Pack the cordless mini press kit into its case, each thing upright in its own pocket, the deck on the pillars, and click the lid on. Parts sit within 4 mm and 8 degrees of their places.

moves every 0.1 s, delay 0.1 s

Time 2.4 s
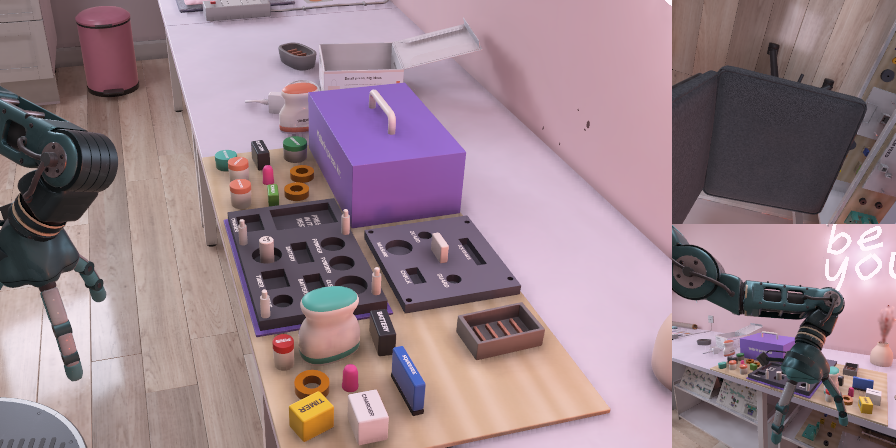C532 R413661439500600500600500506148t500416653i573542653m427542653e379589478

hold
R503497501500496500500t500506500i495497500m505497500
R507493502500491499500t500512500i490494500m510494500
R513487504499483499500t500511500i490494500m510494500
R518482506499476499500t500509500i491495500m509495500
R523478508499471499500t500506500i491495500m509495500
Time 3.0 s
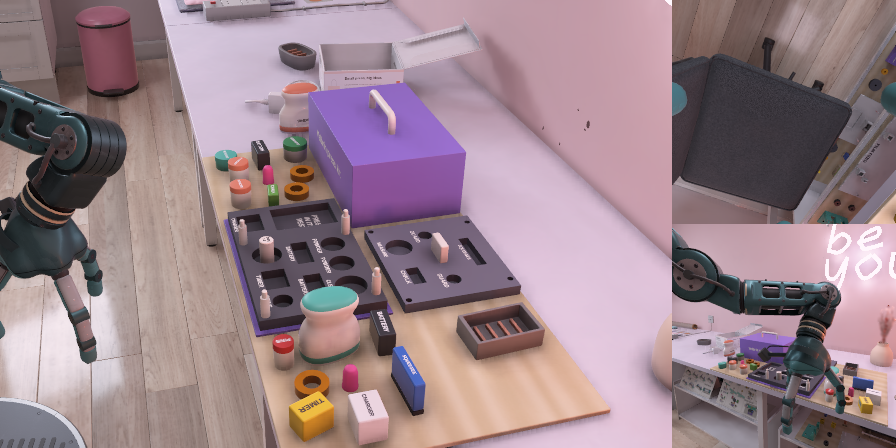C532 R416658440501600500598499519131t500426653i564537653m436537653e379590480

R525477509499470498500t500505500i491495500m509495500
R529472509498474498500t500505500i491495500m509495500
R534467510498482497500t500507500i491495500m509495500
R533469510499489497500t500508500i491495500m509495500
R524477508499493498500t500508500i490494500m510494500
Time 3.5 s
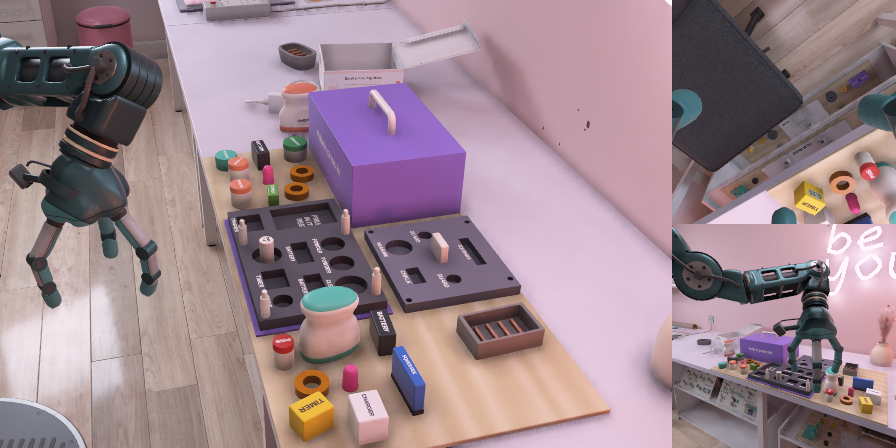C532 R431644444505600498579497561105t500436653i551529653m449529653e383589486

R513487504499496499500t500508500i490494500m510494500
R506494502t500508500i490494500m510494500
Rt500508500i490494500m510494500
Rt500508500i495497500m505497500
Rt500511500i495497500m505497500
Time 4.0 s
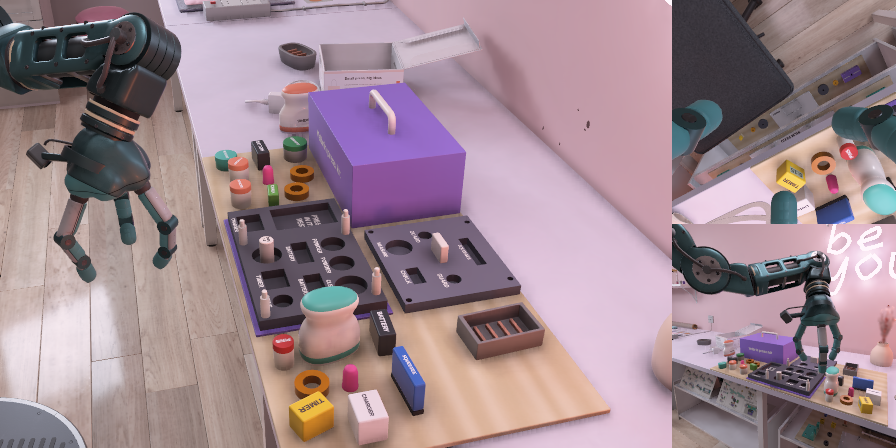C532 R438638447507600497574497567072t500450653i535520653m465520653e387586487

Rt500512500
Rt500503499i494496498m506496498 B504500499
Rt500502500i499499500m501499500 B514500496
Rt500502499i498499499m502499499 B528500492
Rt500511498i491495497m509495497 B540500489
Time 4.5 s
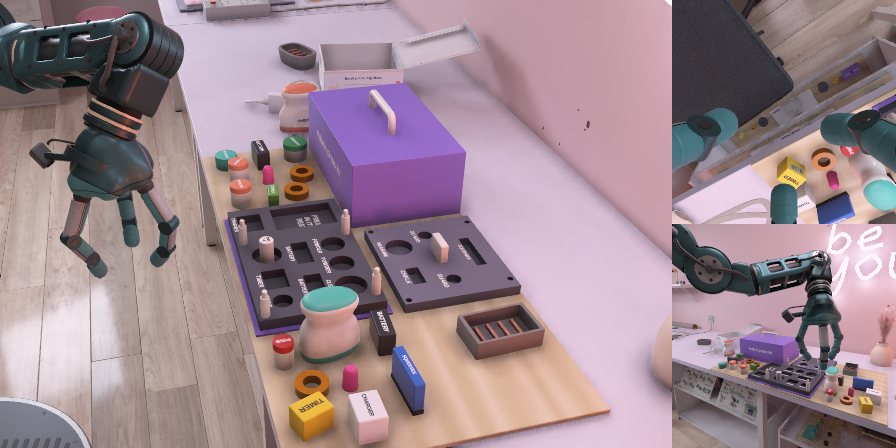C532 R439637446507600497575496567057t500459652i530517652m470517652e389586487

Rt500503500i501501500m499501500 B551499487
Rt500501501 B558499484
B563499483
B565499483
B564499483
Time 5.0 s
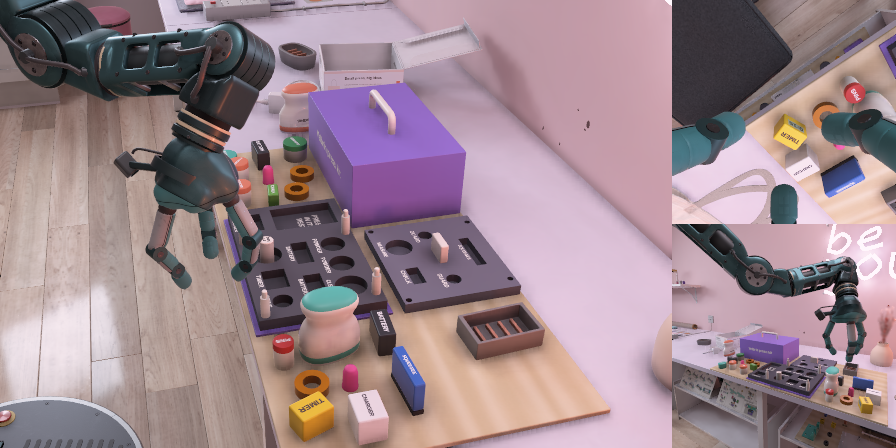C532 R466638440507600497578497562055t500464653i531518652m469518652e415586484

B559499485
B552499487
B543500489
B532500492
R496498500 B519500494
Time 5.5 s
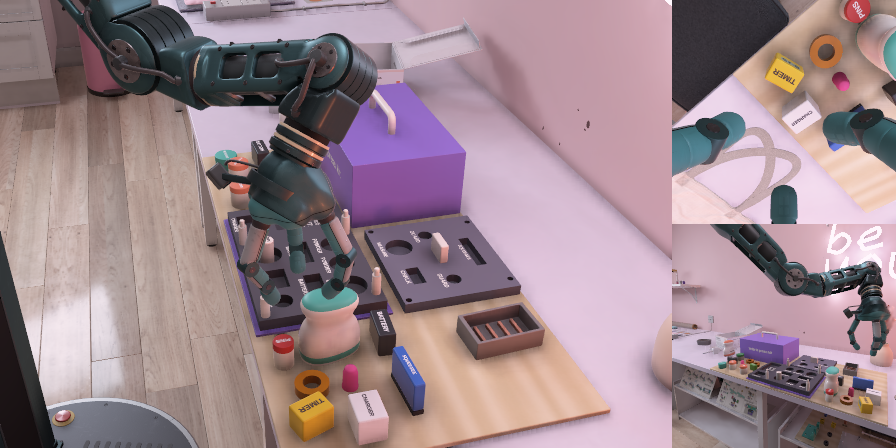C532 R491638433506600497581497558056t500464653i531518652m469518652e443586479

hold
hold
hold
hold
hold
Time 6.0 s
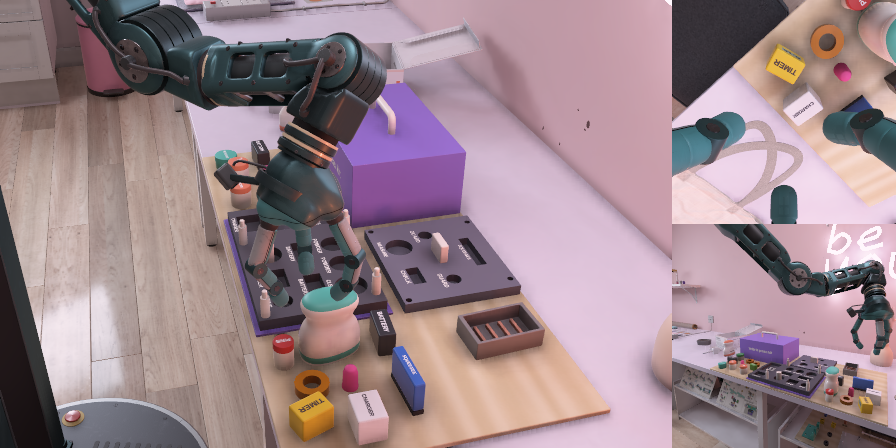C532 R492637432507600497582496558056t500464653i531518652m469518652e447586478

hold
hold
hold
hold
R499510500
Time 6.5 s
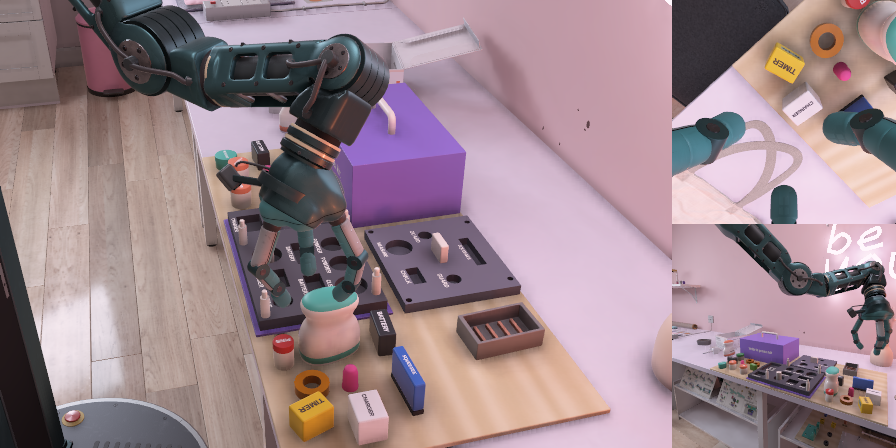C532 R493638432507600497582497558056t500464653i531518652m469518652e447586478

R499523500
R499535500
R499540500
R498535501
R498524500
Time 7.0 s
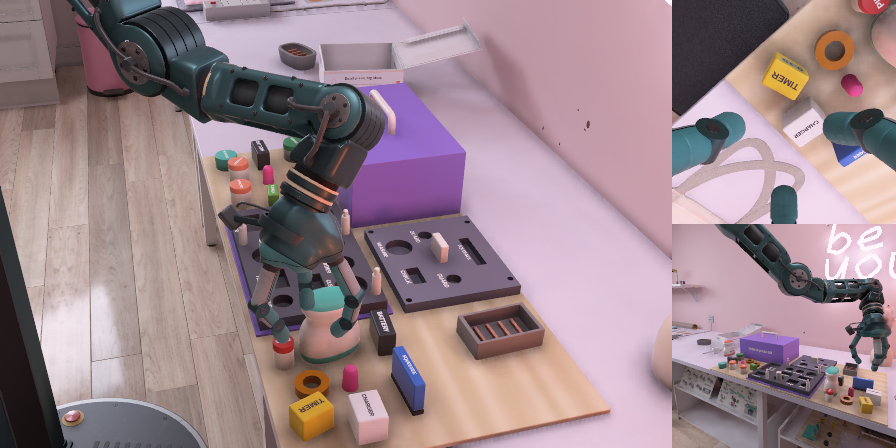C532 R492653432506600497582497558056t500464653i531518652m469518652e447587478

R499512500
hold
hold
hold
R500502500
R500508500e500508500
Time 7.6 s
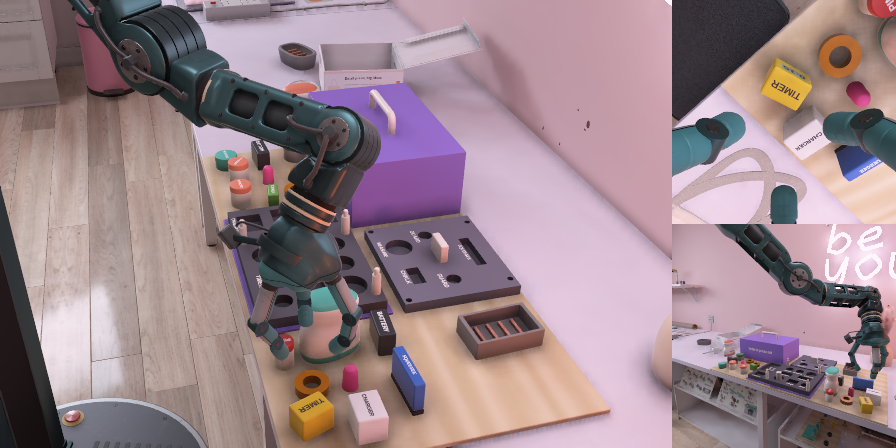C532 R492657432507600497582497558056t500464653i531518652m469518652e447586478

R500515500e499517500
R500522500e500522500
R500527500e501520499
R500525500e501520499
R500522500e500520499
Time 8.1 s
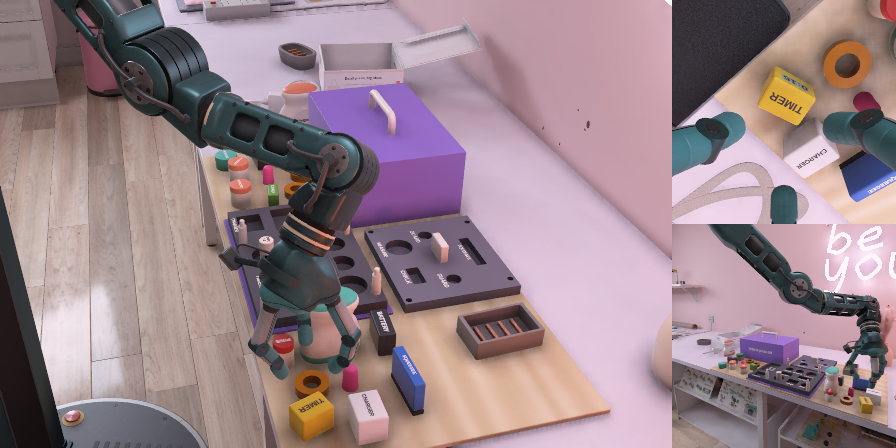C532 R492665432506600497582497558056t500464653i531518652m469518652e448594478

R500520500e500520500
R500519500e500520500
R500518500e500520500
R500517500e499521500
R500511500e498520501
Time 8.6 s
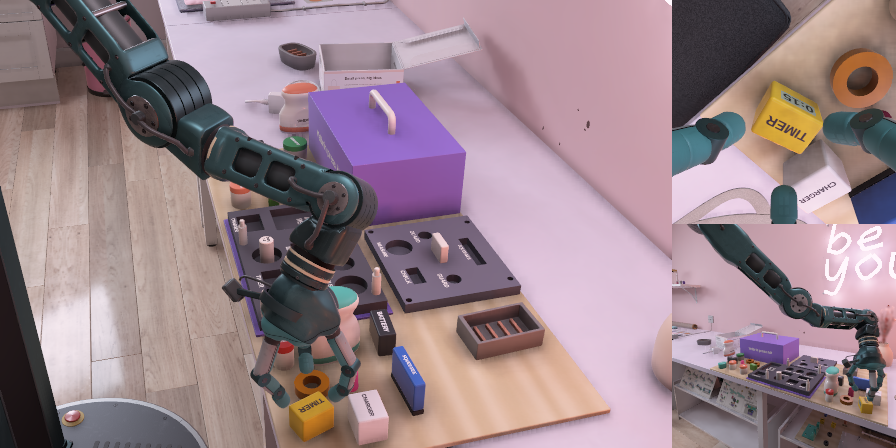C532 R492678432507600497582497558056t500464653i531518652m469518652e448604478

R500504500
hold
hold
hold
hold
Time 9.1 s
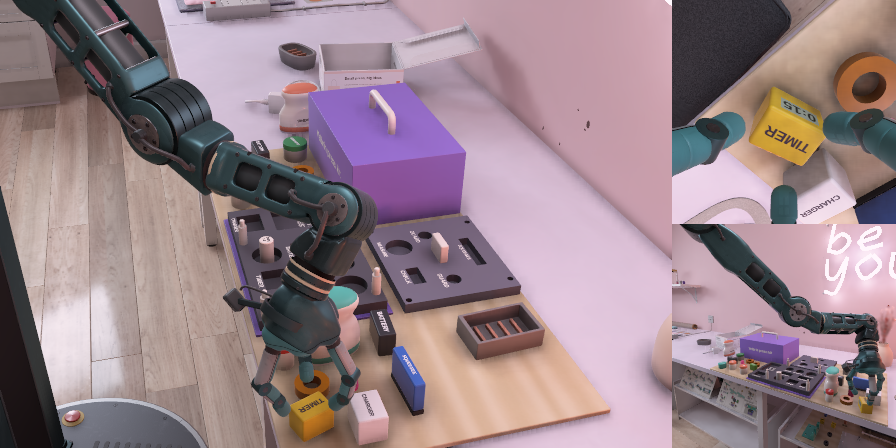C532 R492680432507600497582497558056t500464653i531518652m469518652e447609478

R500507500
R500513500501500500500
R500516501
R500514500
R500509500
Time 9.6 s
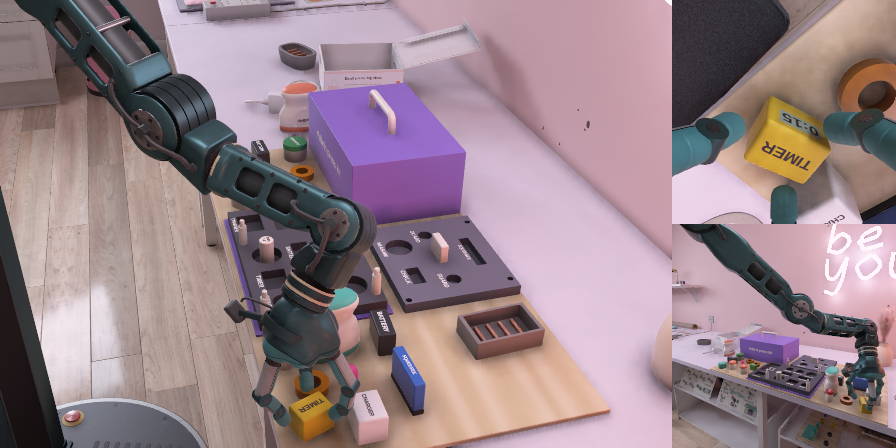C532 R492686432506600498582496558056t500464653i531518652m469518652e449607477

R501503500
hold
Rt500504499i498499500m502499500
Rt500509499i493496500m507496500
Rt500513500i490494500m510494500
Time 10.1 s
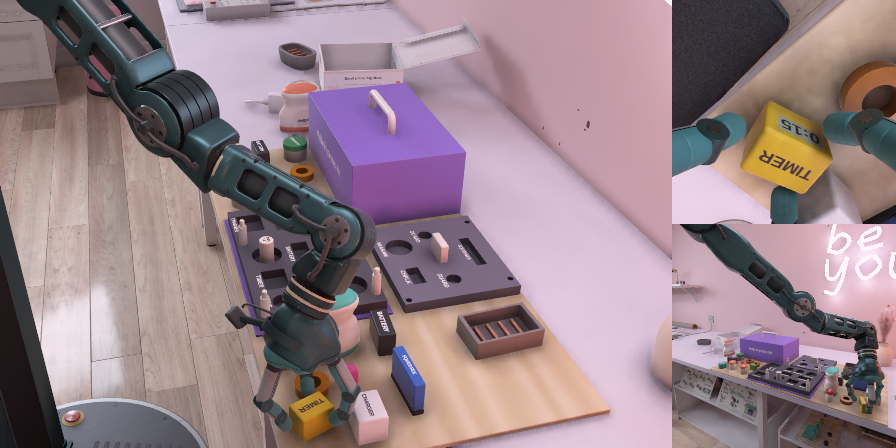C532 R492687432507600498582496558054t500466652i531518652m469518652e450606476

Rt500511500i490494500m510494500
Rt500509500i490494500m510494500
Rt500507496i490494495m510494495
Rt500516492i478488488m522488488
Rt500523487i470483480m530483480
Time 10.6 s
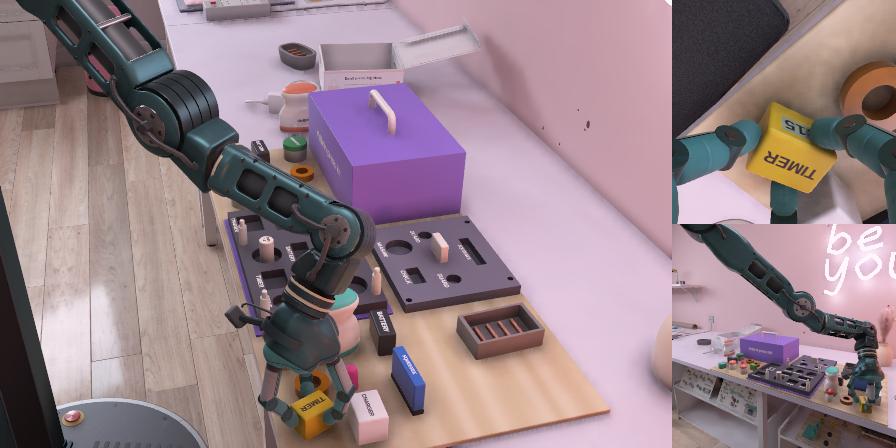C532 R492687432507600498582496558037t500475653i524514653m476514653e450606476

hold
Rt500521489
hold
Rt500520490
hold
R500498500
R500488500
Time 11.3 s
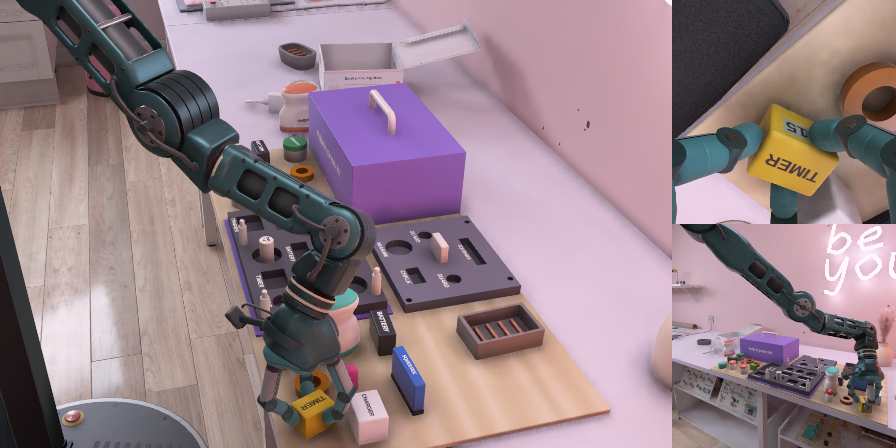C532 R492687432507600498582496558035t500477651i523513652m477513652e450606476

R499476500
R499466501
R496462504500499500500
R491465510500496500500
R485472518500492500500
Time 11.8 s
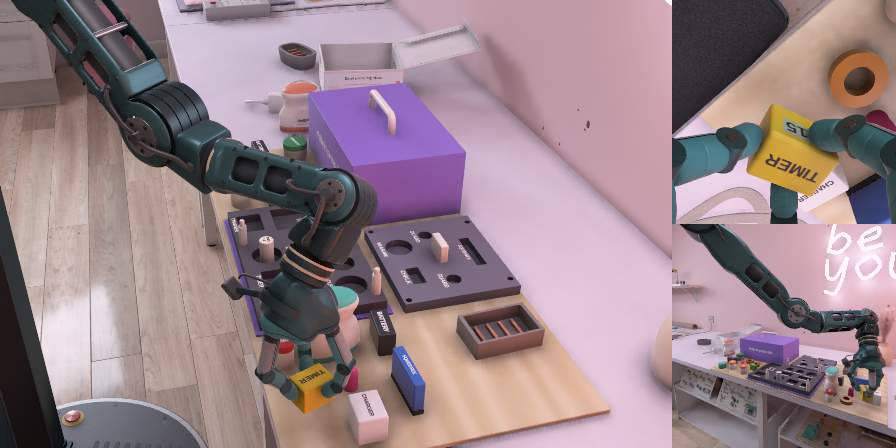C532 R491674433507600497581496558034t500477651i523513652m477513652e445611479

R475482529500484501500
R467491539500476501500
R462497548501472501500
R462499554501470500500
R470501560500468500500
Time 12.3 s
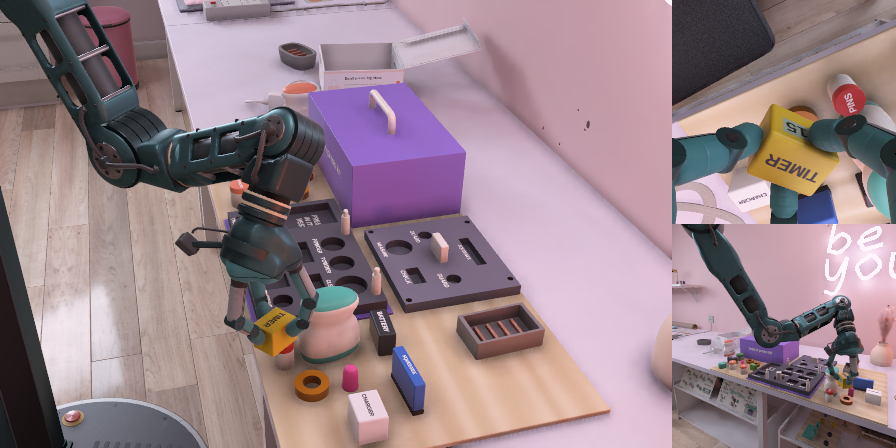C532 R478665449507600499559496581034t500477651i523513652m477513652e428627493

R481501565500467501500
R495501567501468501500
R507501567501469501500
R513504562501469500500
R515507555501470500500i471485482m530484482
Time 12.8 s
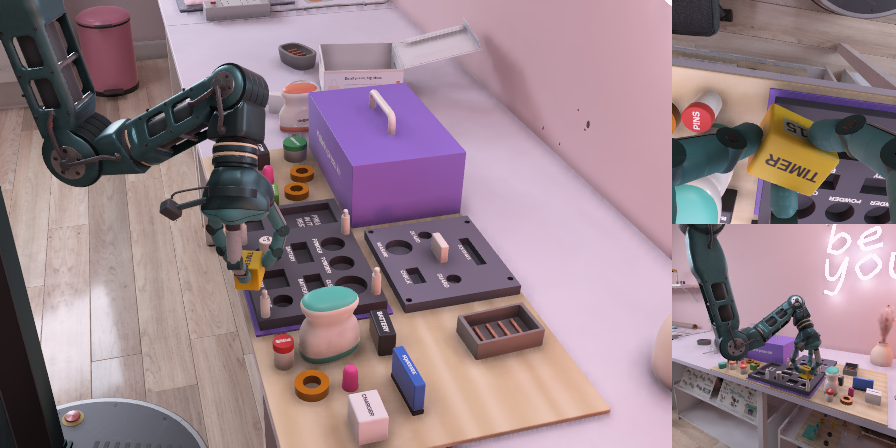C532 R470665483506600503505497600034t500477651i523513652m477513652e408634508

R513517543501478500500i470485482m530484482
R510528532501489500500i470485482m530485482
R506532518501496500500i470485482m530485482
R503528508i470485482m530485482
R501518502i470485482m530485482
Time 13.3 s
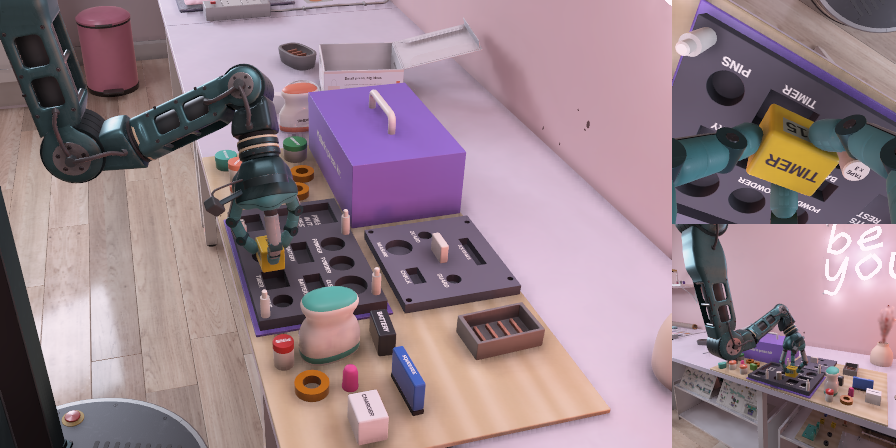C532 R475675503504600505474497596034t500477651i523513652m477513652e405635511

Ri470485482m530485482
Rt500519491i470485482m530485482
Ri470485482m530485482
R500500500i470485482m530485482
R501501499501501500500i470485482m530485482
R502502498501502500500i470485482m530485482
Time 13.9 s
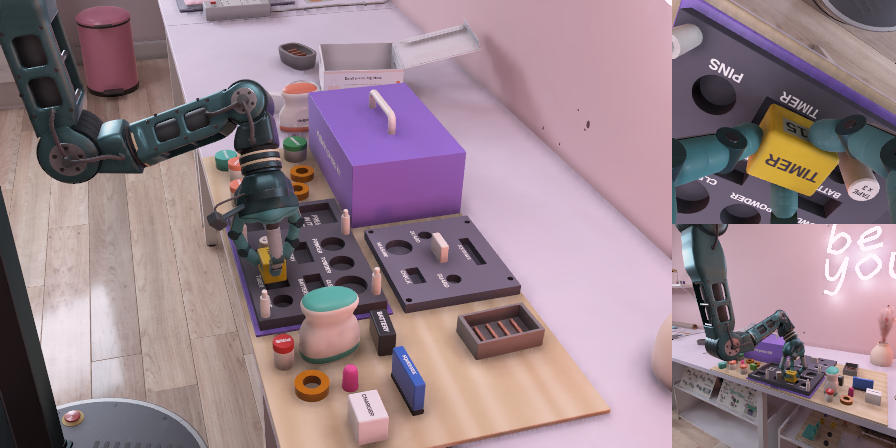C532 R476680504504600505473496596034t500477651i523513652m477513652e404635511

R503502498501502500500i470485482m530485482
R502503499i470485482m530485482
R501503500500501500500i470485482m530485482
R500504500i470485482m530485482
R500504500i470485482m530485482
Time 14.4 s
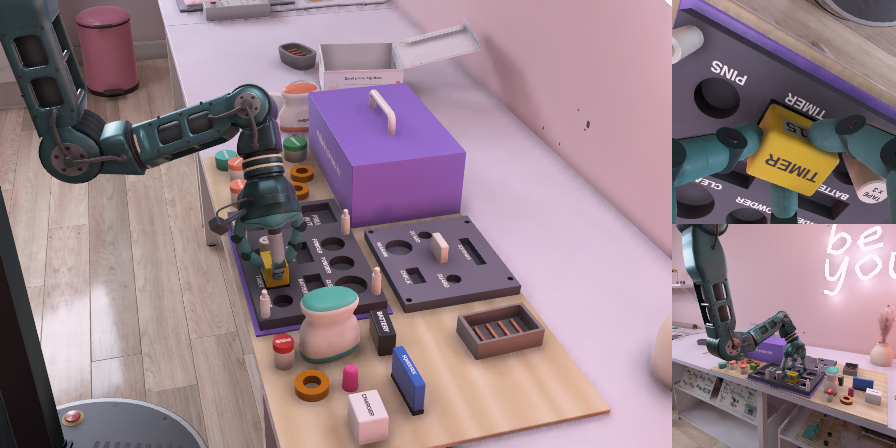C532 R477681503504600507476495597034t500477651i523513652m477513652e405635511

R500505500i470485482m530485482
R500506500i470485482m530485482
R500506500i470485482m530485482
R500506500i470485482m530485482
R499505500t500513495i479490490m521490490
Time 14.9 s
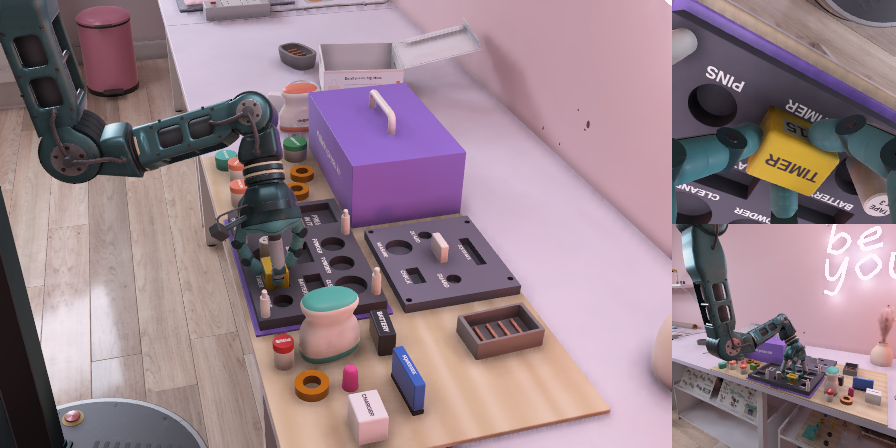C532 R477684503504600506476495597034t500477651i523513652m477513652e405635511

R499502500t500503499i495497498m505497498
Rt500499500i501500500m499500500
R500498500t500499500i501501500
Rt500498500i501501500m499500500
Rt500498500i501501500m499501500
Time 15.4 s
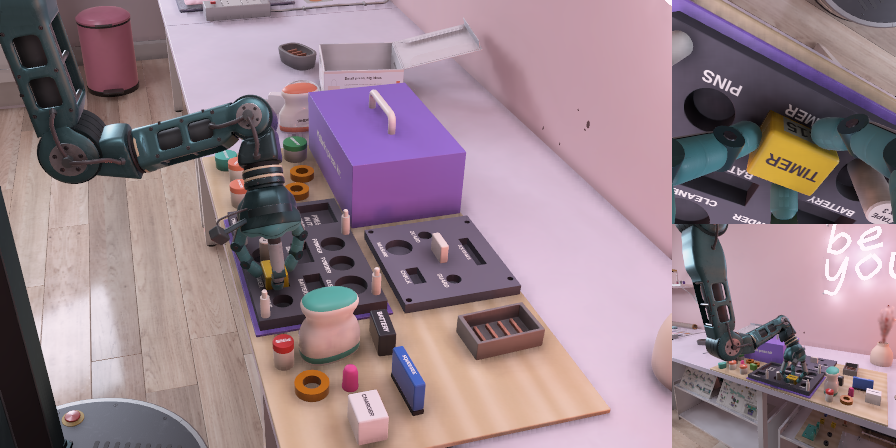C532 R476685503504600506476495597039t500475652i525514652m475515652e405635511

Rt500492500i505503500m495503500
Rt500491501i507504500m493504500
Ri505503500m495503500
Rt500496500
R500497500t500498500
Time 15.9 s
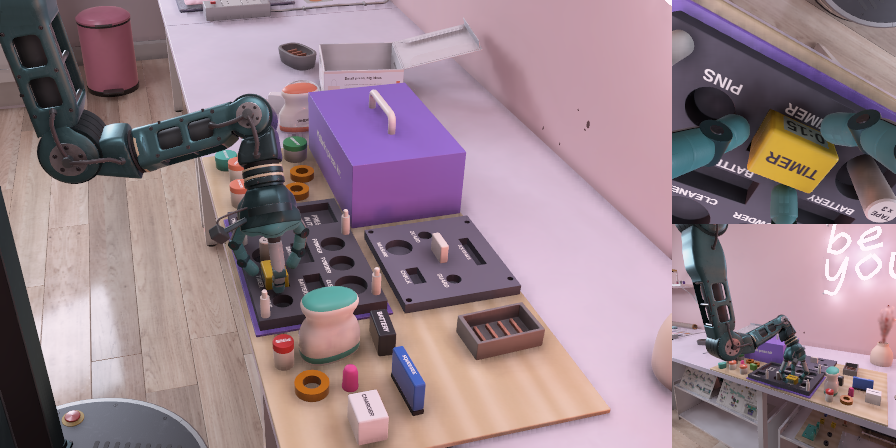C532 R477685503504600506476495597052t500467652i530517653m470518653e405635511

R500487500
R499477502t500501500i499499500m501499500
R496471506t500504499i494497498m506497498
R491472514500497500500t500501500i499500500m501500500
R484481526499488500500t500504499i495497499m506497499
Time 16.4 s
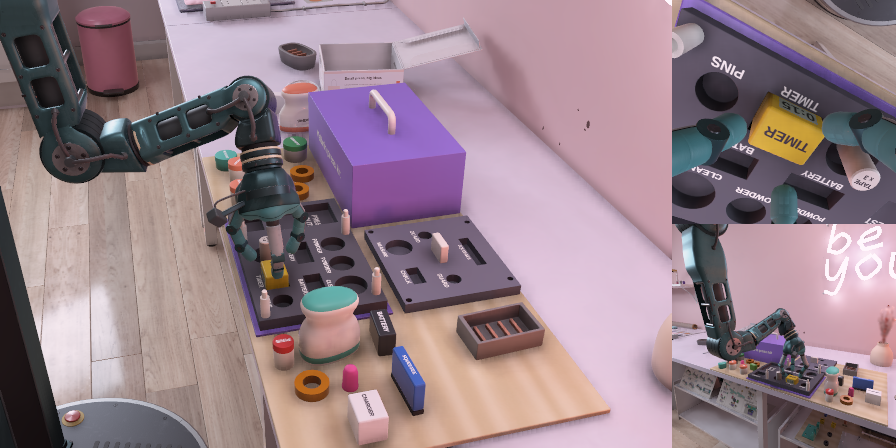C532 R476678504504600506476495597055t500465652i531518653m469518653e405635511

R476491538499480501500t500499501i501501501m499501501
R471497547499477501500
R470499553498476500500
R473501557498475500500
R478501560499475501500
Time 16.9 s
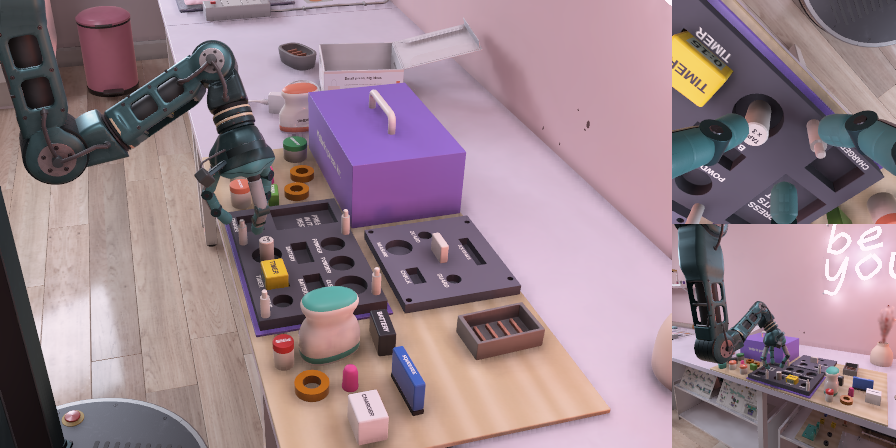C532 R463671525503600504446498584051t500466653i529517652m471517652e396635511

R485501562499475501500
R491501564499475501500
R495501564499476501500
R498502559500478501500
R499508546500482501500
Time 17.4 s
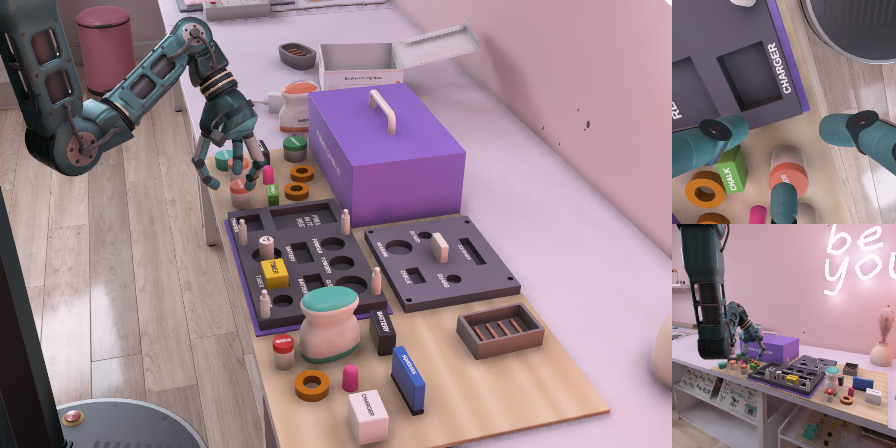C532 R456671557501600500415501552052t500466653i529517652m470517653e401635518

R499515531500488501500
R500520516
R501519506501498500500
R500511501
hold
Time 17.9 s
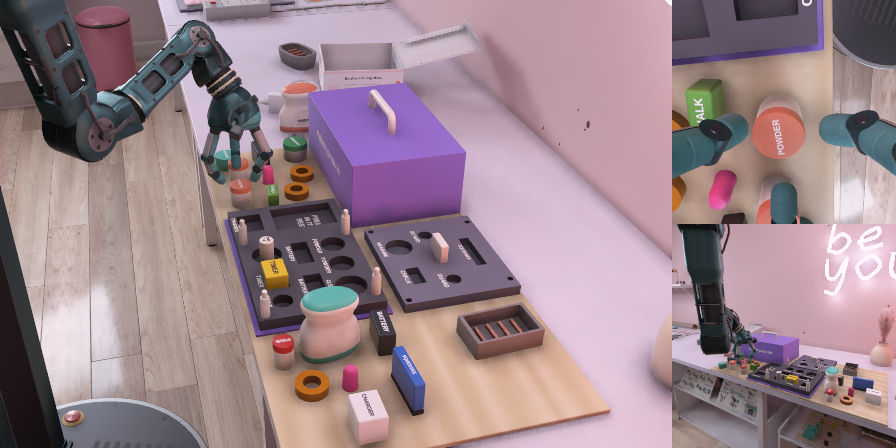C532 R455679572500600500406500535052t500466653i529517652m470517653e404634524

R500500500
hold
R501502500
R502507500500501500500
R502512500
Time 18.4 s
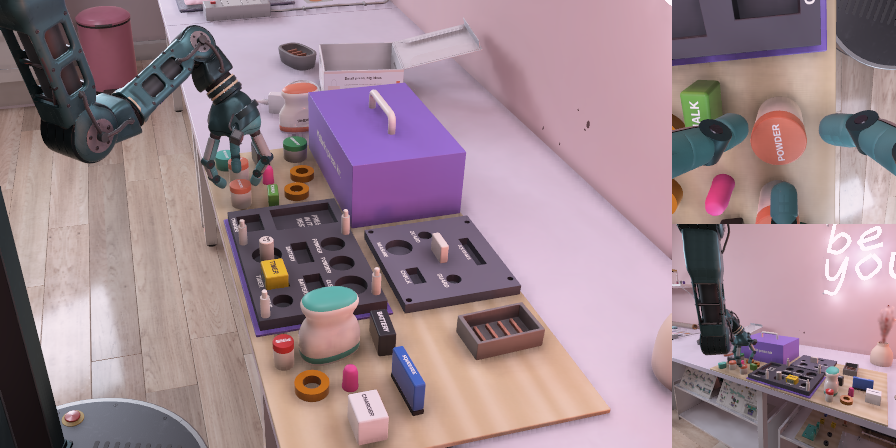C532 R455680572500600500406500535052t500466653i529517652m470517653e403634524

R502514500
R501512499
R500507499
hold
hold
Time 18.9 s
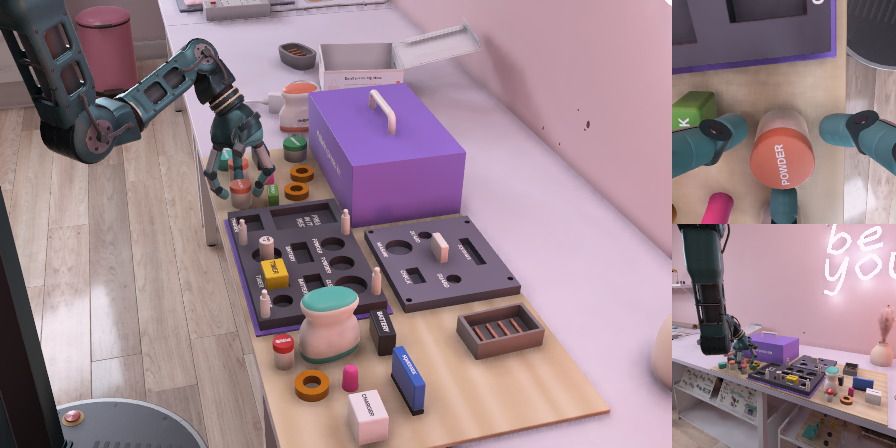C532 R456686572500600500407500536052t500466653i529517652m470517653e403634523

Rt500505500i497498500m504498500
Rt500510500i492495500m508495500
Rt500513500i490494500m511494500
Rt500513500i489494500m511494500
Rt500502499i498499499m503499499
Rt500507495i491495495m510494494
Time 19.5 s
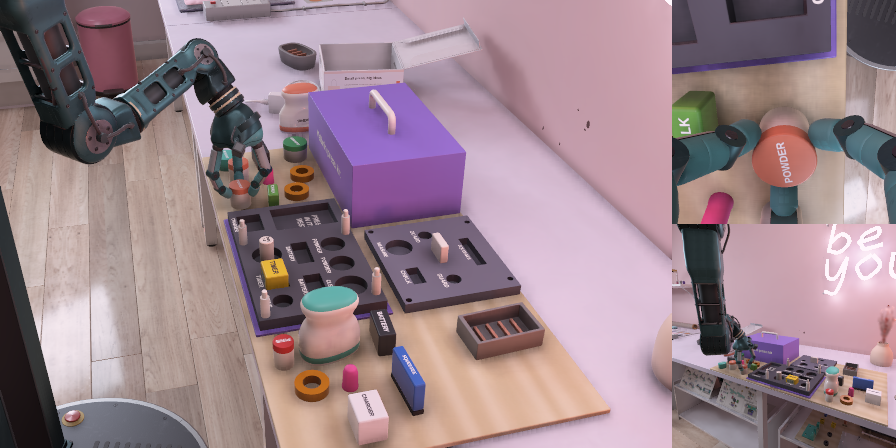C532 R456686572500600500407500536036t500475654i523513653m477514654e403634523

Rt500514492i483491490m518490489
Rt500512494i487492493m515491492
Rt500511496
Rm514492494
hold
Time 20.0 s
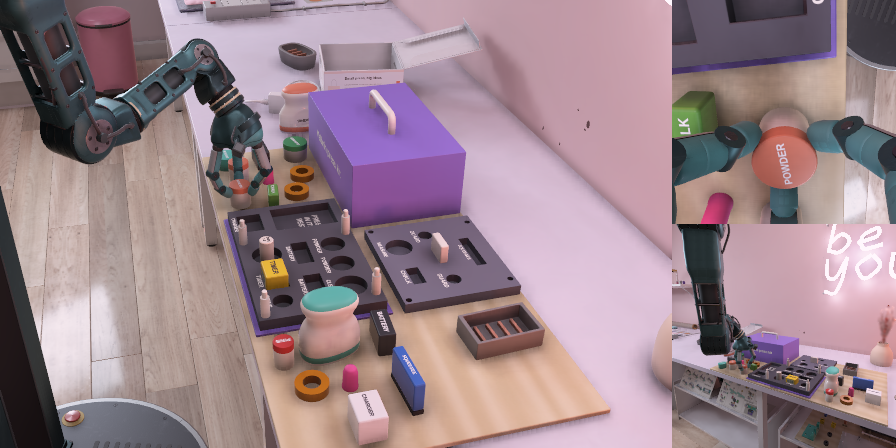C532 R456686572500600500407500536034t500475652i522513652m477513652e403634523

hold
R500488500
R501476498
R505473490
R510478478
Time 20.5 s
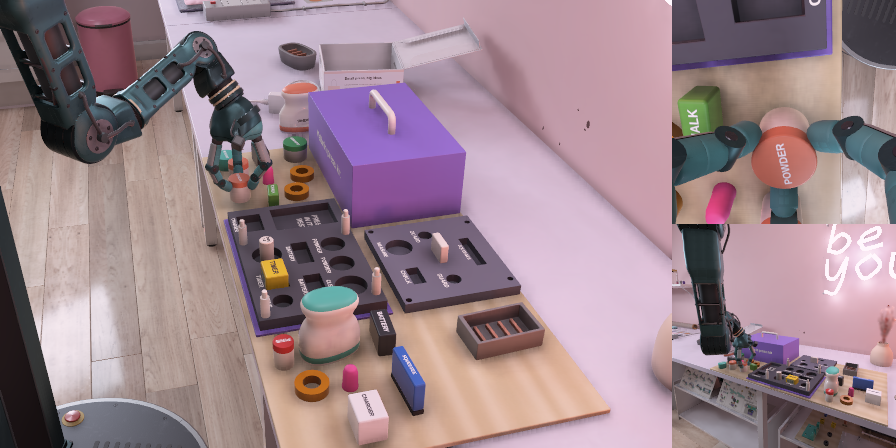C532 R456682572500600500407500536034t500475652i522513652m477513652e403634523

R517487462
R523495449
R529499443t500512495i487493494m515491493
R533500442t500513495i485491493m517490492
R539500445t500515493i483490491m519489490
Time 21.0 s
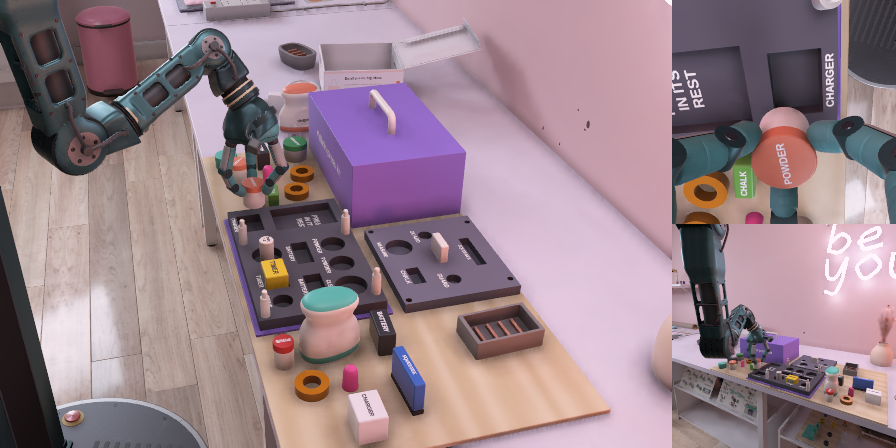C532 R466675551499600500407499536034t500475652i522513652m477513652e401635516

R544500449t500516493i482490491m520488490
R550500454i482490491
R553500459i482490491
R549500465
R542501471
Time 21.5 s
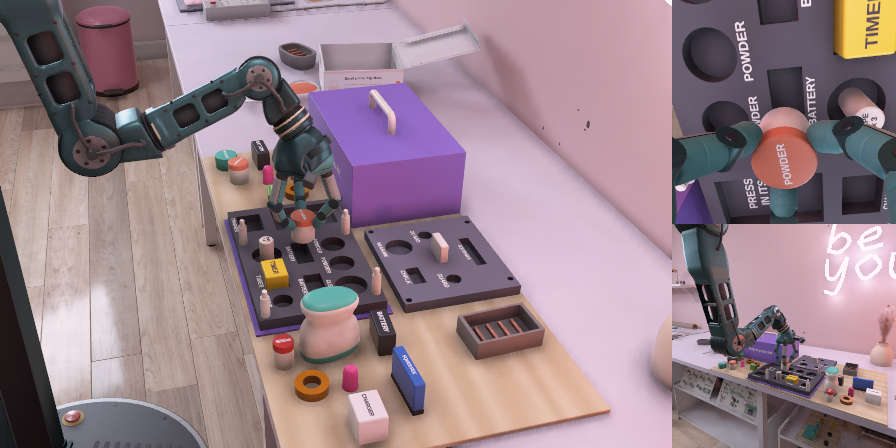C532 R490675524499600500407499536034t500476652i522512652m477513652e412634515

R528507482500500499500
R515511491
R505509498
Rt500513495i485492493m517490492
Rt500510496i488494495m514491494
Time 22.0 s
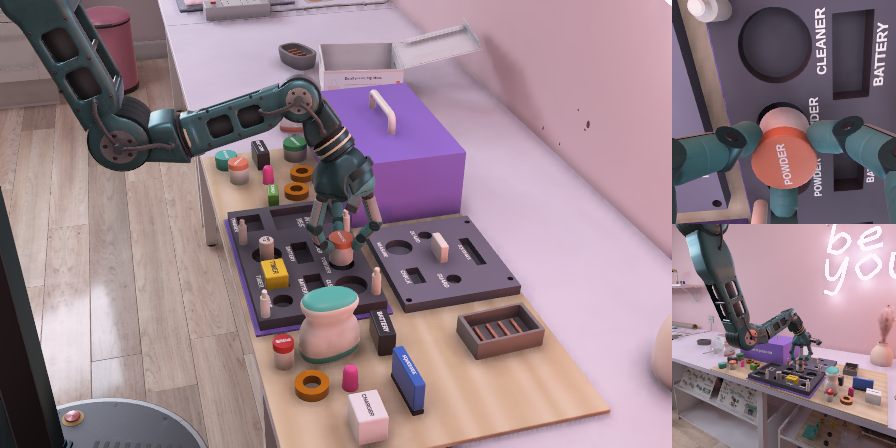C532 R503678515499600501407499536034t500476652i522512652m477513652e422631514

Ri488494495
Ri488494495
R500502501i487494495
R501504501500500499500
R500505501
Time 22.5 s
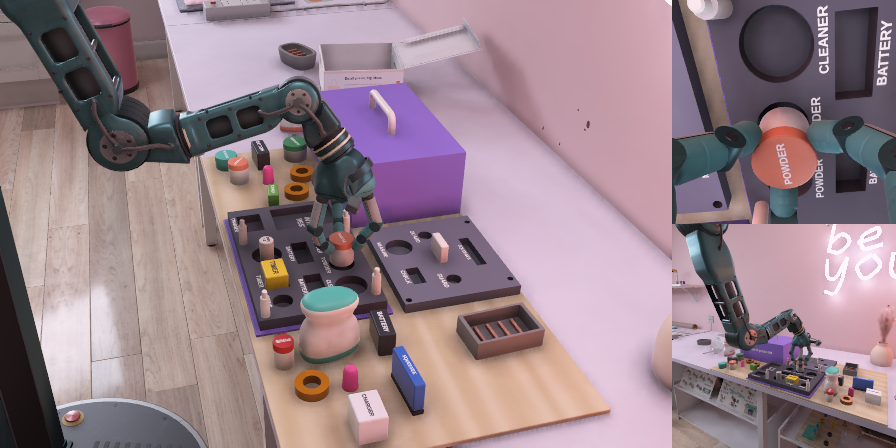C532 R503679516500600501407500536034t500476652i522513652m477513652e422631514

R500504500
R500504500
R500505500
R500506500
R500506500
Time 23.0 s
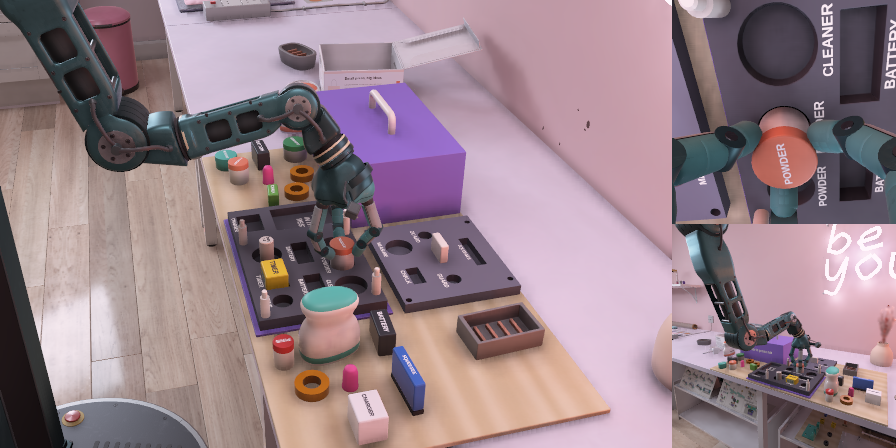C532 R503681516501600500407500536034t500476652i522513652m477513652e421631514

R500506500
R500505500t500507497i491495496m510494495
Rt500502499i497499499m503498499
Rt500499500i501500500m499500500
R500499500t500499500i501501500m499501500
R500498500t500498500i502501500m499501500
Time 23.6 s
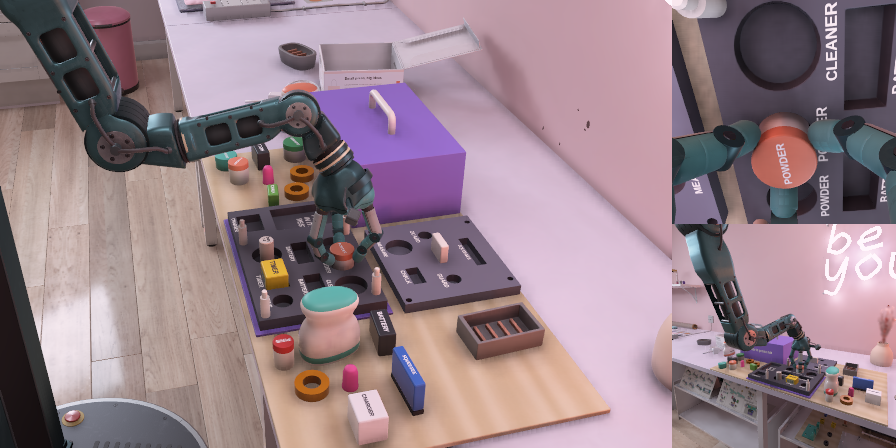C532 R503684516501600500407500536036t500475652i522513652m477514652e421631514

Rt500498500i502501500m498501500
Rt500494500i505503500m495503500
Rt500494500i505503500
Rt500495500
hold
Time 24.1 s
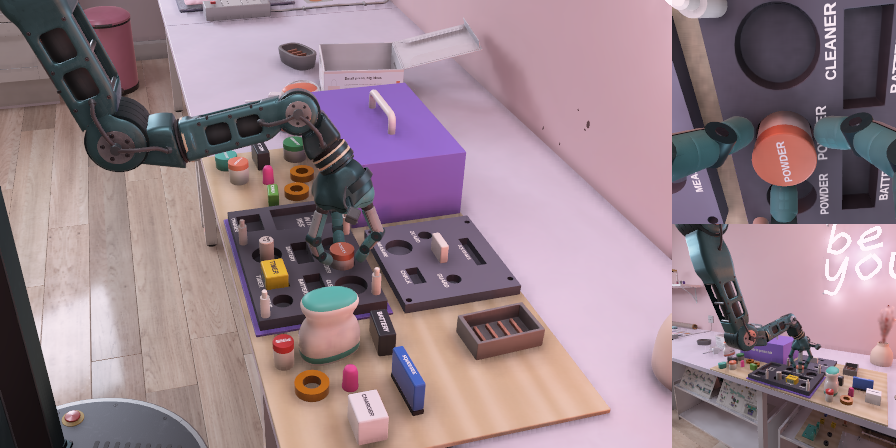C532 R503683516501600500407500536047t500468652i527516652m472516653e421631514

R500497500
R500488500
R500477499
R499467498
R496463496500501501500t500503500i498499500m503498500
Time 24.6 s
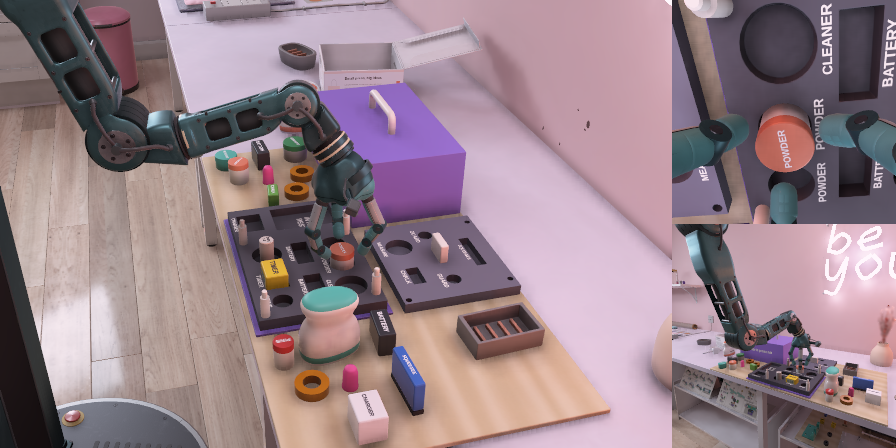C532 R503680516501600500407501536051t500466652i529517652m470517653e421631514

R491466490500502501500t500502499m503498499
R484471481500504501500t500507498i491495497m510494497
R473481467500508500500t500501500i499500500m501500500
R466490456500512500500t500505499i493496498m507496498
R466497448500513501500t500499502i502501502m498501502
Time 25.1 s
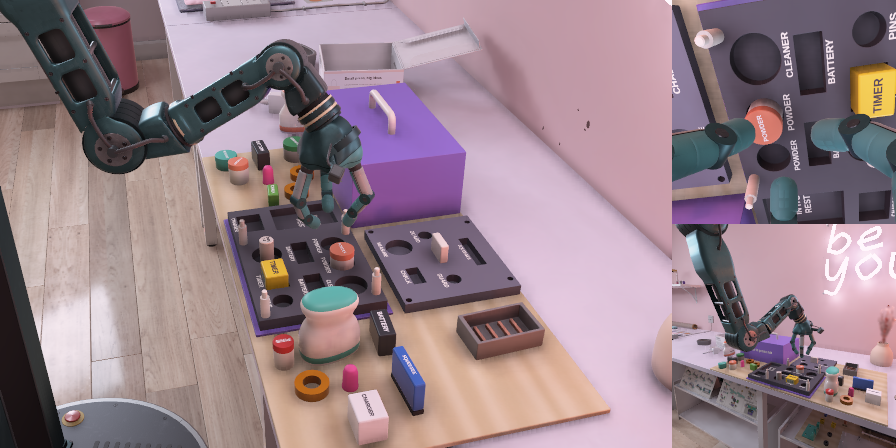C532 R496662507501600501409501542039t500471651i524514651m477514651e419632512

R471499443499513501500t500502499i496498499m504498499
R480501439499513501500t500507498i490494497m510494497
R488503438499513501500t500499501i502501501m498501501
R494510442499513500500t500497502
R497519451499512500500t500495502
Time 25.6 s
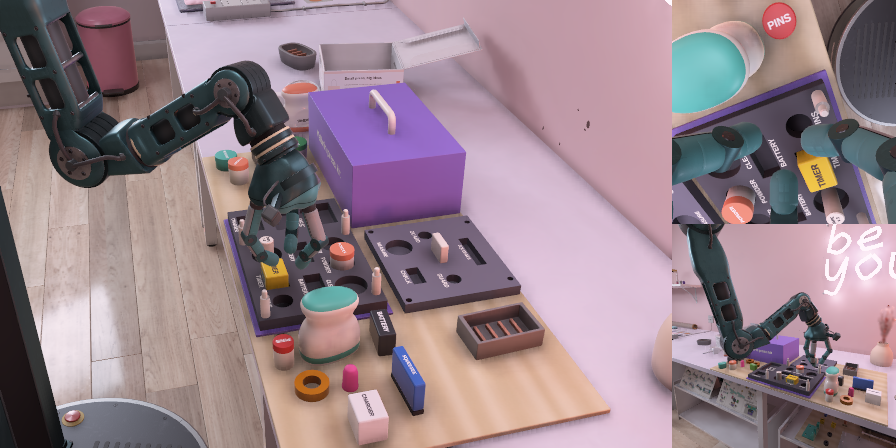C532 R483662477501600501422500562027t500476651i518510650m482510650e412633505

R499530467
R500536481499502500500
R500533492
R500526498
R500514500
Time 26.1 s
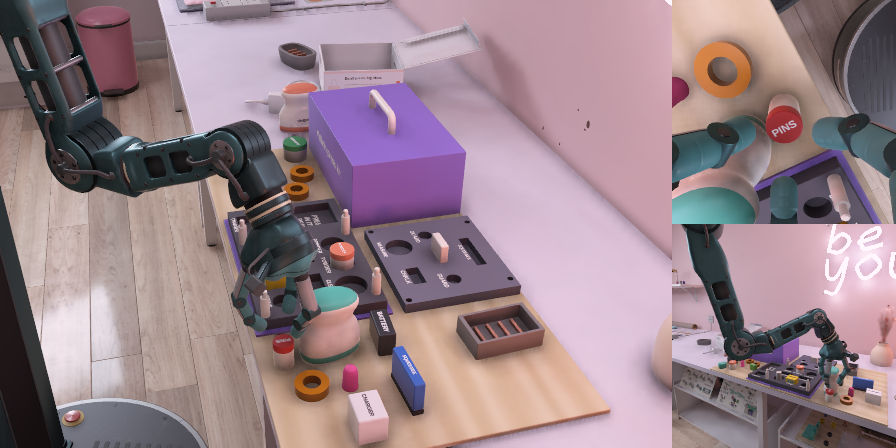C532 R482675461500600500429500570041t500471653i525514653m475514653e412633502

hold
hold
R500501501
R500506501
R499511500
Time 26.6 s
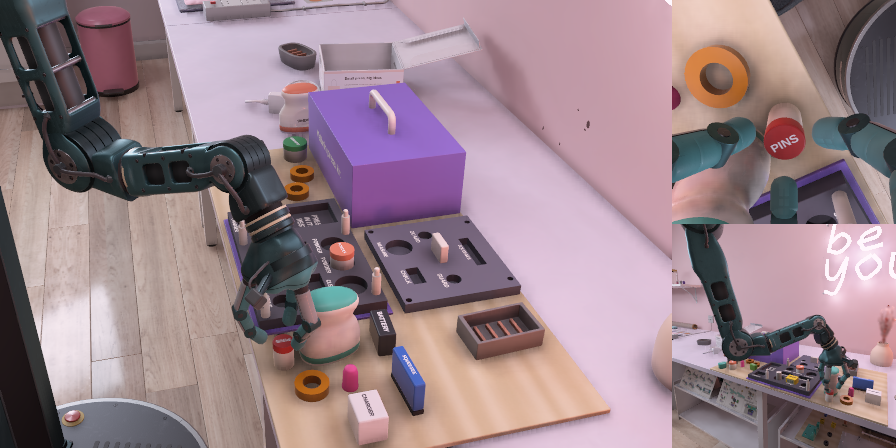C532 R482680461501600500429501570041t500471653i525515653m475514653e411634503

R499514500
R500513500
R500508500
hold
hold
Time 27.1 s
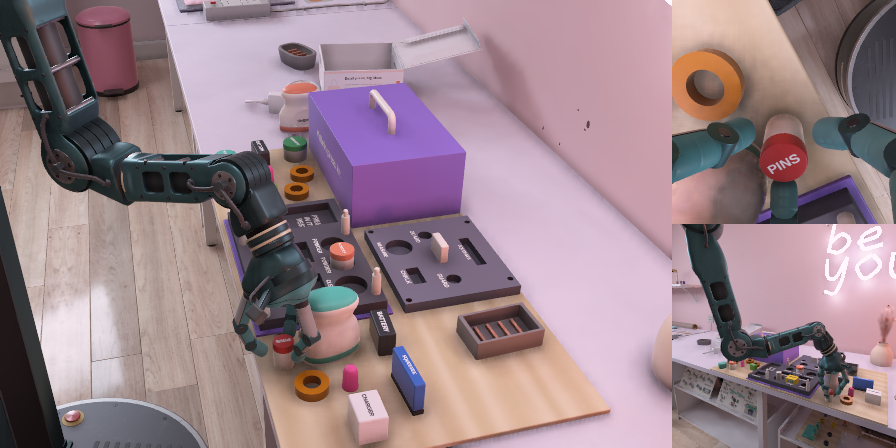C532 R482686461501600500429501570041t500471653i525515653m475514653e410634503

Rt500503500i497498500m503498500
Rt500509500i492496500m508496500
Rt500512500i489494500m511494500
Rt500513500i489494500m511494500
Rt500503499i497498498m503498498
R500501500500500501500t500507495i490494493m511494493
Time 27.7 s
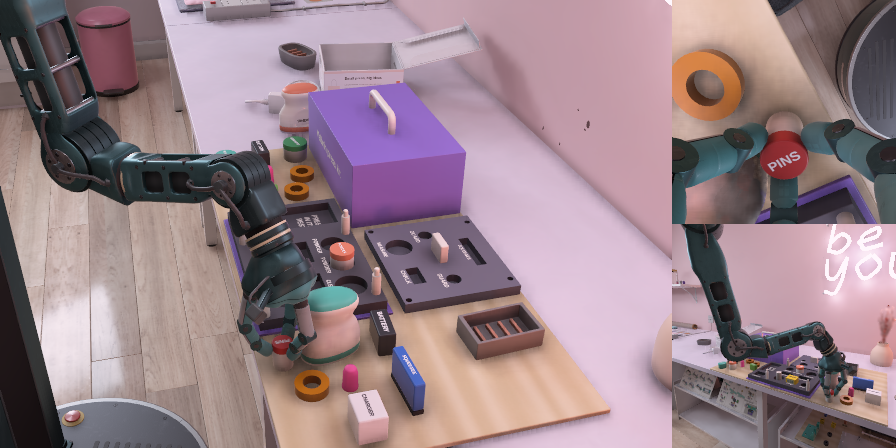C532 R482685461501600500429501570026t500480654i518511654m481511654e410634503

Rt500513491i482490488m519489487
Rt500516491i481489488m520488487
Rt500515493m519489489
Ri482490490
hold
hold
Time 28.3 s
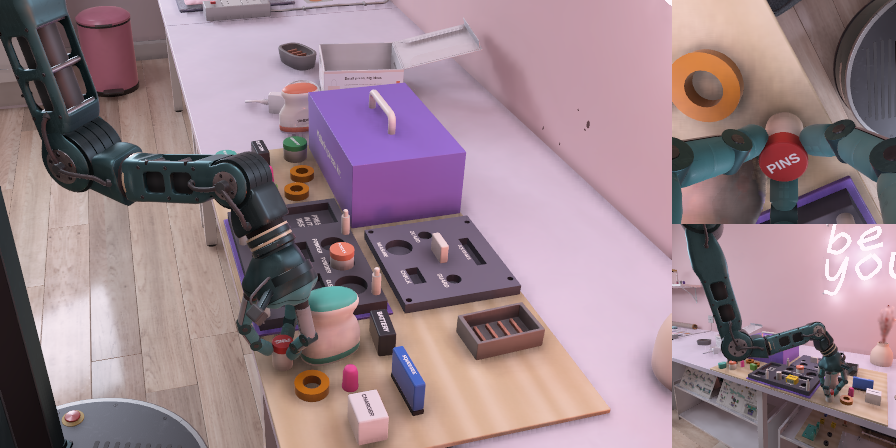C532 R482686461500600500429500570024t500480652i517510652m482510652e410634503

R500487500
R500474500
R500465500
R499462502
R494463508500502500500
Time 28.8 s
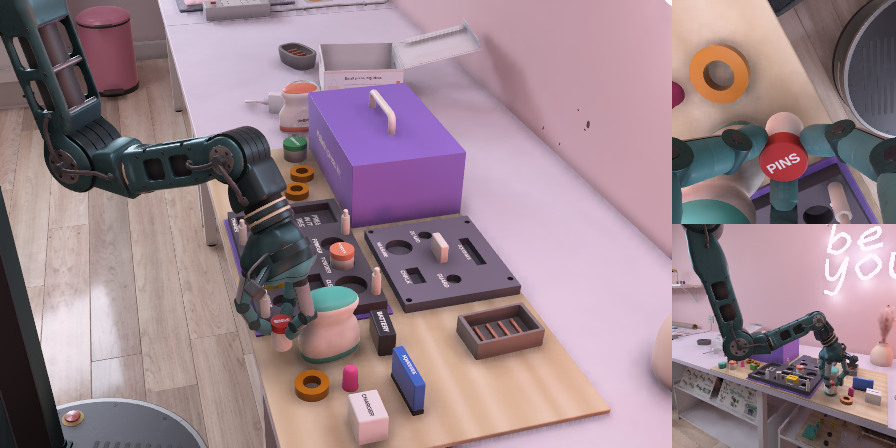C532 R482675461500600499429501570024t500480652i517510652m482510652e411633502

R489470515500504500500
R486482518500505501500
R487492519500506501500
R487498525501508501500
R489500531501509500500
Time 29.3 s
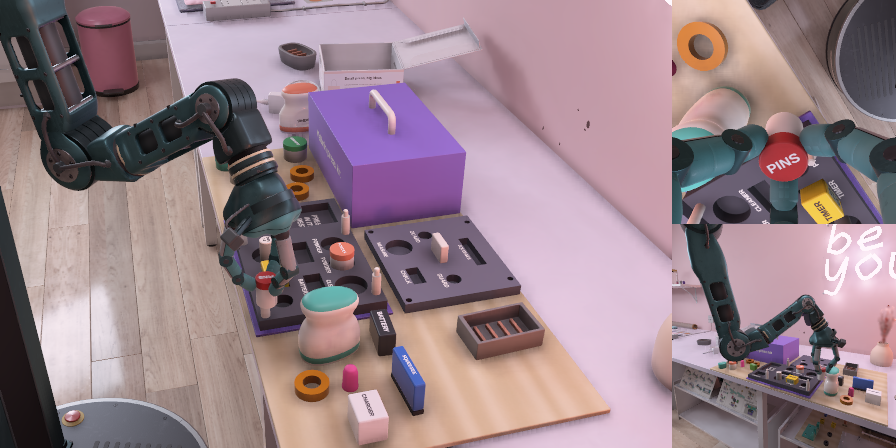C532 R476663470500600499435501576024t500480652i517510652m482510652e409634505

R497500532500509500500
R506501529500508501500
R511503525500507501500
R513507523500507500500
R511518519501505500500
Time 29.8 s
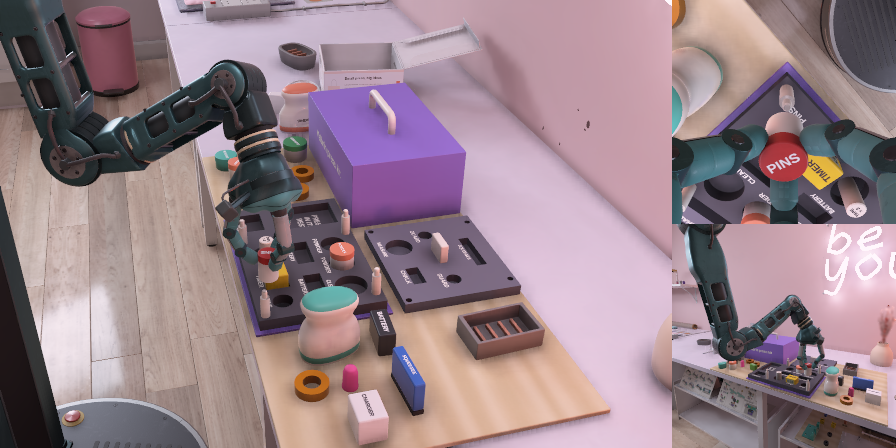C532 R477664485500600499448501585024t500480652i517510652m482510652e408634508

R509529515501503500500
R504532508
R501527503
R500515500
R500505500
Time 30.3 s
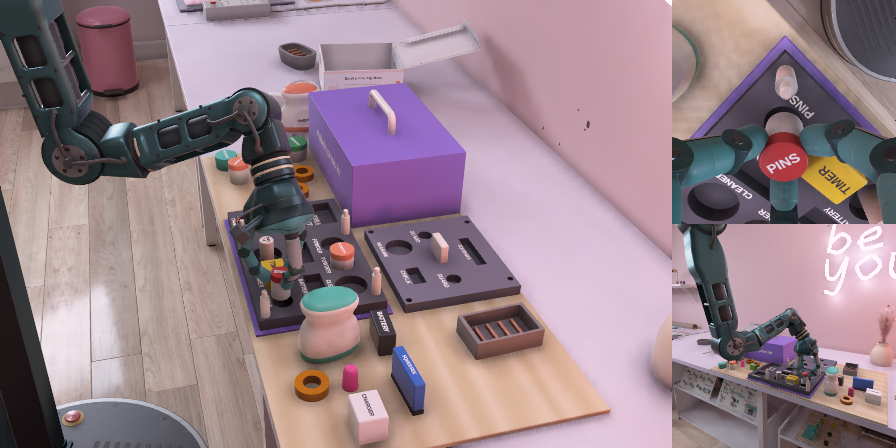C532 R480677490499600500451500587024t500480652i517510652m482510652e407634510

hold
hold
hold
R501501500500500499500
R501504501501500498500
R500505501
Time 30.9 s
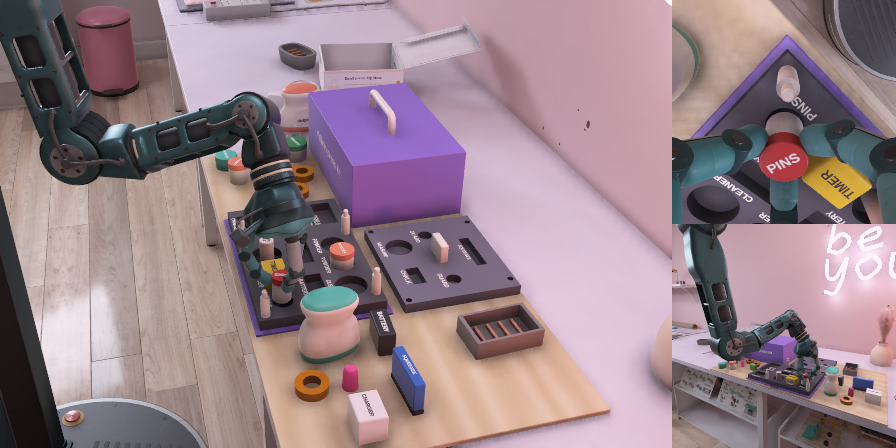C532 R480679490501600500451501587024t500480652i517510652m482510652e407635510

R500505501m519488489
R500505500
R500505500
R500505500m518488489
R500505500m518488489
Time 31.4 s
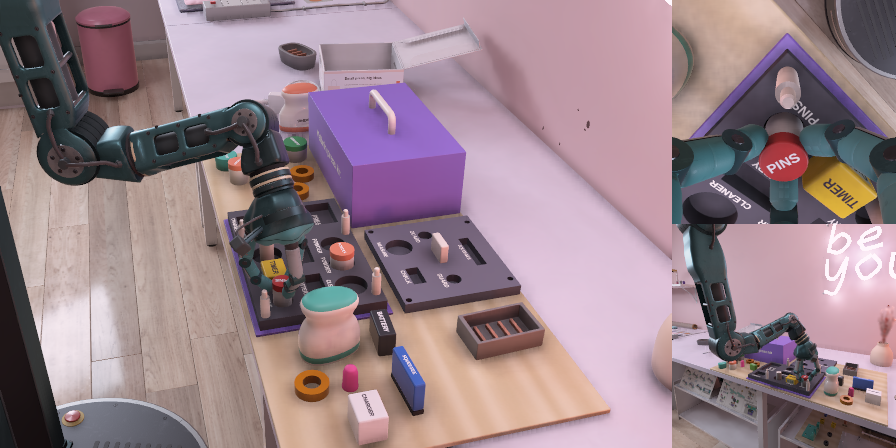C532 R480682491502600501451500587024t500480652i517510652m482510652e406635510

R500506500m518488489
R500506500t500512495i486491493m515490492
Rt500505498i494497497m506496497
R500500500t500499500i501500500m499500500
R500499500t500499500
R500499500t500498500i501501500m499501500
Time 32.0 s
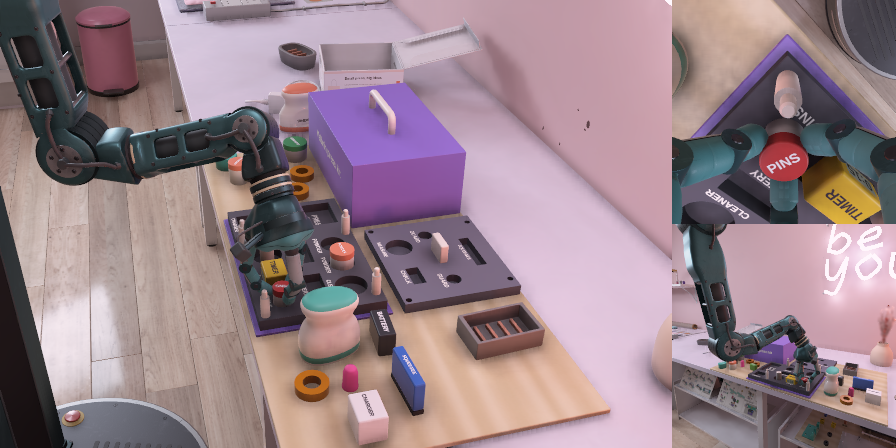C532 R480684491502600501451500587025t500479652i518510652m482511652e405635510

R500499500t500498500i502501500m499501500
Rt500495500i504502500m495503500
Rt500494500i505503500m495503500
hold
R500498500
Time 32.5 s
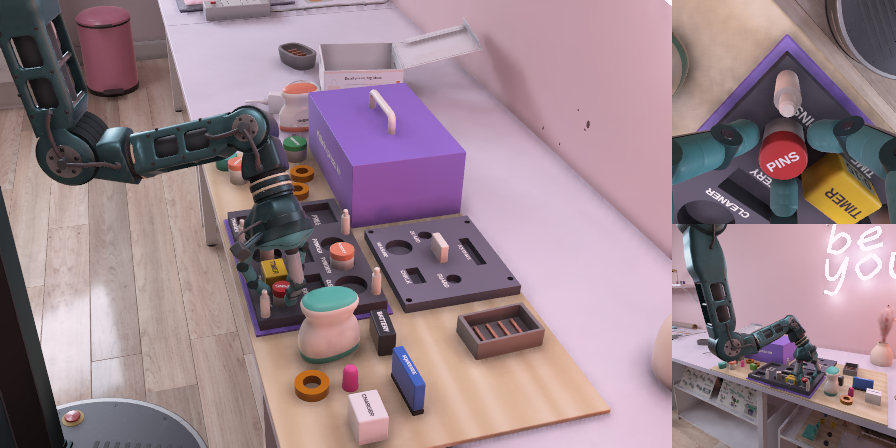C532 R480684491502600501451500587038t500472652i523513652m476514652e405635510

R500489500i502501500
R500479500
R501469499
R501464498
R502464492
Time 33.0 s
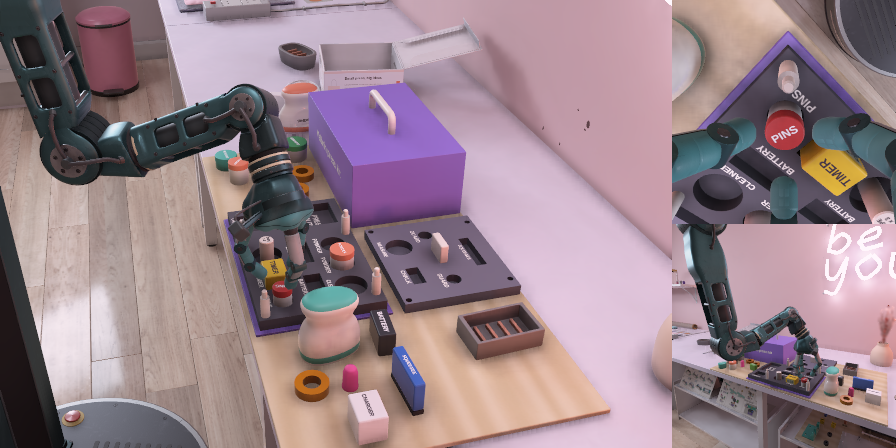C532 R480673490502600501451501587041t500471652i525515652m475514652e407635510

R505467484500501501500t500497500i502501500m497502500
R509475469500508501500t500491500i507504500m492504500
R513483455500516501500i507504500
R516492444500519501500m494503500
R518498440499519501500
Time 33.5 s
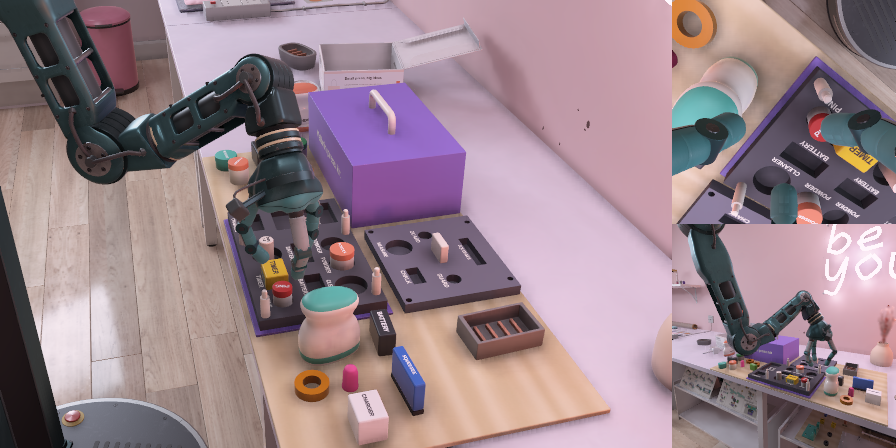C532 R485660475501600501465500594056t500463652i531518652m469518653e418632506

R517507443499518501500
R514517451499517501500
R510528466499511500500
R506536480
R503542492
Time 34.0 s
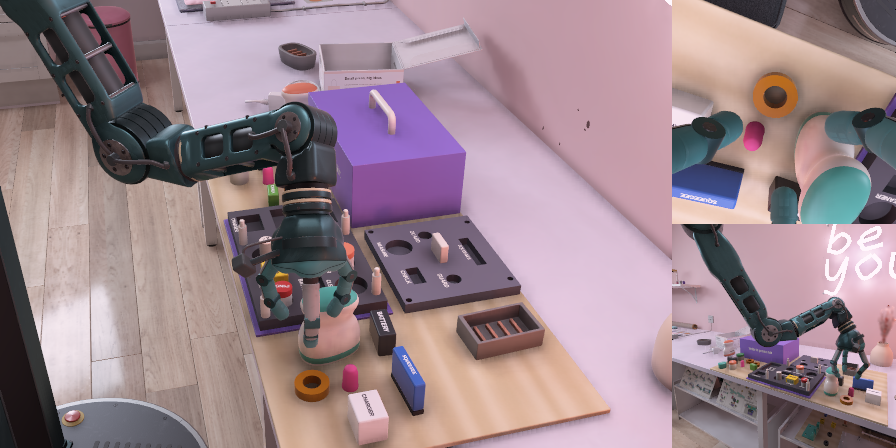C532 R492666451499600501490499600059t500462652i533519652m467519653e432625494

R501543498
R500537501
R500528501
R500516501
R499506501
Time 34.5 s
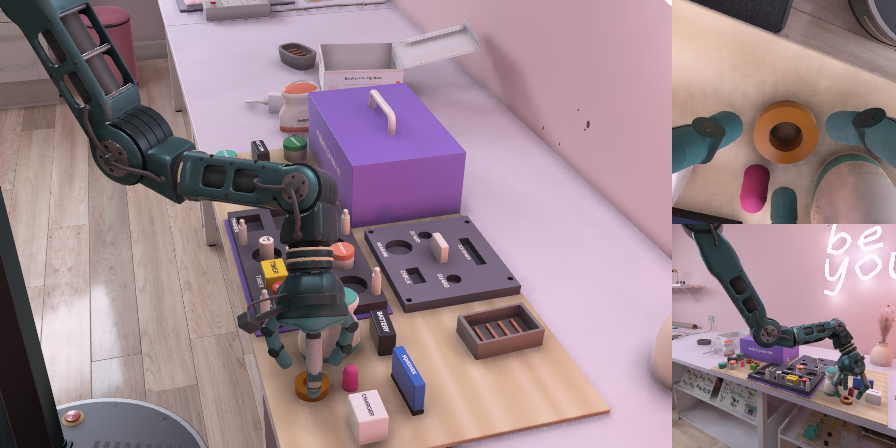C532 R492685449500600500491500600059t500462652i533519652m467519653e431626494

hold
hold
R500505500
R500510500
R500511500
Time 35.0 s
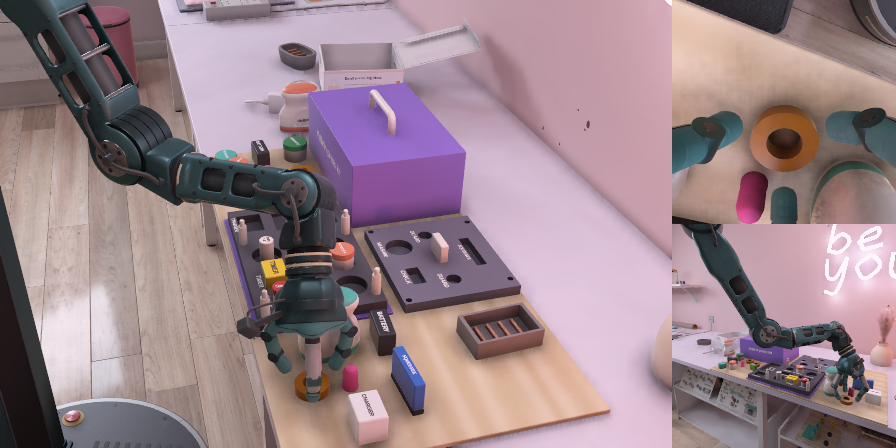C532 R492688449500600500491500600059t500462652i533519652m467519653e431626494

R500510500
R500506500
hold
hold
Rt500502500i498499500m503499500
Rt500508500i493496500m507496500
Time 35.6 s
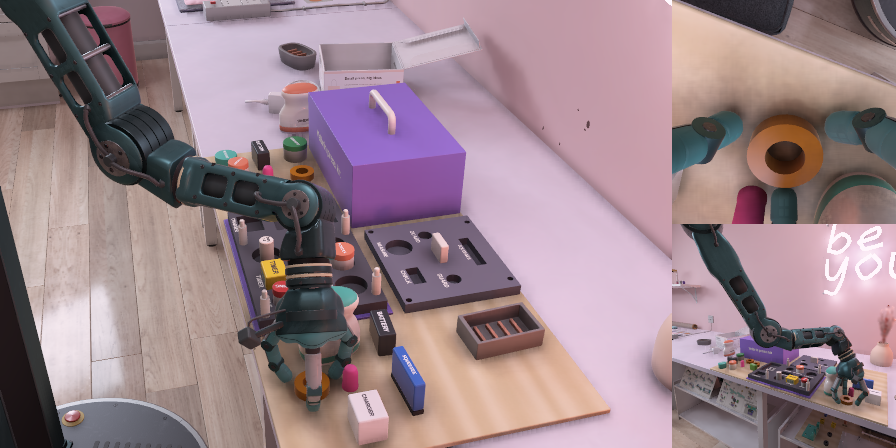C532 R492692449500600500491500600059t500462652i533519652m467519653e431626494

Rt500511500i490494500m511494500
Rt500511500i490494500m511494500
Rt500508500m507496500
Rt500504498i494496497m507496496
Rt500510495i486492493m515492492
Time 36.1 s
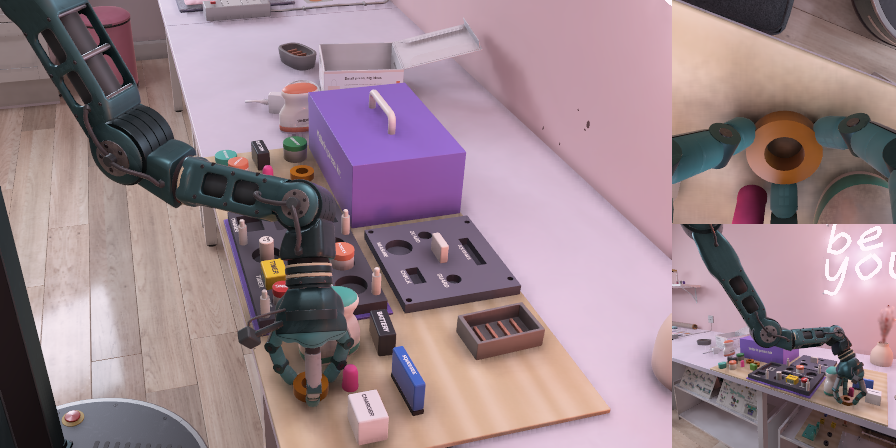C532 R492692449500600500491500600042t500471653i526515653m474515654e431626494

Rt500515493i480489490m520488489
hold
Ri482489491m518489491
hold
hold
R500488500
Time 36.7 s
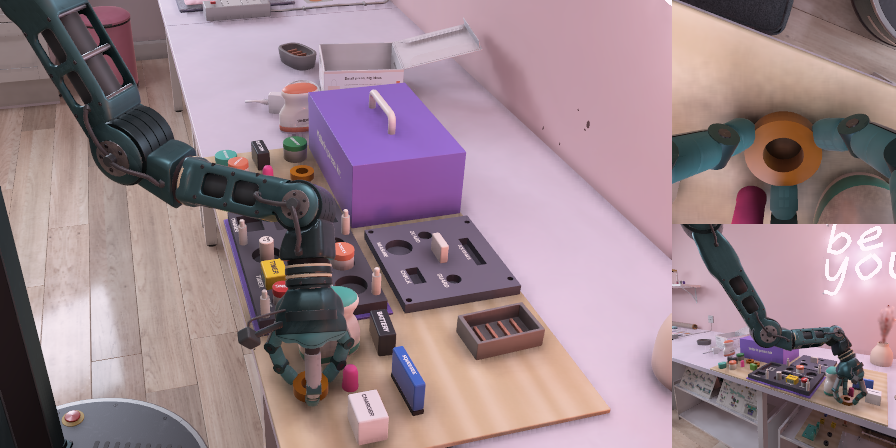C532 R492692449500600500491500600040t500472652i524514652m476514652e431626494

R500475500
R500465500
R500461501
R500459501
R499459504
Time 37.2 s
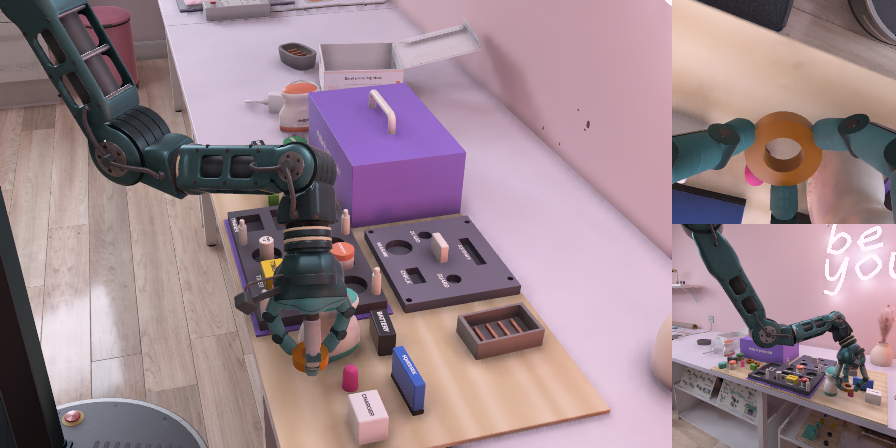C532 R492676449500600500491500600040t500472652i524514652m476514652e430626494

R497463511
R495468521500497500500
R490477535500488500500
R486486548500480501500
R483494559501477501500
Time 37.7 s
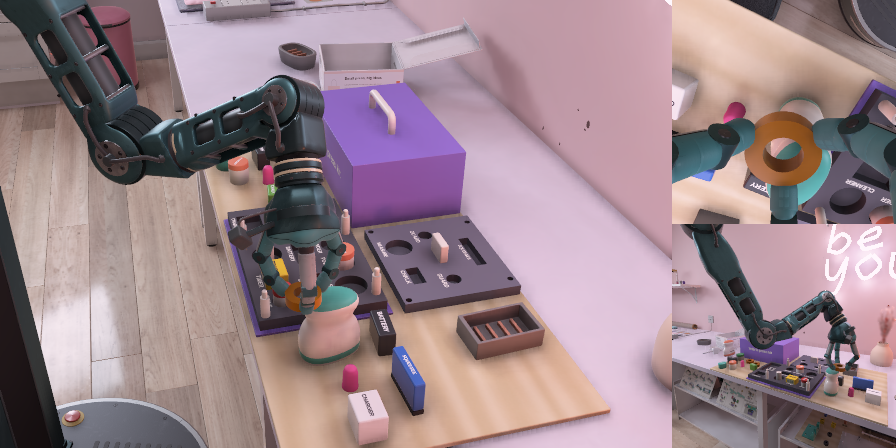C532 R490660458501600499483501599040t500472652i524514652m476514652e429627498

R482498565501477501500
R481501567501478501500
R482501566500478500500
R481501566501477500500i483489492m517489492
R482502565501477501500i483489492m517489492
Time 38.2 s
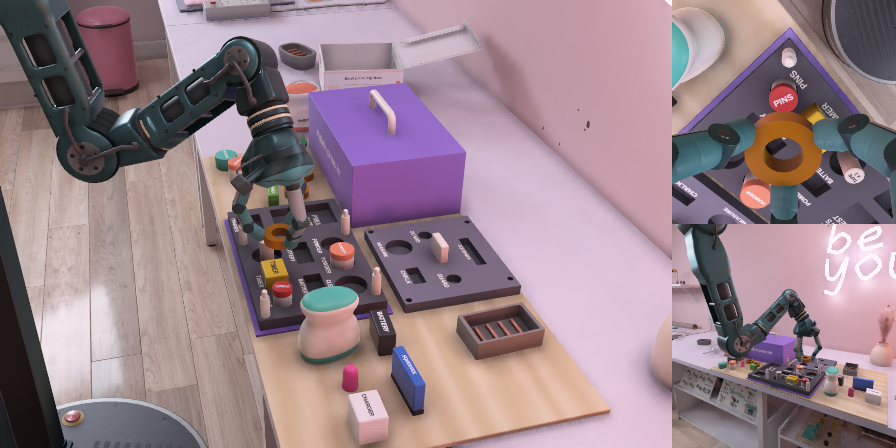C532 R479659495501600499442501581040t500472652i524514652m476514652e413634510

R484508557501479501500i483489492m517489492
R487516547501481500500t500515494i483489492m517489492
R491528533501488500500i483489492m517489492
R495536521i483488492m517489492
R498536511i483488492m517489492
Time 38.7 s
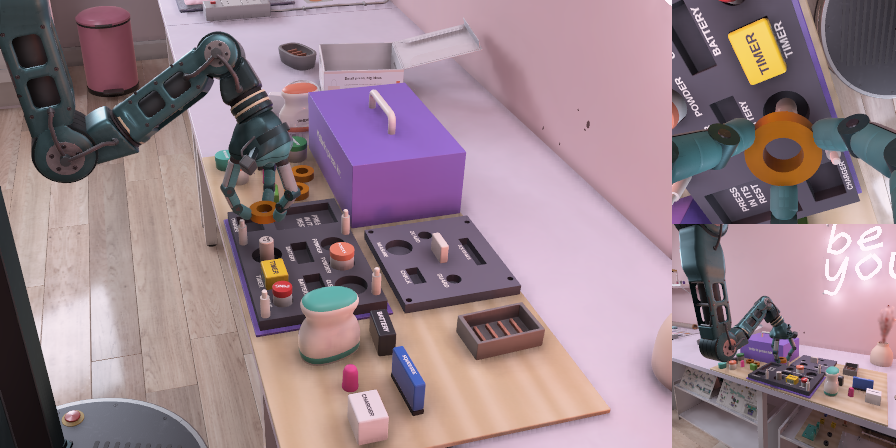C532 R472667519500600498420501560040t500472652i524514652m476514652e401635512

R499529504i483488492m517489492
R500516501501500500500i483488491m517489492
R500505500i483488491m517489492
Ri483488491m517489492
Ri483488492m517489492
Ri484488492m517488492
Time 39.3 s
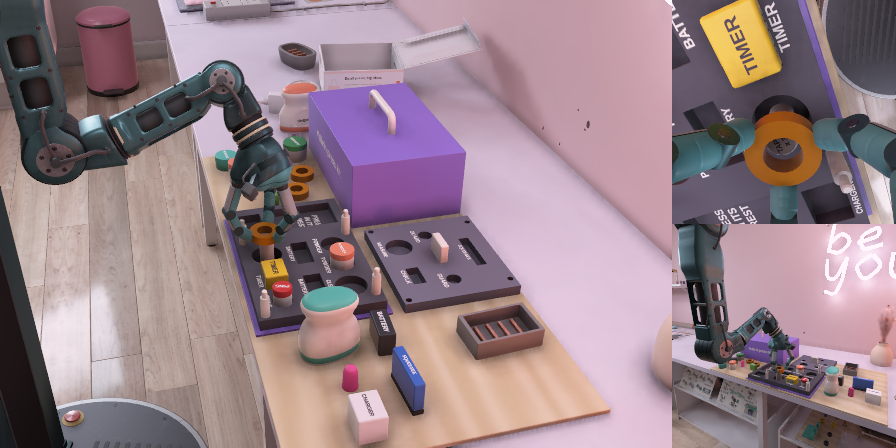C532 R472677521500600499420500560040t500472652i524514652m476514652e397635511

R501501501499500499500i484488491m517488492
R501503503499500498500i484488491m516488492
R500504502i484488491m516488492
R500504501i484488492m516488492
R500505500i484488492m516488492
R500506500t500515493i484488492m516488492
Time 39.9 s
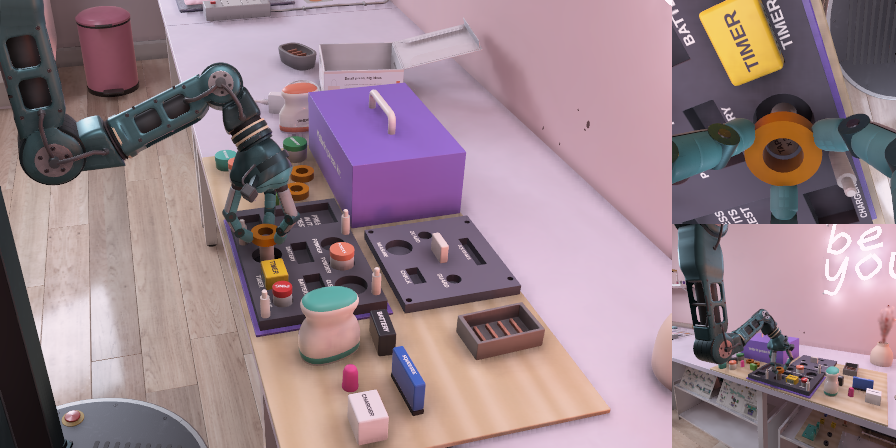C532 R472678522502600499420502560040t500472652i524514651m476514652e396635511

R500506499i484488492m516488492
R500506500i484488492m516488492
R500506500t500515494i484488492m516488492
R500506500i484488492m516488492
R500505500i484488492m516488492
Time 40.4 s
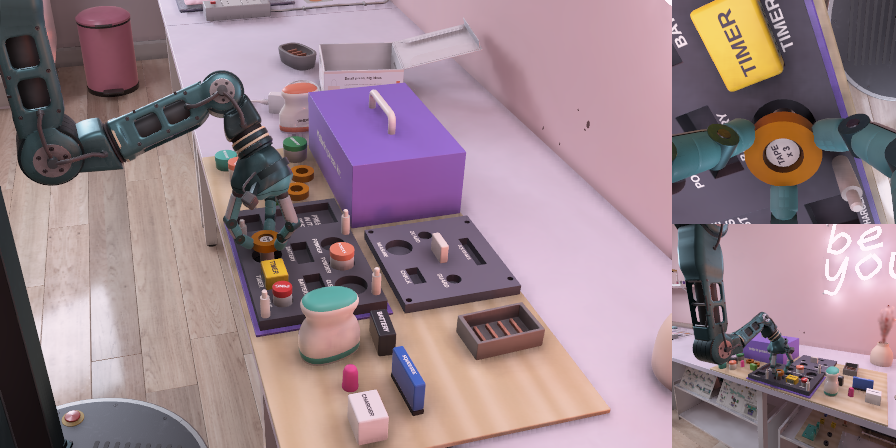C532 R472682522501600499420502559040t500472651i524514651m476514652e396635511

R500505500i484488492m516488492
R500506500i484488492m516488492
R500506500i484487492m516488492
R500506500i484487492m516488492
R500505500t500511496i489491495m511491495
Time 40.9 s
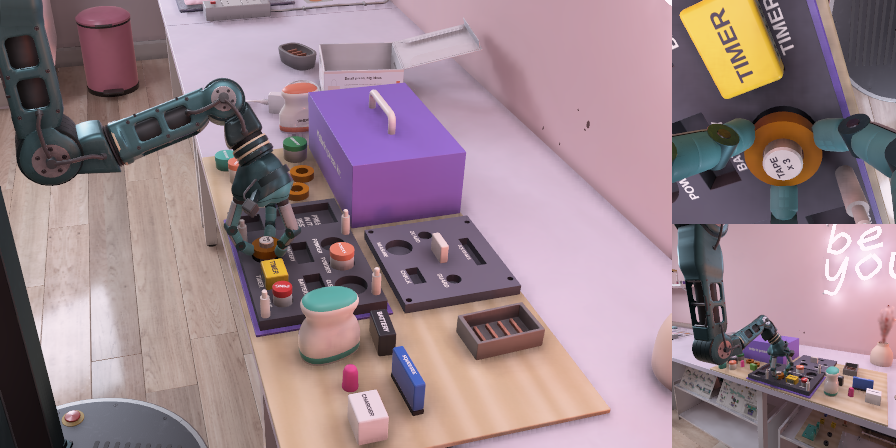C532 R472684522501600499420502560040t500472651i524514651m476514652e395635511

Rt500503499i497497499m503497499
Rt500499500i501500500m499500500
R500499500t500499500
R500498500t500498500i501501500m499501500
Rt500498500i502501500m498501500
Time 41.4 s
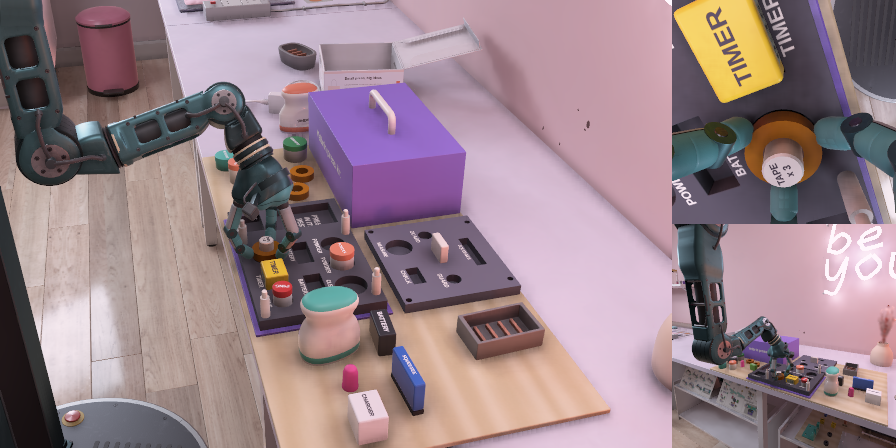C532 R472686522502600499420502560044t500470652i526515652m474515652e395635511

Rt500494500i506503500m494504500
Rt500494500
Ri505503500m495503500
R500498500
R500487500
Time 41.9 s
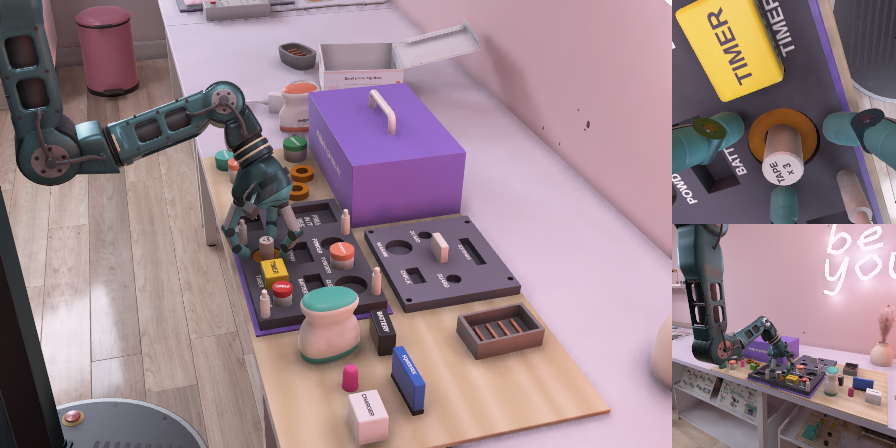C532 R472686522502600499420502560058t500463652i532518652m468519652e395635511

R500476502t500502501i498499501m503498500
R501470508t500504501i497498501m504498500
R502471518500499500500
R504481536500496500500t500505500i496497500m504498500
R505492551500493501500t500503499i496498499m503498499
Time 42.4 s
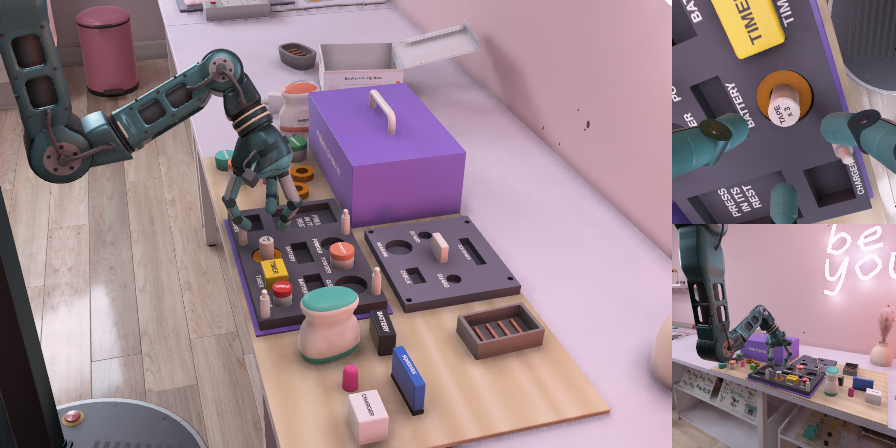C532 R472674526502600499419502559052t500466653i530518653m470517652e399635512

R505498560500491501500t500509497i489494496m510494497
R505499565500491501500t500502500i498499500m501499500
R503500567501491501500t500505499i493496498m506496498
R499500567501491501500t500497502i504502502m496502502
R494500566501491500500t500497501
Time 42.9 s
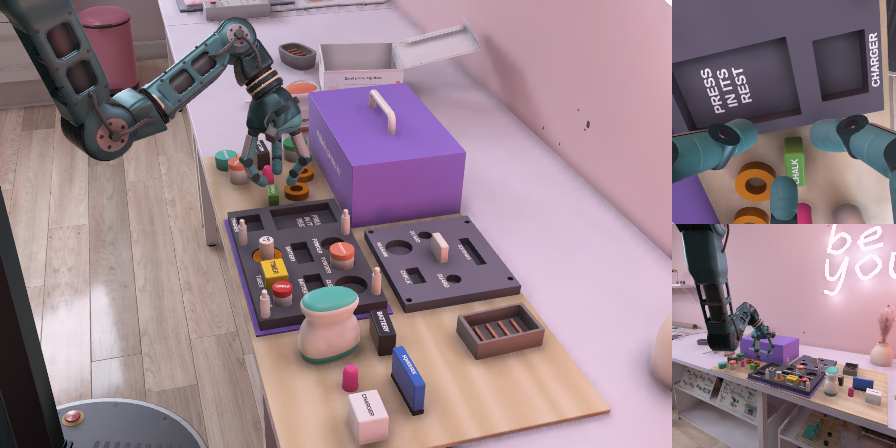C532 R475672557501600498411502546038t500472652i524514651m476514651e411633524

R491500565501492500500
R487500565501492500500
R483499565501491501500
R480499563502491501500
R480501559502492501500
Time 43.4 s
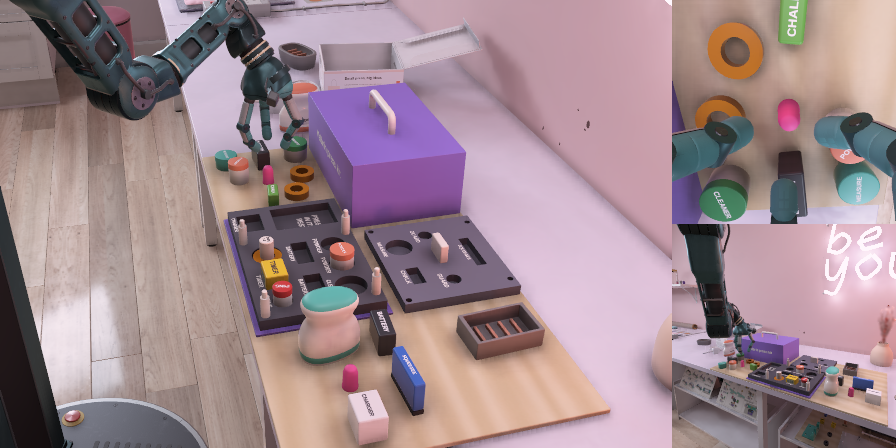C532 R469672592501600499405501532045t500469653i526515652m473515652e416626544

R483508549501493500500
R488514535501495500500
R493519520
R498520508
R500513501
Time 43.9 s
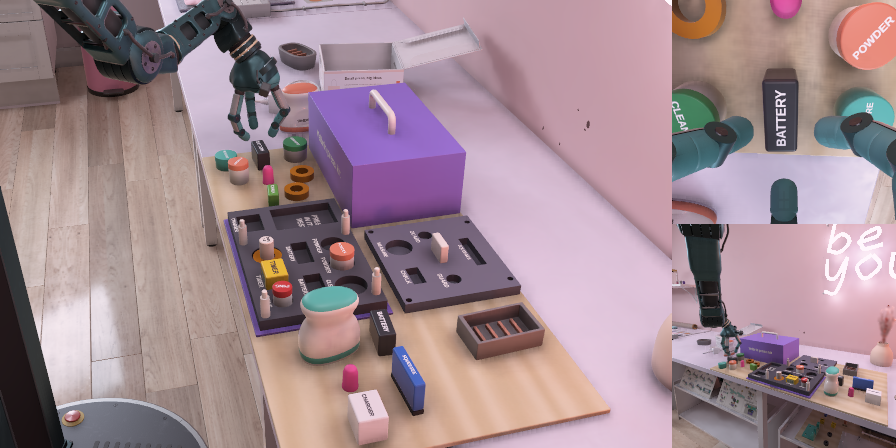C532 R461678615500600500402500521045t500469653i526515652m473515652e417617559

hold
hold
R500501500
R501506500500499500500
R501512500
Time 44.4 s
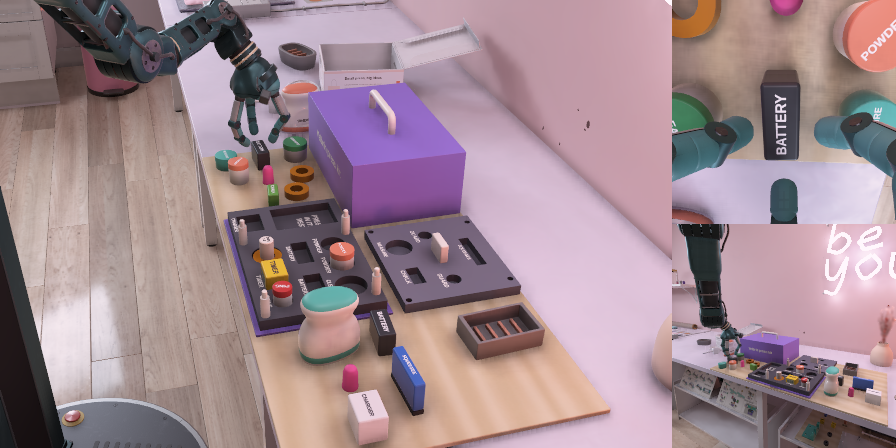C532 R461681616500600500402500522045t500469653i526515652m473515652e417617559

R501515500
R500514500
R500508500
hold
hold
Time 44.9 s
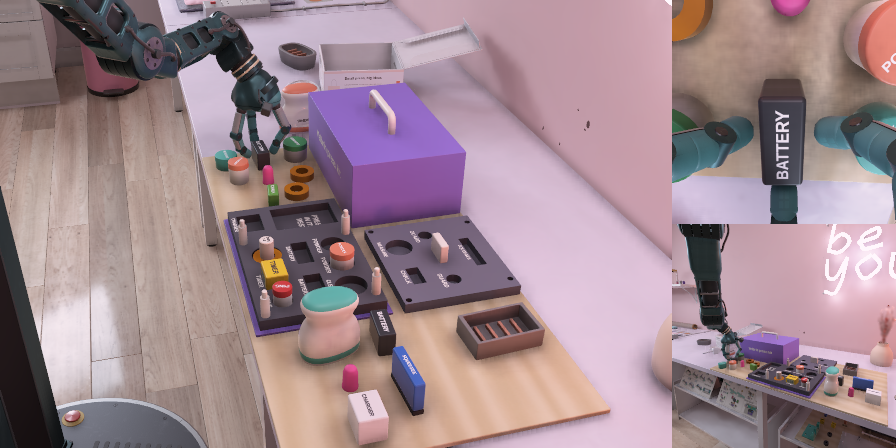C532 R461687616500600500402500521045t500469653i526515652m473515652e417616560

Rt500503500i498499500m502499500
R500500500499500500500t500509500i493496500m507496500
R500500500t500512500i490494500m510494500
Rt500512500i489494500m511494500
Rt500503500m503498500
Rt500509495i489493493m511493493
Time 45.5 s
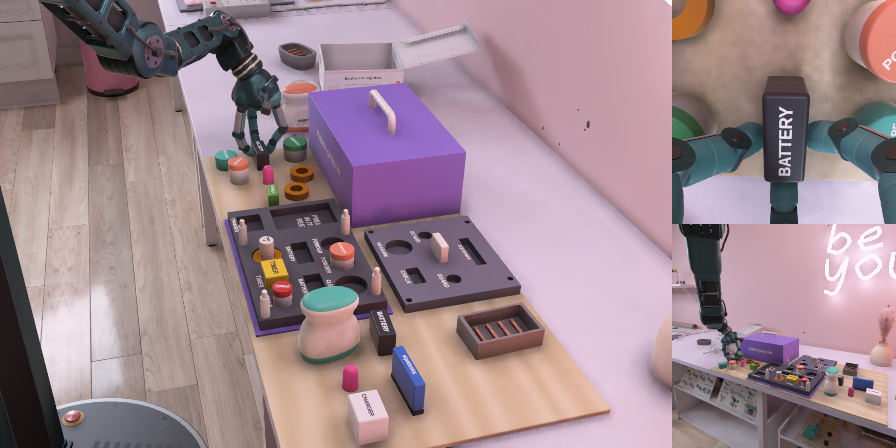C532 R461687616500600500402500521029t500478653i520512653m479512654e417615561

Rt500518490i478487485m523487485
Rt500525485i471483478m530483478
Rt500524487i472484480m528484481
Rt500523487i472484481
hold
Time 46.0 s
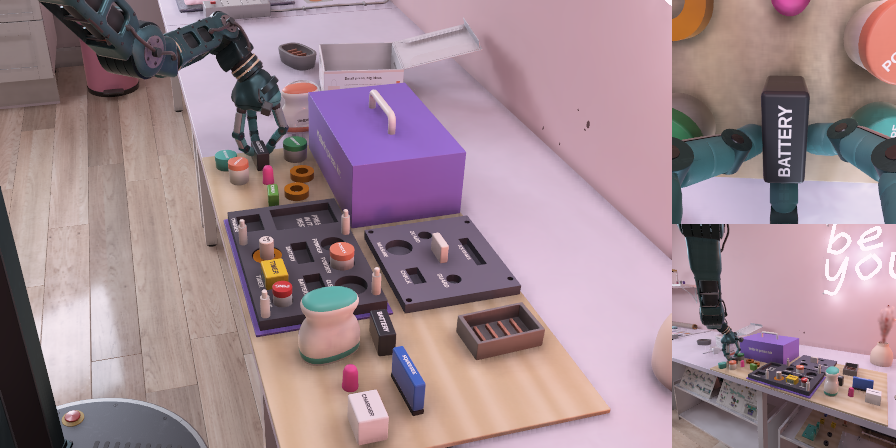C532 R461687616500600499402500521025t500480652i518511652m482511651e417615561

hold
R500488500
R500477499
R502470494
R504470485
R508478470
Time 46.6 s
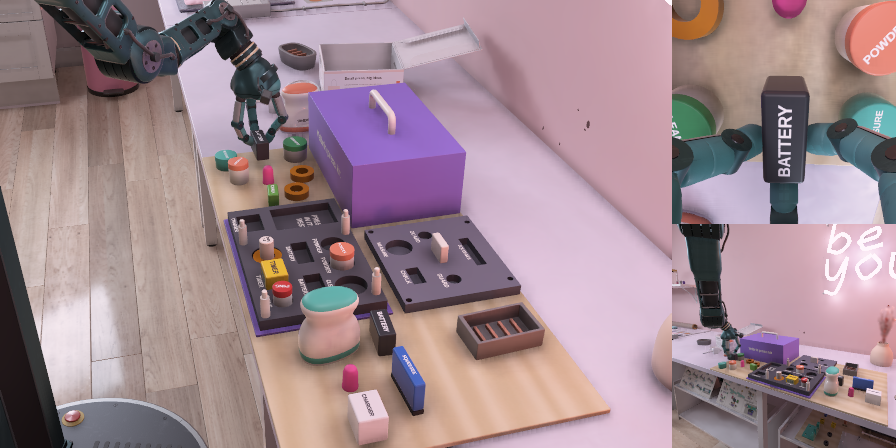C532 R461679615500600500402500521025t500480652i518511652m482511651e417617558

R512489456
R515497445500501500500
R517499439
R517500437499501500500
R517500438499501500500i473483481m526484483
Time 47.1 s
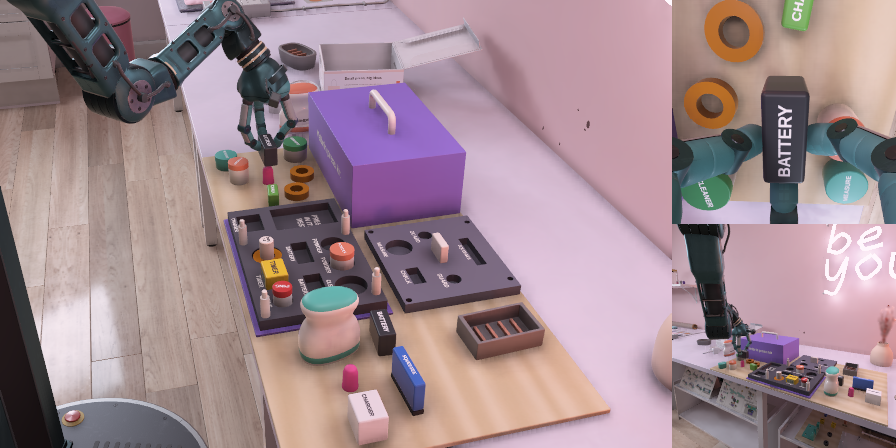C532 R468673591500600500402500522025t500480652i518511652m482511651e415628540

R517500439
R517500438499501500500
R517500438499502500500
R517500438
R517500438
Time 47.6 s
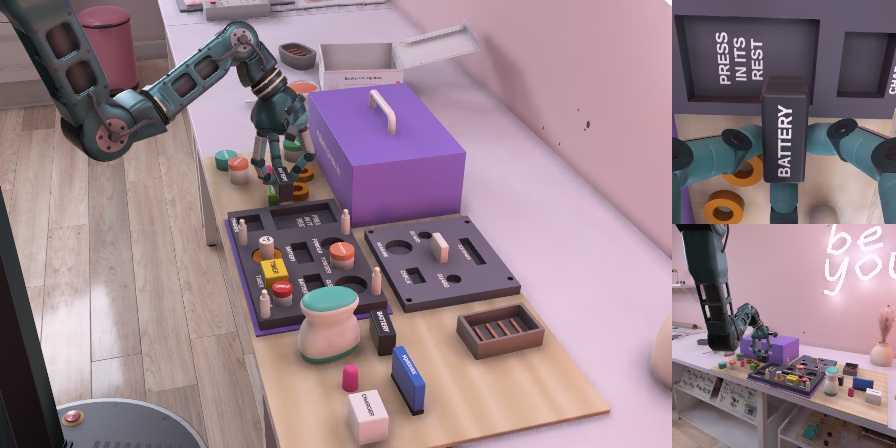C532 R477673558500600500403500524025t500480652i518511652m482511651e410633523

R516500440499501499500
R514503449
R511508461i473483481
R506514477499501500500i473483481
R503517490i473483481
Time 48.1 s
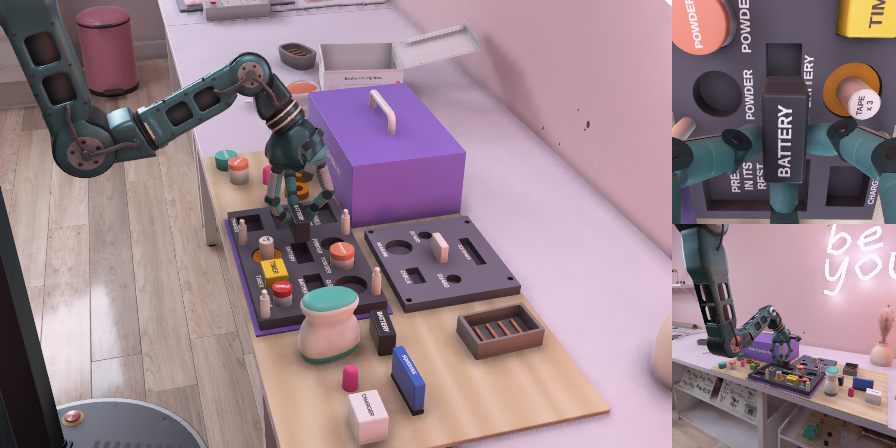C532 R485675529500600500403500525025t500480652i518511652m482511651e407634514

R501512497i473483481
Ri473483481
Ri473483481
Ri473482481
Ri473482481
R500501502500499499500i473482481
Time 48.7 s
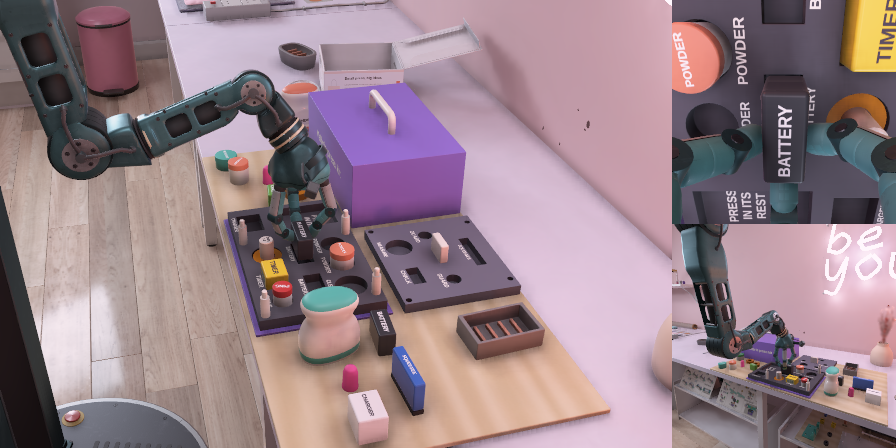C532 R486680526500600499403501526025t500480652i518511652m482511651e406635514

R499502503499499498500i473482481
R499503502i473482481m526484484
R500503500i473482481m526484484
R500503500i473482481m526484484
R500504500i473482481
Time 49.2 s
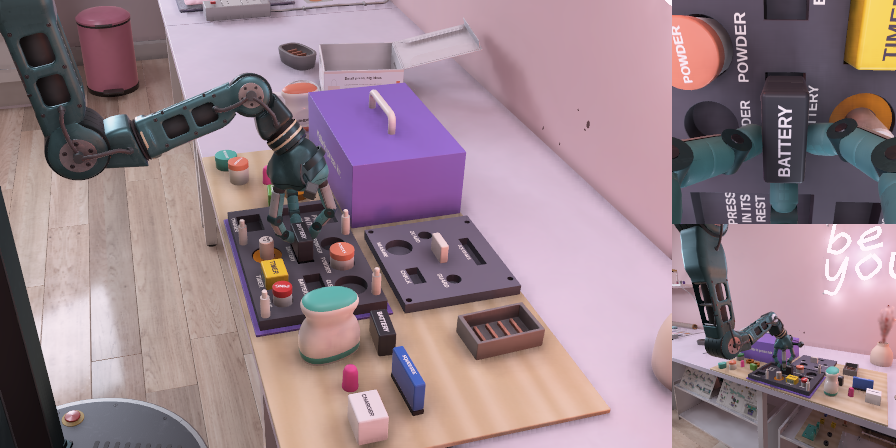C532 R486681527502600498403503525025t500480652i518511652m482511651e405635514

R500505500i473482481
R500505500i473482481
R500505500i473482481m526484484
R500505500i473482481m526484484
R500506500t500521489i475483484m523485486
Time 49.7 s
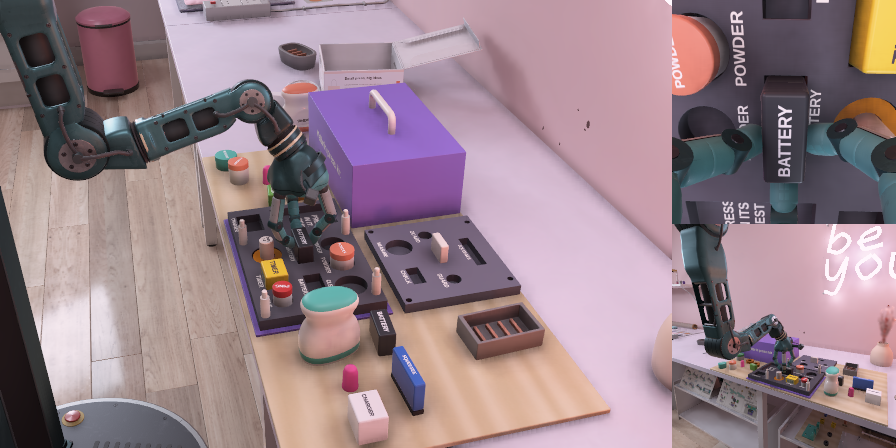C532 R486684527502600498403502525025t500480652i518511652m482511651e405635513

Rt500510496i488492494m511493495
Rt500499500i500500501m500500501
R500498500t500499500i501500500m499500500
Rt500499500i501501500m499501500
Rt500499499i501501499m498501499
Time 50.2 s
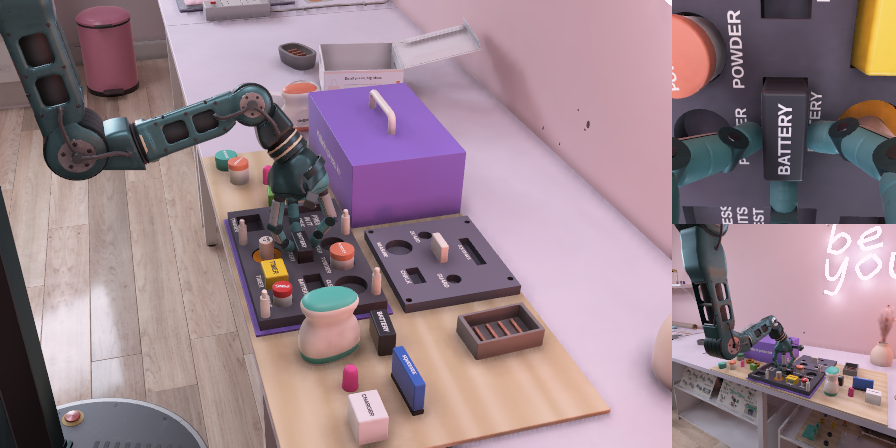C532 R486685527502600498403502525030t500477652i521512653m480511652e405635513

Rt500497499i502501499m497502499
Rt500492500i506503500m494503500
Rt500493501
R500499500t500496501
R500491500
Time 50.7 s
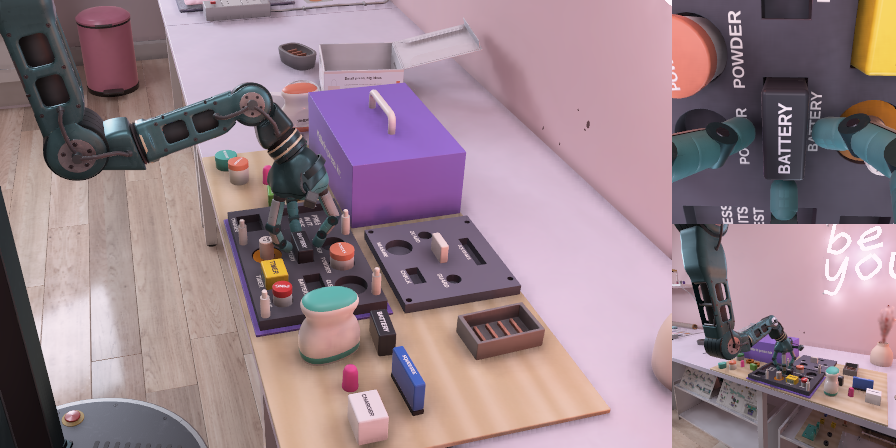C532 R486685527502600498403502525043t500470652i526515652m475515652e405635513

R499479501t500499500m498501501
R496474508500498500500t500496500i503502500m496502501
R491476518500495500500
R484485533500491501500
R476494548500488501500m499501500
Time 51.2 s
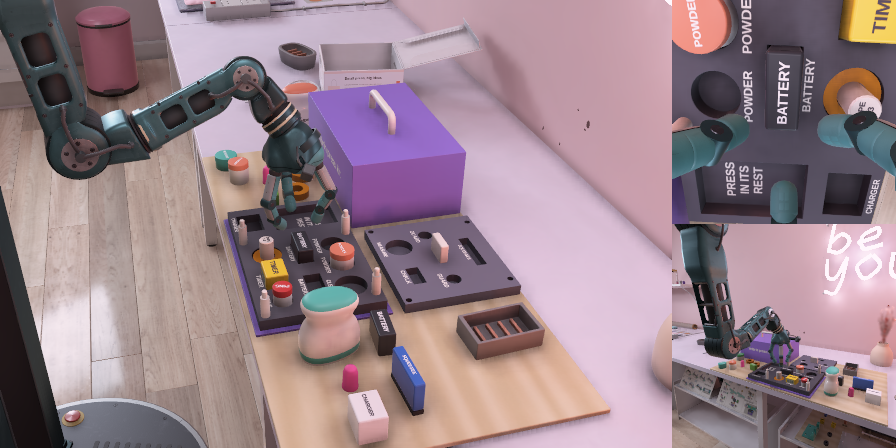C532 R483674532503600498402503520051t500466653i529517653m471517653e405635514

R472499558501486501500
R470500561501485501500
R470500562501484501500
R470500562501484502500
R470500563501484502500
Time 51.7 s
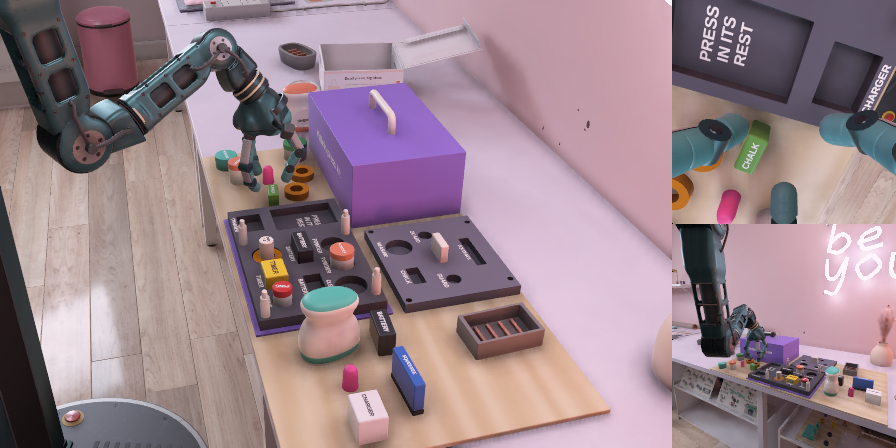C532 R470674560502600499400502496052t500466653i530517653m470517653e403635518

R470501563501484501500
R473502555501486501500
R478504545501487501500
R485510531502491501500
R492517517
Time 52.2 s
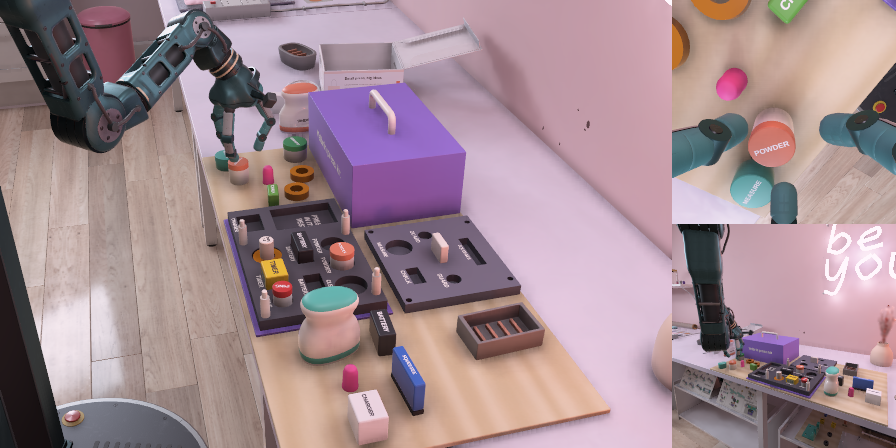C532 R454675592501600499405501467052t500466653i530517653m470517653e406633529

R497515506
R500507501
hold
hold
R501505500
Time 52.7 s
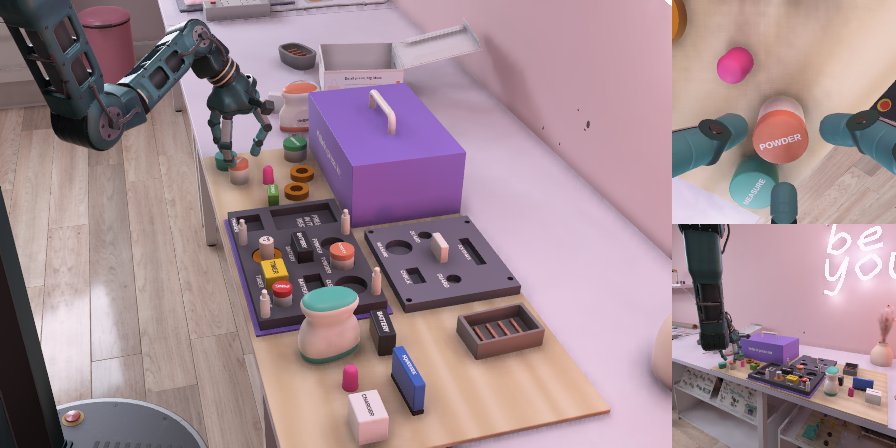C532 R453680594500600501406500466052t500466653i530517653m470517653e405632530

R501511500499501500500
R501514500
R500513500
R500508500
hold
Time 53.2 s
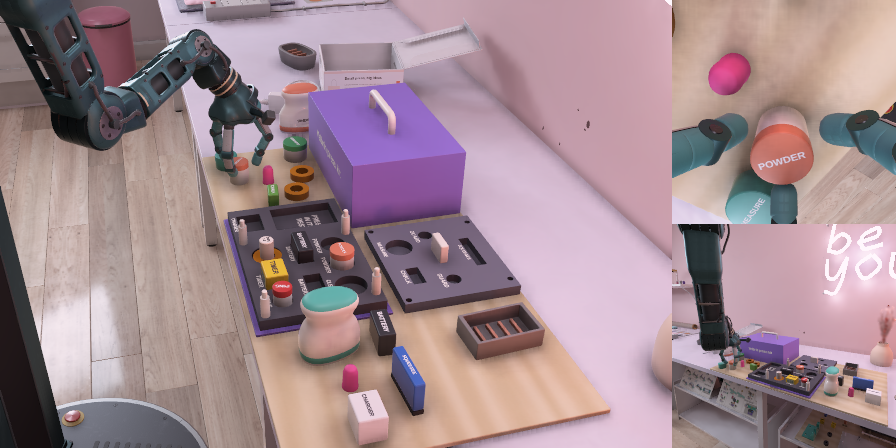C532 R453685594500600500406500467052t500466653i530517653m470517653e405632530

hold
Rt500503500i497498500m503498500
Rt500509500i492496500m508495500
Rt500513500i489494500m511494500
Rt500513500i489494500m511493500
Rt500502499i498499499m503498498
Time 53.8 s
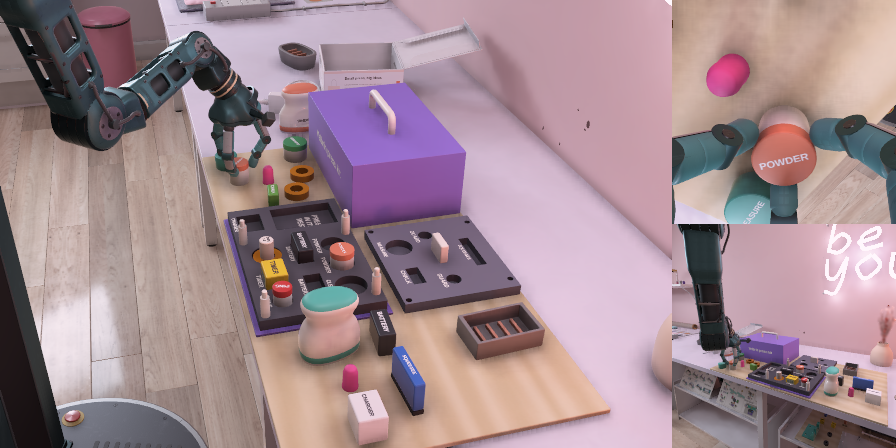C532 R453685594500600500406500467036t500474653i523513653m477513654e405632530

R500501500t500506496i491495495m510494494
Rt500512493i484491491m517490490
Rt500516492i480489489m521488489
hold
Rm520489490
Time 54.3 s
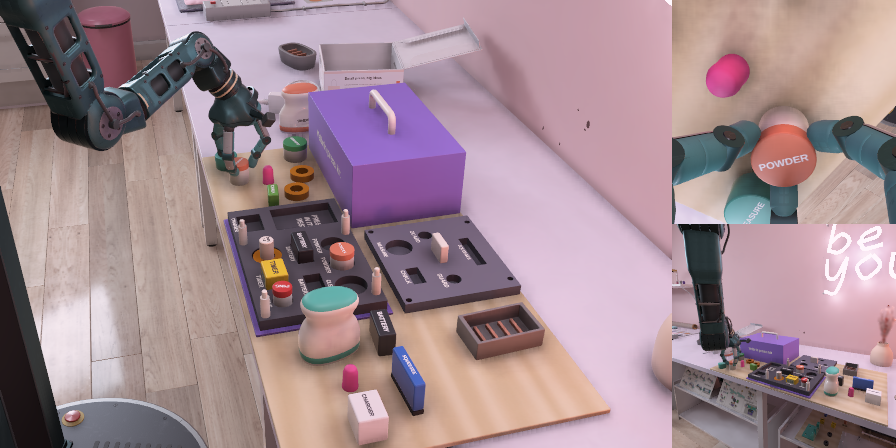C532 R453686594500600500406500467034t500475652i522513652m478513652e405632530

hold
hold
R500488500
R501475499
R503467496
R507466490
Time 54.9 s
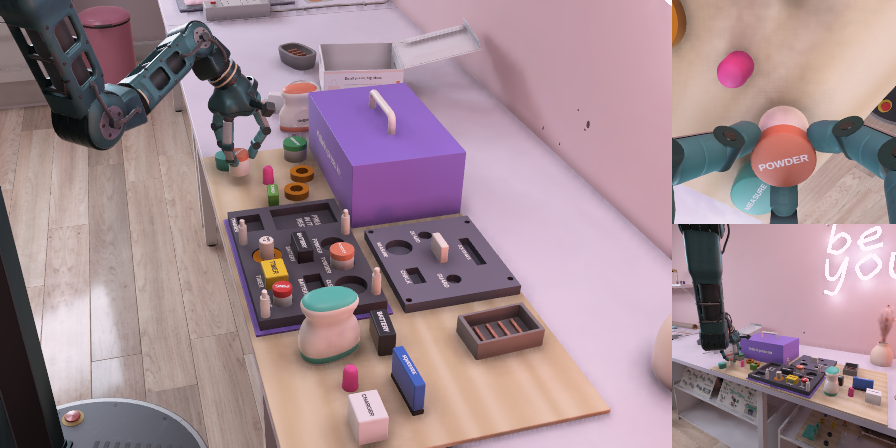C532 R453681594500600500406500467034t500475652i522512652m478513652e406632531

R516473478500504501500
R525484465500508501500
R533494454499509500500
R538498447499510500500
R539500445500511500500
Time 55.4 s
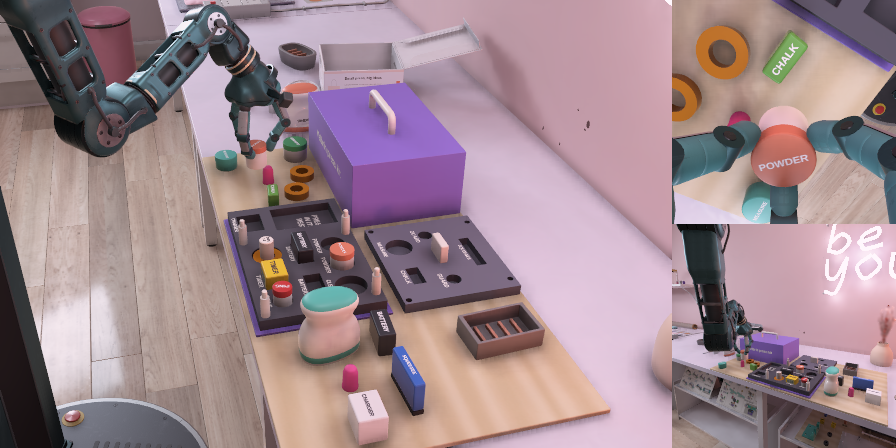C532 R465669577500600500403500477034t500475652i522512652m478513652e408633527

R539500445500510500500
R539500445499510499500
R540500445499510499500
R540500445499510499500
R538501448499510499500
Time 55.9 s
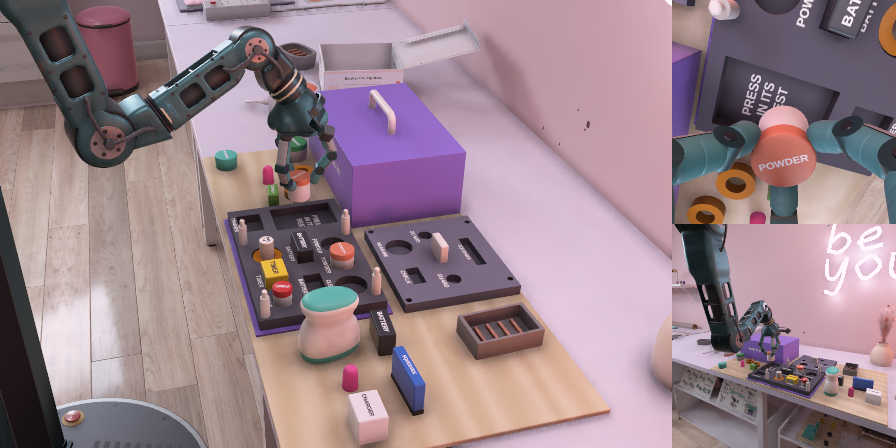C532 R487669548499600500400499496034t500475652i522512652m478513652e412633520

R532507456499509499500
R523514467499507500500
R513520481
R506522493500501499500
R501515499
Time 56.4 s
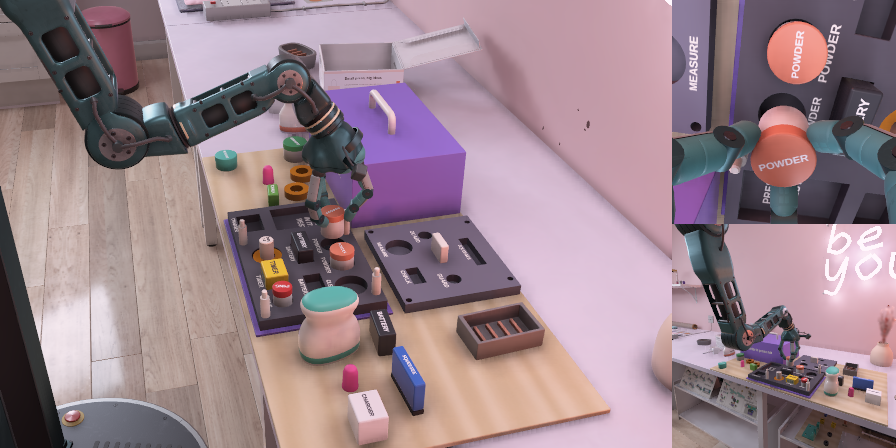C532 R499676530499600500400499508034t500475652i522512652m478513652e419632516

hold
hold
hold
hold
R500502501
R500504502
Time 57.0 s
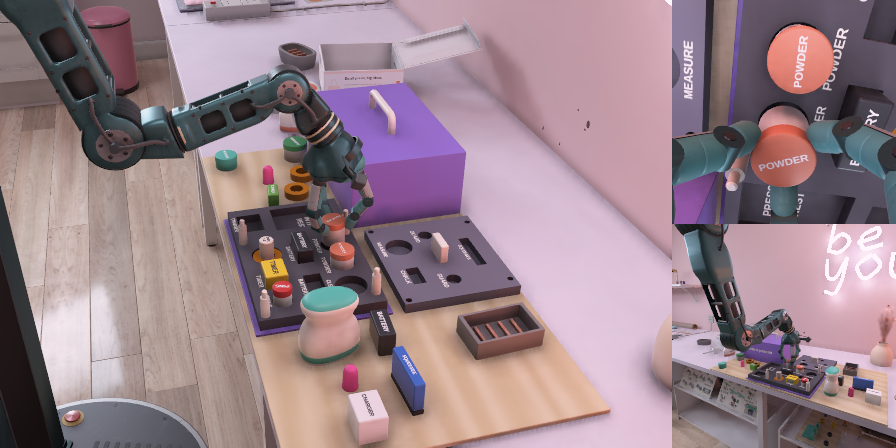C532 R499678530500600500400500508034t500475652i522512652m478513652e418632516

R499505501
R500504500
R500504500
R500505500
R500506500
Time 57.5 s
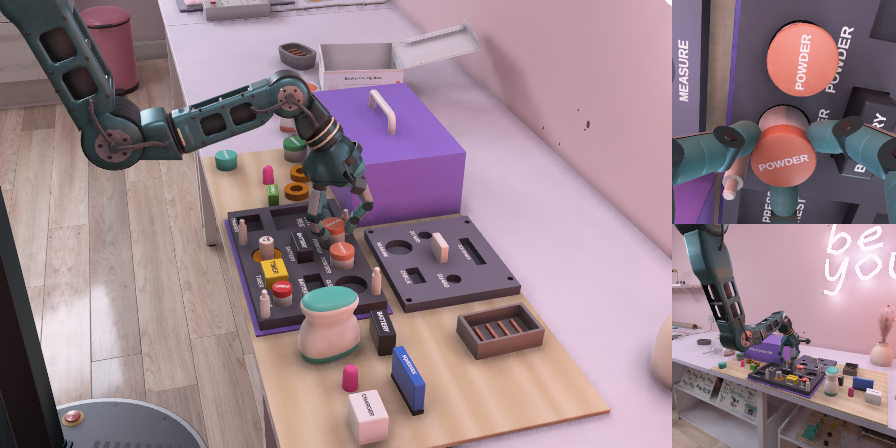C532 R499681530500600500400500508034t500475652i522512652m478513652e418632516

R500506500
R500505500t500515494m519488490
R500505500t500511496i487492494m514491494
Rt500503499i496498499m504497499
R500500500t500499500i501500500m499500500
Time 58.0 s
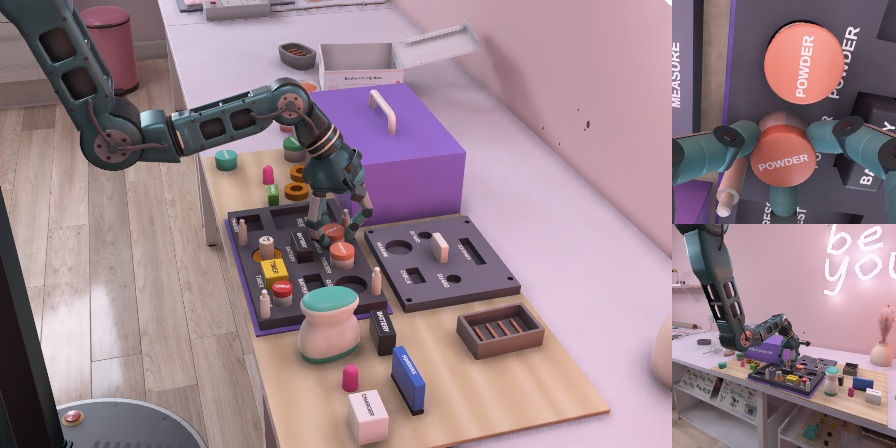C532 R499684530500600500400500508034t500475652i522513652m478513652e418632516

R500498500t500499500i501501500m499501500
Rt500498500i501501500m499501500
Rt500498500i502501500m498501500
Rt500494500i505503500m494503500
Ri505503500
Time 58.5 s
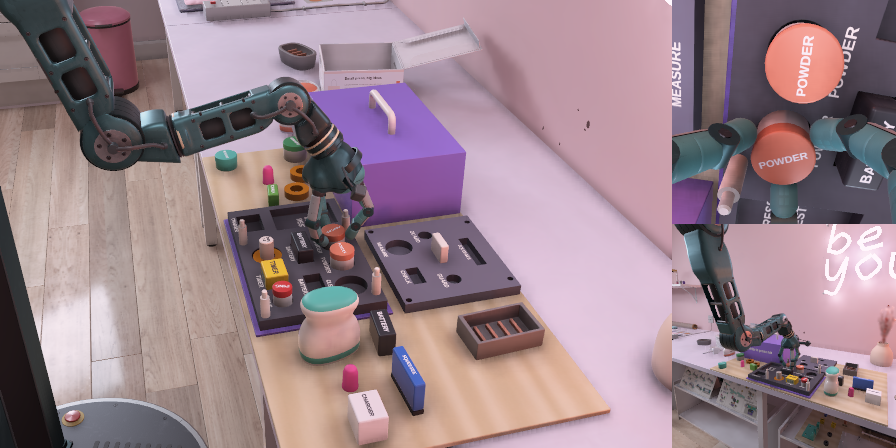C532 R499683530500600500400500508040t500471652i524514652m475514653e418632516

hold
Rt500498500i502501500
R500496500i501501500
R499486500
R497477502500501500500t500504500i497498500m504498500
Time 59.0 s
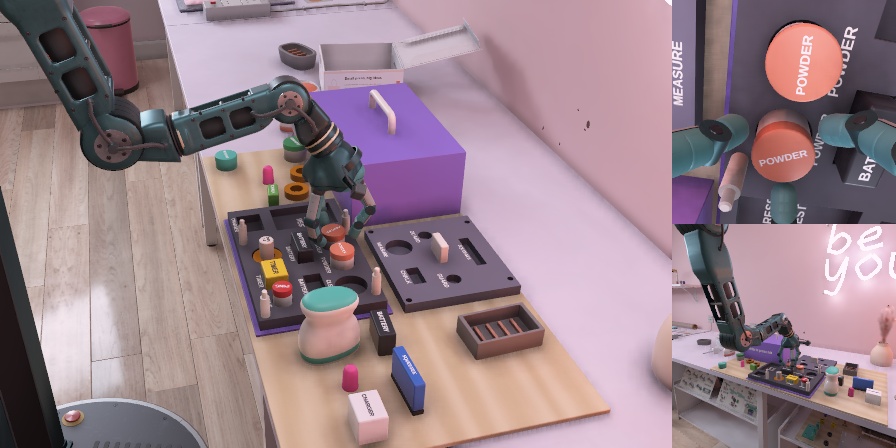C532 R499682530500600500400500508051t500466652i529517652m470517653e418632516

R490475508500502500500i496498500m505497500
R480479515500504501500t500505500i496498500
R466488525499507501500t500501500i499499500m502499499
R457496535499509500500t500506498i493496497m508496497
R456500544500511500500t500502500i498499500m502499500
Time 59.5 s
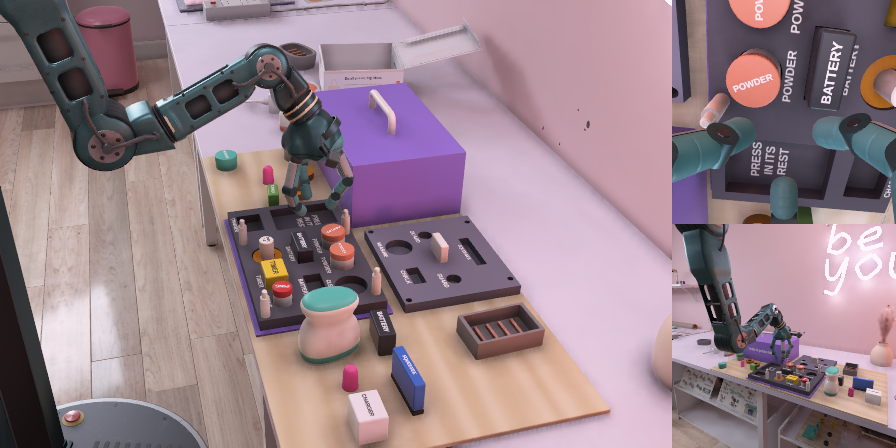C532 R488672538500600499401500516042t500471652i526515652m475514652e414633517

R462501552501512501500t500504499i494496498m506496498
R472501557500511501500t500498501i502501501m498501501
R482503557500510501500t500499501i501501501
R489511549500509501500
R493519535500506501500m498501501
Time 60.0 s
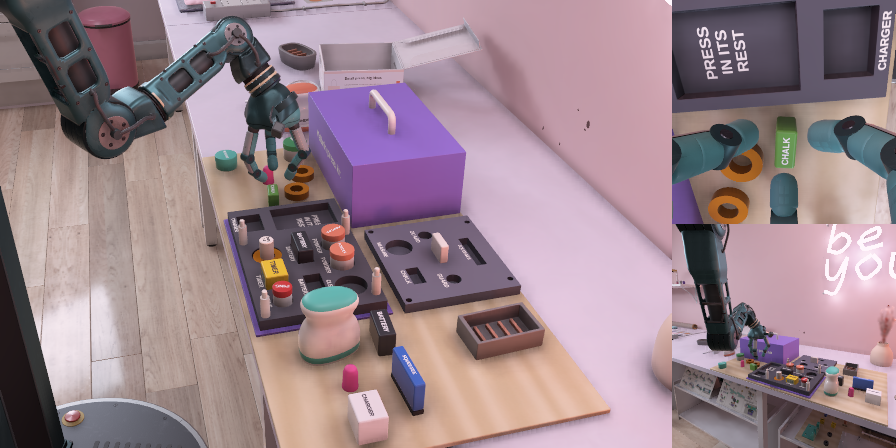C532 R473673566501600499406501535036t500473652i523513652m478513652e410633525

R495523518501503500500
R498520507501501500500
R499512501
hold
hold
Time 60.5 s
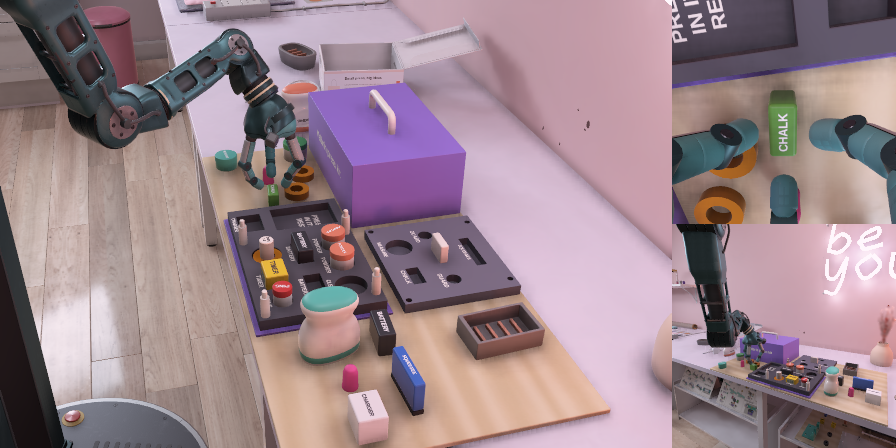C532 R471682573500600499408500539038t500473653i523513652m477514652e412631531

hold
R500506500
R501512500501499500500
R501515499
R500514499
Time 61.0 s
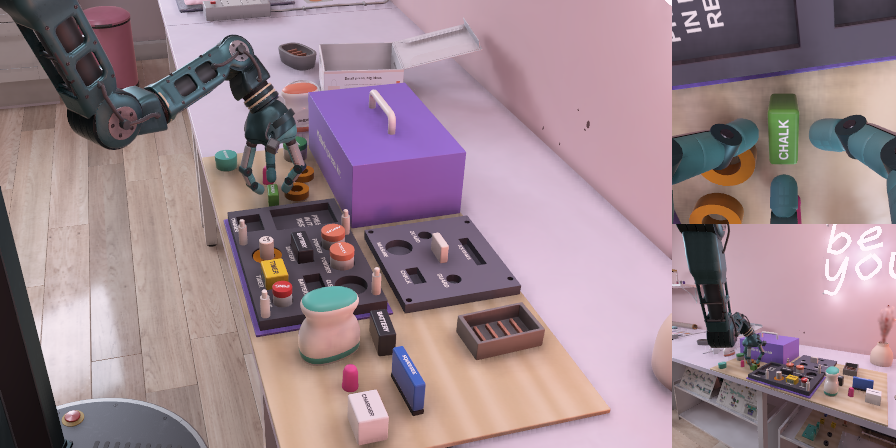C532 R471685573500600500408500539038t500473653i523513652m477514653e412631530

R500508500
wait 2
Rt500503500i498499500m502499500
R500500500t500505500i496498500m504497500
Rt500505500
Rt500505500i496498500m505497500
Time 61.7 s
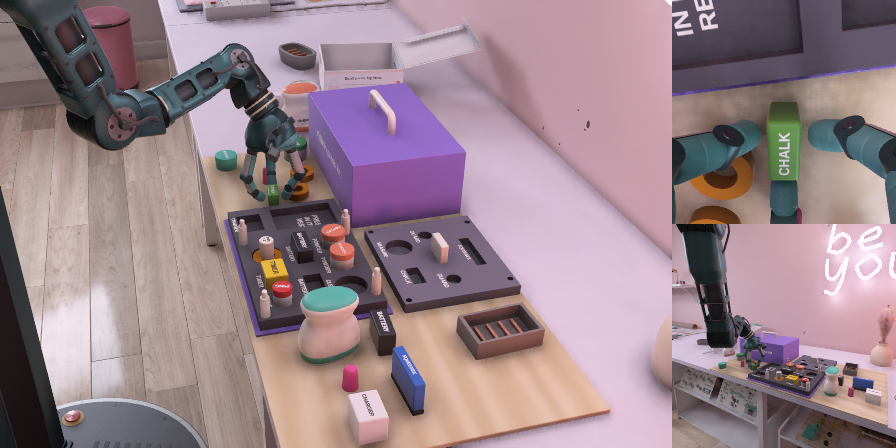C532 R471688573500600500408500539034t500475653i522513652m478513653e412631530

Rt500505500i496498500m505497500
Rt500505500i496498500
Rt500505500i496498500m505497500
Rt500504498i494497497m506497497
Rt500513493i483490490m517490490
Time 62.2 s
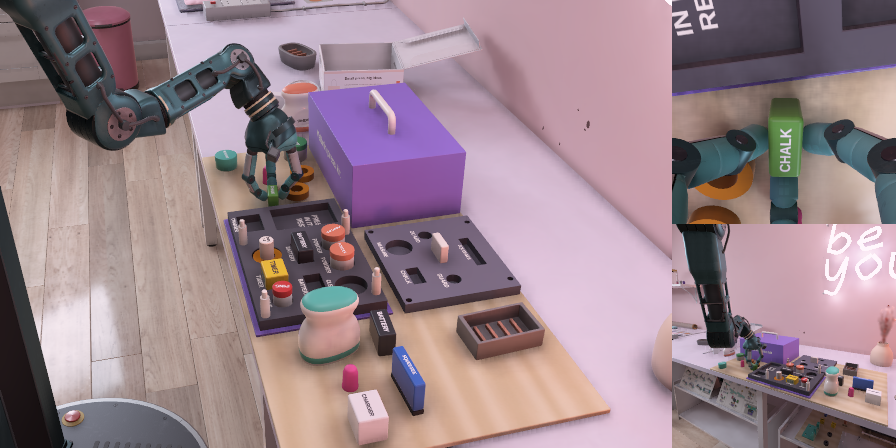C532 R471688573500600500408500538022t500482653i518510653m483510653e412631530

Rt500522488i473485482m527484481
Rt500524486i472484480m528484480
Rm526485481
Rm525485482
hold
Ri473484481
R500498500
R500487500
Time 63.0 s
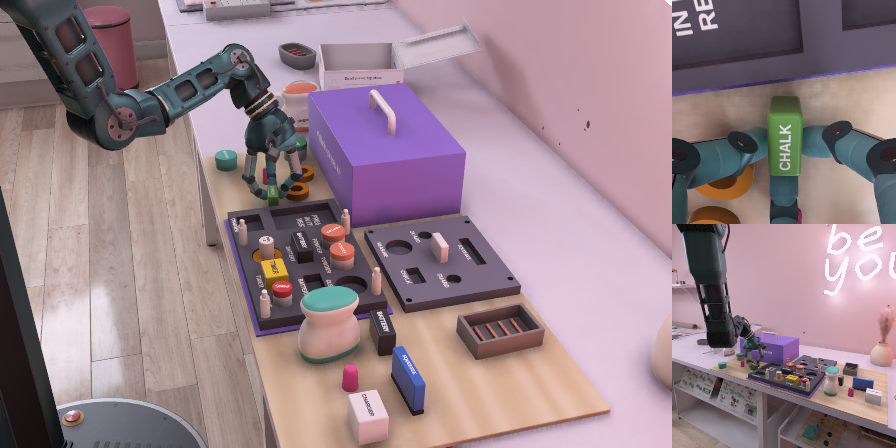C532 R471688573500600500408500538017t500483652i516509651m487508651e412631530

R500474500
R501465498
R503461494
R510464485500499500500
R517471473i473483481
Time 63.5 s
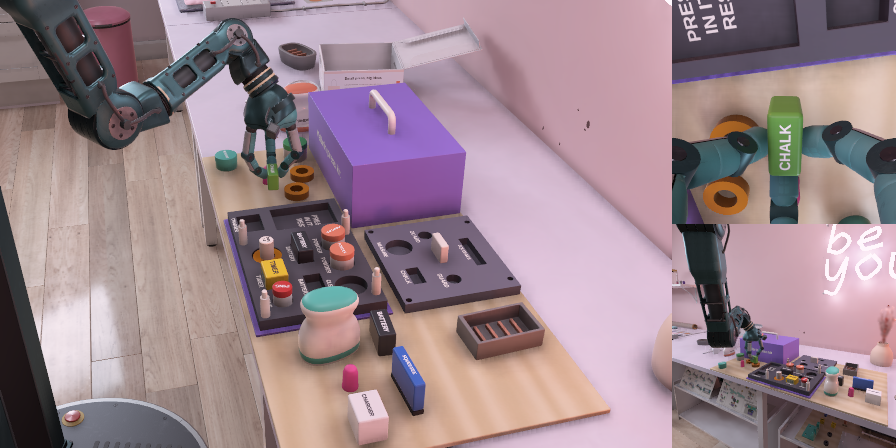C532 R472675572500600501408500539017t500483652i516509651m487508651e412631530

R526483457499498501500i473483481
R533493446499497501500i473483481
R539499441500497500500i473483481
R542500443500497499500i473483481
R547500446500497499500i473483481
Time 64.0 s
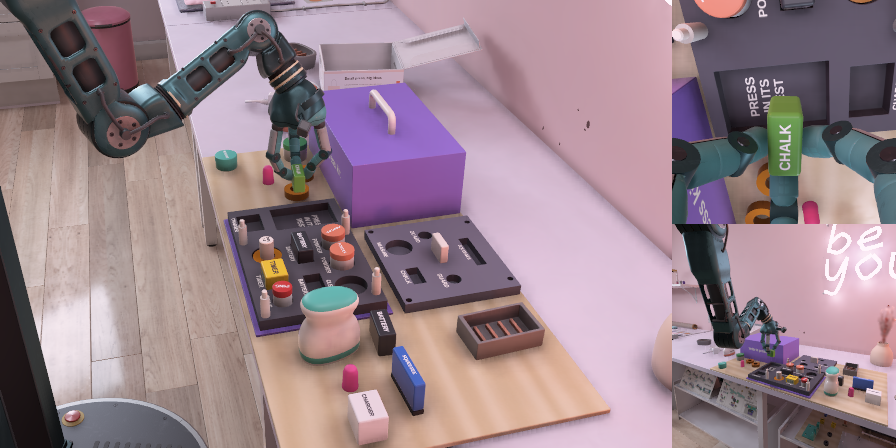C532 R486666549499600501406499535017t500483652i516509651m487508651e417631524

R550500450500497499500i473482481
R554500454500497499500i473482481m524486483
R557500459500496499500i473482481
R557503462499496499500i473482481
R553509466499497499500i473482481
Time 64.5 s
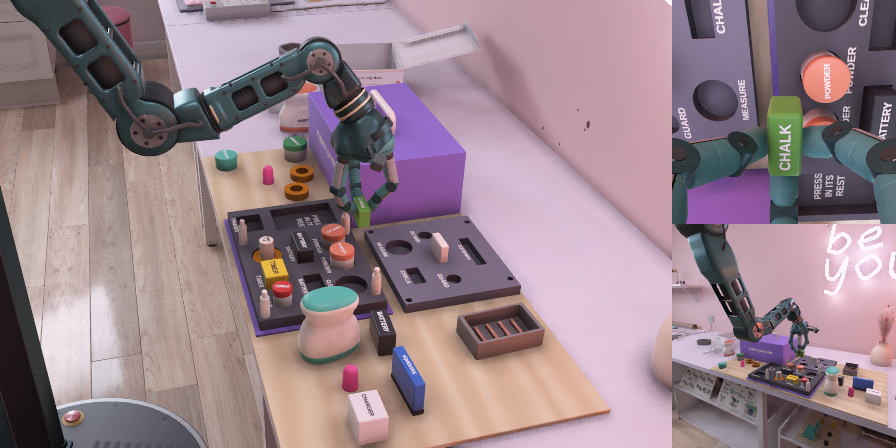C532 R513667523499600501404499529017t500483652i516509651m487508651e434626517

R541521475500498499500i474482481
R527531484i474482480
R513533493i474482480
R505528499i474482480
R501517502i474482480
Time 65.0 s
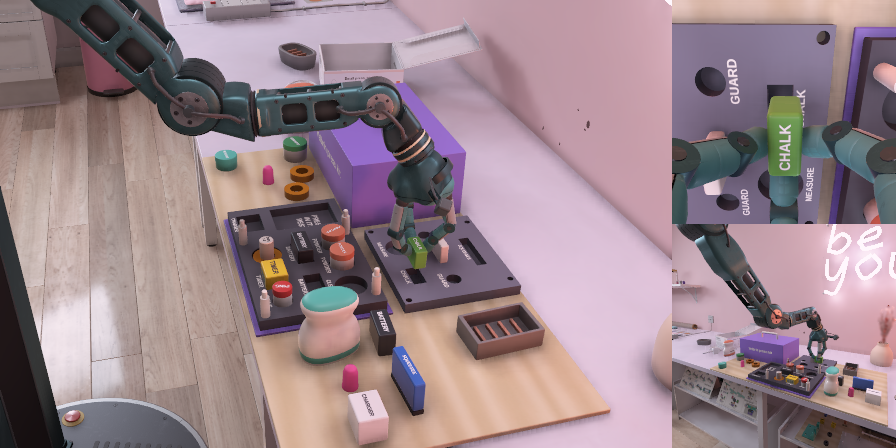C532 R532678511499600501403499526017t500483652i516509651m487508651e450615512

Ri474482480
Ri474481480
Ri474481480
Rt501523486i474481480
R499501501499500499500t501523486i474481480
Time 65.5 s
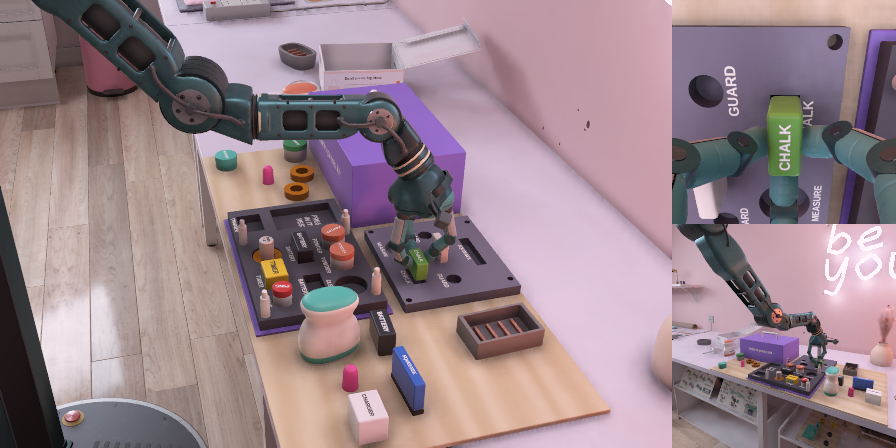C532 R533682511500600501403500526017t500483652i516509651m487508651e450615513

R499502502498500498500t501523486i474481480
R499502503497500498500t501523486i474481480
R500501503497500498500t501523486i474481480
R500501502497500498500t501523486i474481480
R500502502t501523486i474481480
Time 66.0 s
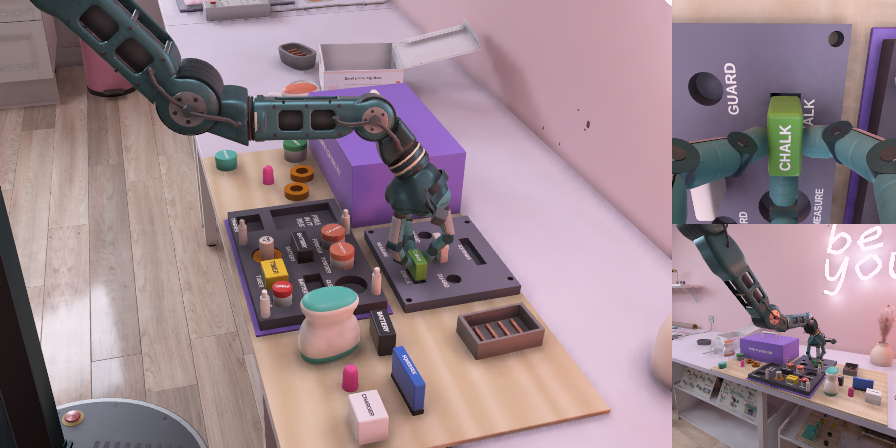C532 R532683512503600497403503525017t500483651i516509651m487508651e448616514

R499503501t501523486i474481480
R499504500499500500500t501523486i474481480
R500505500t501523487i474480481m524486484
R500505500t501523487i474480481
R500505500t501523486i474480480
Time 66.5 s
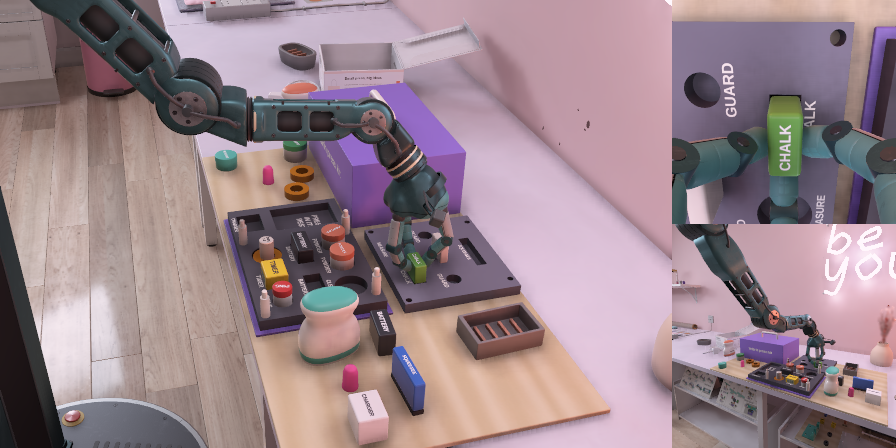C532 R532685512504600495403505525017t500483651i516509651m487508651e448617515

R500506500t501523486i474480480
R500505500t501519490i478484485m519488488
R500503500t500508496i491493495m508495496
R500500500t500499500i500500501m499500500
Rt500499500i501501500
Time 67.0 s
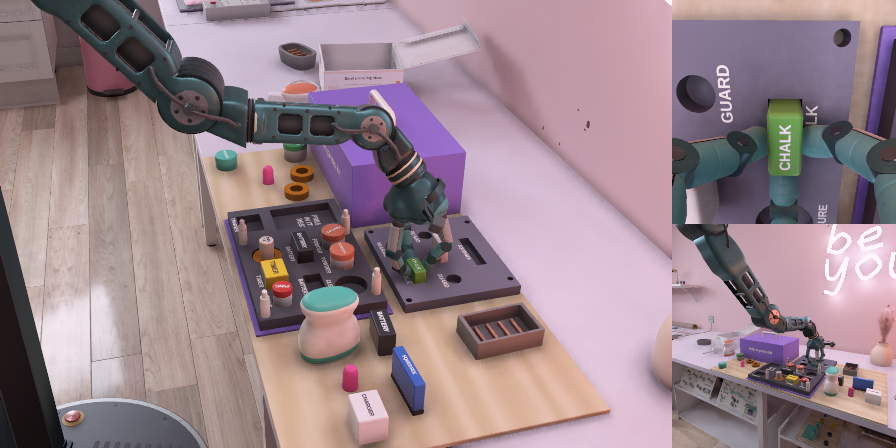C532 R532688512504600495403505525018t500482652i516509652m486508651e449616515

R500498500t500499500i501501500m499501500
Rt500499499i501501499m498501499
Rt500495500i504502500m495503500
Rt500492500i506504500m493504501
Rm493504501
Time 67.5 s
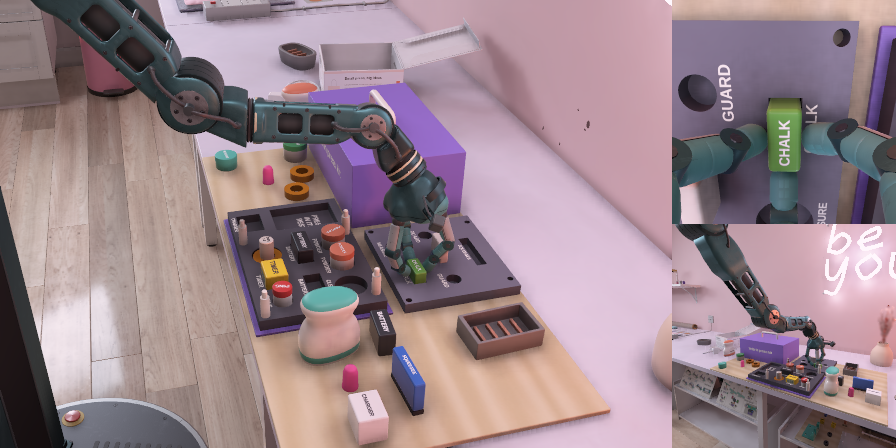C532 R532687512504600495403505525025t500479652i519511652m484509651e449616515

Rt500497500i502501500
R500498500
R500488500
R500476500
R498466501
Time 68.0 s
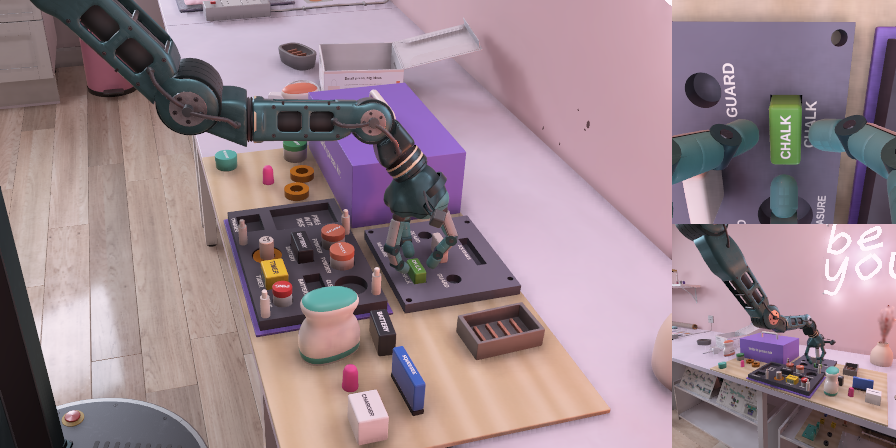C532 R532683512504600495403505525037t500473652i523513652m477513652e448617515

R494463503t500496500i504502500m497502500
R486464508t500490500i509505500m492505500
R475470514501500501500t500489500i510506500m491505500
R459482522
R447493529501499502500
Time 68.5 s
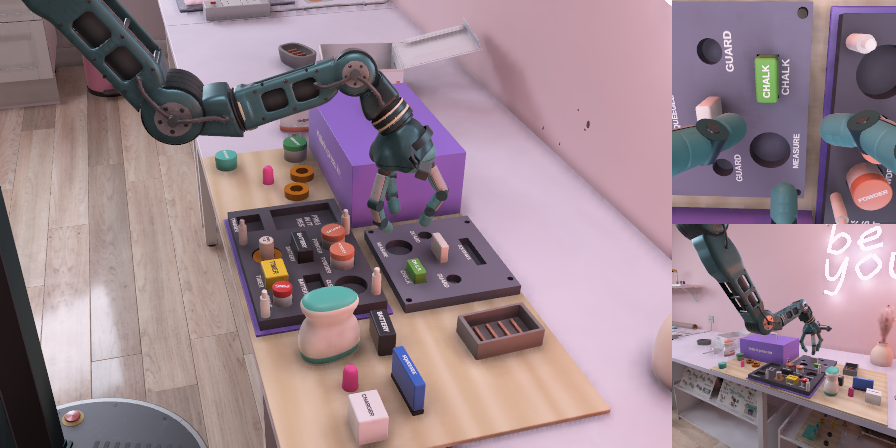C532 R524666517504600496403505525055t500463652i531518652m470518652e442621516

R442499535
R444500539501499502500
R449501545501499502500
R456501552501499502500
R465501559501499502500
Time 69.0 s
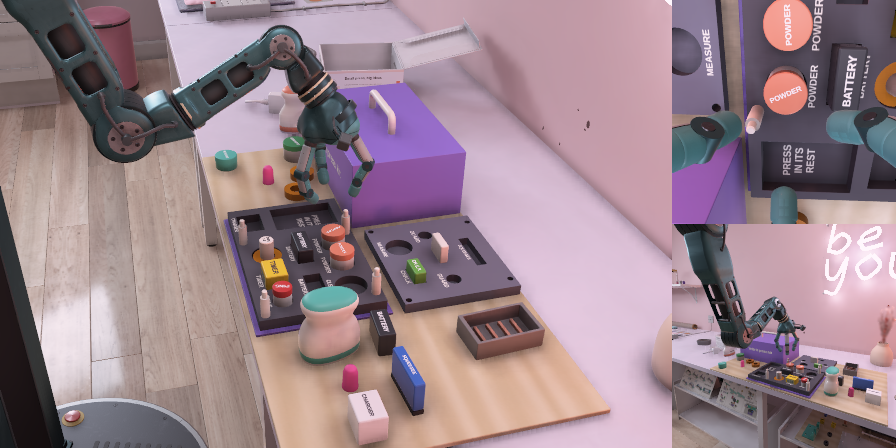C532 R496665537503600497403504524060t500462652i533519652m467519652e421631520

R473501564
R481502566502500502500
R485505566502499502500
R489514556
R492525543
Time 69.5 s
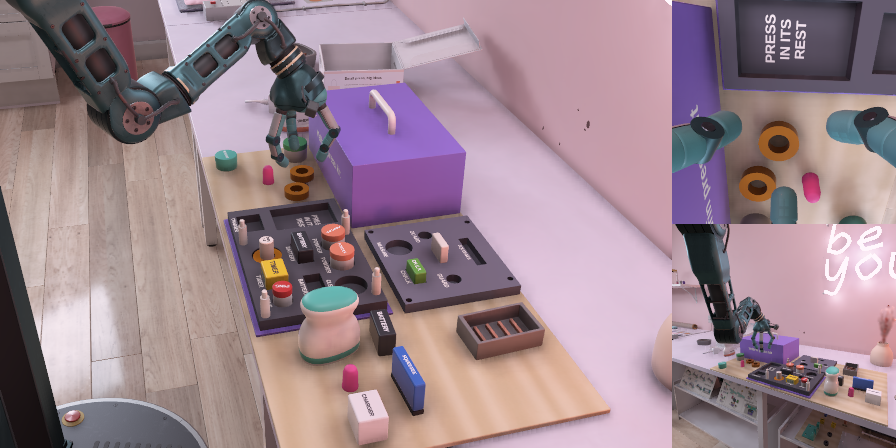C532 R484666571501600499403501522060t500462652i533519652m467519652e419629531

R495535526
R497540513
R499537504
R500529500
R500516499501500500500
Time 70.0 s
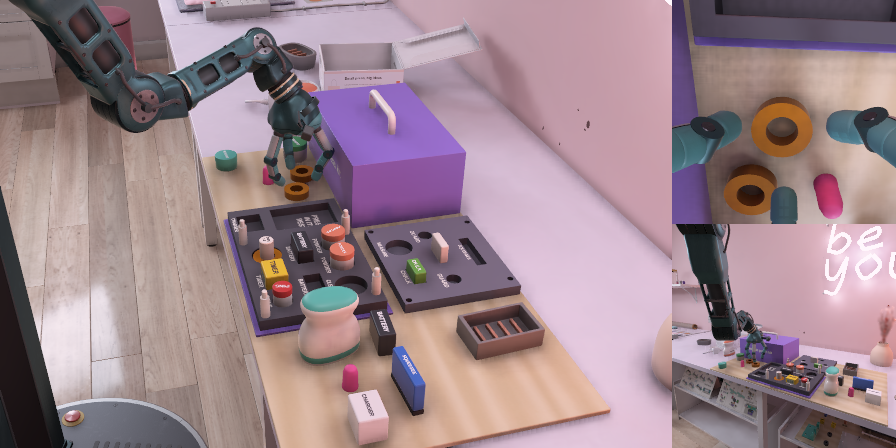C532 R482684581500600499402500522060t500462652i533519652m467519652e419627537

hold
hold
hold
R500505500
R501510500501499500500
R501511500
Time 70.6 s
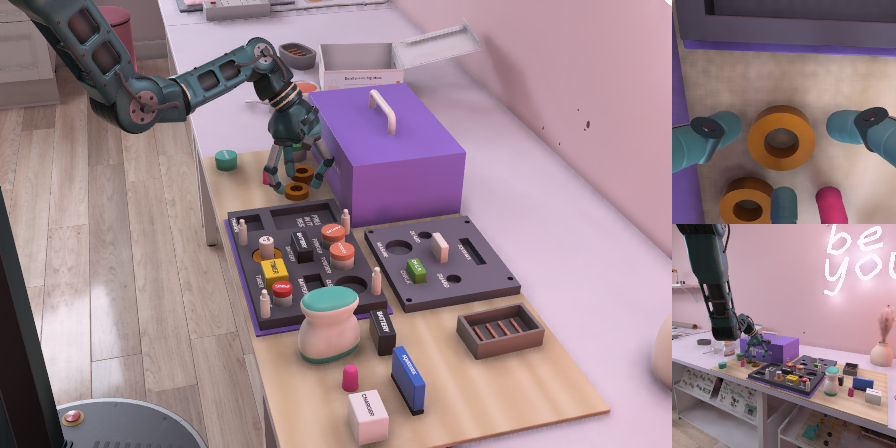C532 R482688581500600500402500522060t500462652i533519652m467519652e419628537

R500510500
R500507500
hold
hold
Rt500502500i498499500m502499500
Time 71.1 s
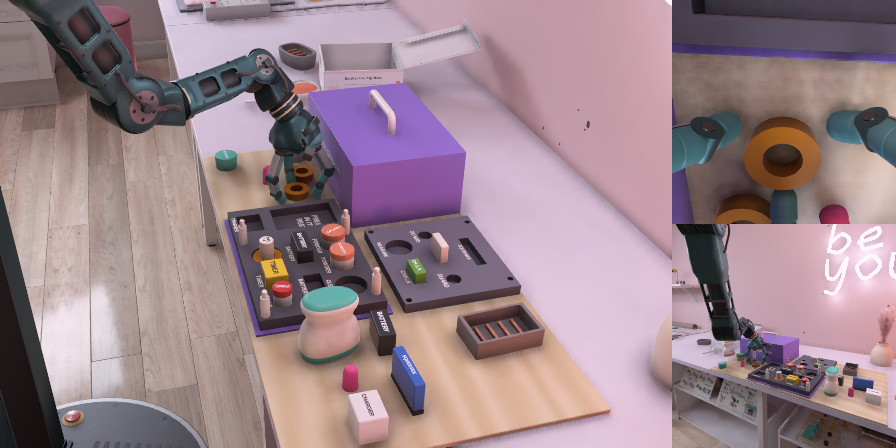C532 R482692581500600501402500521060t500462652i533519652m467519652e420628537

Rt500507500i493496500m507496500
Rt500511500i490494500m510494500
Rt500511500i490494500m510494500
Rt500511500i490494500m509495500
Rt500502499i497498498m504498498
Rt500507496i489494494m512493494
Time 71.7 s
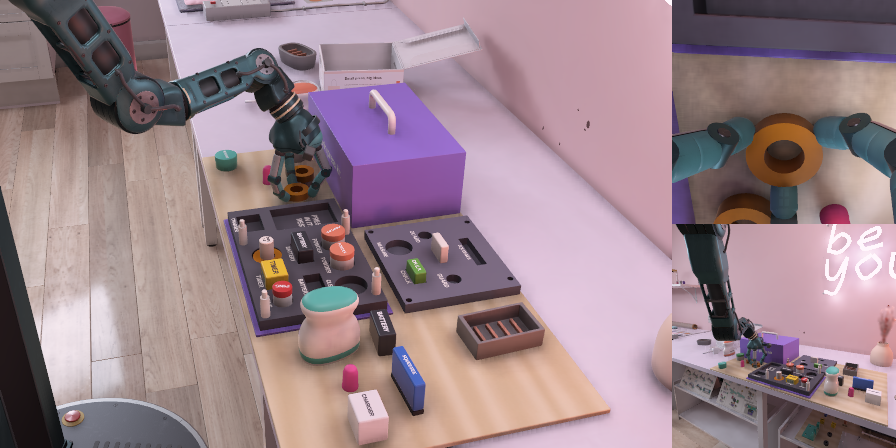C532 R482692581500600501402500521042t500471653i526515653m475515653e419628537

Rt500513493i482490490m519489489
Rt500515494i481489491m520489490
Ri482490492
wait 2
R500488500
R500476500
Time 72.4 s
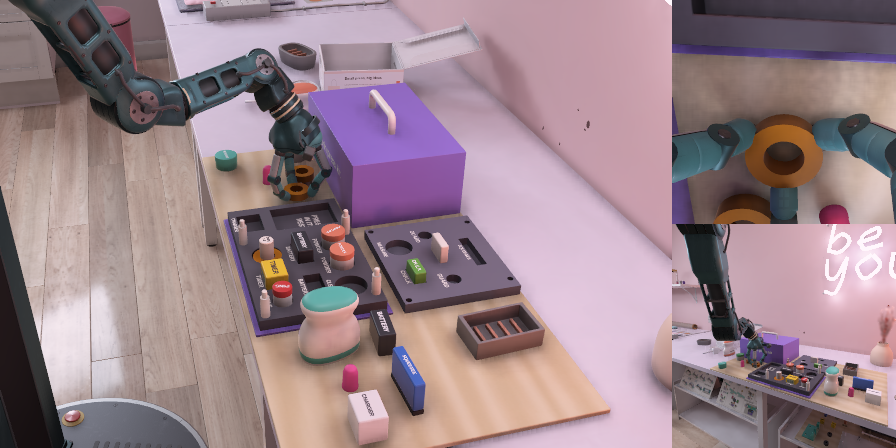C532 R482692581500600501402500521040t500472651i524514651m476514652e419628536

R499467498
R498465493500501500500
R497469482500503500500
R495475470499506500500
R493486454499510501500
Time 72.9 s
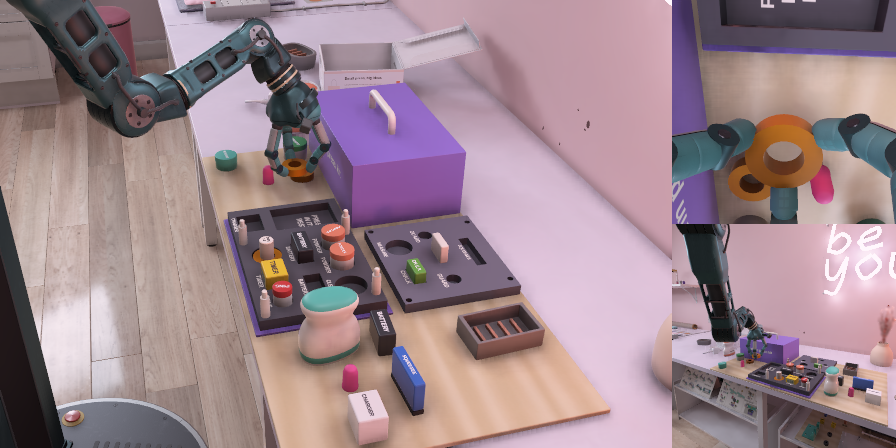C532 R481678579501600501403501522040t500472651i524514651m476514652e418629534

R491495443500512501500
R490499436500513500500
R489500435500513500500
R489501435499513500500
R490501437499513500500
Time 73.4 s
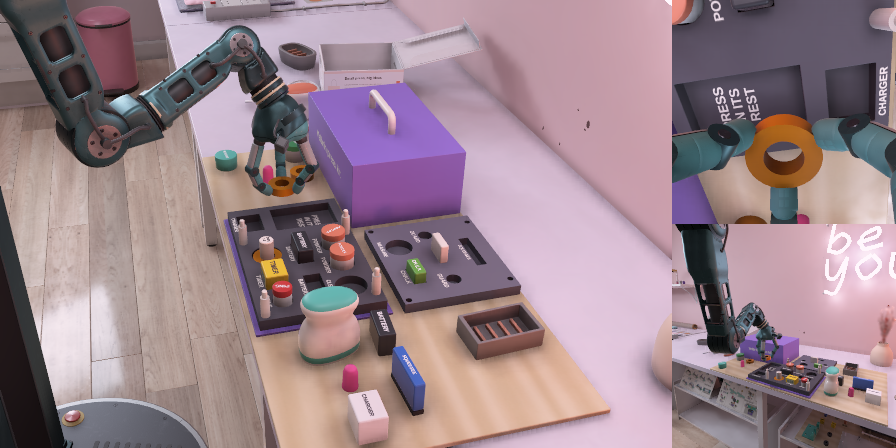C532 R477673548501600501410500543040t500472651i524514651m476514652e408634519

R491501446499512500500
R493503457499509500500
R496510473499505500500
R498514486
R499511495
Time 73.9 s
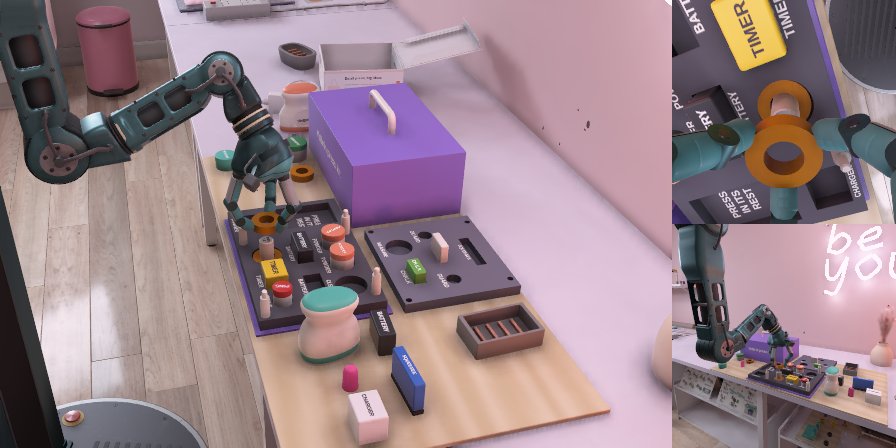C532 R472674523501600501419500558040t500472651i524514651m476514652e398635511

hold
hold
hold
R501501501
R501503502500501500500
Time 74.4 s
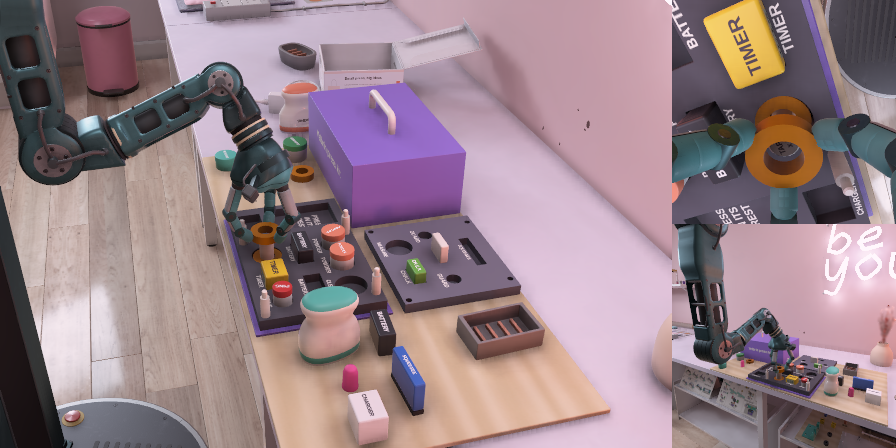C532 R472677521501600500419500559040t500472651i524514651m476514652e396635511

R500504502
R500504501
R500504500
R500505500
R500506500
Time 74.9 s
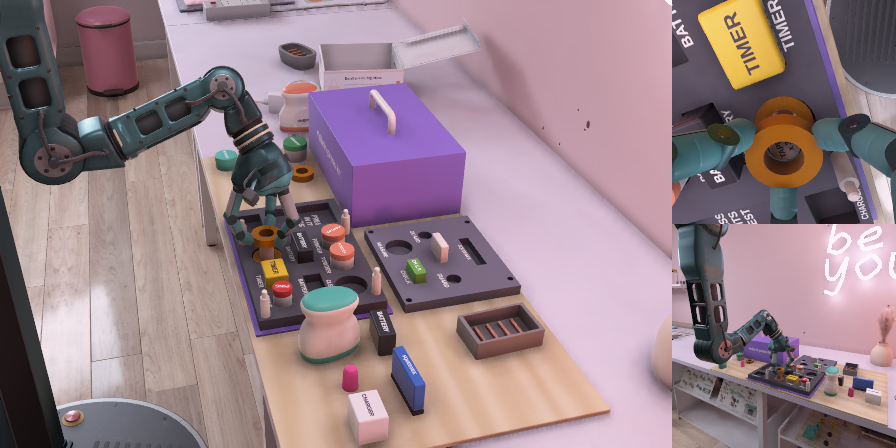C532 R472679522501600500420500559040t500472651i524514651m476514652e396635511

R500506500
R500506500
R499506500
R499506500
R500505500
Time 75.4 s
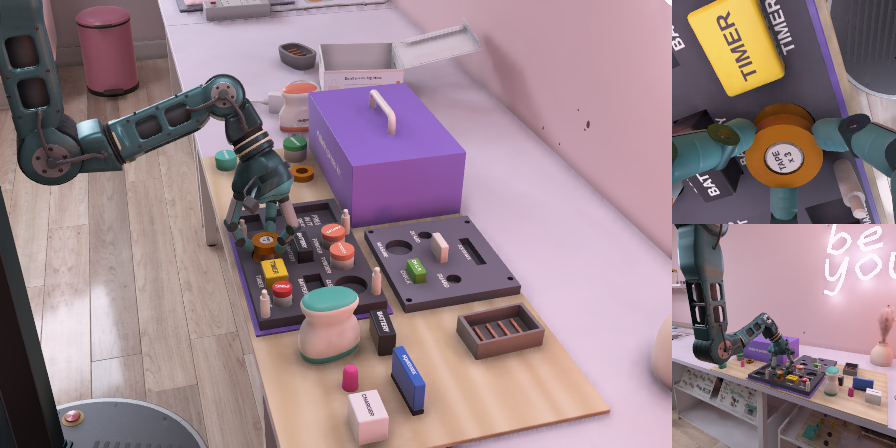C532 R472683522501600500420500559040t500472651i524514651m476514652e396635511

R500505500
R500506500
R500506500
R500505500t500512496i485492494m516490493
R500503499t500505498i493497498m507496497
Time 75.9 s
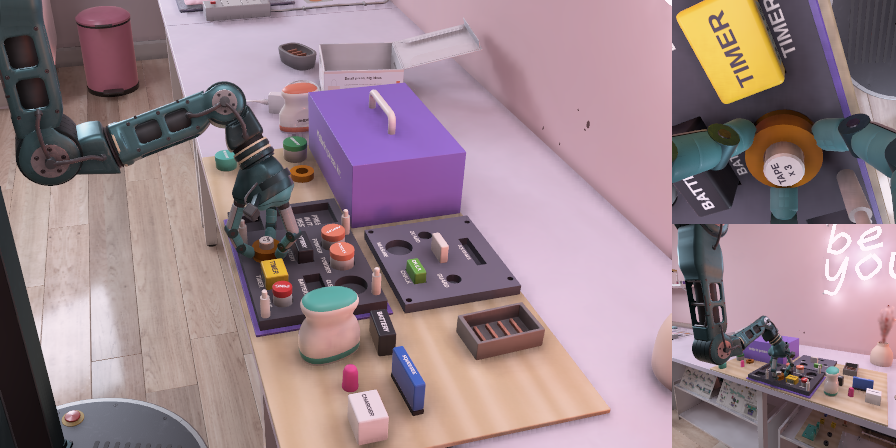C532 R472686522501600500420500559040t500472651i524514651m476514652e395635511

Rt500499500i501500500m499500500
R500499500t500499500
Rt500498500i501501500m499501500
Rt500498500i502501500m499501500
Rt500496500i504502500m496502500
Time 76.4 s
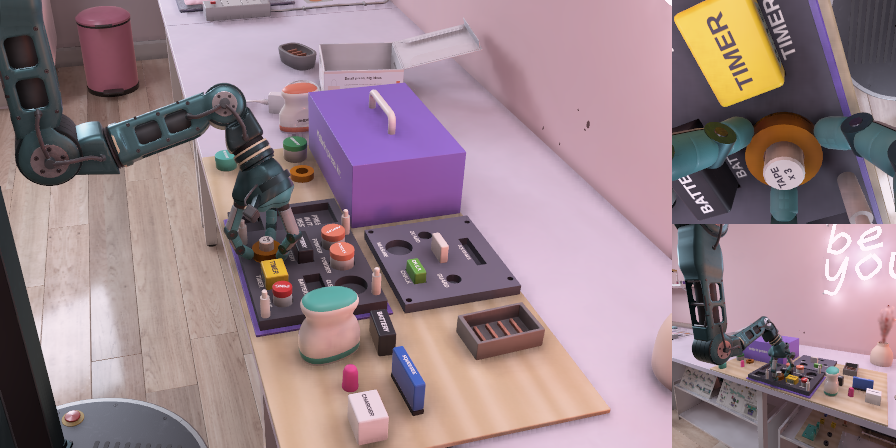C532 R472686522501600500420500559044t500470652i526515652m474515652e395635511

Rt500493500i506503500m494504500
hold
hold
R500487500
R500474502t500502500i498499500m502499500
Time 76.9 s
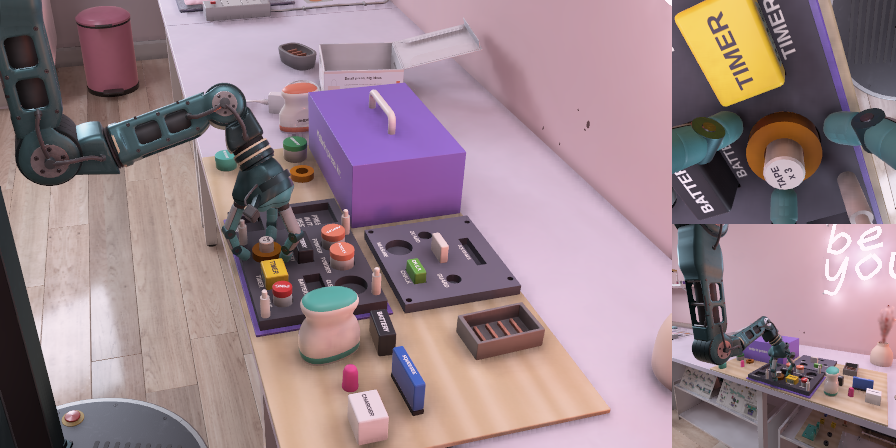C532 R472686522501600500420500559058t500462652i532518652m468519652e395635511

R502468510t500507500i493496500m507496500
R504471520500499500500t500511500i491495500m510494500
R509481538500498500500t500511500i491495500m509495500
R512492554500497501500t500503500i496498499m505497499
R511498565500496501500i500500501m501499500
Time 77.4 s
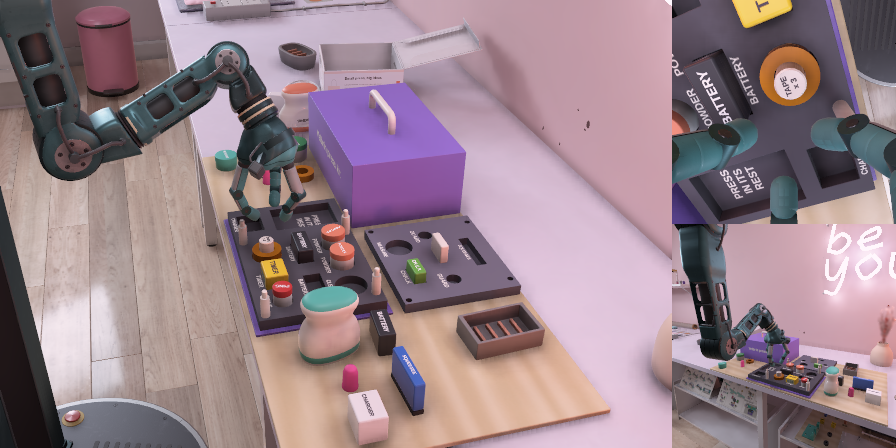C532 R475672533501600500418501558037t500473652i523514652m477514652e402635514

R507500569500496501500t500501500i499499500m502499499
R500500571500496501500t500508498i491495497m509495497
R493499570501496500500t500501500i499499500m501500500
R485499568501497500500t500501500i498499500m501499500
R480501565501497501500t500505499i493496498m506496498
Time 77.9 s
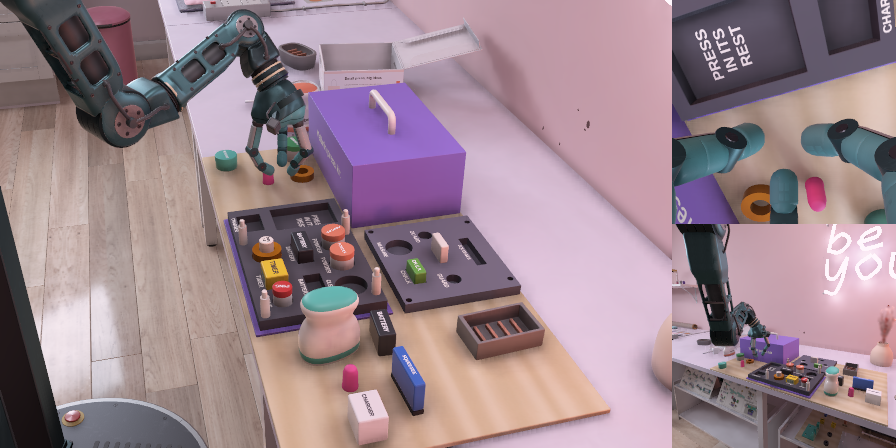C532 R475672570501600500415501552029t500476651i519511651m481511651e415630531

R482507555500497501500t500500501i499499500m501500500
R486514542500497500500t500504499i494497498m506497498
R491520525t500496501i506503502m494503502
R496522510t500497501
R499515502
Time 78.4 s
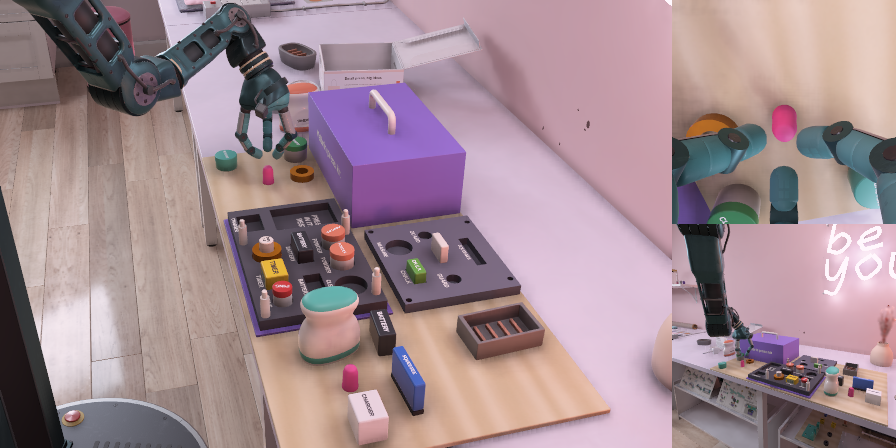C532 R467679593500600499412501548025t500477651i517510651m483510651e417625546

Rt500499501
hold
hold
R500507500
R501515500501500500500
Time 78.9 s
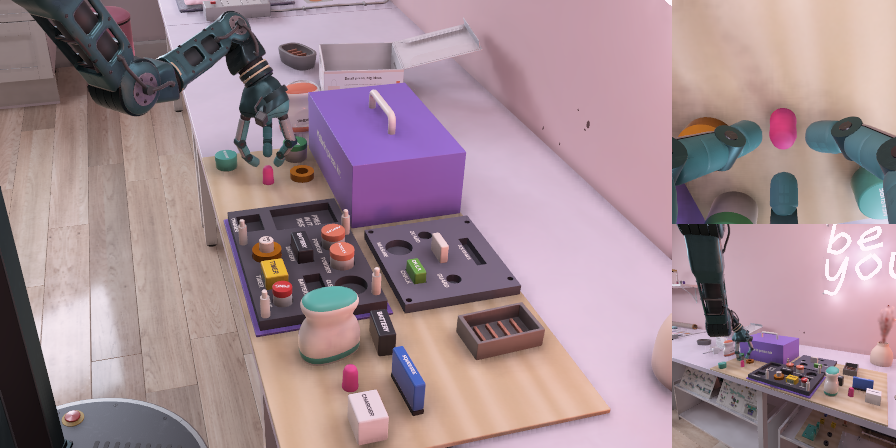C532 R467681593500600500412500548033t500475653i521512652m479512652e417625546

R501518500
R500517500
R500510500
hold
hold
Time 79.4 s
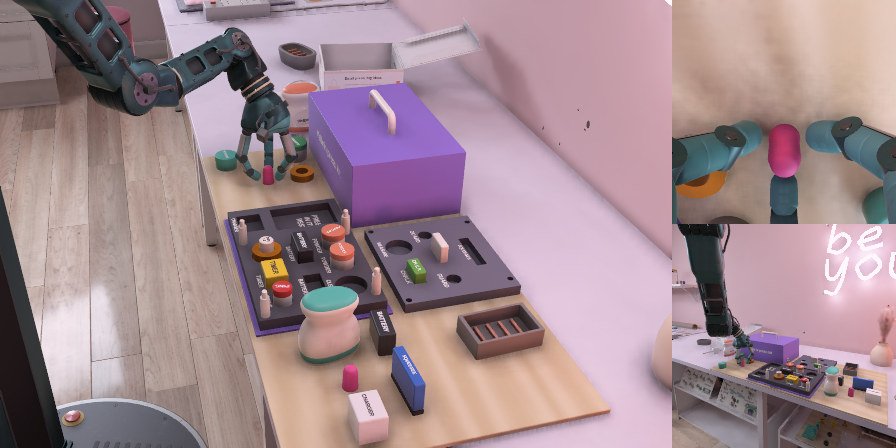C532 R468689593500600500412500548033t500475653i521512652m479512652e417625546

Rt500503500i498499501m501499501
Rt500505500i496498501m503498501
Rt500505500i496498500m504498500
Rt500505500i495497500m505497500
Rt500505500i494497500m505497500
Rt500505500i495497500m505497500
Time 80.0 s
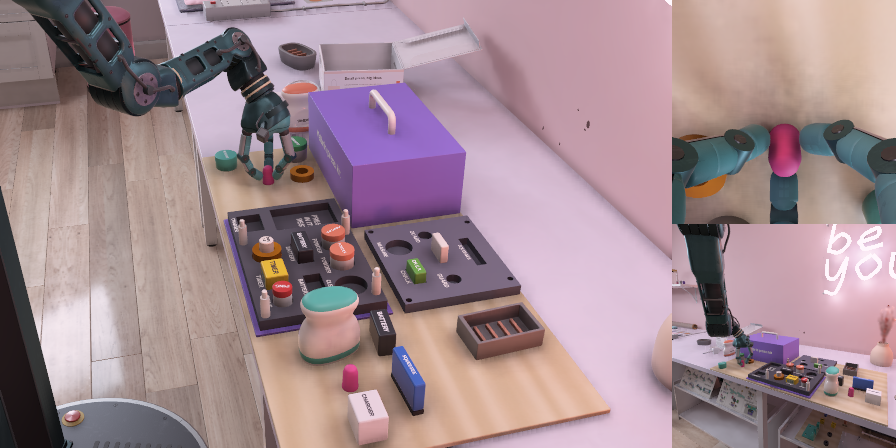C532 R468689593500600501412500548024t500481653i518510653m482510653e417625546

Rt500505500i494497500m505497500
Rt500504498i494496497m506497497
Rt500510494i486492491m513492492
Rt500515491i479488486m520488487
Rt500516491i479488486m521488487
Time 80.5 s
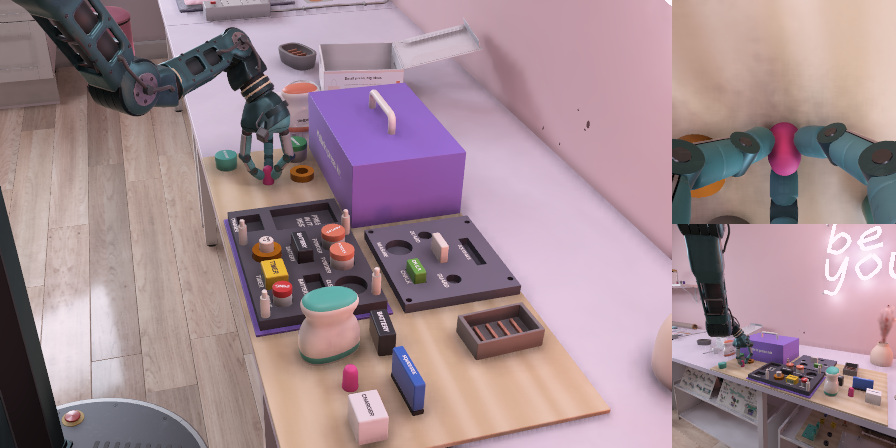C532 R467689593500600501412500548017t500484653i514508653m485509653e417625546

Rt500515492
hold
hold
R500489500
R500477499
R503469496
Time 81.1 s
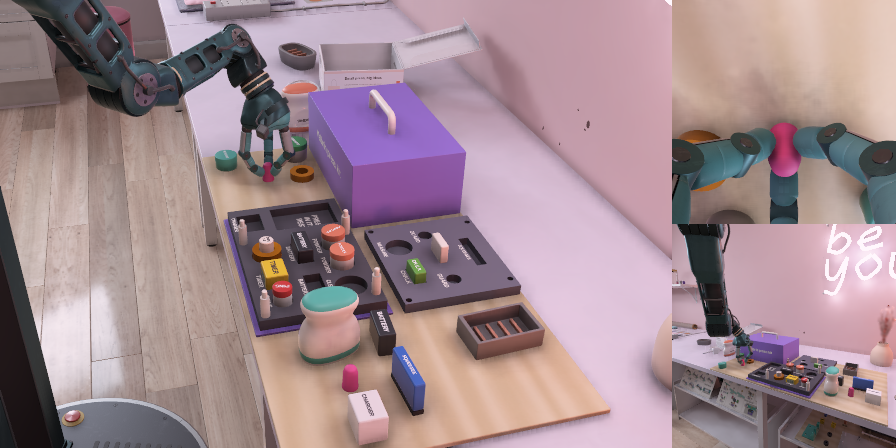C532 R468686593500600501412500548015t500485652i514508652m485508652e417625545

R508466491
R517467481
R526471470
R534473461
R538473456
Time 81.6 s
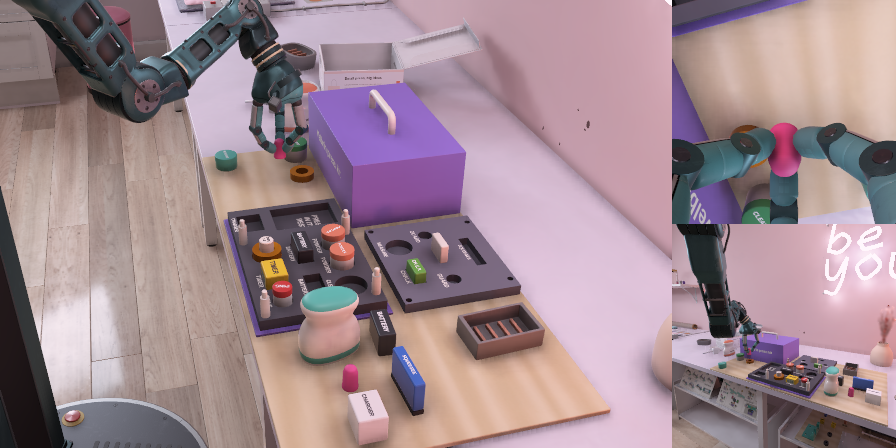C532 R476669583500600501412500548015t500485652i514508652m485508652e419626542

R540473456
R542473458
R544472461
R546472463
R549472466500500500500
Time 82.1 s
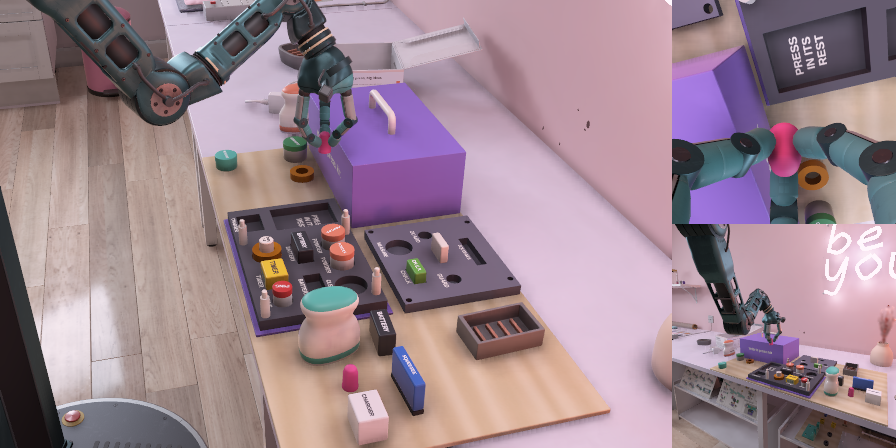C532 R496656563500600501412499548015t500485652i514508652m485508652e431623536

R551472469
R552472472
R552473474
R551474476
R547476479
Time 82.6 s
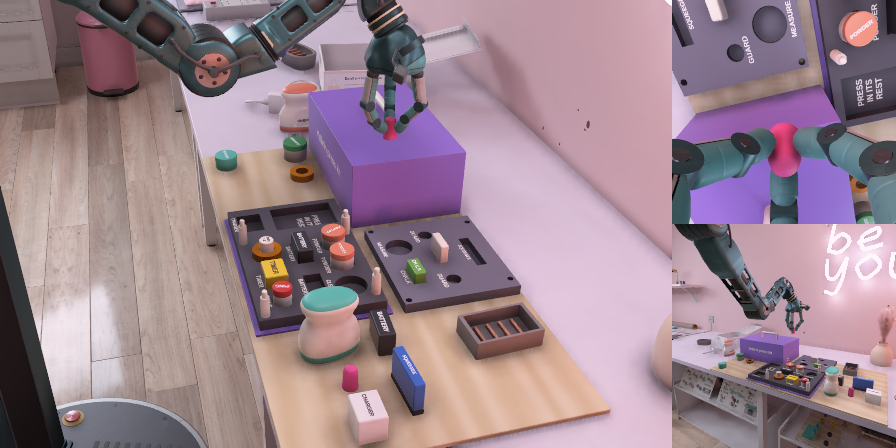C532 R526640545499600501412499548015t500485652i514508652m485508652e452610533

R536481484
R523487489
R511494495
hold
hold
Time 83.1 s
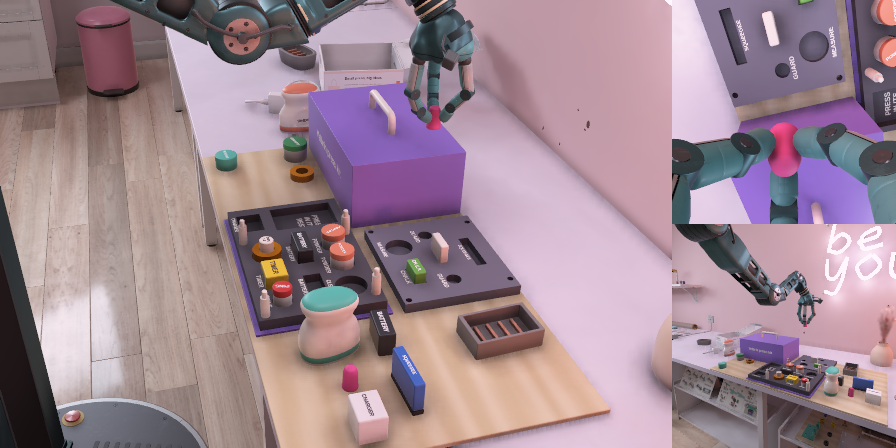C532 R539633539499600501412499548015t500485652i514508652m485508652e464596530

R500500501500500499500
hold
R500503500e500503500
R500508500e500508500
R500514500e500514500
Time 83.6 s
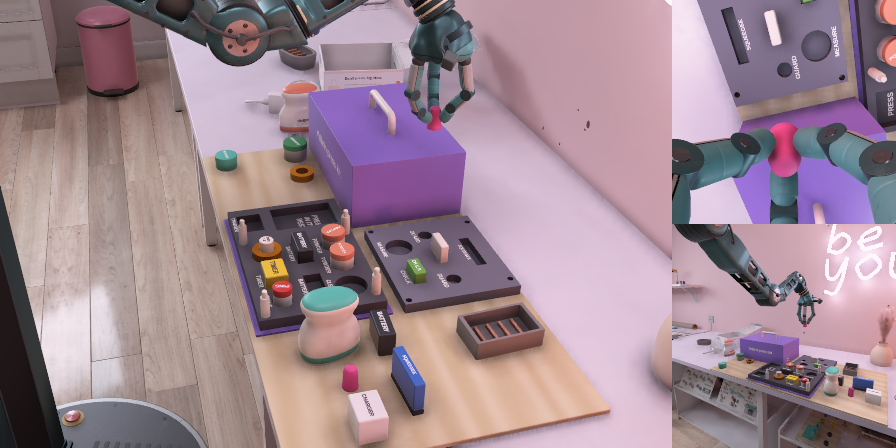C532 R540634539500600501412500548015t500485652i514508652m485508652e464597530

R500518500e500518500
R500523500e500521500
R500526500e499523500
R500525500e499523500
R500522500e500521500
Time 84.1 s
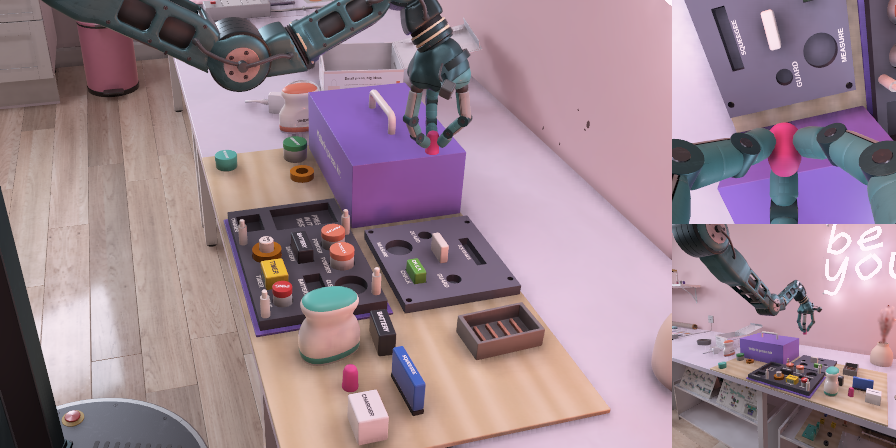C532 R540644539500600501412500548015t500485652i514508652m485508652e464607530

R500519500e500520500
R499519500e500520500
R500519500e500520500
R500521500t500514493i480489487m521488486e500520500
R500520500e500520500
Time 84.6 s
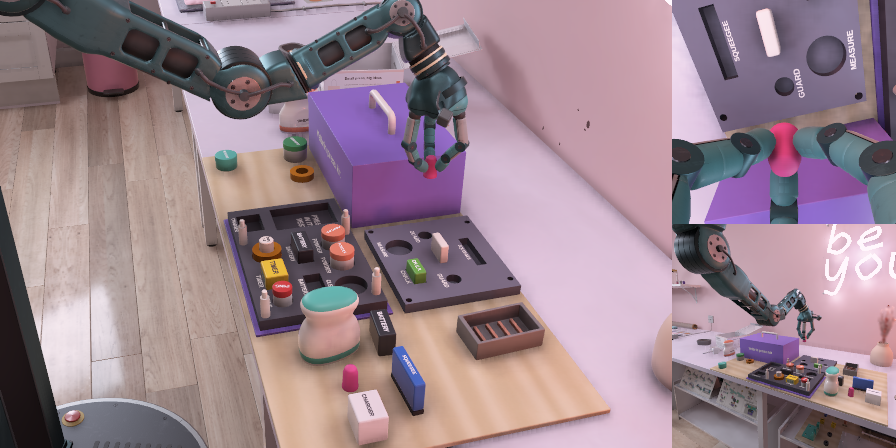C532 R540656539500600501412500548015t500485652i514508652m485508652e464618530

R500519500e500520500
R500519500e501520500
R500520500e500521500
R500521500e500521500
R500520500e500521500
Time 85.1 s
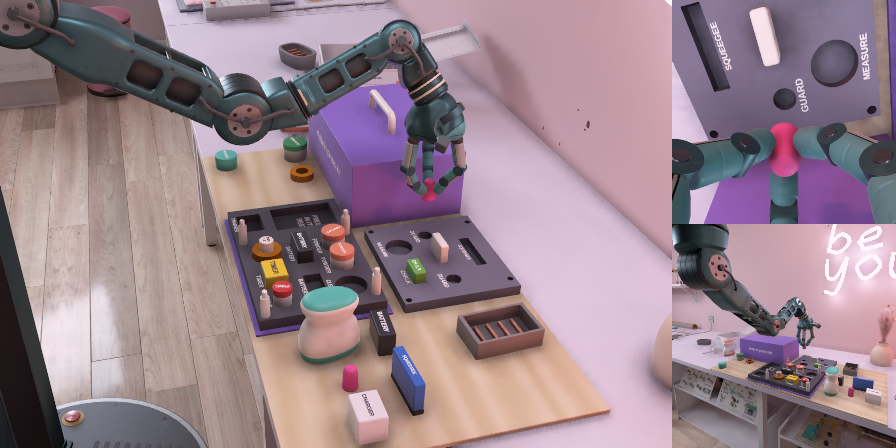C532 R540666539500600501412500548015t500485652i514508652m486508652e464628530

R500520500e500521500
R500521500e500521500
R500521500e500521500
R500521500e500521500
R500518500e501520500
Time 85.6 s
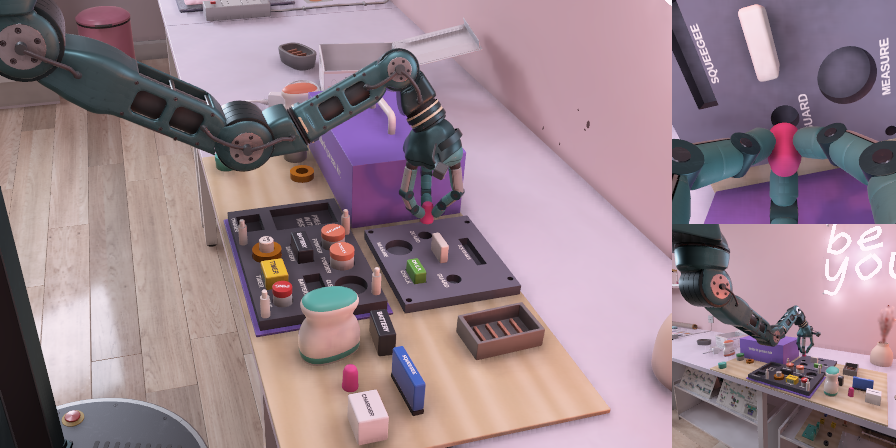C532 R540678539500600501412500548015t500485652i514508652m486508652e464640530

R500513500e501517500
R500507500e501510500
hold
hold
hold
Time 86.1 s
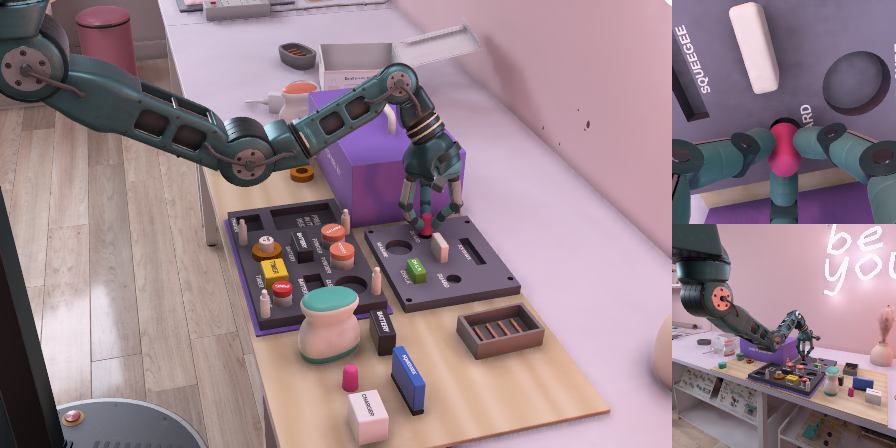C532 R540683539500600501412500548015t500485652i514508652m486508652e464647530

hold
hold
R499501499501500501500
R499502499503500501500
R500503499
R500504499502500500500
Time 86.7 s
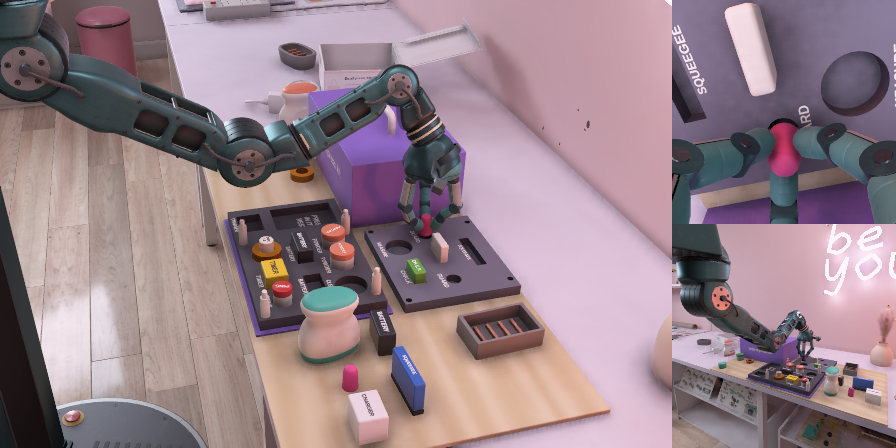C532 R539683539499600503412498548015t500485652i514508652m486508652e464647529

R500505500
R500505500
R500506500
R500506500
R500506500t500513494i482490489m518489488
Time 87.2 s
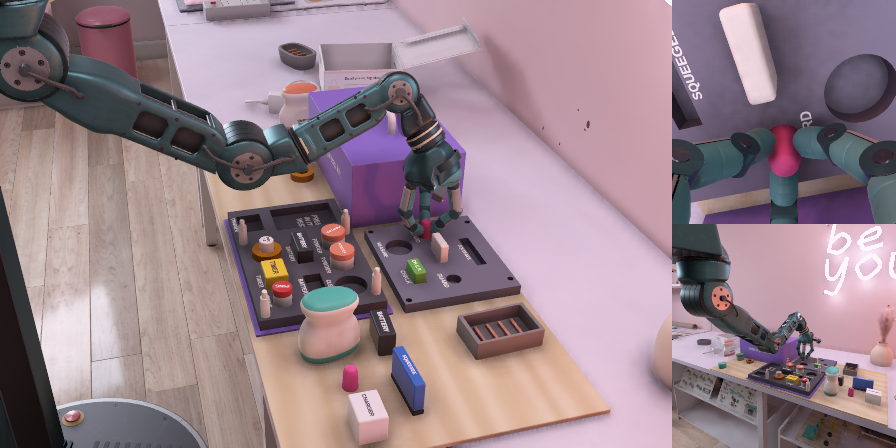C532 R539686539499600504412497548015t500485652i514508652m486508652e464648529

Rt500506498i491495496m509495496
Rt500499500i500500501m500500501
R500499500i501501500m499500500
Rt500498499i501501499m499501499
Rt500498499i501501499m499501499
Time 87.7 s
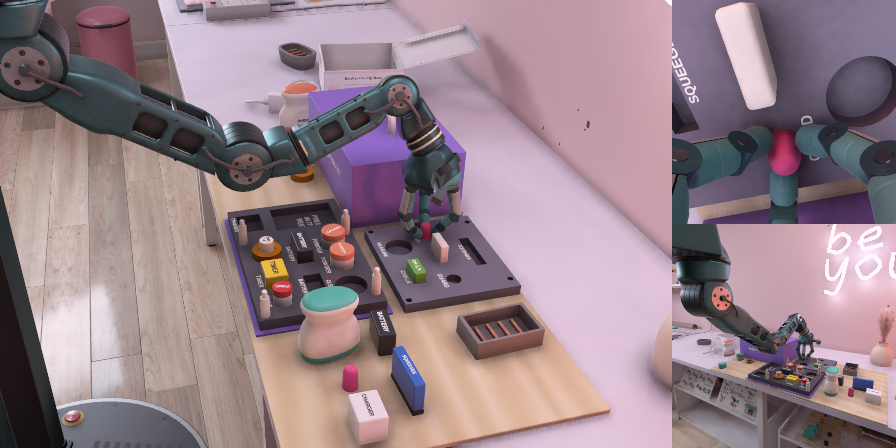C532 R539687539499600504412497548019t500483652i515509653m484509653e463648529

R500499500t500496499i503502499m497502499
Rt500494501i506504500m494503500
Rm496502500
Rt500496501
R500492499i501501500
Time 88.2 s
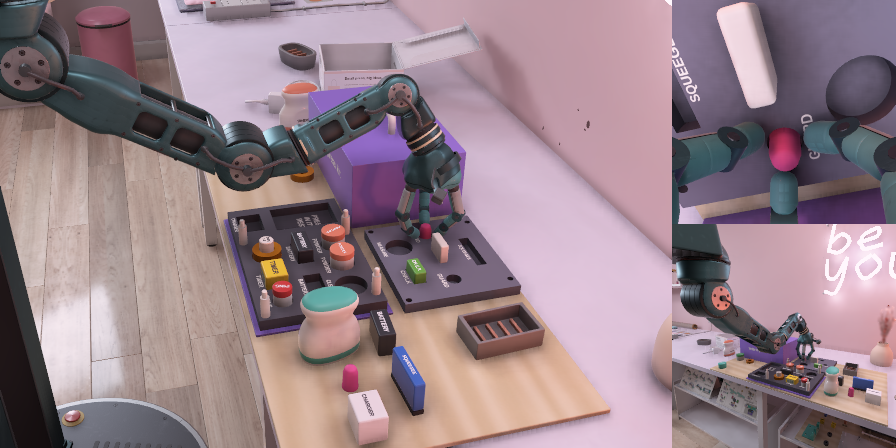C532 R539687539499600504412497548030t500477652i520512652m479512652e463648529

R500482499m499500500
R502475493t500494500i505503500m494503500
R504475485500501500500t500489500i510506500m490506500
R508482470500503498500t500484500i514508500m486508500
R512492456500505497500t500482500i516509500m484509500
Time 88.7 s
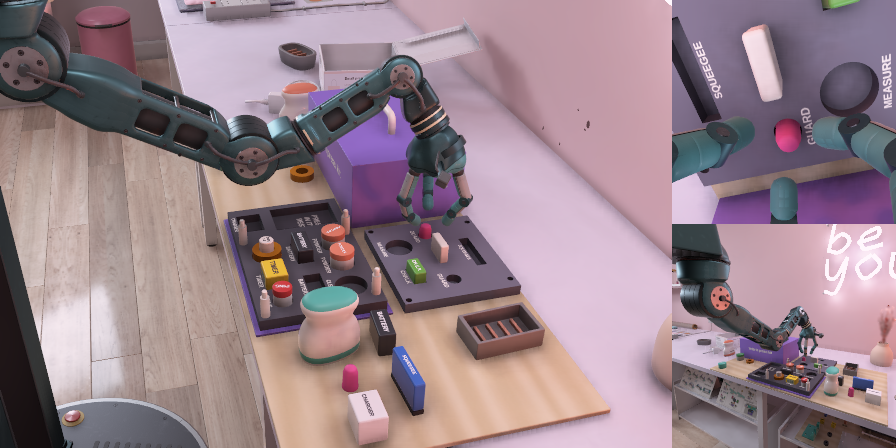C532 R541677535500600504413498549047t500468653i527516653m473516652e466645527

R515499445501506497500t500482500i516509500m484509500
R516500441501507497500t500486500i513508500m487508500
R516500438500507496500
R517500439500506496500
R517500439500506496500
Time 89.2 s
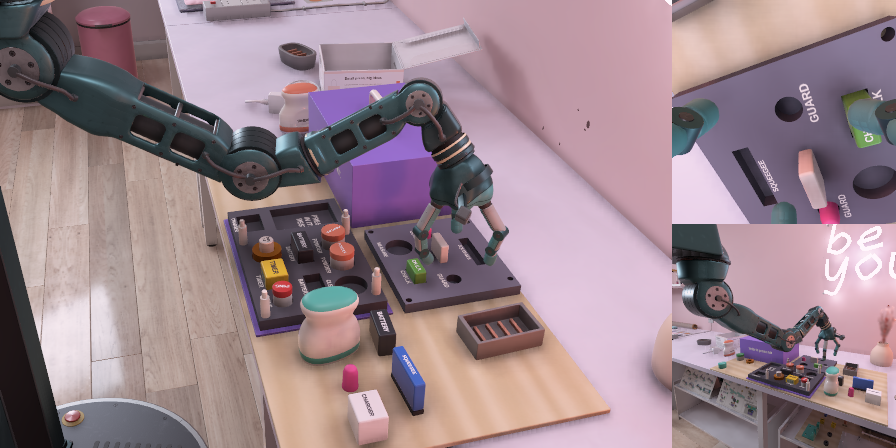C532 R549676504506600505419502559091t500446653i546527653m454527653e469643513

R517500440500506496500
R514501446500506497500
R512503456500505497500
R508508472500504497500
R504514486
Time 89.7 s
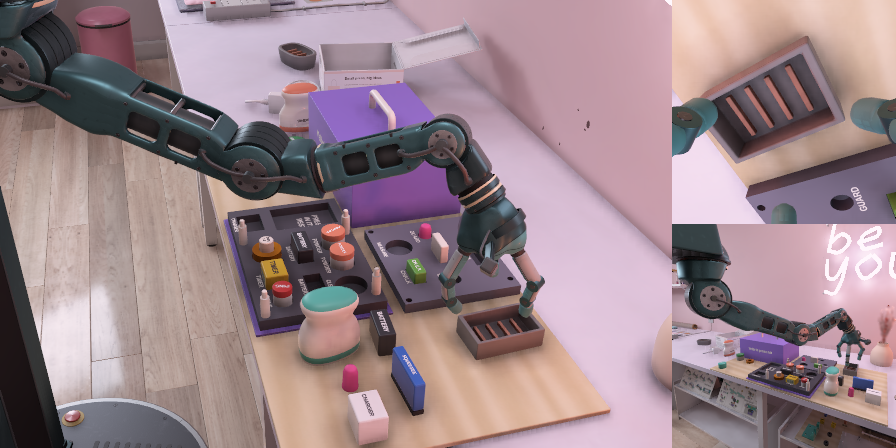C532 R557677477512599505426506567092t500445653i547527653m453527652e473633498

R501513495
hold
R500501500
R500500500
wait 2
R500505500
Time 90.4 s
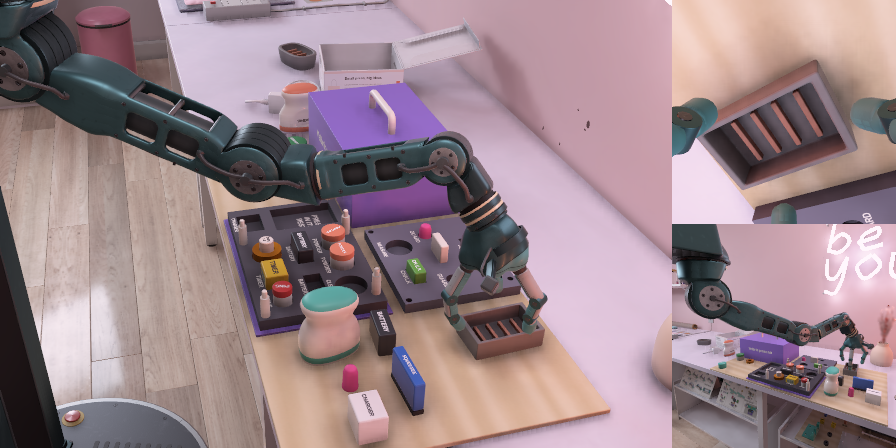C532 R557681474513599505426507567092t500445653i547527653m453527652e472633496

R500512500500499500500
R500517500
R500518500
R500513500
hold
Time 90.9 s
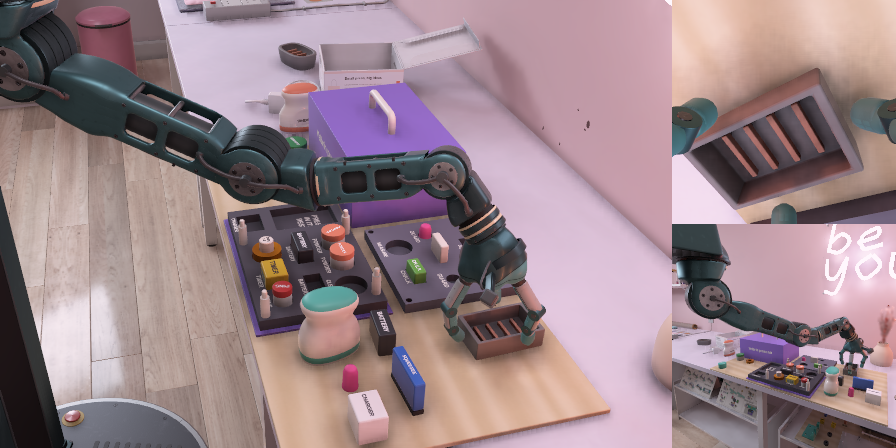C532 R557687475513599505426507567092t500445653i547527653m453527652e472634496

hold
Rt500501500i499500500m501499500
Rt500506500i494497500m506497500
Rt500512500i490494500m510494500
Rt500512500i490494500m510494500
Rt500512500i490494500m510494500
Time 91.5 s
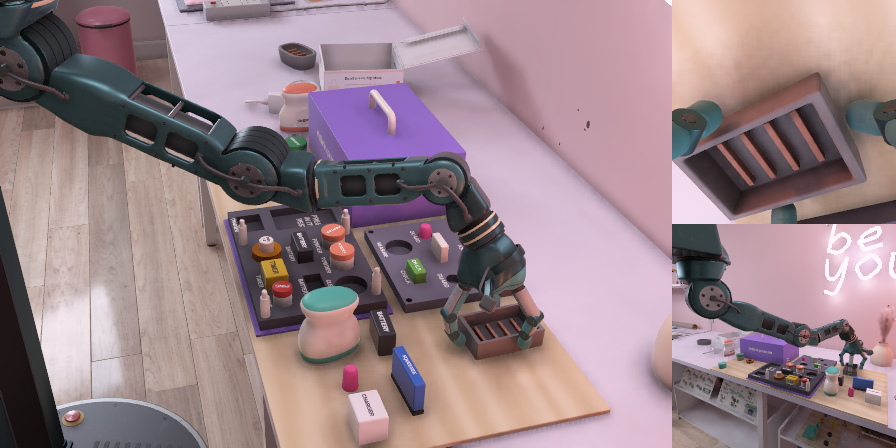C532 R557688475513599505426507567086t500449653i545526653m456526652e472634496

Rt500506498i491495498m509495498
Rt500516496i479488494m521488494
R500501501t500525492i468482488m533481488
Rt500526493i468482488m532481488
Rt500526492
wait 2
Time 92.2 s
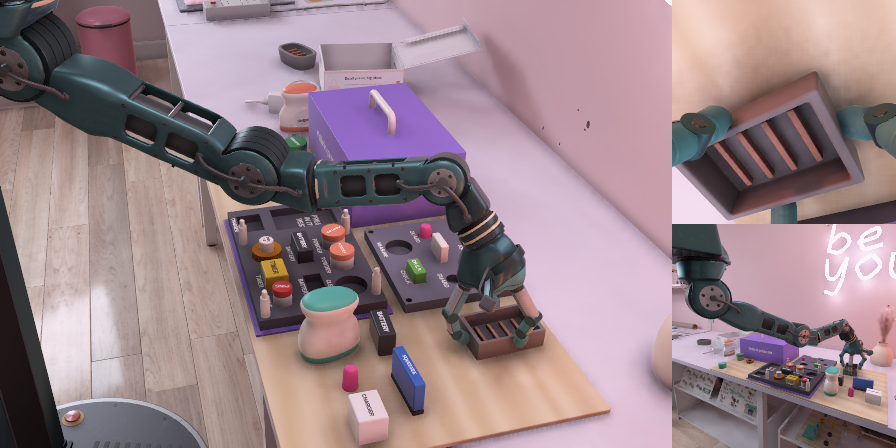C532 R557689475513599505426507567073t500455652i539522652m460523652e472635496

R500499500t500525493
R500495500e500497500
R500489500e500491500
R500482500e500484500
R500477500e500480500
R500474500e500479500
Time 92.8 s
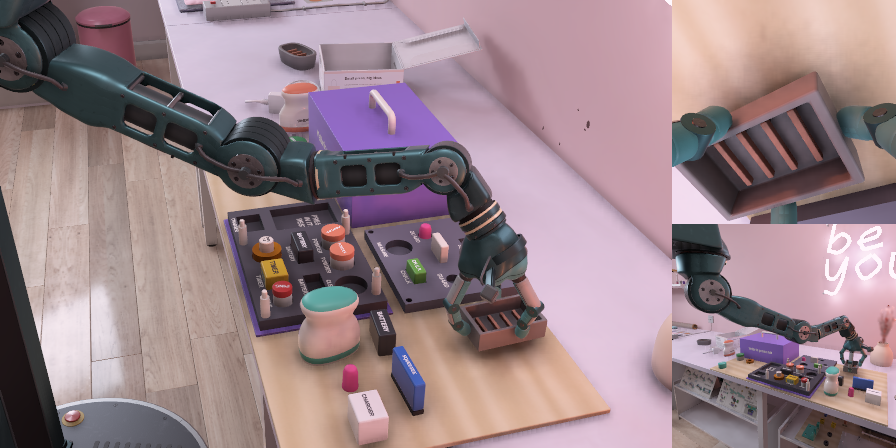C532 R557683475513599505426507567073t500455652i539522652m460523652e472631496

R500476500e500480500
R500479500e500480500
R500480500e500480500
R500480500e500481500
R499481500e500482500
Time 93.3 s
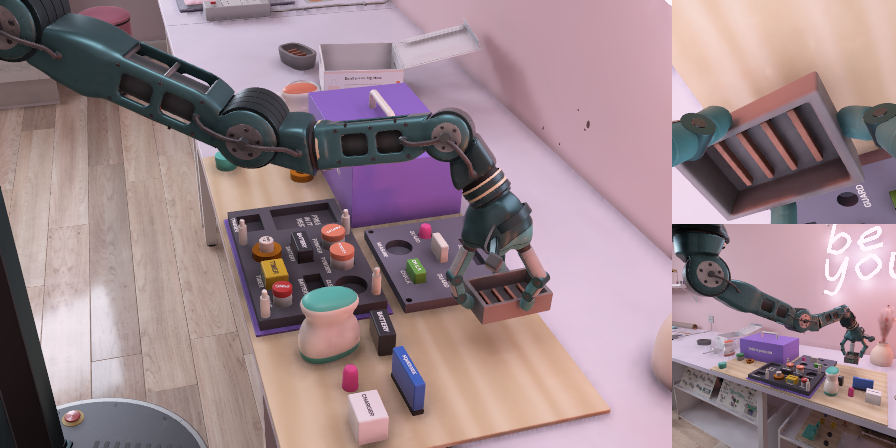C532 R558671475513599505426507567073t500455652i539522652m460523652e472620496

R499482500e499481500
R500480500e500479500
R500480500e500479500
R500478500e500479500
R500479500e500479500
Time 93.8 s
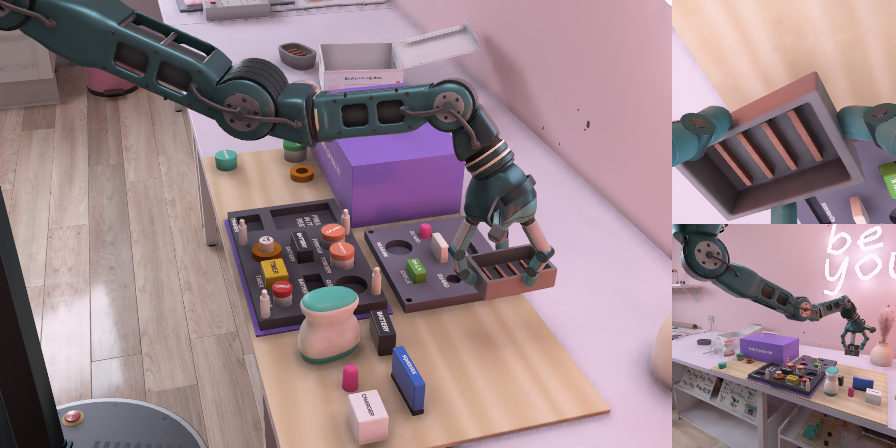C532 R557661475513599505426507567073t500455652i539522652m460523652e472610496

R500479500e500480500
R500480500e500481500
R500481500e500481500
R500484500e500481500
R500490500e499484500
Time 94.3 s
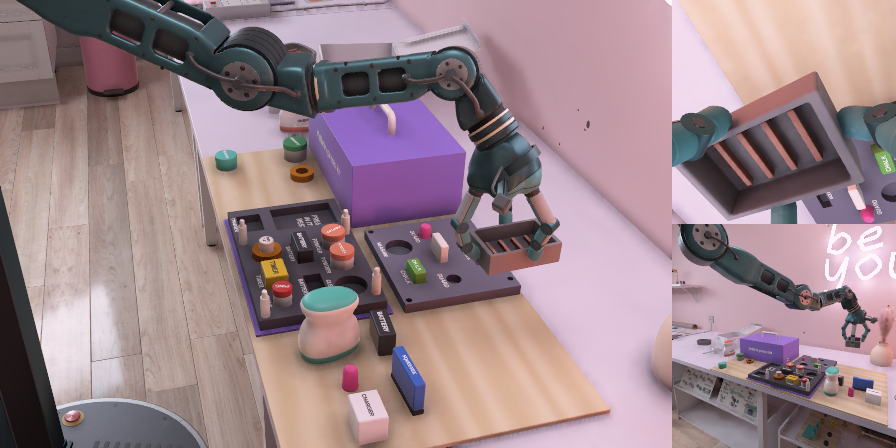C532 R557650475513599505426507567073t500455652i539522652m460523652e472599496

Re499492500
R500499500
Rm531480488
hold
Rm531480488
R496499501m531480488
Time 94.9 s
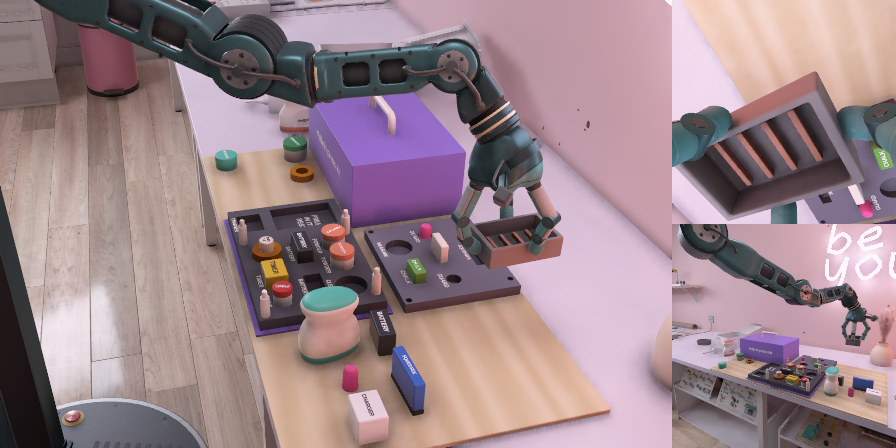C532 R558649475513599505426507567073t500455652i539522652m460523652e472595496

R486502506m531480488
R475505512m531480488
R463507518m531480488
R456507521500501500500m531480488
R448509525m531480488
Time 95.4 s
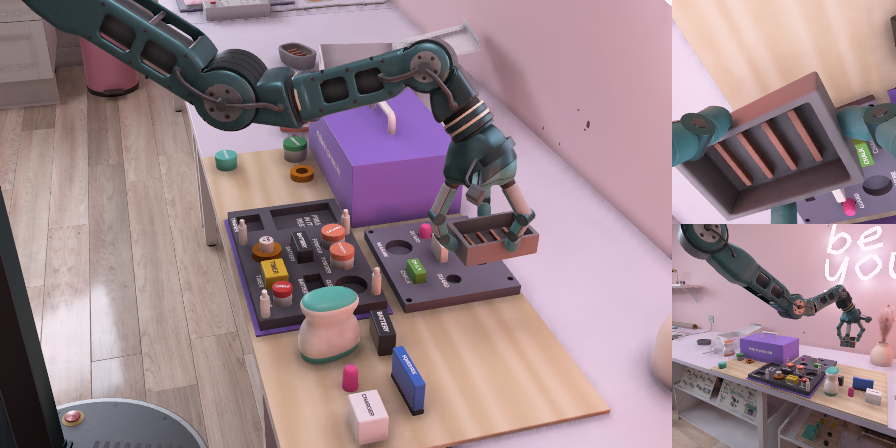C532 R550650478513599504426507567073t500455652i539522652m461523652e464610499

R442510528m531480488
R440512532500501501500m531480488
R442513537m531480488
R446512542i469483489m531480488
R450512547500501502500i469483489m531480488
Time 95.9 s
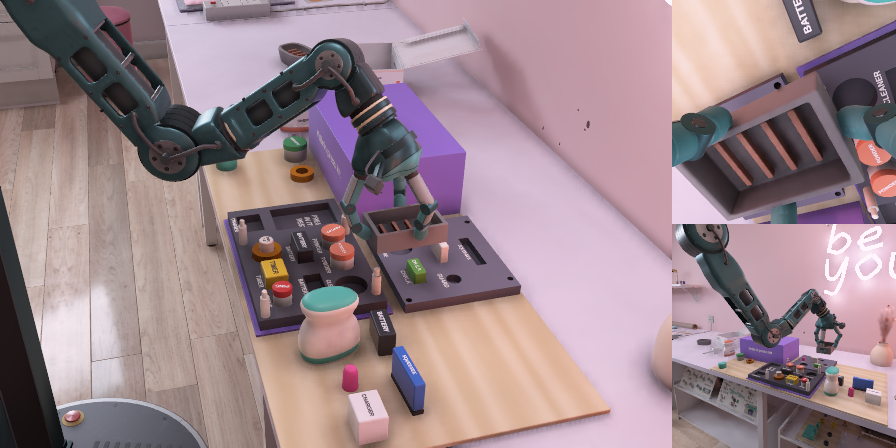C532 R519656495515599504427508568073t500455652i539522652m461523652e440633508

R455513552i469483489m531480488
R460513556501501501500i469483489m531480488
R465512559i469483489m531480488
R469512562501501501500i469483489m531480488
R472513561i469483489m531480488
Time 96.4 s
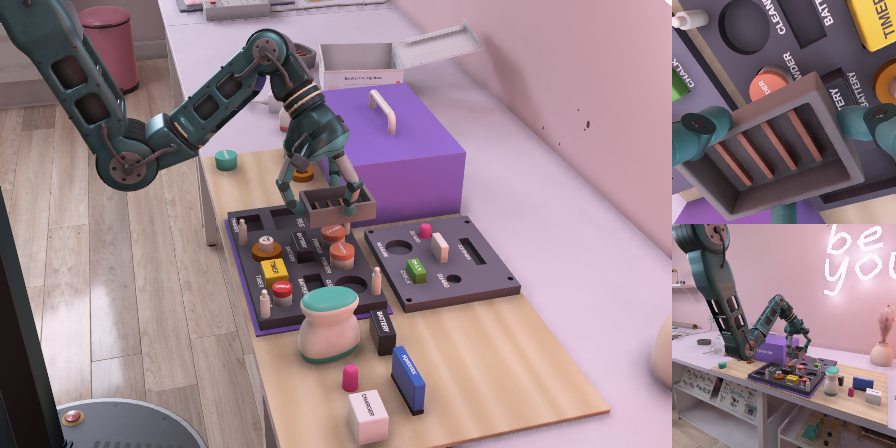C532 R495662522514599504428508569073t500455652i538522652m460523652e421642517

R475515559500501501500i469483489m531480488
R480522548i469483489m531480488
R486530534i469483489m531480488
R491533519i469483489m531480488
R496529508i469483489m531480488
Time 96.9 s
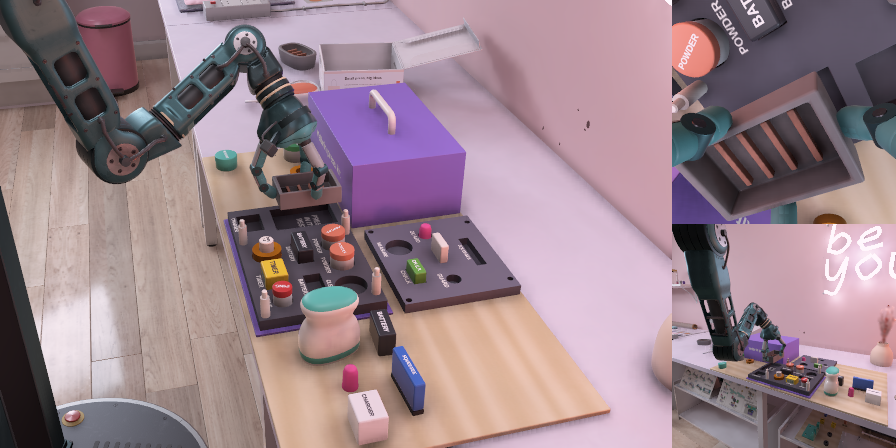C532 R483673549514599503429508570073t500455652i538522652m460523652e414643524

R499519502i469483489m531479488
Ri469483489m531479488
Ri469483489m531479488
Ri469483489m531479488
Ri469483489m531479488
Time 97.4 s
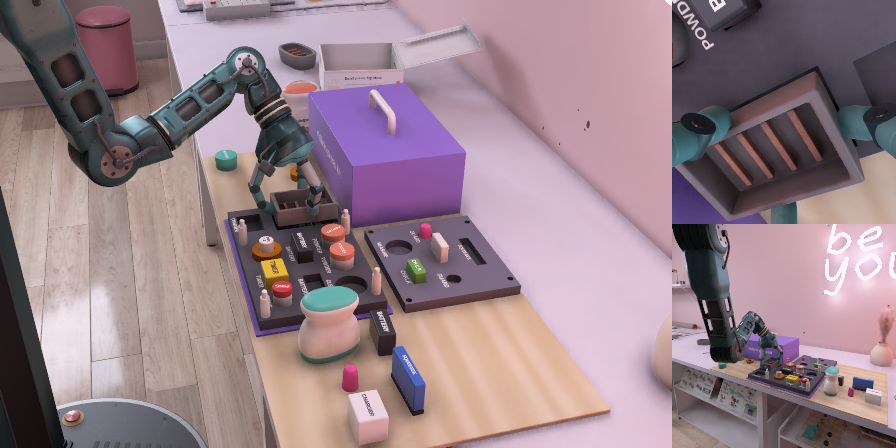C532 R482681551513599504429507570073t500455652i538522652m461523652e412643523

R500501500501500500500i469483489m531479488
R500503500i469483489m531479488
R500504500i469483488m531479487
R500503500i469483488m531479487
R500503500i469483489m531479488
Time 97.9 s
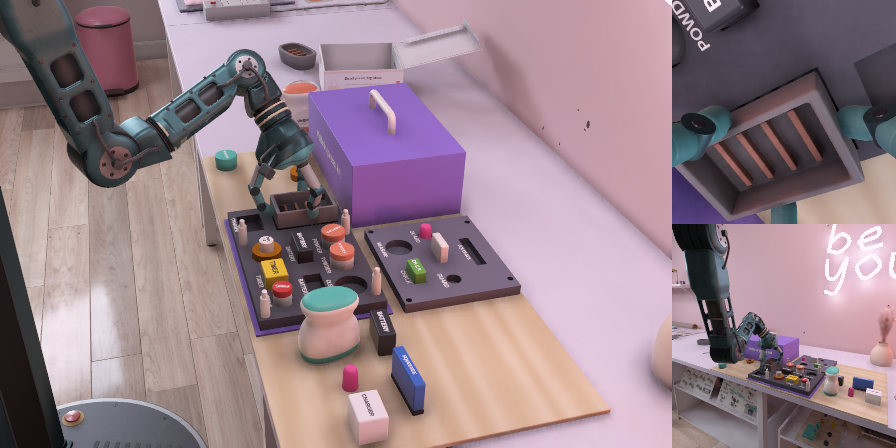C532 R482683551513599504429506570073t500455652i538522652m461523652e411643523

R500505500i469483489m530479488
R500505500t500515497i481490495m519487495
Rt500503500i497498500m503498500
R500499500t500499500i501500500m499500500
R500498500t500499500i501501500m499501500
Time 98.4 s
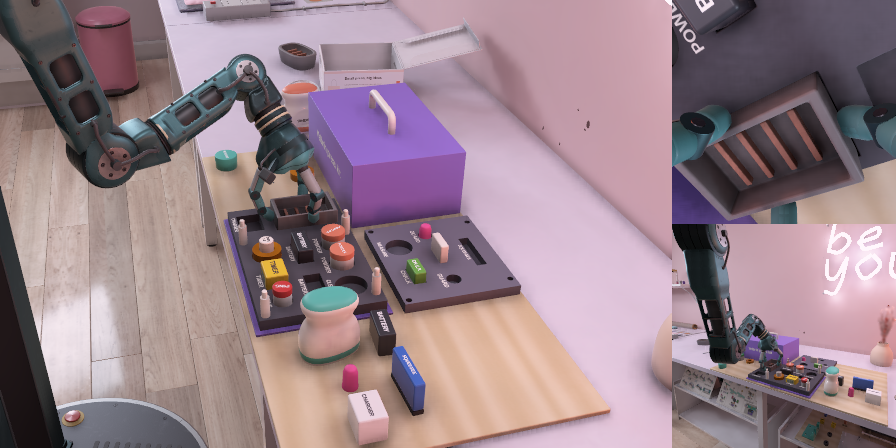C532 R482684551513599505429506570076t500454653i539523653m459523653e411643522

R500498500t500499500i501501500m499501500
Rt500498500i502501500m499501500
Rt500493500i507504500m494503500
Rt500492500
Rt500494500
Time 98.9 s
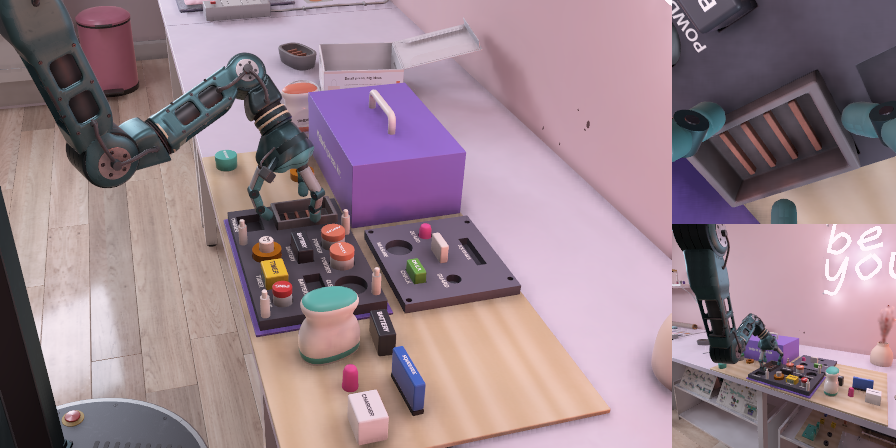C532 R482684551513599505429506570086t500449653i544525653m455526653e411643523

Rt500498500
R499495500
R499485501
R498480506t500505500i496498500m504497500
R495481515500500501500t500511500i491495500m509495500
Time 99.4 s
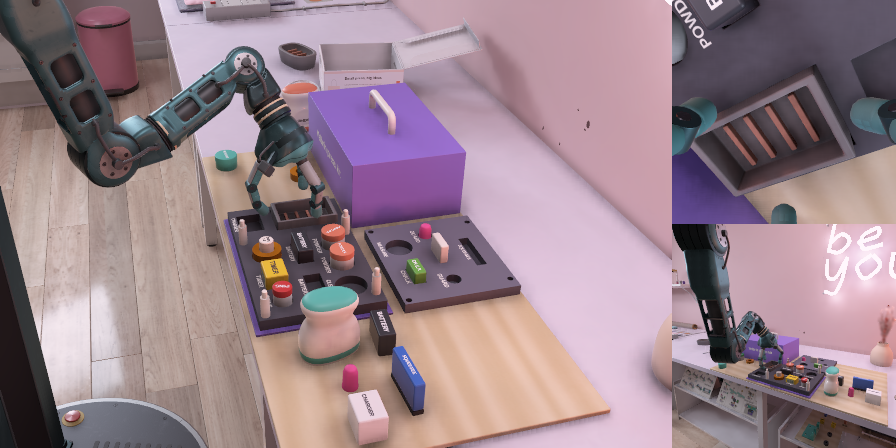C532 R482680552513599505429506570093t500445653i547527653m453527653e411643523

R490488527t500512500i490494500m510494500
R486494541499500502500t500512500i490494500m510494500
R486499553499500503500t500503499i496498499m504497499
R493500559499500503500t500511497i486492496m514492496
R503501560t500502500i497498500m503498500
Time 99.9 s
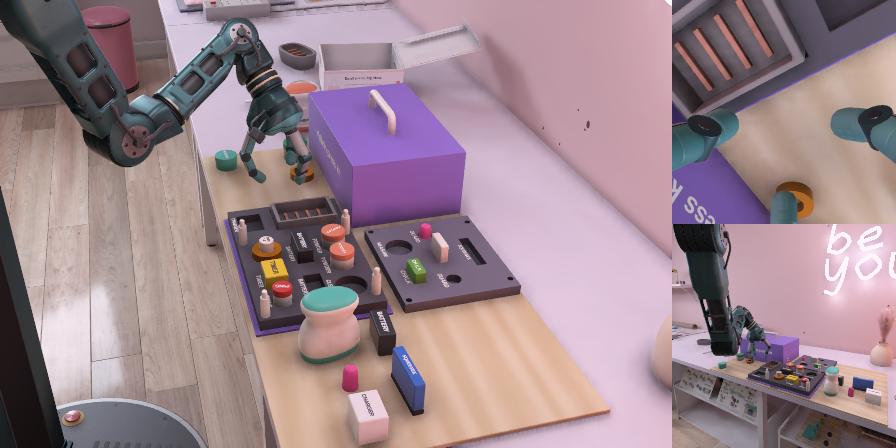C532 R476676572510599503429505570065t500459652i536521652m464521652e416640533

R514501558499500502500t500507499i492495499m508495499
R518506549500500502500t500498502i504502502m496502502
R516516536500500502500t500498501
R511523523
R505524510
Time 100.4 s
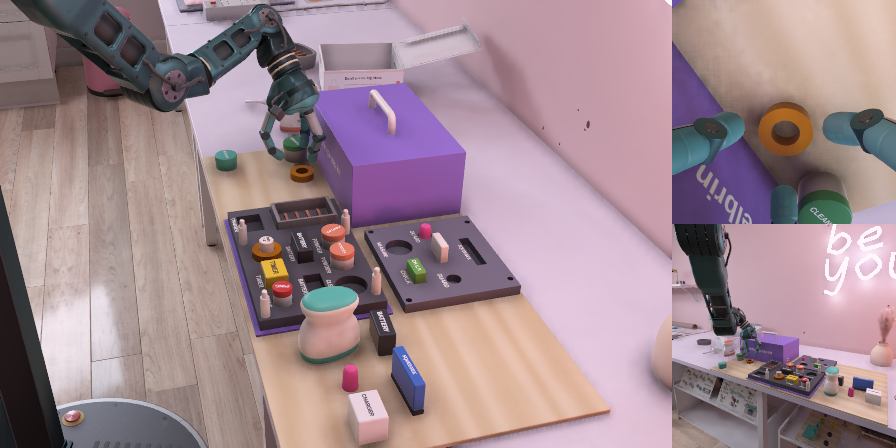C532 R483680597507600501429504570058t500463652i532519652m468519652e427627554

R501519502
hold
R500502500
hold
hold
R500505500
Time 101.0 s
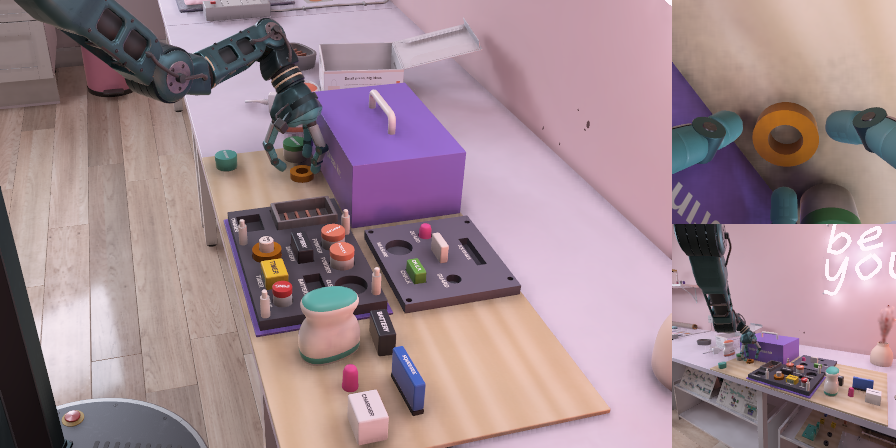C532 R484686599507600502429504570060t500462653i533519652m467519652e428624557

R500511499
R500513499
R500511500
R500507500
hold
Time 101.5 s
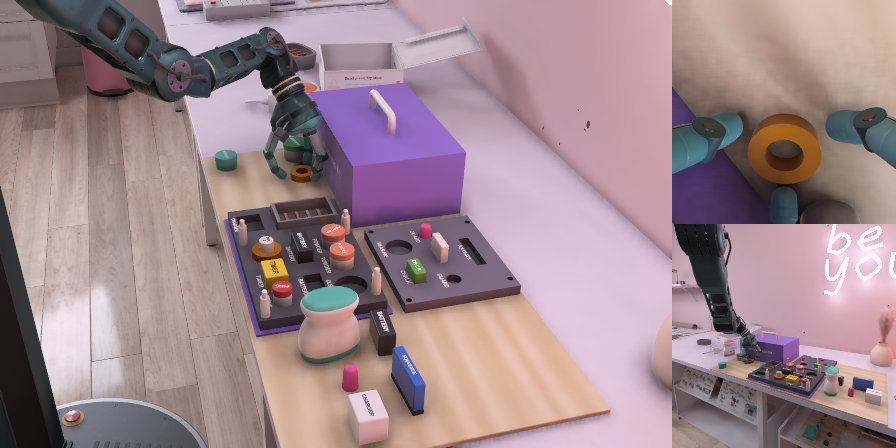C532 R484691598507600502429504570060t500462653i533519652m467519652e429623557

hold
Rt500503500i498499500m502499500
Rt500509500i493496500m507496500
Rt500512500i490494500m510494500
R501501500501500500500t500512500i490494500m510494500
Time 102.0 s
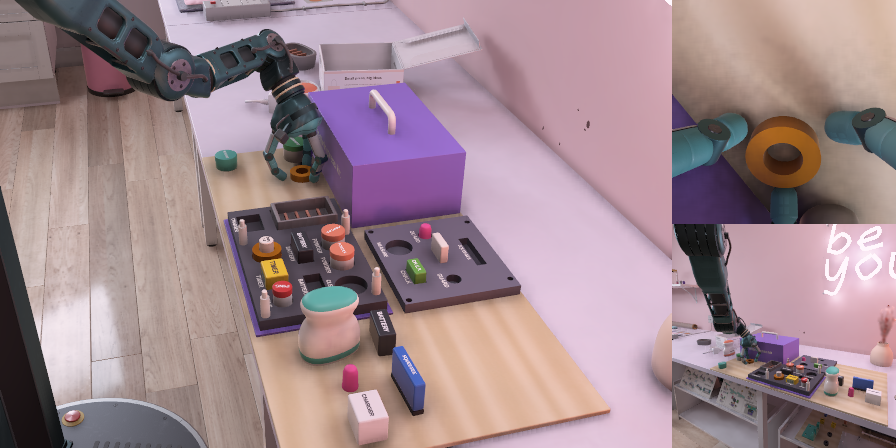C532 R483692598507600502429504570052t500467653i531518652m470517652e429623557

Rt500505500i490494500m510494500
R500500500t500503498i496498498m505497498
Rt500509496i489493495m512493494
Rt500516493i482489490m520489489
Rt500517493i481489490m521488489
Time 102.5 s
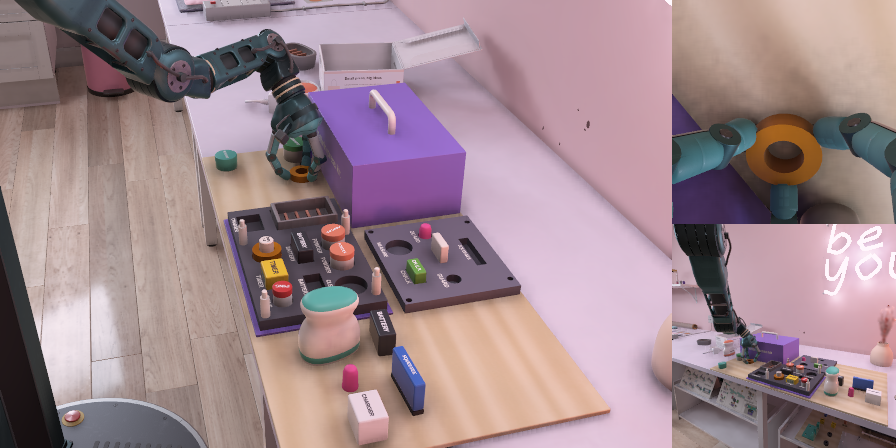C532 R484692599507600503429503570041t500472652i525515652m475515653e429624557

R500500500i481489491
hold
hold
R500488500
R500475500
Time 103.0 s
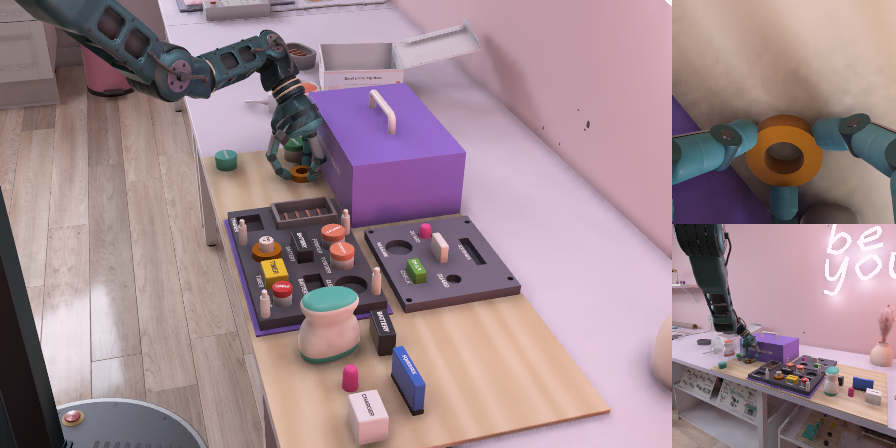C532 R484692599507600502429503570040t500473652i525514652m475515652e429624557

R500466497
R499464492
R497468480
R495477467499498500500
R493488451499497501500
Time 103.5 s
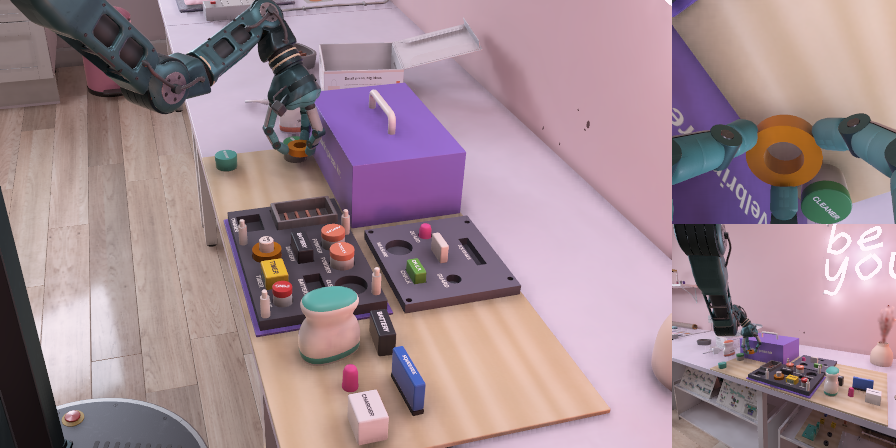C532 R483675593507600503429503570040t500473652i525514652m475515652e427627553

R491496440500497501500
R490500433500497500500
R490500432500496500500
R490500433500496500500
R490501433499497500500
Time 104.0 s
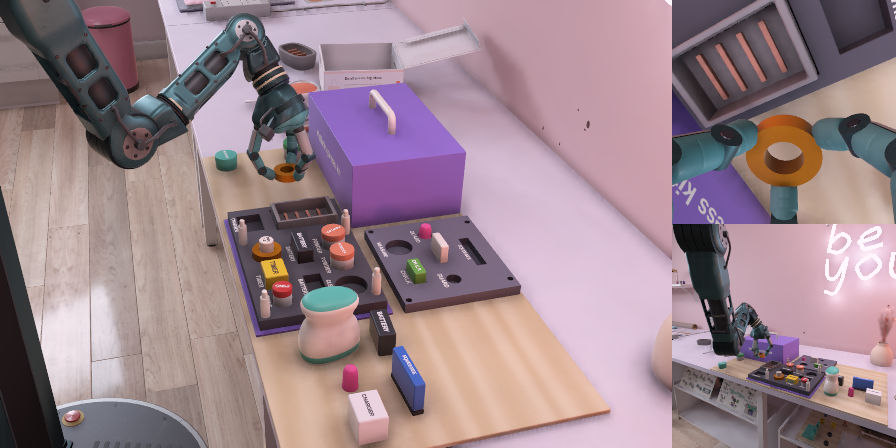C532 R478672561506600504424502565040t500473652i525514652m475515652e417640532

R490501433499497500500
R490500435499497500500
R491501442499497500500
R492503452499497500500i482490492m520487490
R495509470m520487490
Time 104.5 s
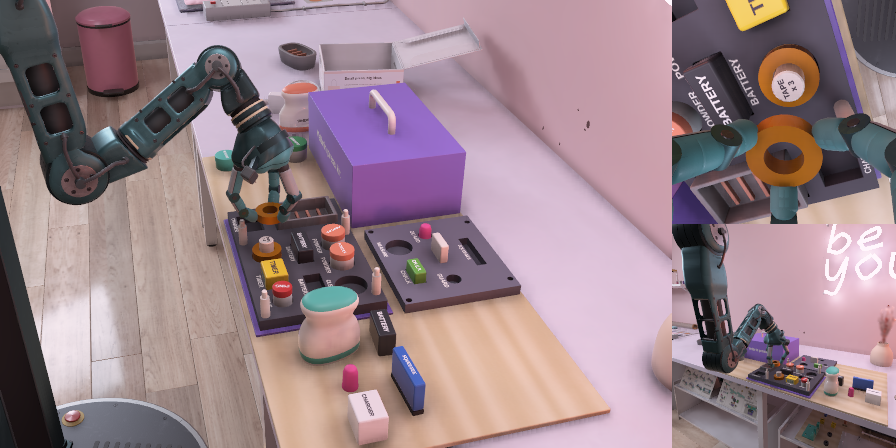C532 R473673527506600504420502561040t500473652i525514652m475515652e402645514

R498514486m520487490
R499511495m520487490
R500504499500500500500m520487490
Rm520487490
Rm520487490
Rm520486490
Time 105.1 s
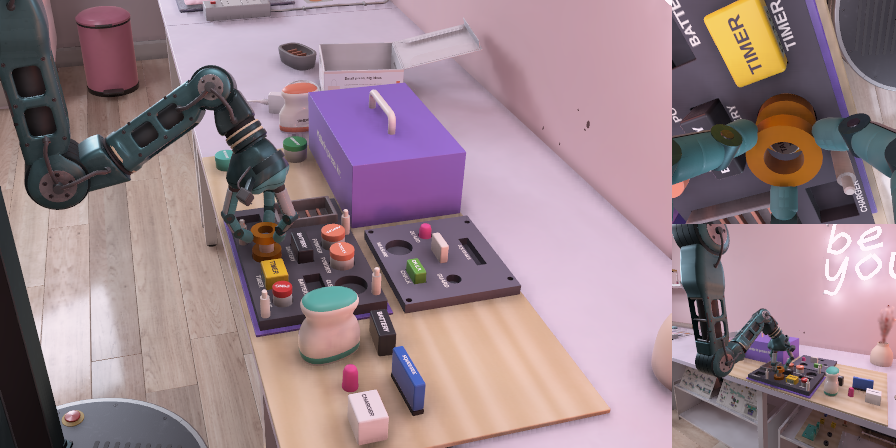C532 R472677521506600504420502560040t500473652i525514652m475515652e397646511

R500502501m520486490
R500504501m520486490
R500505501499500499500m520486490
R500505500i482490492m520486490
R500505500500500500500i482490492m520486489
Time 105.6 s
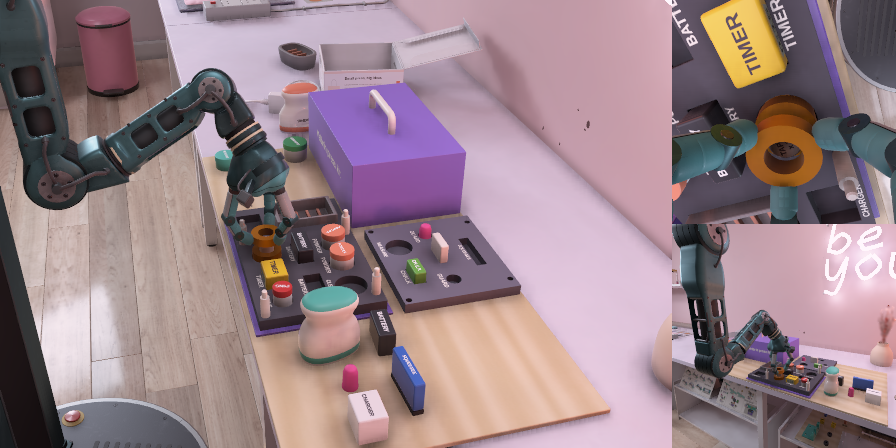C532 R472679522507600503420504560040t500473652i525514652m475515652e396646511

R500506499i482490492m520486489
R500506500i482490492m520486489
R500506500i482490492m520486490
R500505500i482490492m520486490
R500505500t500514494i484491493m518487491
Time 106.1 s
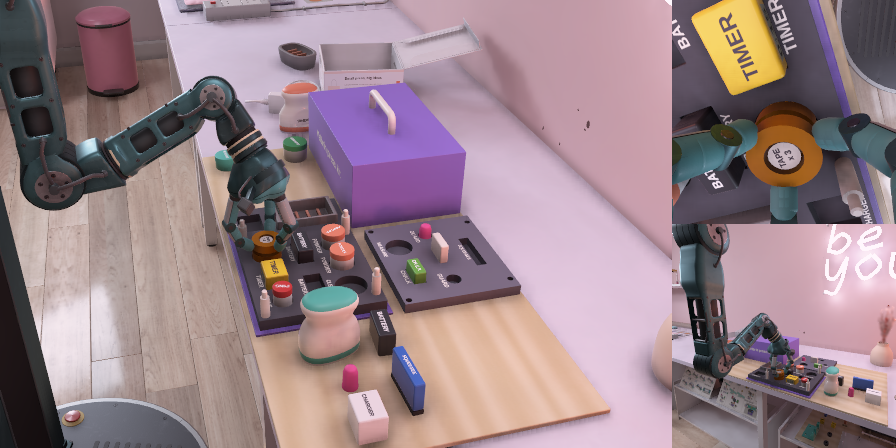C532 R472682521506600503420503560040t500473652i525514652m475515652e395646510

R500504500t500506498i492496498m508494497
R500501500t500499500i500500501m500500501
R500499500t500499500i501500500m499500500
R500499500t500498500i501501500m499501500
Rt500498500i502501499m499501499
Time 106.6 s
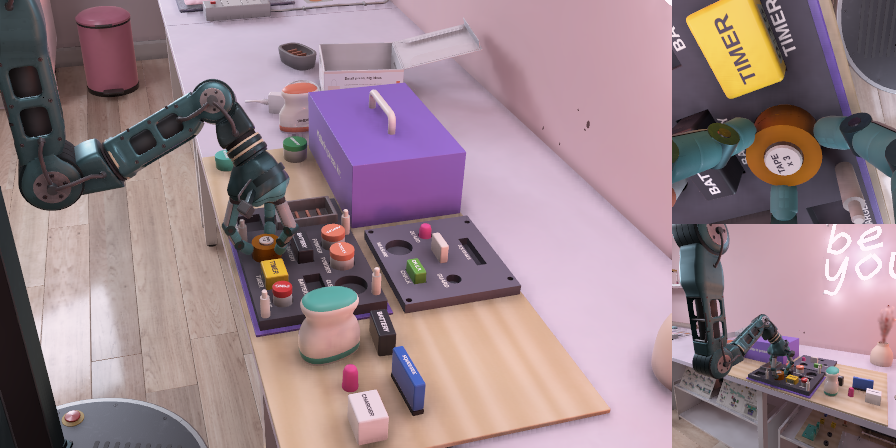C532 R472683521506600503420503560044t500471652i526515653m473516653e394646510

Rt500497499i503502499m497502499
Rt500492500i507504500m494504500
Ri505503500m495503500
hold
R500499500
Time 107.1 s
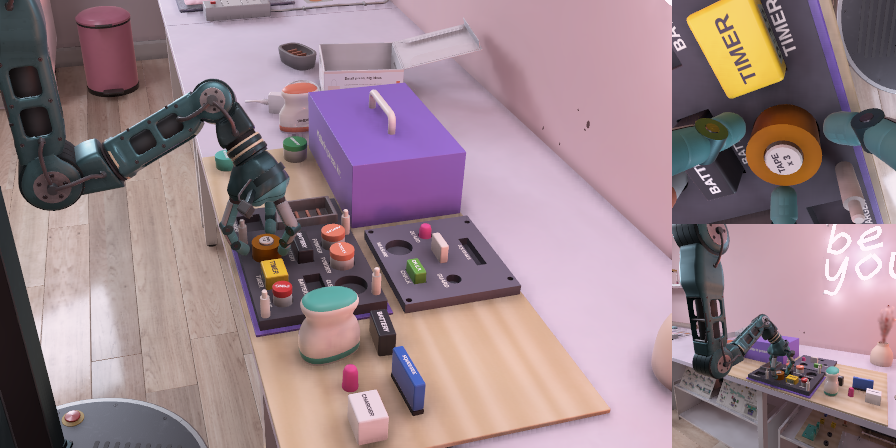C532 R472683521506600503420503560058t500463652i532519652m468519652e394646510

R500491500
R500479500t500498500i501501500m499501500
R499471506
R498469515500501500500
R497477531501501500500
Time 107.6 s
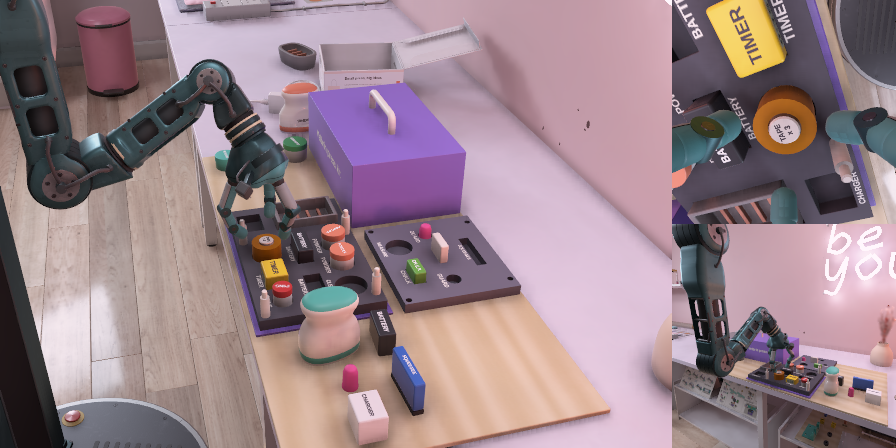C532 R472673523507600503420503560061t500461652i533519652m466519652e397646511

R494489549502502500500
R492497561502503499500
R492499567502503499500
R495500568503502499500
R498500569503502499500
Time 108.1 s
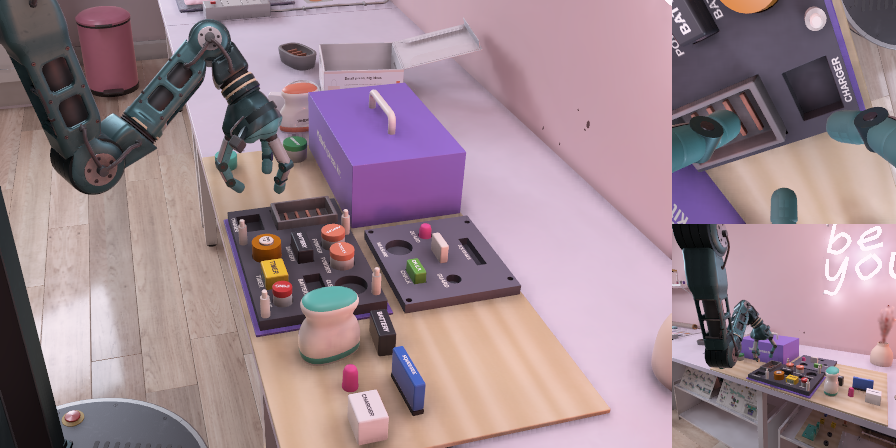C532 R468669552509599505423504563062t500461652i533519652m466520652e406645520

R502501569503503500500
R505500569503503500500
R510500568504503499500
R514500567504502499500
R517500566503502499500
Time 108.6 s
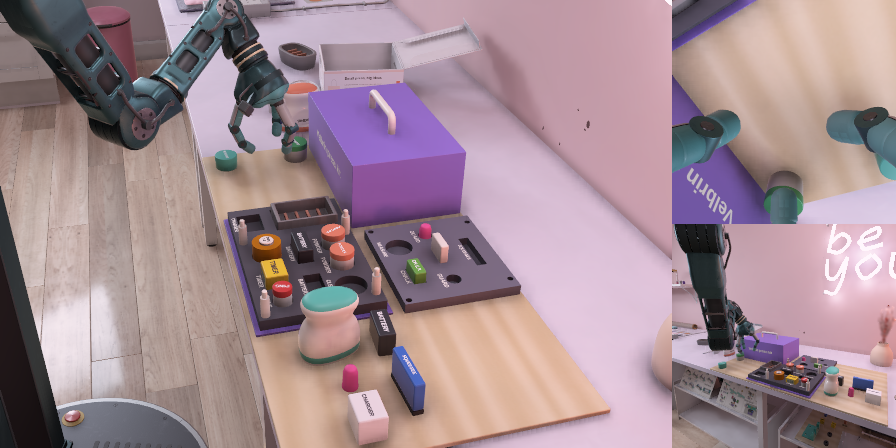C532 R471669588511599510426502568062t500461652i534519652m466520652e416637541

R518500565503503499500
R517507556503502499500
R514517544503502499500
R508524526
R504526511
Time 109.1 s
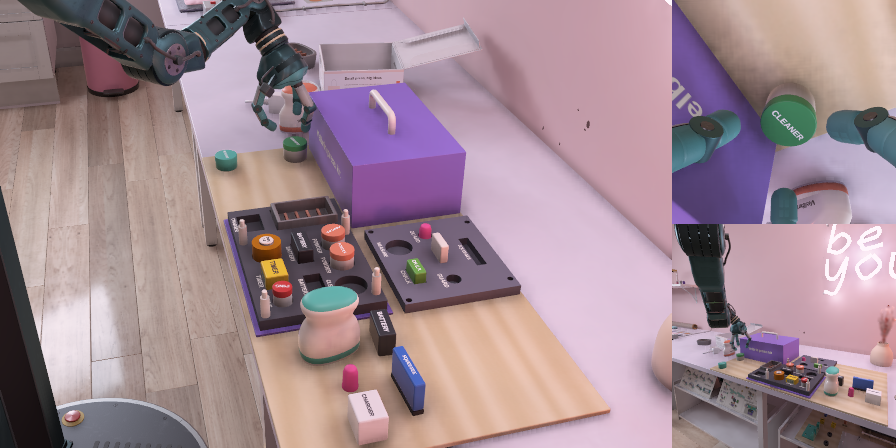C532 R479674618513598512429501570062t500461652i534519652m466520652e425620564

R501519502
R501508500
hold
hold
hold
hold
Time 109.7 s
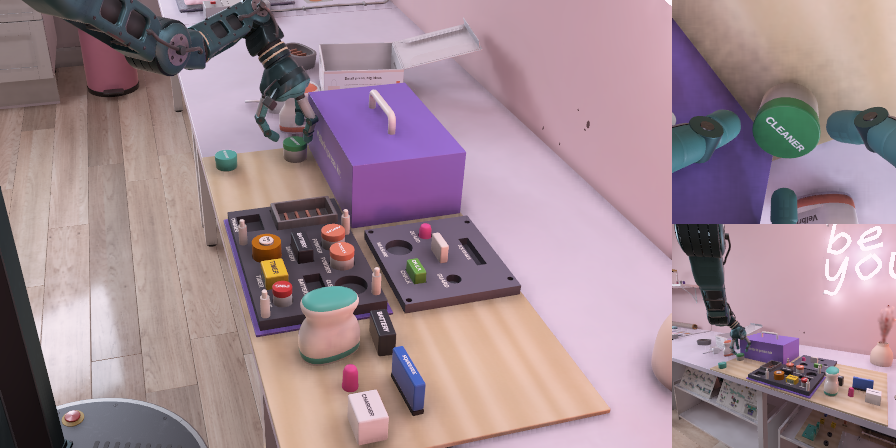C532 R479680619513598513429500570062t500461652i534519652m466520652e427616567

R500507499
R501514499
R501517500
R500516500
R500510500
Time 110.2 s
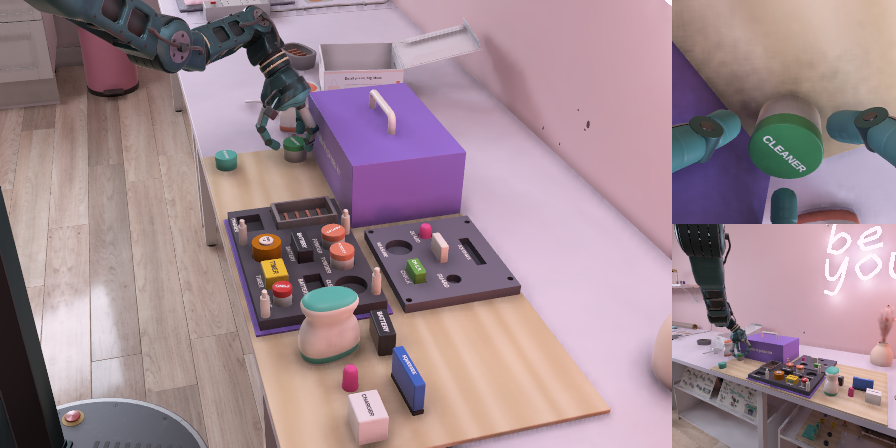C532 R479685619513598513429500570062t500461652i534519652m466520652e427615567

R500503500
hold
Rt500502500i498499500m502499500
Rt500508500i494496500m507496500
Rt500512500i491495500m510494500
Rt500512500i491495500m510494500
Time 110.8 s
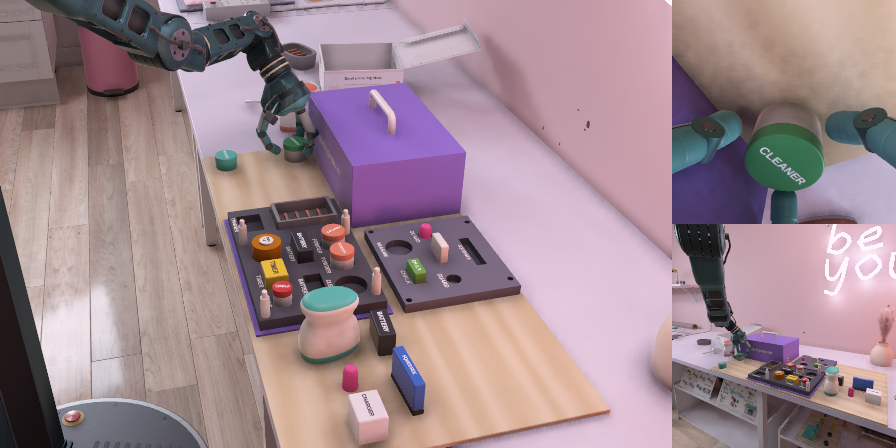C532 R479687619513598513429500570057t500463652i532518652m468518652e427615568

Rt500511500i491495500m499501500
Rt500503499i496498499m505497498
Rt500508496i488493495m514492494
Rt500512494i483490492m521488491
Rt500515494i481489491m521488491
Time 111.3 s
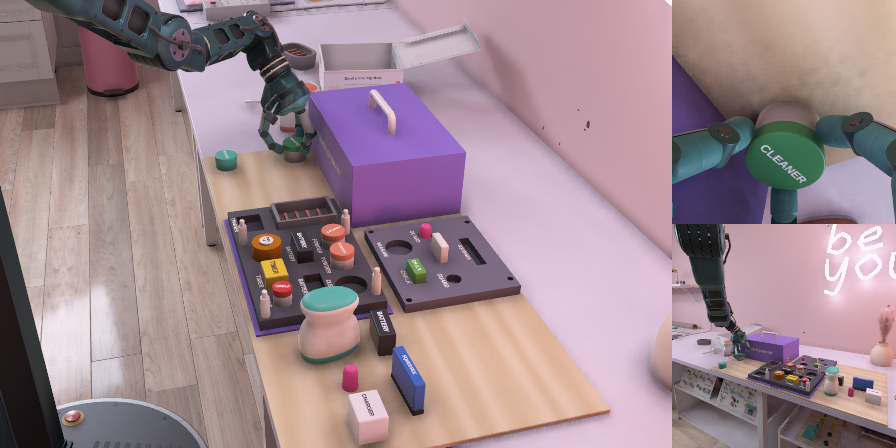C532 R479687619513598513429500570045t500470653i527516653m472516652e427615568

Rt500515494i480489491m521488491
Ri480489491
Ri480489491
Ri480489491
R500498500
R500487500
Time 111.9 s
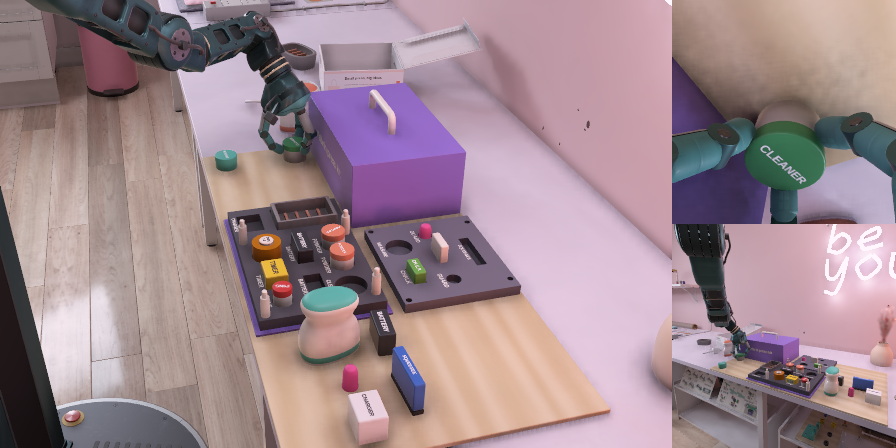C532 R479687619513598513429500570043t500471652i526515652m473515652e427615568

R500475500
R500466497
R500463490
R502468476500501500500
R503477462500502500500i480490490
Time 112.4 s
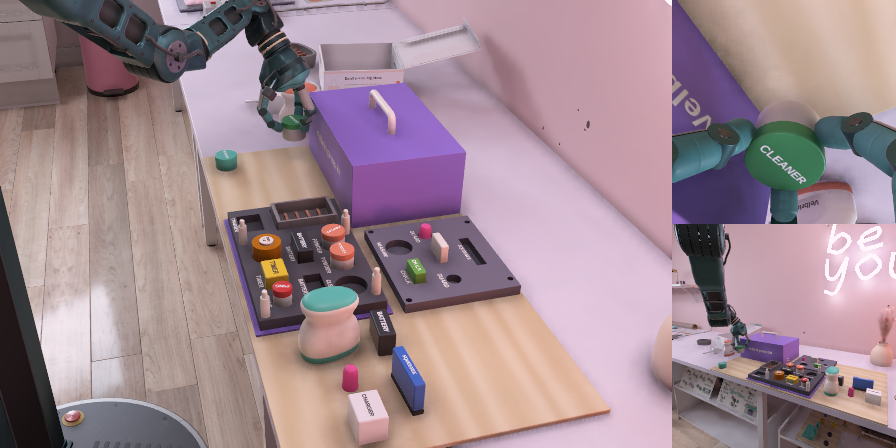C532 R479672616513598514429500571043t500471652i526515652m473515652e426619565

R503489446500504500500i480490490
R504496435500505500500i480490490
R505500430499505500500i480490491
R506500430499504500500i480490491
R508501430499504500500i480490491
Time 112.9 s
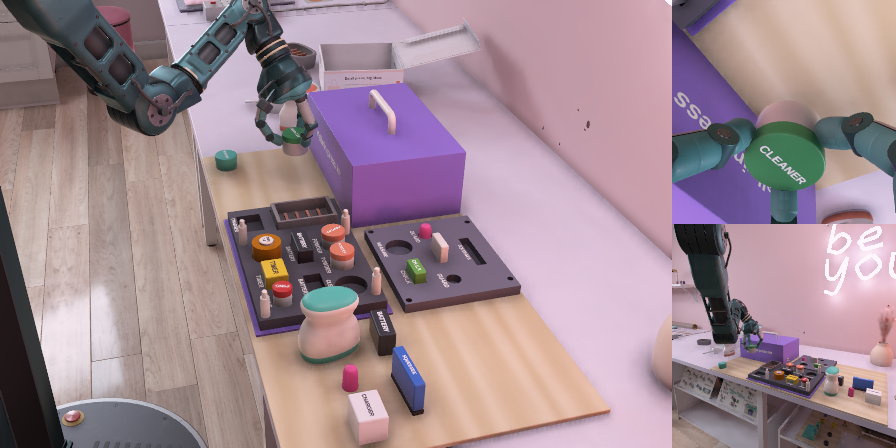C532 R482668585515598513434500575043t500471652i526515652m473515652e423633546

R510501431499505500500i480490491
R513500432500505500500i480491491
R516500432500505500500i480491491
R518500433499505500500i480491491
R521500434499505500500i480491491
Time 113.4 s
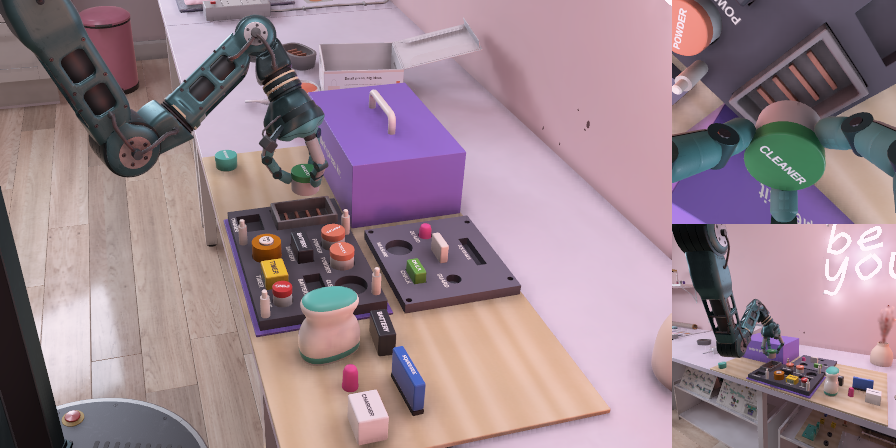C532 R488668548515598512441499581043t500471652i526515652m473515652e419641526

R523500434499505500500i480491491
R525500435499505499500i480491491
R526500436499505499500i480491491
R525502439499505500500i480491491
R521512450i480491491
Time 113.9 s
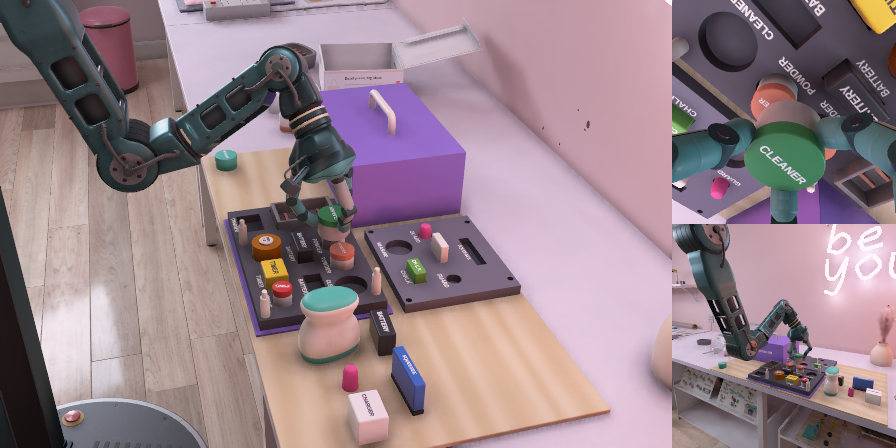C532 R499668517516598510448500585043t500471652i526515652m473515652e423641516

R516523464499502499500i480491491m521489490
R509527480i480491491m521489490
R504525493i480491491m521489490
R501515500i480491492m521489491
R500506501i480491491m521489491
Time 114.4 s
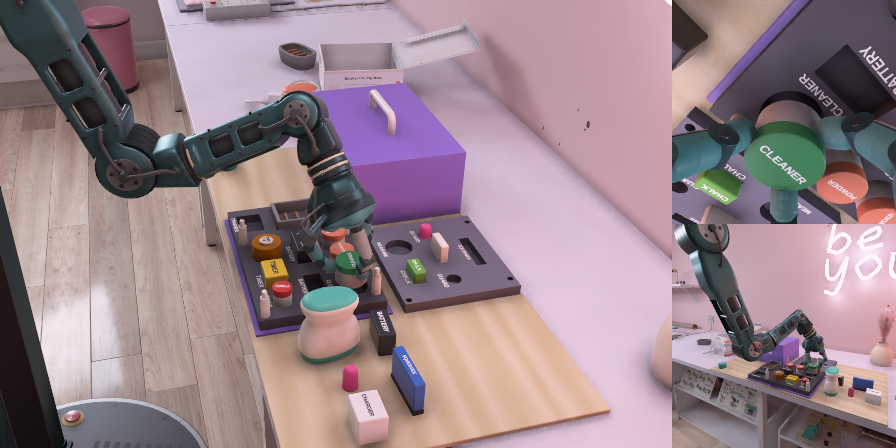C532 R506679500516598509451500587043t500471652i526515652m473515652e425640510

R500501501500501500500i480491491m521489491
R500500500i480491491m521489491
Ri479492491m521489491
Ri479492491m521489491
R500501501499500499500i479492491m521489491
R500503502499499498500i479492491m521489491
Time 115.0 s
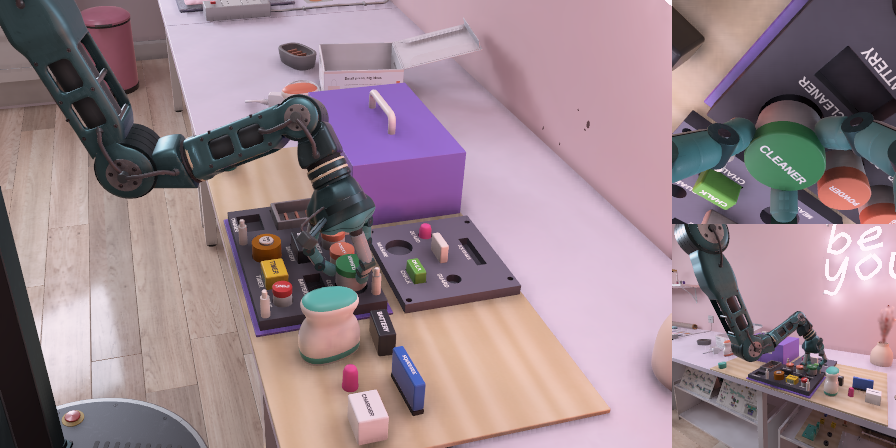C532 R506680500516598509451500587043t500471652i526515652m473515652e425641510

R500504501i479492491m521489491
R500503500i479492491m521489491
R500504500i479492491m521489491
R500505500i479492491m521489491
R500506500i479492491m521489491
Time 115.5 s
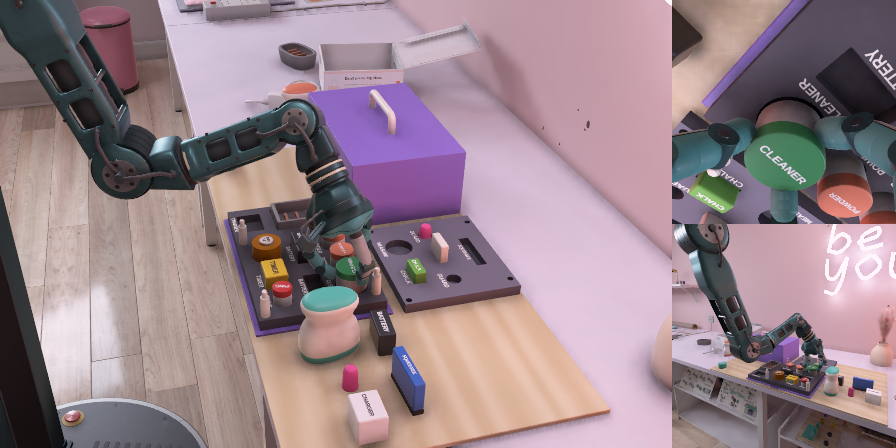C532 R507682501518598508451502587043t500471652i526515652m473515652e423641511

R500506500i479492491m521489491
R500506500i479492491m521489491
R500504500t500509497i487495496m513493496
Rt500502500i498499500m502499500
Rt500499500i501500500m499500500
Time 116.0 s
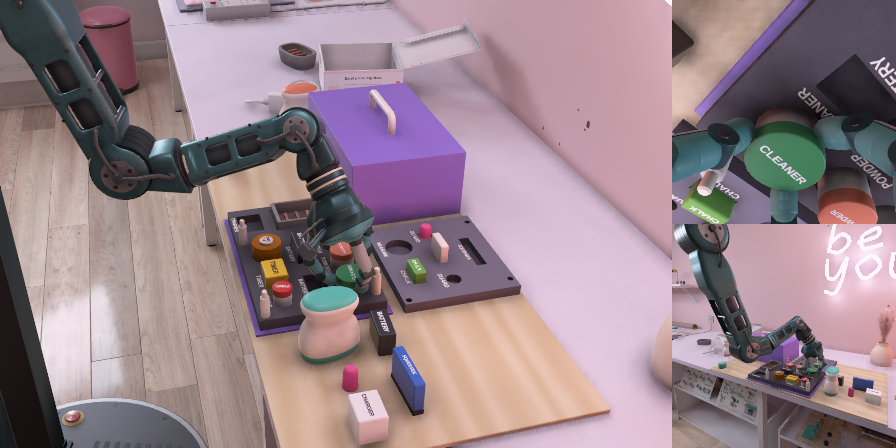C532 R507685501518598508451502587044t500471652i526515652m473515652e423641511

R500498500t500498500i501501500m499501500
Rt500498499i501501499m499501499
Rt500498499i502501499m498501499
Rt500493500i506504500m495503500
hold
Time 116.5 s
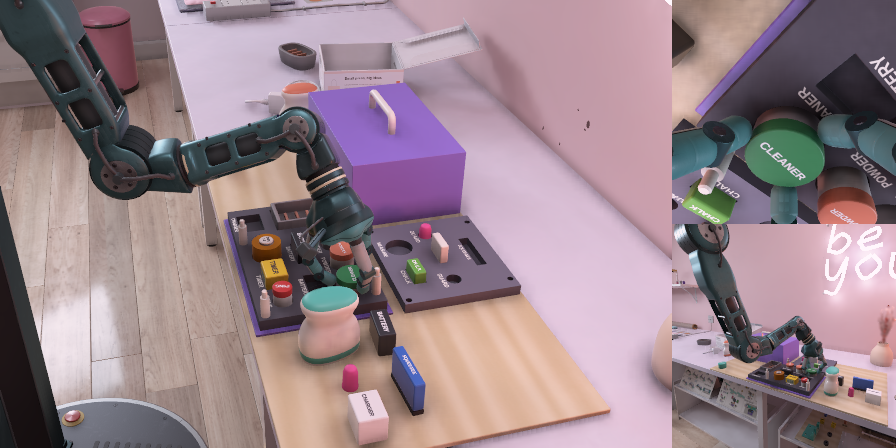C532 R507685501518598508451502587049t500468652i529517652m471517652e423641511

Rt500494501i504502501
R500499500
R500493500e499493500
R500485500e499484500
R500478500e500478500
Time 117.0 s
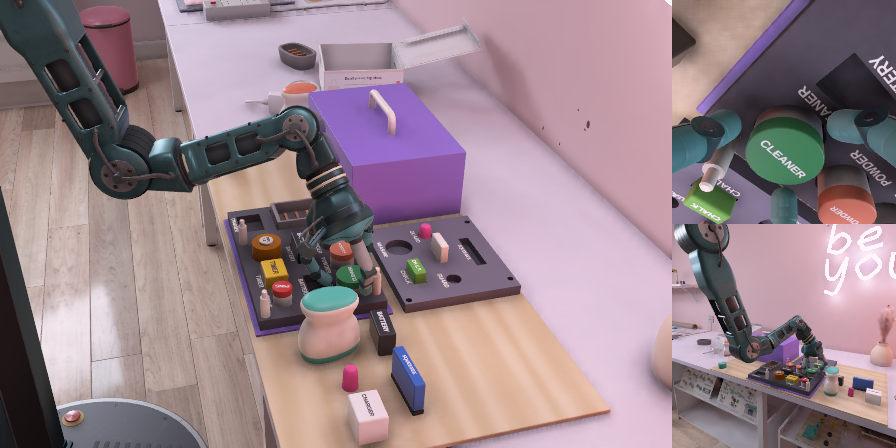C532 R507683501518598508451502587062t500461653i534520652m466519653e423640511

R499474500e500478500
R500473500e501478500
R500477500e500479500
R500480500e500479500
R500481500e499479500
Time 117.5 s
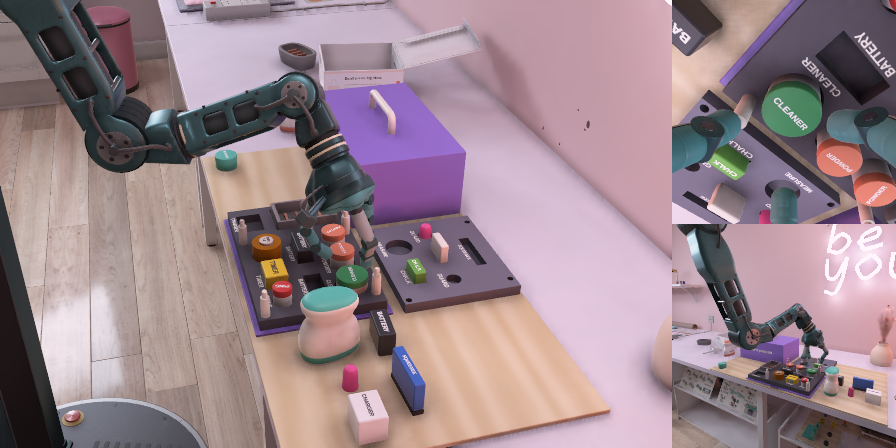C532 R507670501518598508451502587062t500461653i534520652m466519653e423629511

R500485500e499479500
R500492500e499486500
hold
hold
hold
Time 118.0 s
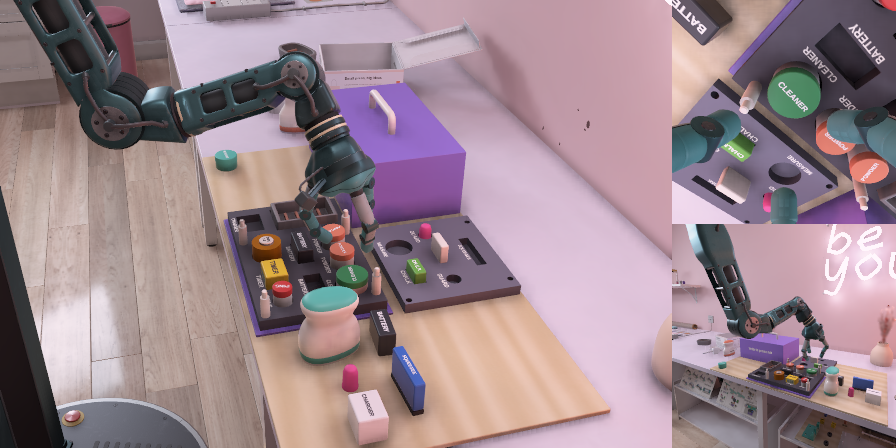C532 R507664501518598508451502587062t500461653i534520652m466519653e423621511

hold
R500493496t500499500i501501500m499501500
R500487490499499500500t500494500i506503500m494503500
R500490475499497502500
R500496458498496503500
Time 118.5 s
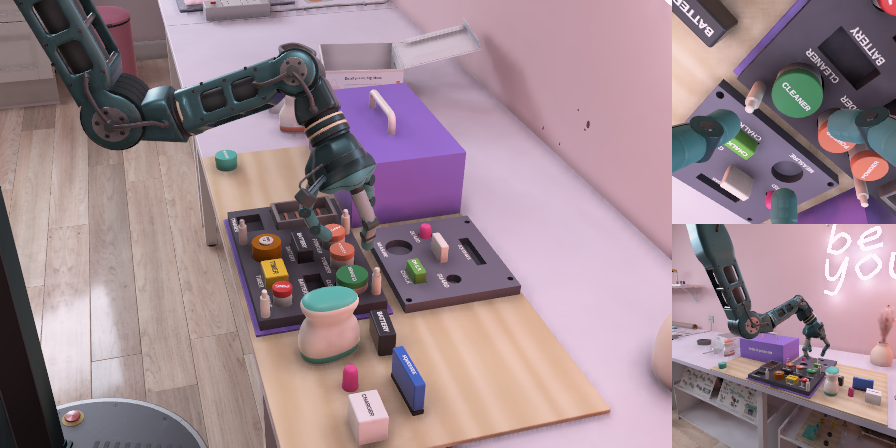C532 R507662499518598508450502587065t500459653i535520652m465520653e423621510

R500499443498494504500
R499500434497493505500
R500500430497492505500
R500500430496492504500
R500499430496492504500
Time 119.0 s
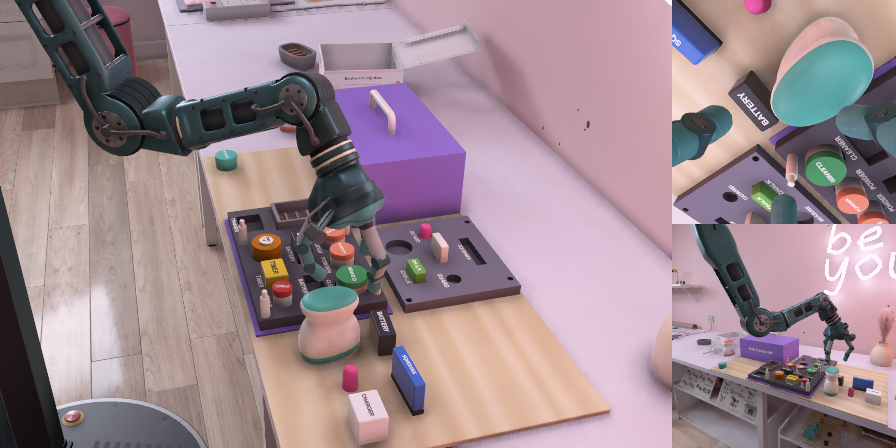C532 R506661469509599506441501580074t500455653i539523652m461523653e429618499

R499501432496492504500
R499508440497493504500
R499517450497494504500
R500529465498496503500
R500537481
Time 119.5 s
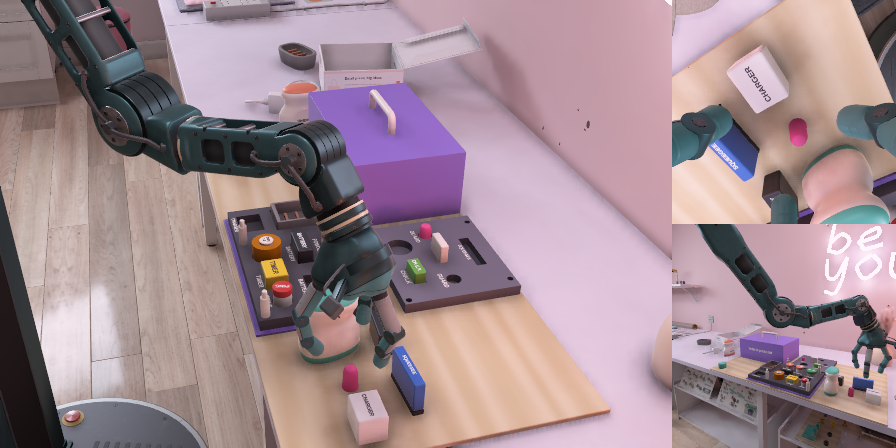C532 R506664435501600501430499571074t500455653i539523652m461523653e437609483

R500536492
R501529499
R501517501499500499500
hold
R500500501
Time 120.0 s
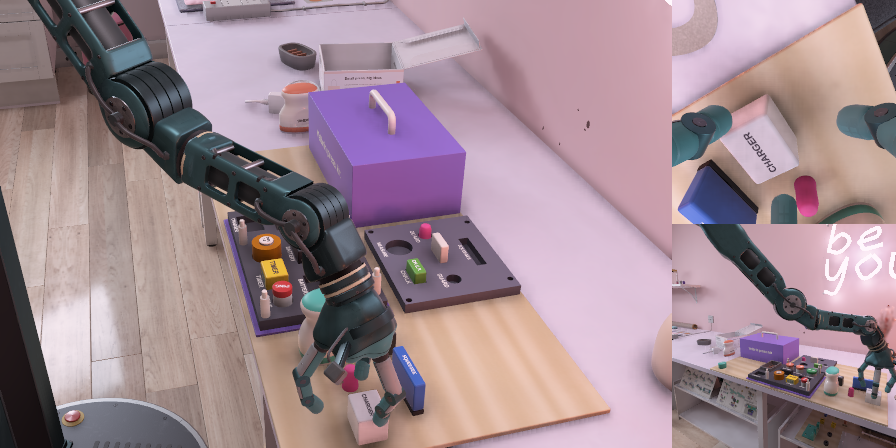C532 R506680430499600501429499571074t500455653i539523652m461523653e441604478

hold
hold
R500506500499500500500
R500512500
R500515500
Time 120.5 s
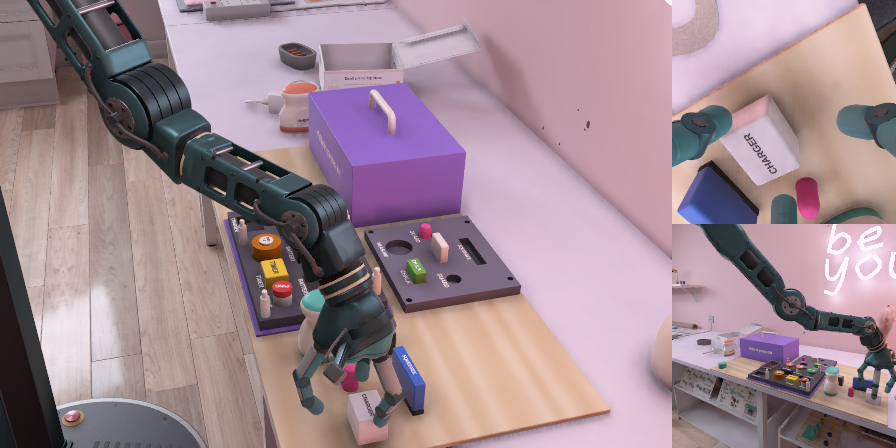C532 R506680430500600500429500570074t500455653i539523652m461523653e441604478

R500513500
R500508500
R500503500
hold
Rt500503500i498499500m503499500
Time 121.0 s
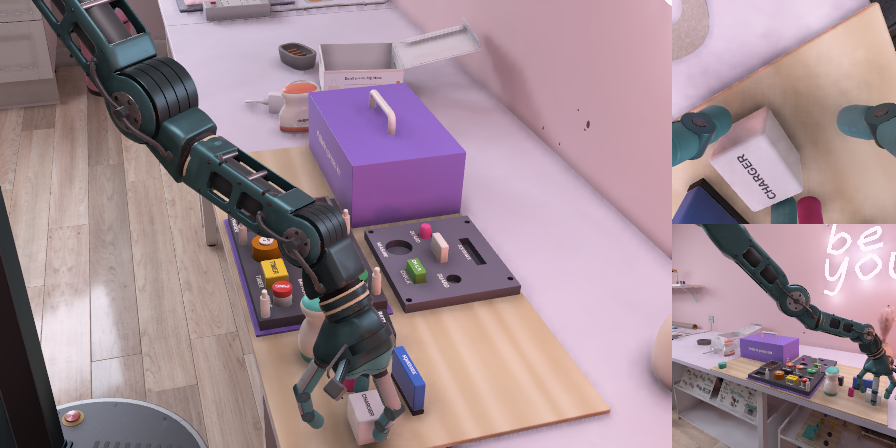C532 R506686430500600500429500570074t500455653i539523652m461523653e444602477

Rt500509500i493496500m507496500
Rt500513500i490494500m510494500
Rt500513500i490494500m511494500
Rt500501500i493496500m504498500
Rt500509497i491495497m513493496
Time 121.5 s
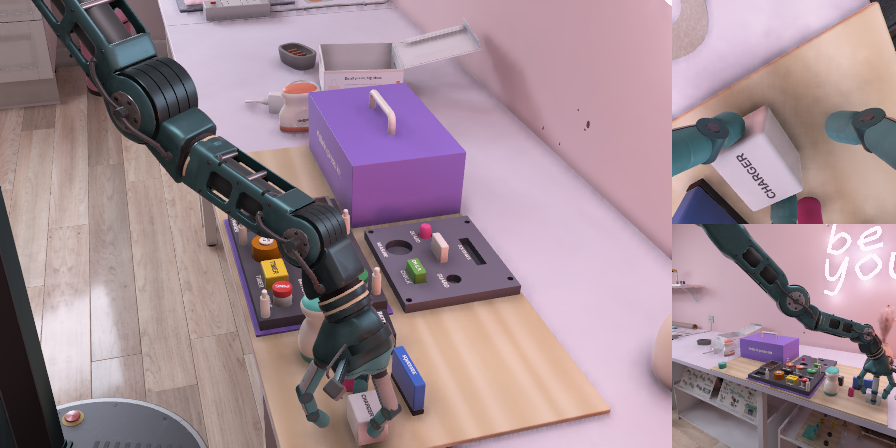C532 R506686430500600500429500570057t500464653i531518652m466519653e443602477

Rt500519492i481489491m525486489
R500500500t500527489i475485486m532481484
Ri481489489
Ri492495495
Ri500500501
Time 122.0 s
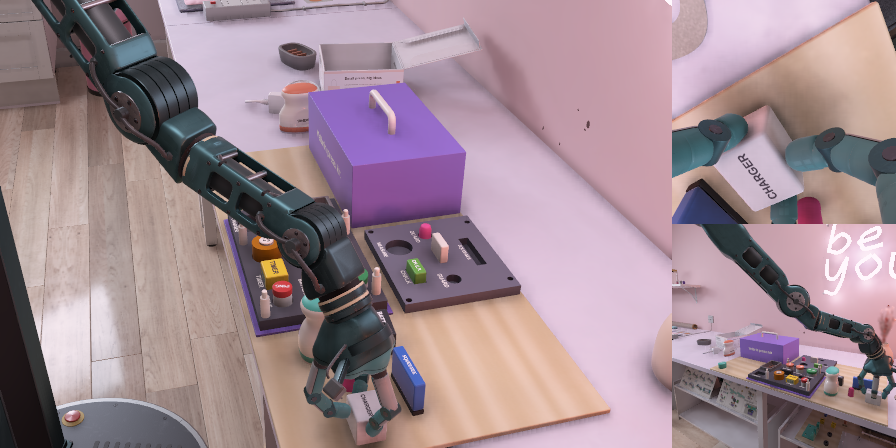C532 R506686430500600500429500570036t500466652i507504641m468519652e443602477

hold
hold
R500487500
R500473500
R500463500
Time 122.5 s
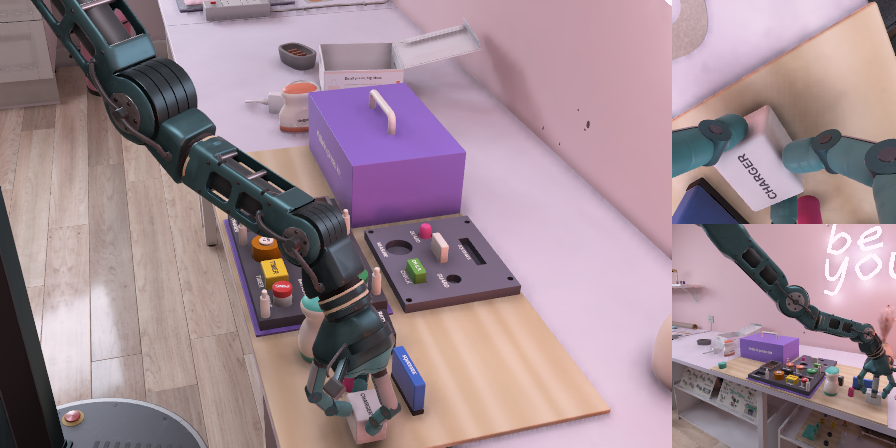C532 R506685430500600500429500571037t500466652i507504642m468519652e442603478

R500459501
R498458504
R497460509t500524490i498500499
R492466519
R488473531
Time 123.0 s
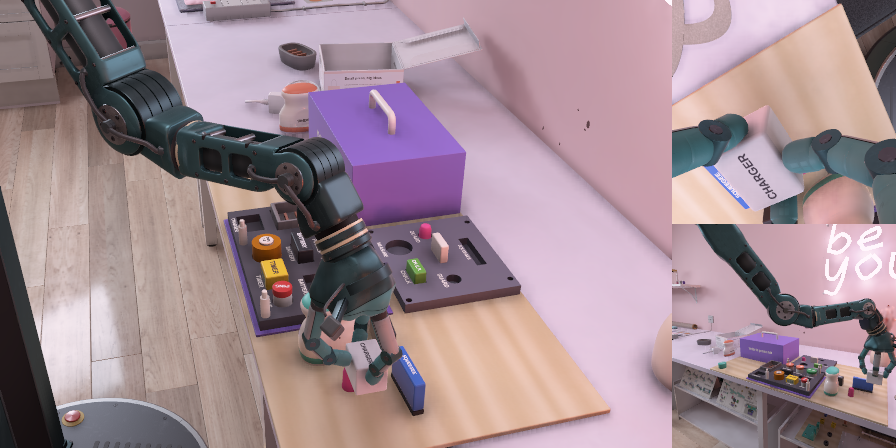C532 R505664432500600499429501571036t500466652i507504642m468519652e437608482

R481485546
R477493558
R473498565
R473500566
R473501566
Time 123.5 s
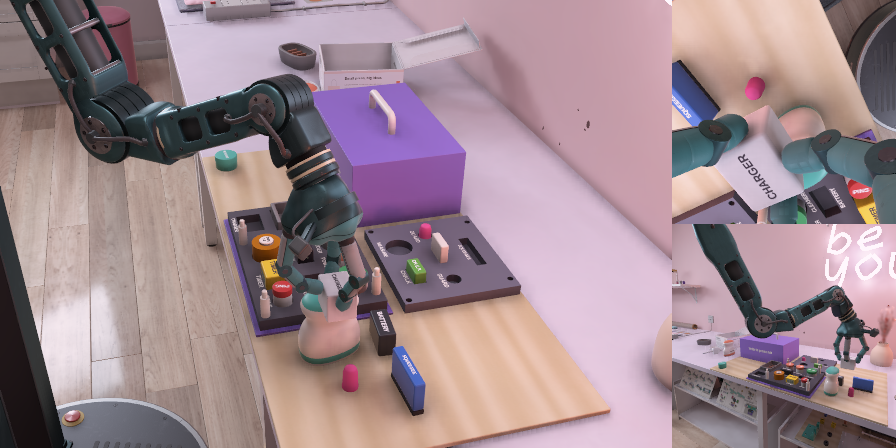C532 R495656456501600499429501570036t500466652i507504642m468519652e425619496

R473501566
R473501567
R473501567
R473501567
R473501566
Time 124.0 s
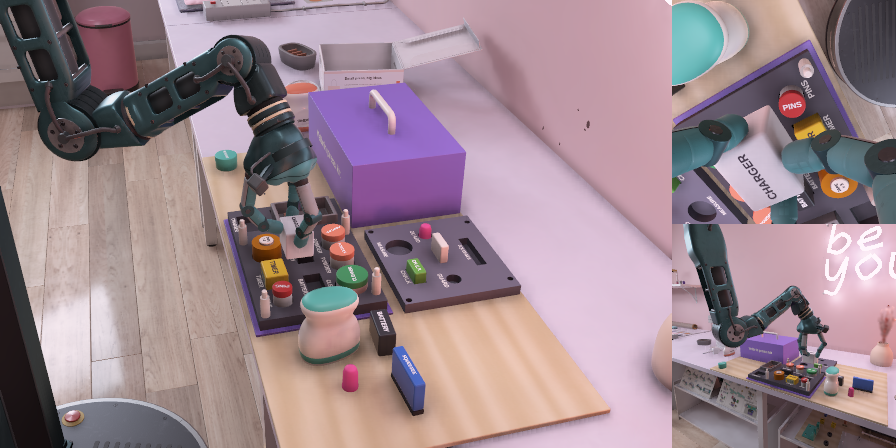C532 R482656488501600499429501571036t500466652i507504642m468519652e407624509

R473501566i498500499
R473501566i498500499
R474503565i498500499
R475506564i498500499
R479515553i498500499
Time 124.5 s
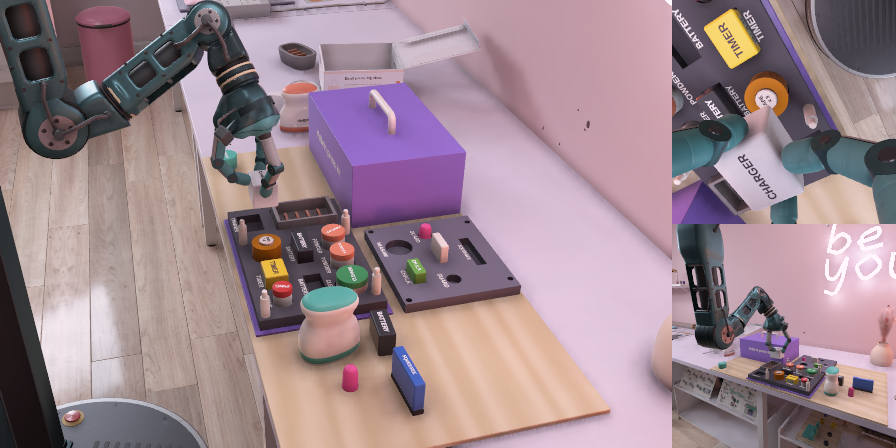C532 R466656526501600499429501570036t500466652i507504642m468519652e399625512

R485526539i498500499
R491537523t500523491i498501499
R496542512i498501499
R498539504500500500500i498501499
R499530501i497501500
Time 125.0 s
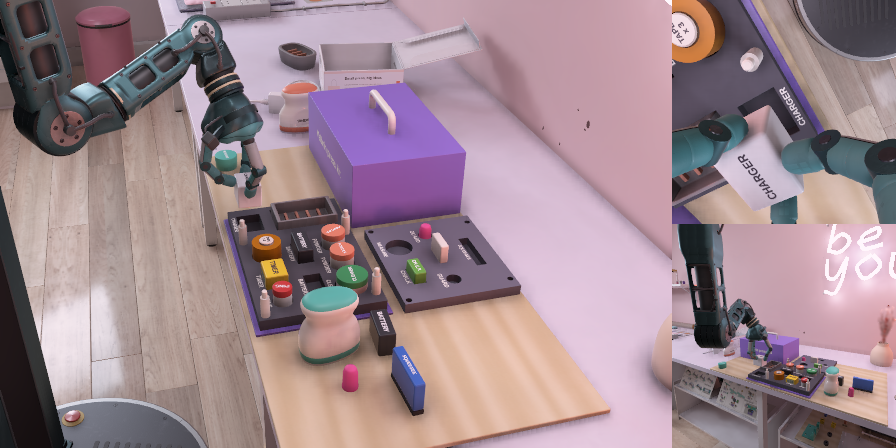C532 R458668544500600499429501571036t500466652i507504642m468519652e398625513

R500517501i497501500
Ri497501499
R500500500i497501499
Ri497501498
Ri497501499
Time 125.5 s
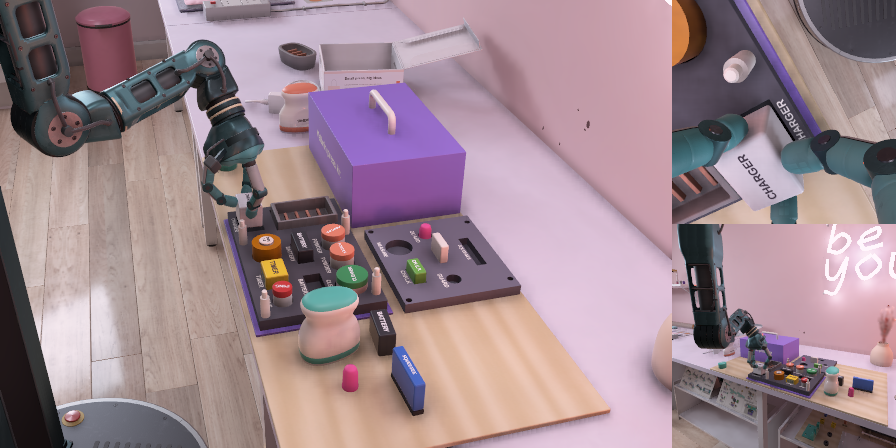C532 R458679545500600499429501571036t500466652i506504642m468519652e397625513

Ri497501499
R500500500501500499500i497501499
R500501500501500498500i497501499
R500502500502500498500i497501499
R500502500502500498500i497501499
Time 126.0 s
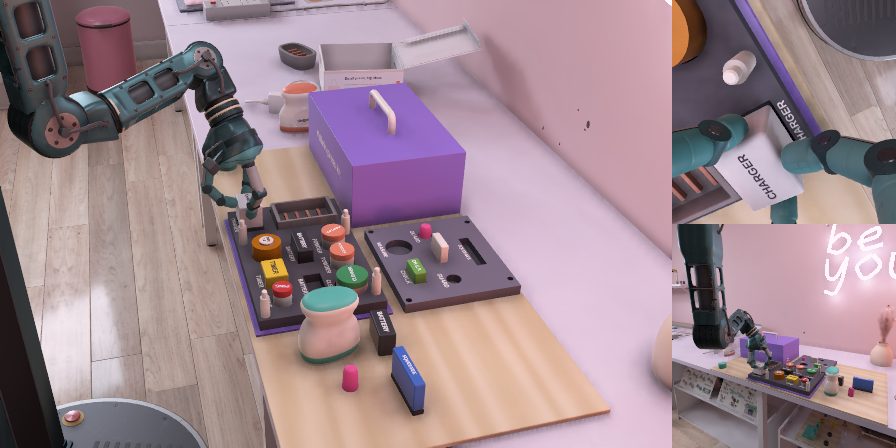C532 R458679545502600500429501570036t500466652i506504642m468519652e397625512

R500503500i497501499
R500503500i497501499
R500504500i497501499m531481484
R500505500i497501499m531481484
R500506500i497501498m531481484
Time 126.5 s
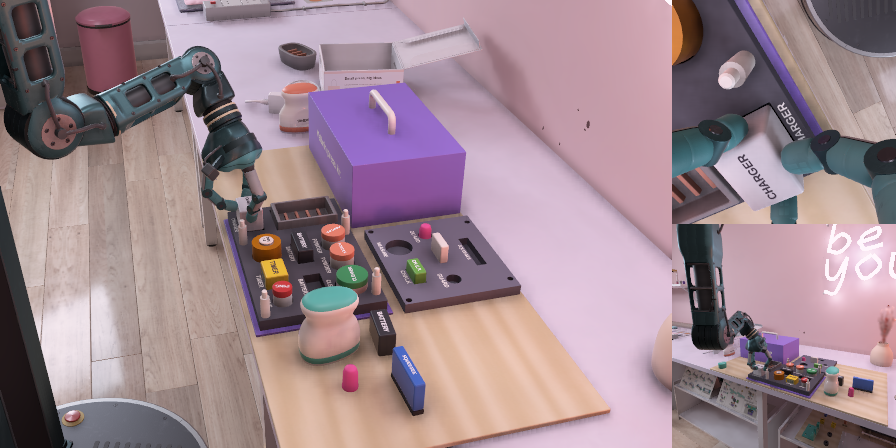C532 R458681545503600502429501571036t500466652i506504642m468519652e396625511

R500506500i497501498m531481484
R500505500i497501499m531481484
R500505500i497502499m531481484
R500504500t500512496i498501499m517490494
Rt500501500i500500499m501500500
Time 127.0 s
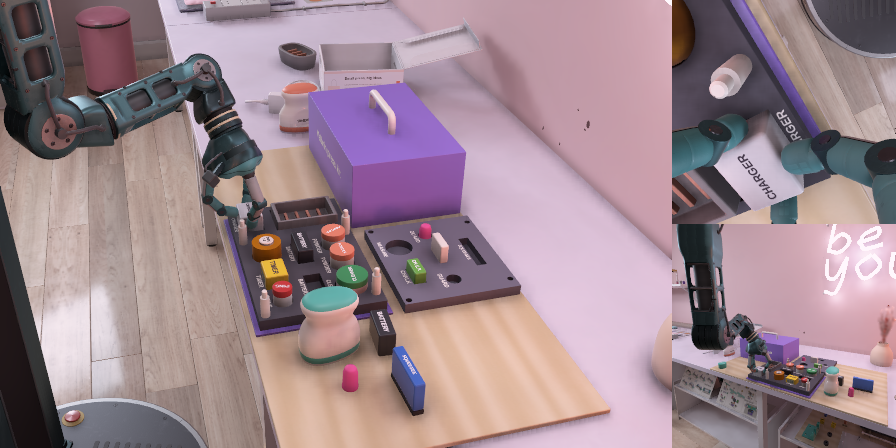C532 R458684545503600502429501571036t500466652i507504642m468519652e396625511

R500499500t500499500i501500500m499500500
R500498500t500499500i502501501m499501500
Rt500499500m499500500
Rt500498500i503502501m499501500
Rt500491500i517510506m494504500
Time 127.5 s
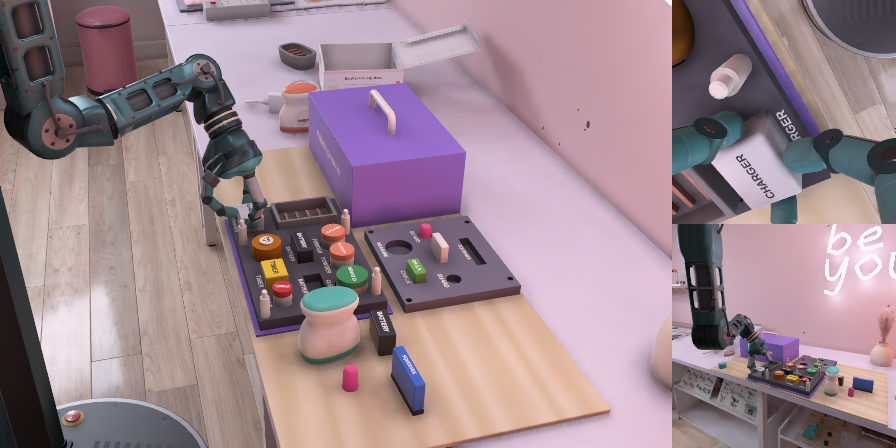C532 R458684545503600502429501571041t500463652i508504642m465520653e396625511

Rt500488499i525514508m490506499
Rt500492500i525514509m494504500
Rt500499500i517510505m499501500
R500496500i510506502m503498500
R500485500i505503501
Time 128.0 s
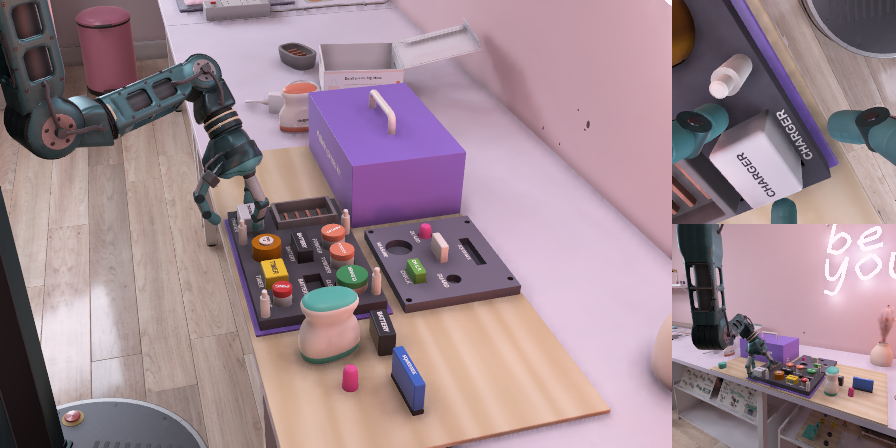C532 R458684545503600502429501571074t500453652i535520652m458524653e396625511

R500474499
R501466498
R503464494
R506467487
R511473477t500501500i499499500m501499500
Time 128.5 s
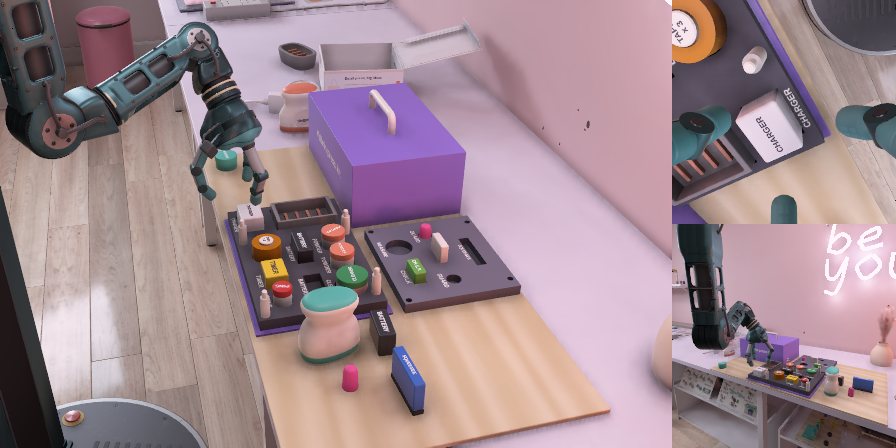C532 R459669543504600502429501571074t500454652i539522653m460523653e396625511

R518483464500499500500t500505499i494497499m506496499
R524491453499499501500t500501500i499499500m501499500
R527497445499499501500
R528499442
R529500441499499500500
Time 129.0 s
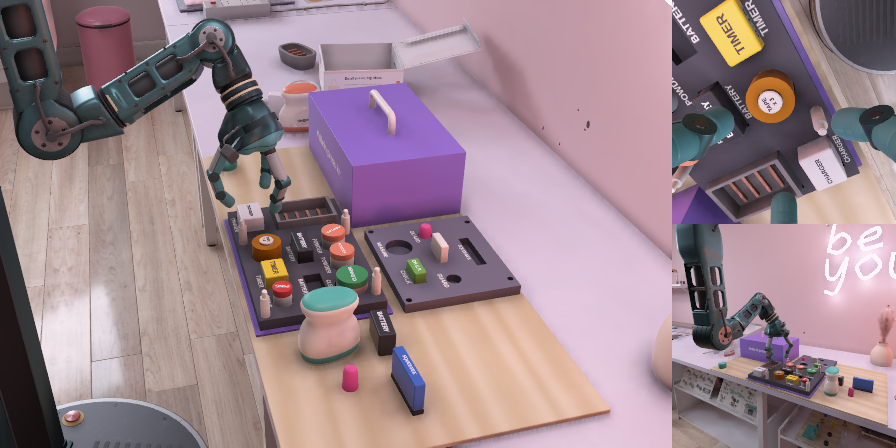C532 R470662520502600502428500570070t500456652i537521652m462522652e397625511

R529500441
R529501441499499500500
R529501441499499500500
R530500441499499500500
R528500443499499500500
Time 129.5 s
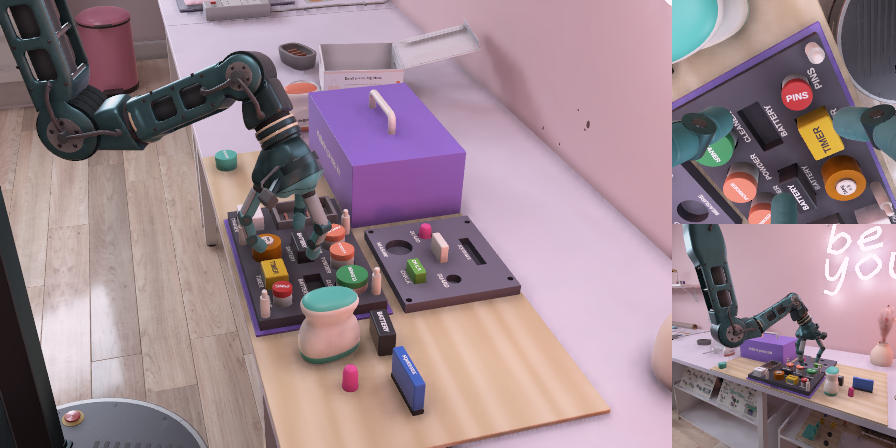C532 R485662489501600502427499568071t500456652i537522652m462522653e408624509

R525500450
R520502461499500500500
R513506475
R506508488499499500500
R502505496
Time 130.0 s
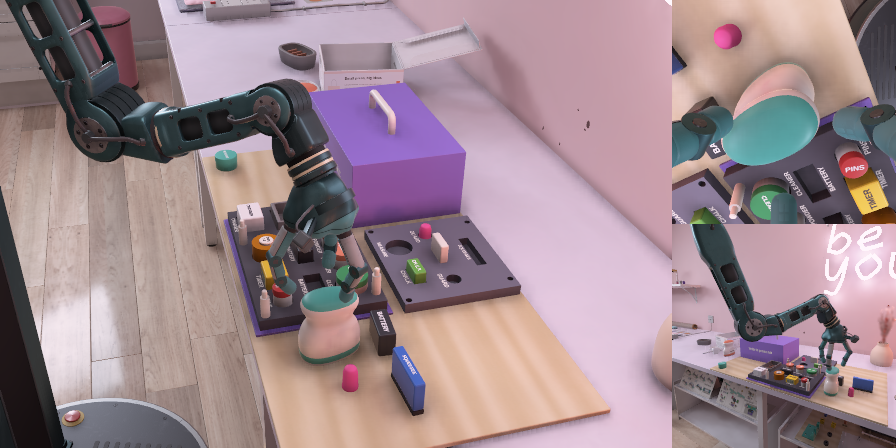C532 R495664468499600501426499568071t500456652i537522652m462522653e422620501

hold
hold
R500506500499501500500
R499512500
R499516500
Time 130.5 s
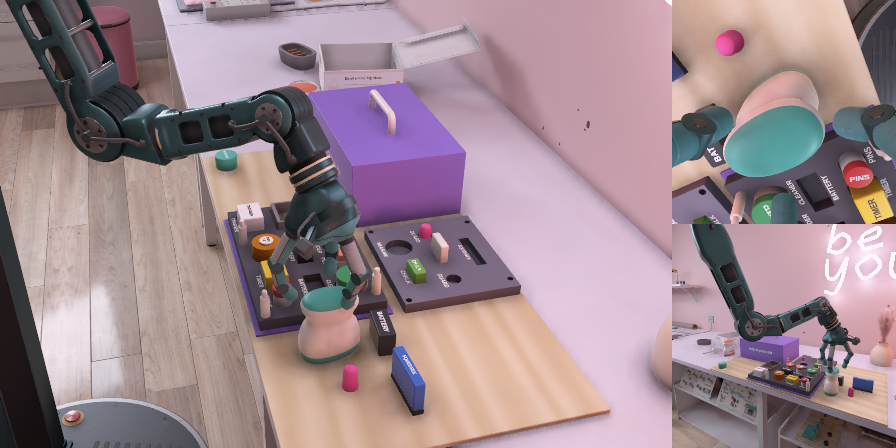C532 R496665467500600500426500567071t500456652i537522652m462522653e422620501

R500517500
R500516500500500499500
R500514500
R499508500
hold
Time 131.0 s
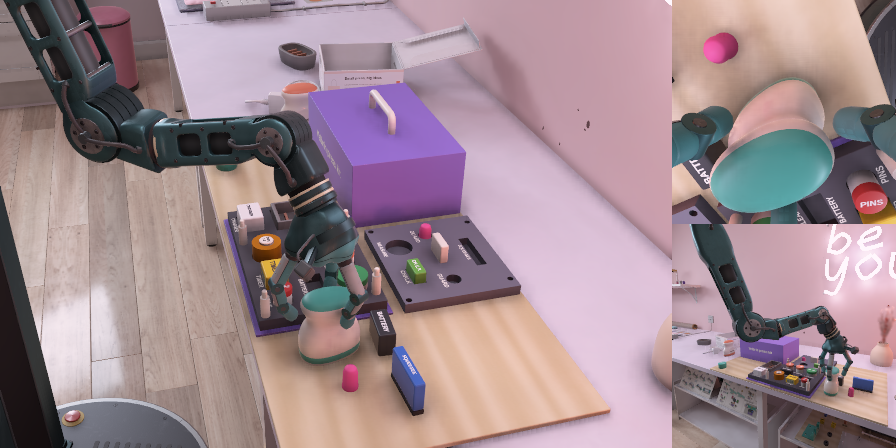C532 R496674467500600500426500568071t500456652i537522652m462522653e420621501

R500500500
Rt500503500i498499500m502499500
Rt500508500i493496500m507496500
Rt500512500i490494500m510494500
Rt500512500i490494500m511494500
Rt500512500i490494500m499500500
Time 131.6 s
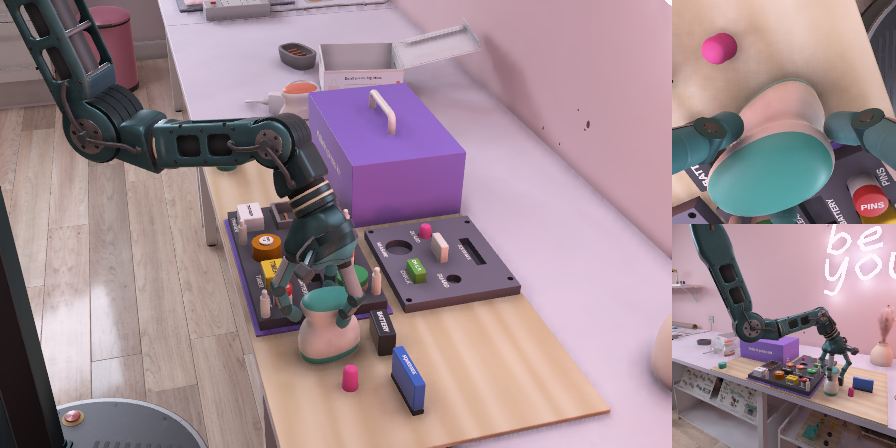C532 R496674467500600500426500568056t500465653i531518653m467519653e420621501

R500500500t500504499i494496498m507496498
Rt500513495i482490492m520488492
Rt500521490i472484485m533481484
Rt500524489i470483483m534480482
Rt500522490i471484484
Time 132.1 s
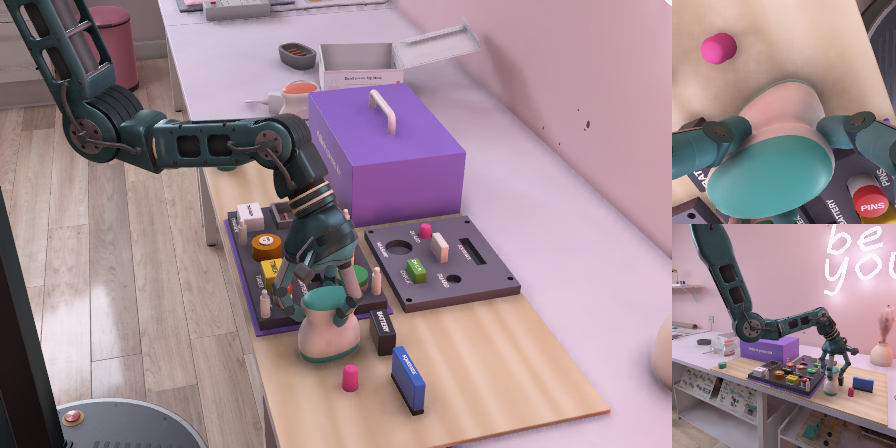C532 R496674467500600500426500568051t500468652i527516652m468518652e420621501

Ri472485485m533481483
Ri472485485
Ri472485485
Ri472485485
Ri472486485
R500498500i472486485
Ri472486486
R500498500i472486486
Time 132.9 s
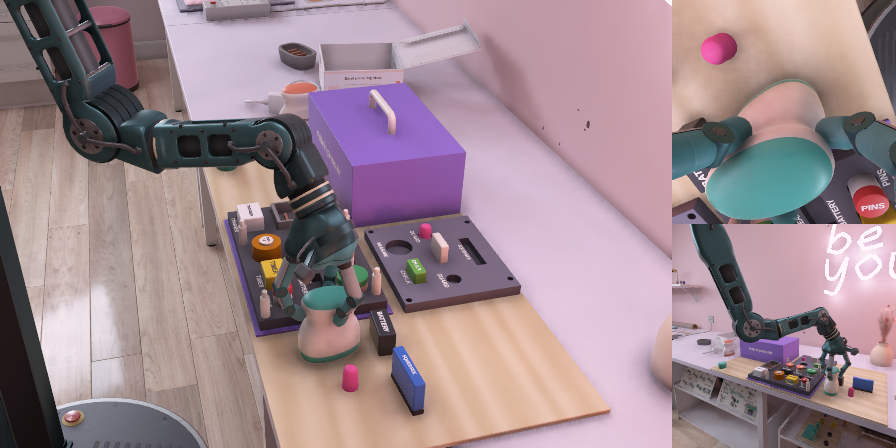C532 R496674467500600500426500568050t500469652i527515651m468518652e420621501

Ri472486486
Ri472486486
Ri472487486
R500493500i471487486
R500482500i471487486
R500471501i471487486
R499464504i471487486
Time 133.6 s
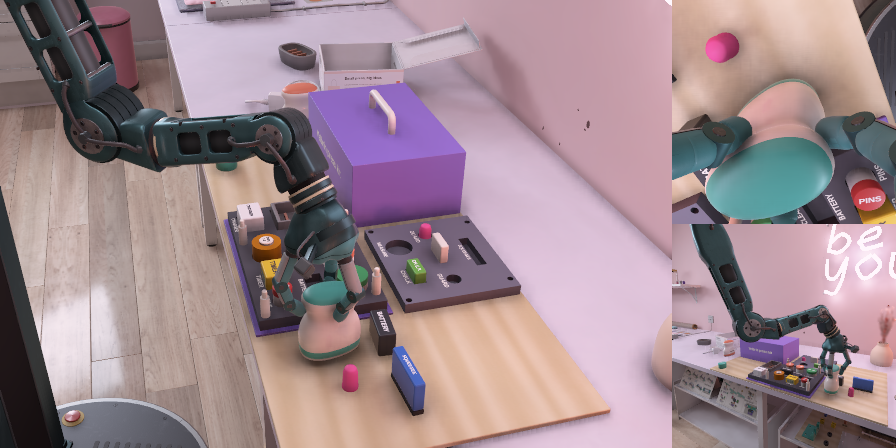C532 R496671467500600500426500568050t500469652i527515651m468518652e421621501

R498464511i471487486
R497470522i471488486
R495479536i471488486
R493489551500501501500i471488486
R492497560i471488486
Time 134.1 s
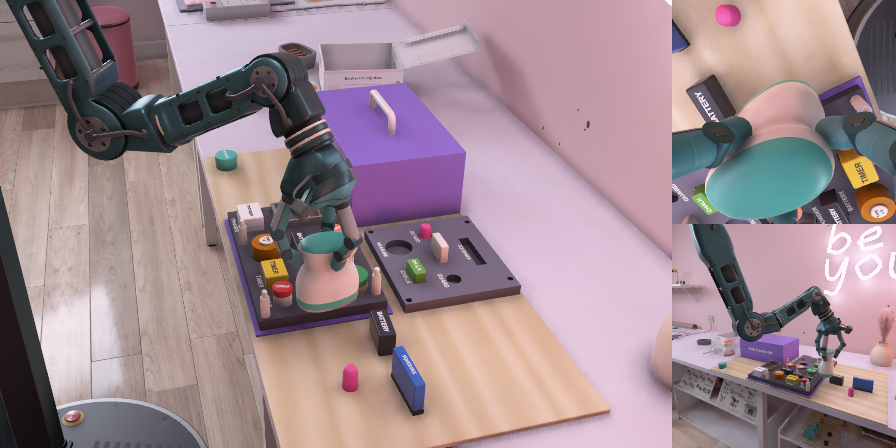C532 R494655476501600499426501568049t500469651i527515651m468518652e421621504

R491499564500501500500i471488486
R490499564500501500500i471488486
R490499564501501500500i471488486m533480483
R491500564501501500500i471489486
R491500564501501500500i471489486
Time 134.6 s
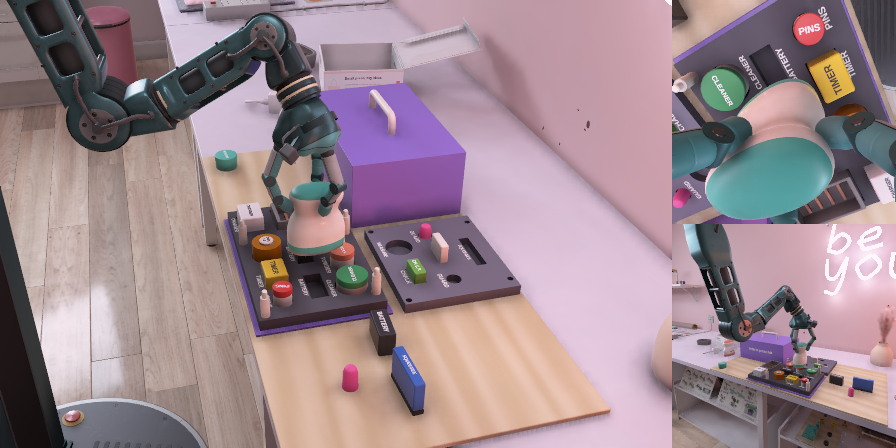C532 R490654510501600499428501569049t500469651i527515651m468518652e416623514

R491499564501501501500i471489486
R491499563501501501500i471489486m534480482
R492502557500501500500i471489486
R494509545500501500500i471489486
R496515530i471489486m534480482
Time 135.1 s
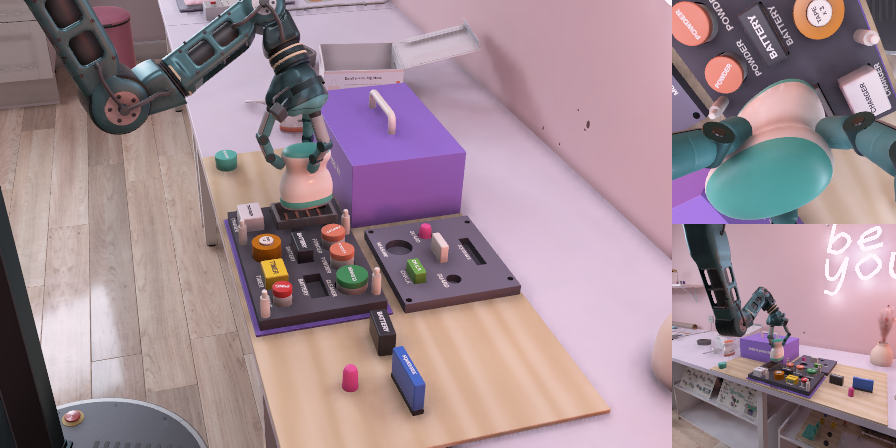C532 R485655543501600499429502571049t500469651i527515651m468518652e419621524

R498518515t499521491i471489486m534480482
R499516505t499521491i471489486m534480482
R499508500t499521491i471490486
R500501499501500500500t499521491i471490486m535480481
Rt499521491i471490486
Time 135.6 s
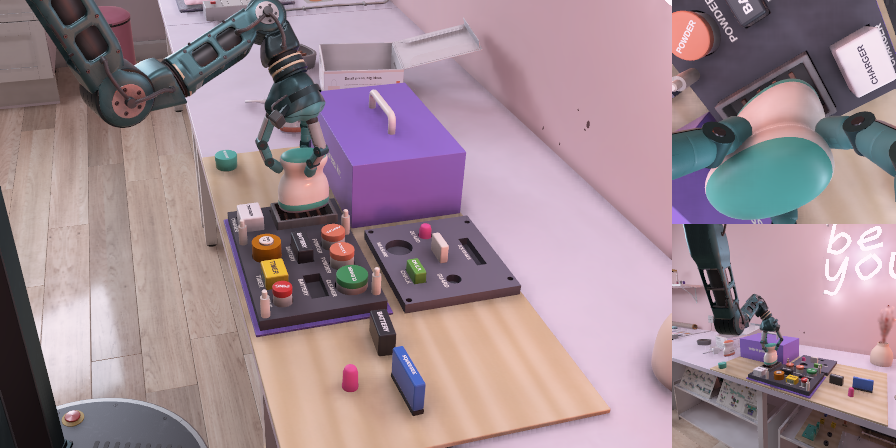C532 R484663551500600499430501571049t500469651i527515651m468518652e418620527

Ri471490487m534480482
Rt499521491i471490486
Rt499521491i471490486
Ri471490487m534480482
Ri471490487m534480482
Ri471490487m534480482
Rt499521492i471491487m534480482
Rt499521492i471491487m534480482
Rt499521492i471491487m534480482
R499501500501499499500t499521492i471491487m534480482
R499502500502498498500t499521492i471491487m534480482
R499502499t499521492i471491487m534480482
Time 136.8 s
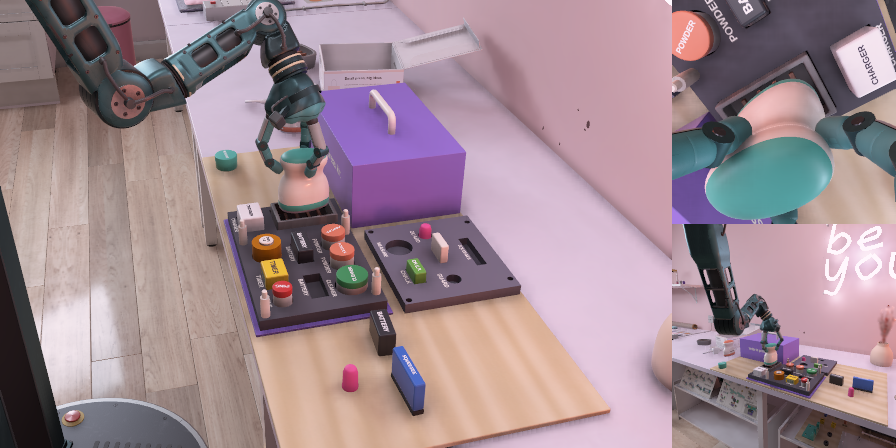C532 R484663551501600500429501571049t500468652i527515651m468518652e418621527

R499502499501499499500t499521491i471491487
R499503500t499521491i471491487
R500504500t499521491i471492487m534479481
R500504500t499521492i471492488
R500505500t499521492i471492488m534480482
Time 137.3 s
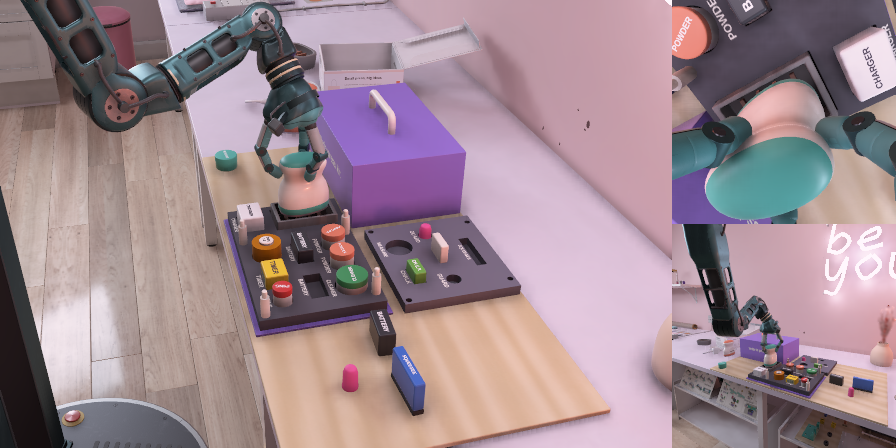C532 R483665551502600502428501569049t500468651i527516651m468518652e416621525

R500505500t499521492i471492488m533480483
R499504500t499520491i471492487m533480482
R499504500t499520492i471492487m534480482
R500505500t499518493i475492490m530482486
R500504500t500508498i489497497m513492496
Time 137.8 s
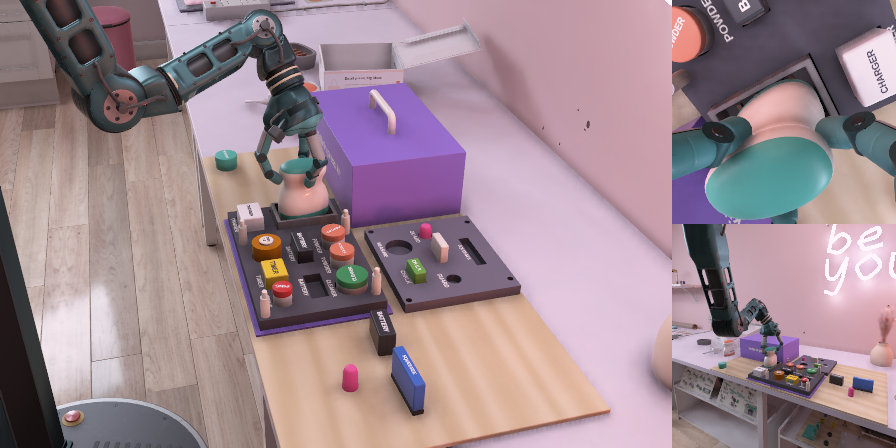C532 R483668551502600501428500569050t500468651i527516652m468518652e416621525

Rt500499500i500500501m500500501
Rt500499500i501500500m499500500
Rt500499500i501501500m499501500
Rt500499499i502501499m499501499
Rt500496500i504502500m497502500
Rt500490500i509505500m493504499
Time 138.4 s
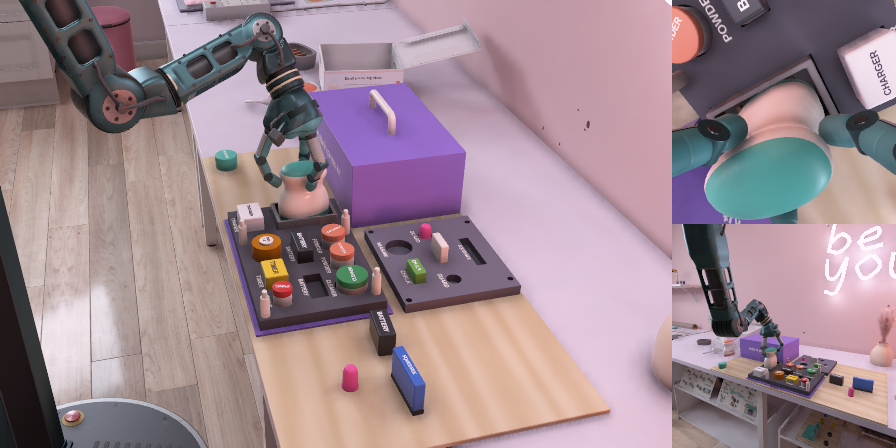C532 R483669551502600502428501569056t500465652i529517652m466520652e416621525

Rm495503500
Rt500494501m498501500
Rm501499500
hold
hold
R500488500
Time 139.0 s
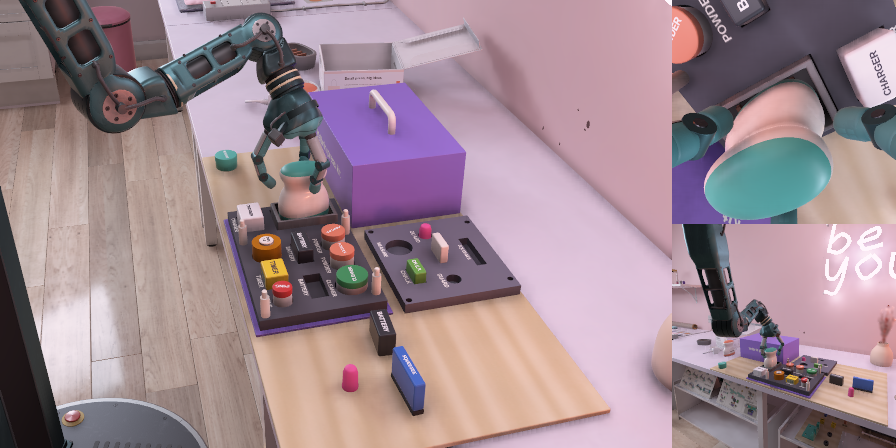C532 R483669551502600502428501569071t500456653i538522652m462522652e416621525

R501476499
R502467495
R504466488t500497500i503502501m498501501
R509475474500501501500t500494500i506503501m495503501
R515485460m495503500
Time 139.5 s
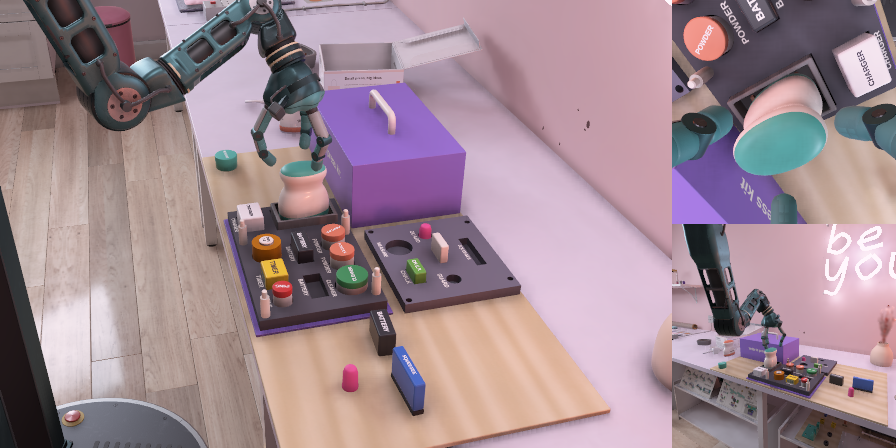C532 R485655547503600502428501569074t500454653i539523652m461523653e418621526

R519494448500502501500
R522498441499502500500
R523500437499502500500
R523500437499502500500
R523500437499502500500
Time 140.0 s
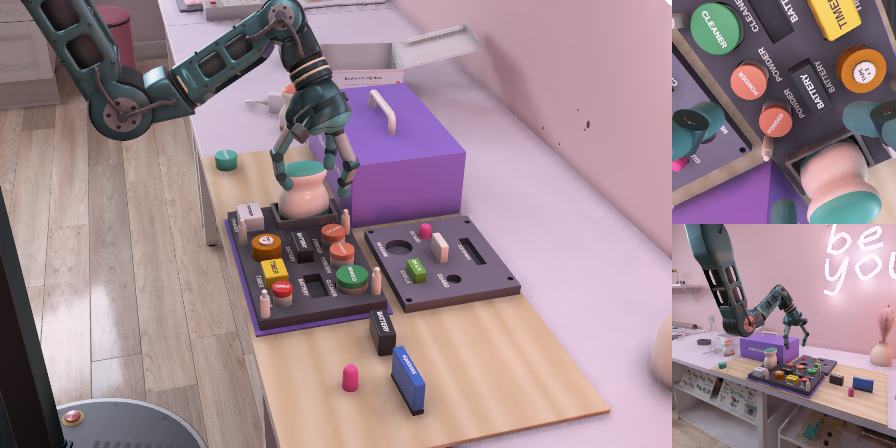C532 R495653518501600502430499572083t500450653i543525653m457525652e422621518

R523500437499502500500
R523500438499502500500
R522501439499502500500
R520508445499502500500
R517516453499502499500
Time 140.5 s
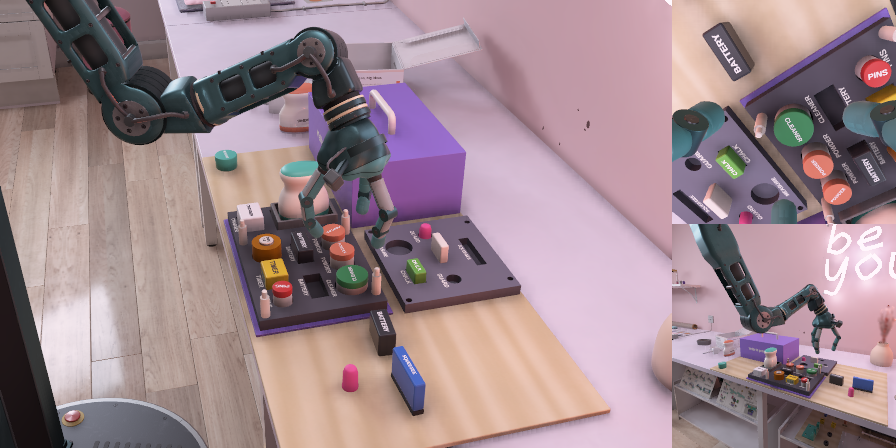C532 R506653488500600501433499574083t500450653i543525653m457525652e432617507

R512527467
R508536480499501499500
R504543492
R501543499
R500537502
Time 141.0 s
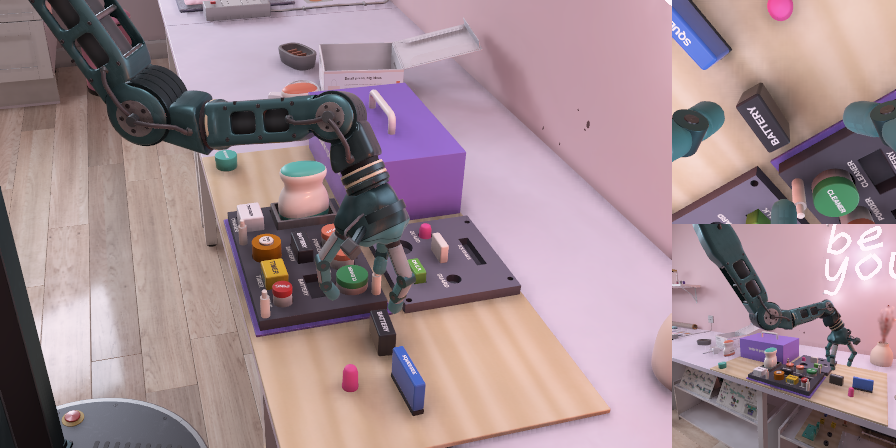C532 R512671472500600500435499576083t500450653i543525653m457525652e437614500

R500528502
R500515501
hold
hold
hold
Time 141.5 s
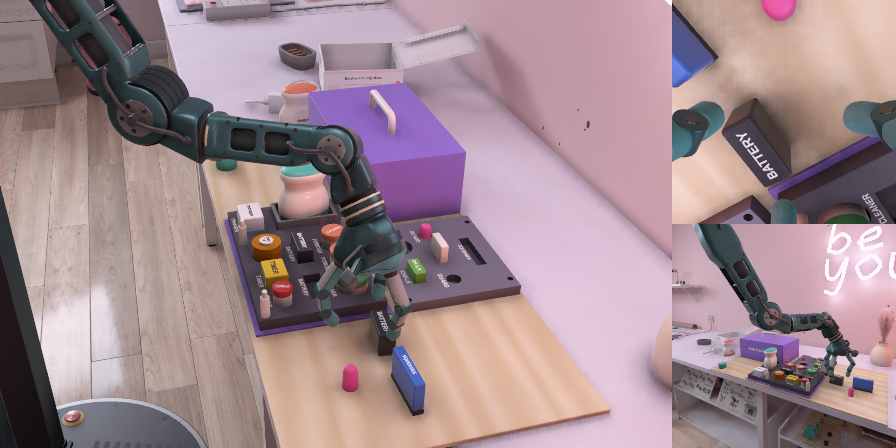C532 R512681472500600500435500576083t500450653i543525653m457525652e437614500

R500506500
R500512500
R500514500
R500513500
R500508500
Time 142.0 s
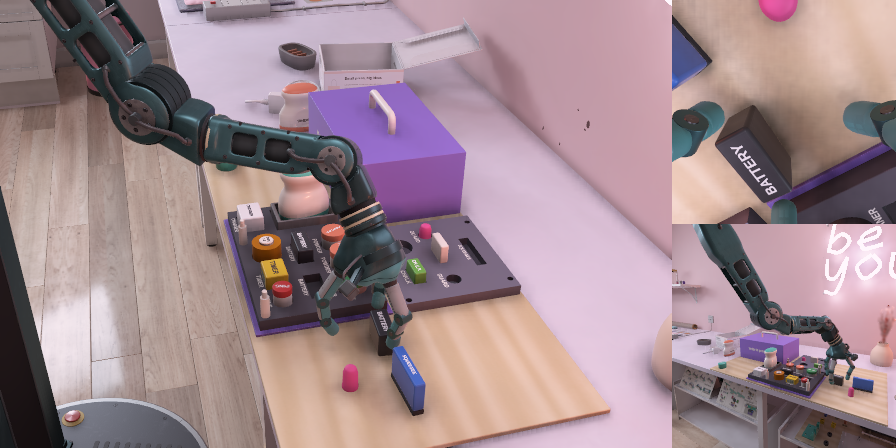C532 R512685472500600500434500576083t500450653i543525653m457525652e437613500

R500503500
hold
Rt500503500i498499500m502499500
Rt500509500i493496500m507496500
Rt500512500i490494500m510494500
Rt500512500i489494500m510494500
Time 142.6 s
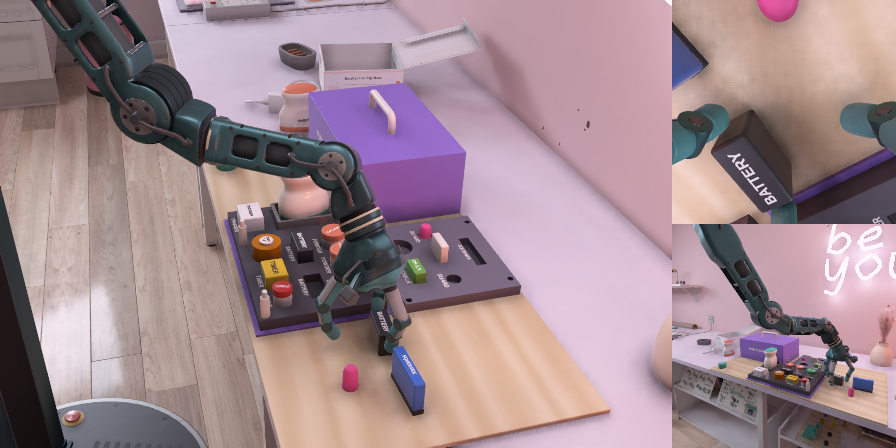C532 R512687472500600500434500576079t500453653i541524653m458524652e438613500

Rt500501500i499499500m501499500
Rt500509497i490494496m512493496
Rt500519493i480488491m524486491
Rt500526490i472484486m532482486
Rt500525491i480488490m531482487
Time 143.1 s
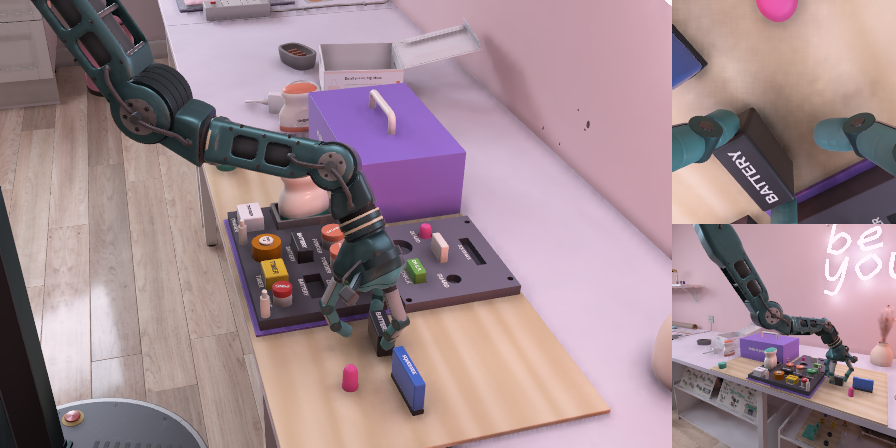C532 R512687472500600500434500576054t500461652i521512648m464521652e438613500

Rt500527491i488493495m534480486
Ri497498501
Ri500500502
hold
R500498500
R500488500m533481486
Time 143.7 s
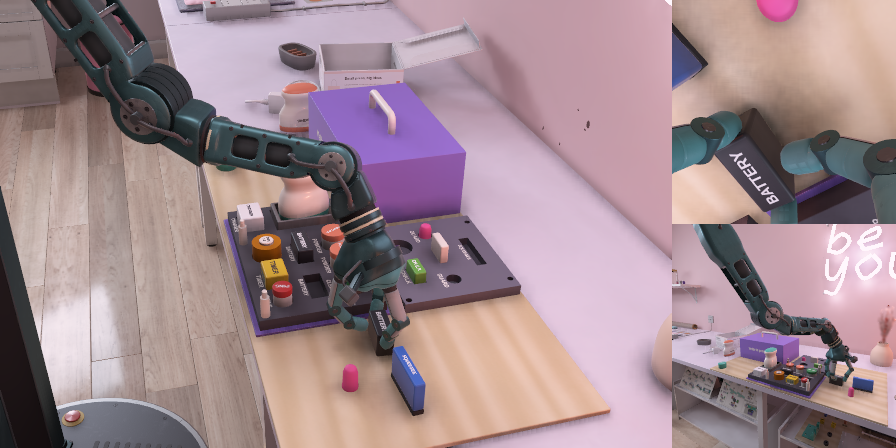C532 R512687472500600500434500576042t500462652i506504642m463521652e438613500

R499476501
R497467504t500525492m533482487
R492466509
R481473521500498501500
R471484533500497501500i501501501m533482487
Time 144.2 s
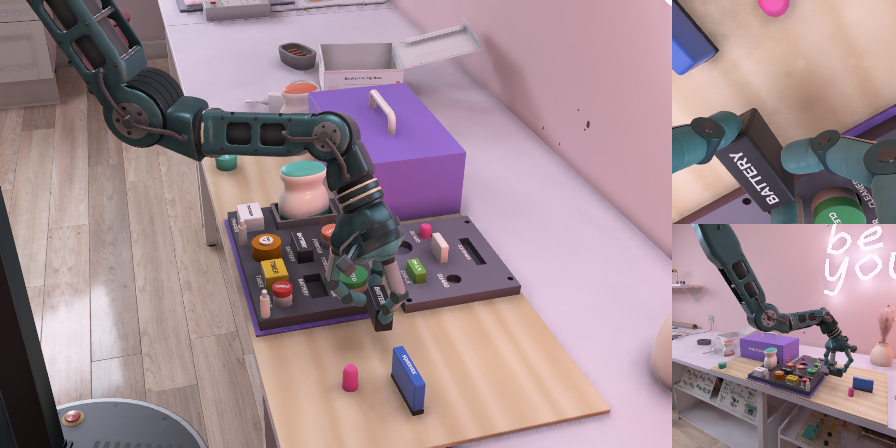C532 R510674474501600500435501576042t500462652i507504642m463521652e434615502

R462493542500496501500
R458499546500496500500t500524492m532482487
R463508540
R472516530501498501500m532483487
R485521517m532483487
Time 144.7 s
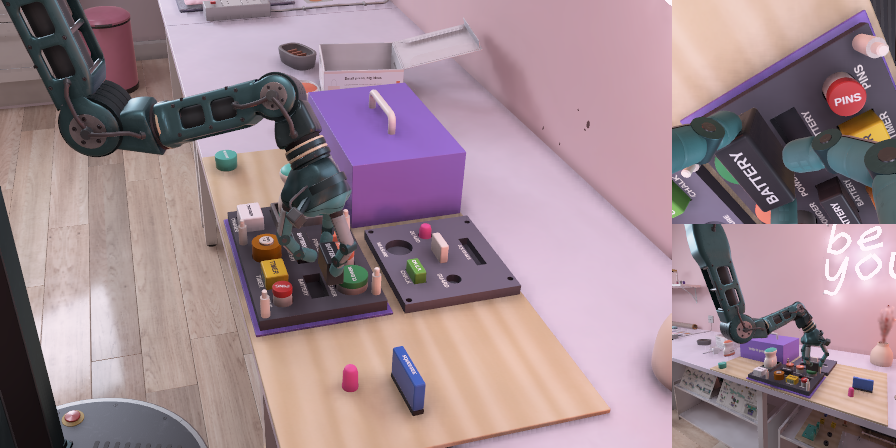C532 R492671494501600499430501572043t500462652i507504643m463521652e414623510

R494522507m532483487
R498515502m532483487
Rm532483487
Rm532483487
Rm532483487
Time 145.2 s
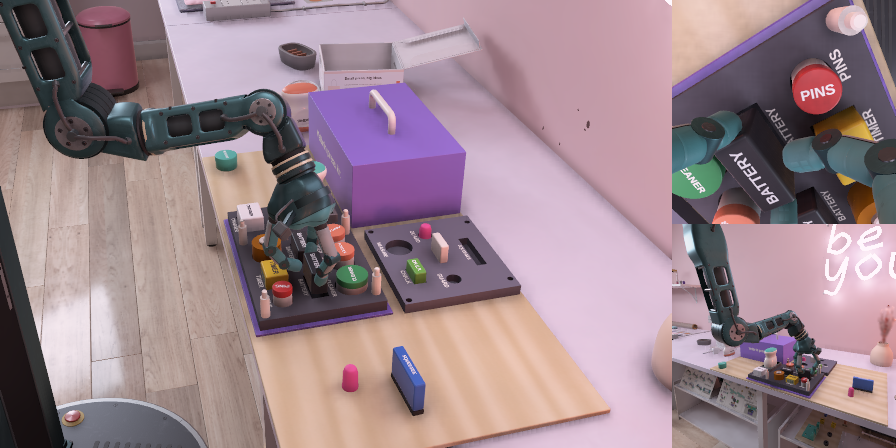C532 R488679499500600500429500571043t500462652i507504643m463521652e409624511

R500500500500500499500m532483487
R500501500500500498500m532483487
R500501501500500497500m532483487
R499502501500500497500m532483487
R499502500500500497500m532483487
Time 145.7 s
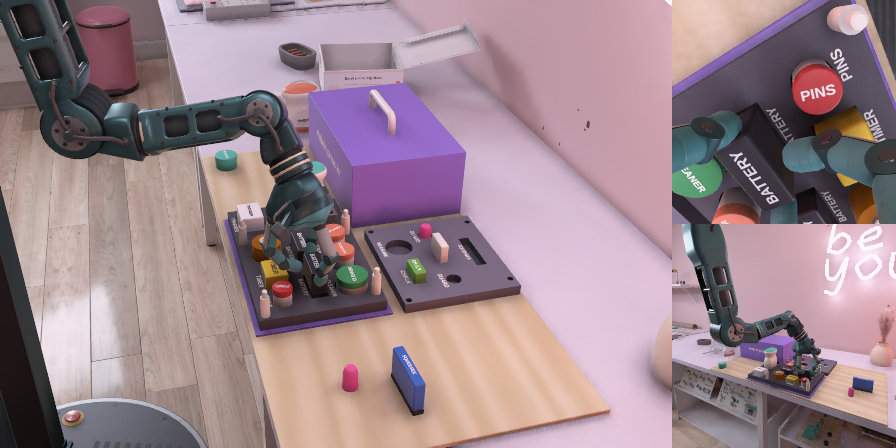C532 R488680499502600500429502571043t500462652i507504643m463521652e408624511

R500503500m532484487
R500504500m533484487
R500505500m533484487
R500505500m533484487
R500505500m533484487
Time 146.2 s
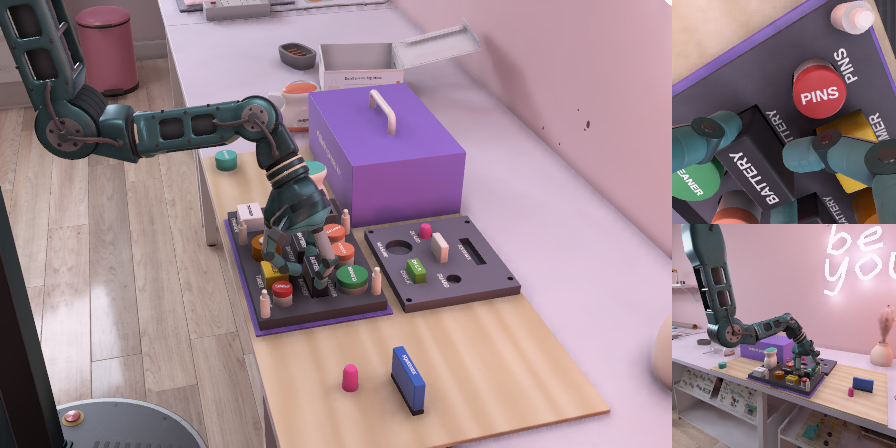C532 R488682499505600500429503571043t500462652i507504643m463521652e406625511

R500505500m533484487
R500505500m533484487
R500505500t500518495m525488492
Rt500506499m509496499
Rt500499500m499500500
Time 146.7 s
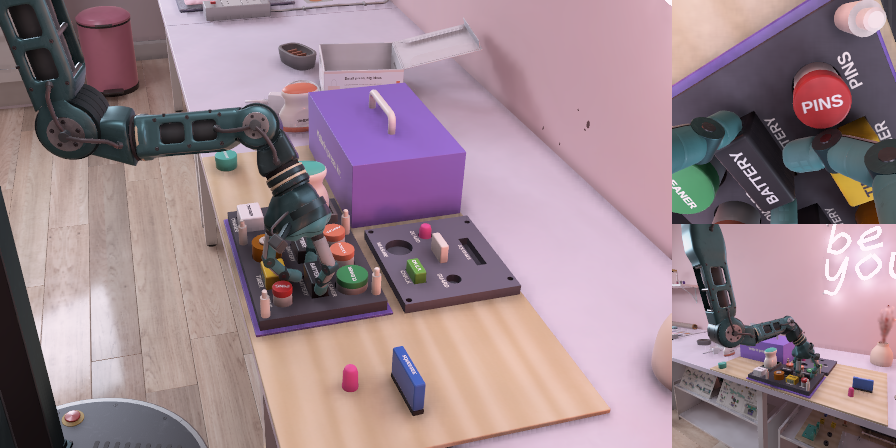C532 R488684499505600500429503571043t500462652i507504643m463521652e406625511

R500499500t500499500i501501500
R500498500t500499500i502501501m499501500
Rt500499500i503502501m499501500
Rt500495500i509505503m496502500
Rt500488500i522513507m491505500
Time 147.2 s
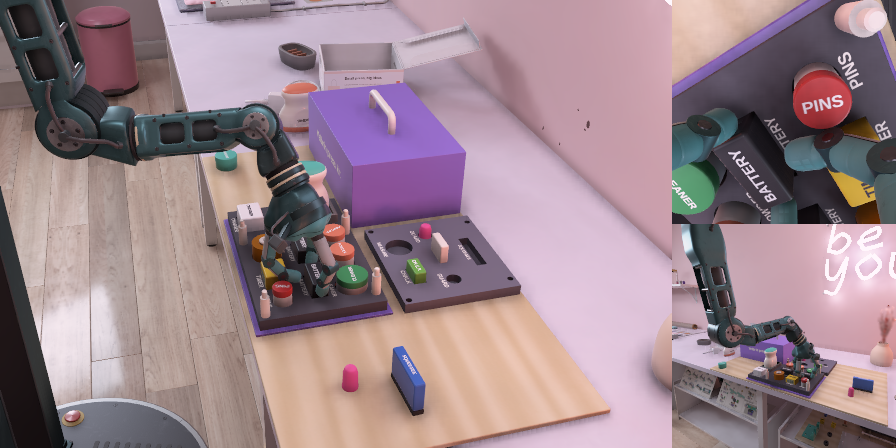C532 R488684499505600500429503571048t500458652i509505644m461523653e406625511

Rt500490500i527516507
Rt500496500i524514506m496502500
Rt500502500m501499500
R499497500i508504501m503498500
R499487500m504498500
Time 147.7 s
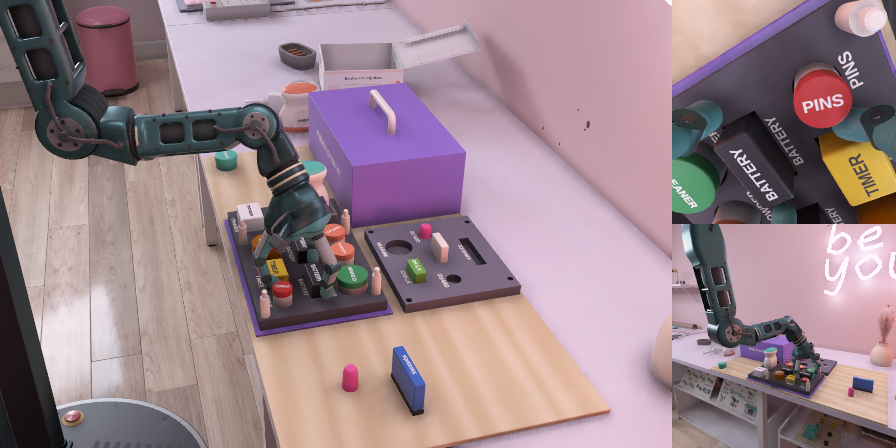C532 R488684499505600500429503571082t500449652i538522652m454527653e406625511

R503477501t500503500i496498500
R511472505500497501500t500509500i490494500m506496500
R522472511500494501500t500512500m510494500
R537477518500490501500t500512500i490494500m510494500
R549482524500487501500t500512500i490494500m511494500
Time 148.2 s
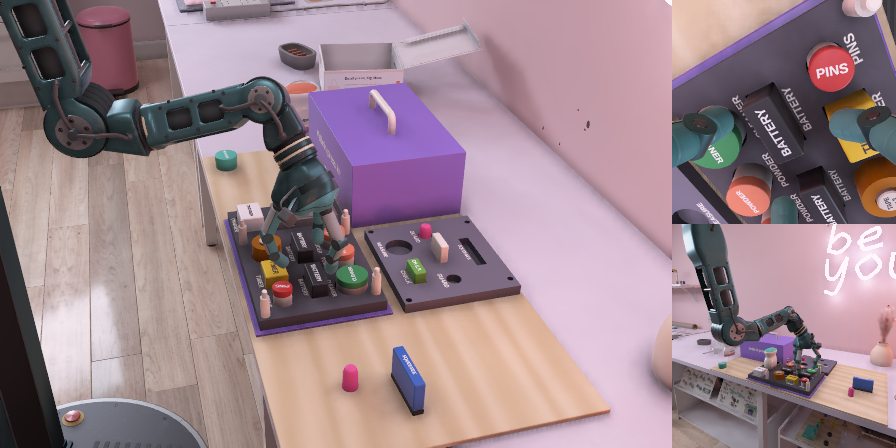C532 R492673501504600500427503568067t500458653i534519652m461523653e411624511

R555484527500485501500t500512500i490494500m511494500
R557483528500484501500t500511500i496498500m511494500
R557482527500484501500t500505500i496497500m509495500
R556483527500485501500t500503500m505497500
R554484526500486500500t500503499i496498499m503498499
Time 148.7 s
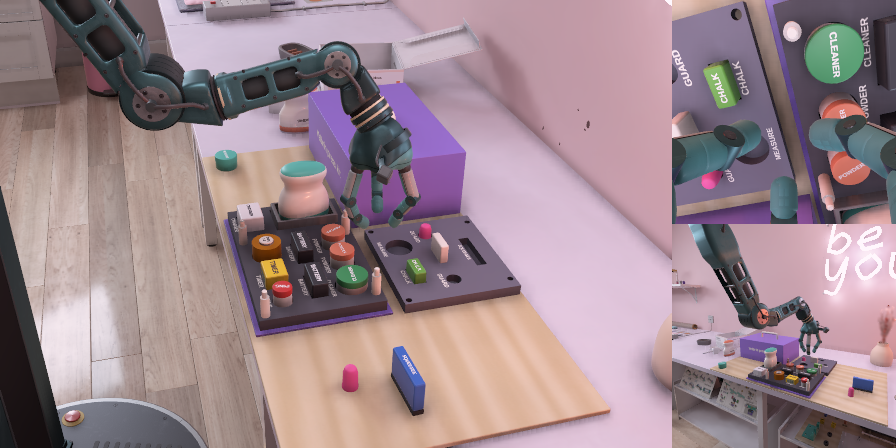C532 R517665513502600500412501548038t500474653i523514652m475514653e438613515

R548486523500487500500t500501500i499500500m501499500
R536489517500490500500i499500500
R523493511500494499500
R510497505500497499500
hold
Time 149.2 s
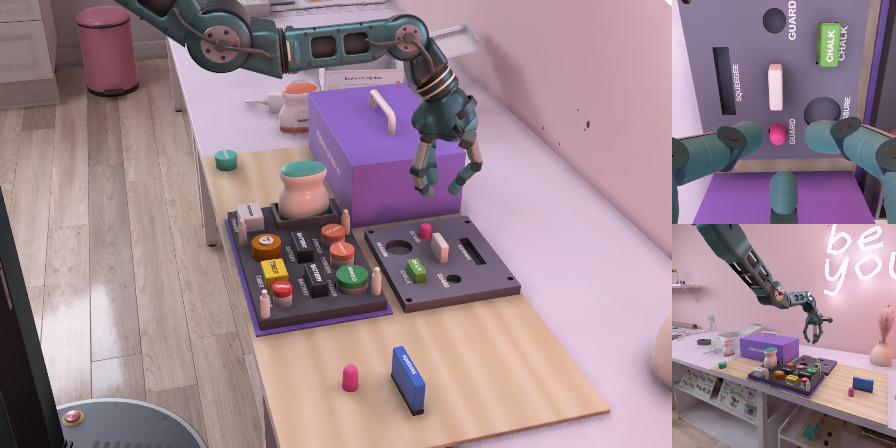C532 R542658525500600500404500527032t500476653i521512652m479512653e460595520

hold
hold
hold
hold
hold
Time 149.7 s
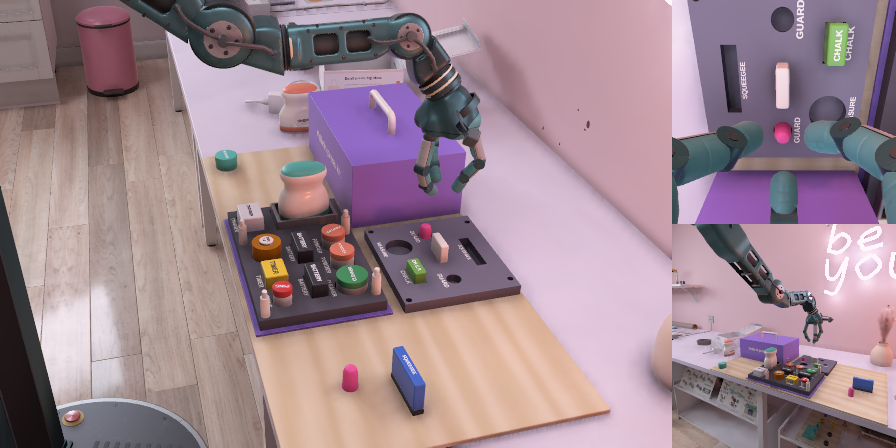C532 R543657526500600500403500526031t500476653i521512652m479512653e460594520

R500501500
hold
hold
hold
R500502500e499504500
R500509500e499511500
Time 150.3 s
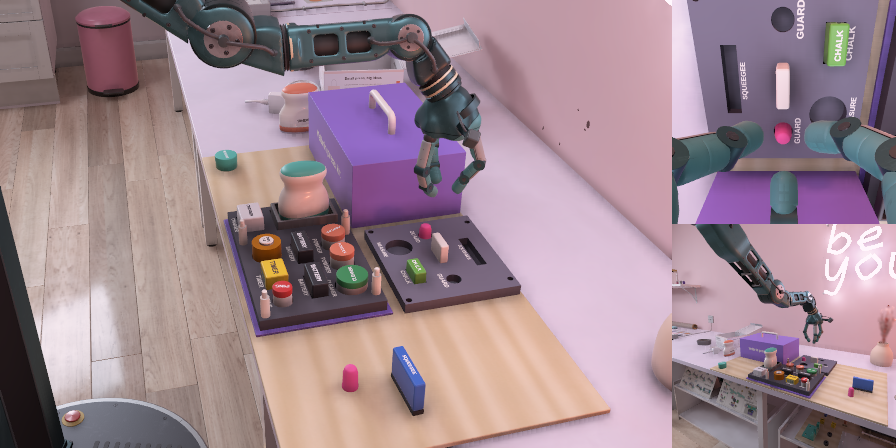C532 R543658526500600500403500526031t500476653i521512652m479512653e460594520

R499518500e499519500
R500525500e500522500
R500529500e500522500
R501525500e500521500
R500523500e500522500
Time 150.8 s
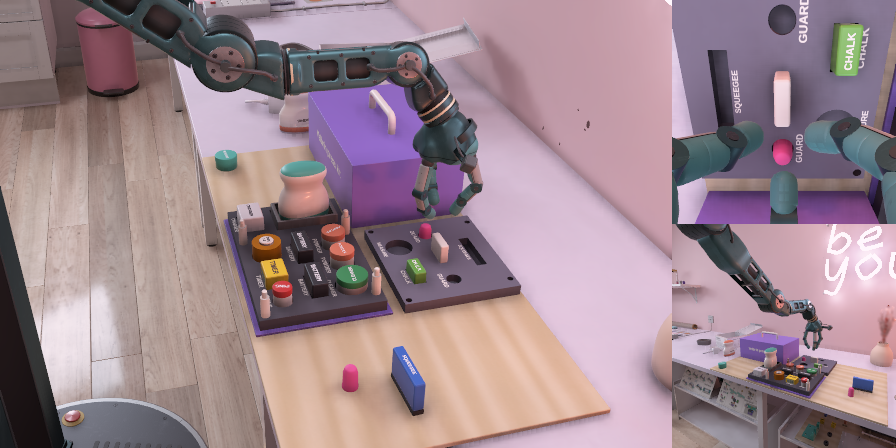C532 R542669526500600500403500526031t500476653i521512652m479512653e460603520

R500521500e500523500
R500518500e499524500
R500510500e499518500
hold
hold
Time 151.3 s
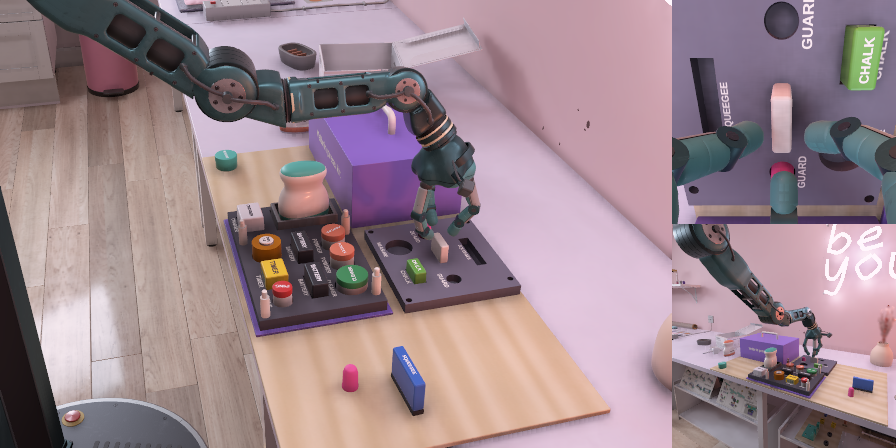C532 R543678526500600500403500526031t500476653i521512652m479512653e460614520

hold
hold
R500502500
R500507501
R500512502
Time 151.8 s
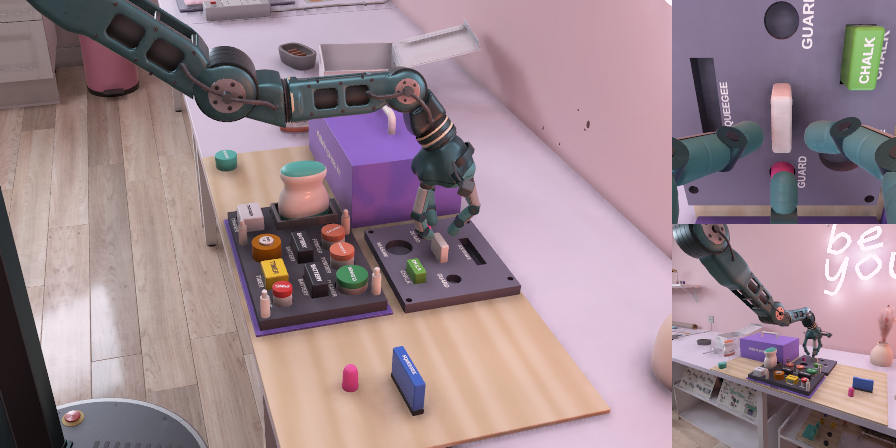C532 R543678526500600500403500526031t500476653i521512652m479512653e460614520

R500515501
R500515500
R500510500
hold
hold
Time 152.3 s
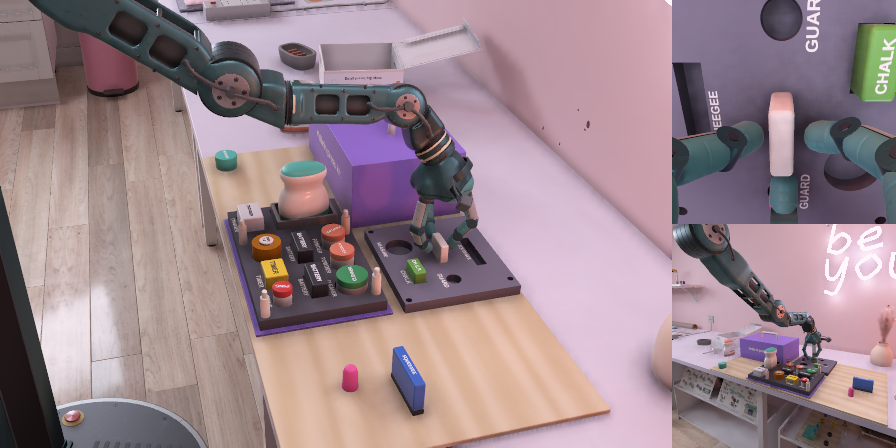C532 R543685526500600500403500526031t500476653i521512652m479512653e462613521

Rt500503500i498499500m503498500
R500500500t500505500i496498500m505497500
Rt500505500
Rt500505500i496498500m505497500
Rt500505500i496498500m505497500
Rt500505500i496498500m505497500
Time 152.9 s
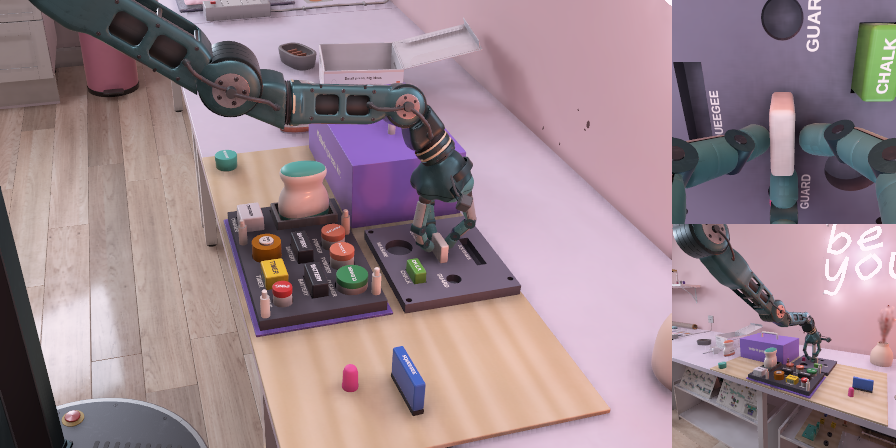C532 R543685526500600500403500526021t500482653i517510652m484509653e462613521

Rt500500499i496497500m505497500
Rt500499499i496497500m501500499
Rt500506497i495497497m507496496
Rt500516493i485491490m518490489
Rt500521491i480488486m523486485
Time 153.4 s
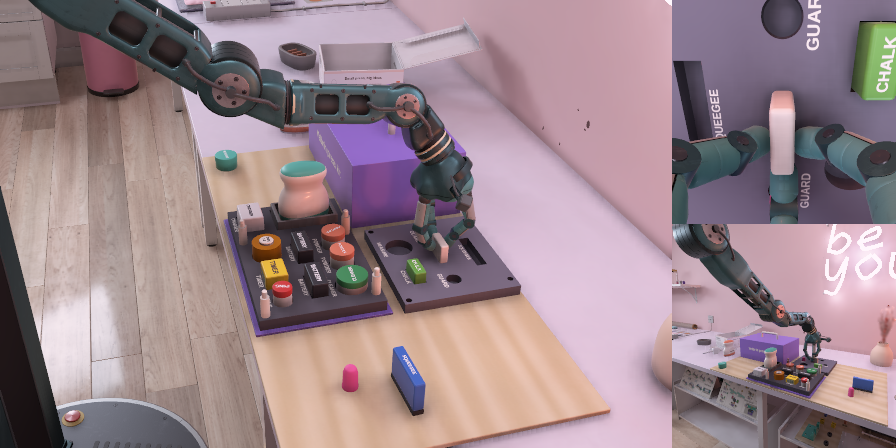C532 R543685526500600500403500526014t500484652i513507652m487508653e462613521

Rt500519491
Ri480488487
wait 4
R500498500
hold
hold
hold
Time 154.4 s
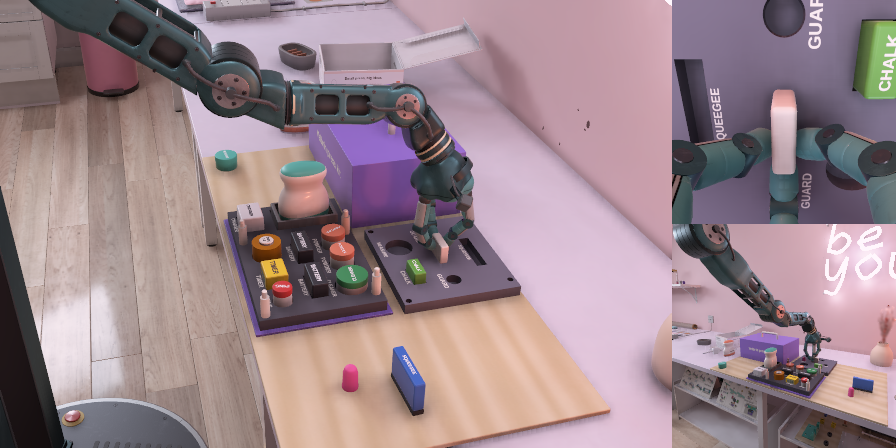C532 R543685526500600500403500526011t500486652i512507652m489506652e462613521

R500491500
R500482500
R500473500i480487486m520488487
R500467500t500519490i479486485m521487486
R500465500t500521488i476485482m523486483
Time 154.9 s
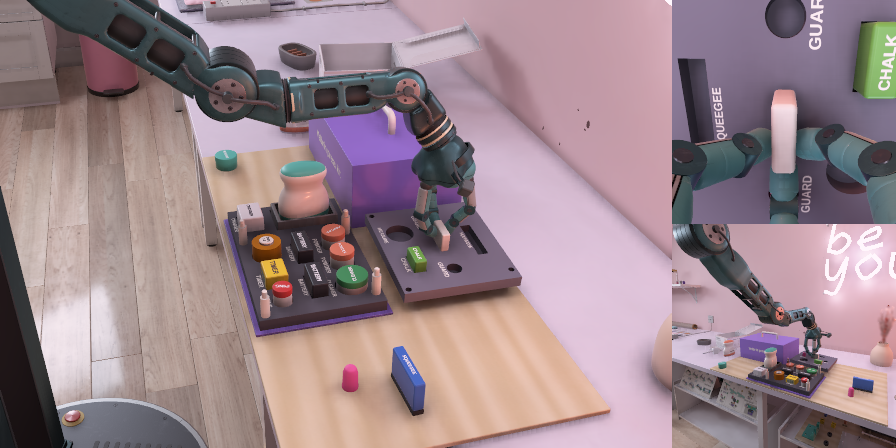C532 R543678526500600500403500526011t500486652i512507652m489506652e460614521

R500468500t500523486i474483479m526484480
R500475500t500524485i472483478m527484479
R500482500i473483478
R500490500t500524486i473483479m526484480
Ri473482478m526484480
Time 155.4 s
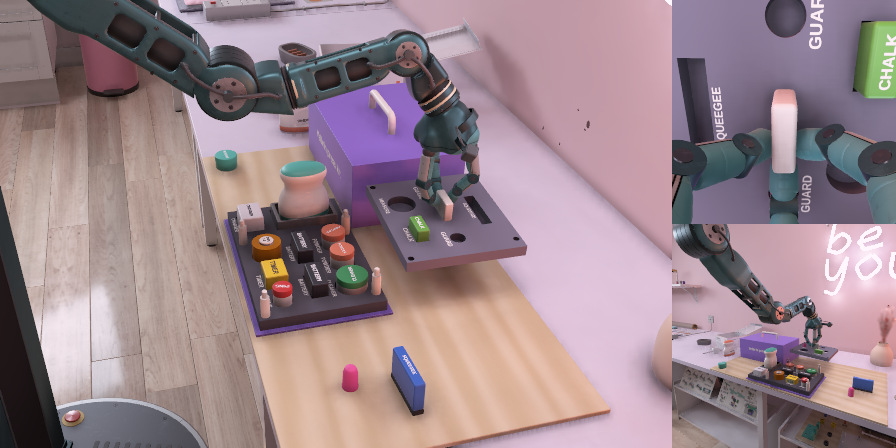C532 R543663526500600500403500526010t500486652i512507652m490506652e461614521

Ri473482478m526484480
Ri473482478m526484480
R499498500i473482478m526484480
R498493500i473482478m526484480
R496488499i473482478m526484480
R488490498i473482478m526484480
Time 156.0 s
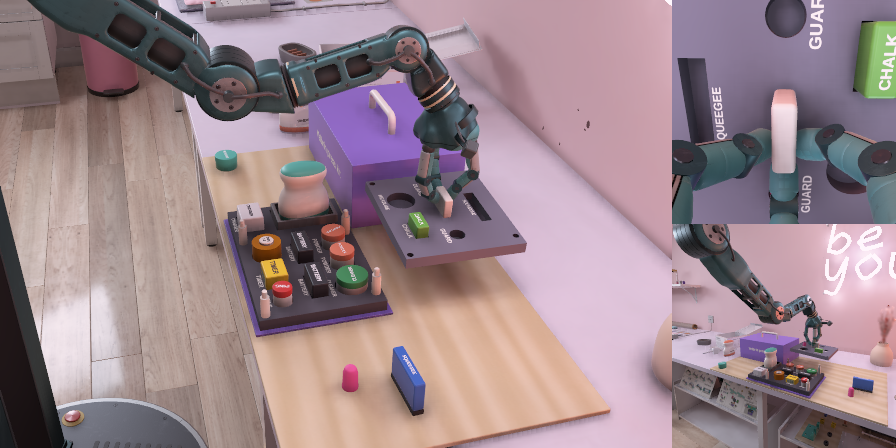C532 R542662526500600500403500526010t500486652i512507652m490506652e461614521

R479495496i473482478m526484480
R469498494499499500500i473482478m526484480
R461499492i473482478m526484480
R450500490498500500500i473481478m526484480
R442500488498500500500i473481478
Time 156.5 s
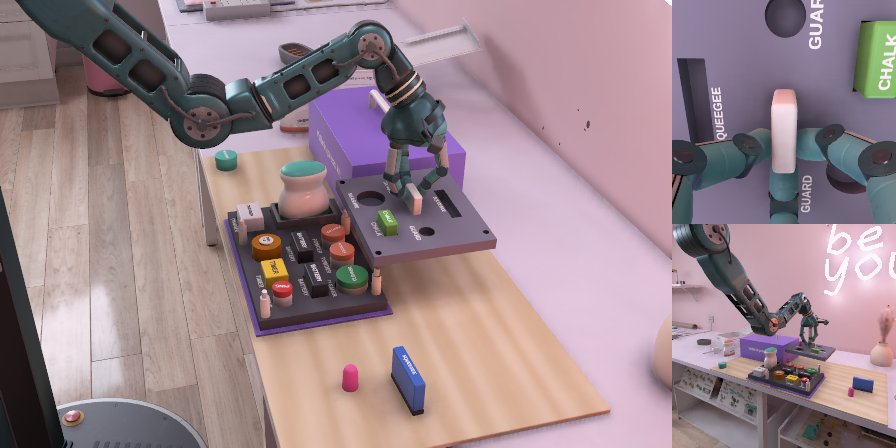C532 R527660523501600499403501525010t500486652i512507652m490506652e451624519

R439499488498500500500i473481478
R440499488498500500500i473481478m526484481
R446500490i473481478m526484481
R455501492498500501500i473481478m526484481
R466504493i473481478m526484481
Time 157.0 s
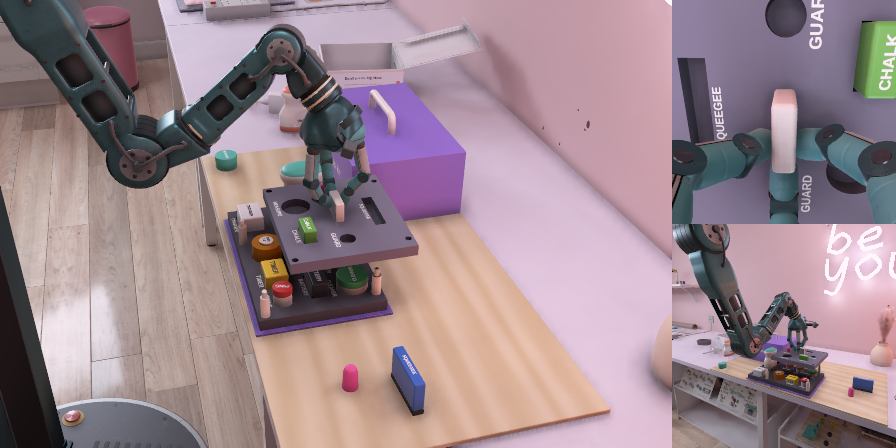C532 R500659518503600497403504525010t500486652i512507652m490506652e427639516

R476508495i473481478m526484481
R487512497i473481478m526484481
R494513499t501524486i473481478m525484481
R498509500i473481477m525484480
Ri473480477m525484480
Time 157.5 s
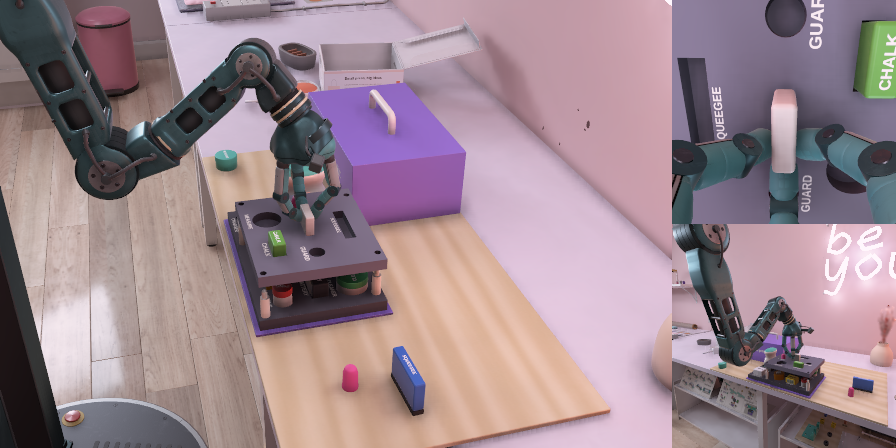C532 R488665516502600495403503525010t500486652i512507652m490506652e415643514

Rt501524486i473480478m525484481
Rt501524486i473480478m525484481
R500500499t501524486i473480478m525484481
R500502500500499499500t501524486i474480478m525484481
R499504500t501524486i474480478m525484481
R499504500t501524485i474480477m525484481
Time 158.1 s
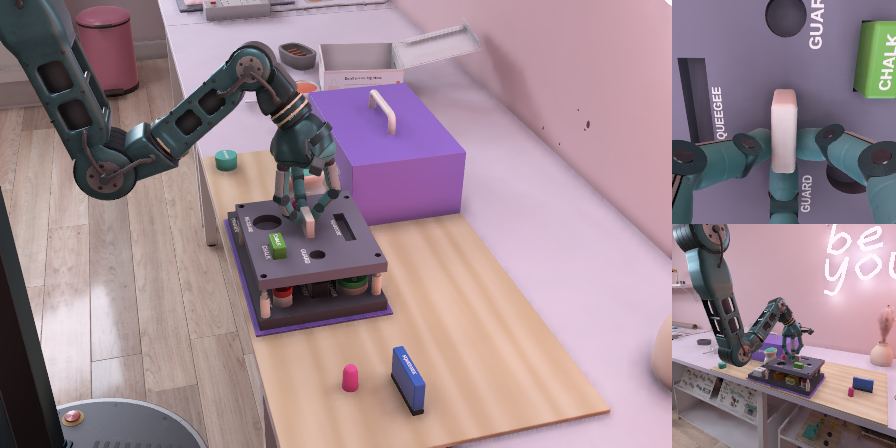C532 R488666516502600495403503525010t500486652i512507652m490506652e414643514

R499503500t501524485i474480477m525484481
R500504500t501524485i474480477m525484481
R500504500t501524485i474480477m525484481
R500505500t501524485i474480477m525484481
R500505500t501524485i474480477m525485481
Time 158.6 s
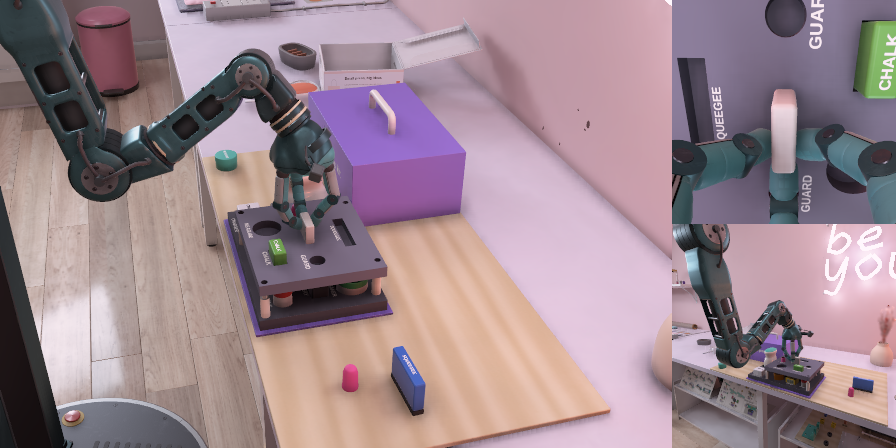C532 R488668516503600495403504524010t500486652i512507651m490506652e413644513

R500505500t501519490i479485484m519488487
R500503500t500507497i492494496m507496496
Rt500499500i501500500m499500500
Rt500499500
Rt500499499i501501499m499501499
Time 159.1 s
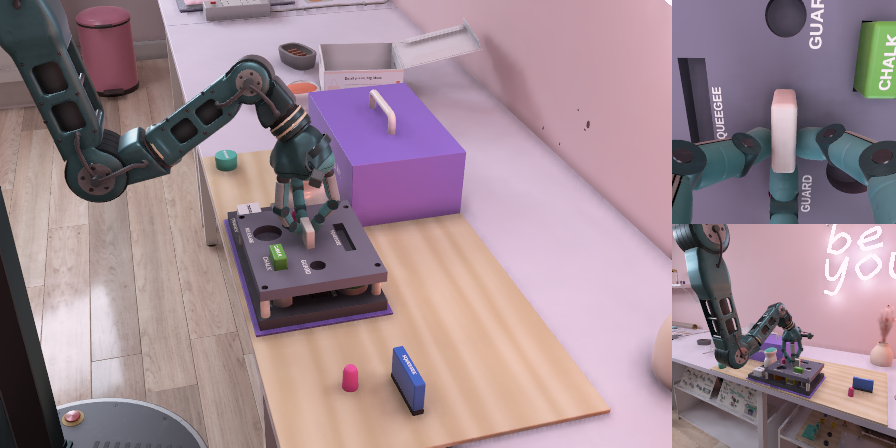C532 R488670516503600495403504524014t500484653i514508652m488507652e412644513

Rt500498499i501501499m498501499
Rt500495500i505503500m494504500
Rt500492500i508504501m492505501
Rt500494500i506503501
Rt500497500i502501500
hold
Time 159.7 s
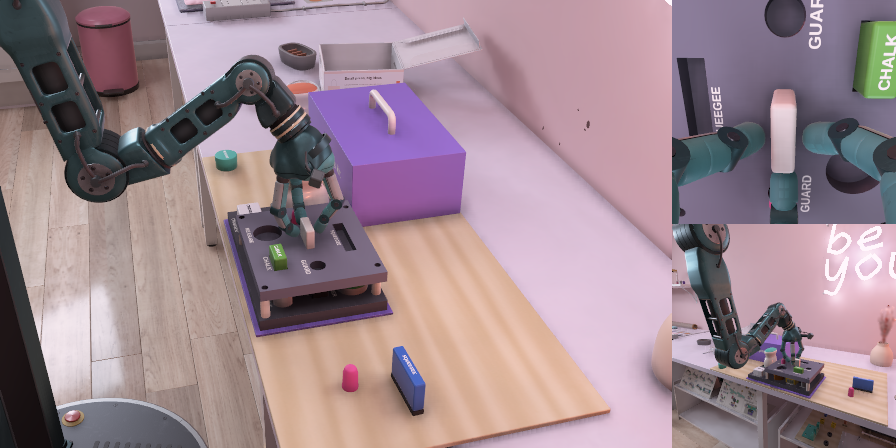C532 R488670516503600495403504524030t500476652i520512652m481511652e412644513

hold
R499487501
R497476503t500497500i503502500m497502499
R489477511t500492500i508505500m492504499
R478486521500499500500t500488500i511506500m489506500
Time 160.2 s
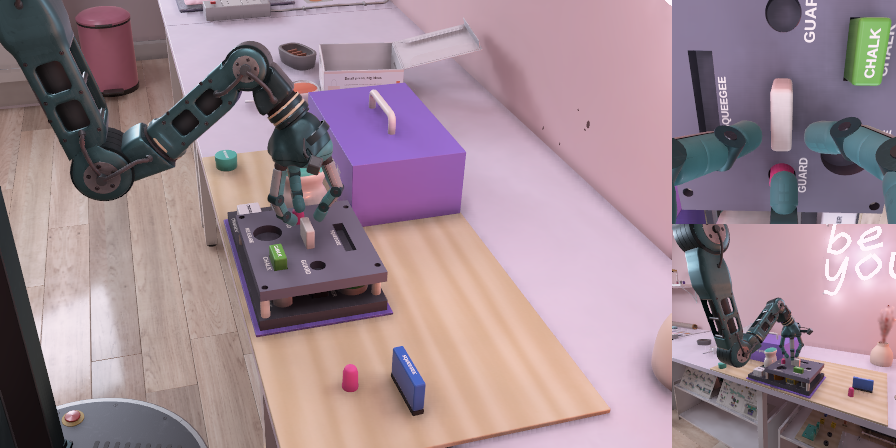C532 R487664517503600495403504524034t500474652i521512652m478512652e414644514

R464493534501497501500
R455497544501497501500
R451500549501497501500
R452501551501497501500
R456501554501497502500
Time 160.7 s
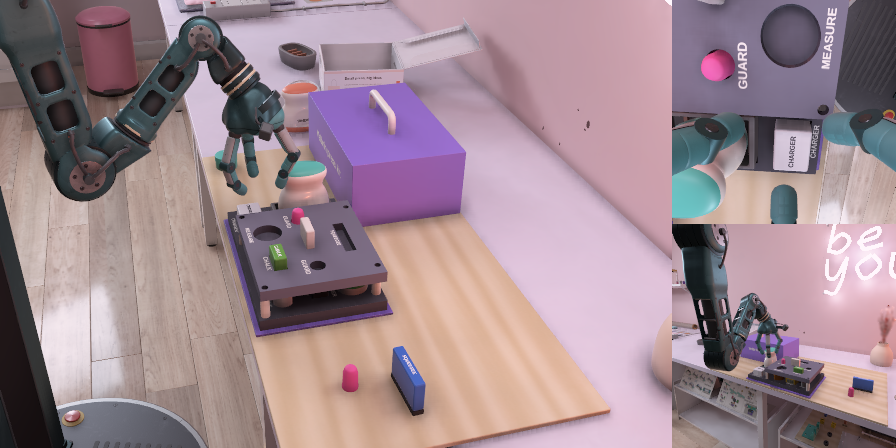C532 R466661537503600496402504520056t500463652i531518652m469518652e404645515

R461501558501496502500
R469501563501496502500
R475500567501497502500
R482500569502497501500
R488500571502497501500
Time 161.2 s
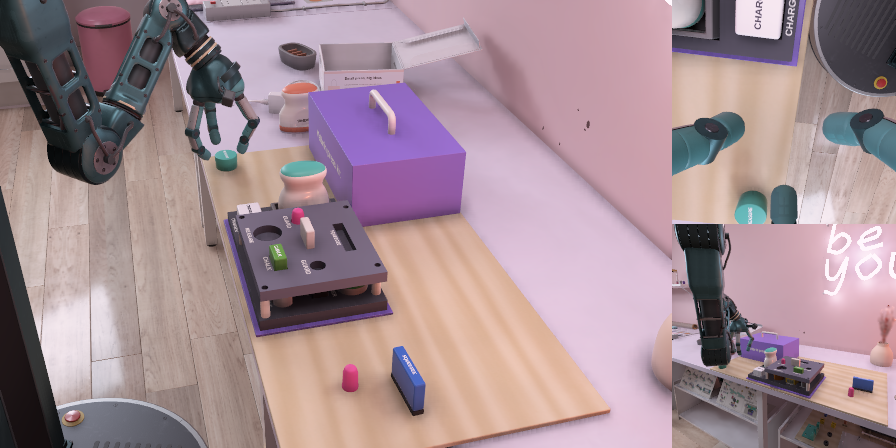C532 R449661569502600497401502514056t500463652i531518652m469518652e404644525

R493501571502497501500
R496503569502497501500
R497512559501497501500
R498523546501497501500
R499535528
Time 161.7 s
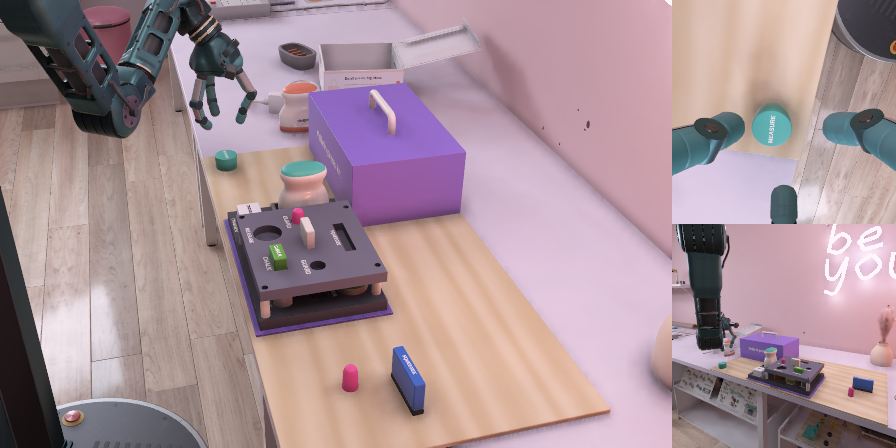C532 R445665603501600498400501509056t500463652i531518652m468518652e408636548

R500541514
R500538505
R500530501
R501517500
R501506500
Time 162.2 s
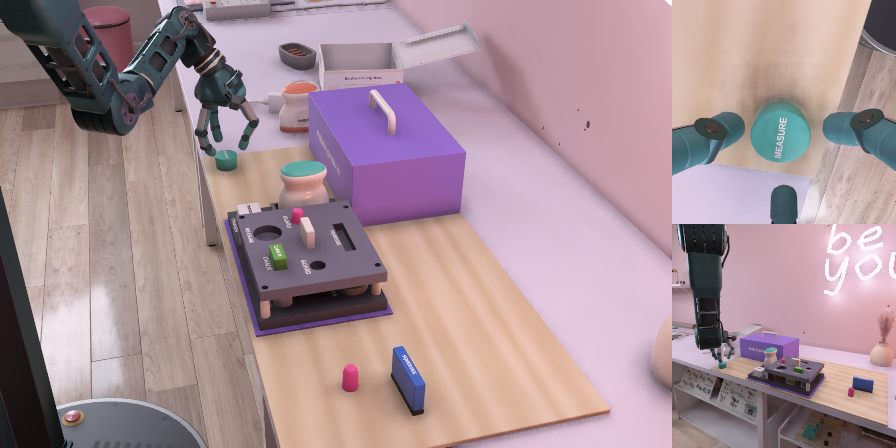C532 R445683609500600499400501507056t500463652i531518652m468518652e407636549

hold
hold
R500505500501500500500
R501510500501501501500
R501513499
R500511499
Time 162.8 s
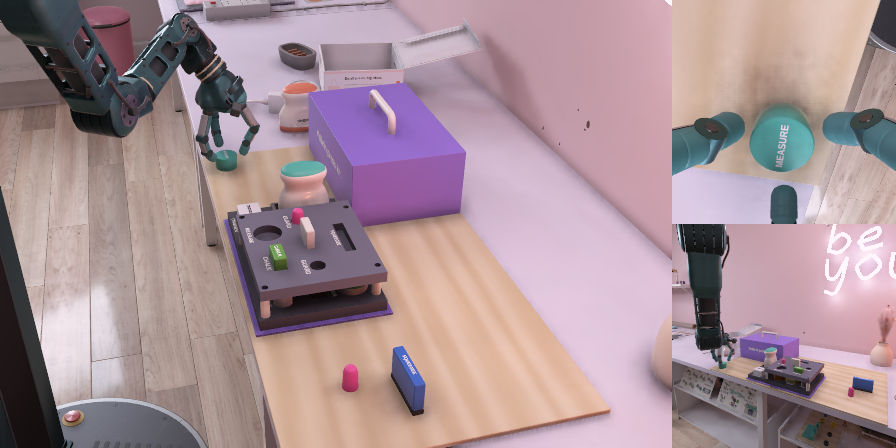C532 R445686609500600500400500508056t500463652i531518652m468518652e407636548

R500507499
R500502500
hold
Rt500502500i498499500m502499500
Rt500508500i494496500m507496500
Rt500512500i490494500m510494500
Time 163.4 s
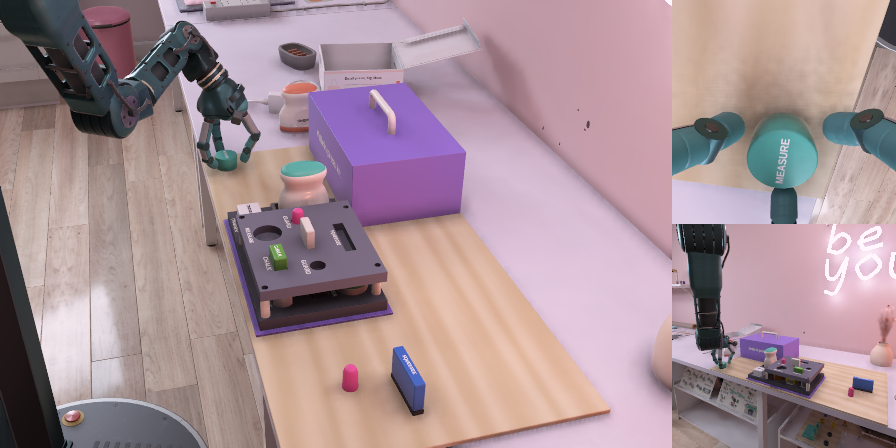C532 R445689609500600500400500508056t500464652i531518652m469518652e407636548

Rt500512500i490494500m510494500
Rt500511500i490494500m510494500
Rt500503498i496498498m505497497
Rt500509495i489494494m513492493
Rt500515492i481489489m521488488
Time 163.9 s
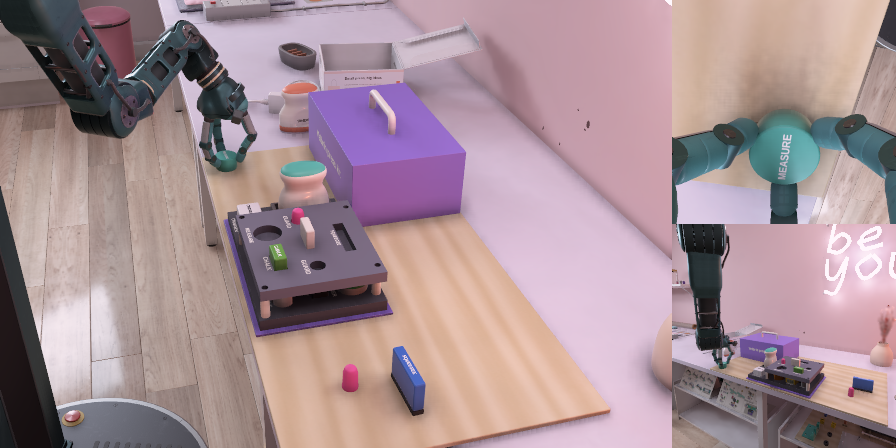C532 R445688609500600500400500508039t500473654i524514654m475514654e407636548

Rt500516493
hold
hold
R500488500
R500476500
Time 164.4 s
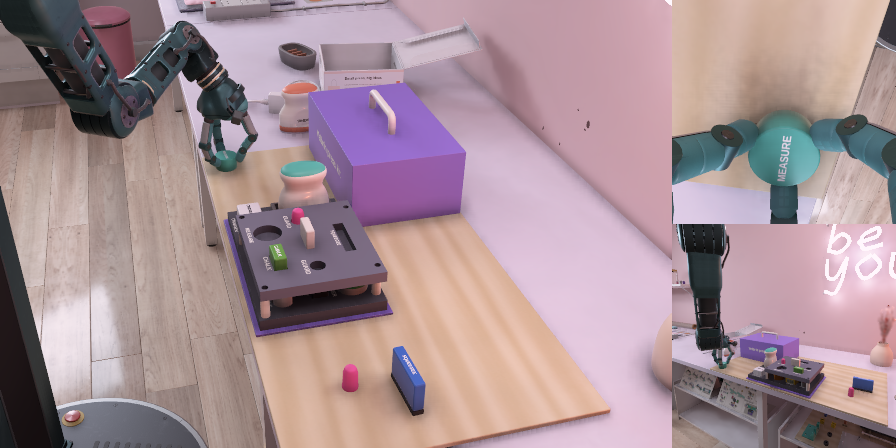C532 R445688609500600500400500508038t500473652i523513652m476514652e407636548

R500467500
R500463497
R501462491
R502466483500500500500
R503475468500501500500
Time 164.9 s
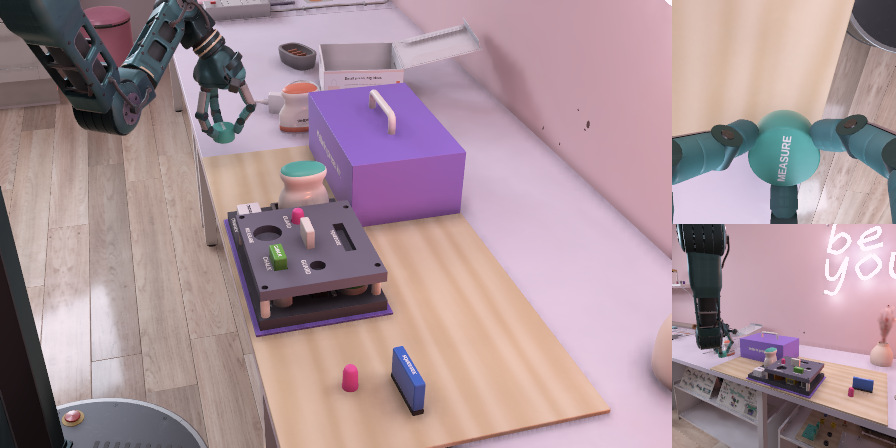C532 R445670606500600501400500508038t500473652i523513652m476514652e408635549

R505483454500502500500
R506491442499503500500
R507497435499503500500
R509501434499503500500
R512501435499504501500
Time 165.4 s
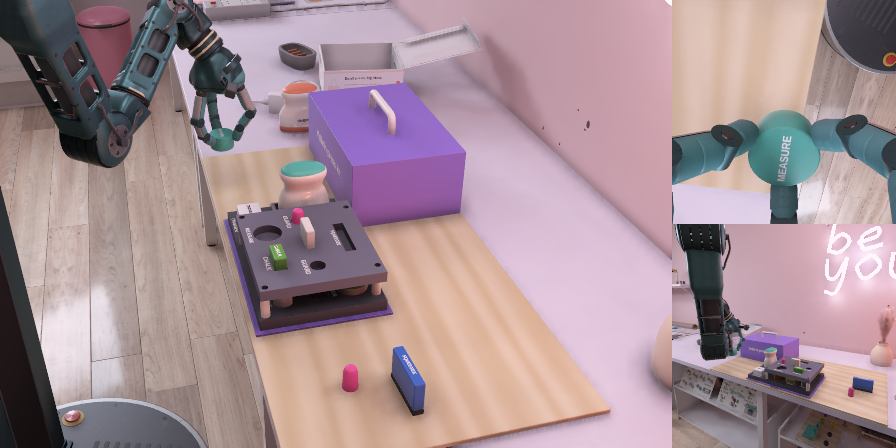C532 R448664582500600501401500512038t500473652i523513652m476514652e406642534

R517501436499508501500
R521501437499512500500
R524500439499516499500
R527500440500518499500
R531500441499520500500
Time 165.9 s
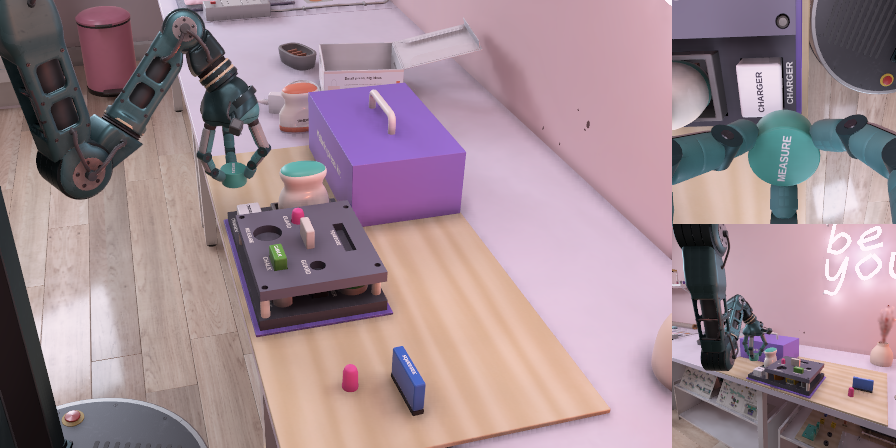C532 R458664546500600501405499532038t500473652i523513652m476514652e401645517

R532501443499519500500
R529502451499517500500
R523503461499515499500
R515508475499509499500
R508513487
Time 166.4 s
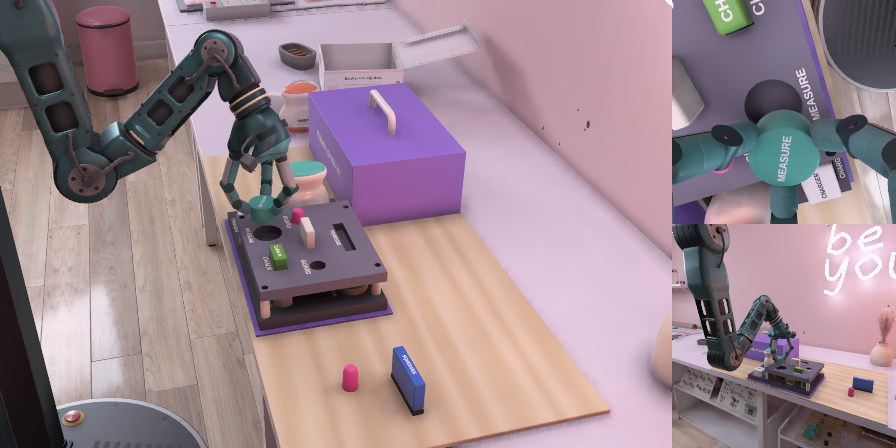C532 R472665520500600502419499559038t500473652i523513652m476514652e406645514

R503511495499501500500
hold
hold
R500500501
hold
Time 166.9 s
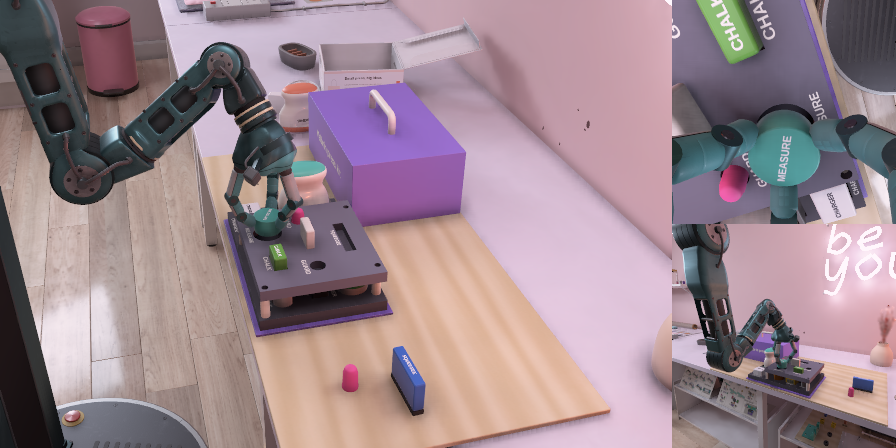C532 R473668518500600501420499560038t500473652i523513652m476514652e405645513

R499502500
R499503500499499500500
R500504500
R500504500500500500500
R500505500
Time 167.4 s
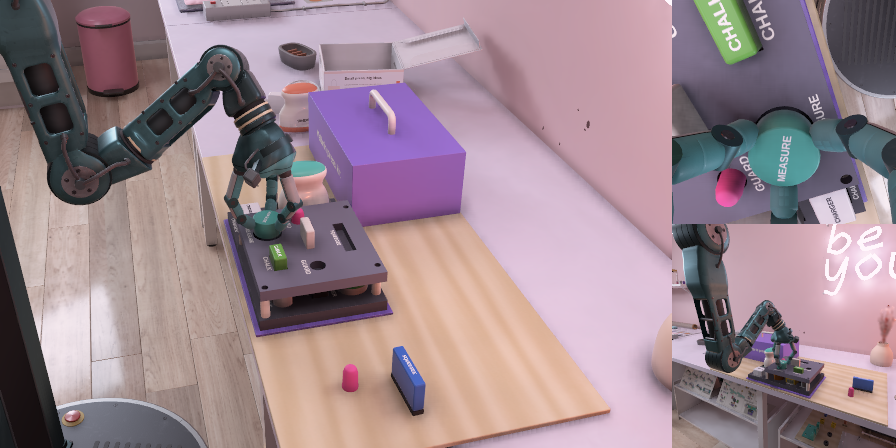C532 R473670518500600500420500559038t500473652i523513652m476514652e404645513

R500505500
R500505500
R500506500
R500505500t500509496i488494495m512492494
Rt500502499i498499499m502499499
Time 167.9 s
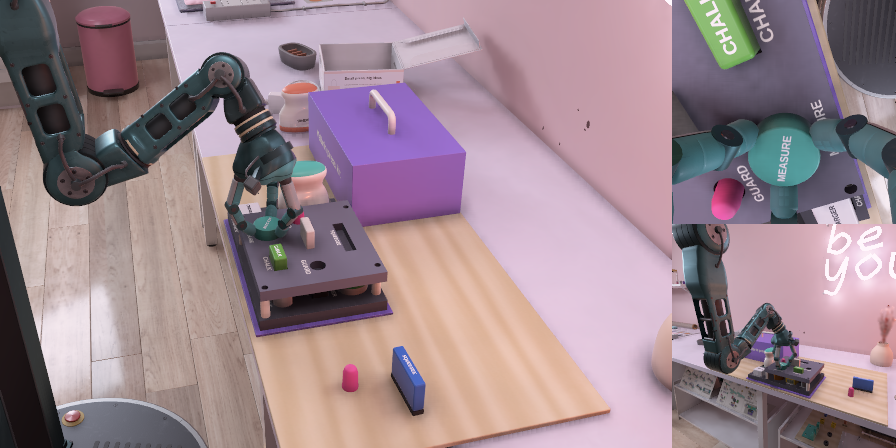C532 R473673518500600500420500560038t500473652i523513652m476514652e403645513

Rt500499500i501500500m499500500
R500498500t500499500i501501500m499501500
Rt500498500i501501500m499501500
Rt500498500i502501500m498501500
Rt500493500i506504500m494503500
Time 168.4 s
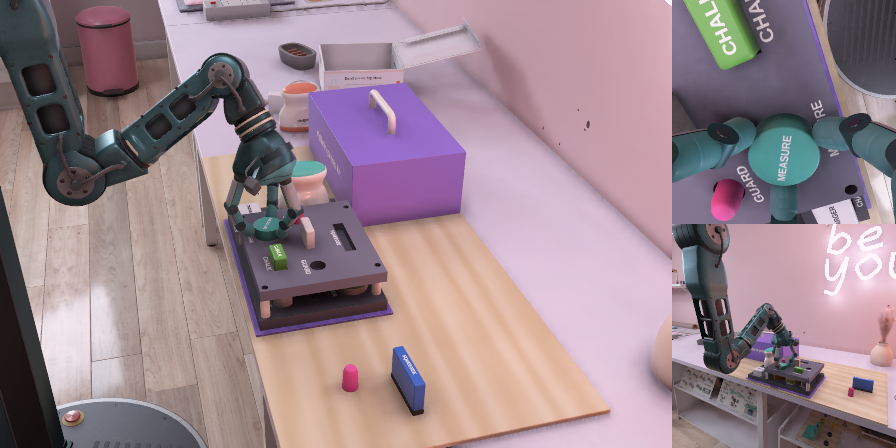C532 R473672518500600500420500560043t500471652i526515652m474515653e403645513

Rt500493500
hold
hold
R500488500
R501477498t500502500i498499500m503498500
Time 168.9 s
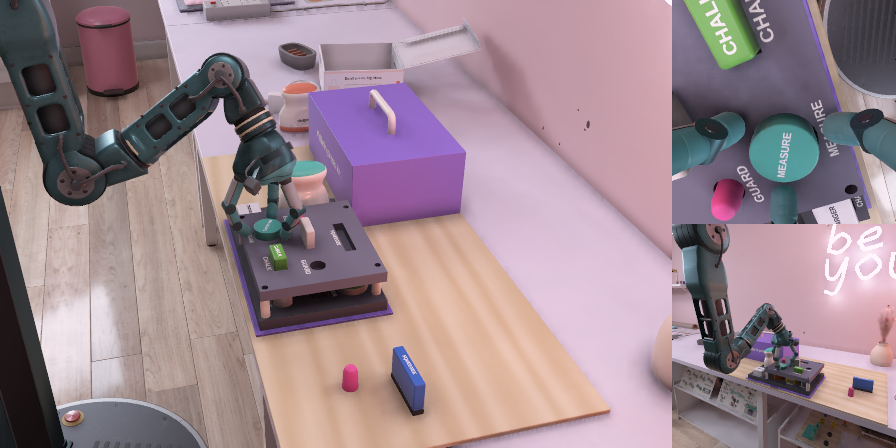C532 R473672518500600500420500560056t500464652i531518652m468518653e403645513

R505474490t500508500i493496500m508495500
R511479478500501501500t500511500i490494500m510494500
R518488462499503502500t500504499i495497499m506497498
R525496449499503502500t500501500i499500500m502499500
R528499442499503502500t500503500i498499500m502499500
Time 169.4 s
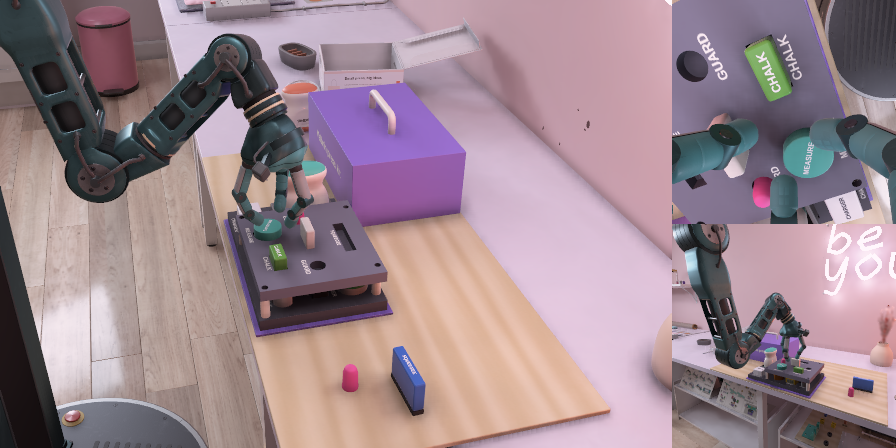C532 R478662509499600500421499561038t500473652i524514652m476514652e412644513

R529500440499504501500t500506499i493496498m507496498
R529500439499504501500t500500501i499500500m501499500
R529500439499503501500t500501500i498499500m502499500
R530500439498503501500t500506498i493496497m508496497
R529502440498504500500t500502500i499500500m501499500
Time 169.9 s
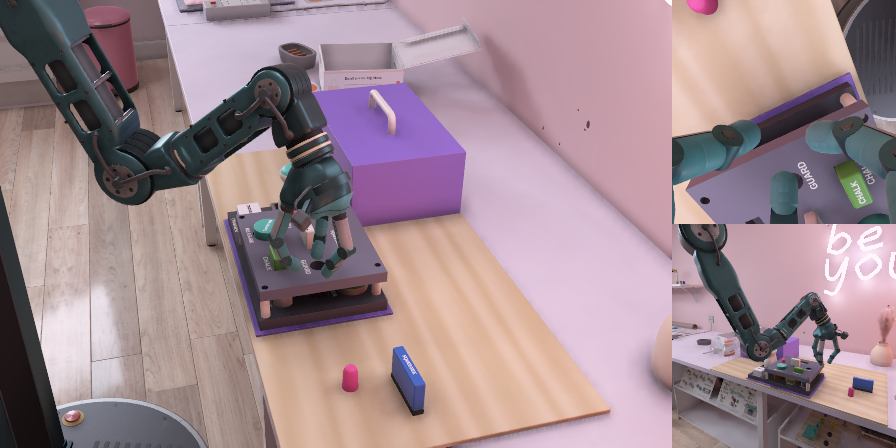C532 R494662474495600500425496566032t500474652i521512652m480512652e428639502

R525509448498504500500t500505499i494497498m506497498
R521519458499503500500t500497501i504502502m494503502
R514530472t500497501m495503502
R508537484
R504536494
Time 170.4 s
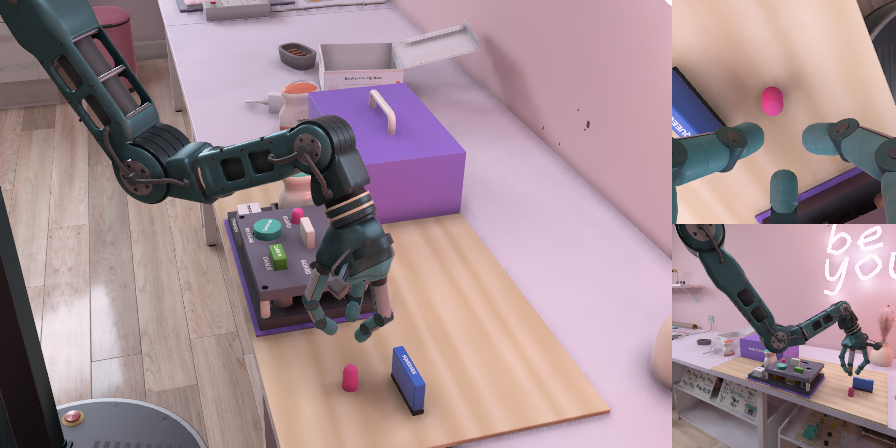C532 R505671452493600499429496570030t500476652i520511652m480512652e438631491

R502528499i501501501
R500516501
R500506502499500500500
hold
hold
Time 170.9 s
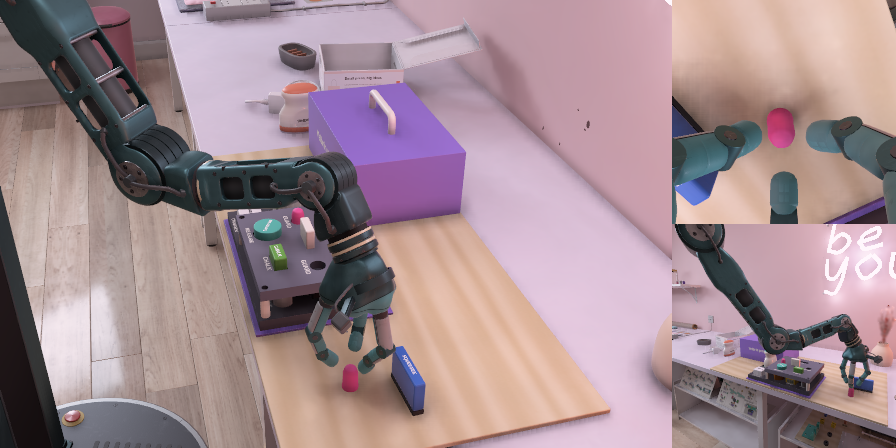C532 R505681451493600498429497570033t500475652i522512653m479512652e437632491

R500500500
hold
R500504500
R500511499
R500517499
R500518499
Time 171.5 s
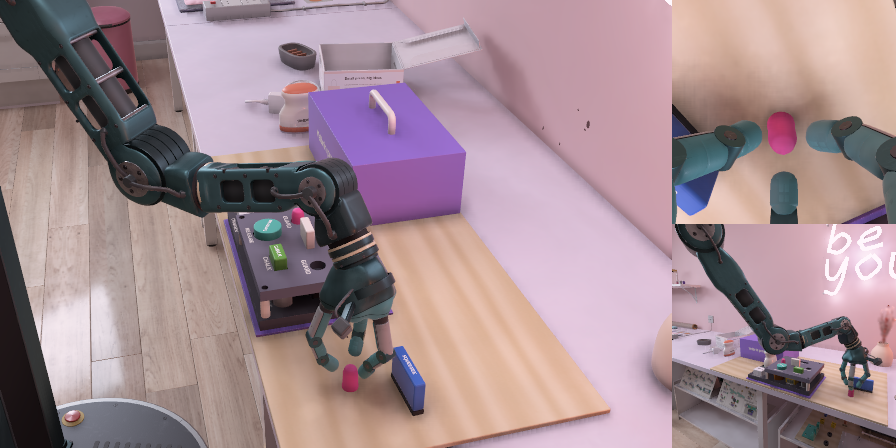C532 R505684451493600498429497570033t500475652i522512653m479512652e437632491

R499514500
R499507500
hold
hold
Rt500505500i495497500m504498500
hold
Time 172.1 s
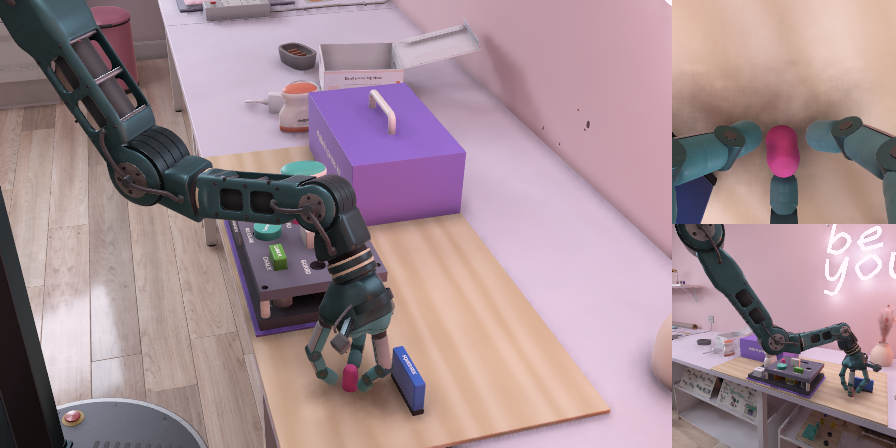C532 R505689450493600498429497570033t500475652i521512653m479512652e437632491

Rt500505500i495497500m504497500
Rt500505500i495497500m505497500
Rt500505500i495497500
Rt500505500i495497500m505497500
Rt500502499i496498498m504498498
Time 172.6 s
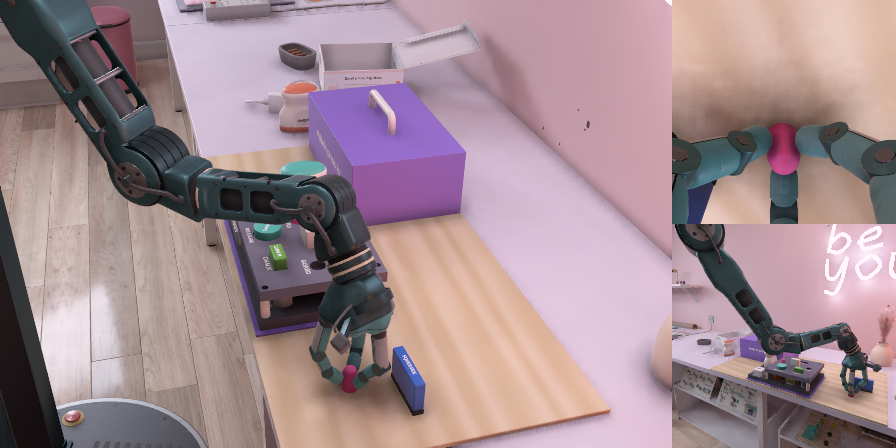C532 R505689450493600498429497570019t500483653i515509653m484509653e436632491

Rt500508495i488493493m512493493
Rt500514492i481489488m519489488
Rt500516492i480488487m520488487
hold
hold
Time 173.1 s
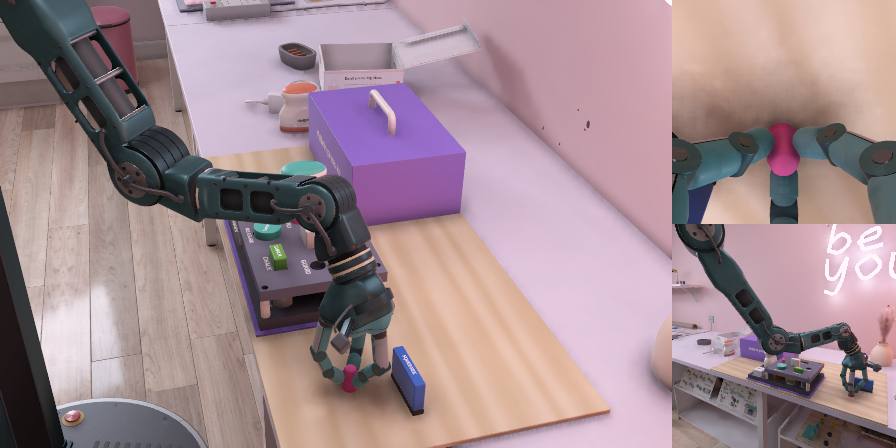C532 R505689450493600498429497570015t500484652i513508652m486508652e437632491

R500487500
R501474501
R500465502
R499461504
R497462511
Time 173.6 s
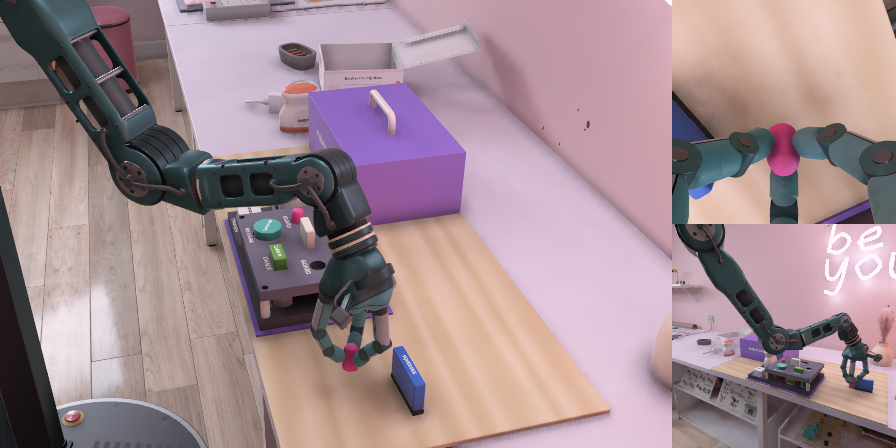C532 R505678451494600498429497570015t500484652i513508652m486508652e437632491

R495466521
R490476538
R486486553
R483494563
R483499566
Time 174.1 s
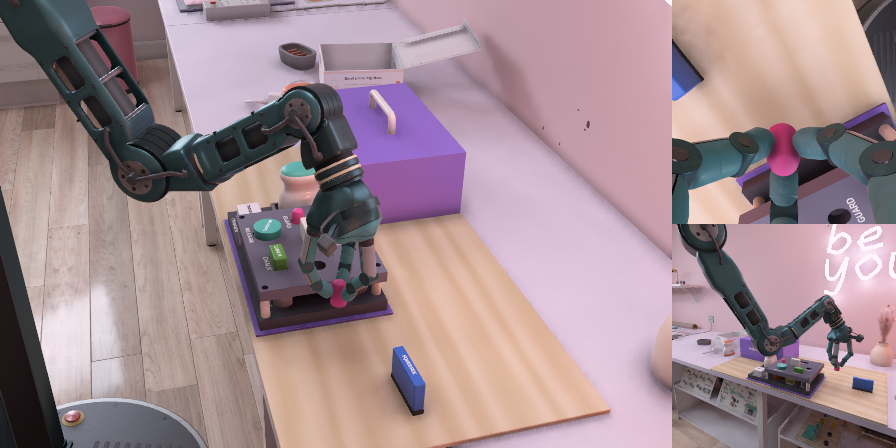C532 R501664469494600497429498570015t500484652i513508652m486508652e435635498

R484501560
R486503550
R491509533
R496515517
R499512506
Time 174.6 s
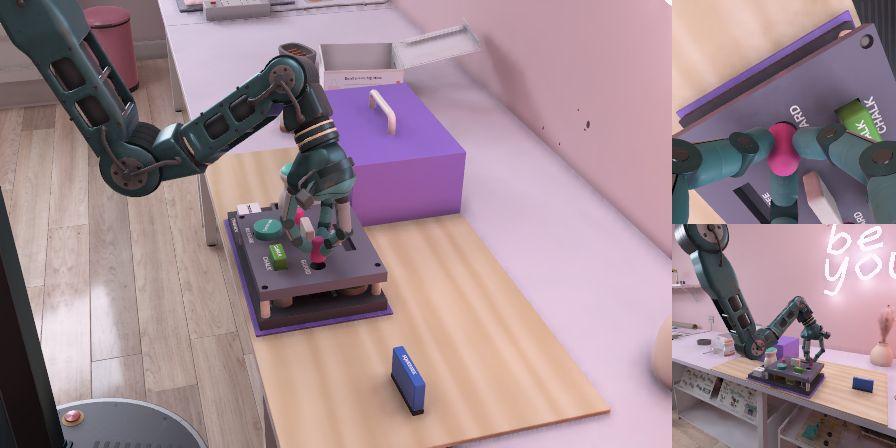C532 R494666495494600497429497570015t500484652i513508652m486508652e427639509

hold
hold
hold
R500500500501500500500
R500501501502500500500
R501503501502500500500
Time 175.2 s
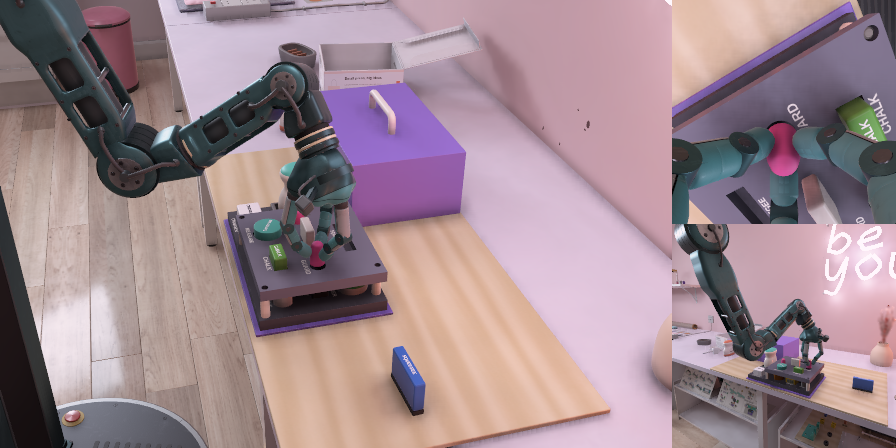C532 R493668495493600498429496570015t500484652i513508652m486508652e426640510

R501504500
R500504500501500500500
R500505500
R500506500
R500506500
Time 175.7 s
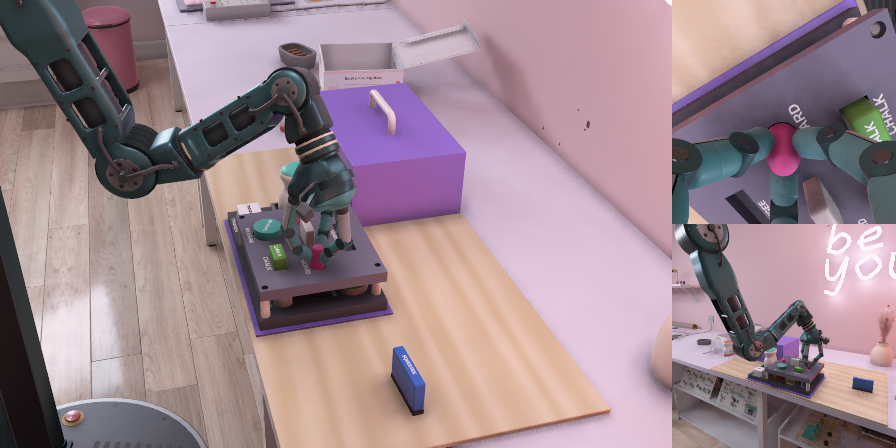C532 R494670496493600501429495570015t500484652i513508652m486508652e425640509

R500506500
R500504501t500507497i490494495m510494495
Rt500499500i499500500m501500500
R499499500i501500500m499500500
Rt500499500i501501500m499501500
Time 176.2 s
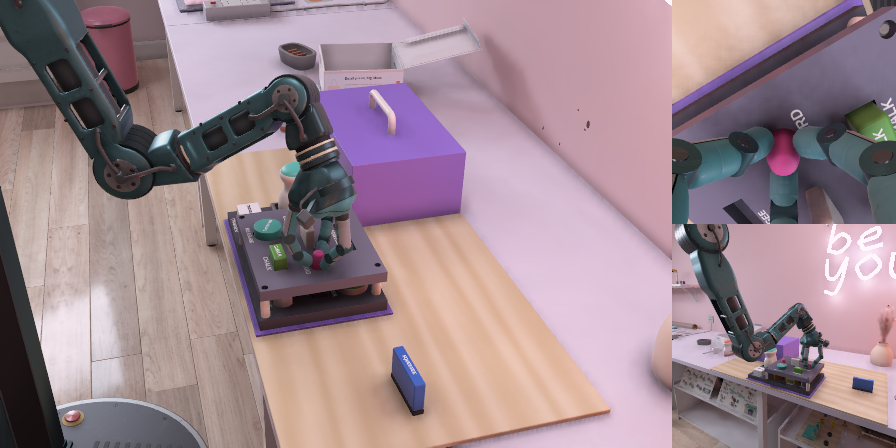C532 R494673496493600501429495570017t500483652i514508653m485509652e424640510

R500499500t500499499i501501499m499501499
Rt500498499i502501499m498501499
Rt500493500i507504500m494503500
Ri506503500m495503500
Rt500496501
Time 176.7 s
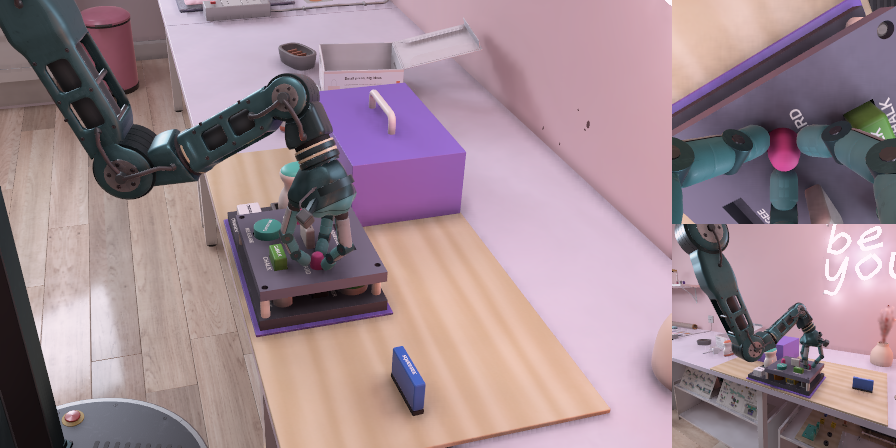C532 R494672496493600501429495570022t500481651i516509652m483510652e424640510

R500493499
R500483499
R504477494500501499500
R509479485500504499500
R516486472500507498500
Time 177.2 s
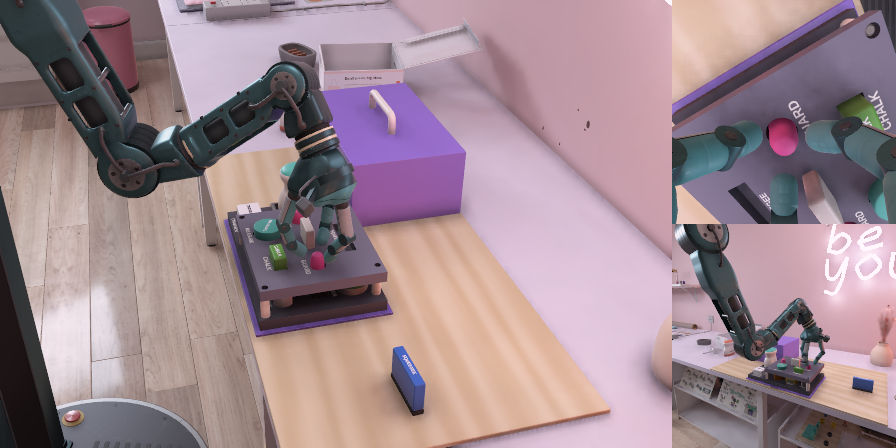C532 R494668495494600501429495570033t500475652i521512652m478513652e427639509

R525494458499510497500
R531499449499512497500
R533500444499514496500
R533500443499514496500
R533499443499514495500
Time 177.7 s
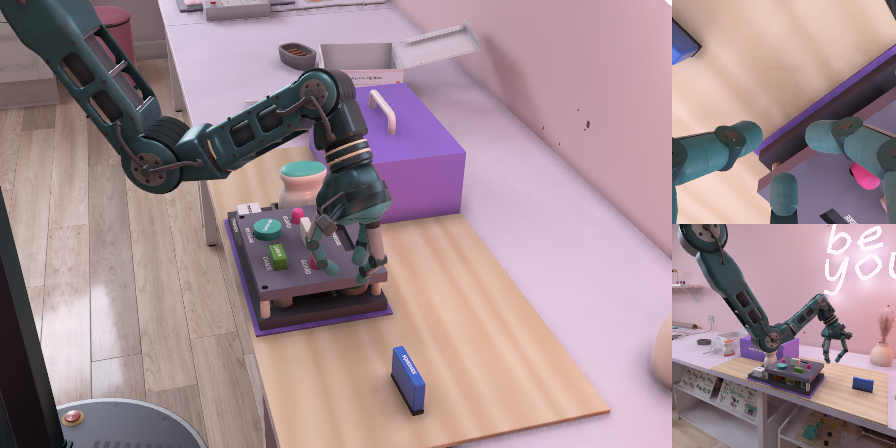C532 R507663473499600501444498583033t500475652i521512652m478513652e440632500

R532501445499515495500
R531504448498517495500
R526512456498514495500
R519523468
R511529481
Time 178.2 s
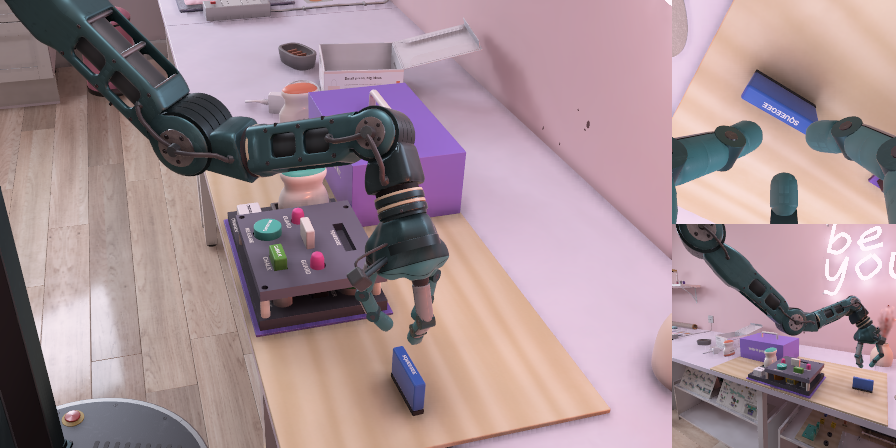C532 R524665445506600499468502595033t500475652i521512652m478513652e454617486

R505528491
R502520498
R501510501
hold
hold
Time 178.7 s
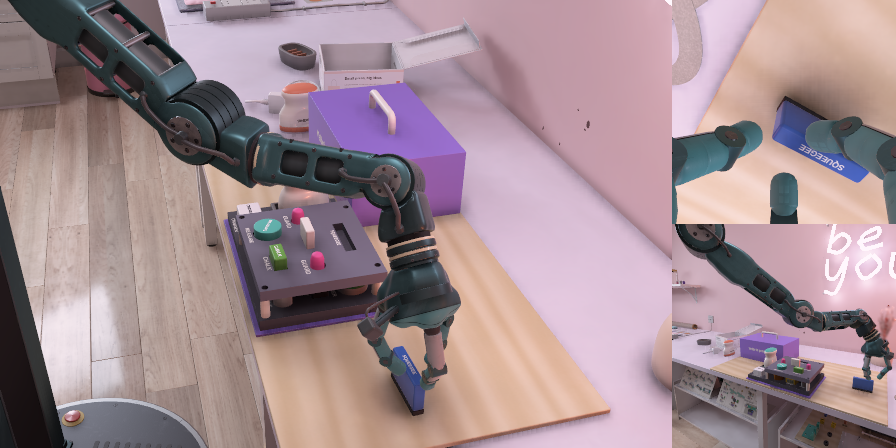C532 R527676439507600499469503595033t500475652i521512652m478513652e457612483

hold
hold
R499507501
R499514501500501501500
R499518501
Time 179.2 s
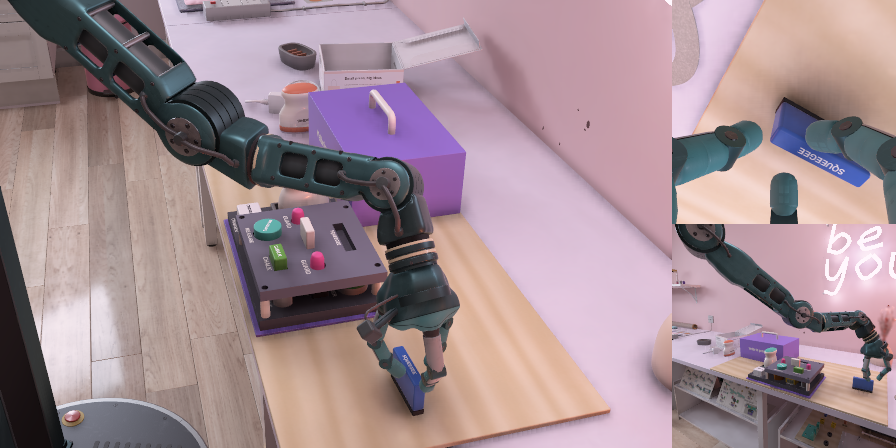C532 R527678440507600498469504595033t500475652i521512652m478513652e457613483

R500516500
R500511500
hold
hold
Rt500503500i498499500m502499500
Rt500505500i496498500m504498500
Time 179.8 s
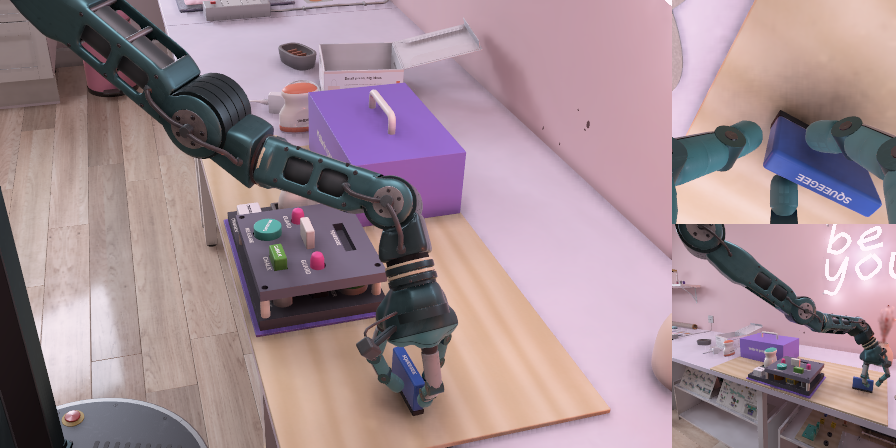C532 R527684440506600498470503595033t500475652i521512652m478513652e459610483

Rt500505500
Rt500505500i496498500m504498500
Rt500505500i496498500m504498500
Rt500505500i496498500m504498500
Rt500505500i496498500m504498500
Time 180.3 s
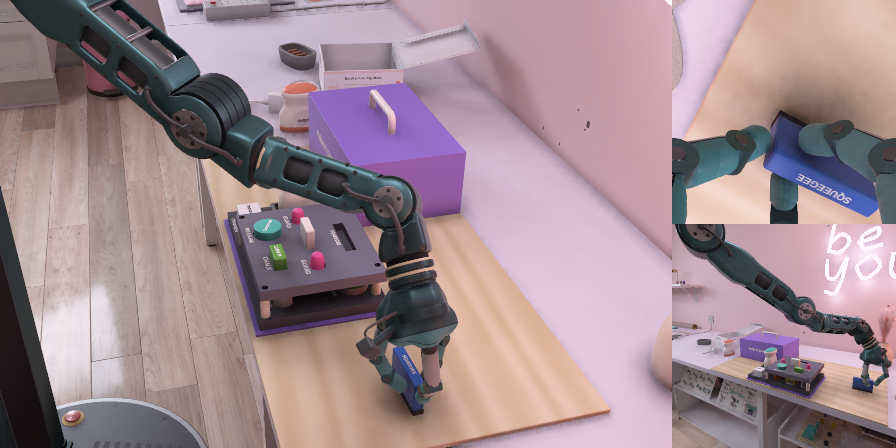C532 R527684440506600498470503595023t500482652i517510652m482510652e459610483

Rt500503500i496498500m504498500
Rt500504498i495497498m505497498
Rt500513493i483490490m517490490
Rt500521487i474485481m526485481
Rt500523486i471483478m529484478
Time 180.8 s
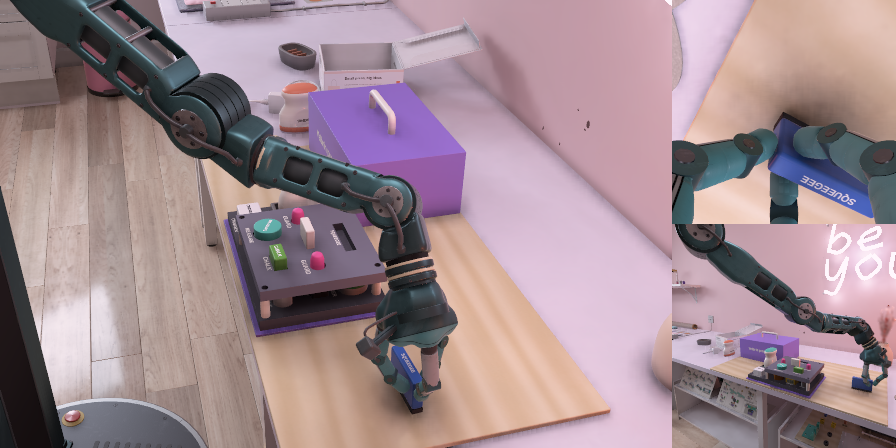C532 R527684440506600498470503595013t500487652i513508652m486508652e459610483

Rt500521487i472484479m528484479
hold
hold
R500488500
R500475500
R500466501
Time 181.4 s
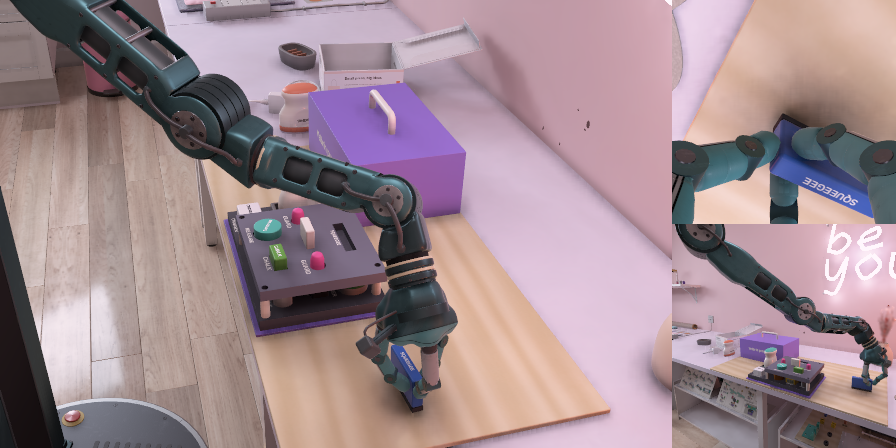C532 R527683440506600498470503595011t500488651i513507652m487508651e458611483

R499462503
R497462510
R495465519
R490475533
R486484546500501501500
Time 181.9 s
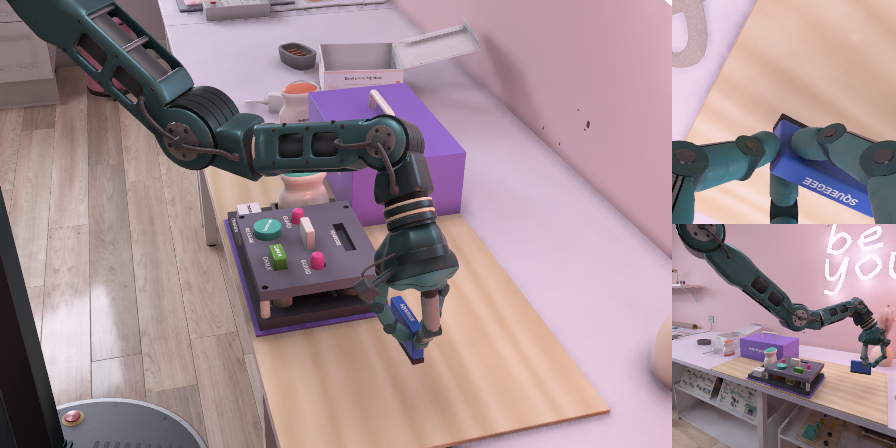C532 R525664444507600498470504595011t500488651i513507652m487508651e455616486

R482493557500502501500
R481498564
R480501566501501501500
R480501565501502501500
R480501565
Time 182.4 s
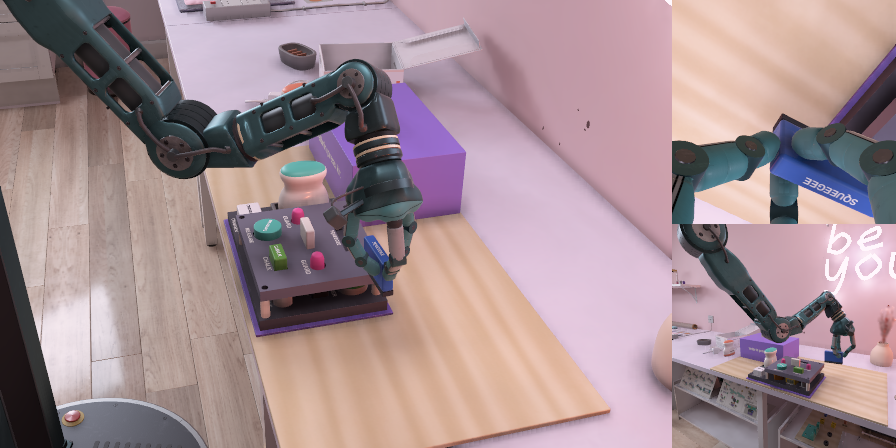C532 R516659474507600498471504596011t500489651i513507652m487508651e447627502

R481501564
R483502558500501501500t500519489i472485479m528485480
R486503548500502501500i471485479m528485480
R490509531
R495514515i471485478m528485479
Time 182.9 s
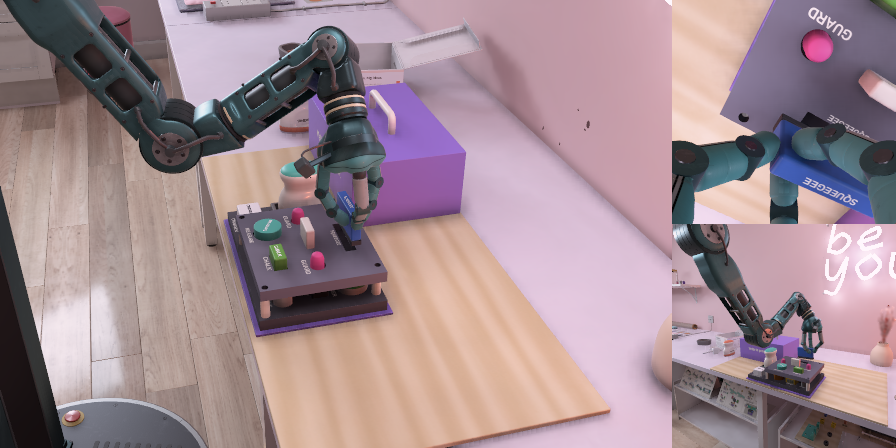C532 R507660505507600497474504596011t500488651i513507652m487508651e440633516

R499511505i471485478m528485479
R500504501501500500500i471485478m528485479
Ri471485479m528485480
Ri471485479m528485480
Ri471485479m528485480
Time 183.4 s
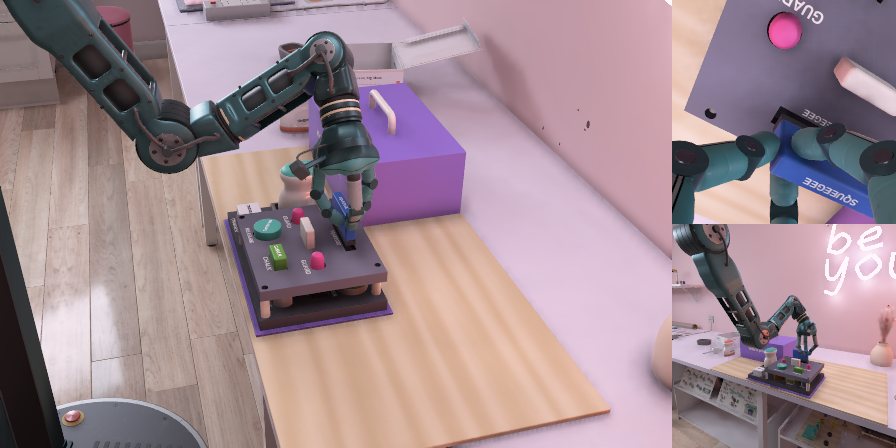C532 R505664508506600498475503597011t500488651i513507651m487508651e438634517

R501501499501500501500i471485479m528486480
R501501498502500502500i471485479m528486480
R502501497503500502500i471485479m528486480
R501501497502500502500i471485479m528486480
R501501498i471485478m528486479
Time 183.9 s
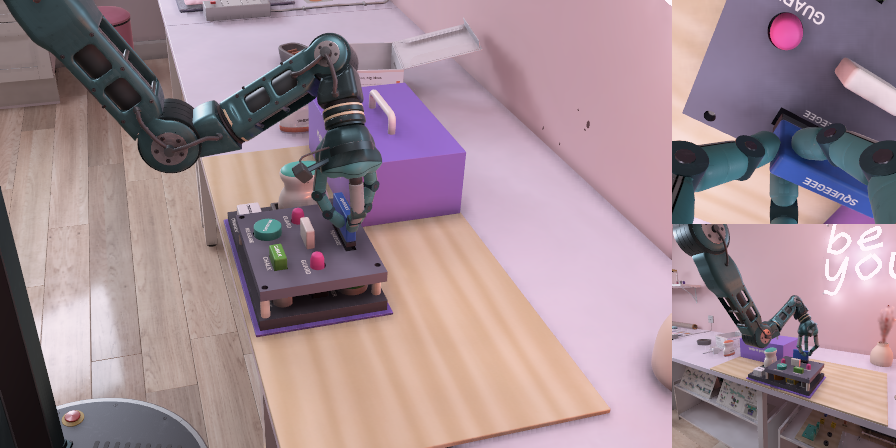C532 R506664508504600501475500597011t500488651i513507652m487508651e439633516

Ri471485478m528486479
Ri471485478m528486479
Ri471485478m528486480
Ri471485478m528486480
R499502500i471485478m528486480
R499504501i471485478m528486480
R500505501i471486478m529486480
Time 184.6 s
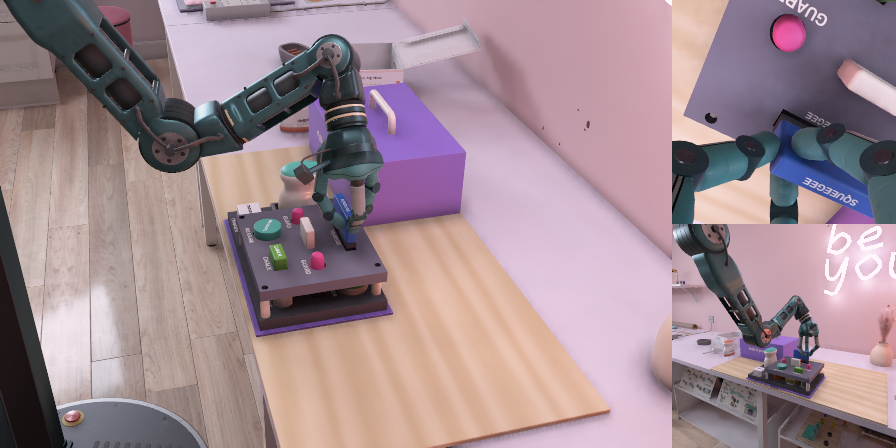C532 R506665507503600501475500597011t500488651i513507651m487508651e439633516

R500505500i471486478m529486479
R500506500i471486478m529486479
R500506500i471486478m529486479
R500506500i471486478m529486479
R500505500t500513493i480490487m520491488
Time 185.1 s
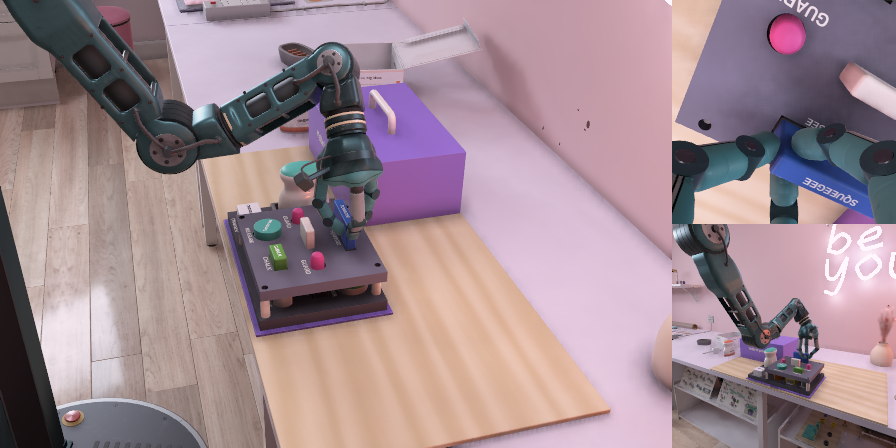C532 R506667508503600501475500597011t500488651i513507651m487508651e438634516

Rt500503499i495497498m505498498
R500499500t500499500i501500500m499500500
Rt500499500
Rt500498499i501501499m499501499
R500499500t500498499i501501499m499501499
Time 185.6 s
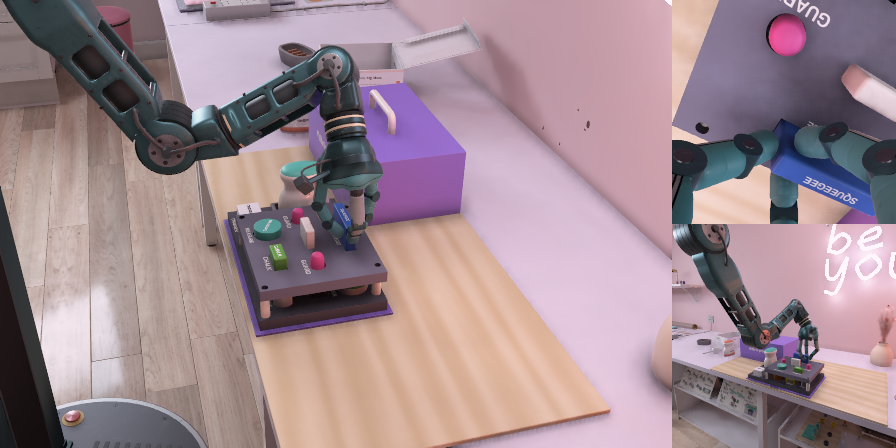C532 R506669508503600501475500597016t500487652i515509652m485509652e438634516

Rt500491500i506503500m494503500
Rt500491501i507504500m493504500
Rt500492502i505503501m495503501
R500497500t500496501m498501501
R500486500
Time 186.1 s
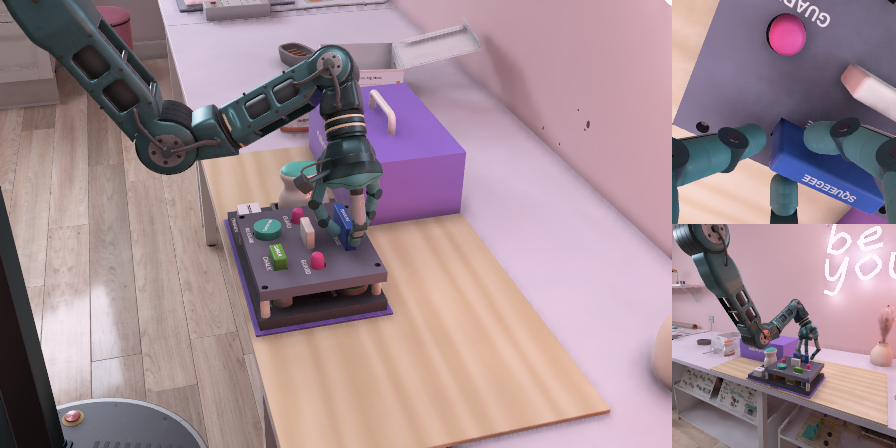C532 R506669508503600501475500597031t500477652i521512652m478512652e438634516

R500477500
R501476500500500499500
R503476501500500497500t500496500i503502500m497502500
R508471505500500493500
R513466512500499489500
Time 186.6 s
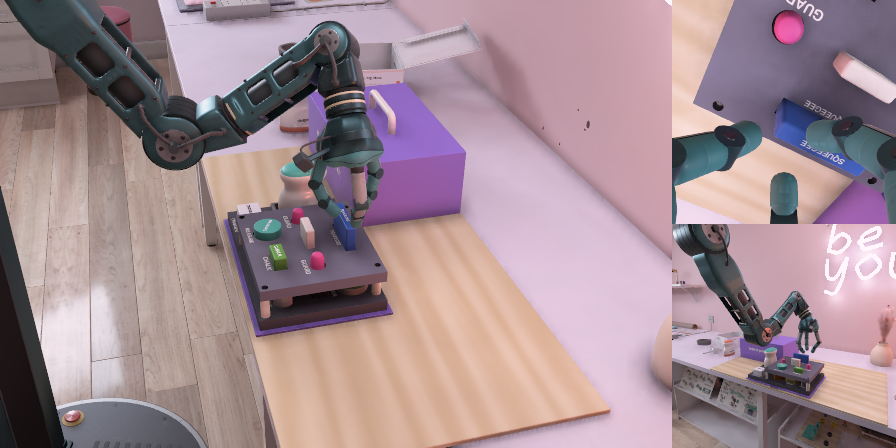C532 R506660508504600501475500597033t500475652i522513652m478513652e441632517

R515467524500497489500
R513474532500495491500
R508485531500494495500
R504494528500494499500
R504499529500494501500
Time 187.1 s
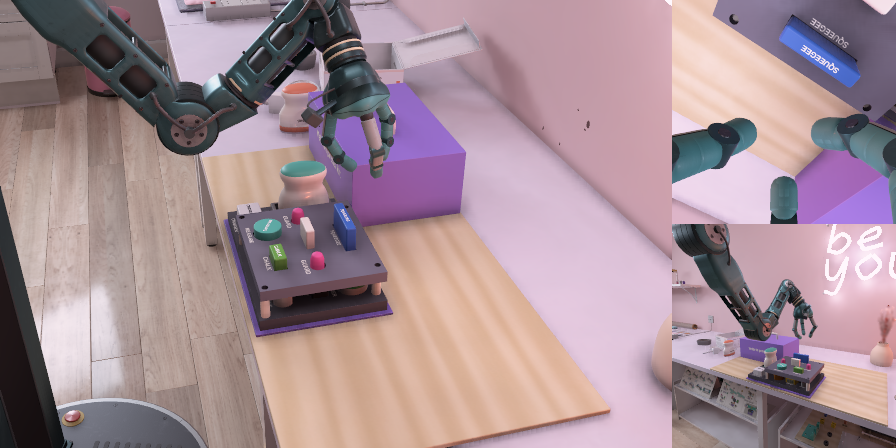C532 R513644520521598502469505595041t500472652i525514652m475514652e445629523

R505500534500494501500
R504500539500494502500
R502500540499494503500
R502500532499495503500
R502500525500495502500
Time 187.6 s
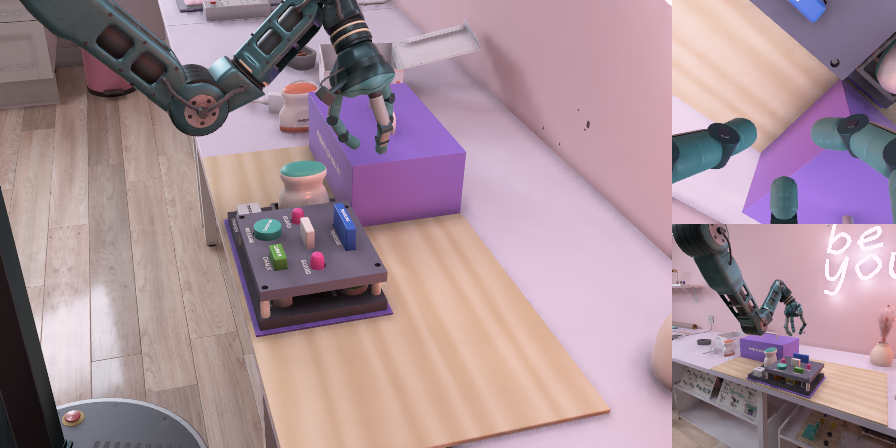C532 R515644537518598503460504591041t500472652i525514652m475514652e447625532

R501500528500495503500
R501500531499495503500
R502500529498495503500
R503500526499495502500
R504500529500495500500
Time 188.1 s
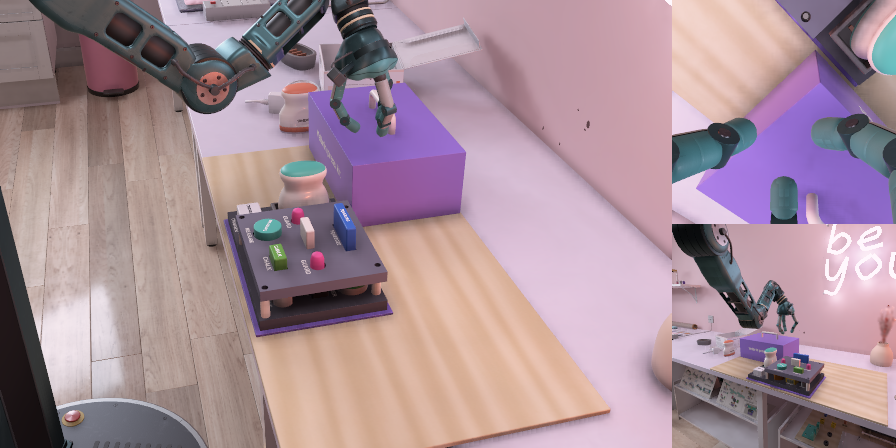C532 R515644552513599503451504587041t500472652i525514652m475514652e449619540

R505500531500495498500
R505499529500495498500
R505500525500495498500
R506500529501495498500
R507500532501495498500
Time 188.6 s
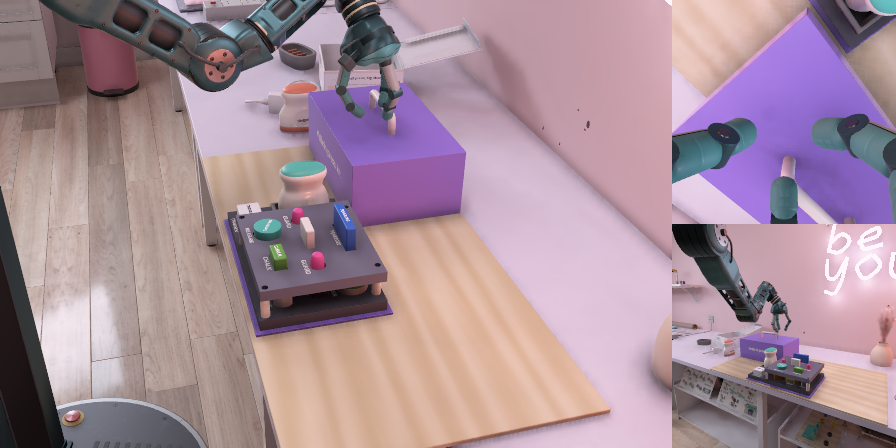C532 R518644567513599502443505582041t500472652i525514652m475514652e450614548

R506499529500495498500
R505500525500496499500
R506500528500495498500
R506499532500494498500
R505501529500495498500
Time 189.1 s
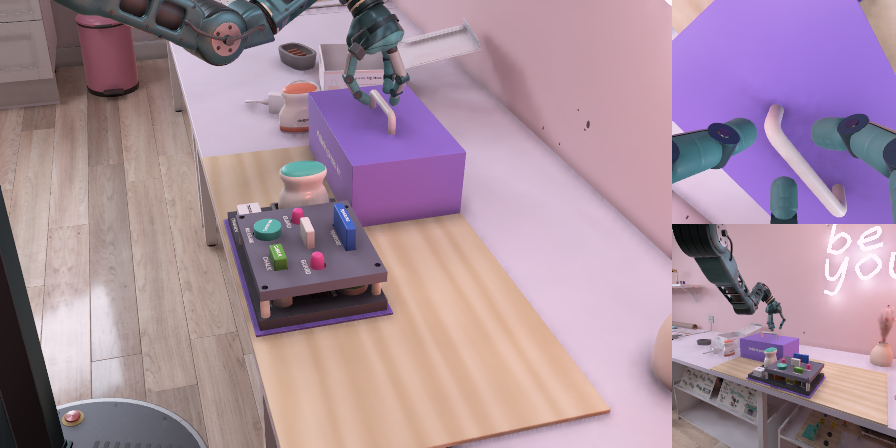C532 R522644584516599504436507576041t500472652i525514652m475514652e451606556

R505503524501496498500
R505507521501497498500
R504508519500497499500
R502505511
hold
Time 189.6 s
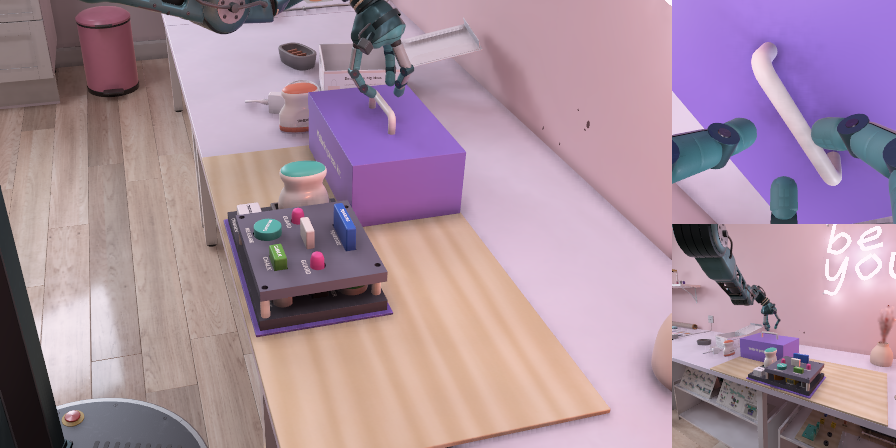C532 R524647597518598505431509571041t500472652i525514652m475514652e453595563

hold
hold
hold
R500507500
R500513501
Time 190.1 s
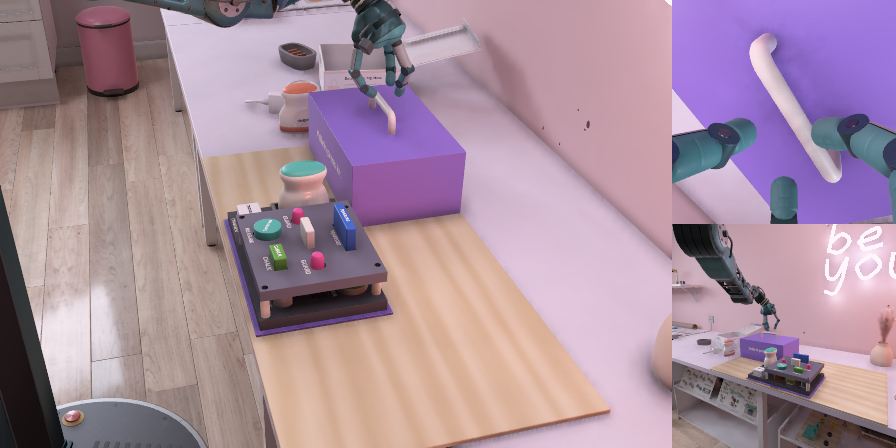C532 R524647598518598505430509571041t500472652i525514652m475514652e453594563

R500516500
R500515500
R500510499
R500503500
hold
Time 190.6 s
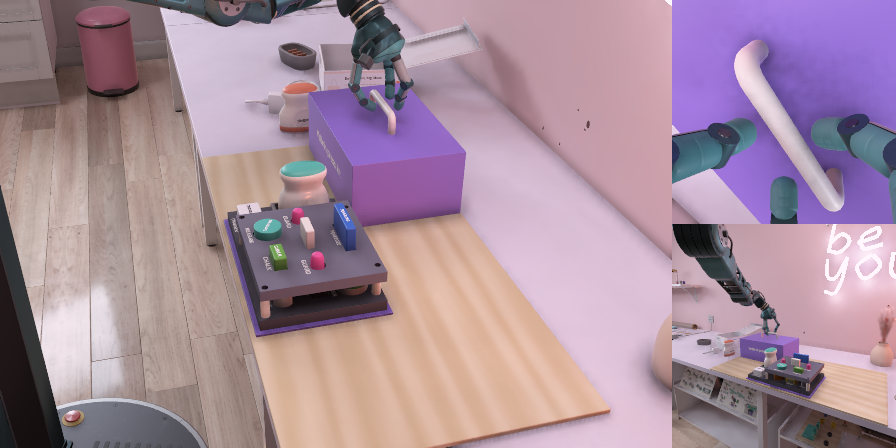C532 R524654598518598505430509571041t500472652i525514652m475514652e453594564

Rt500502500i498499500m502499500
Rt500505500i496497500m504498500
hold
Rt500505500i496497500m504497500
Rt500505500i496497500m504497500
Rt500505500i496497500m504497500
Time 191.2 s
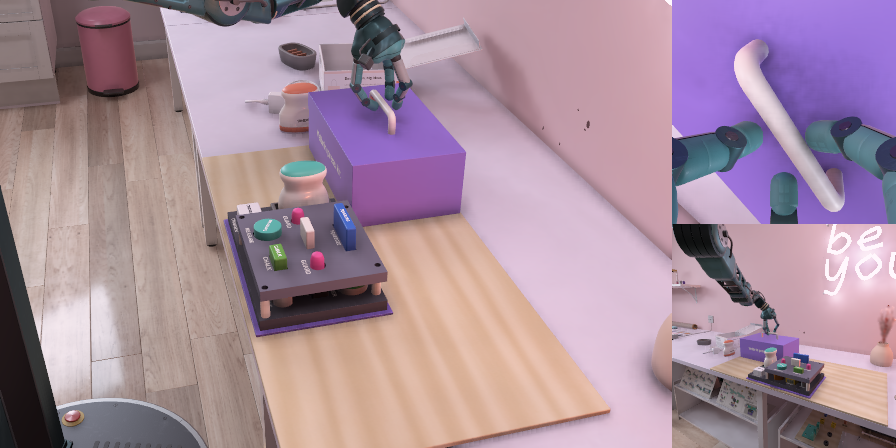C532 R524654598518598505430509571031t500477652i521512653m479512652e453594564

Rt500505500i500500499m504497500
Rt500505500i500500499m504497500
Rt500505500m505497500
Rt500505500m505497500
Rt500505500m505497500
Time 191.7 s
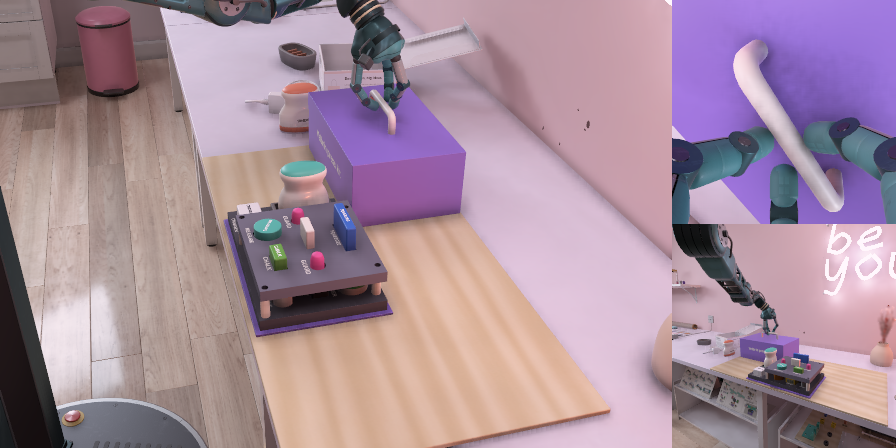C532 R524654598518598505430509571021t500484652i520512652m485509653e453594564

Rt500505500m505497500
Rt500505500m505497500
Rt500505500m505497500
Rt500506499m505497499
Rt500505497i494497498m507496496
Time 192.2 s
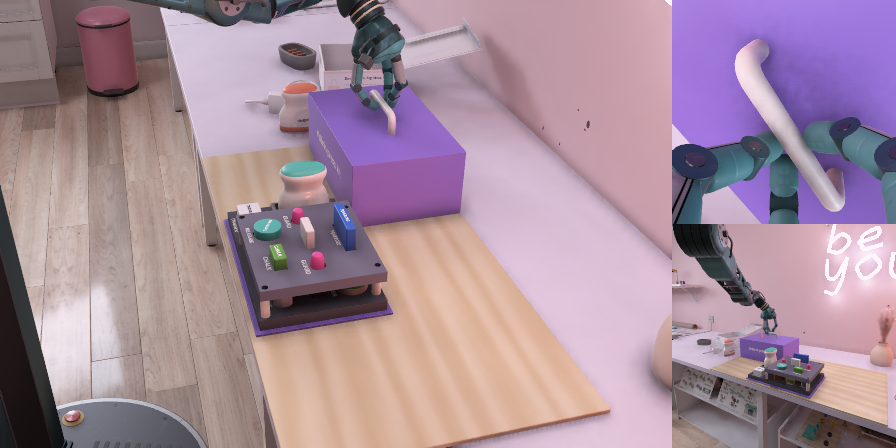C532 R524654598518598505430509571013t500490653i520512652m491505653e453594564

Rt500513491i482490491m517490487
Rt500521486i472484483m526485478
hold
Rt500515491i479488488m519489485
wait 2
R499497500
R499492500e499496499
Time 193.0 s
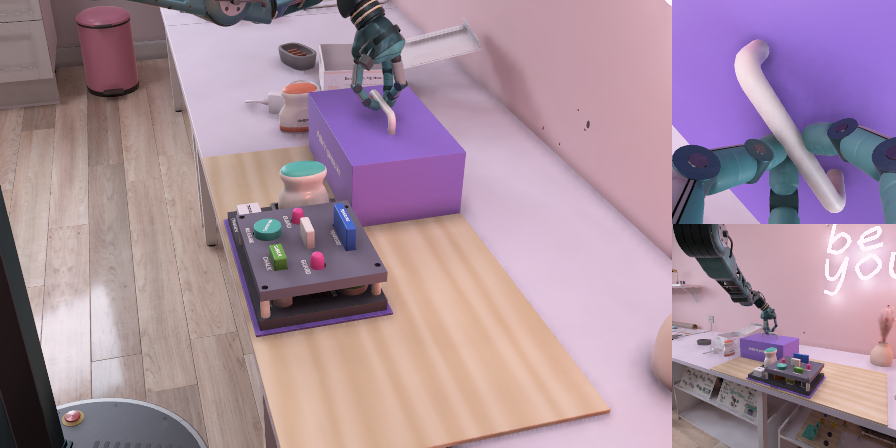C532 R524654598518598505430509571007t500493651i519511652m494503651e453594564

R500484500e499488499
R501476500t500517489i477486486m522487483e499483500
R500473499500500499500t500519488i474485484m525486480e499484499
R499475499t500520486i473484482m526485478e499482499
R499476500t500521486i471483481m527485477e500478500
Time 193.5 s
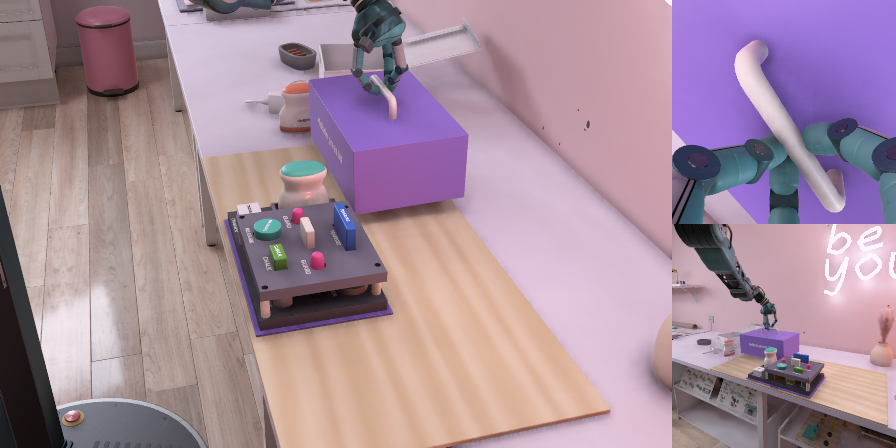C532 R524645598519598505430510571006t500494651i519511652m494503651e453589563

R500476500e500477500
R500476500e500479500
R499478500e500480500
R499479500e500480500
R499480499e500480500
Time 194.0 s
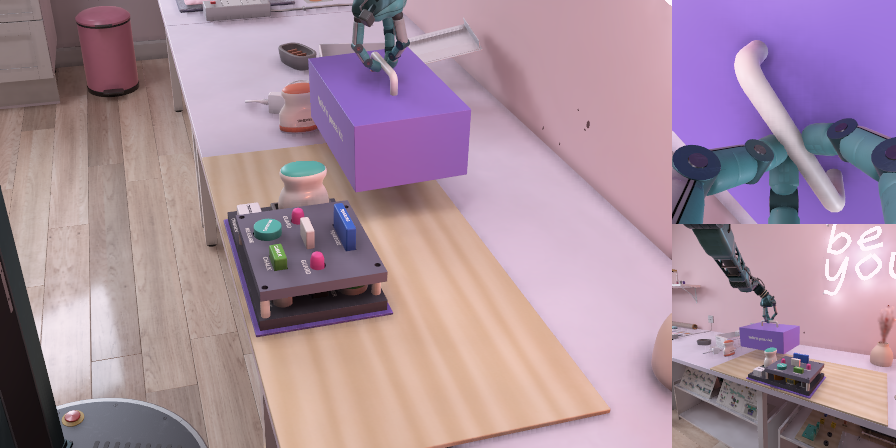C532 R524635598519598505430510571006t500494651i519511652m494503651e452578563

R500478499e500479500
R500477499e500479500
R500480500e500479500
R499487500e500482500
Re500490500
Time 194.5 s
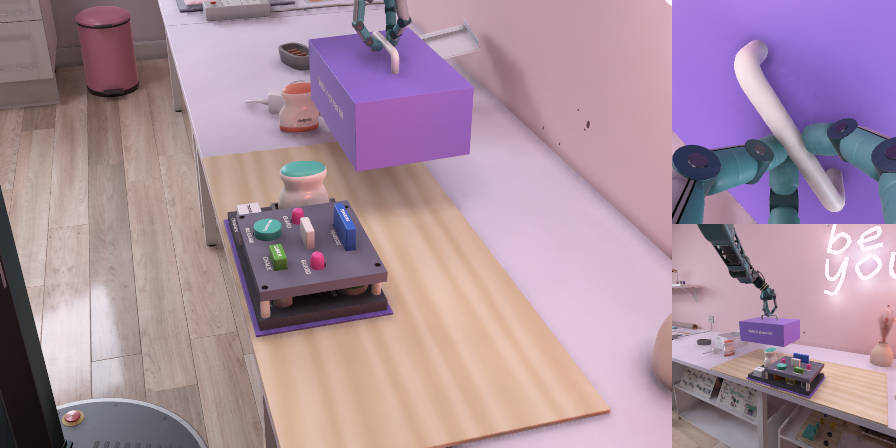C532 R524625598519598505430510571006t500494651i519511652m494503651e453567563

hold
hold
hold
hold
R499488499
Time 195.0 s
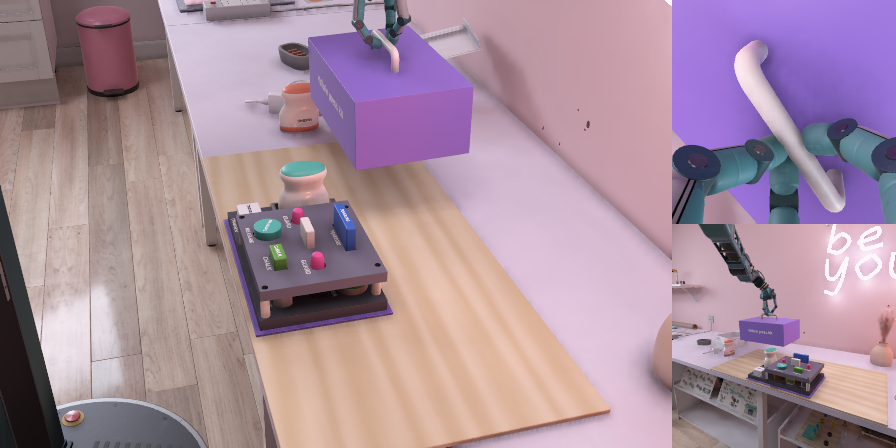C532 R524624598519598505430510571006t500494651i519511652m494503651e453565563

R499479499
R498475495
R494477489
R490485479
R486491470500500501500
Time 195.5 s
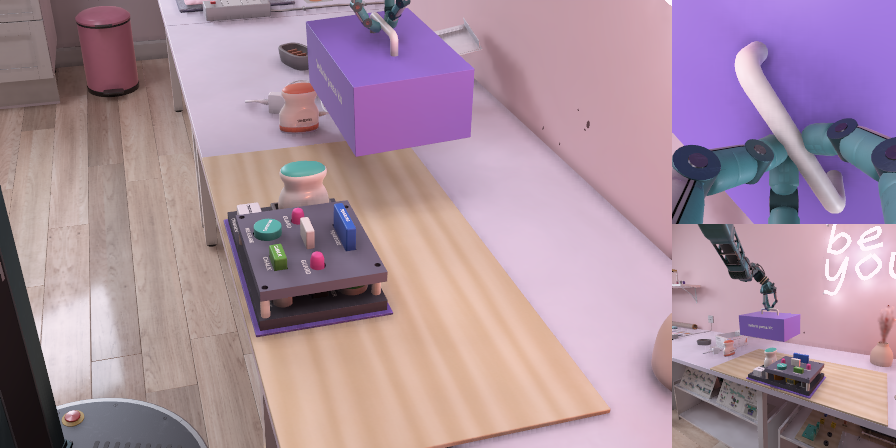C532 R523615596519598505430510571006t500494651i519511652m494503651e451568562

R480496460
R476496453
R473498444
R471498439500500501500
R470498437
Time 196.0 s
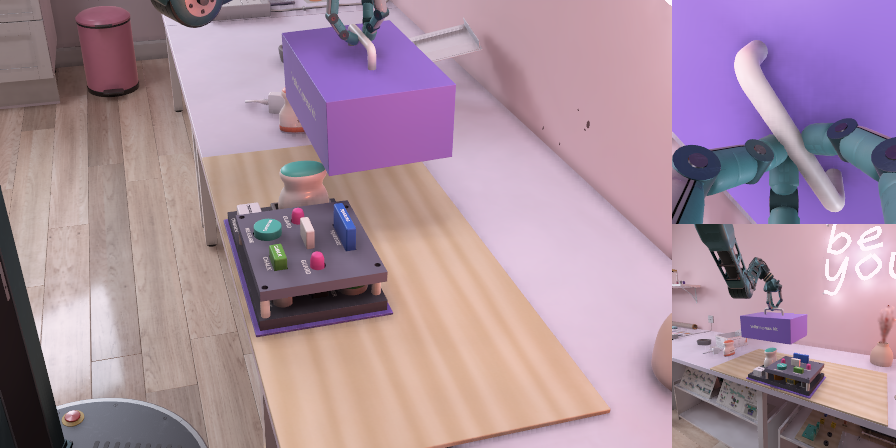C532 R513613575518598505430509571006t500494651i519511652m494503651e444589548

R470498437499500501500
R470498438
R471499440499500501500
R474502446
R477506453499500502500
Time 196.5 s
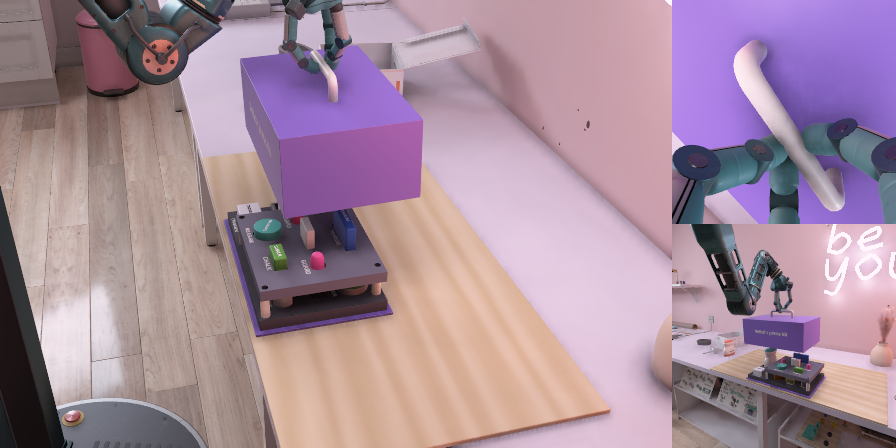C532 R496614539517598505430508571006t500494651i519511652m494503651e433604530

R482515464
R488523474
R493530485
R496532493
R498527497
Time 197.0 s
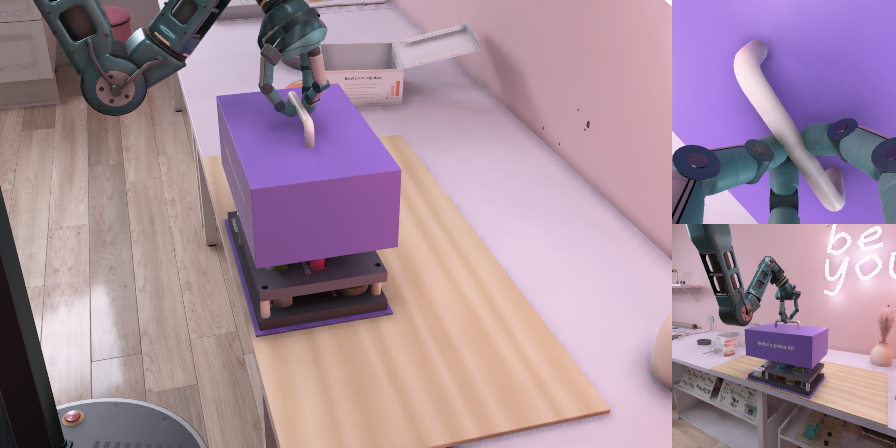C532 R489626524515599505430507571006t500494651i519511652m494503651e420611519

R499518499
R499508500
hold
hold
hold
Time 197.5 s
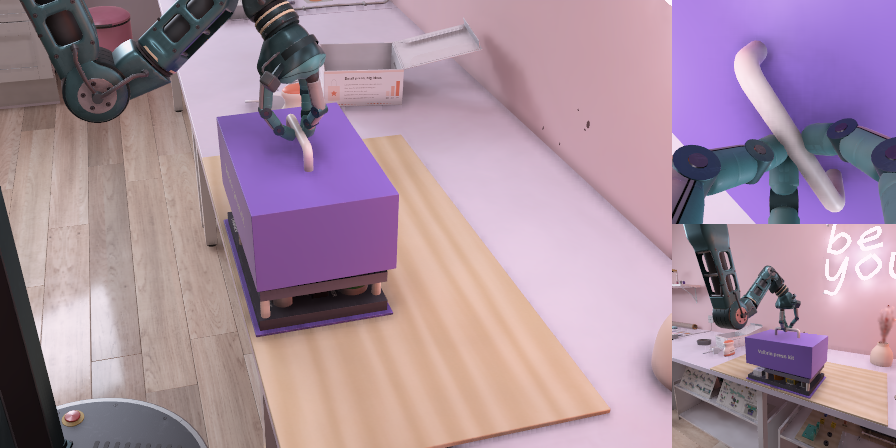C532 R488633524515599504430508571006t500494651i519511652m494503651e414613517

R500500500
R500502501500501501500
R499505501
R499507500500500501500
R499511500
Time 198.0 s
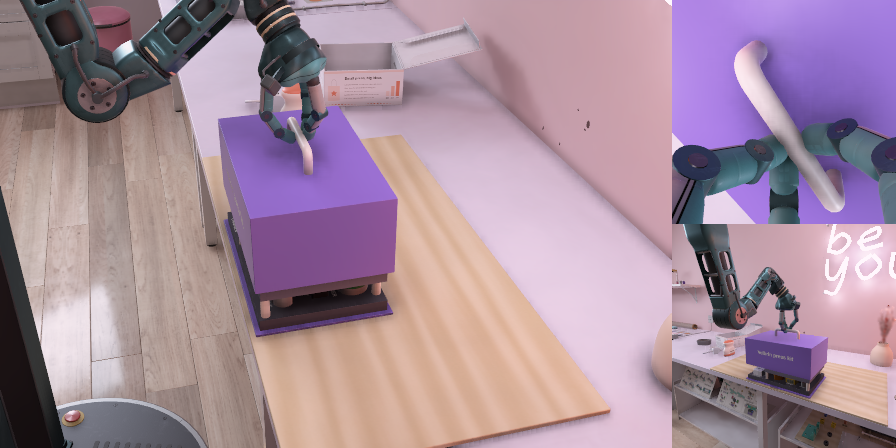C532 R488635524514599504430507571006t500494651i519511652m494503651e414613517

R499514500
R499516500
R500516500
R500514500
R499512499
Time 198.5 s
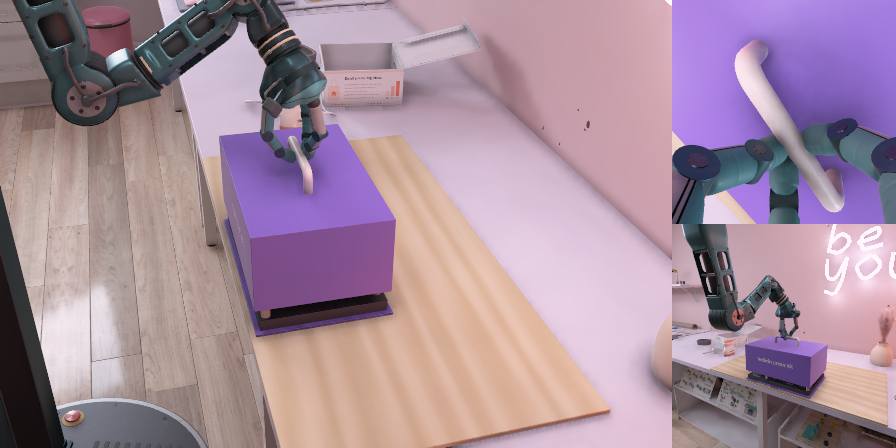C532 R488644524514599504430507571006t500494651i519511652m494503651e411614516

R499506499
hold
hold
hold
R500500500
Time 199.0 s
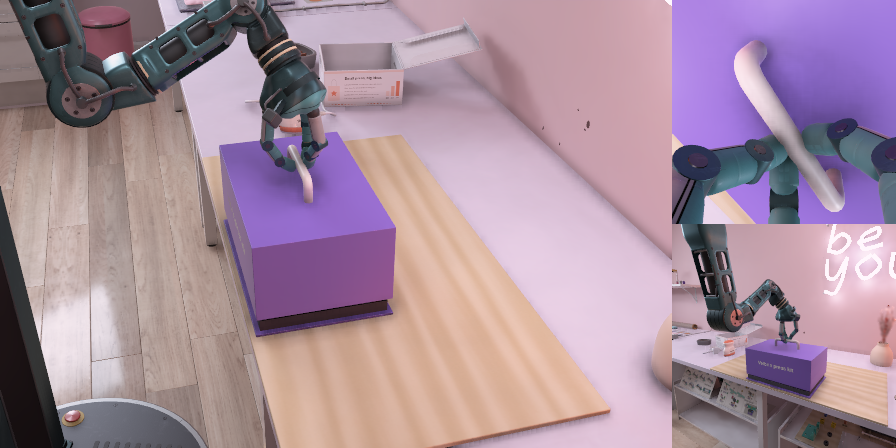C532 R488647524514599504430507571006t500494651i519511652m494503651e409614515

R500502499499500501500
R499503499
R500503499
R499504500
R499504500
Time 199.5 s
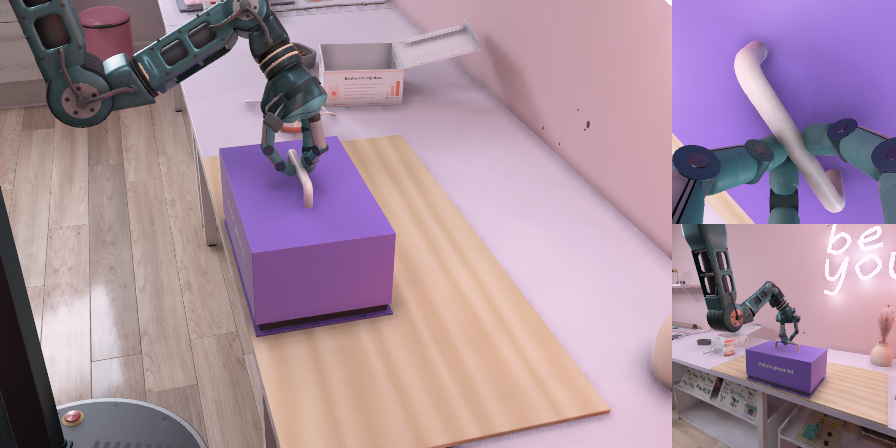C532 R488649524513599503430507571006t500494651i519511652m494503651e409614515

R500504500
R500503500
R500503500
R499503500
R499502500
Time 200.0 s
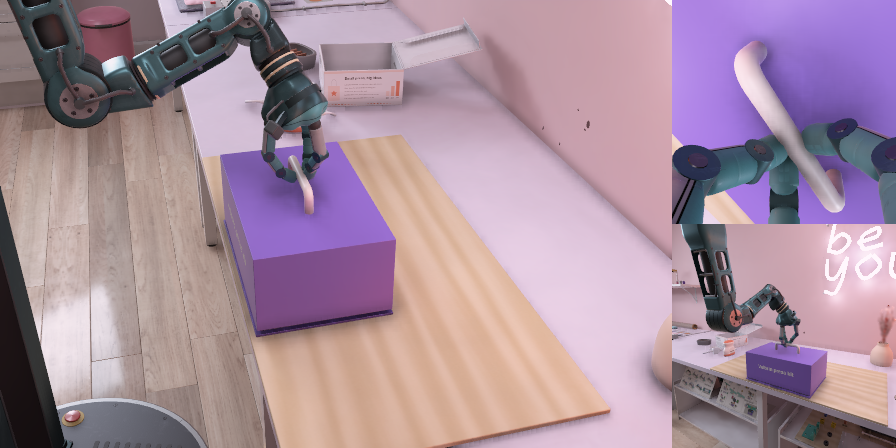C532 R488652524513599503430507571006t500494651i519511652m494503651e408614515

R499501500
hold
hold
R500502500
R500504500
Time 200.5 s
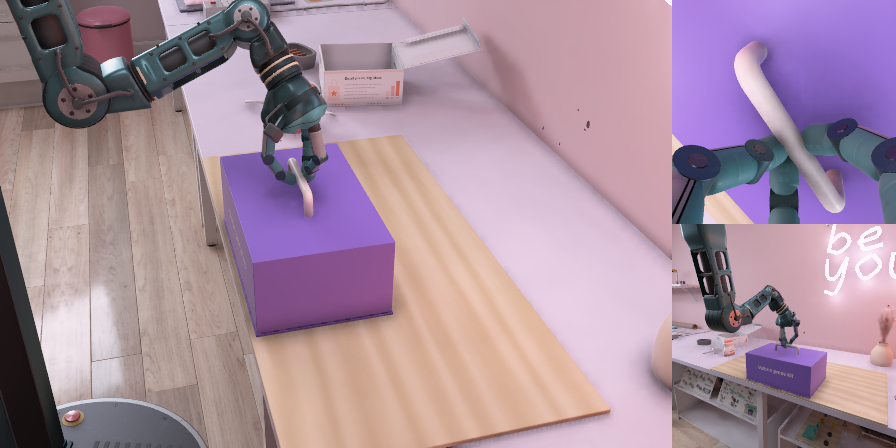C532 R488653524513599503430507571006t500494651i519511652m494503651e408614515

R500505500
R500507499
R500508499i472484481
R500508500
R500509500
R499510500
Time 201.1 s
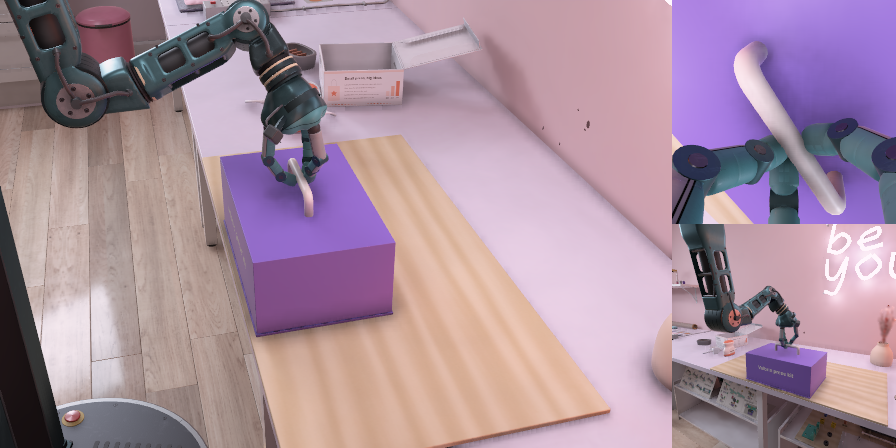C532 R488653524514599503430507571006t500494651i518511651m495503651e408614515

R499510500
hold
hold
R500506499
R500502500
R500500500
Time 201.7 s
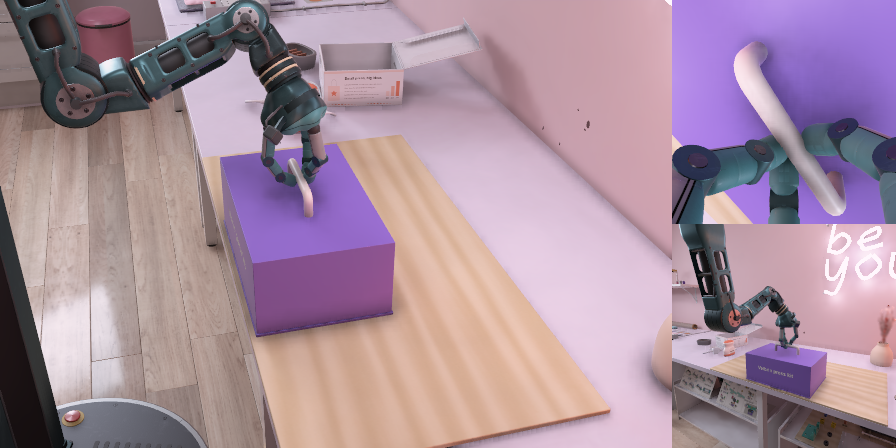C532 R488653524514599503430507571006t500494651i518511651m495503651e408614515

R500499500t500520487i472484482m526485478
R500498500t500511492i479488488m517490486
Rt500493499i493496497m498501497
R500499500t500482501i503502500m484509501
Rt500481502i505503501m481511502
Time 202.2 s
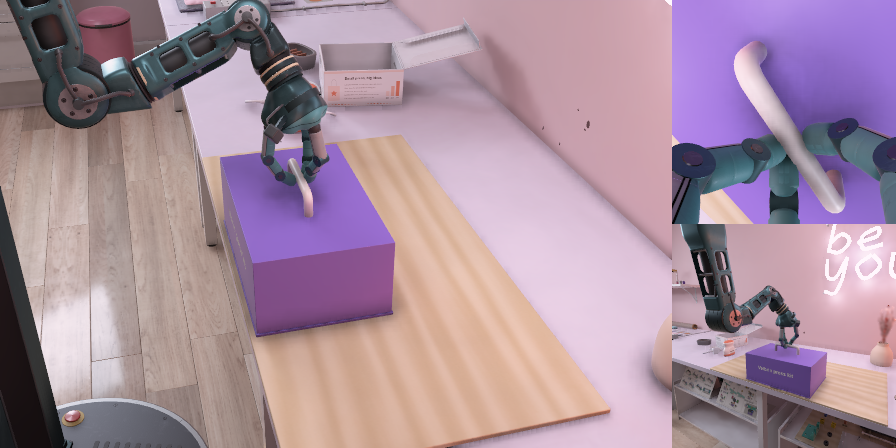C532 R488653524513599503430507571008t500492650i519511652m494503651e408614515

Rt500484503m481511503
Rt500494501m492505501
Rm498501500
R499499500t500497500i502501500m499501500
R499490500t500492500i507504500m494503500
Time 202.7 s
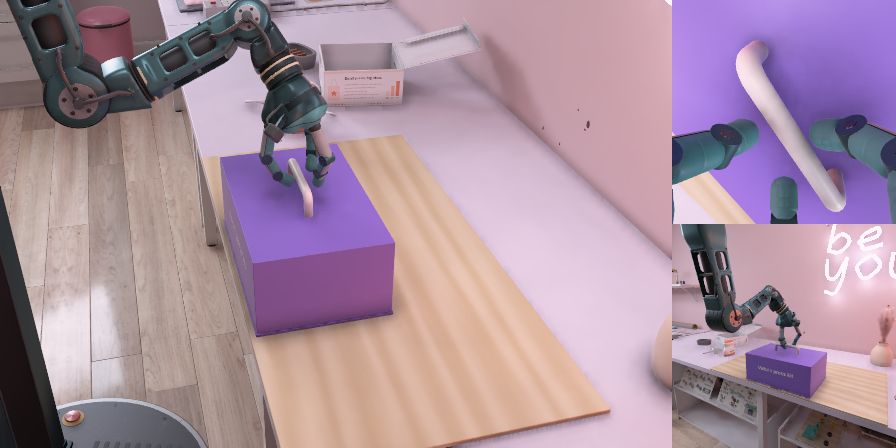C532 R488653524513599503430507571039t500473653i524514652m475514652e408614515

R500480500t500487500i511507500m489506500
R501470500t500489500
R499465500
R494463499
R487464499
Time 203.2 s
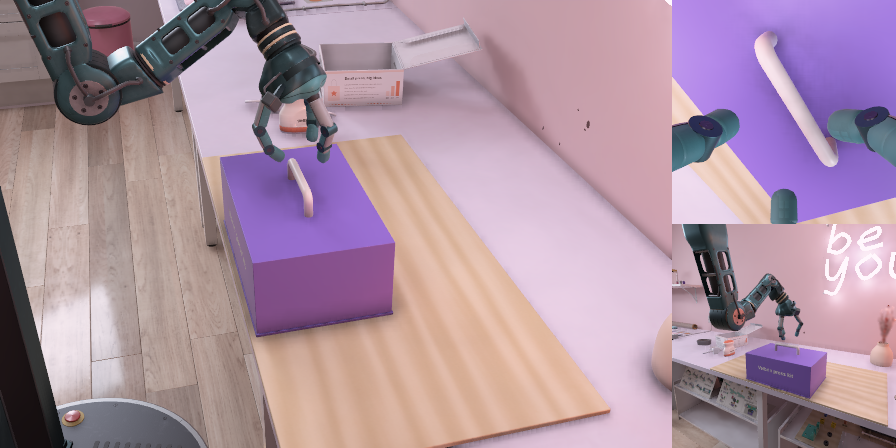C532 R488639524514599503430507571064t500459653i535520653m465520652e411614516

R477469498
R468476497
R470485496
R479490497
R489496499
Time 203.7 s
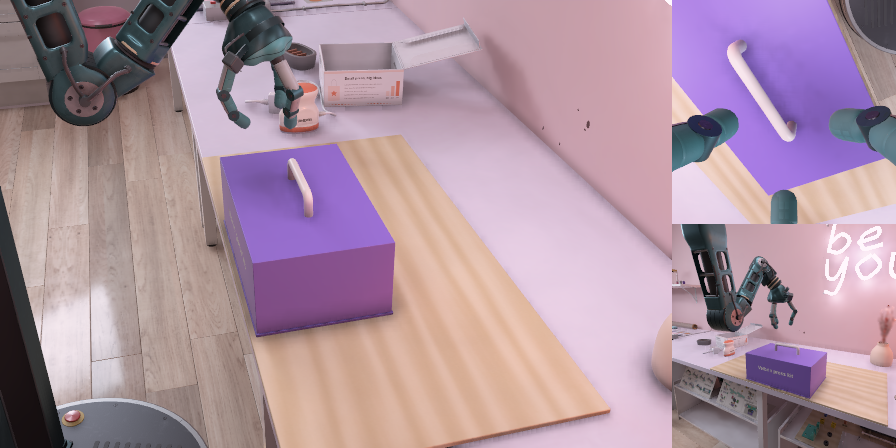C532 R476626523514599504430507571065t500459653i535520653m465520652e409614516

R497499500
hold
hold
hold
hold
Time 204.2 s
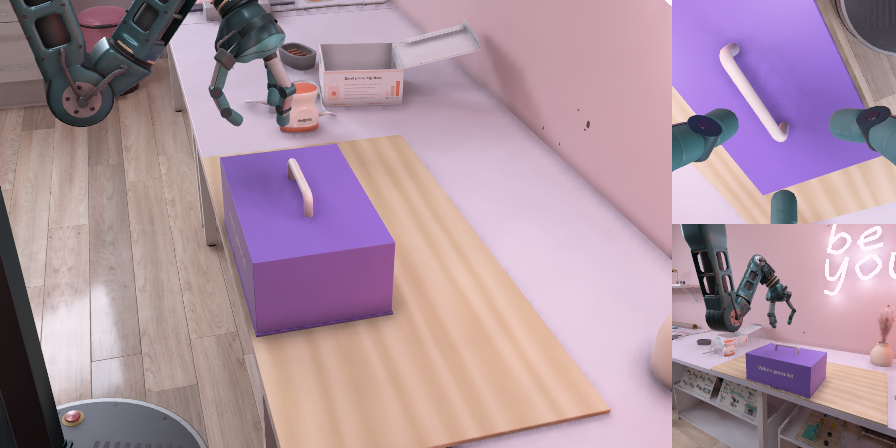C532 R473625522513599503430507571065t500459653i535520653m465520652e408614516

hold
hold
hold
hold
hold
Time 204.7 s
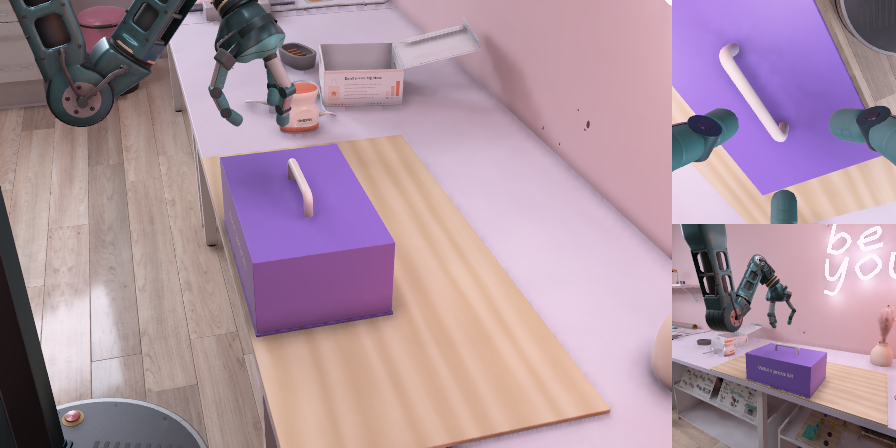C532 R473625522513599503430507571065t500459653i535520653m465520652e408614516

hold
hold
hold
hold
hold
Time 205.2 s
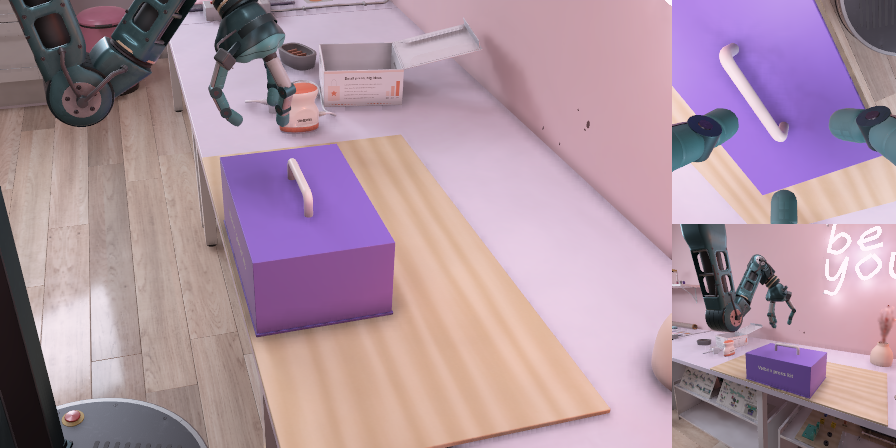C532 R473625522513599503430507571065t500459653i535520653m465520652e408614516

done
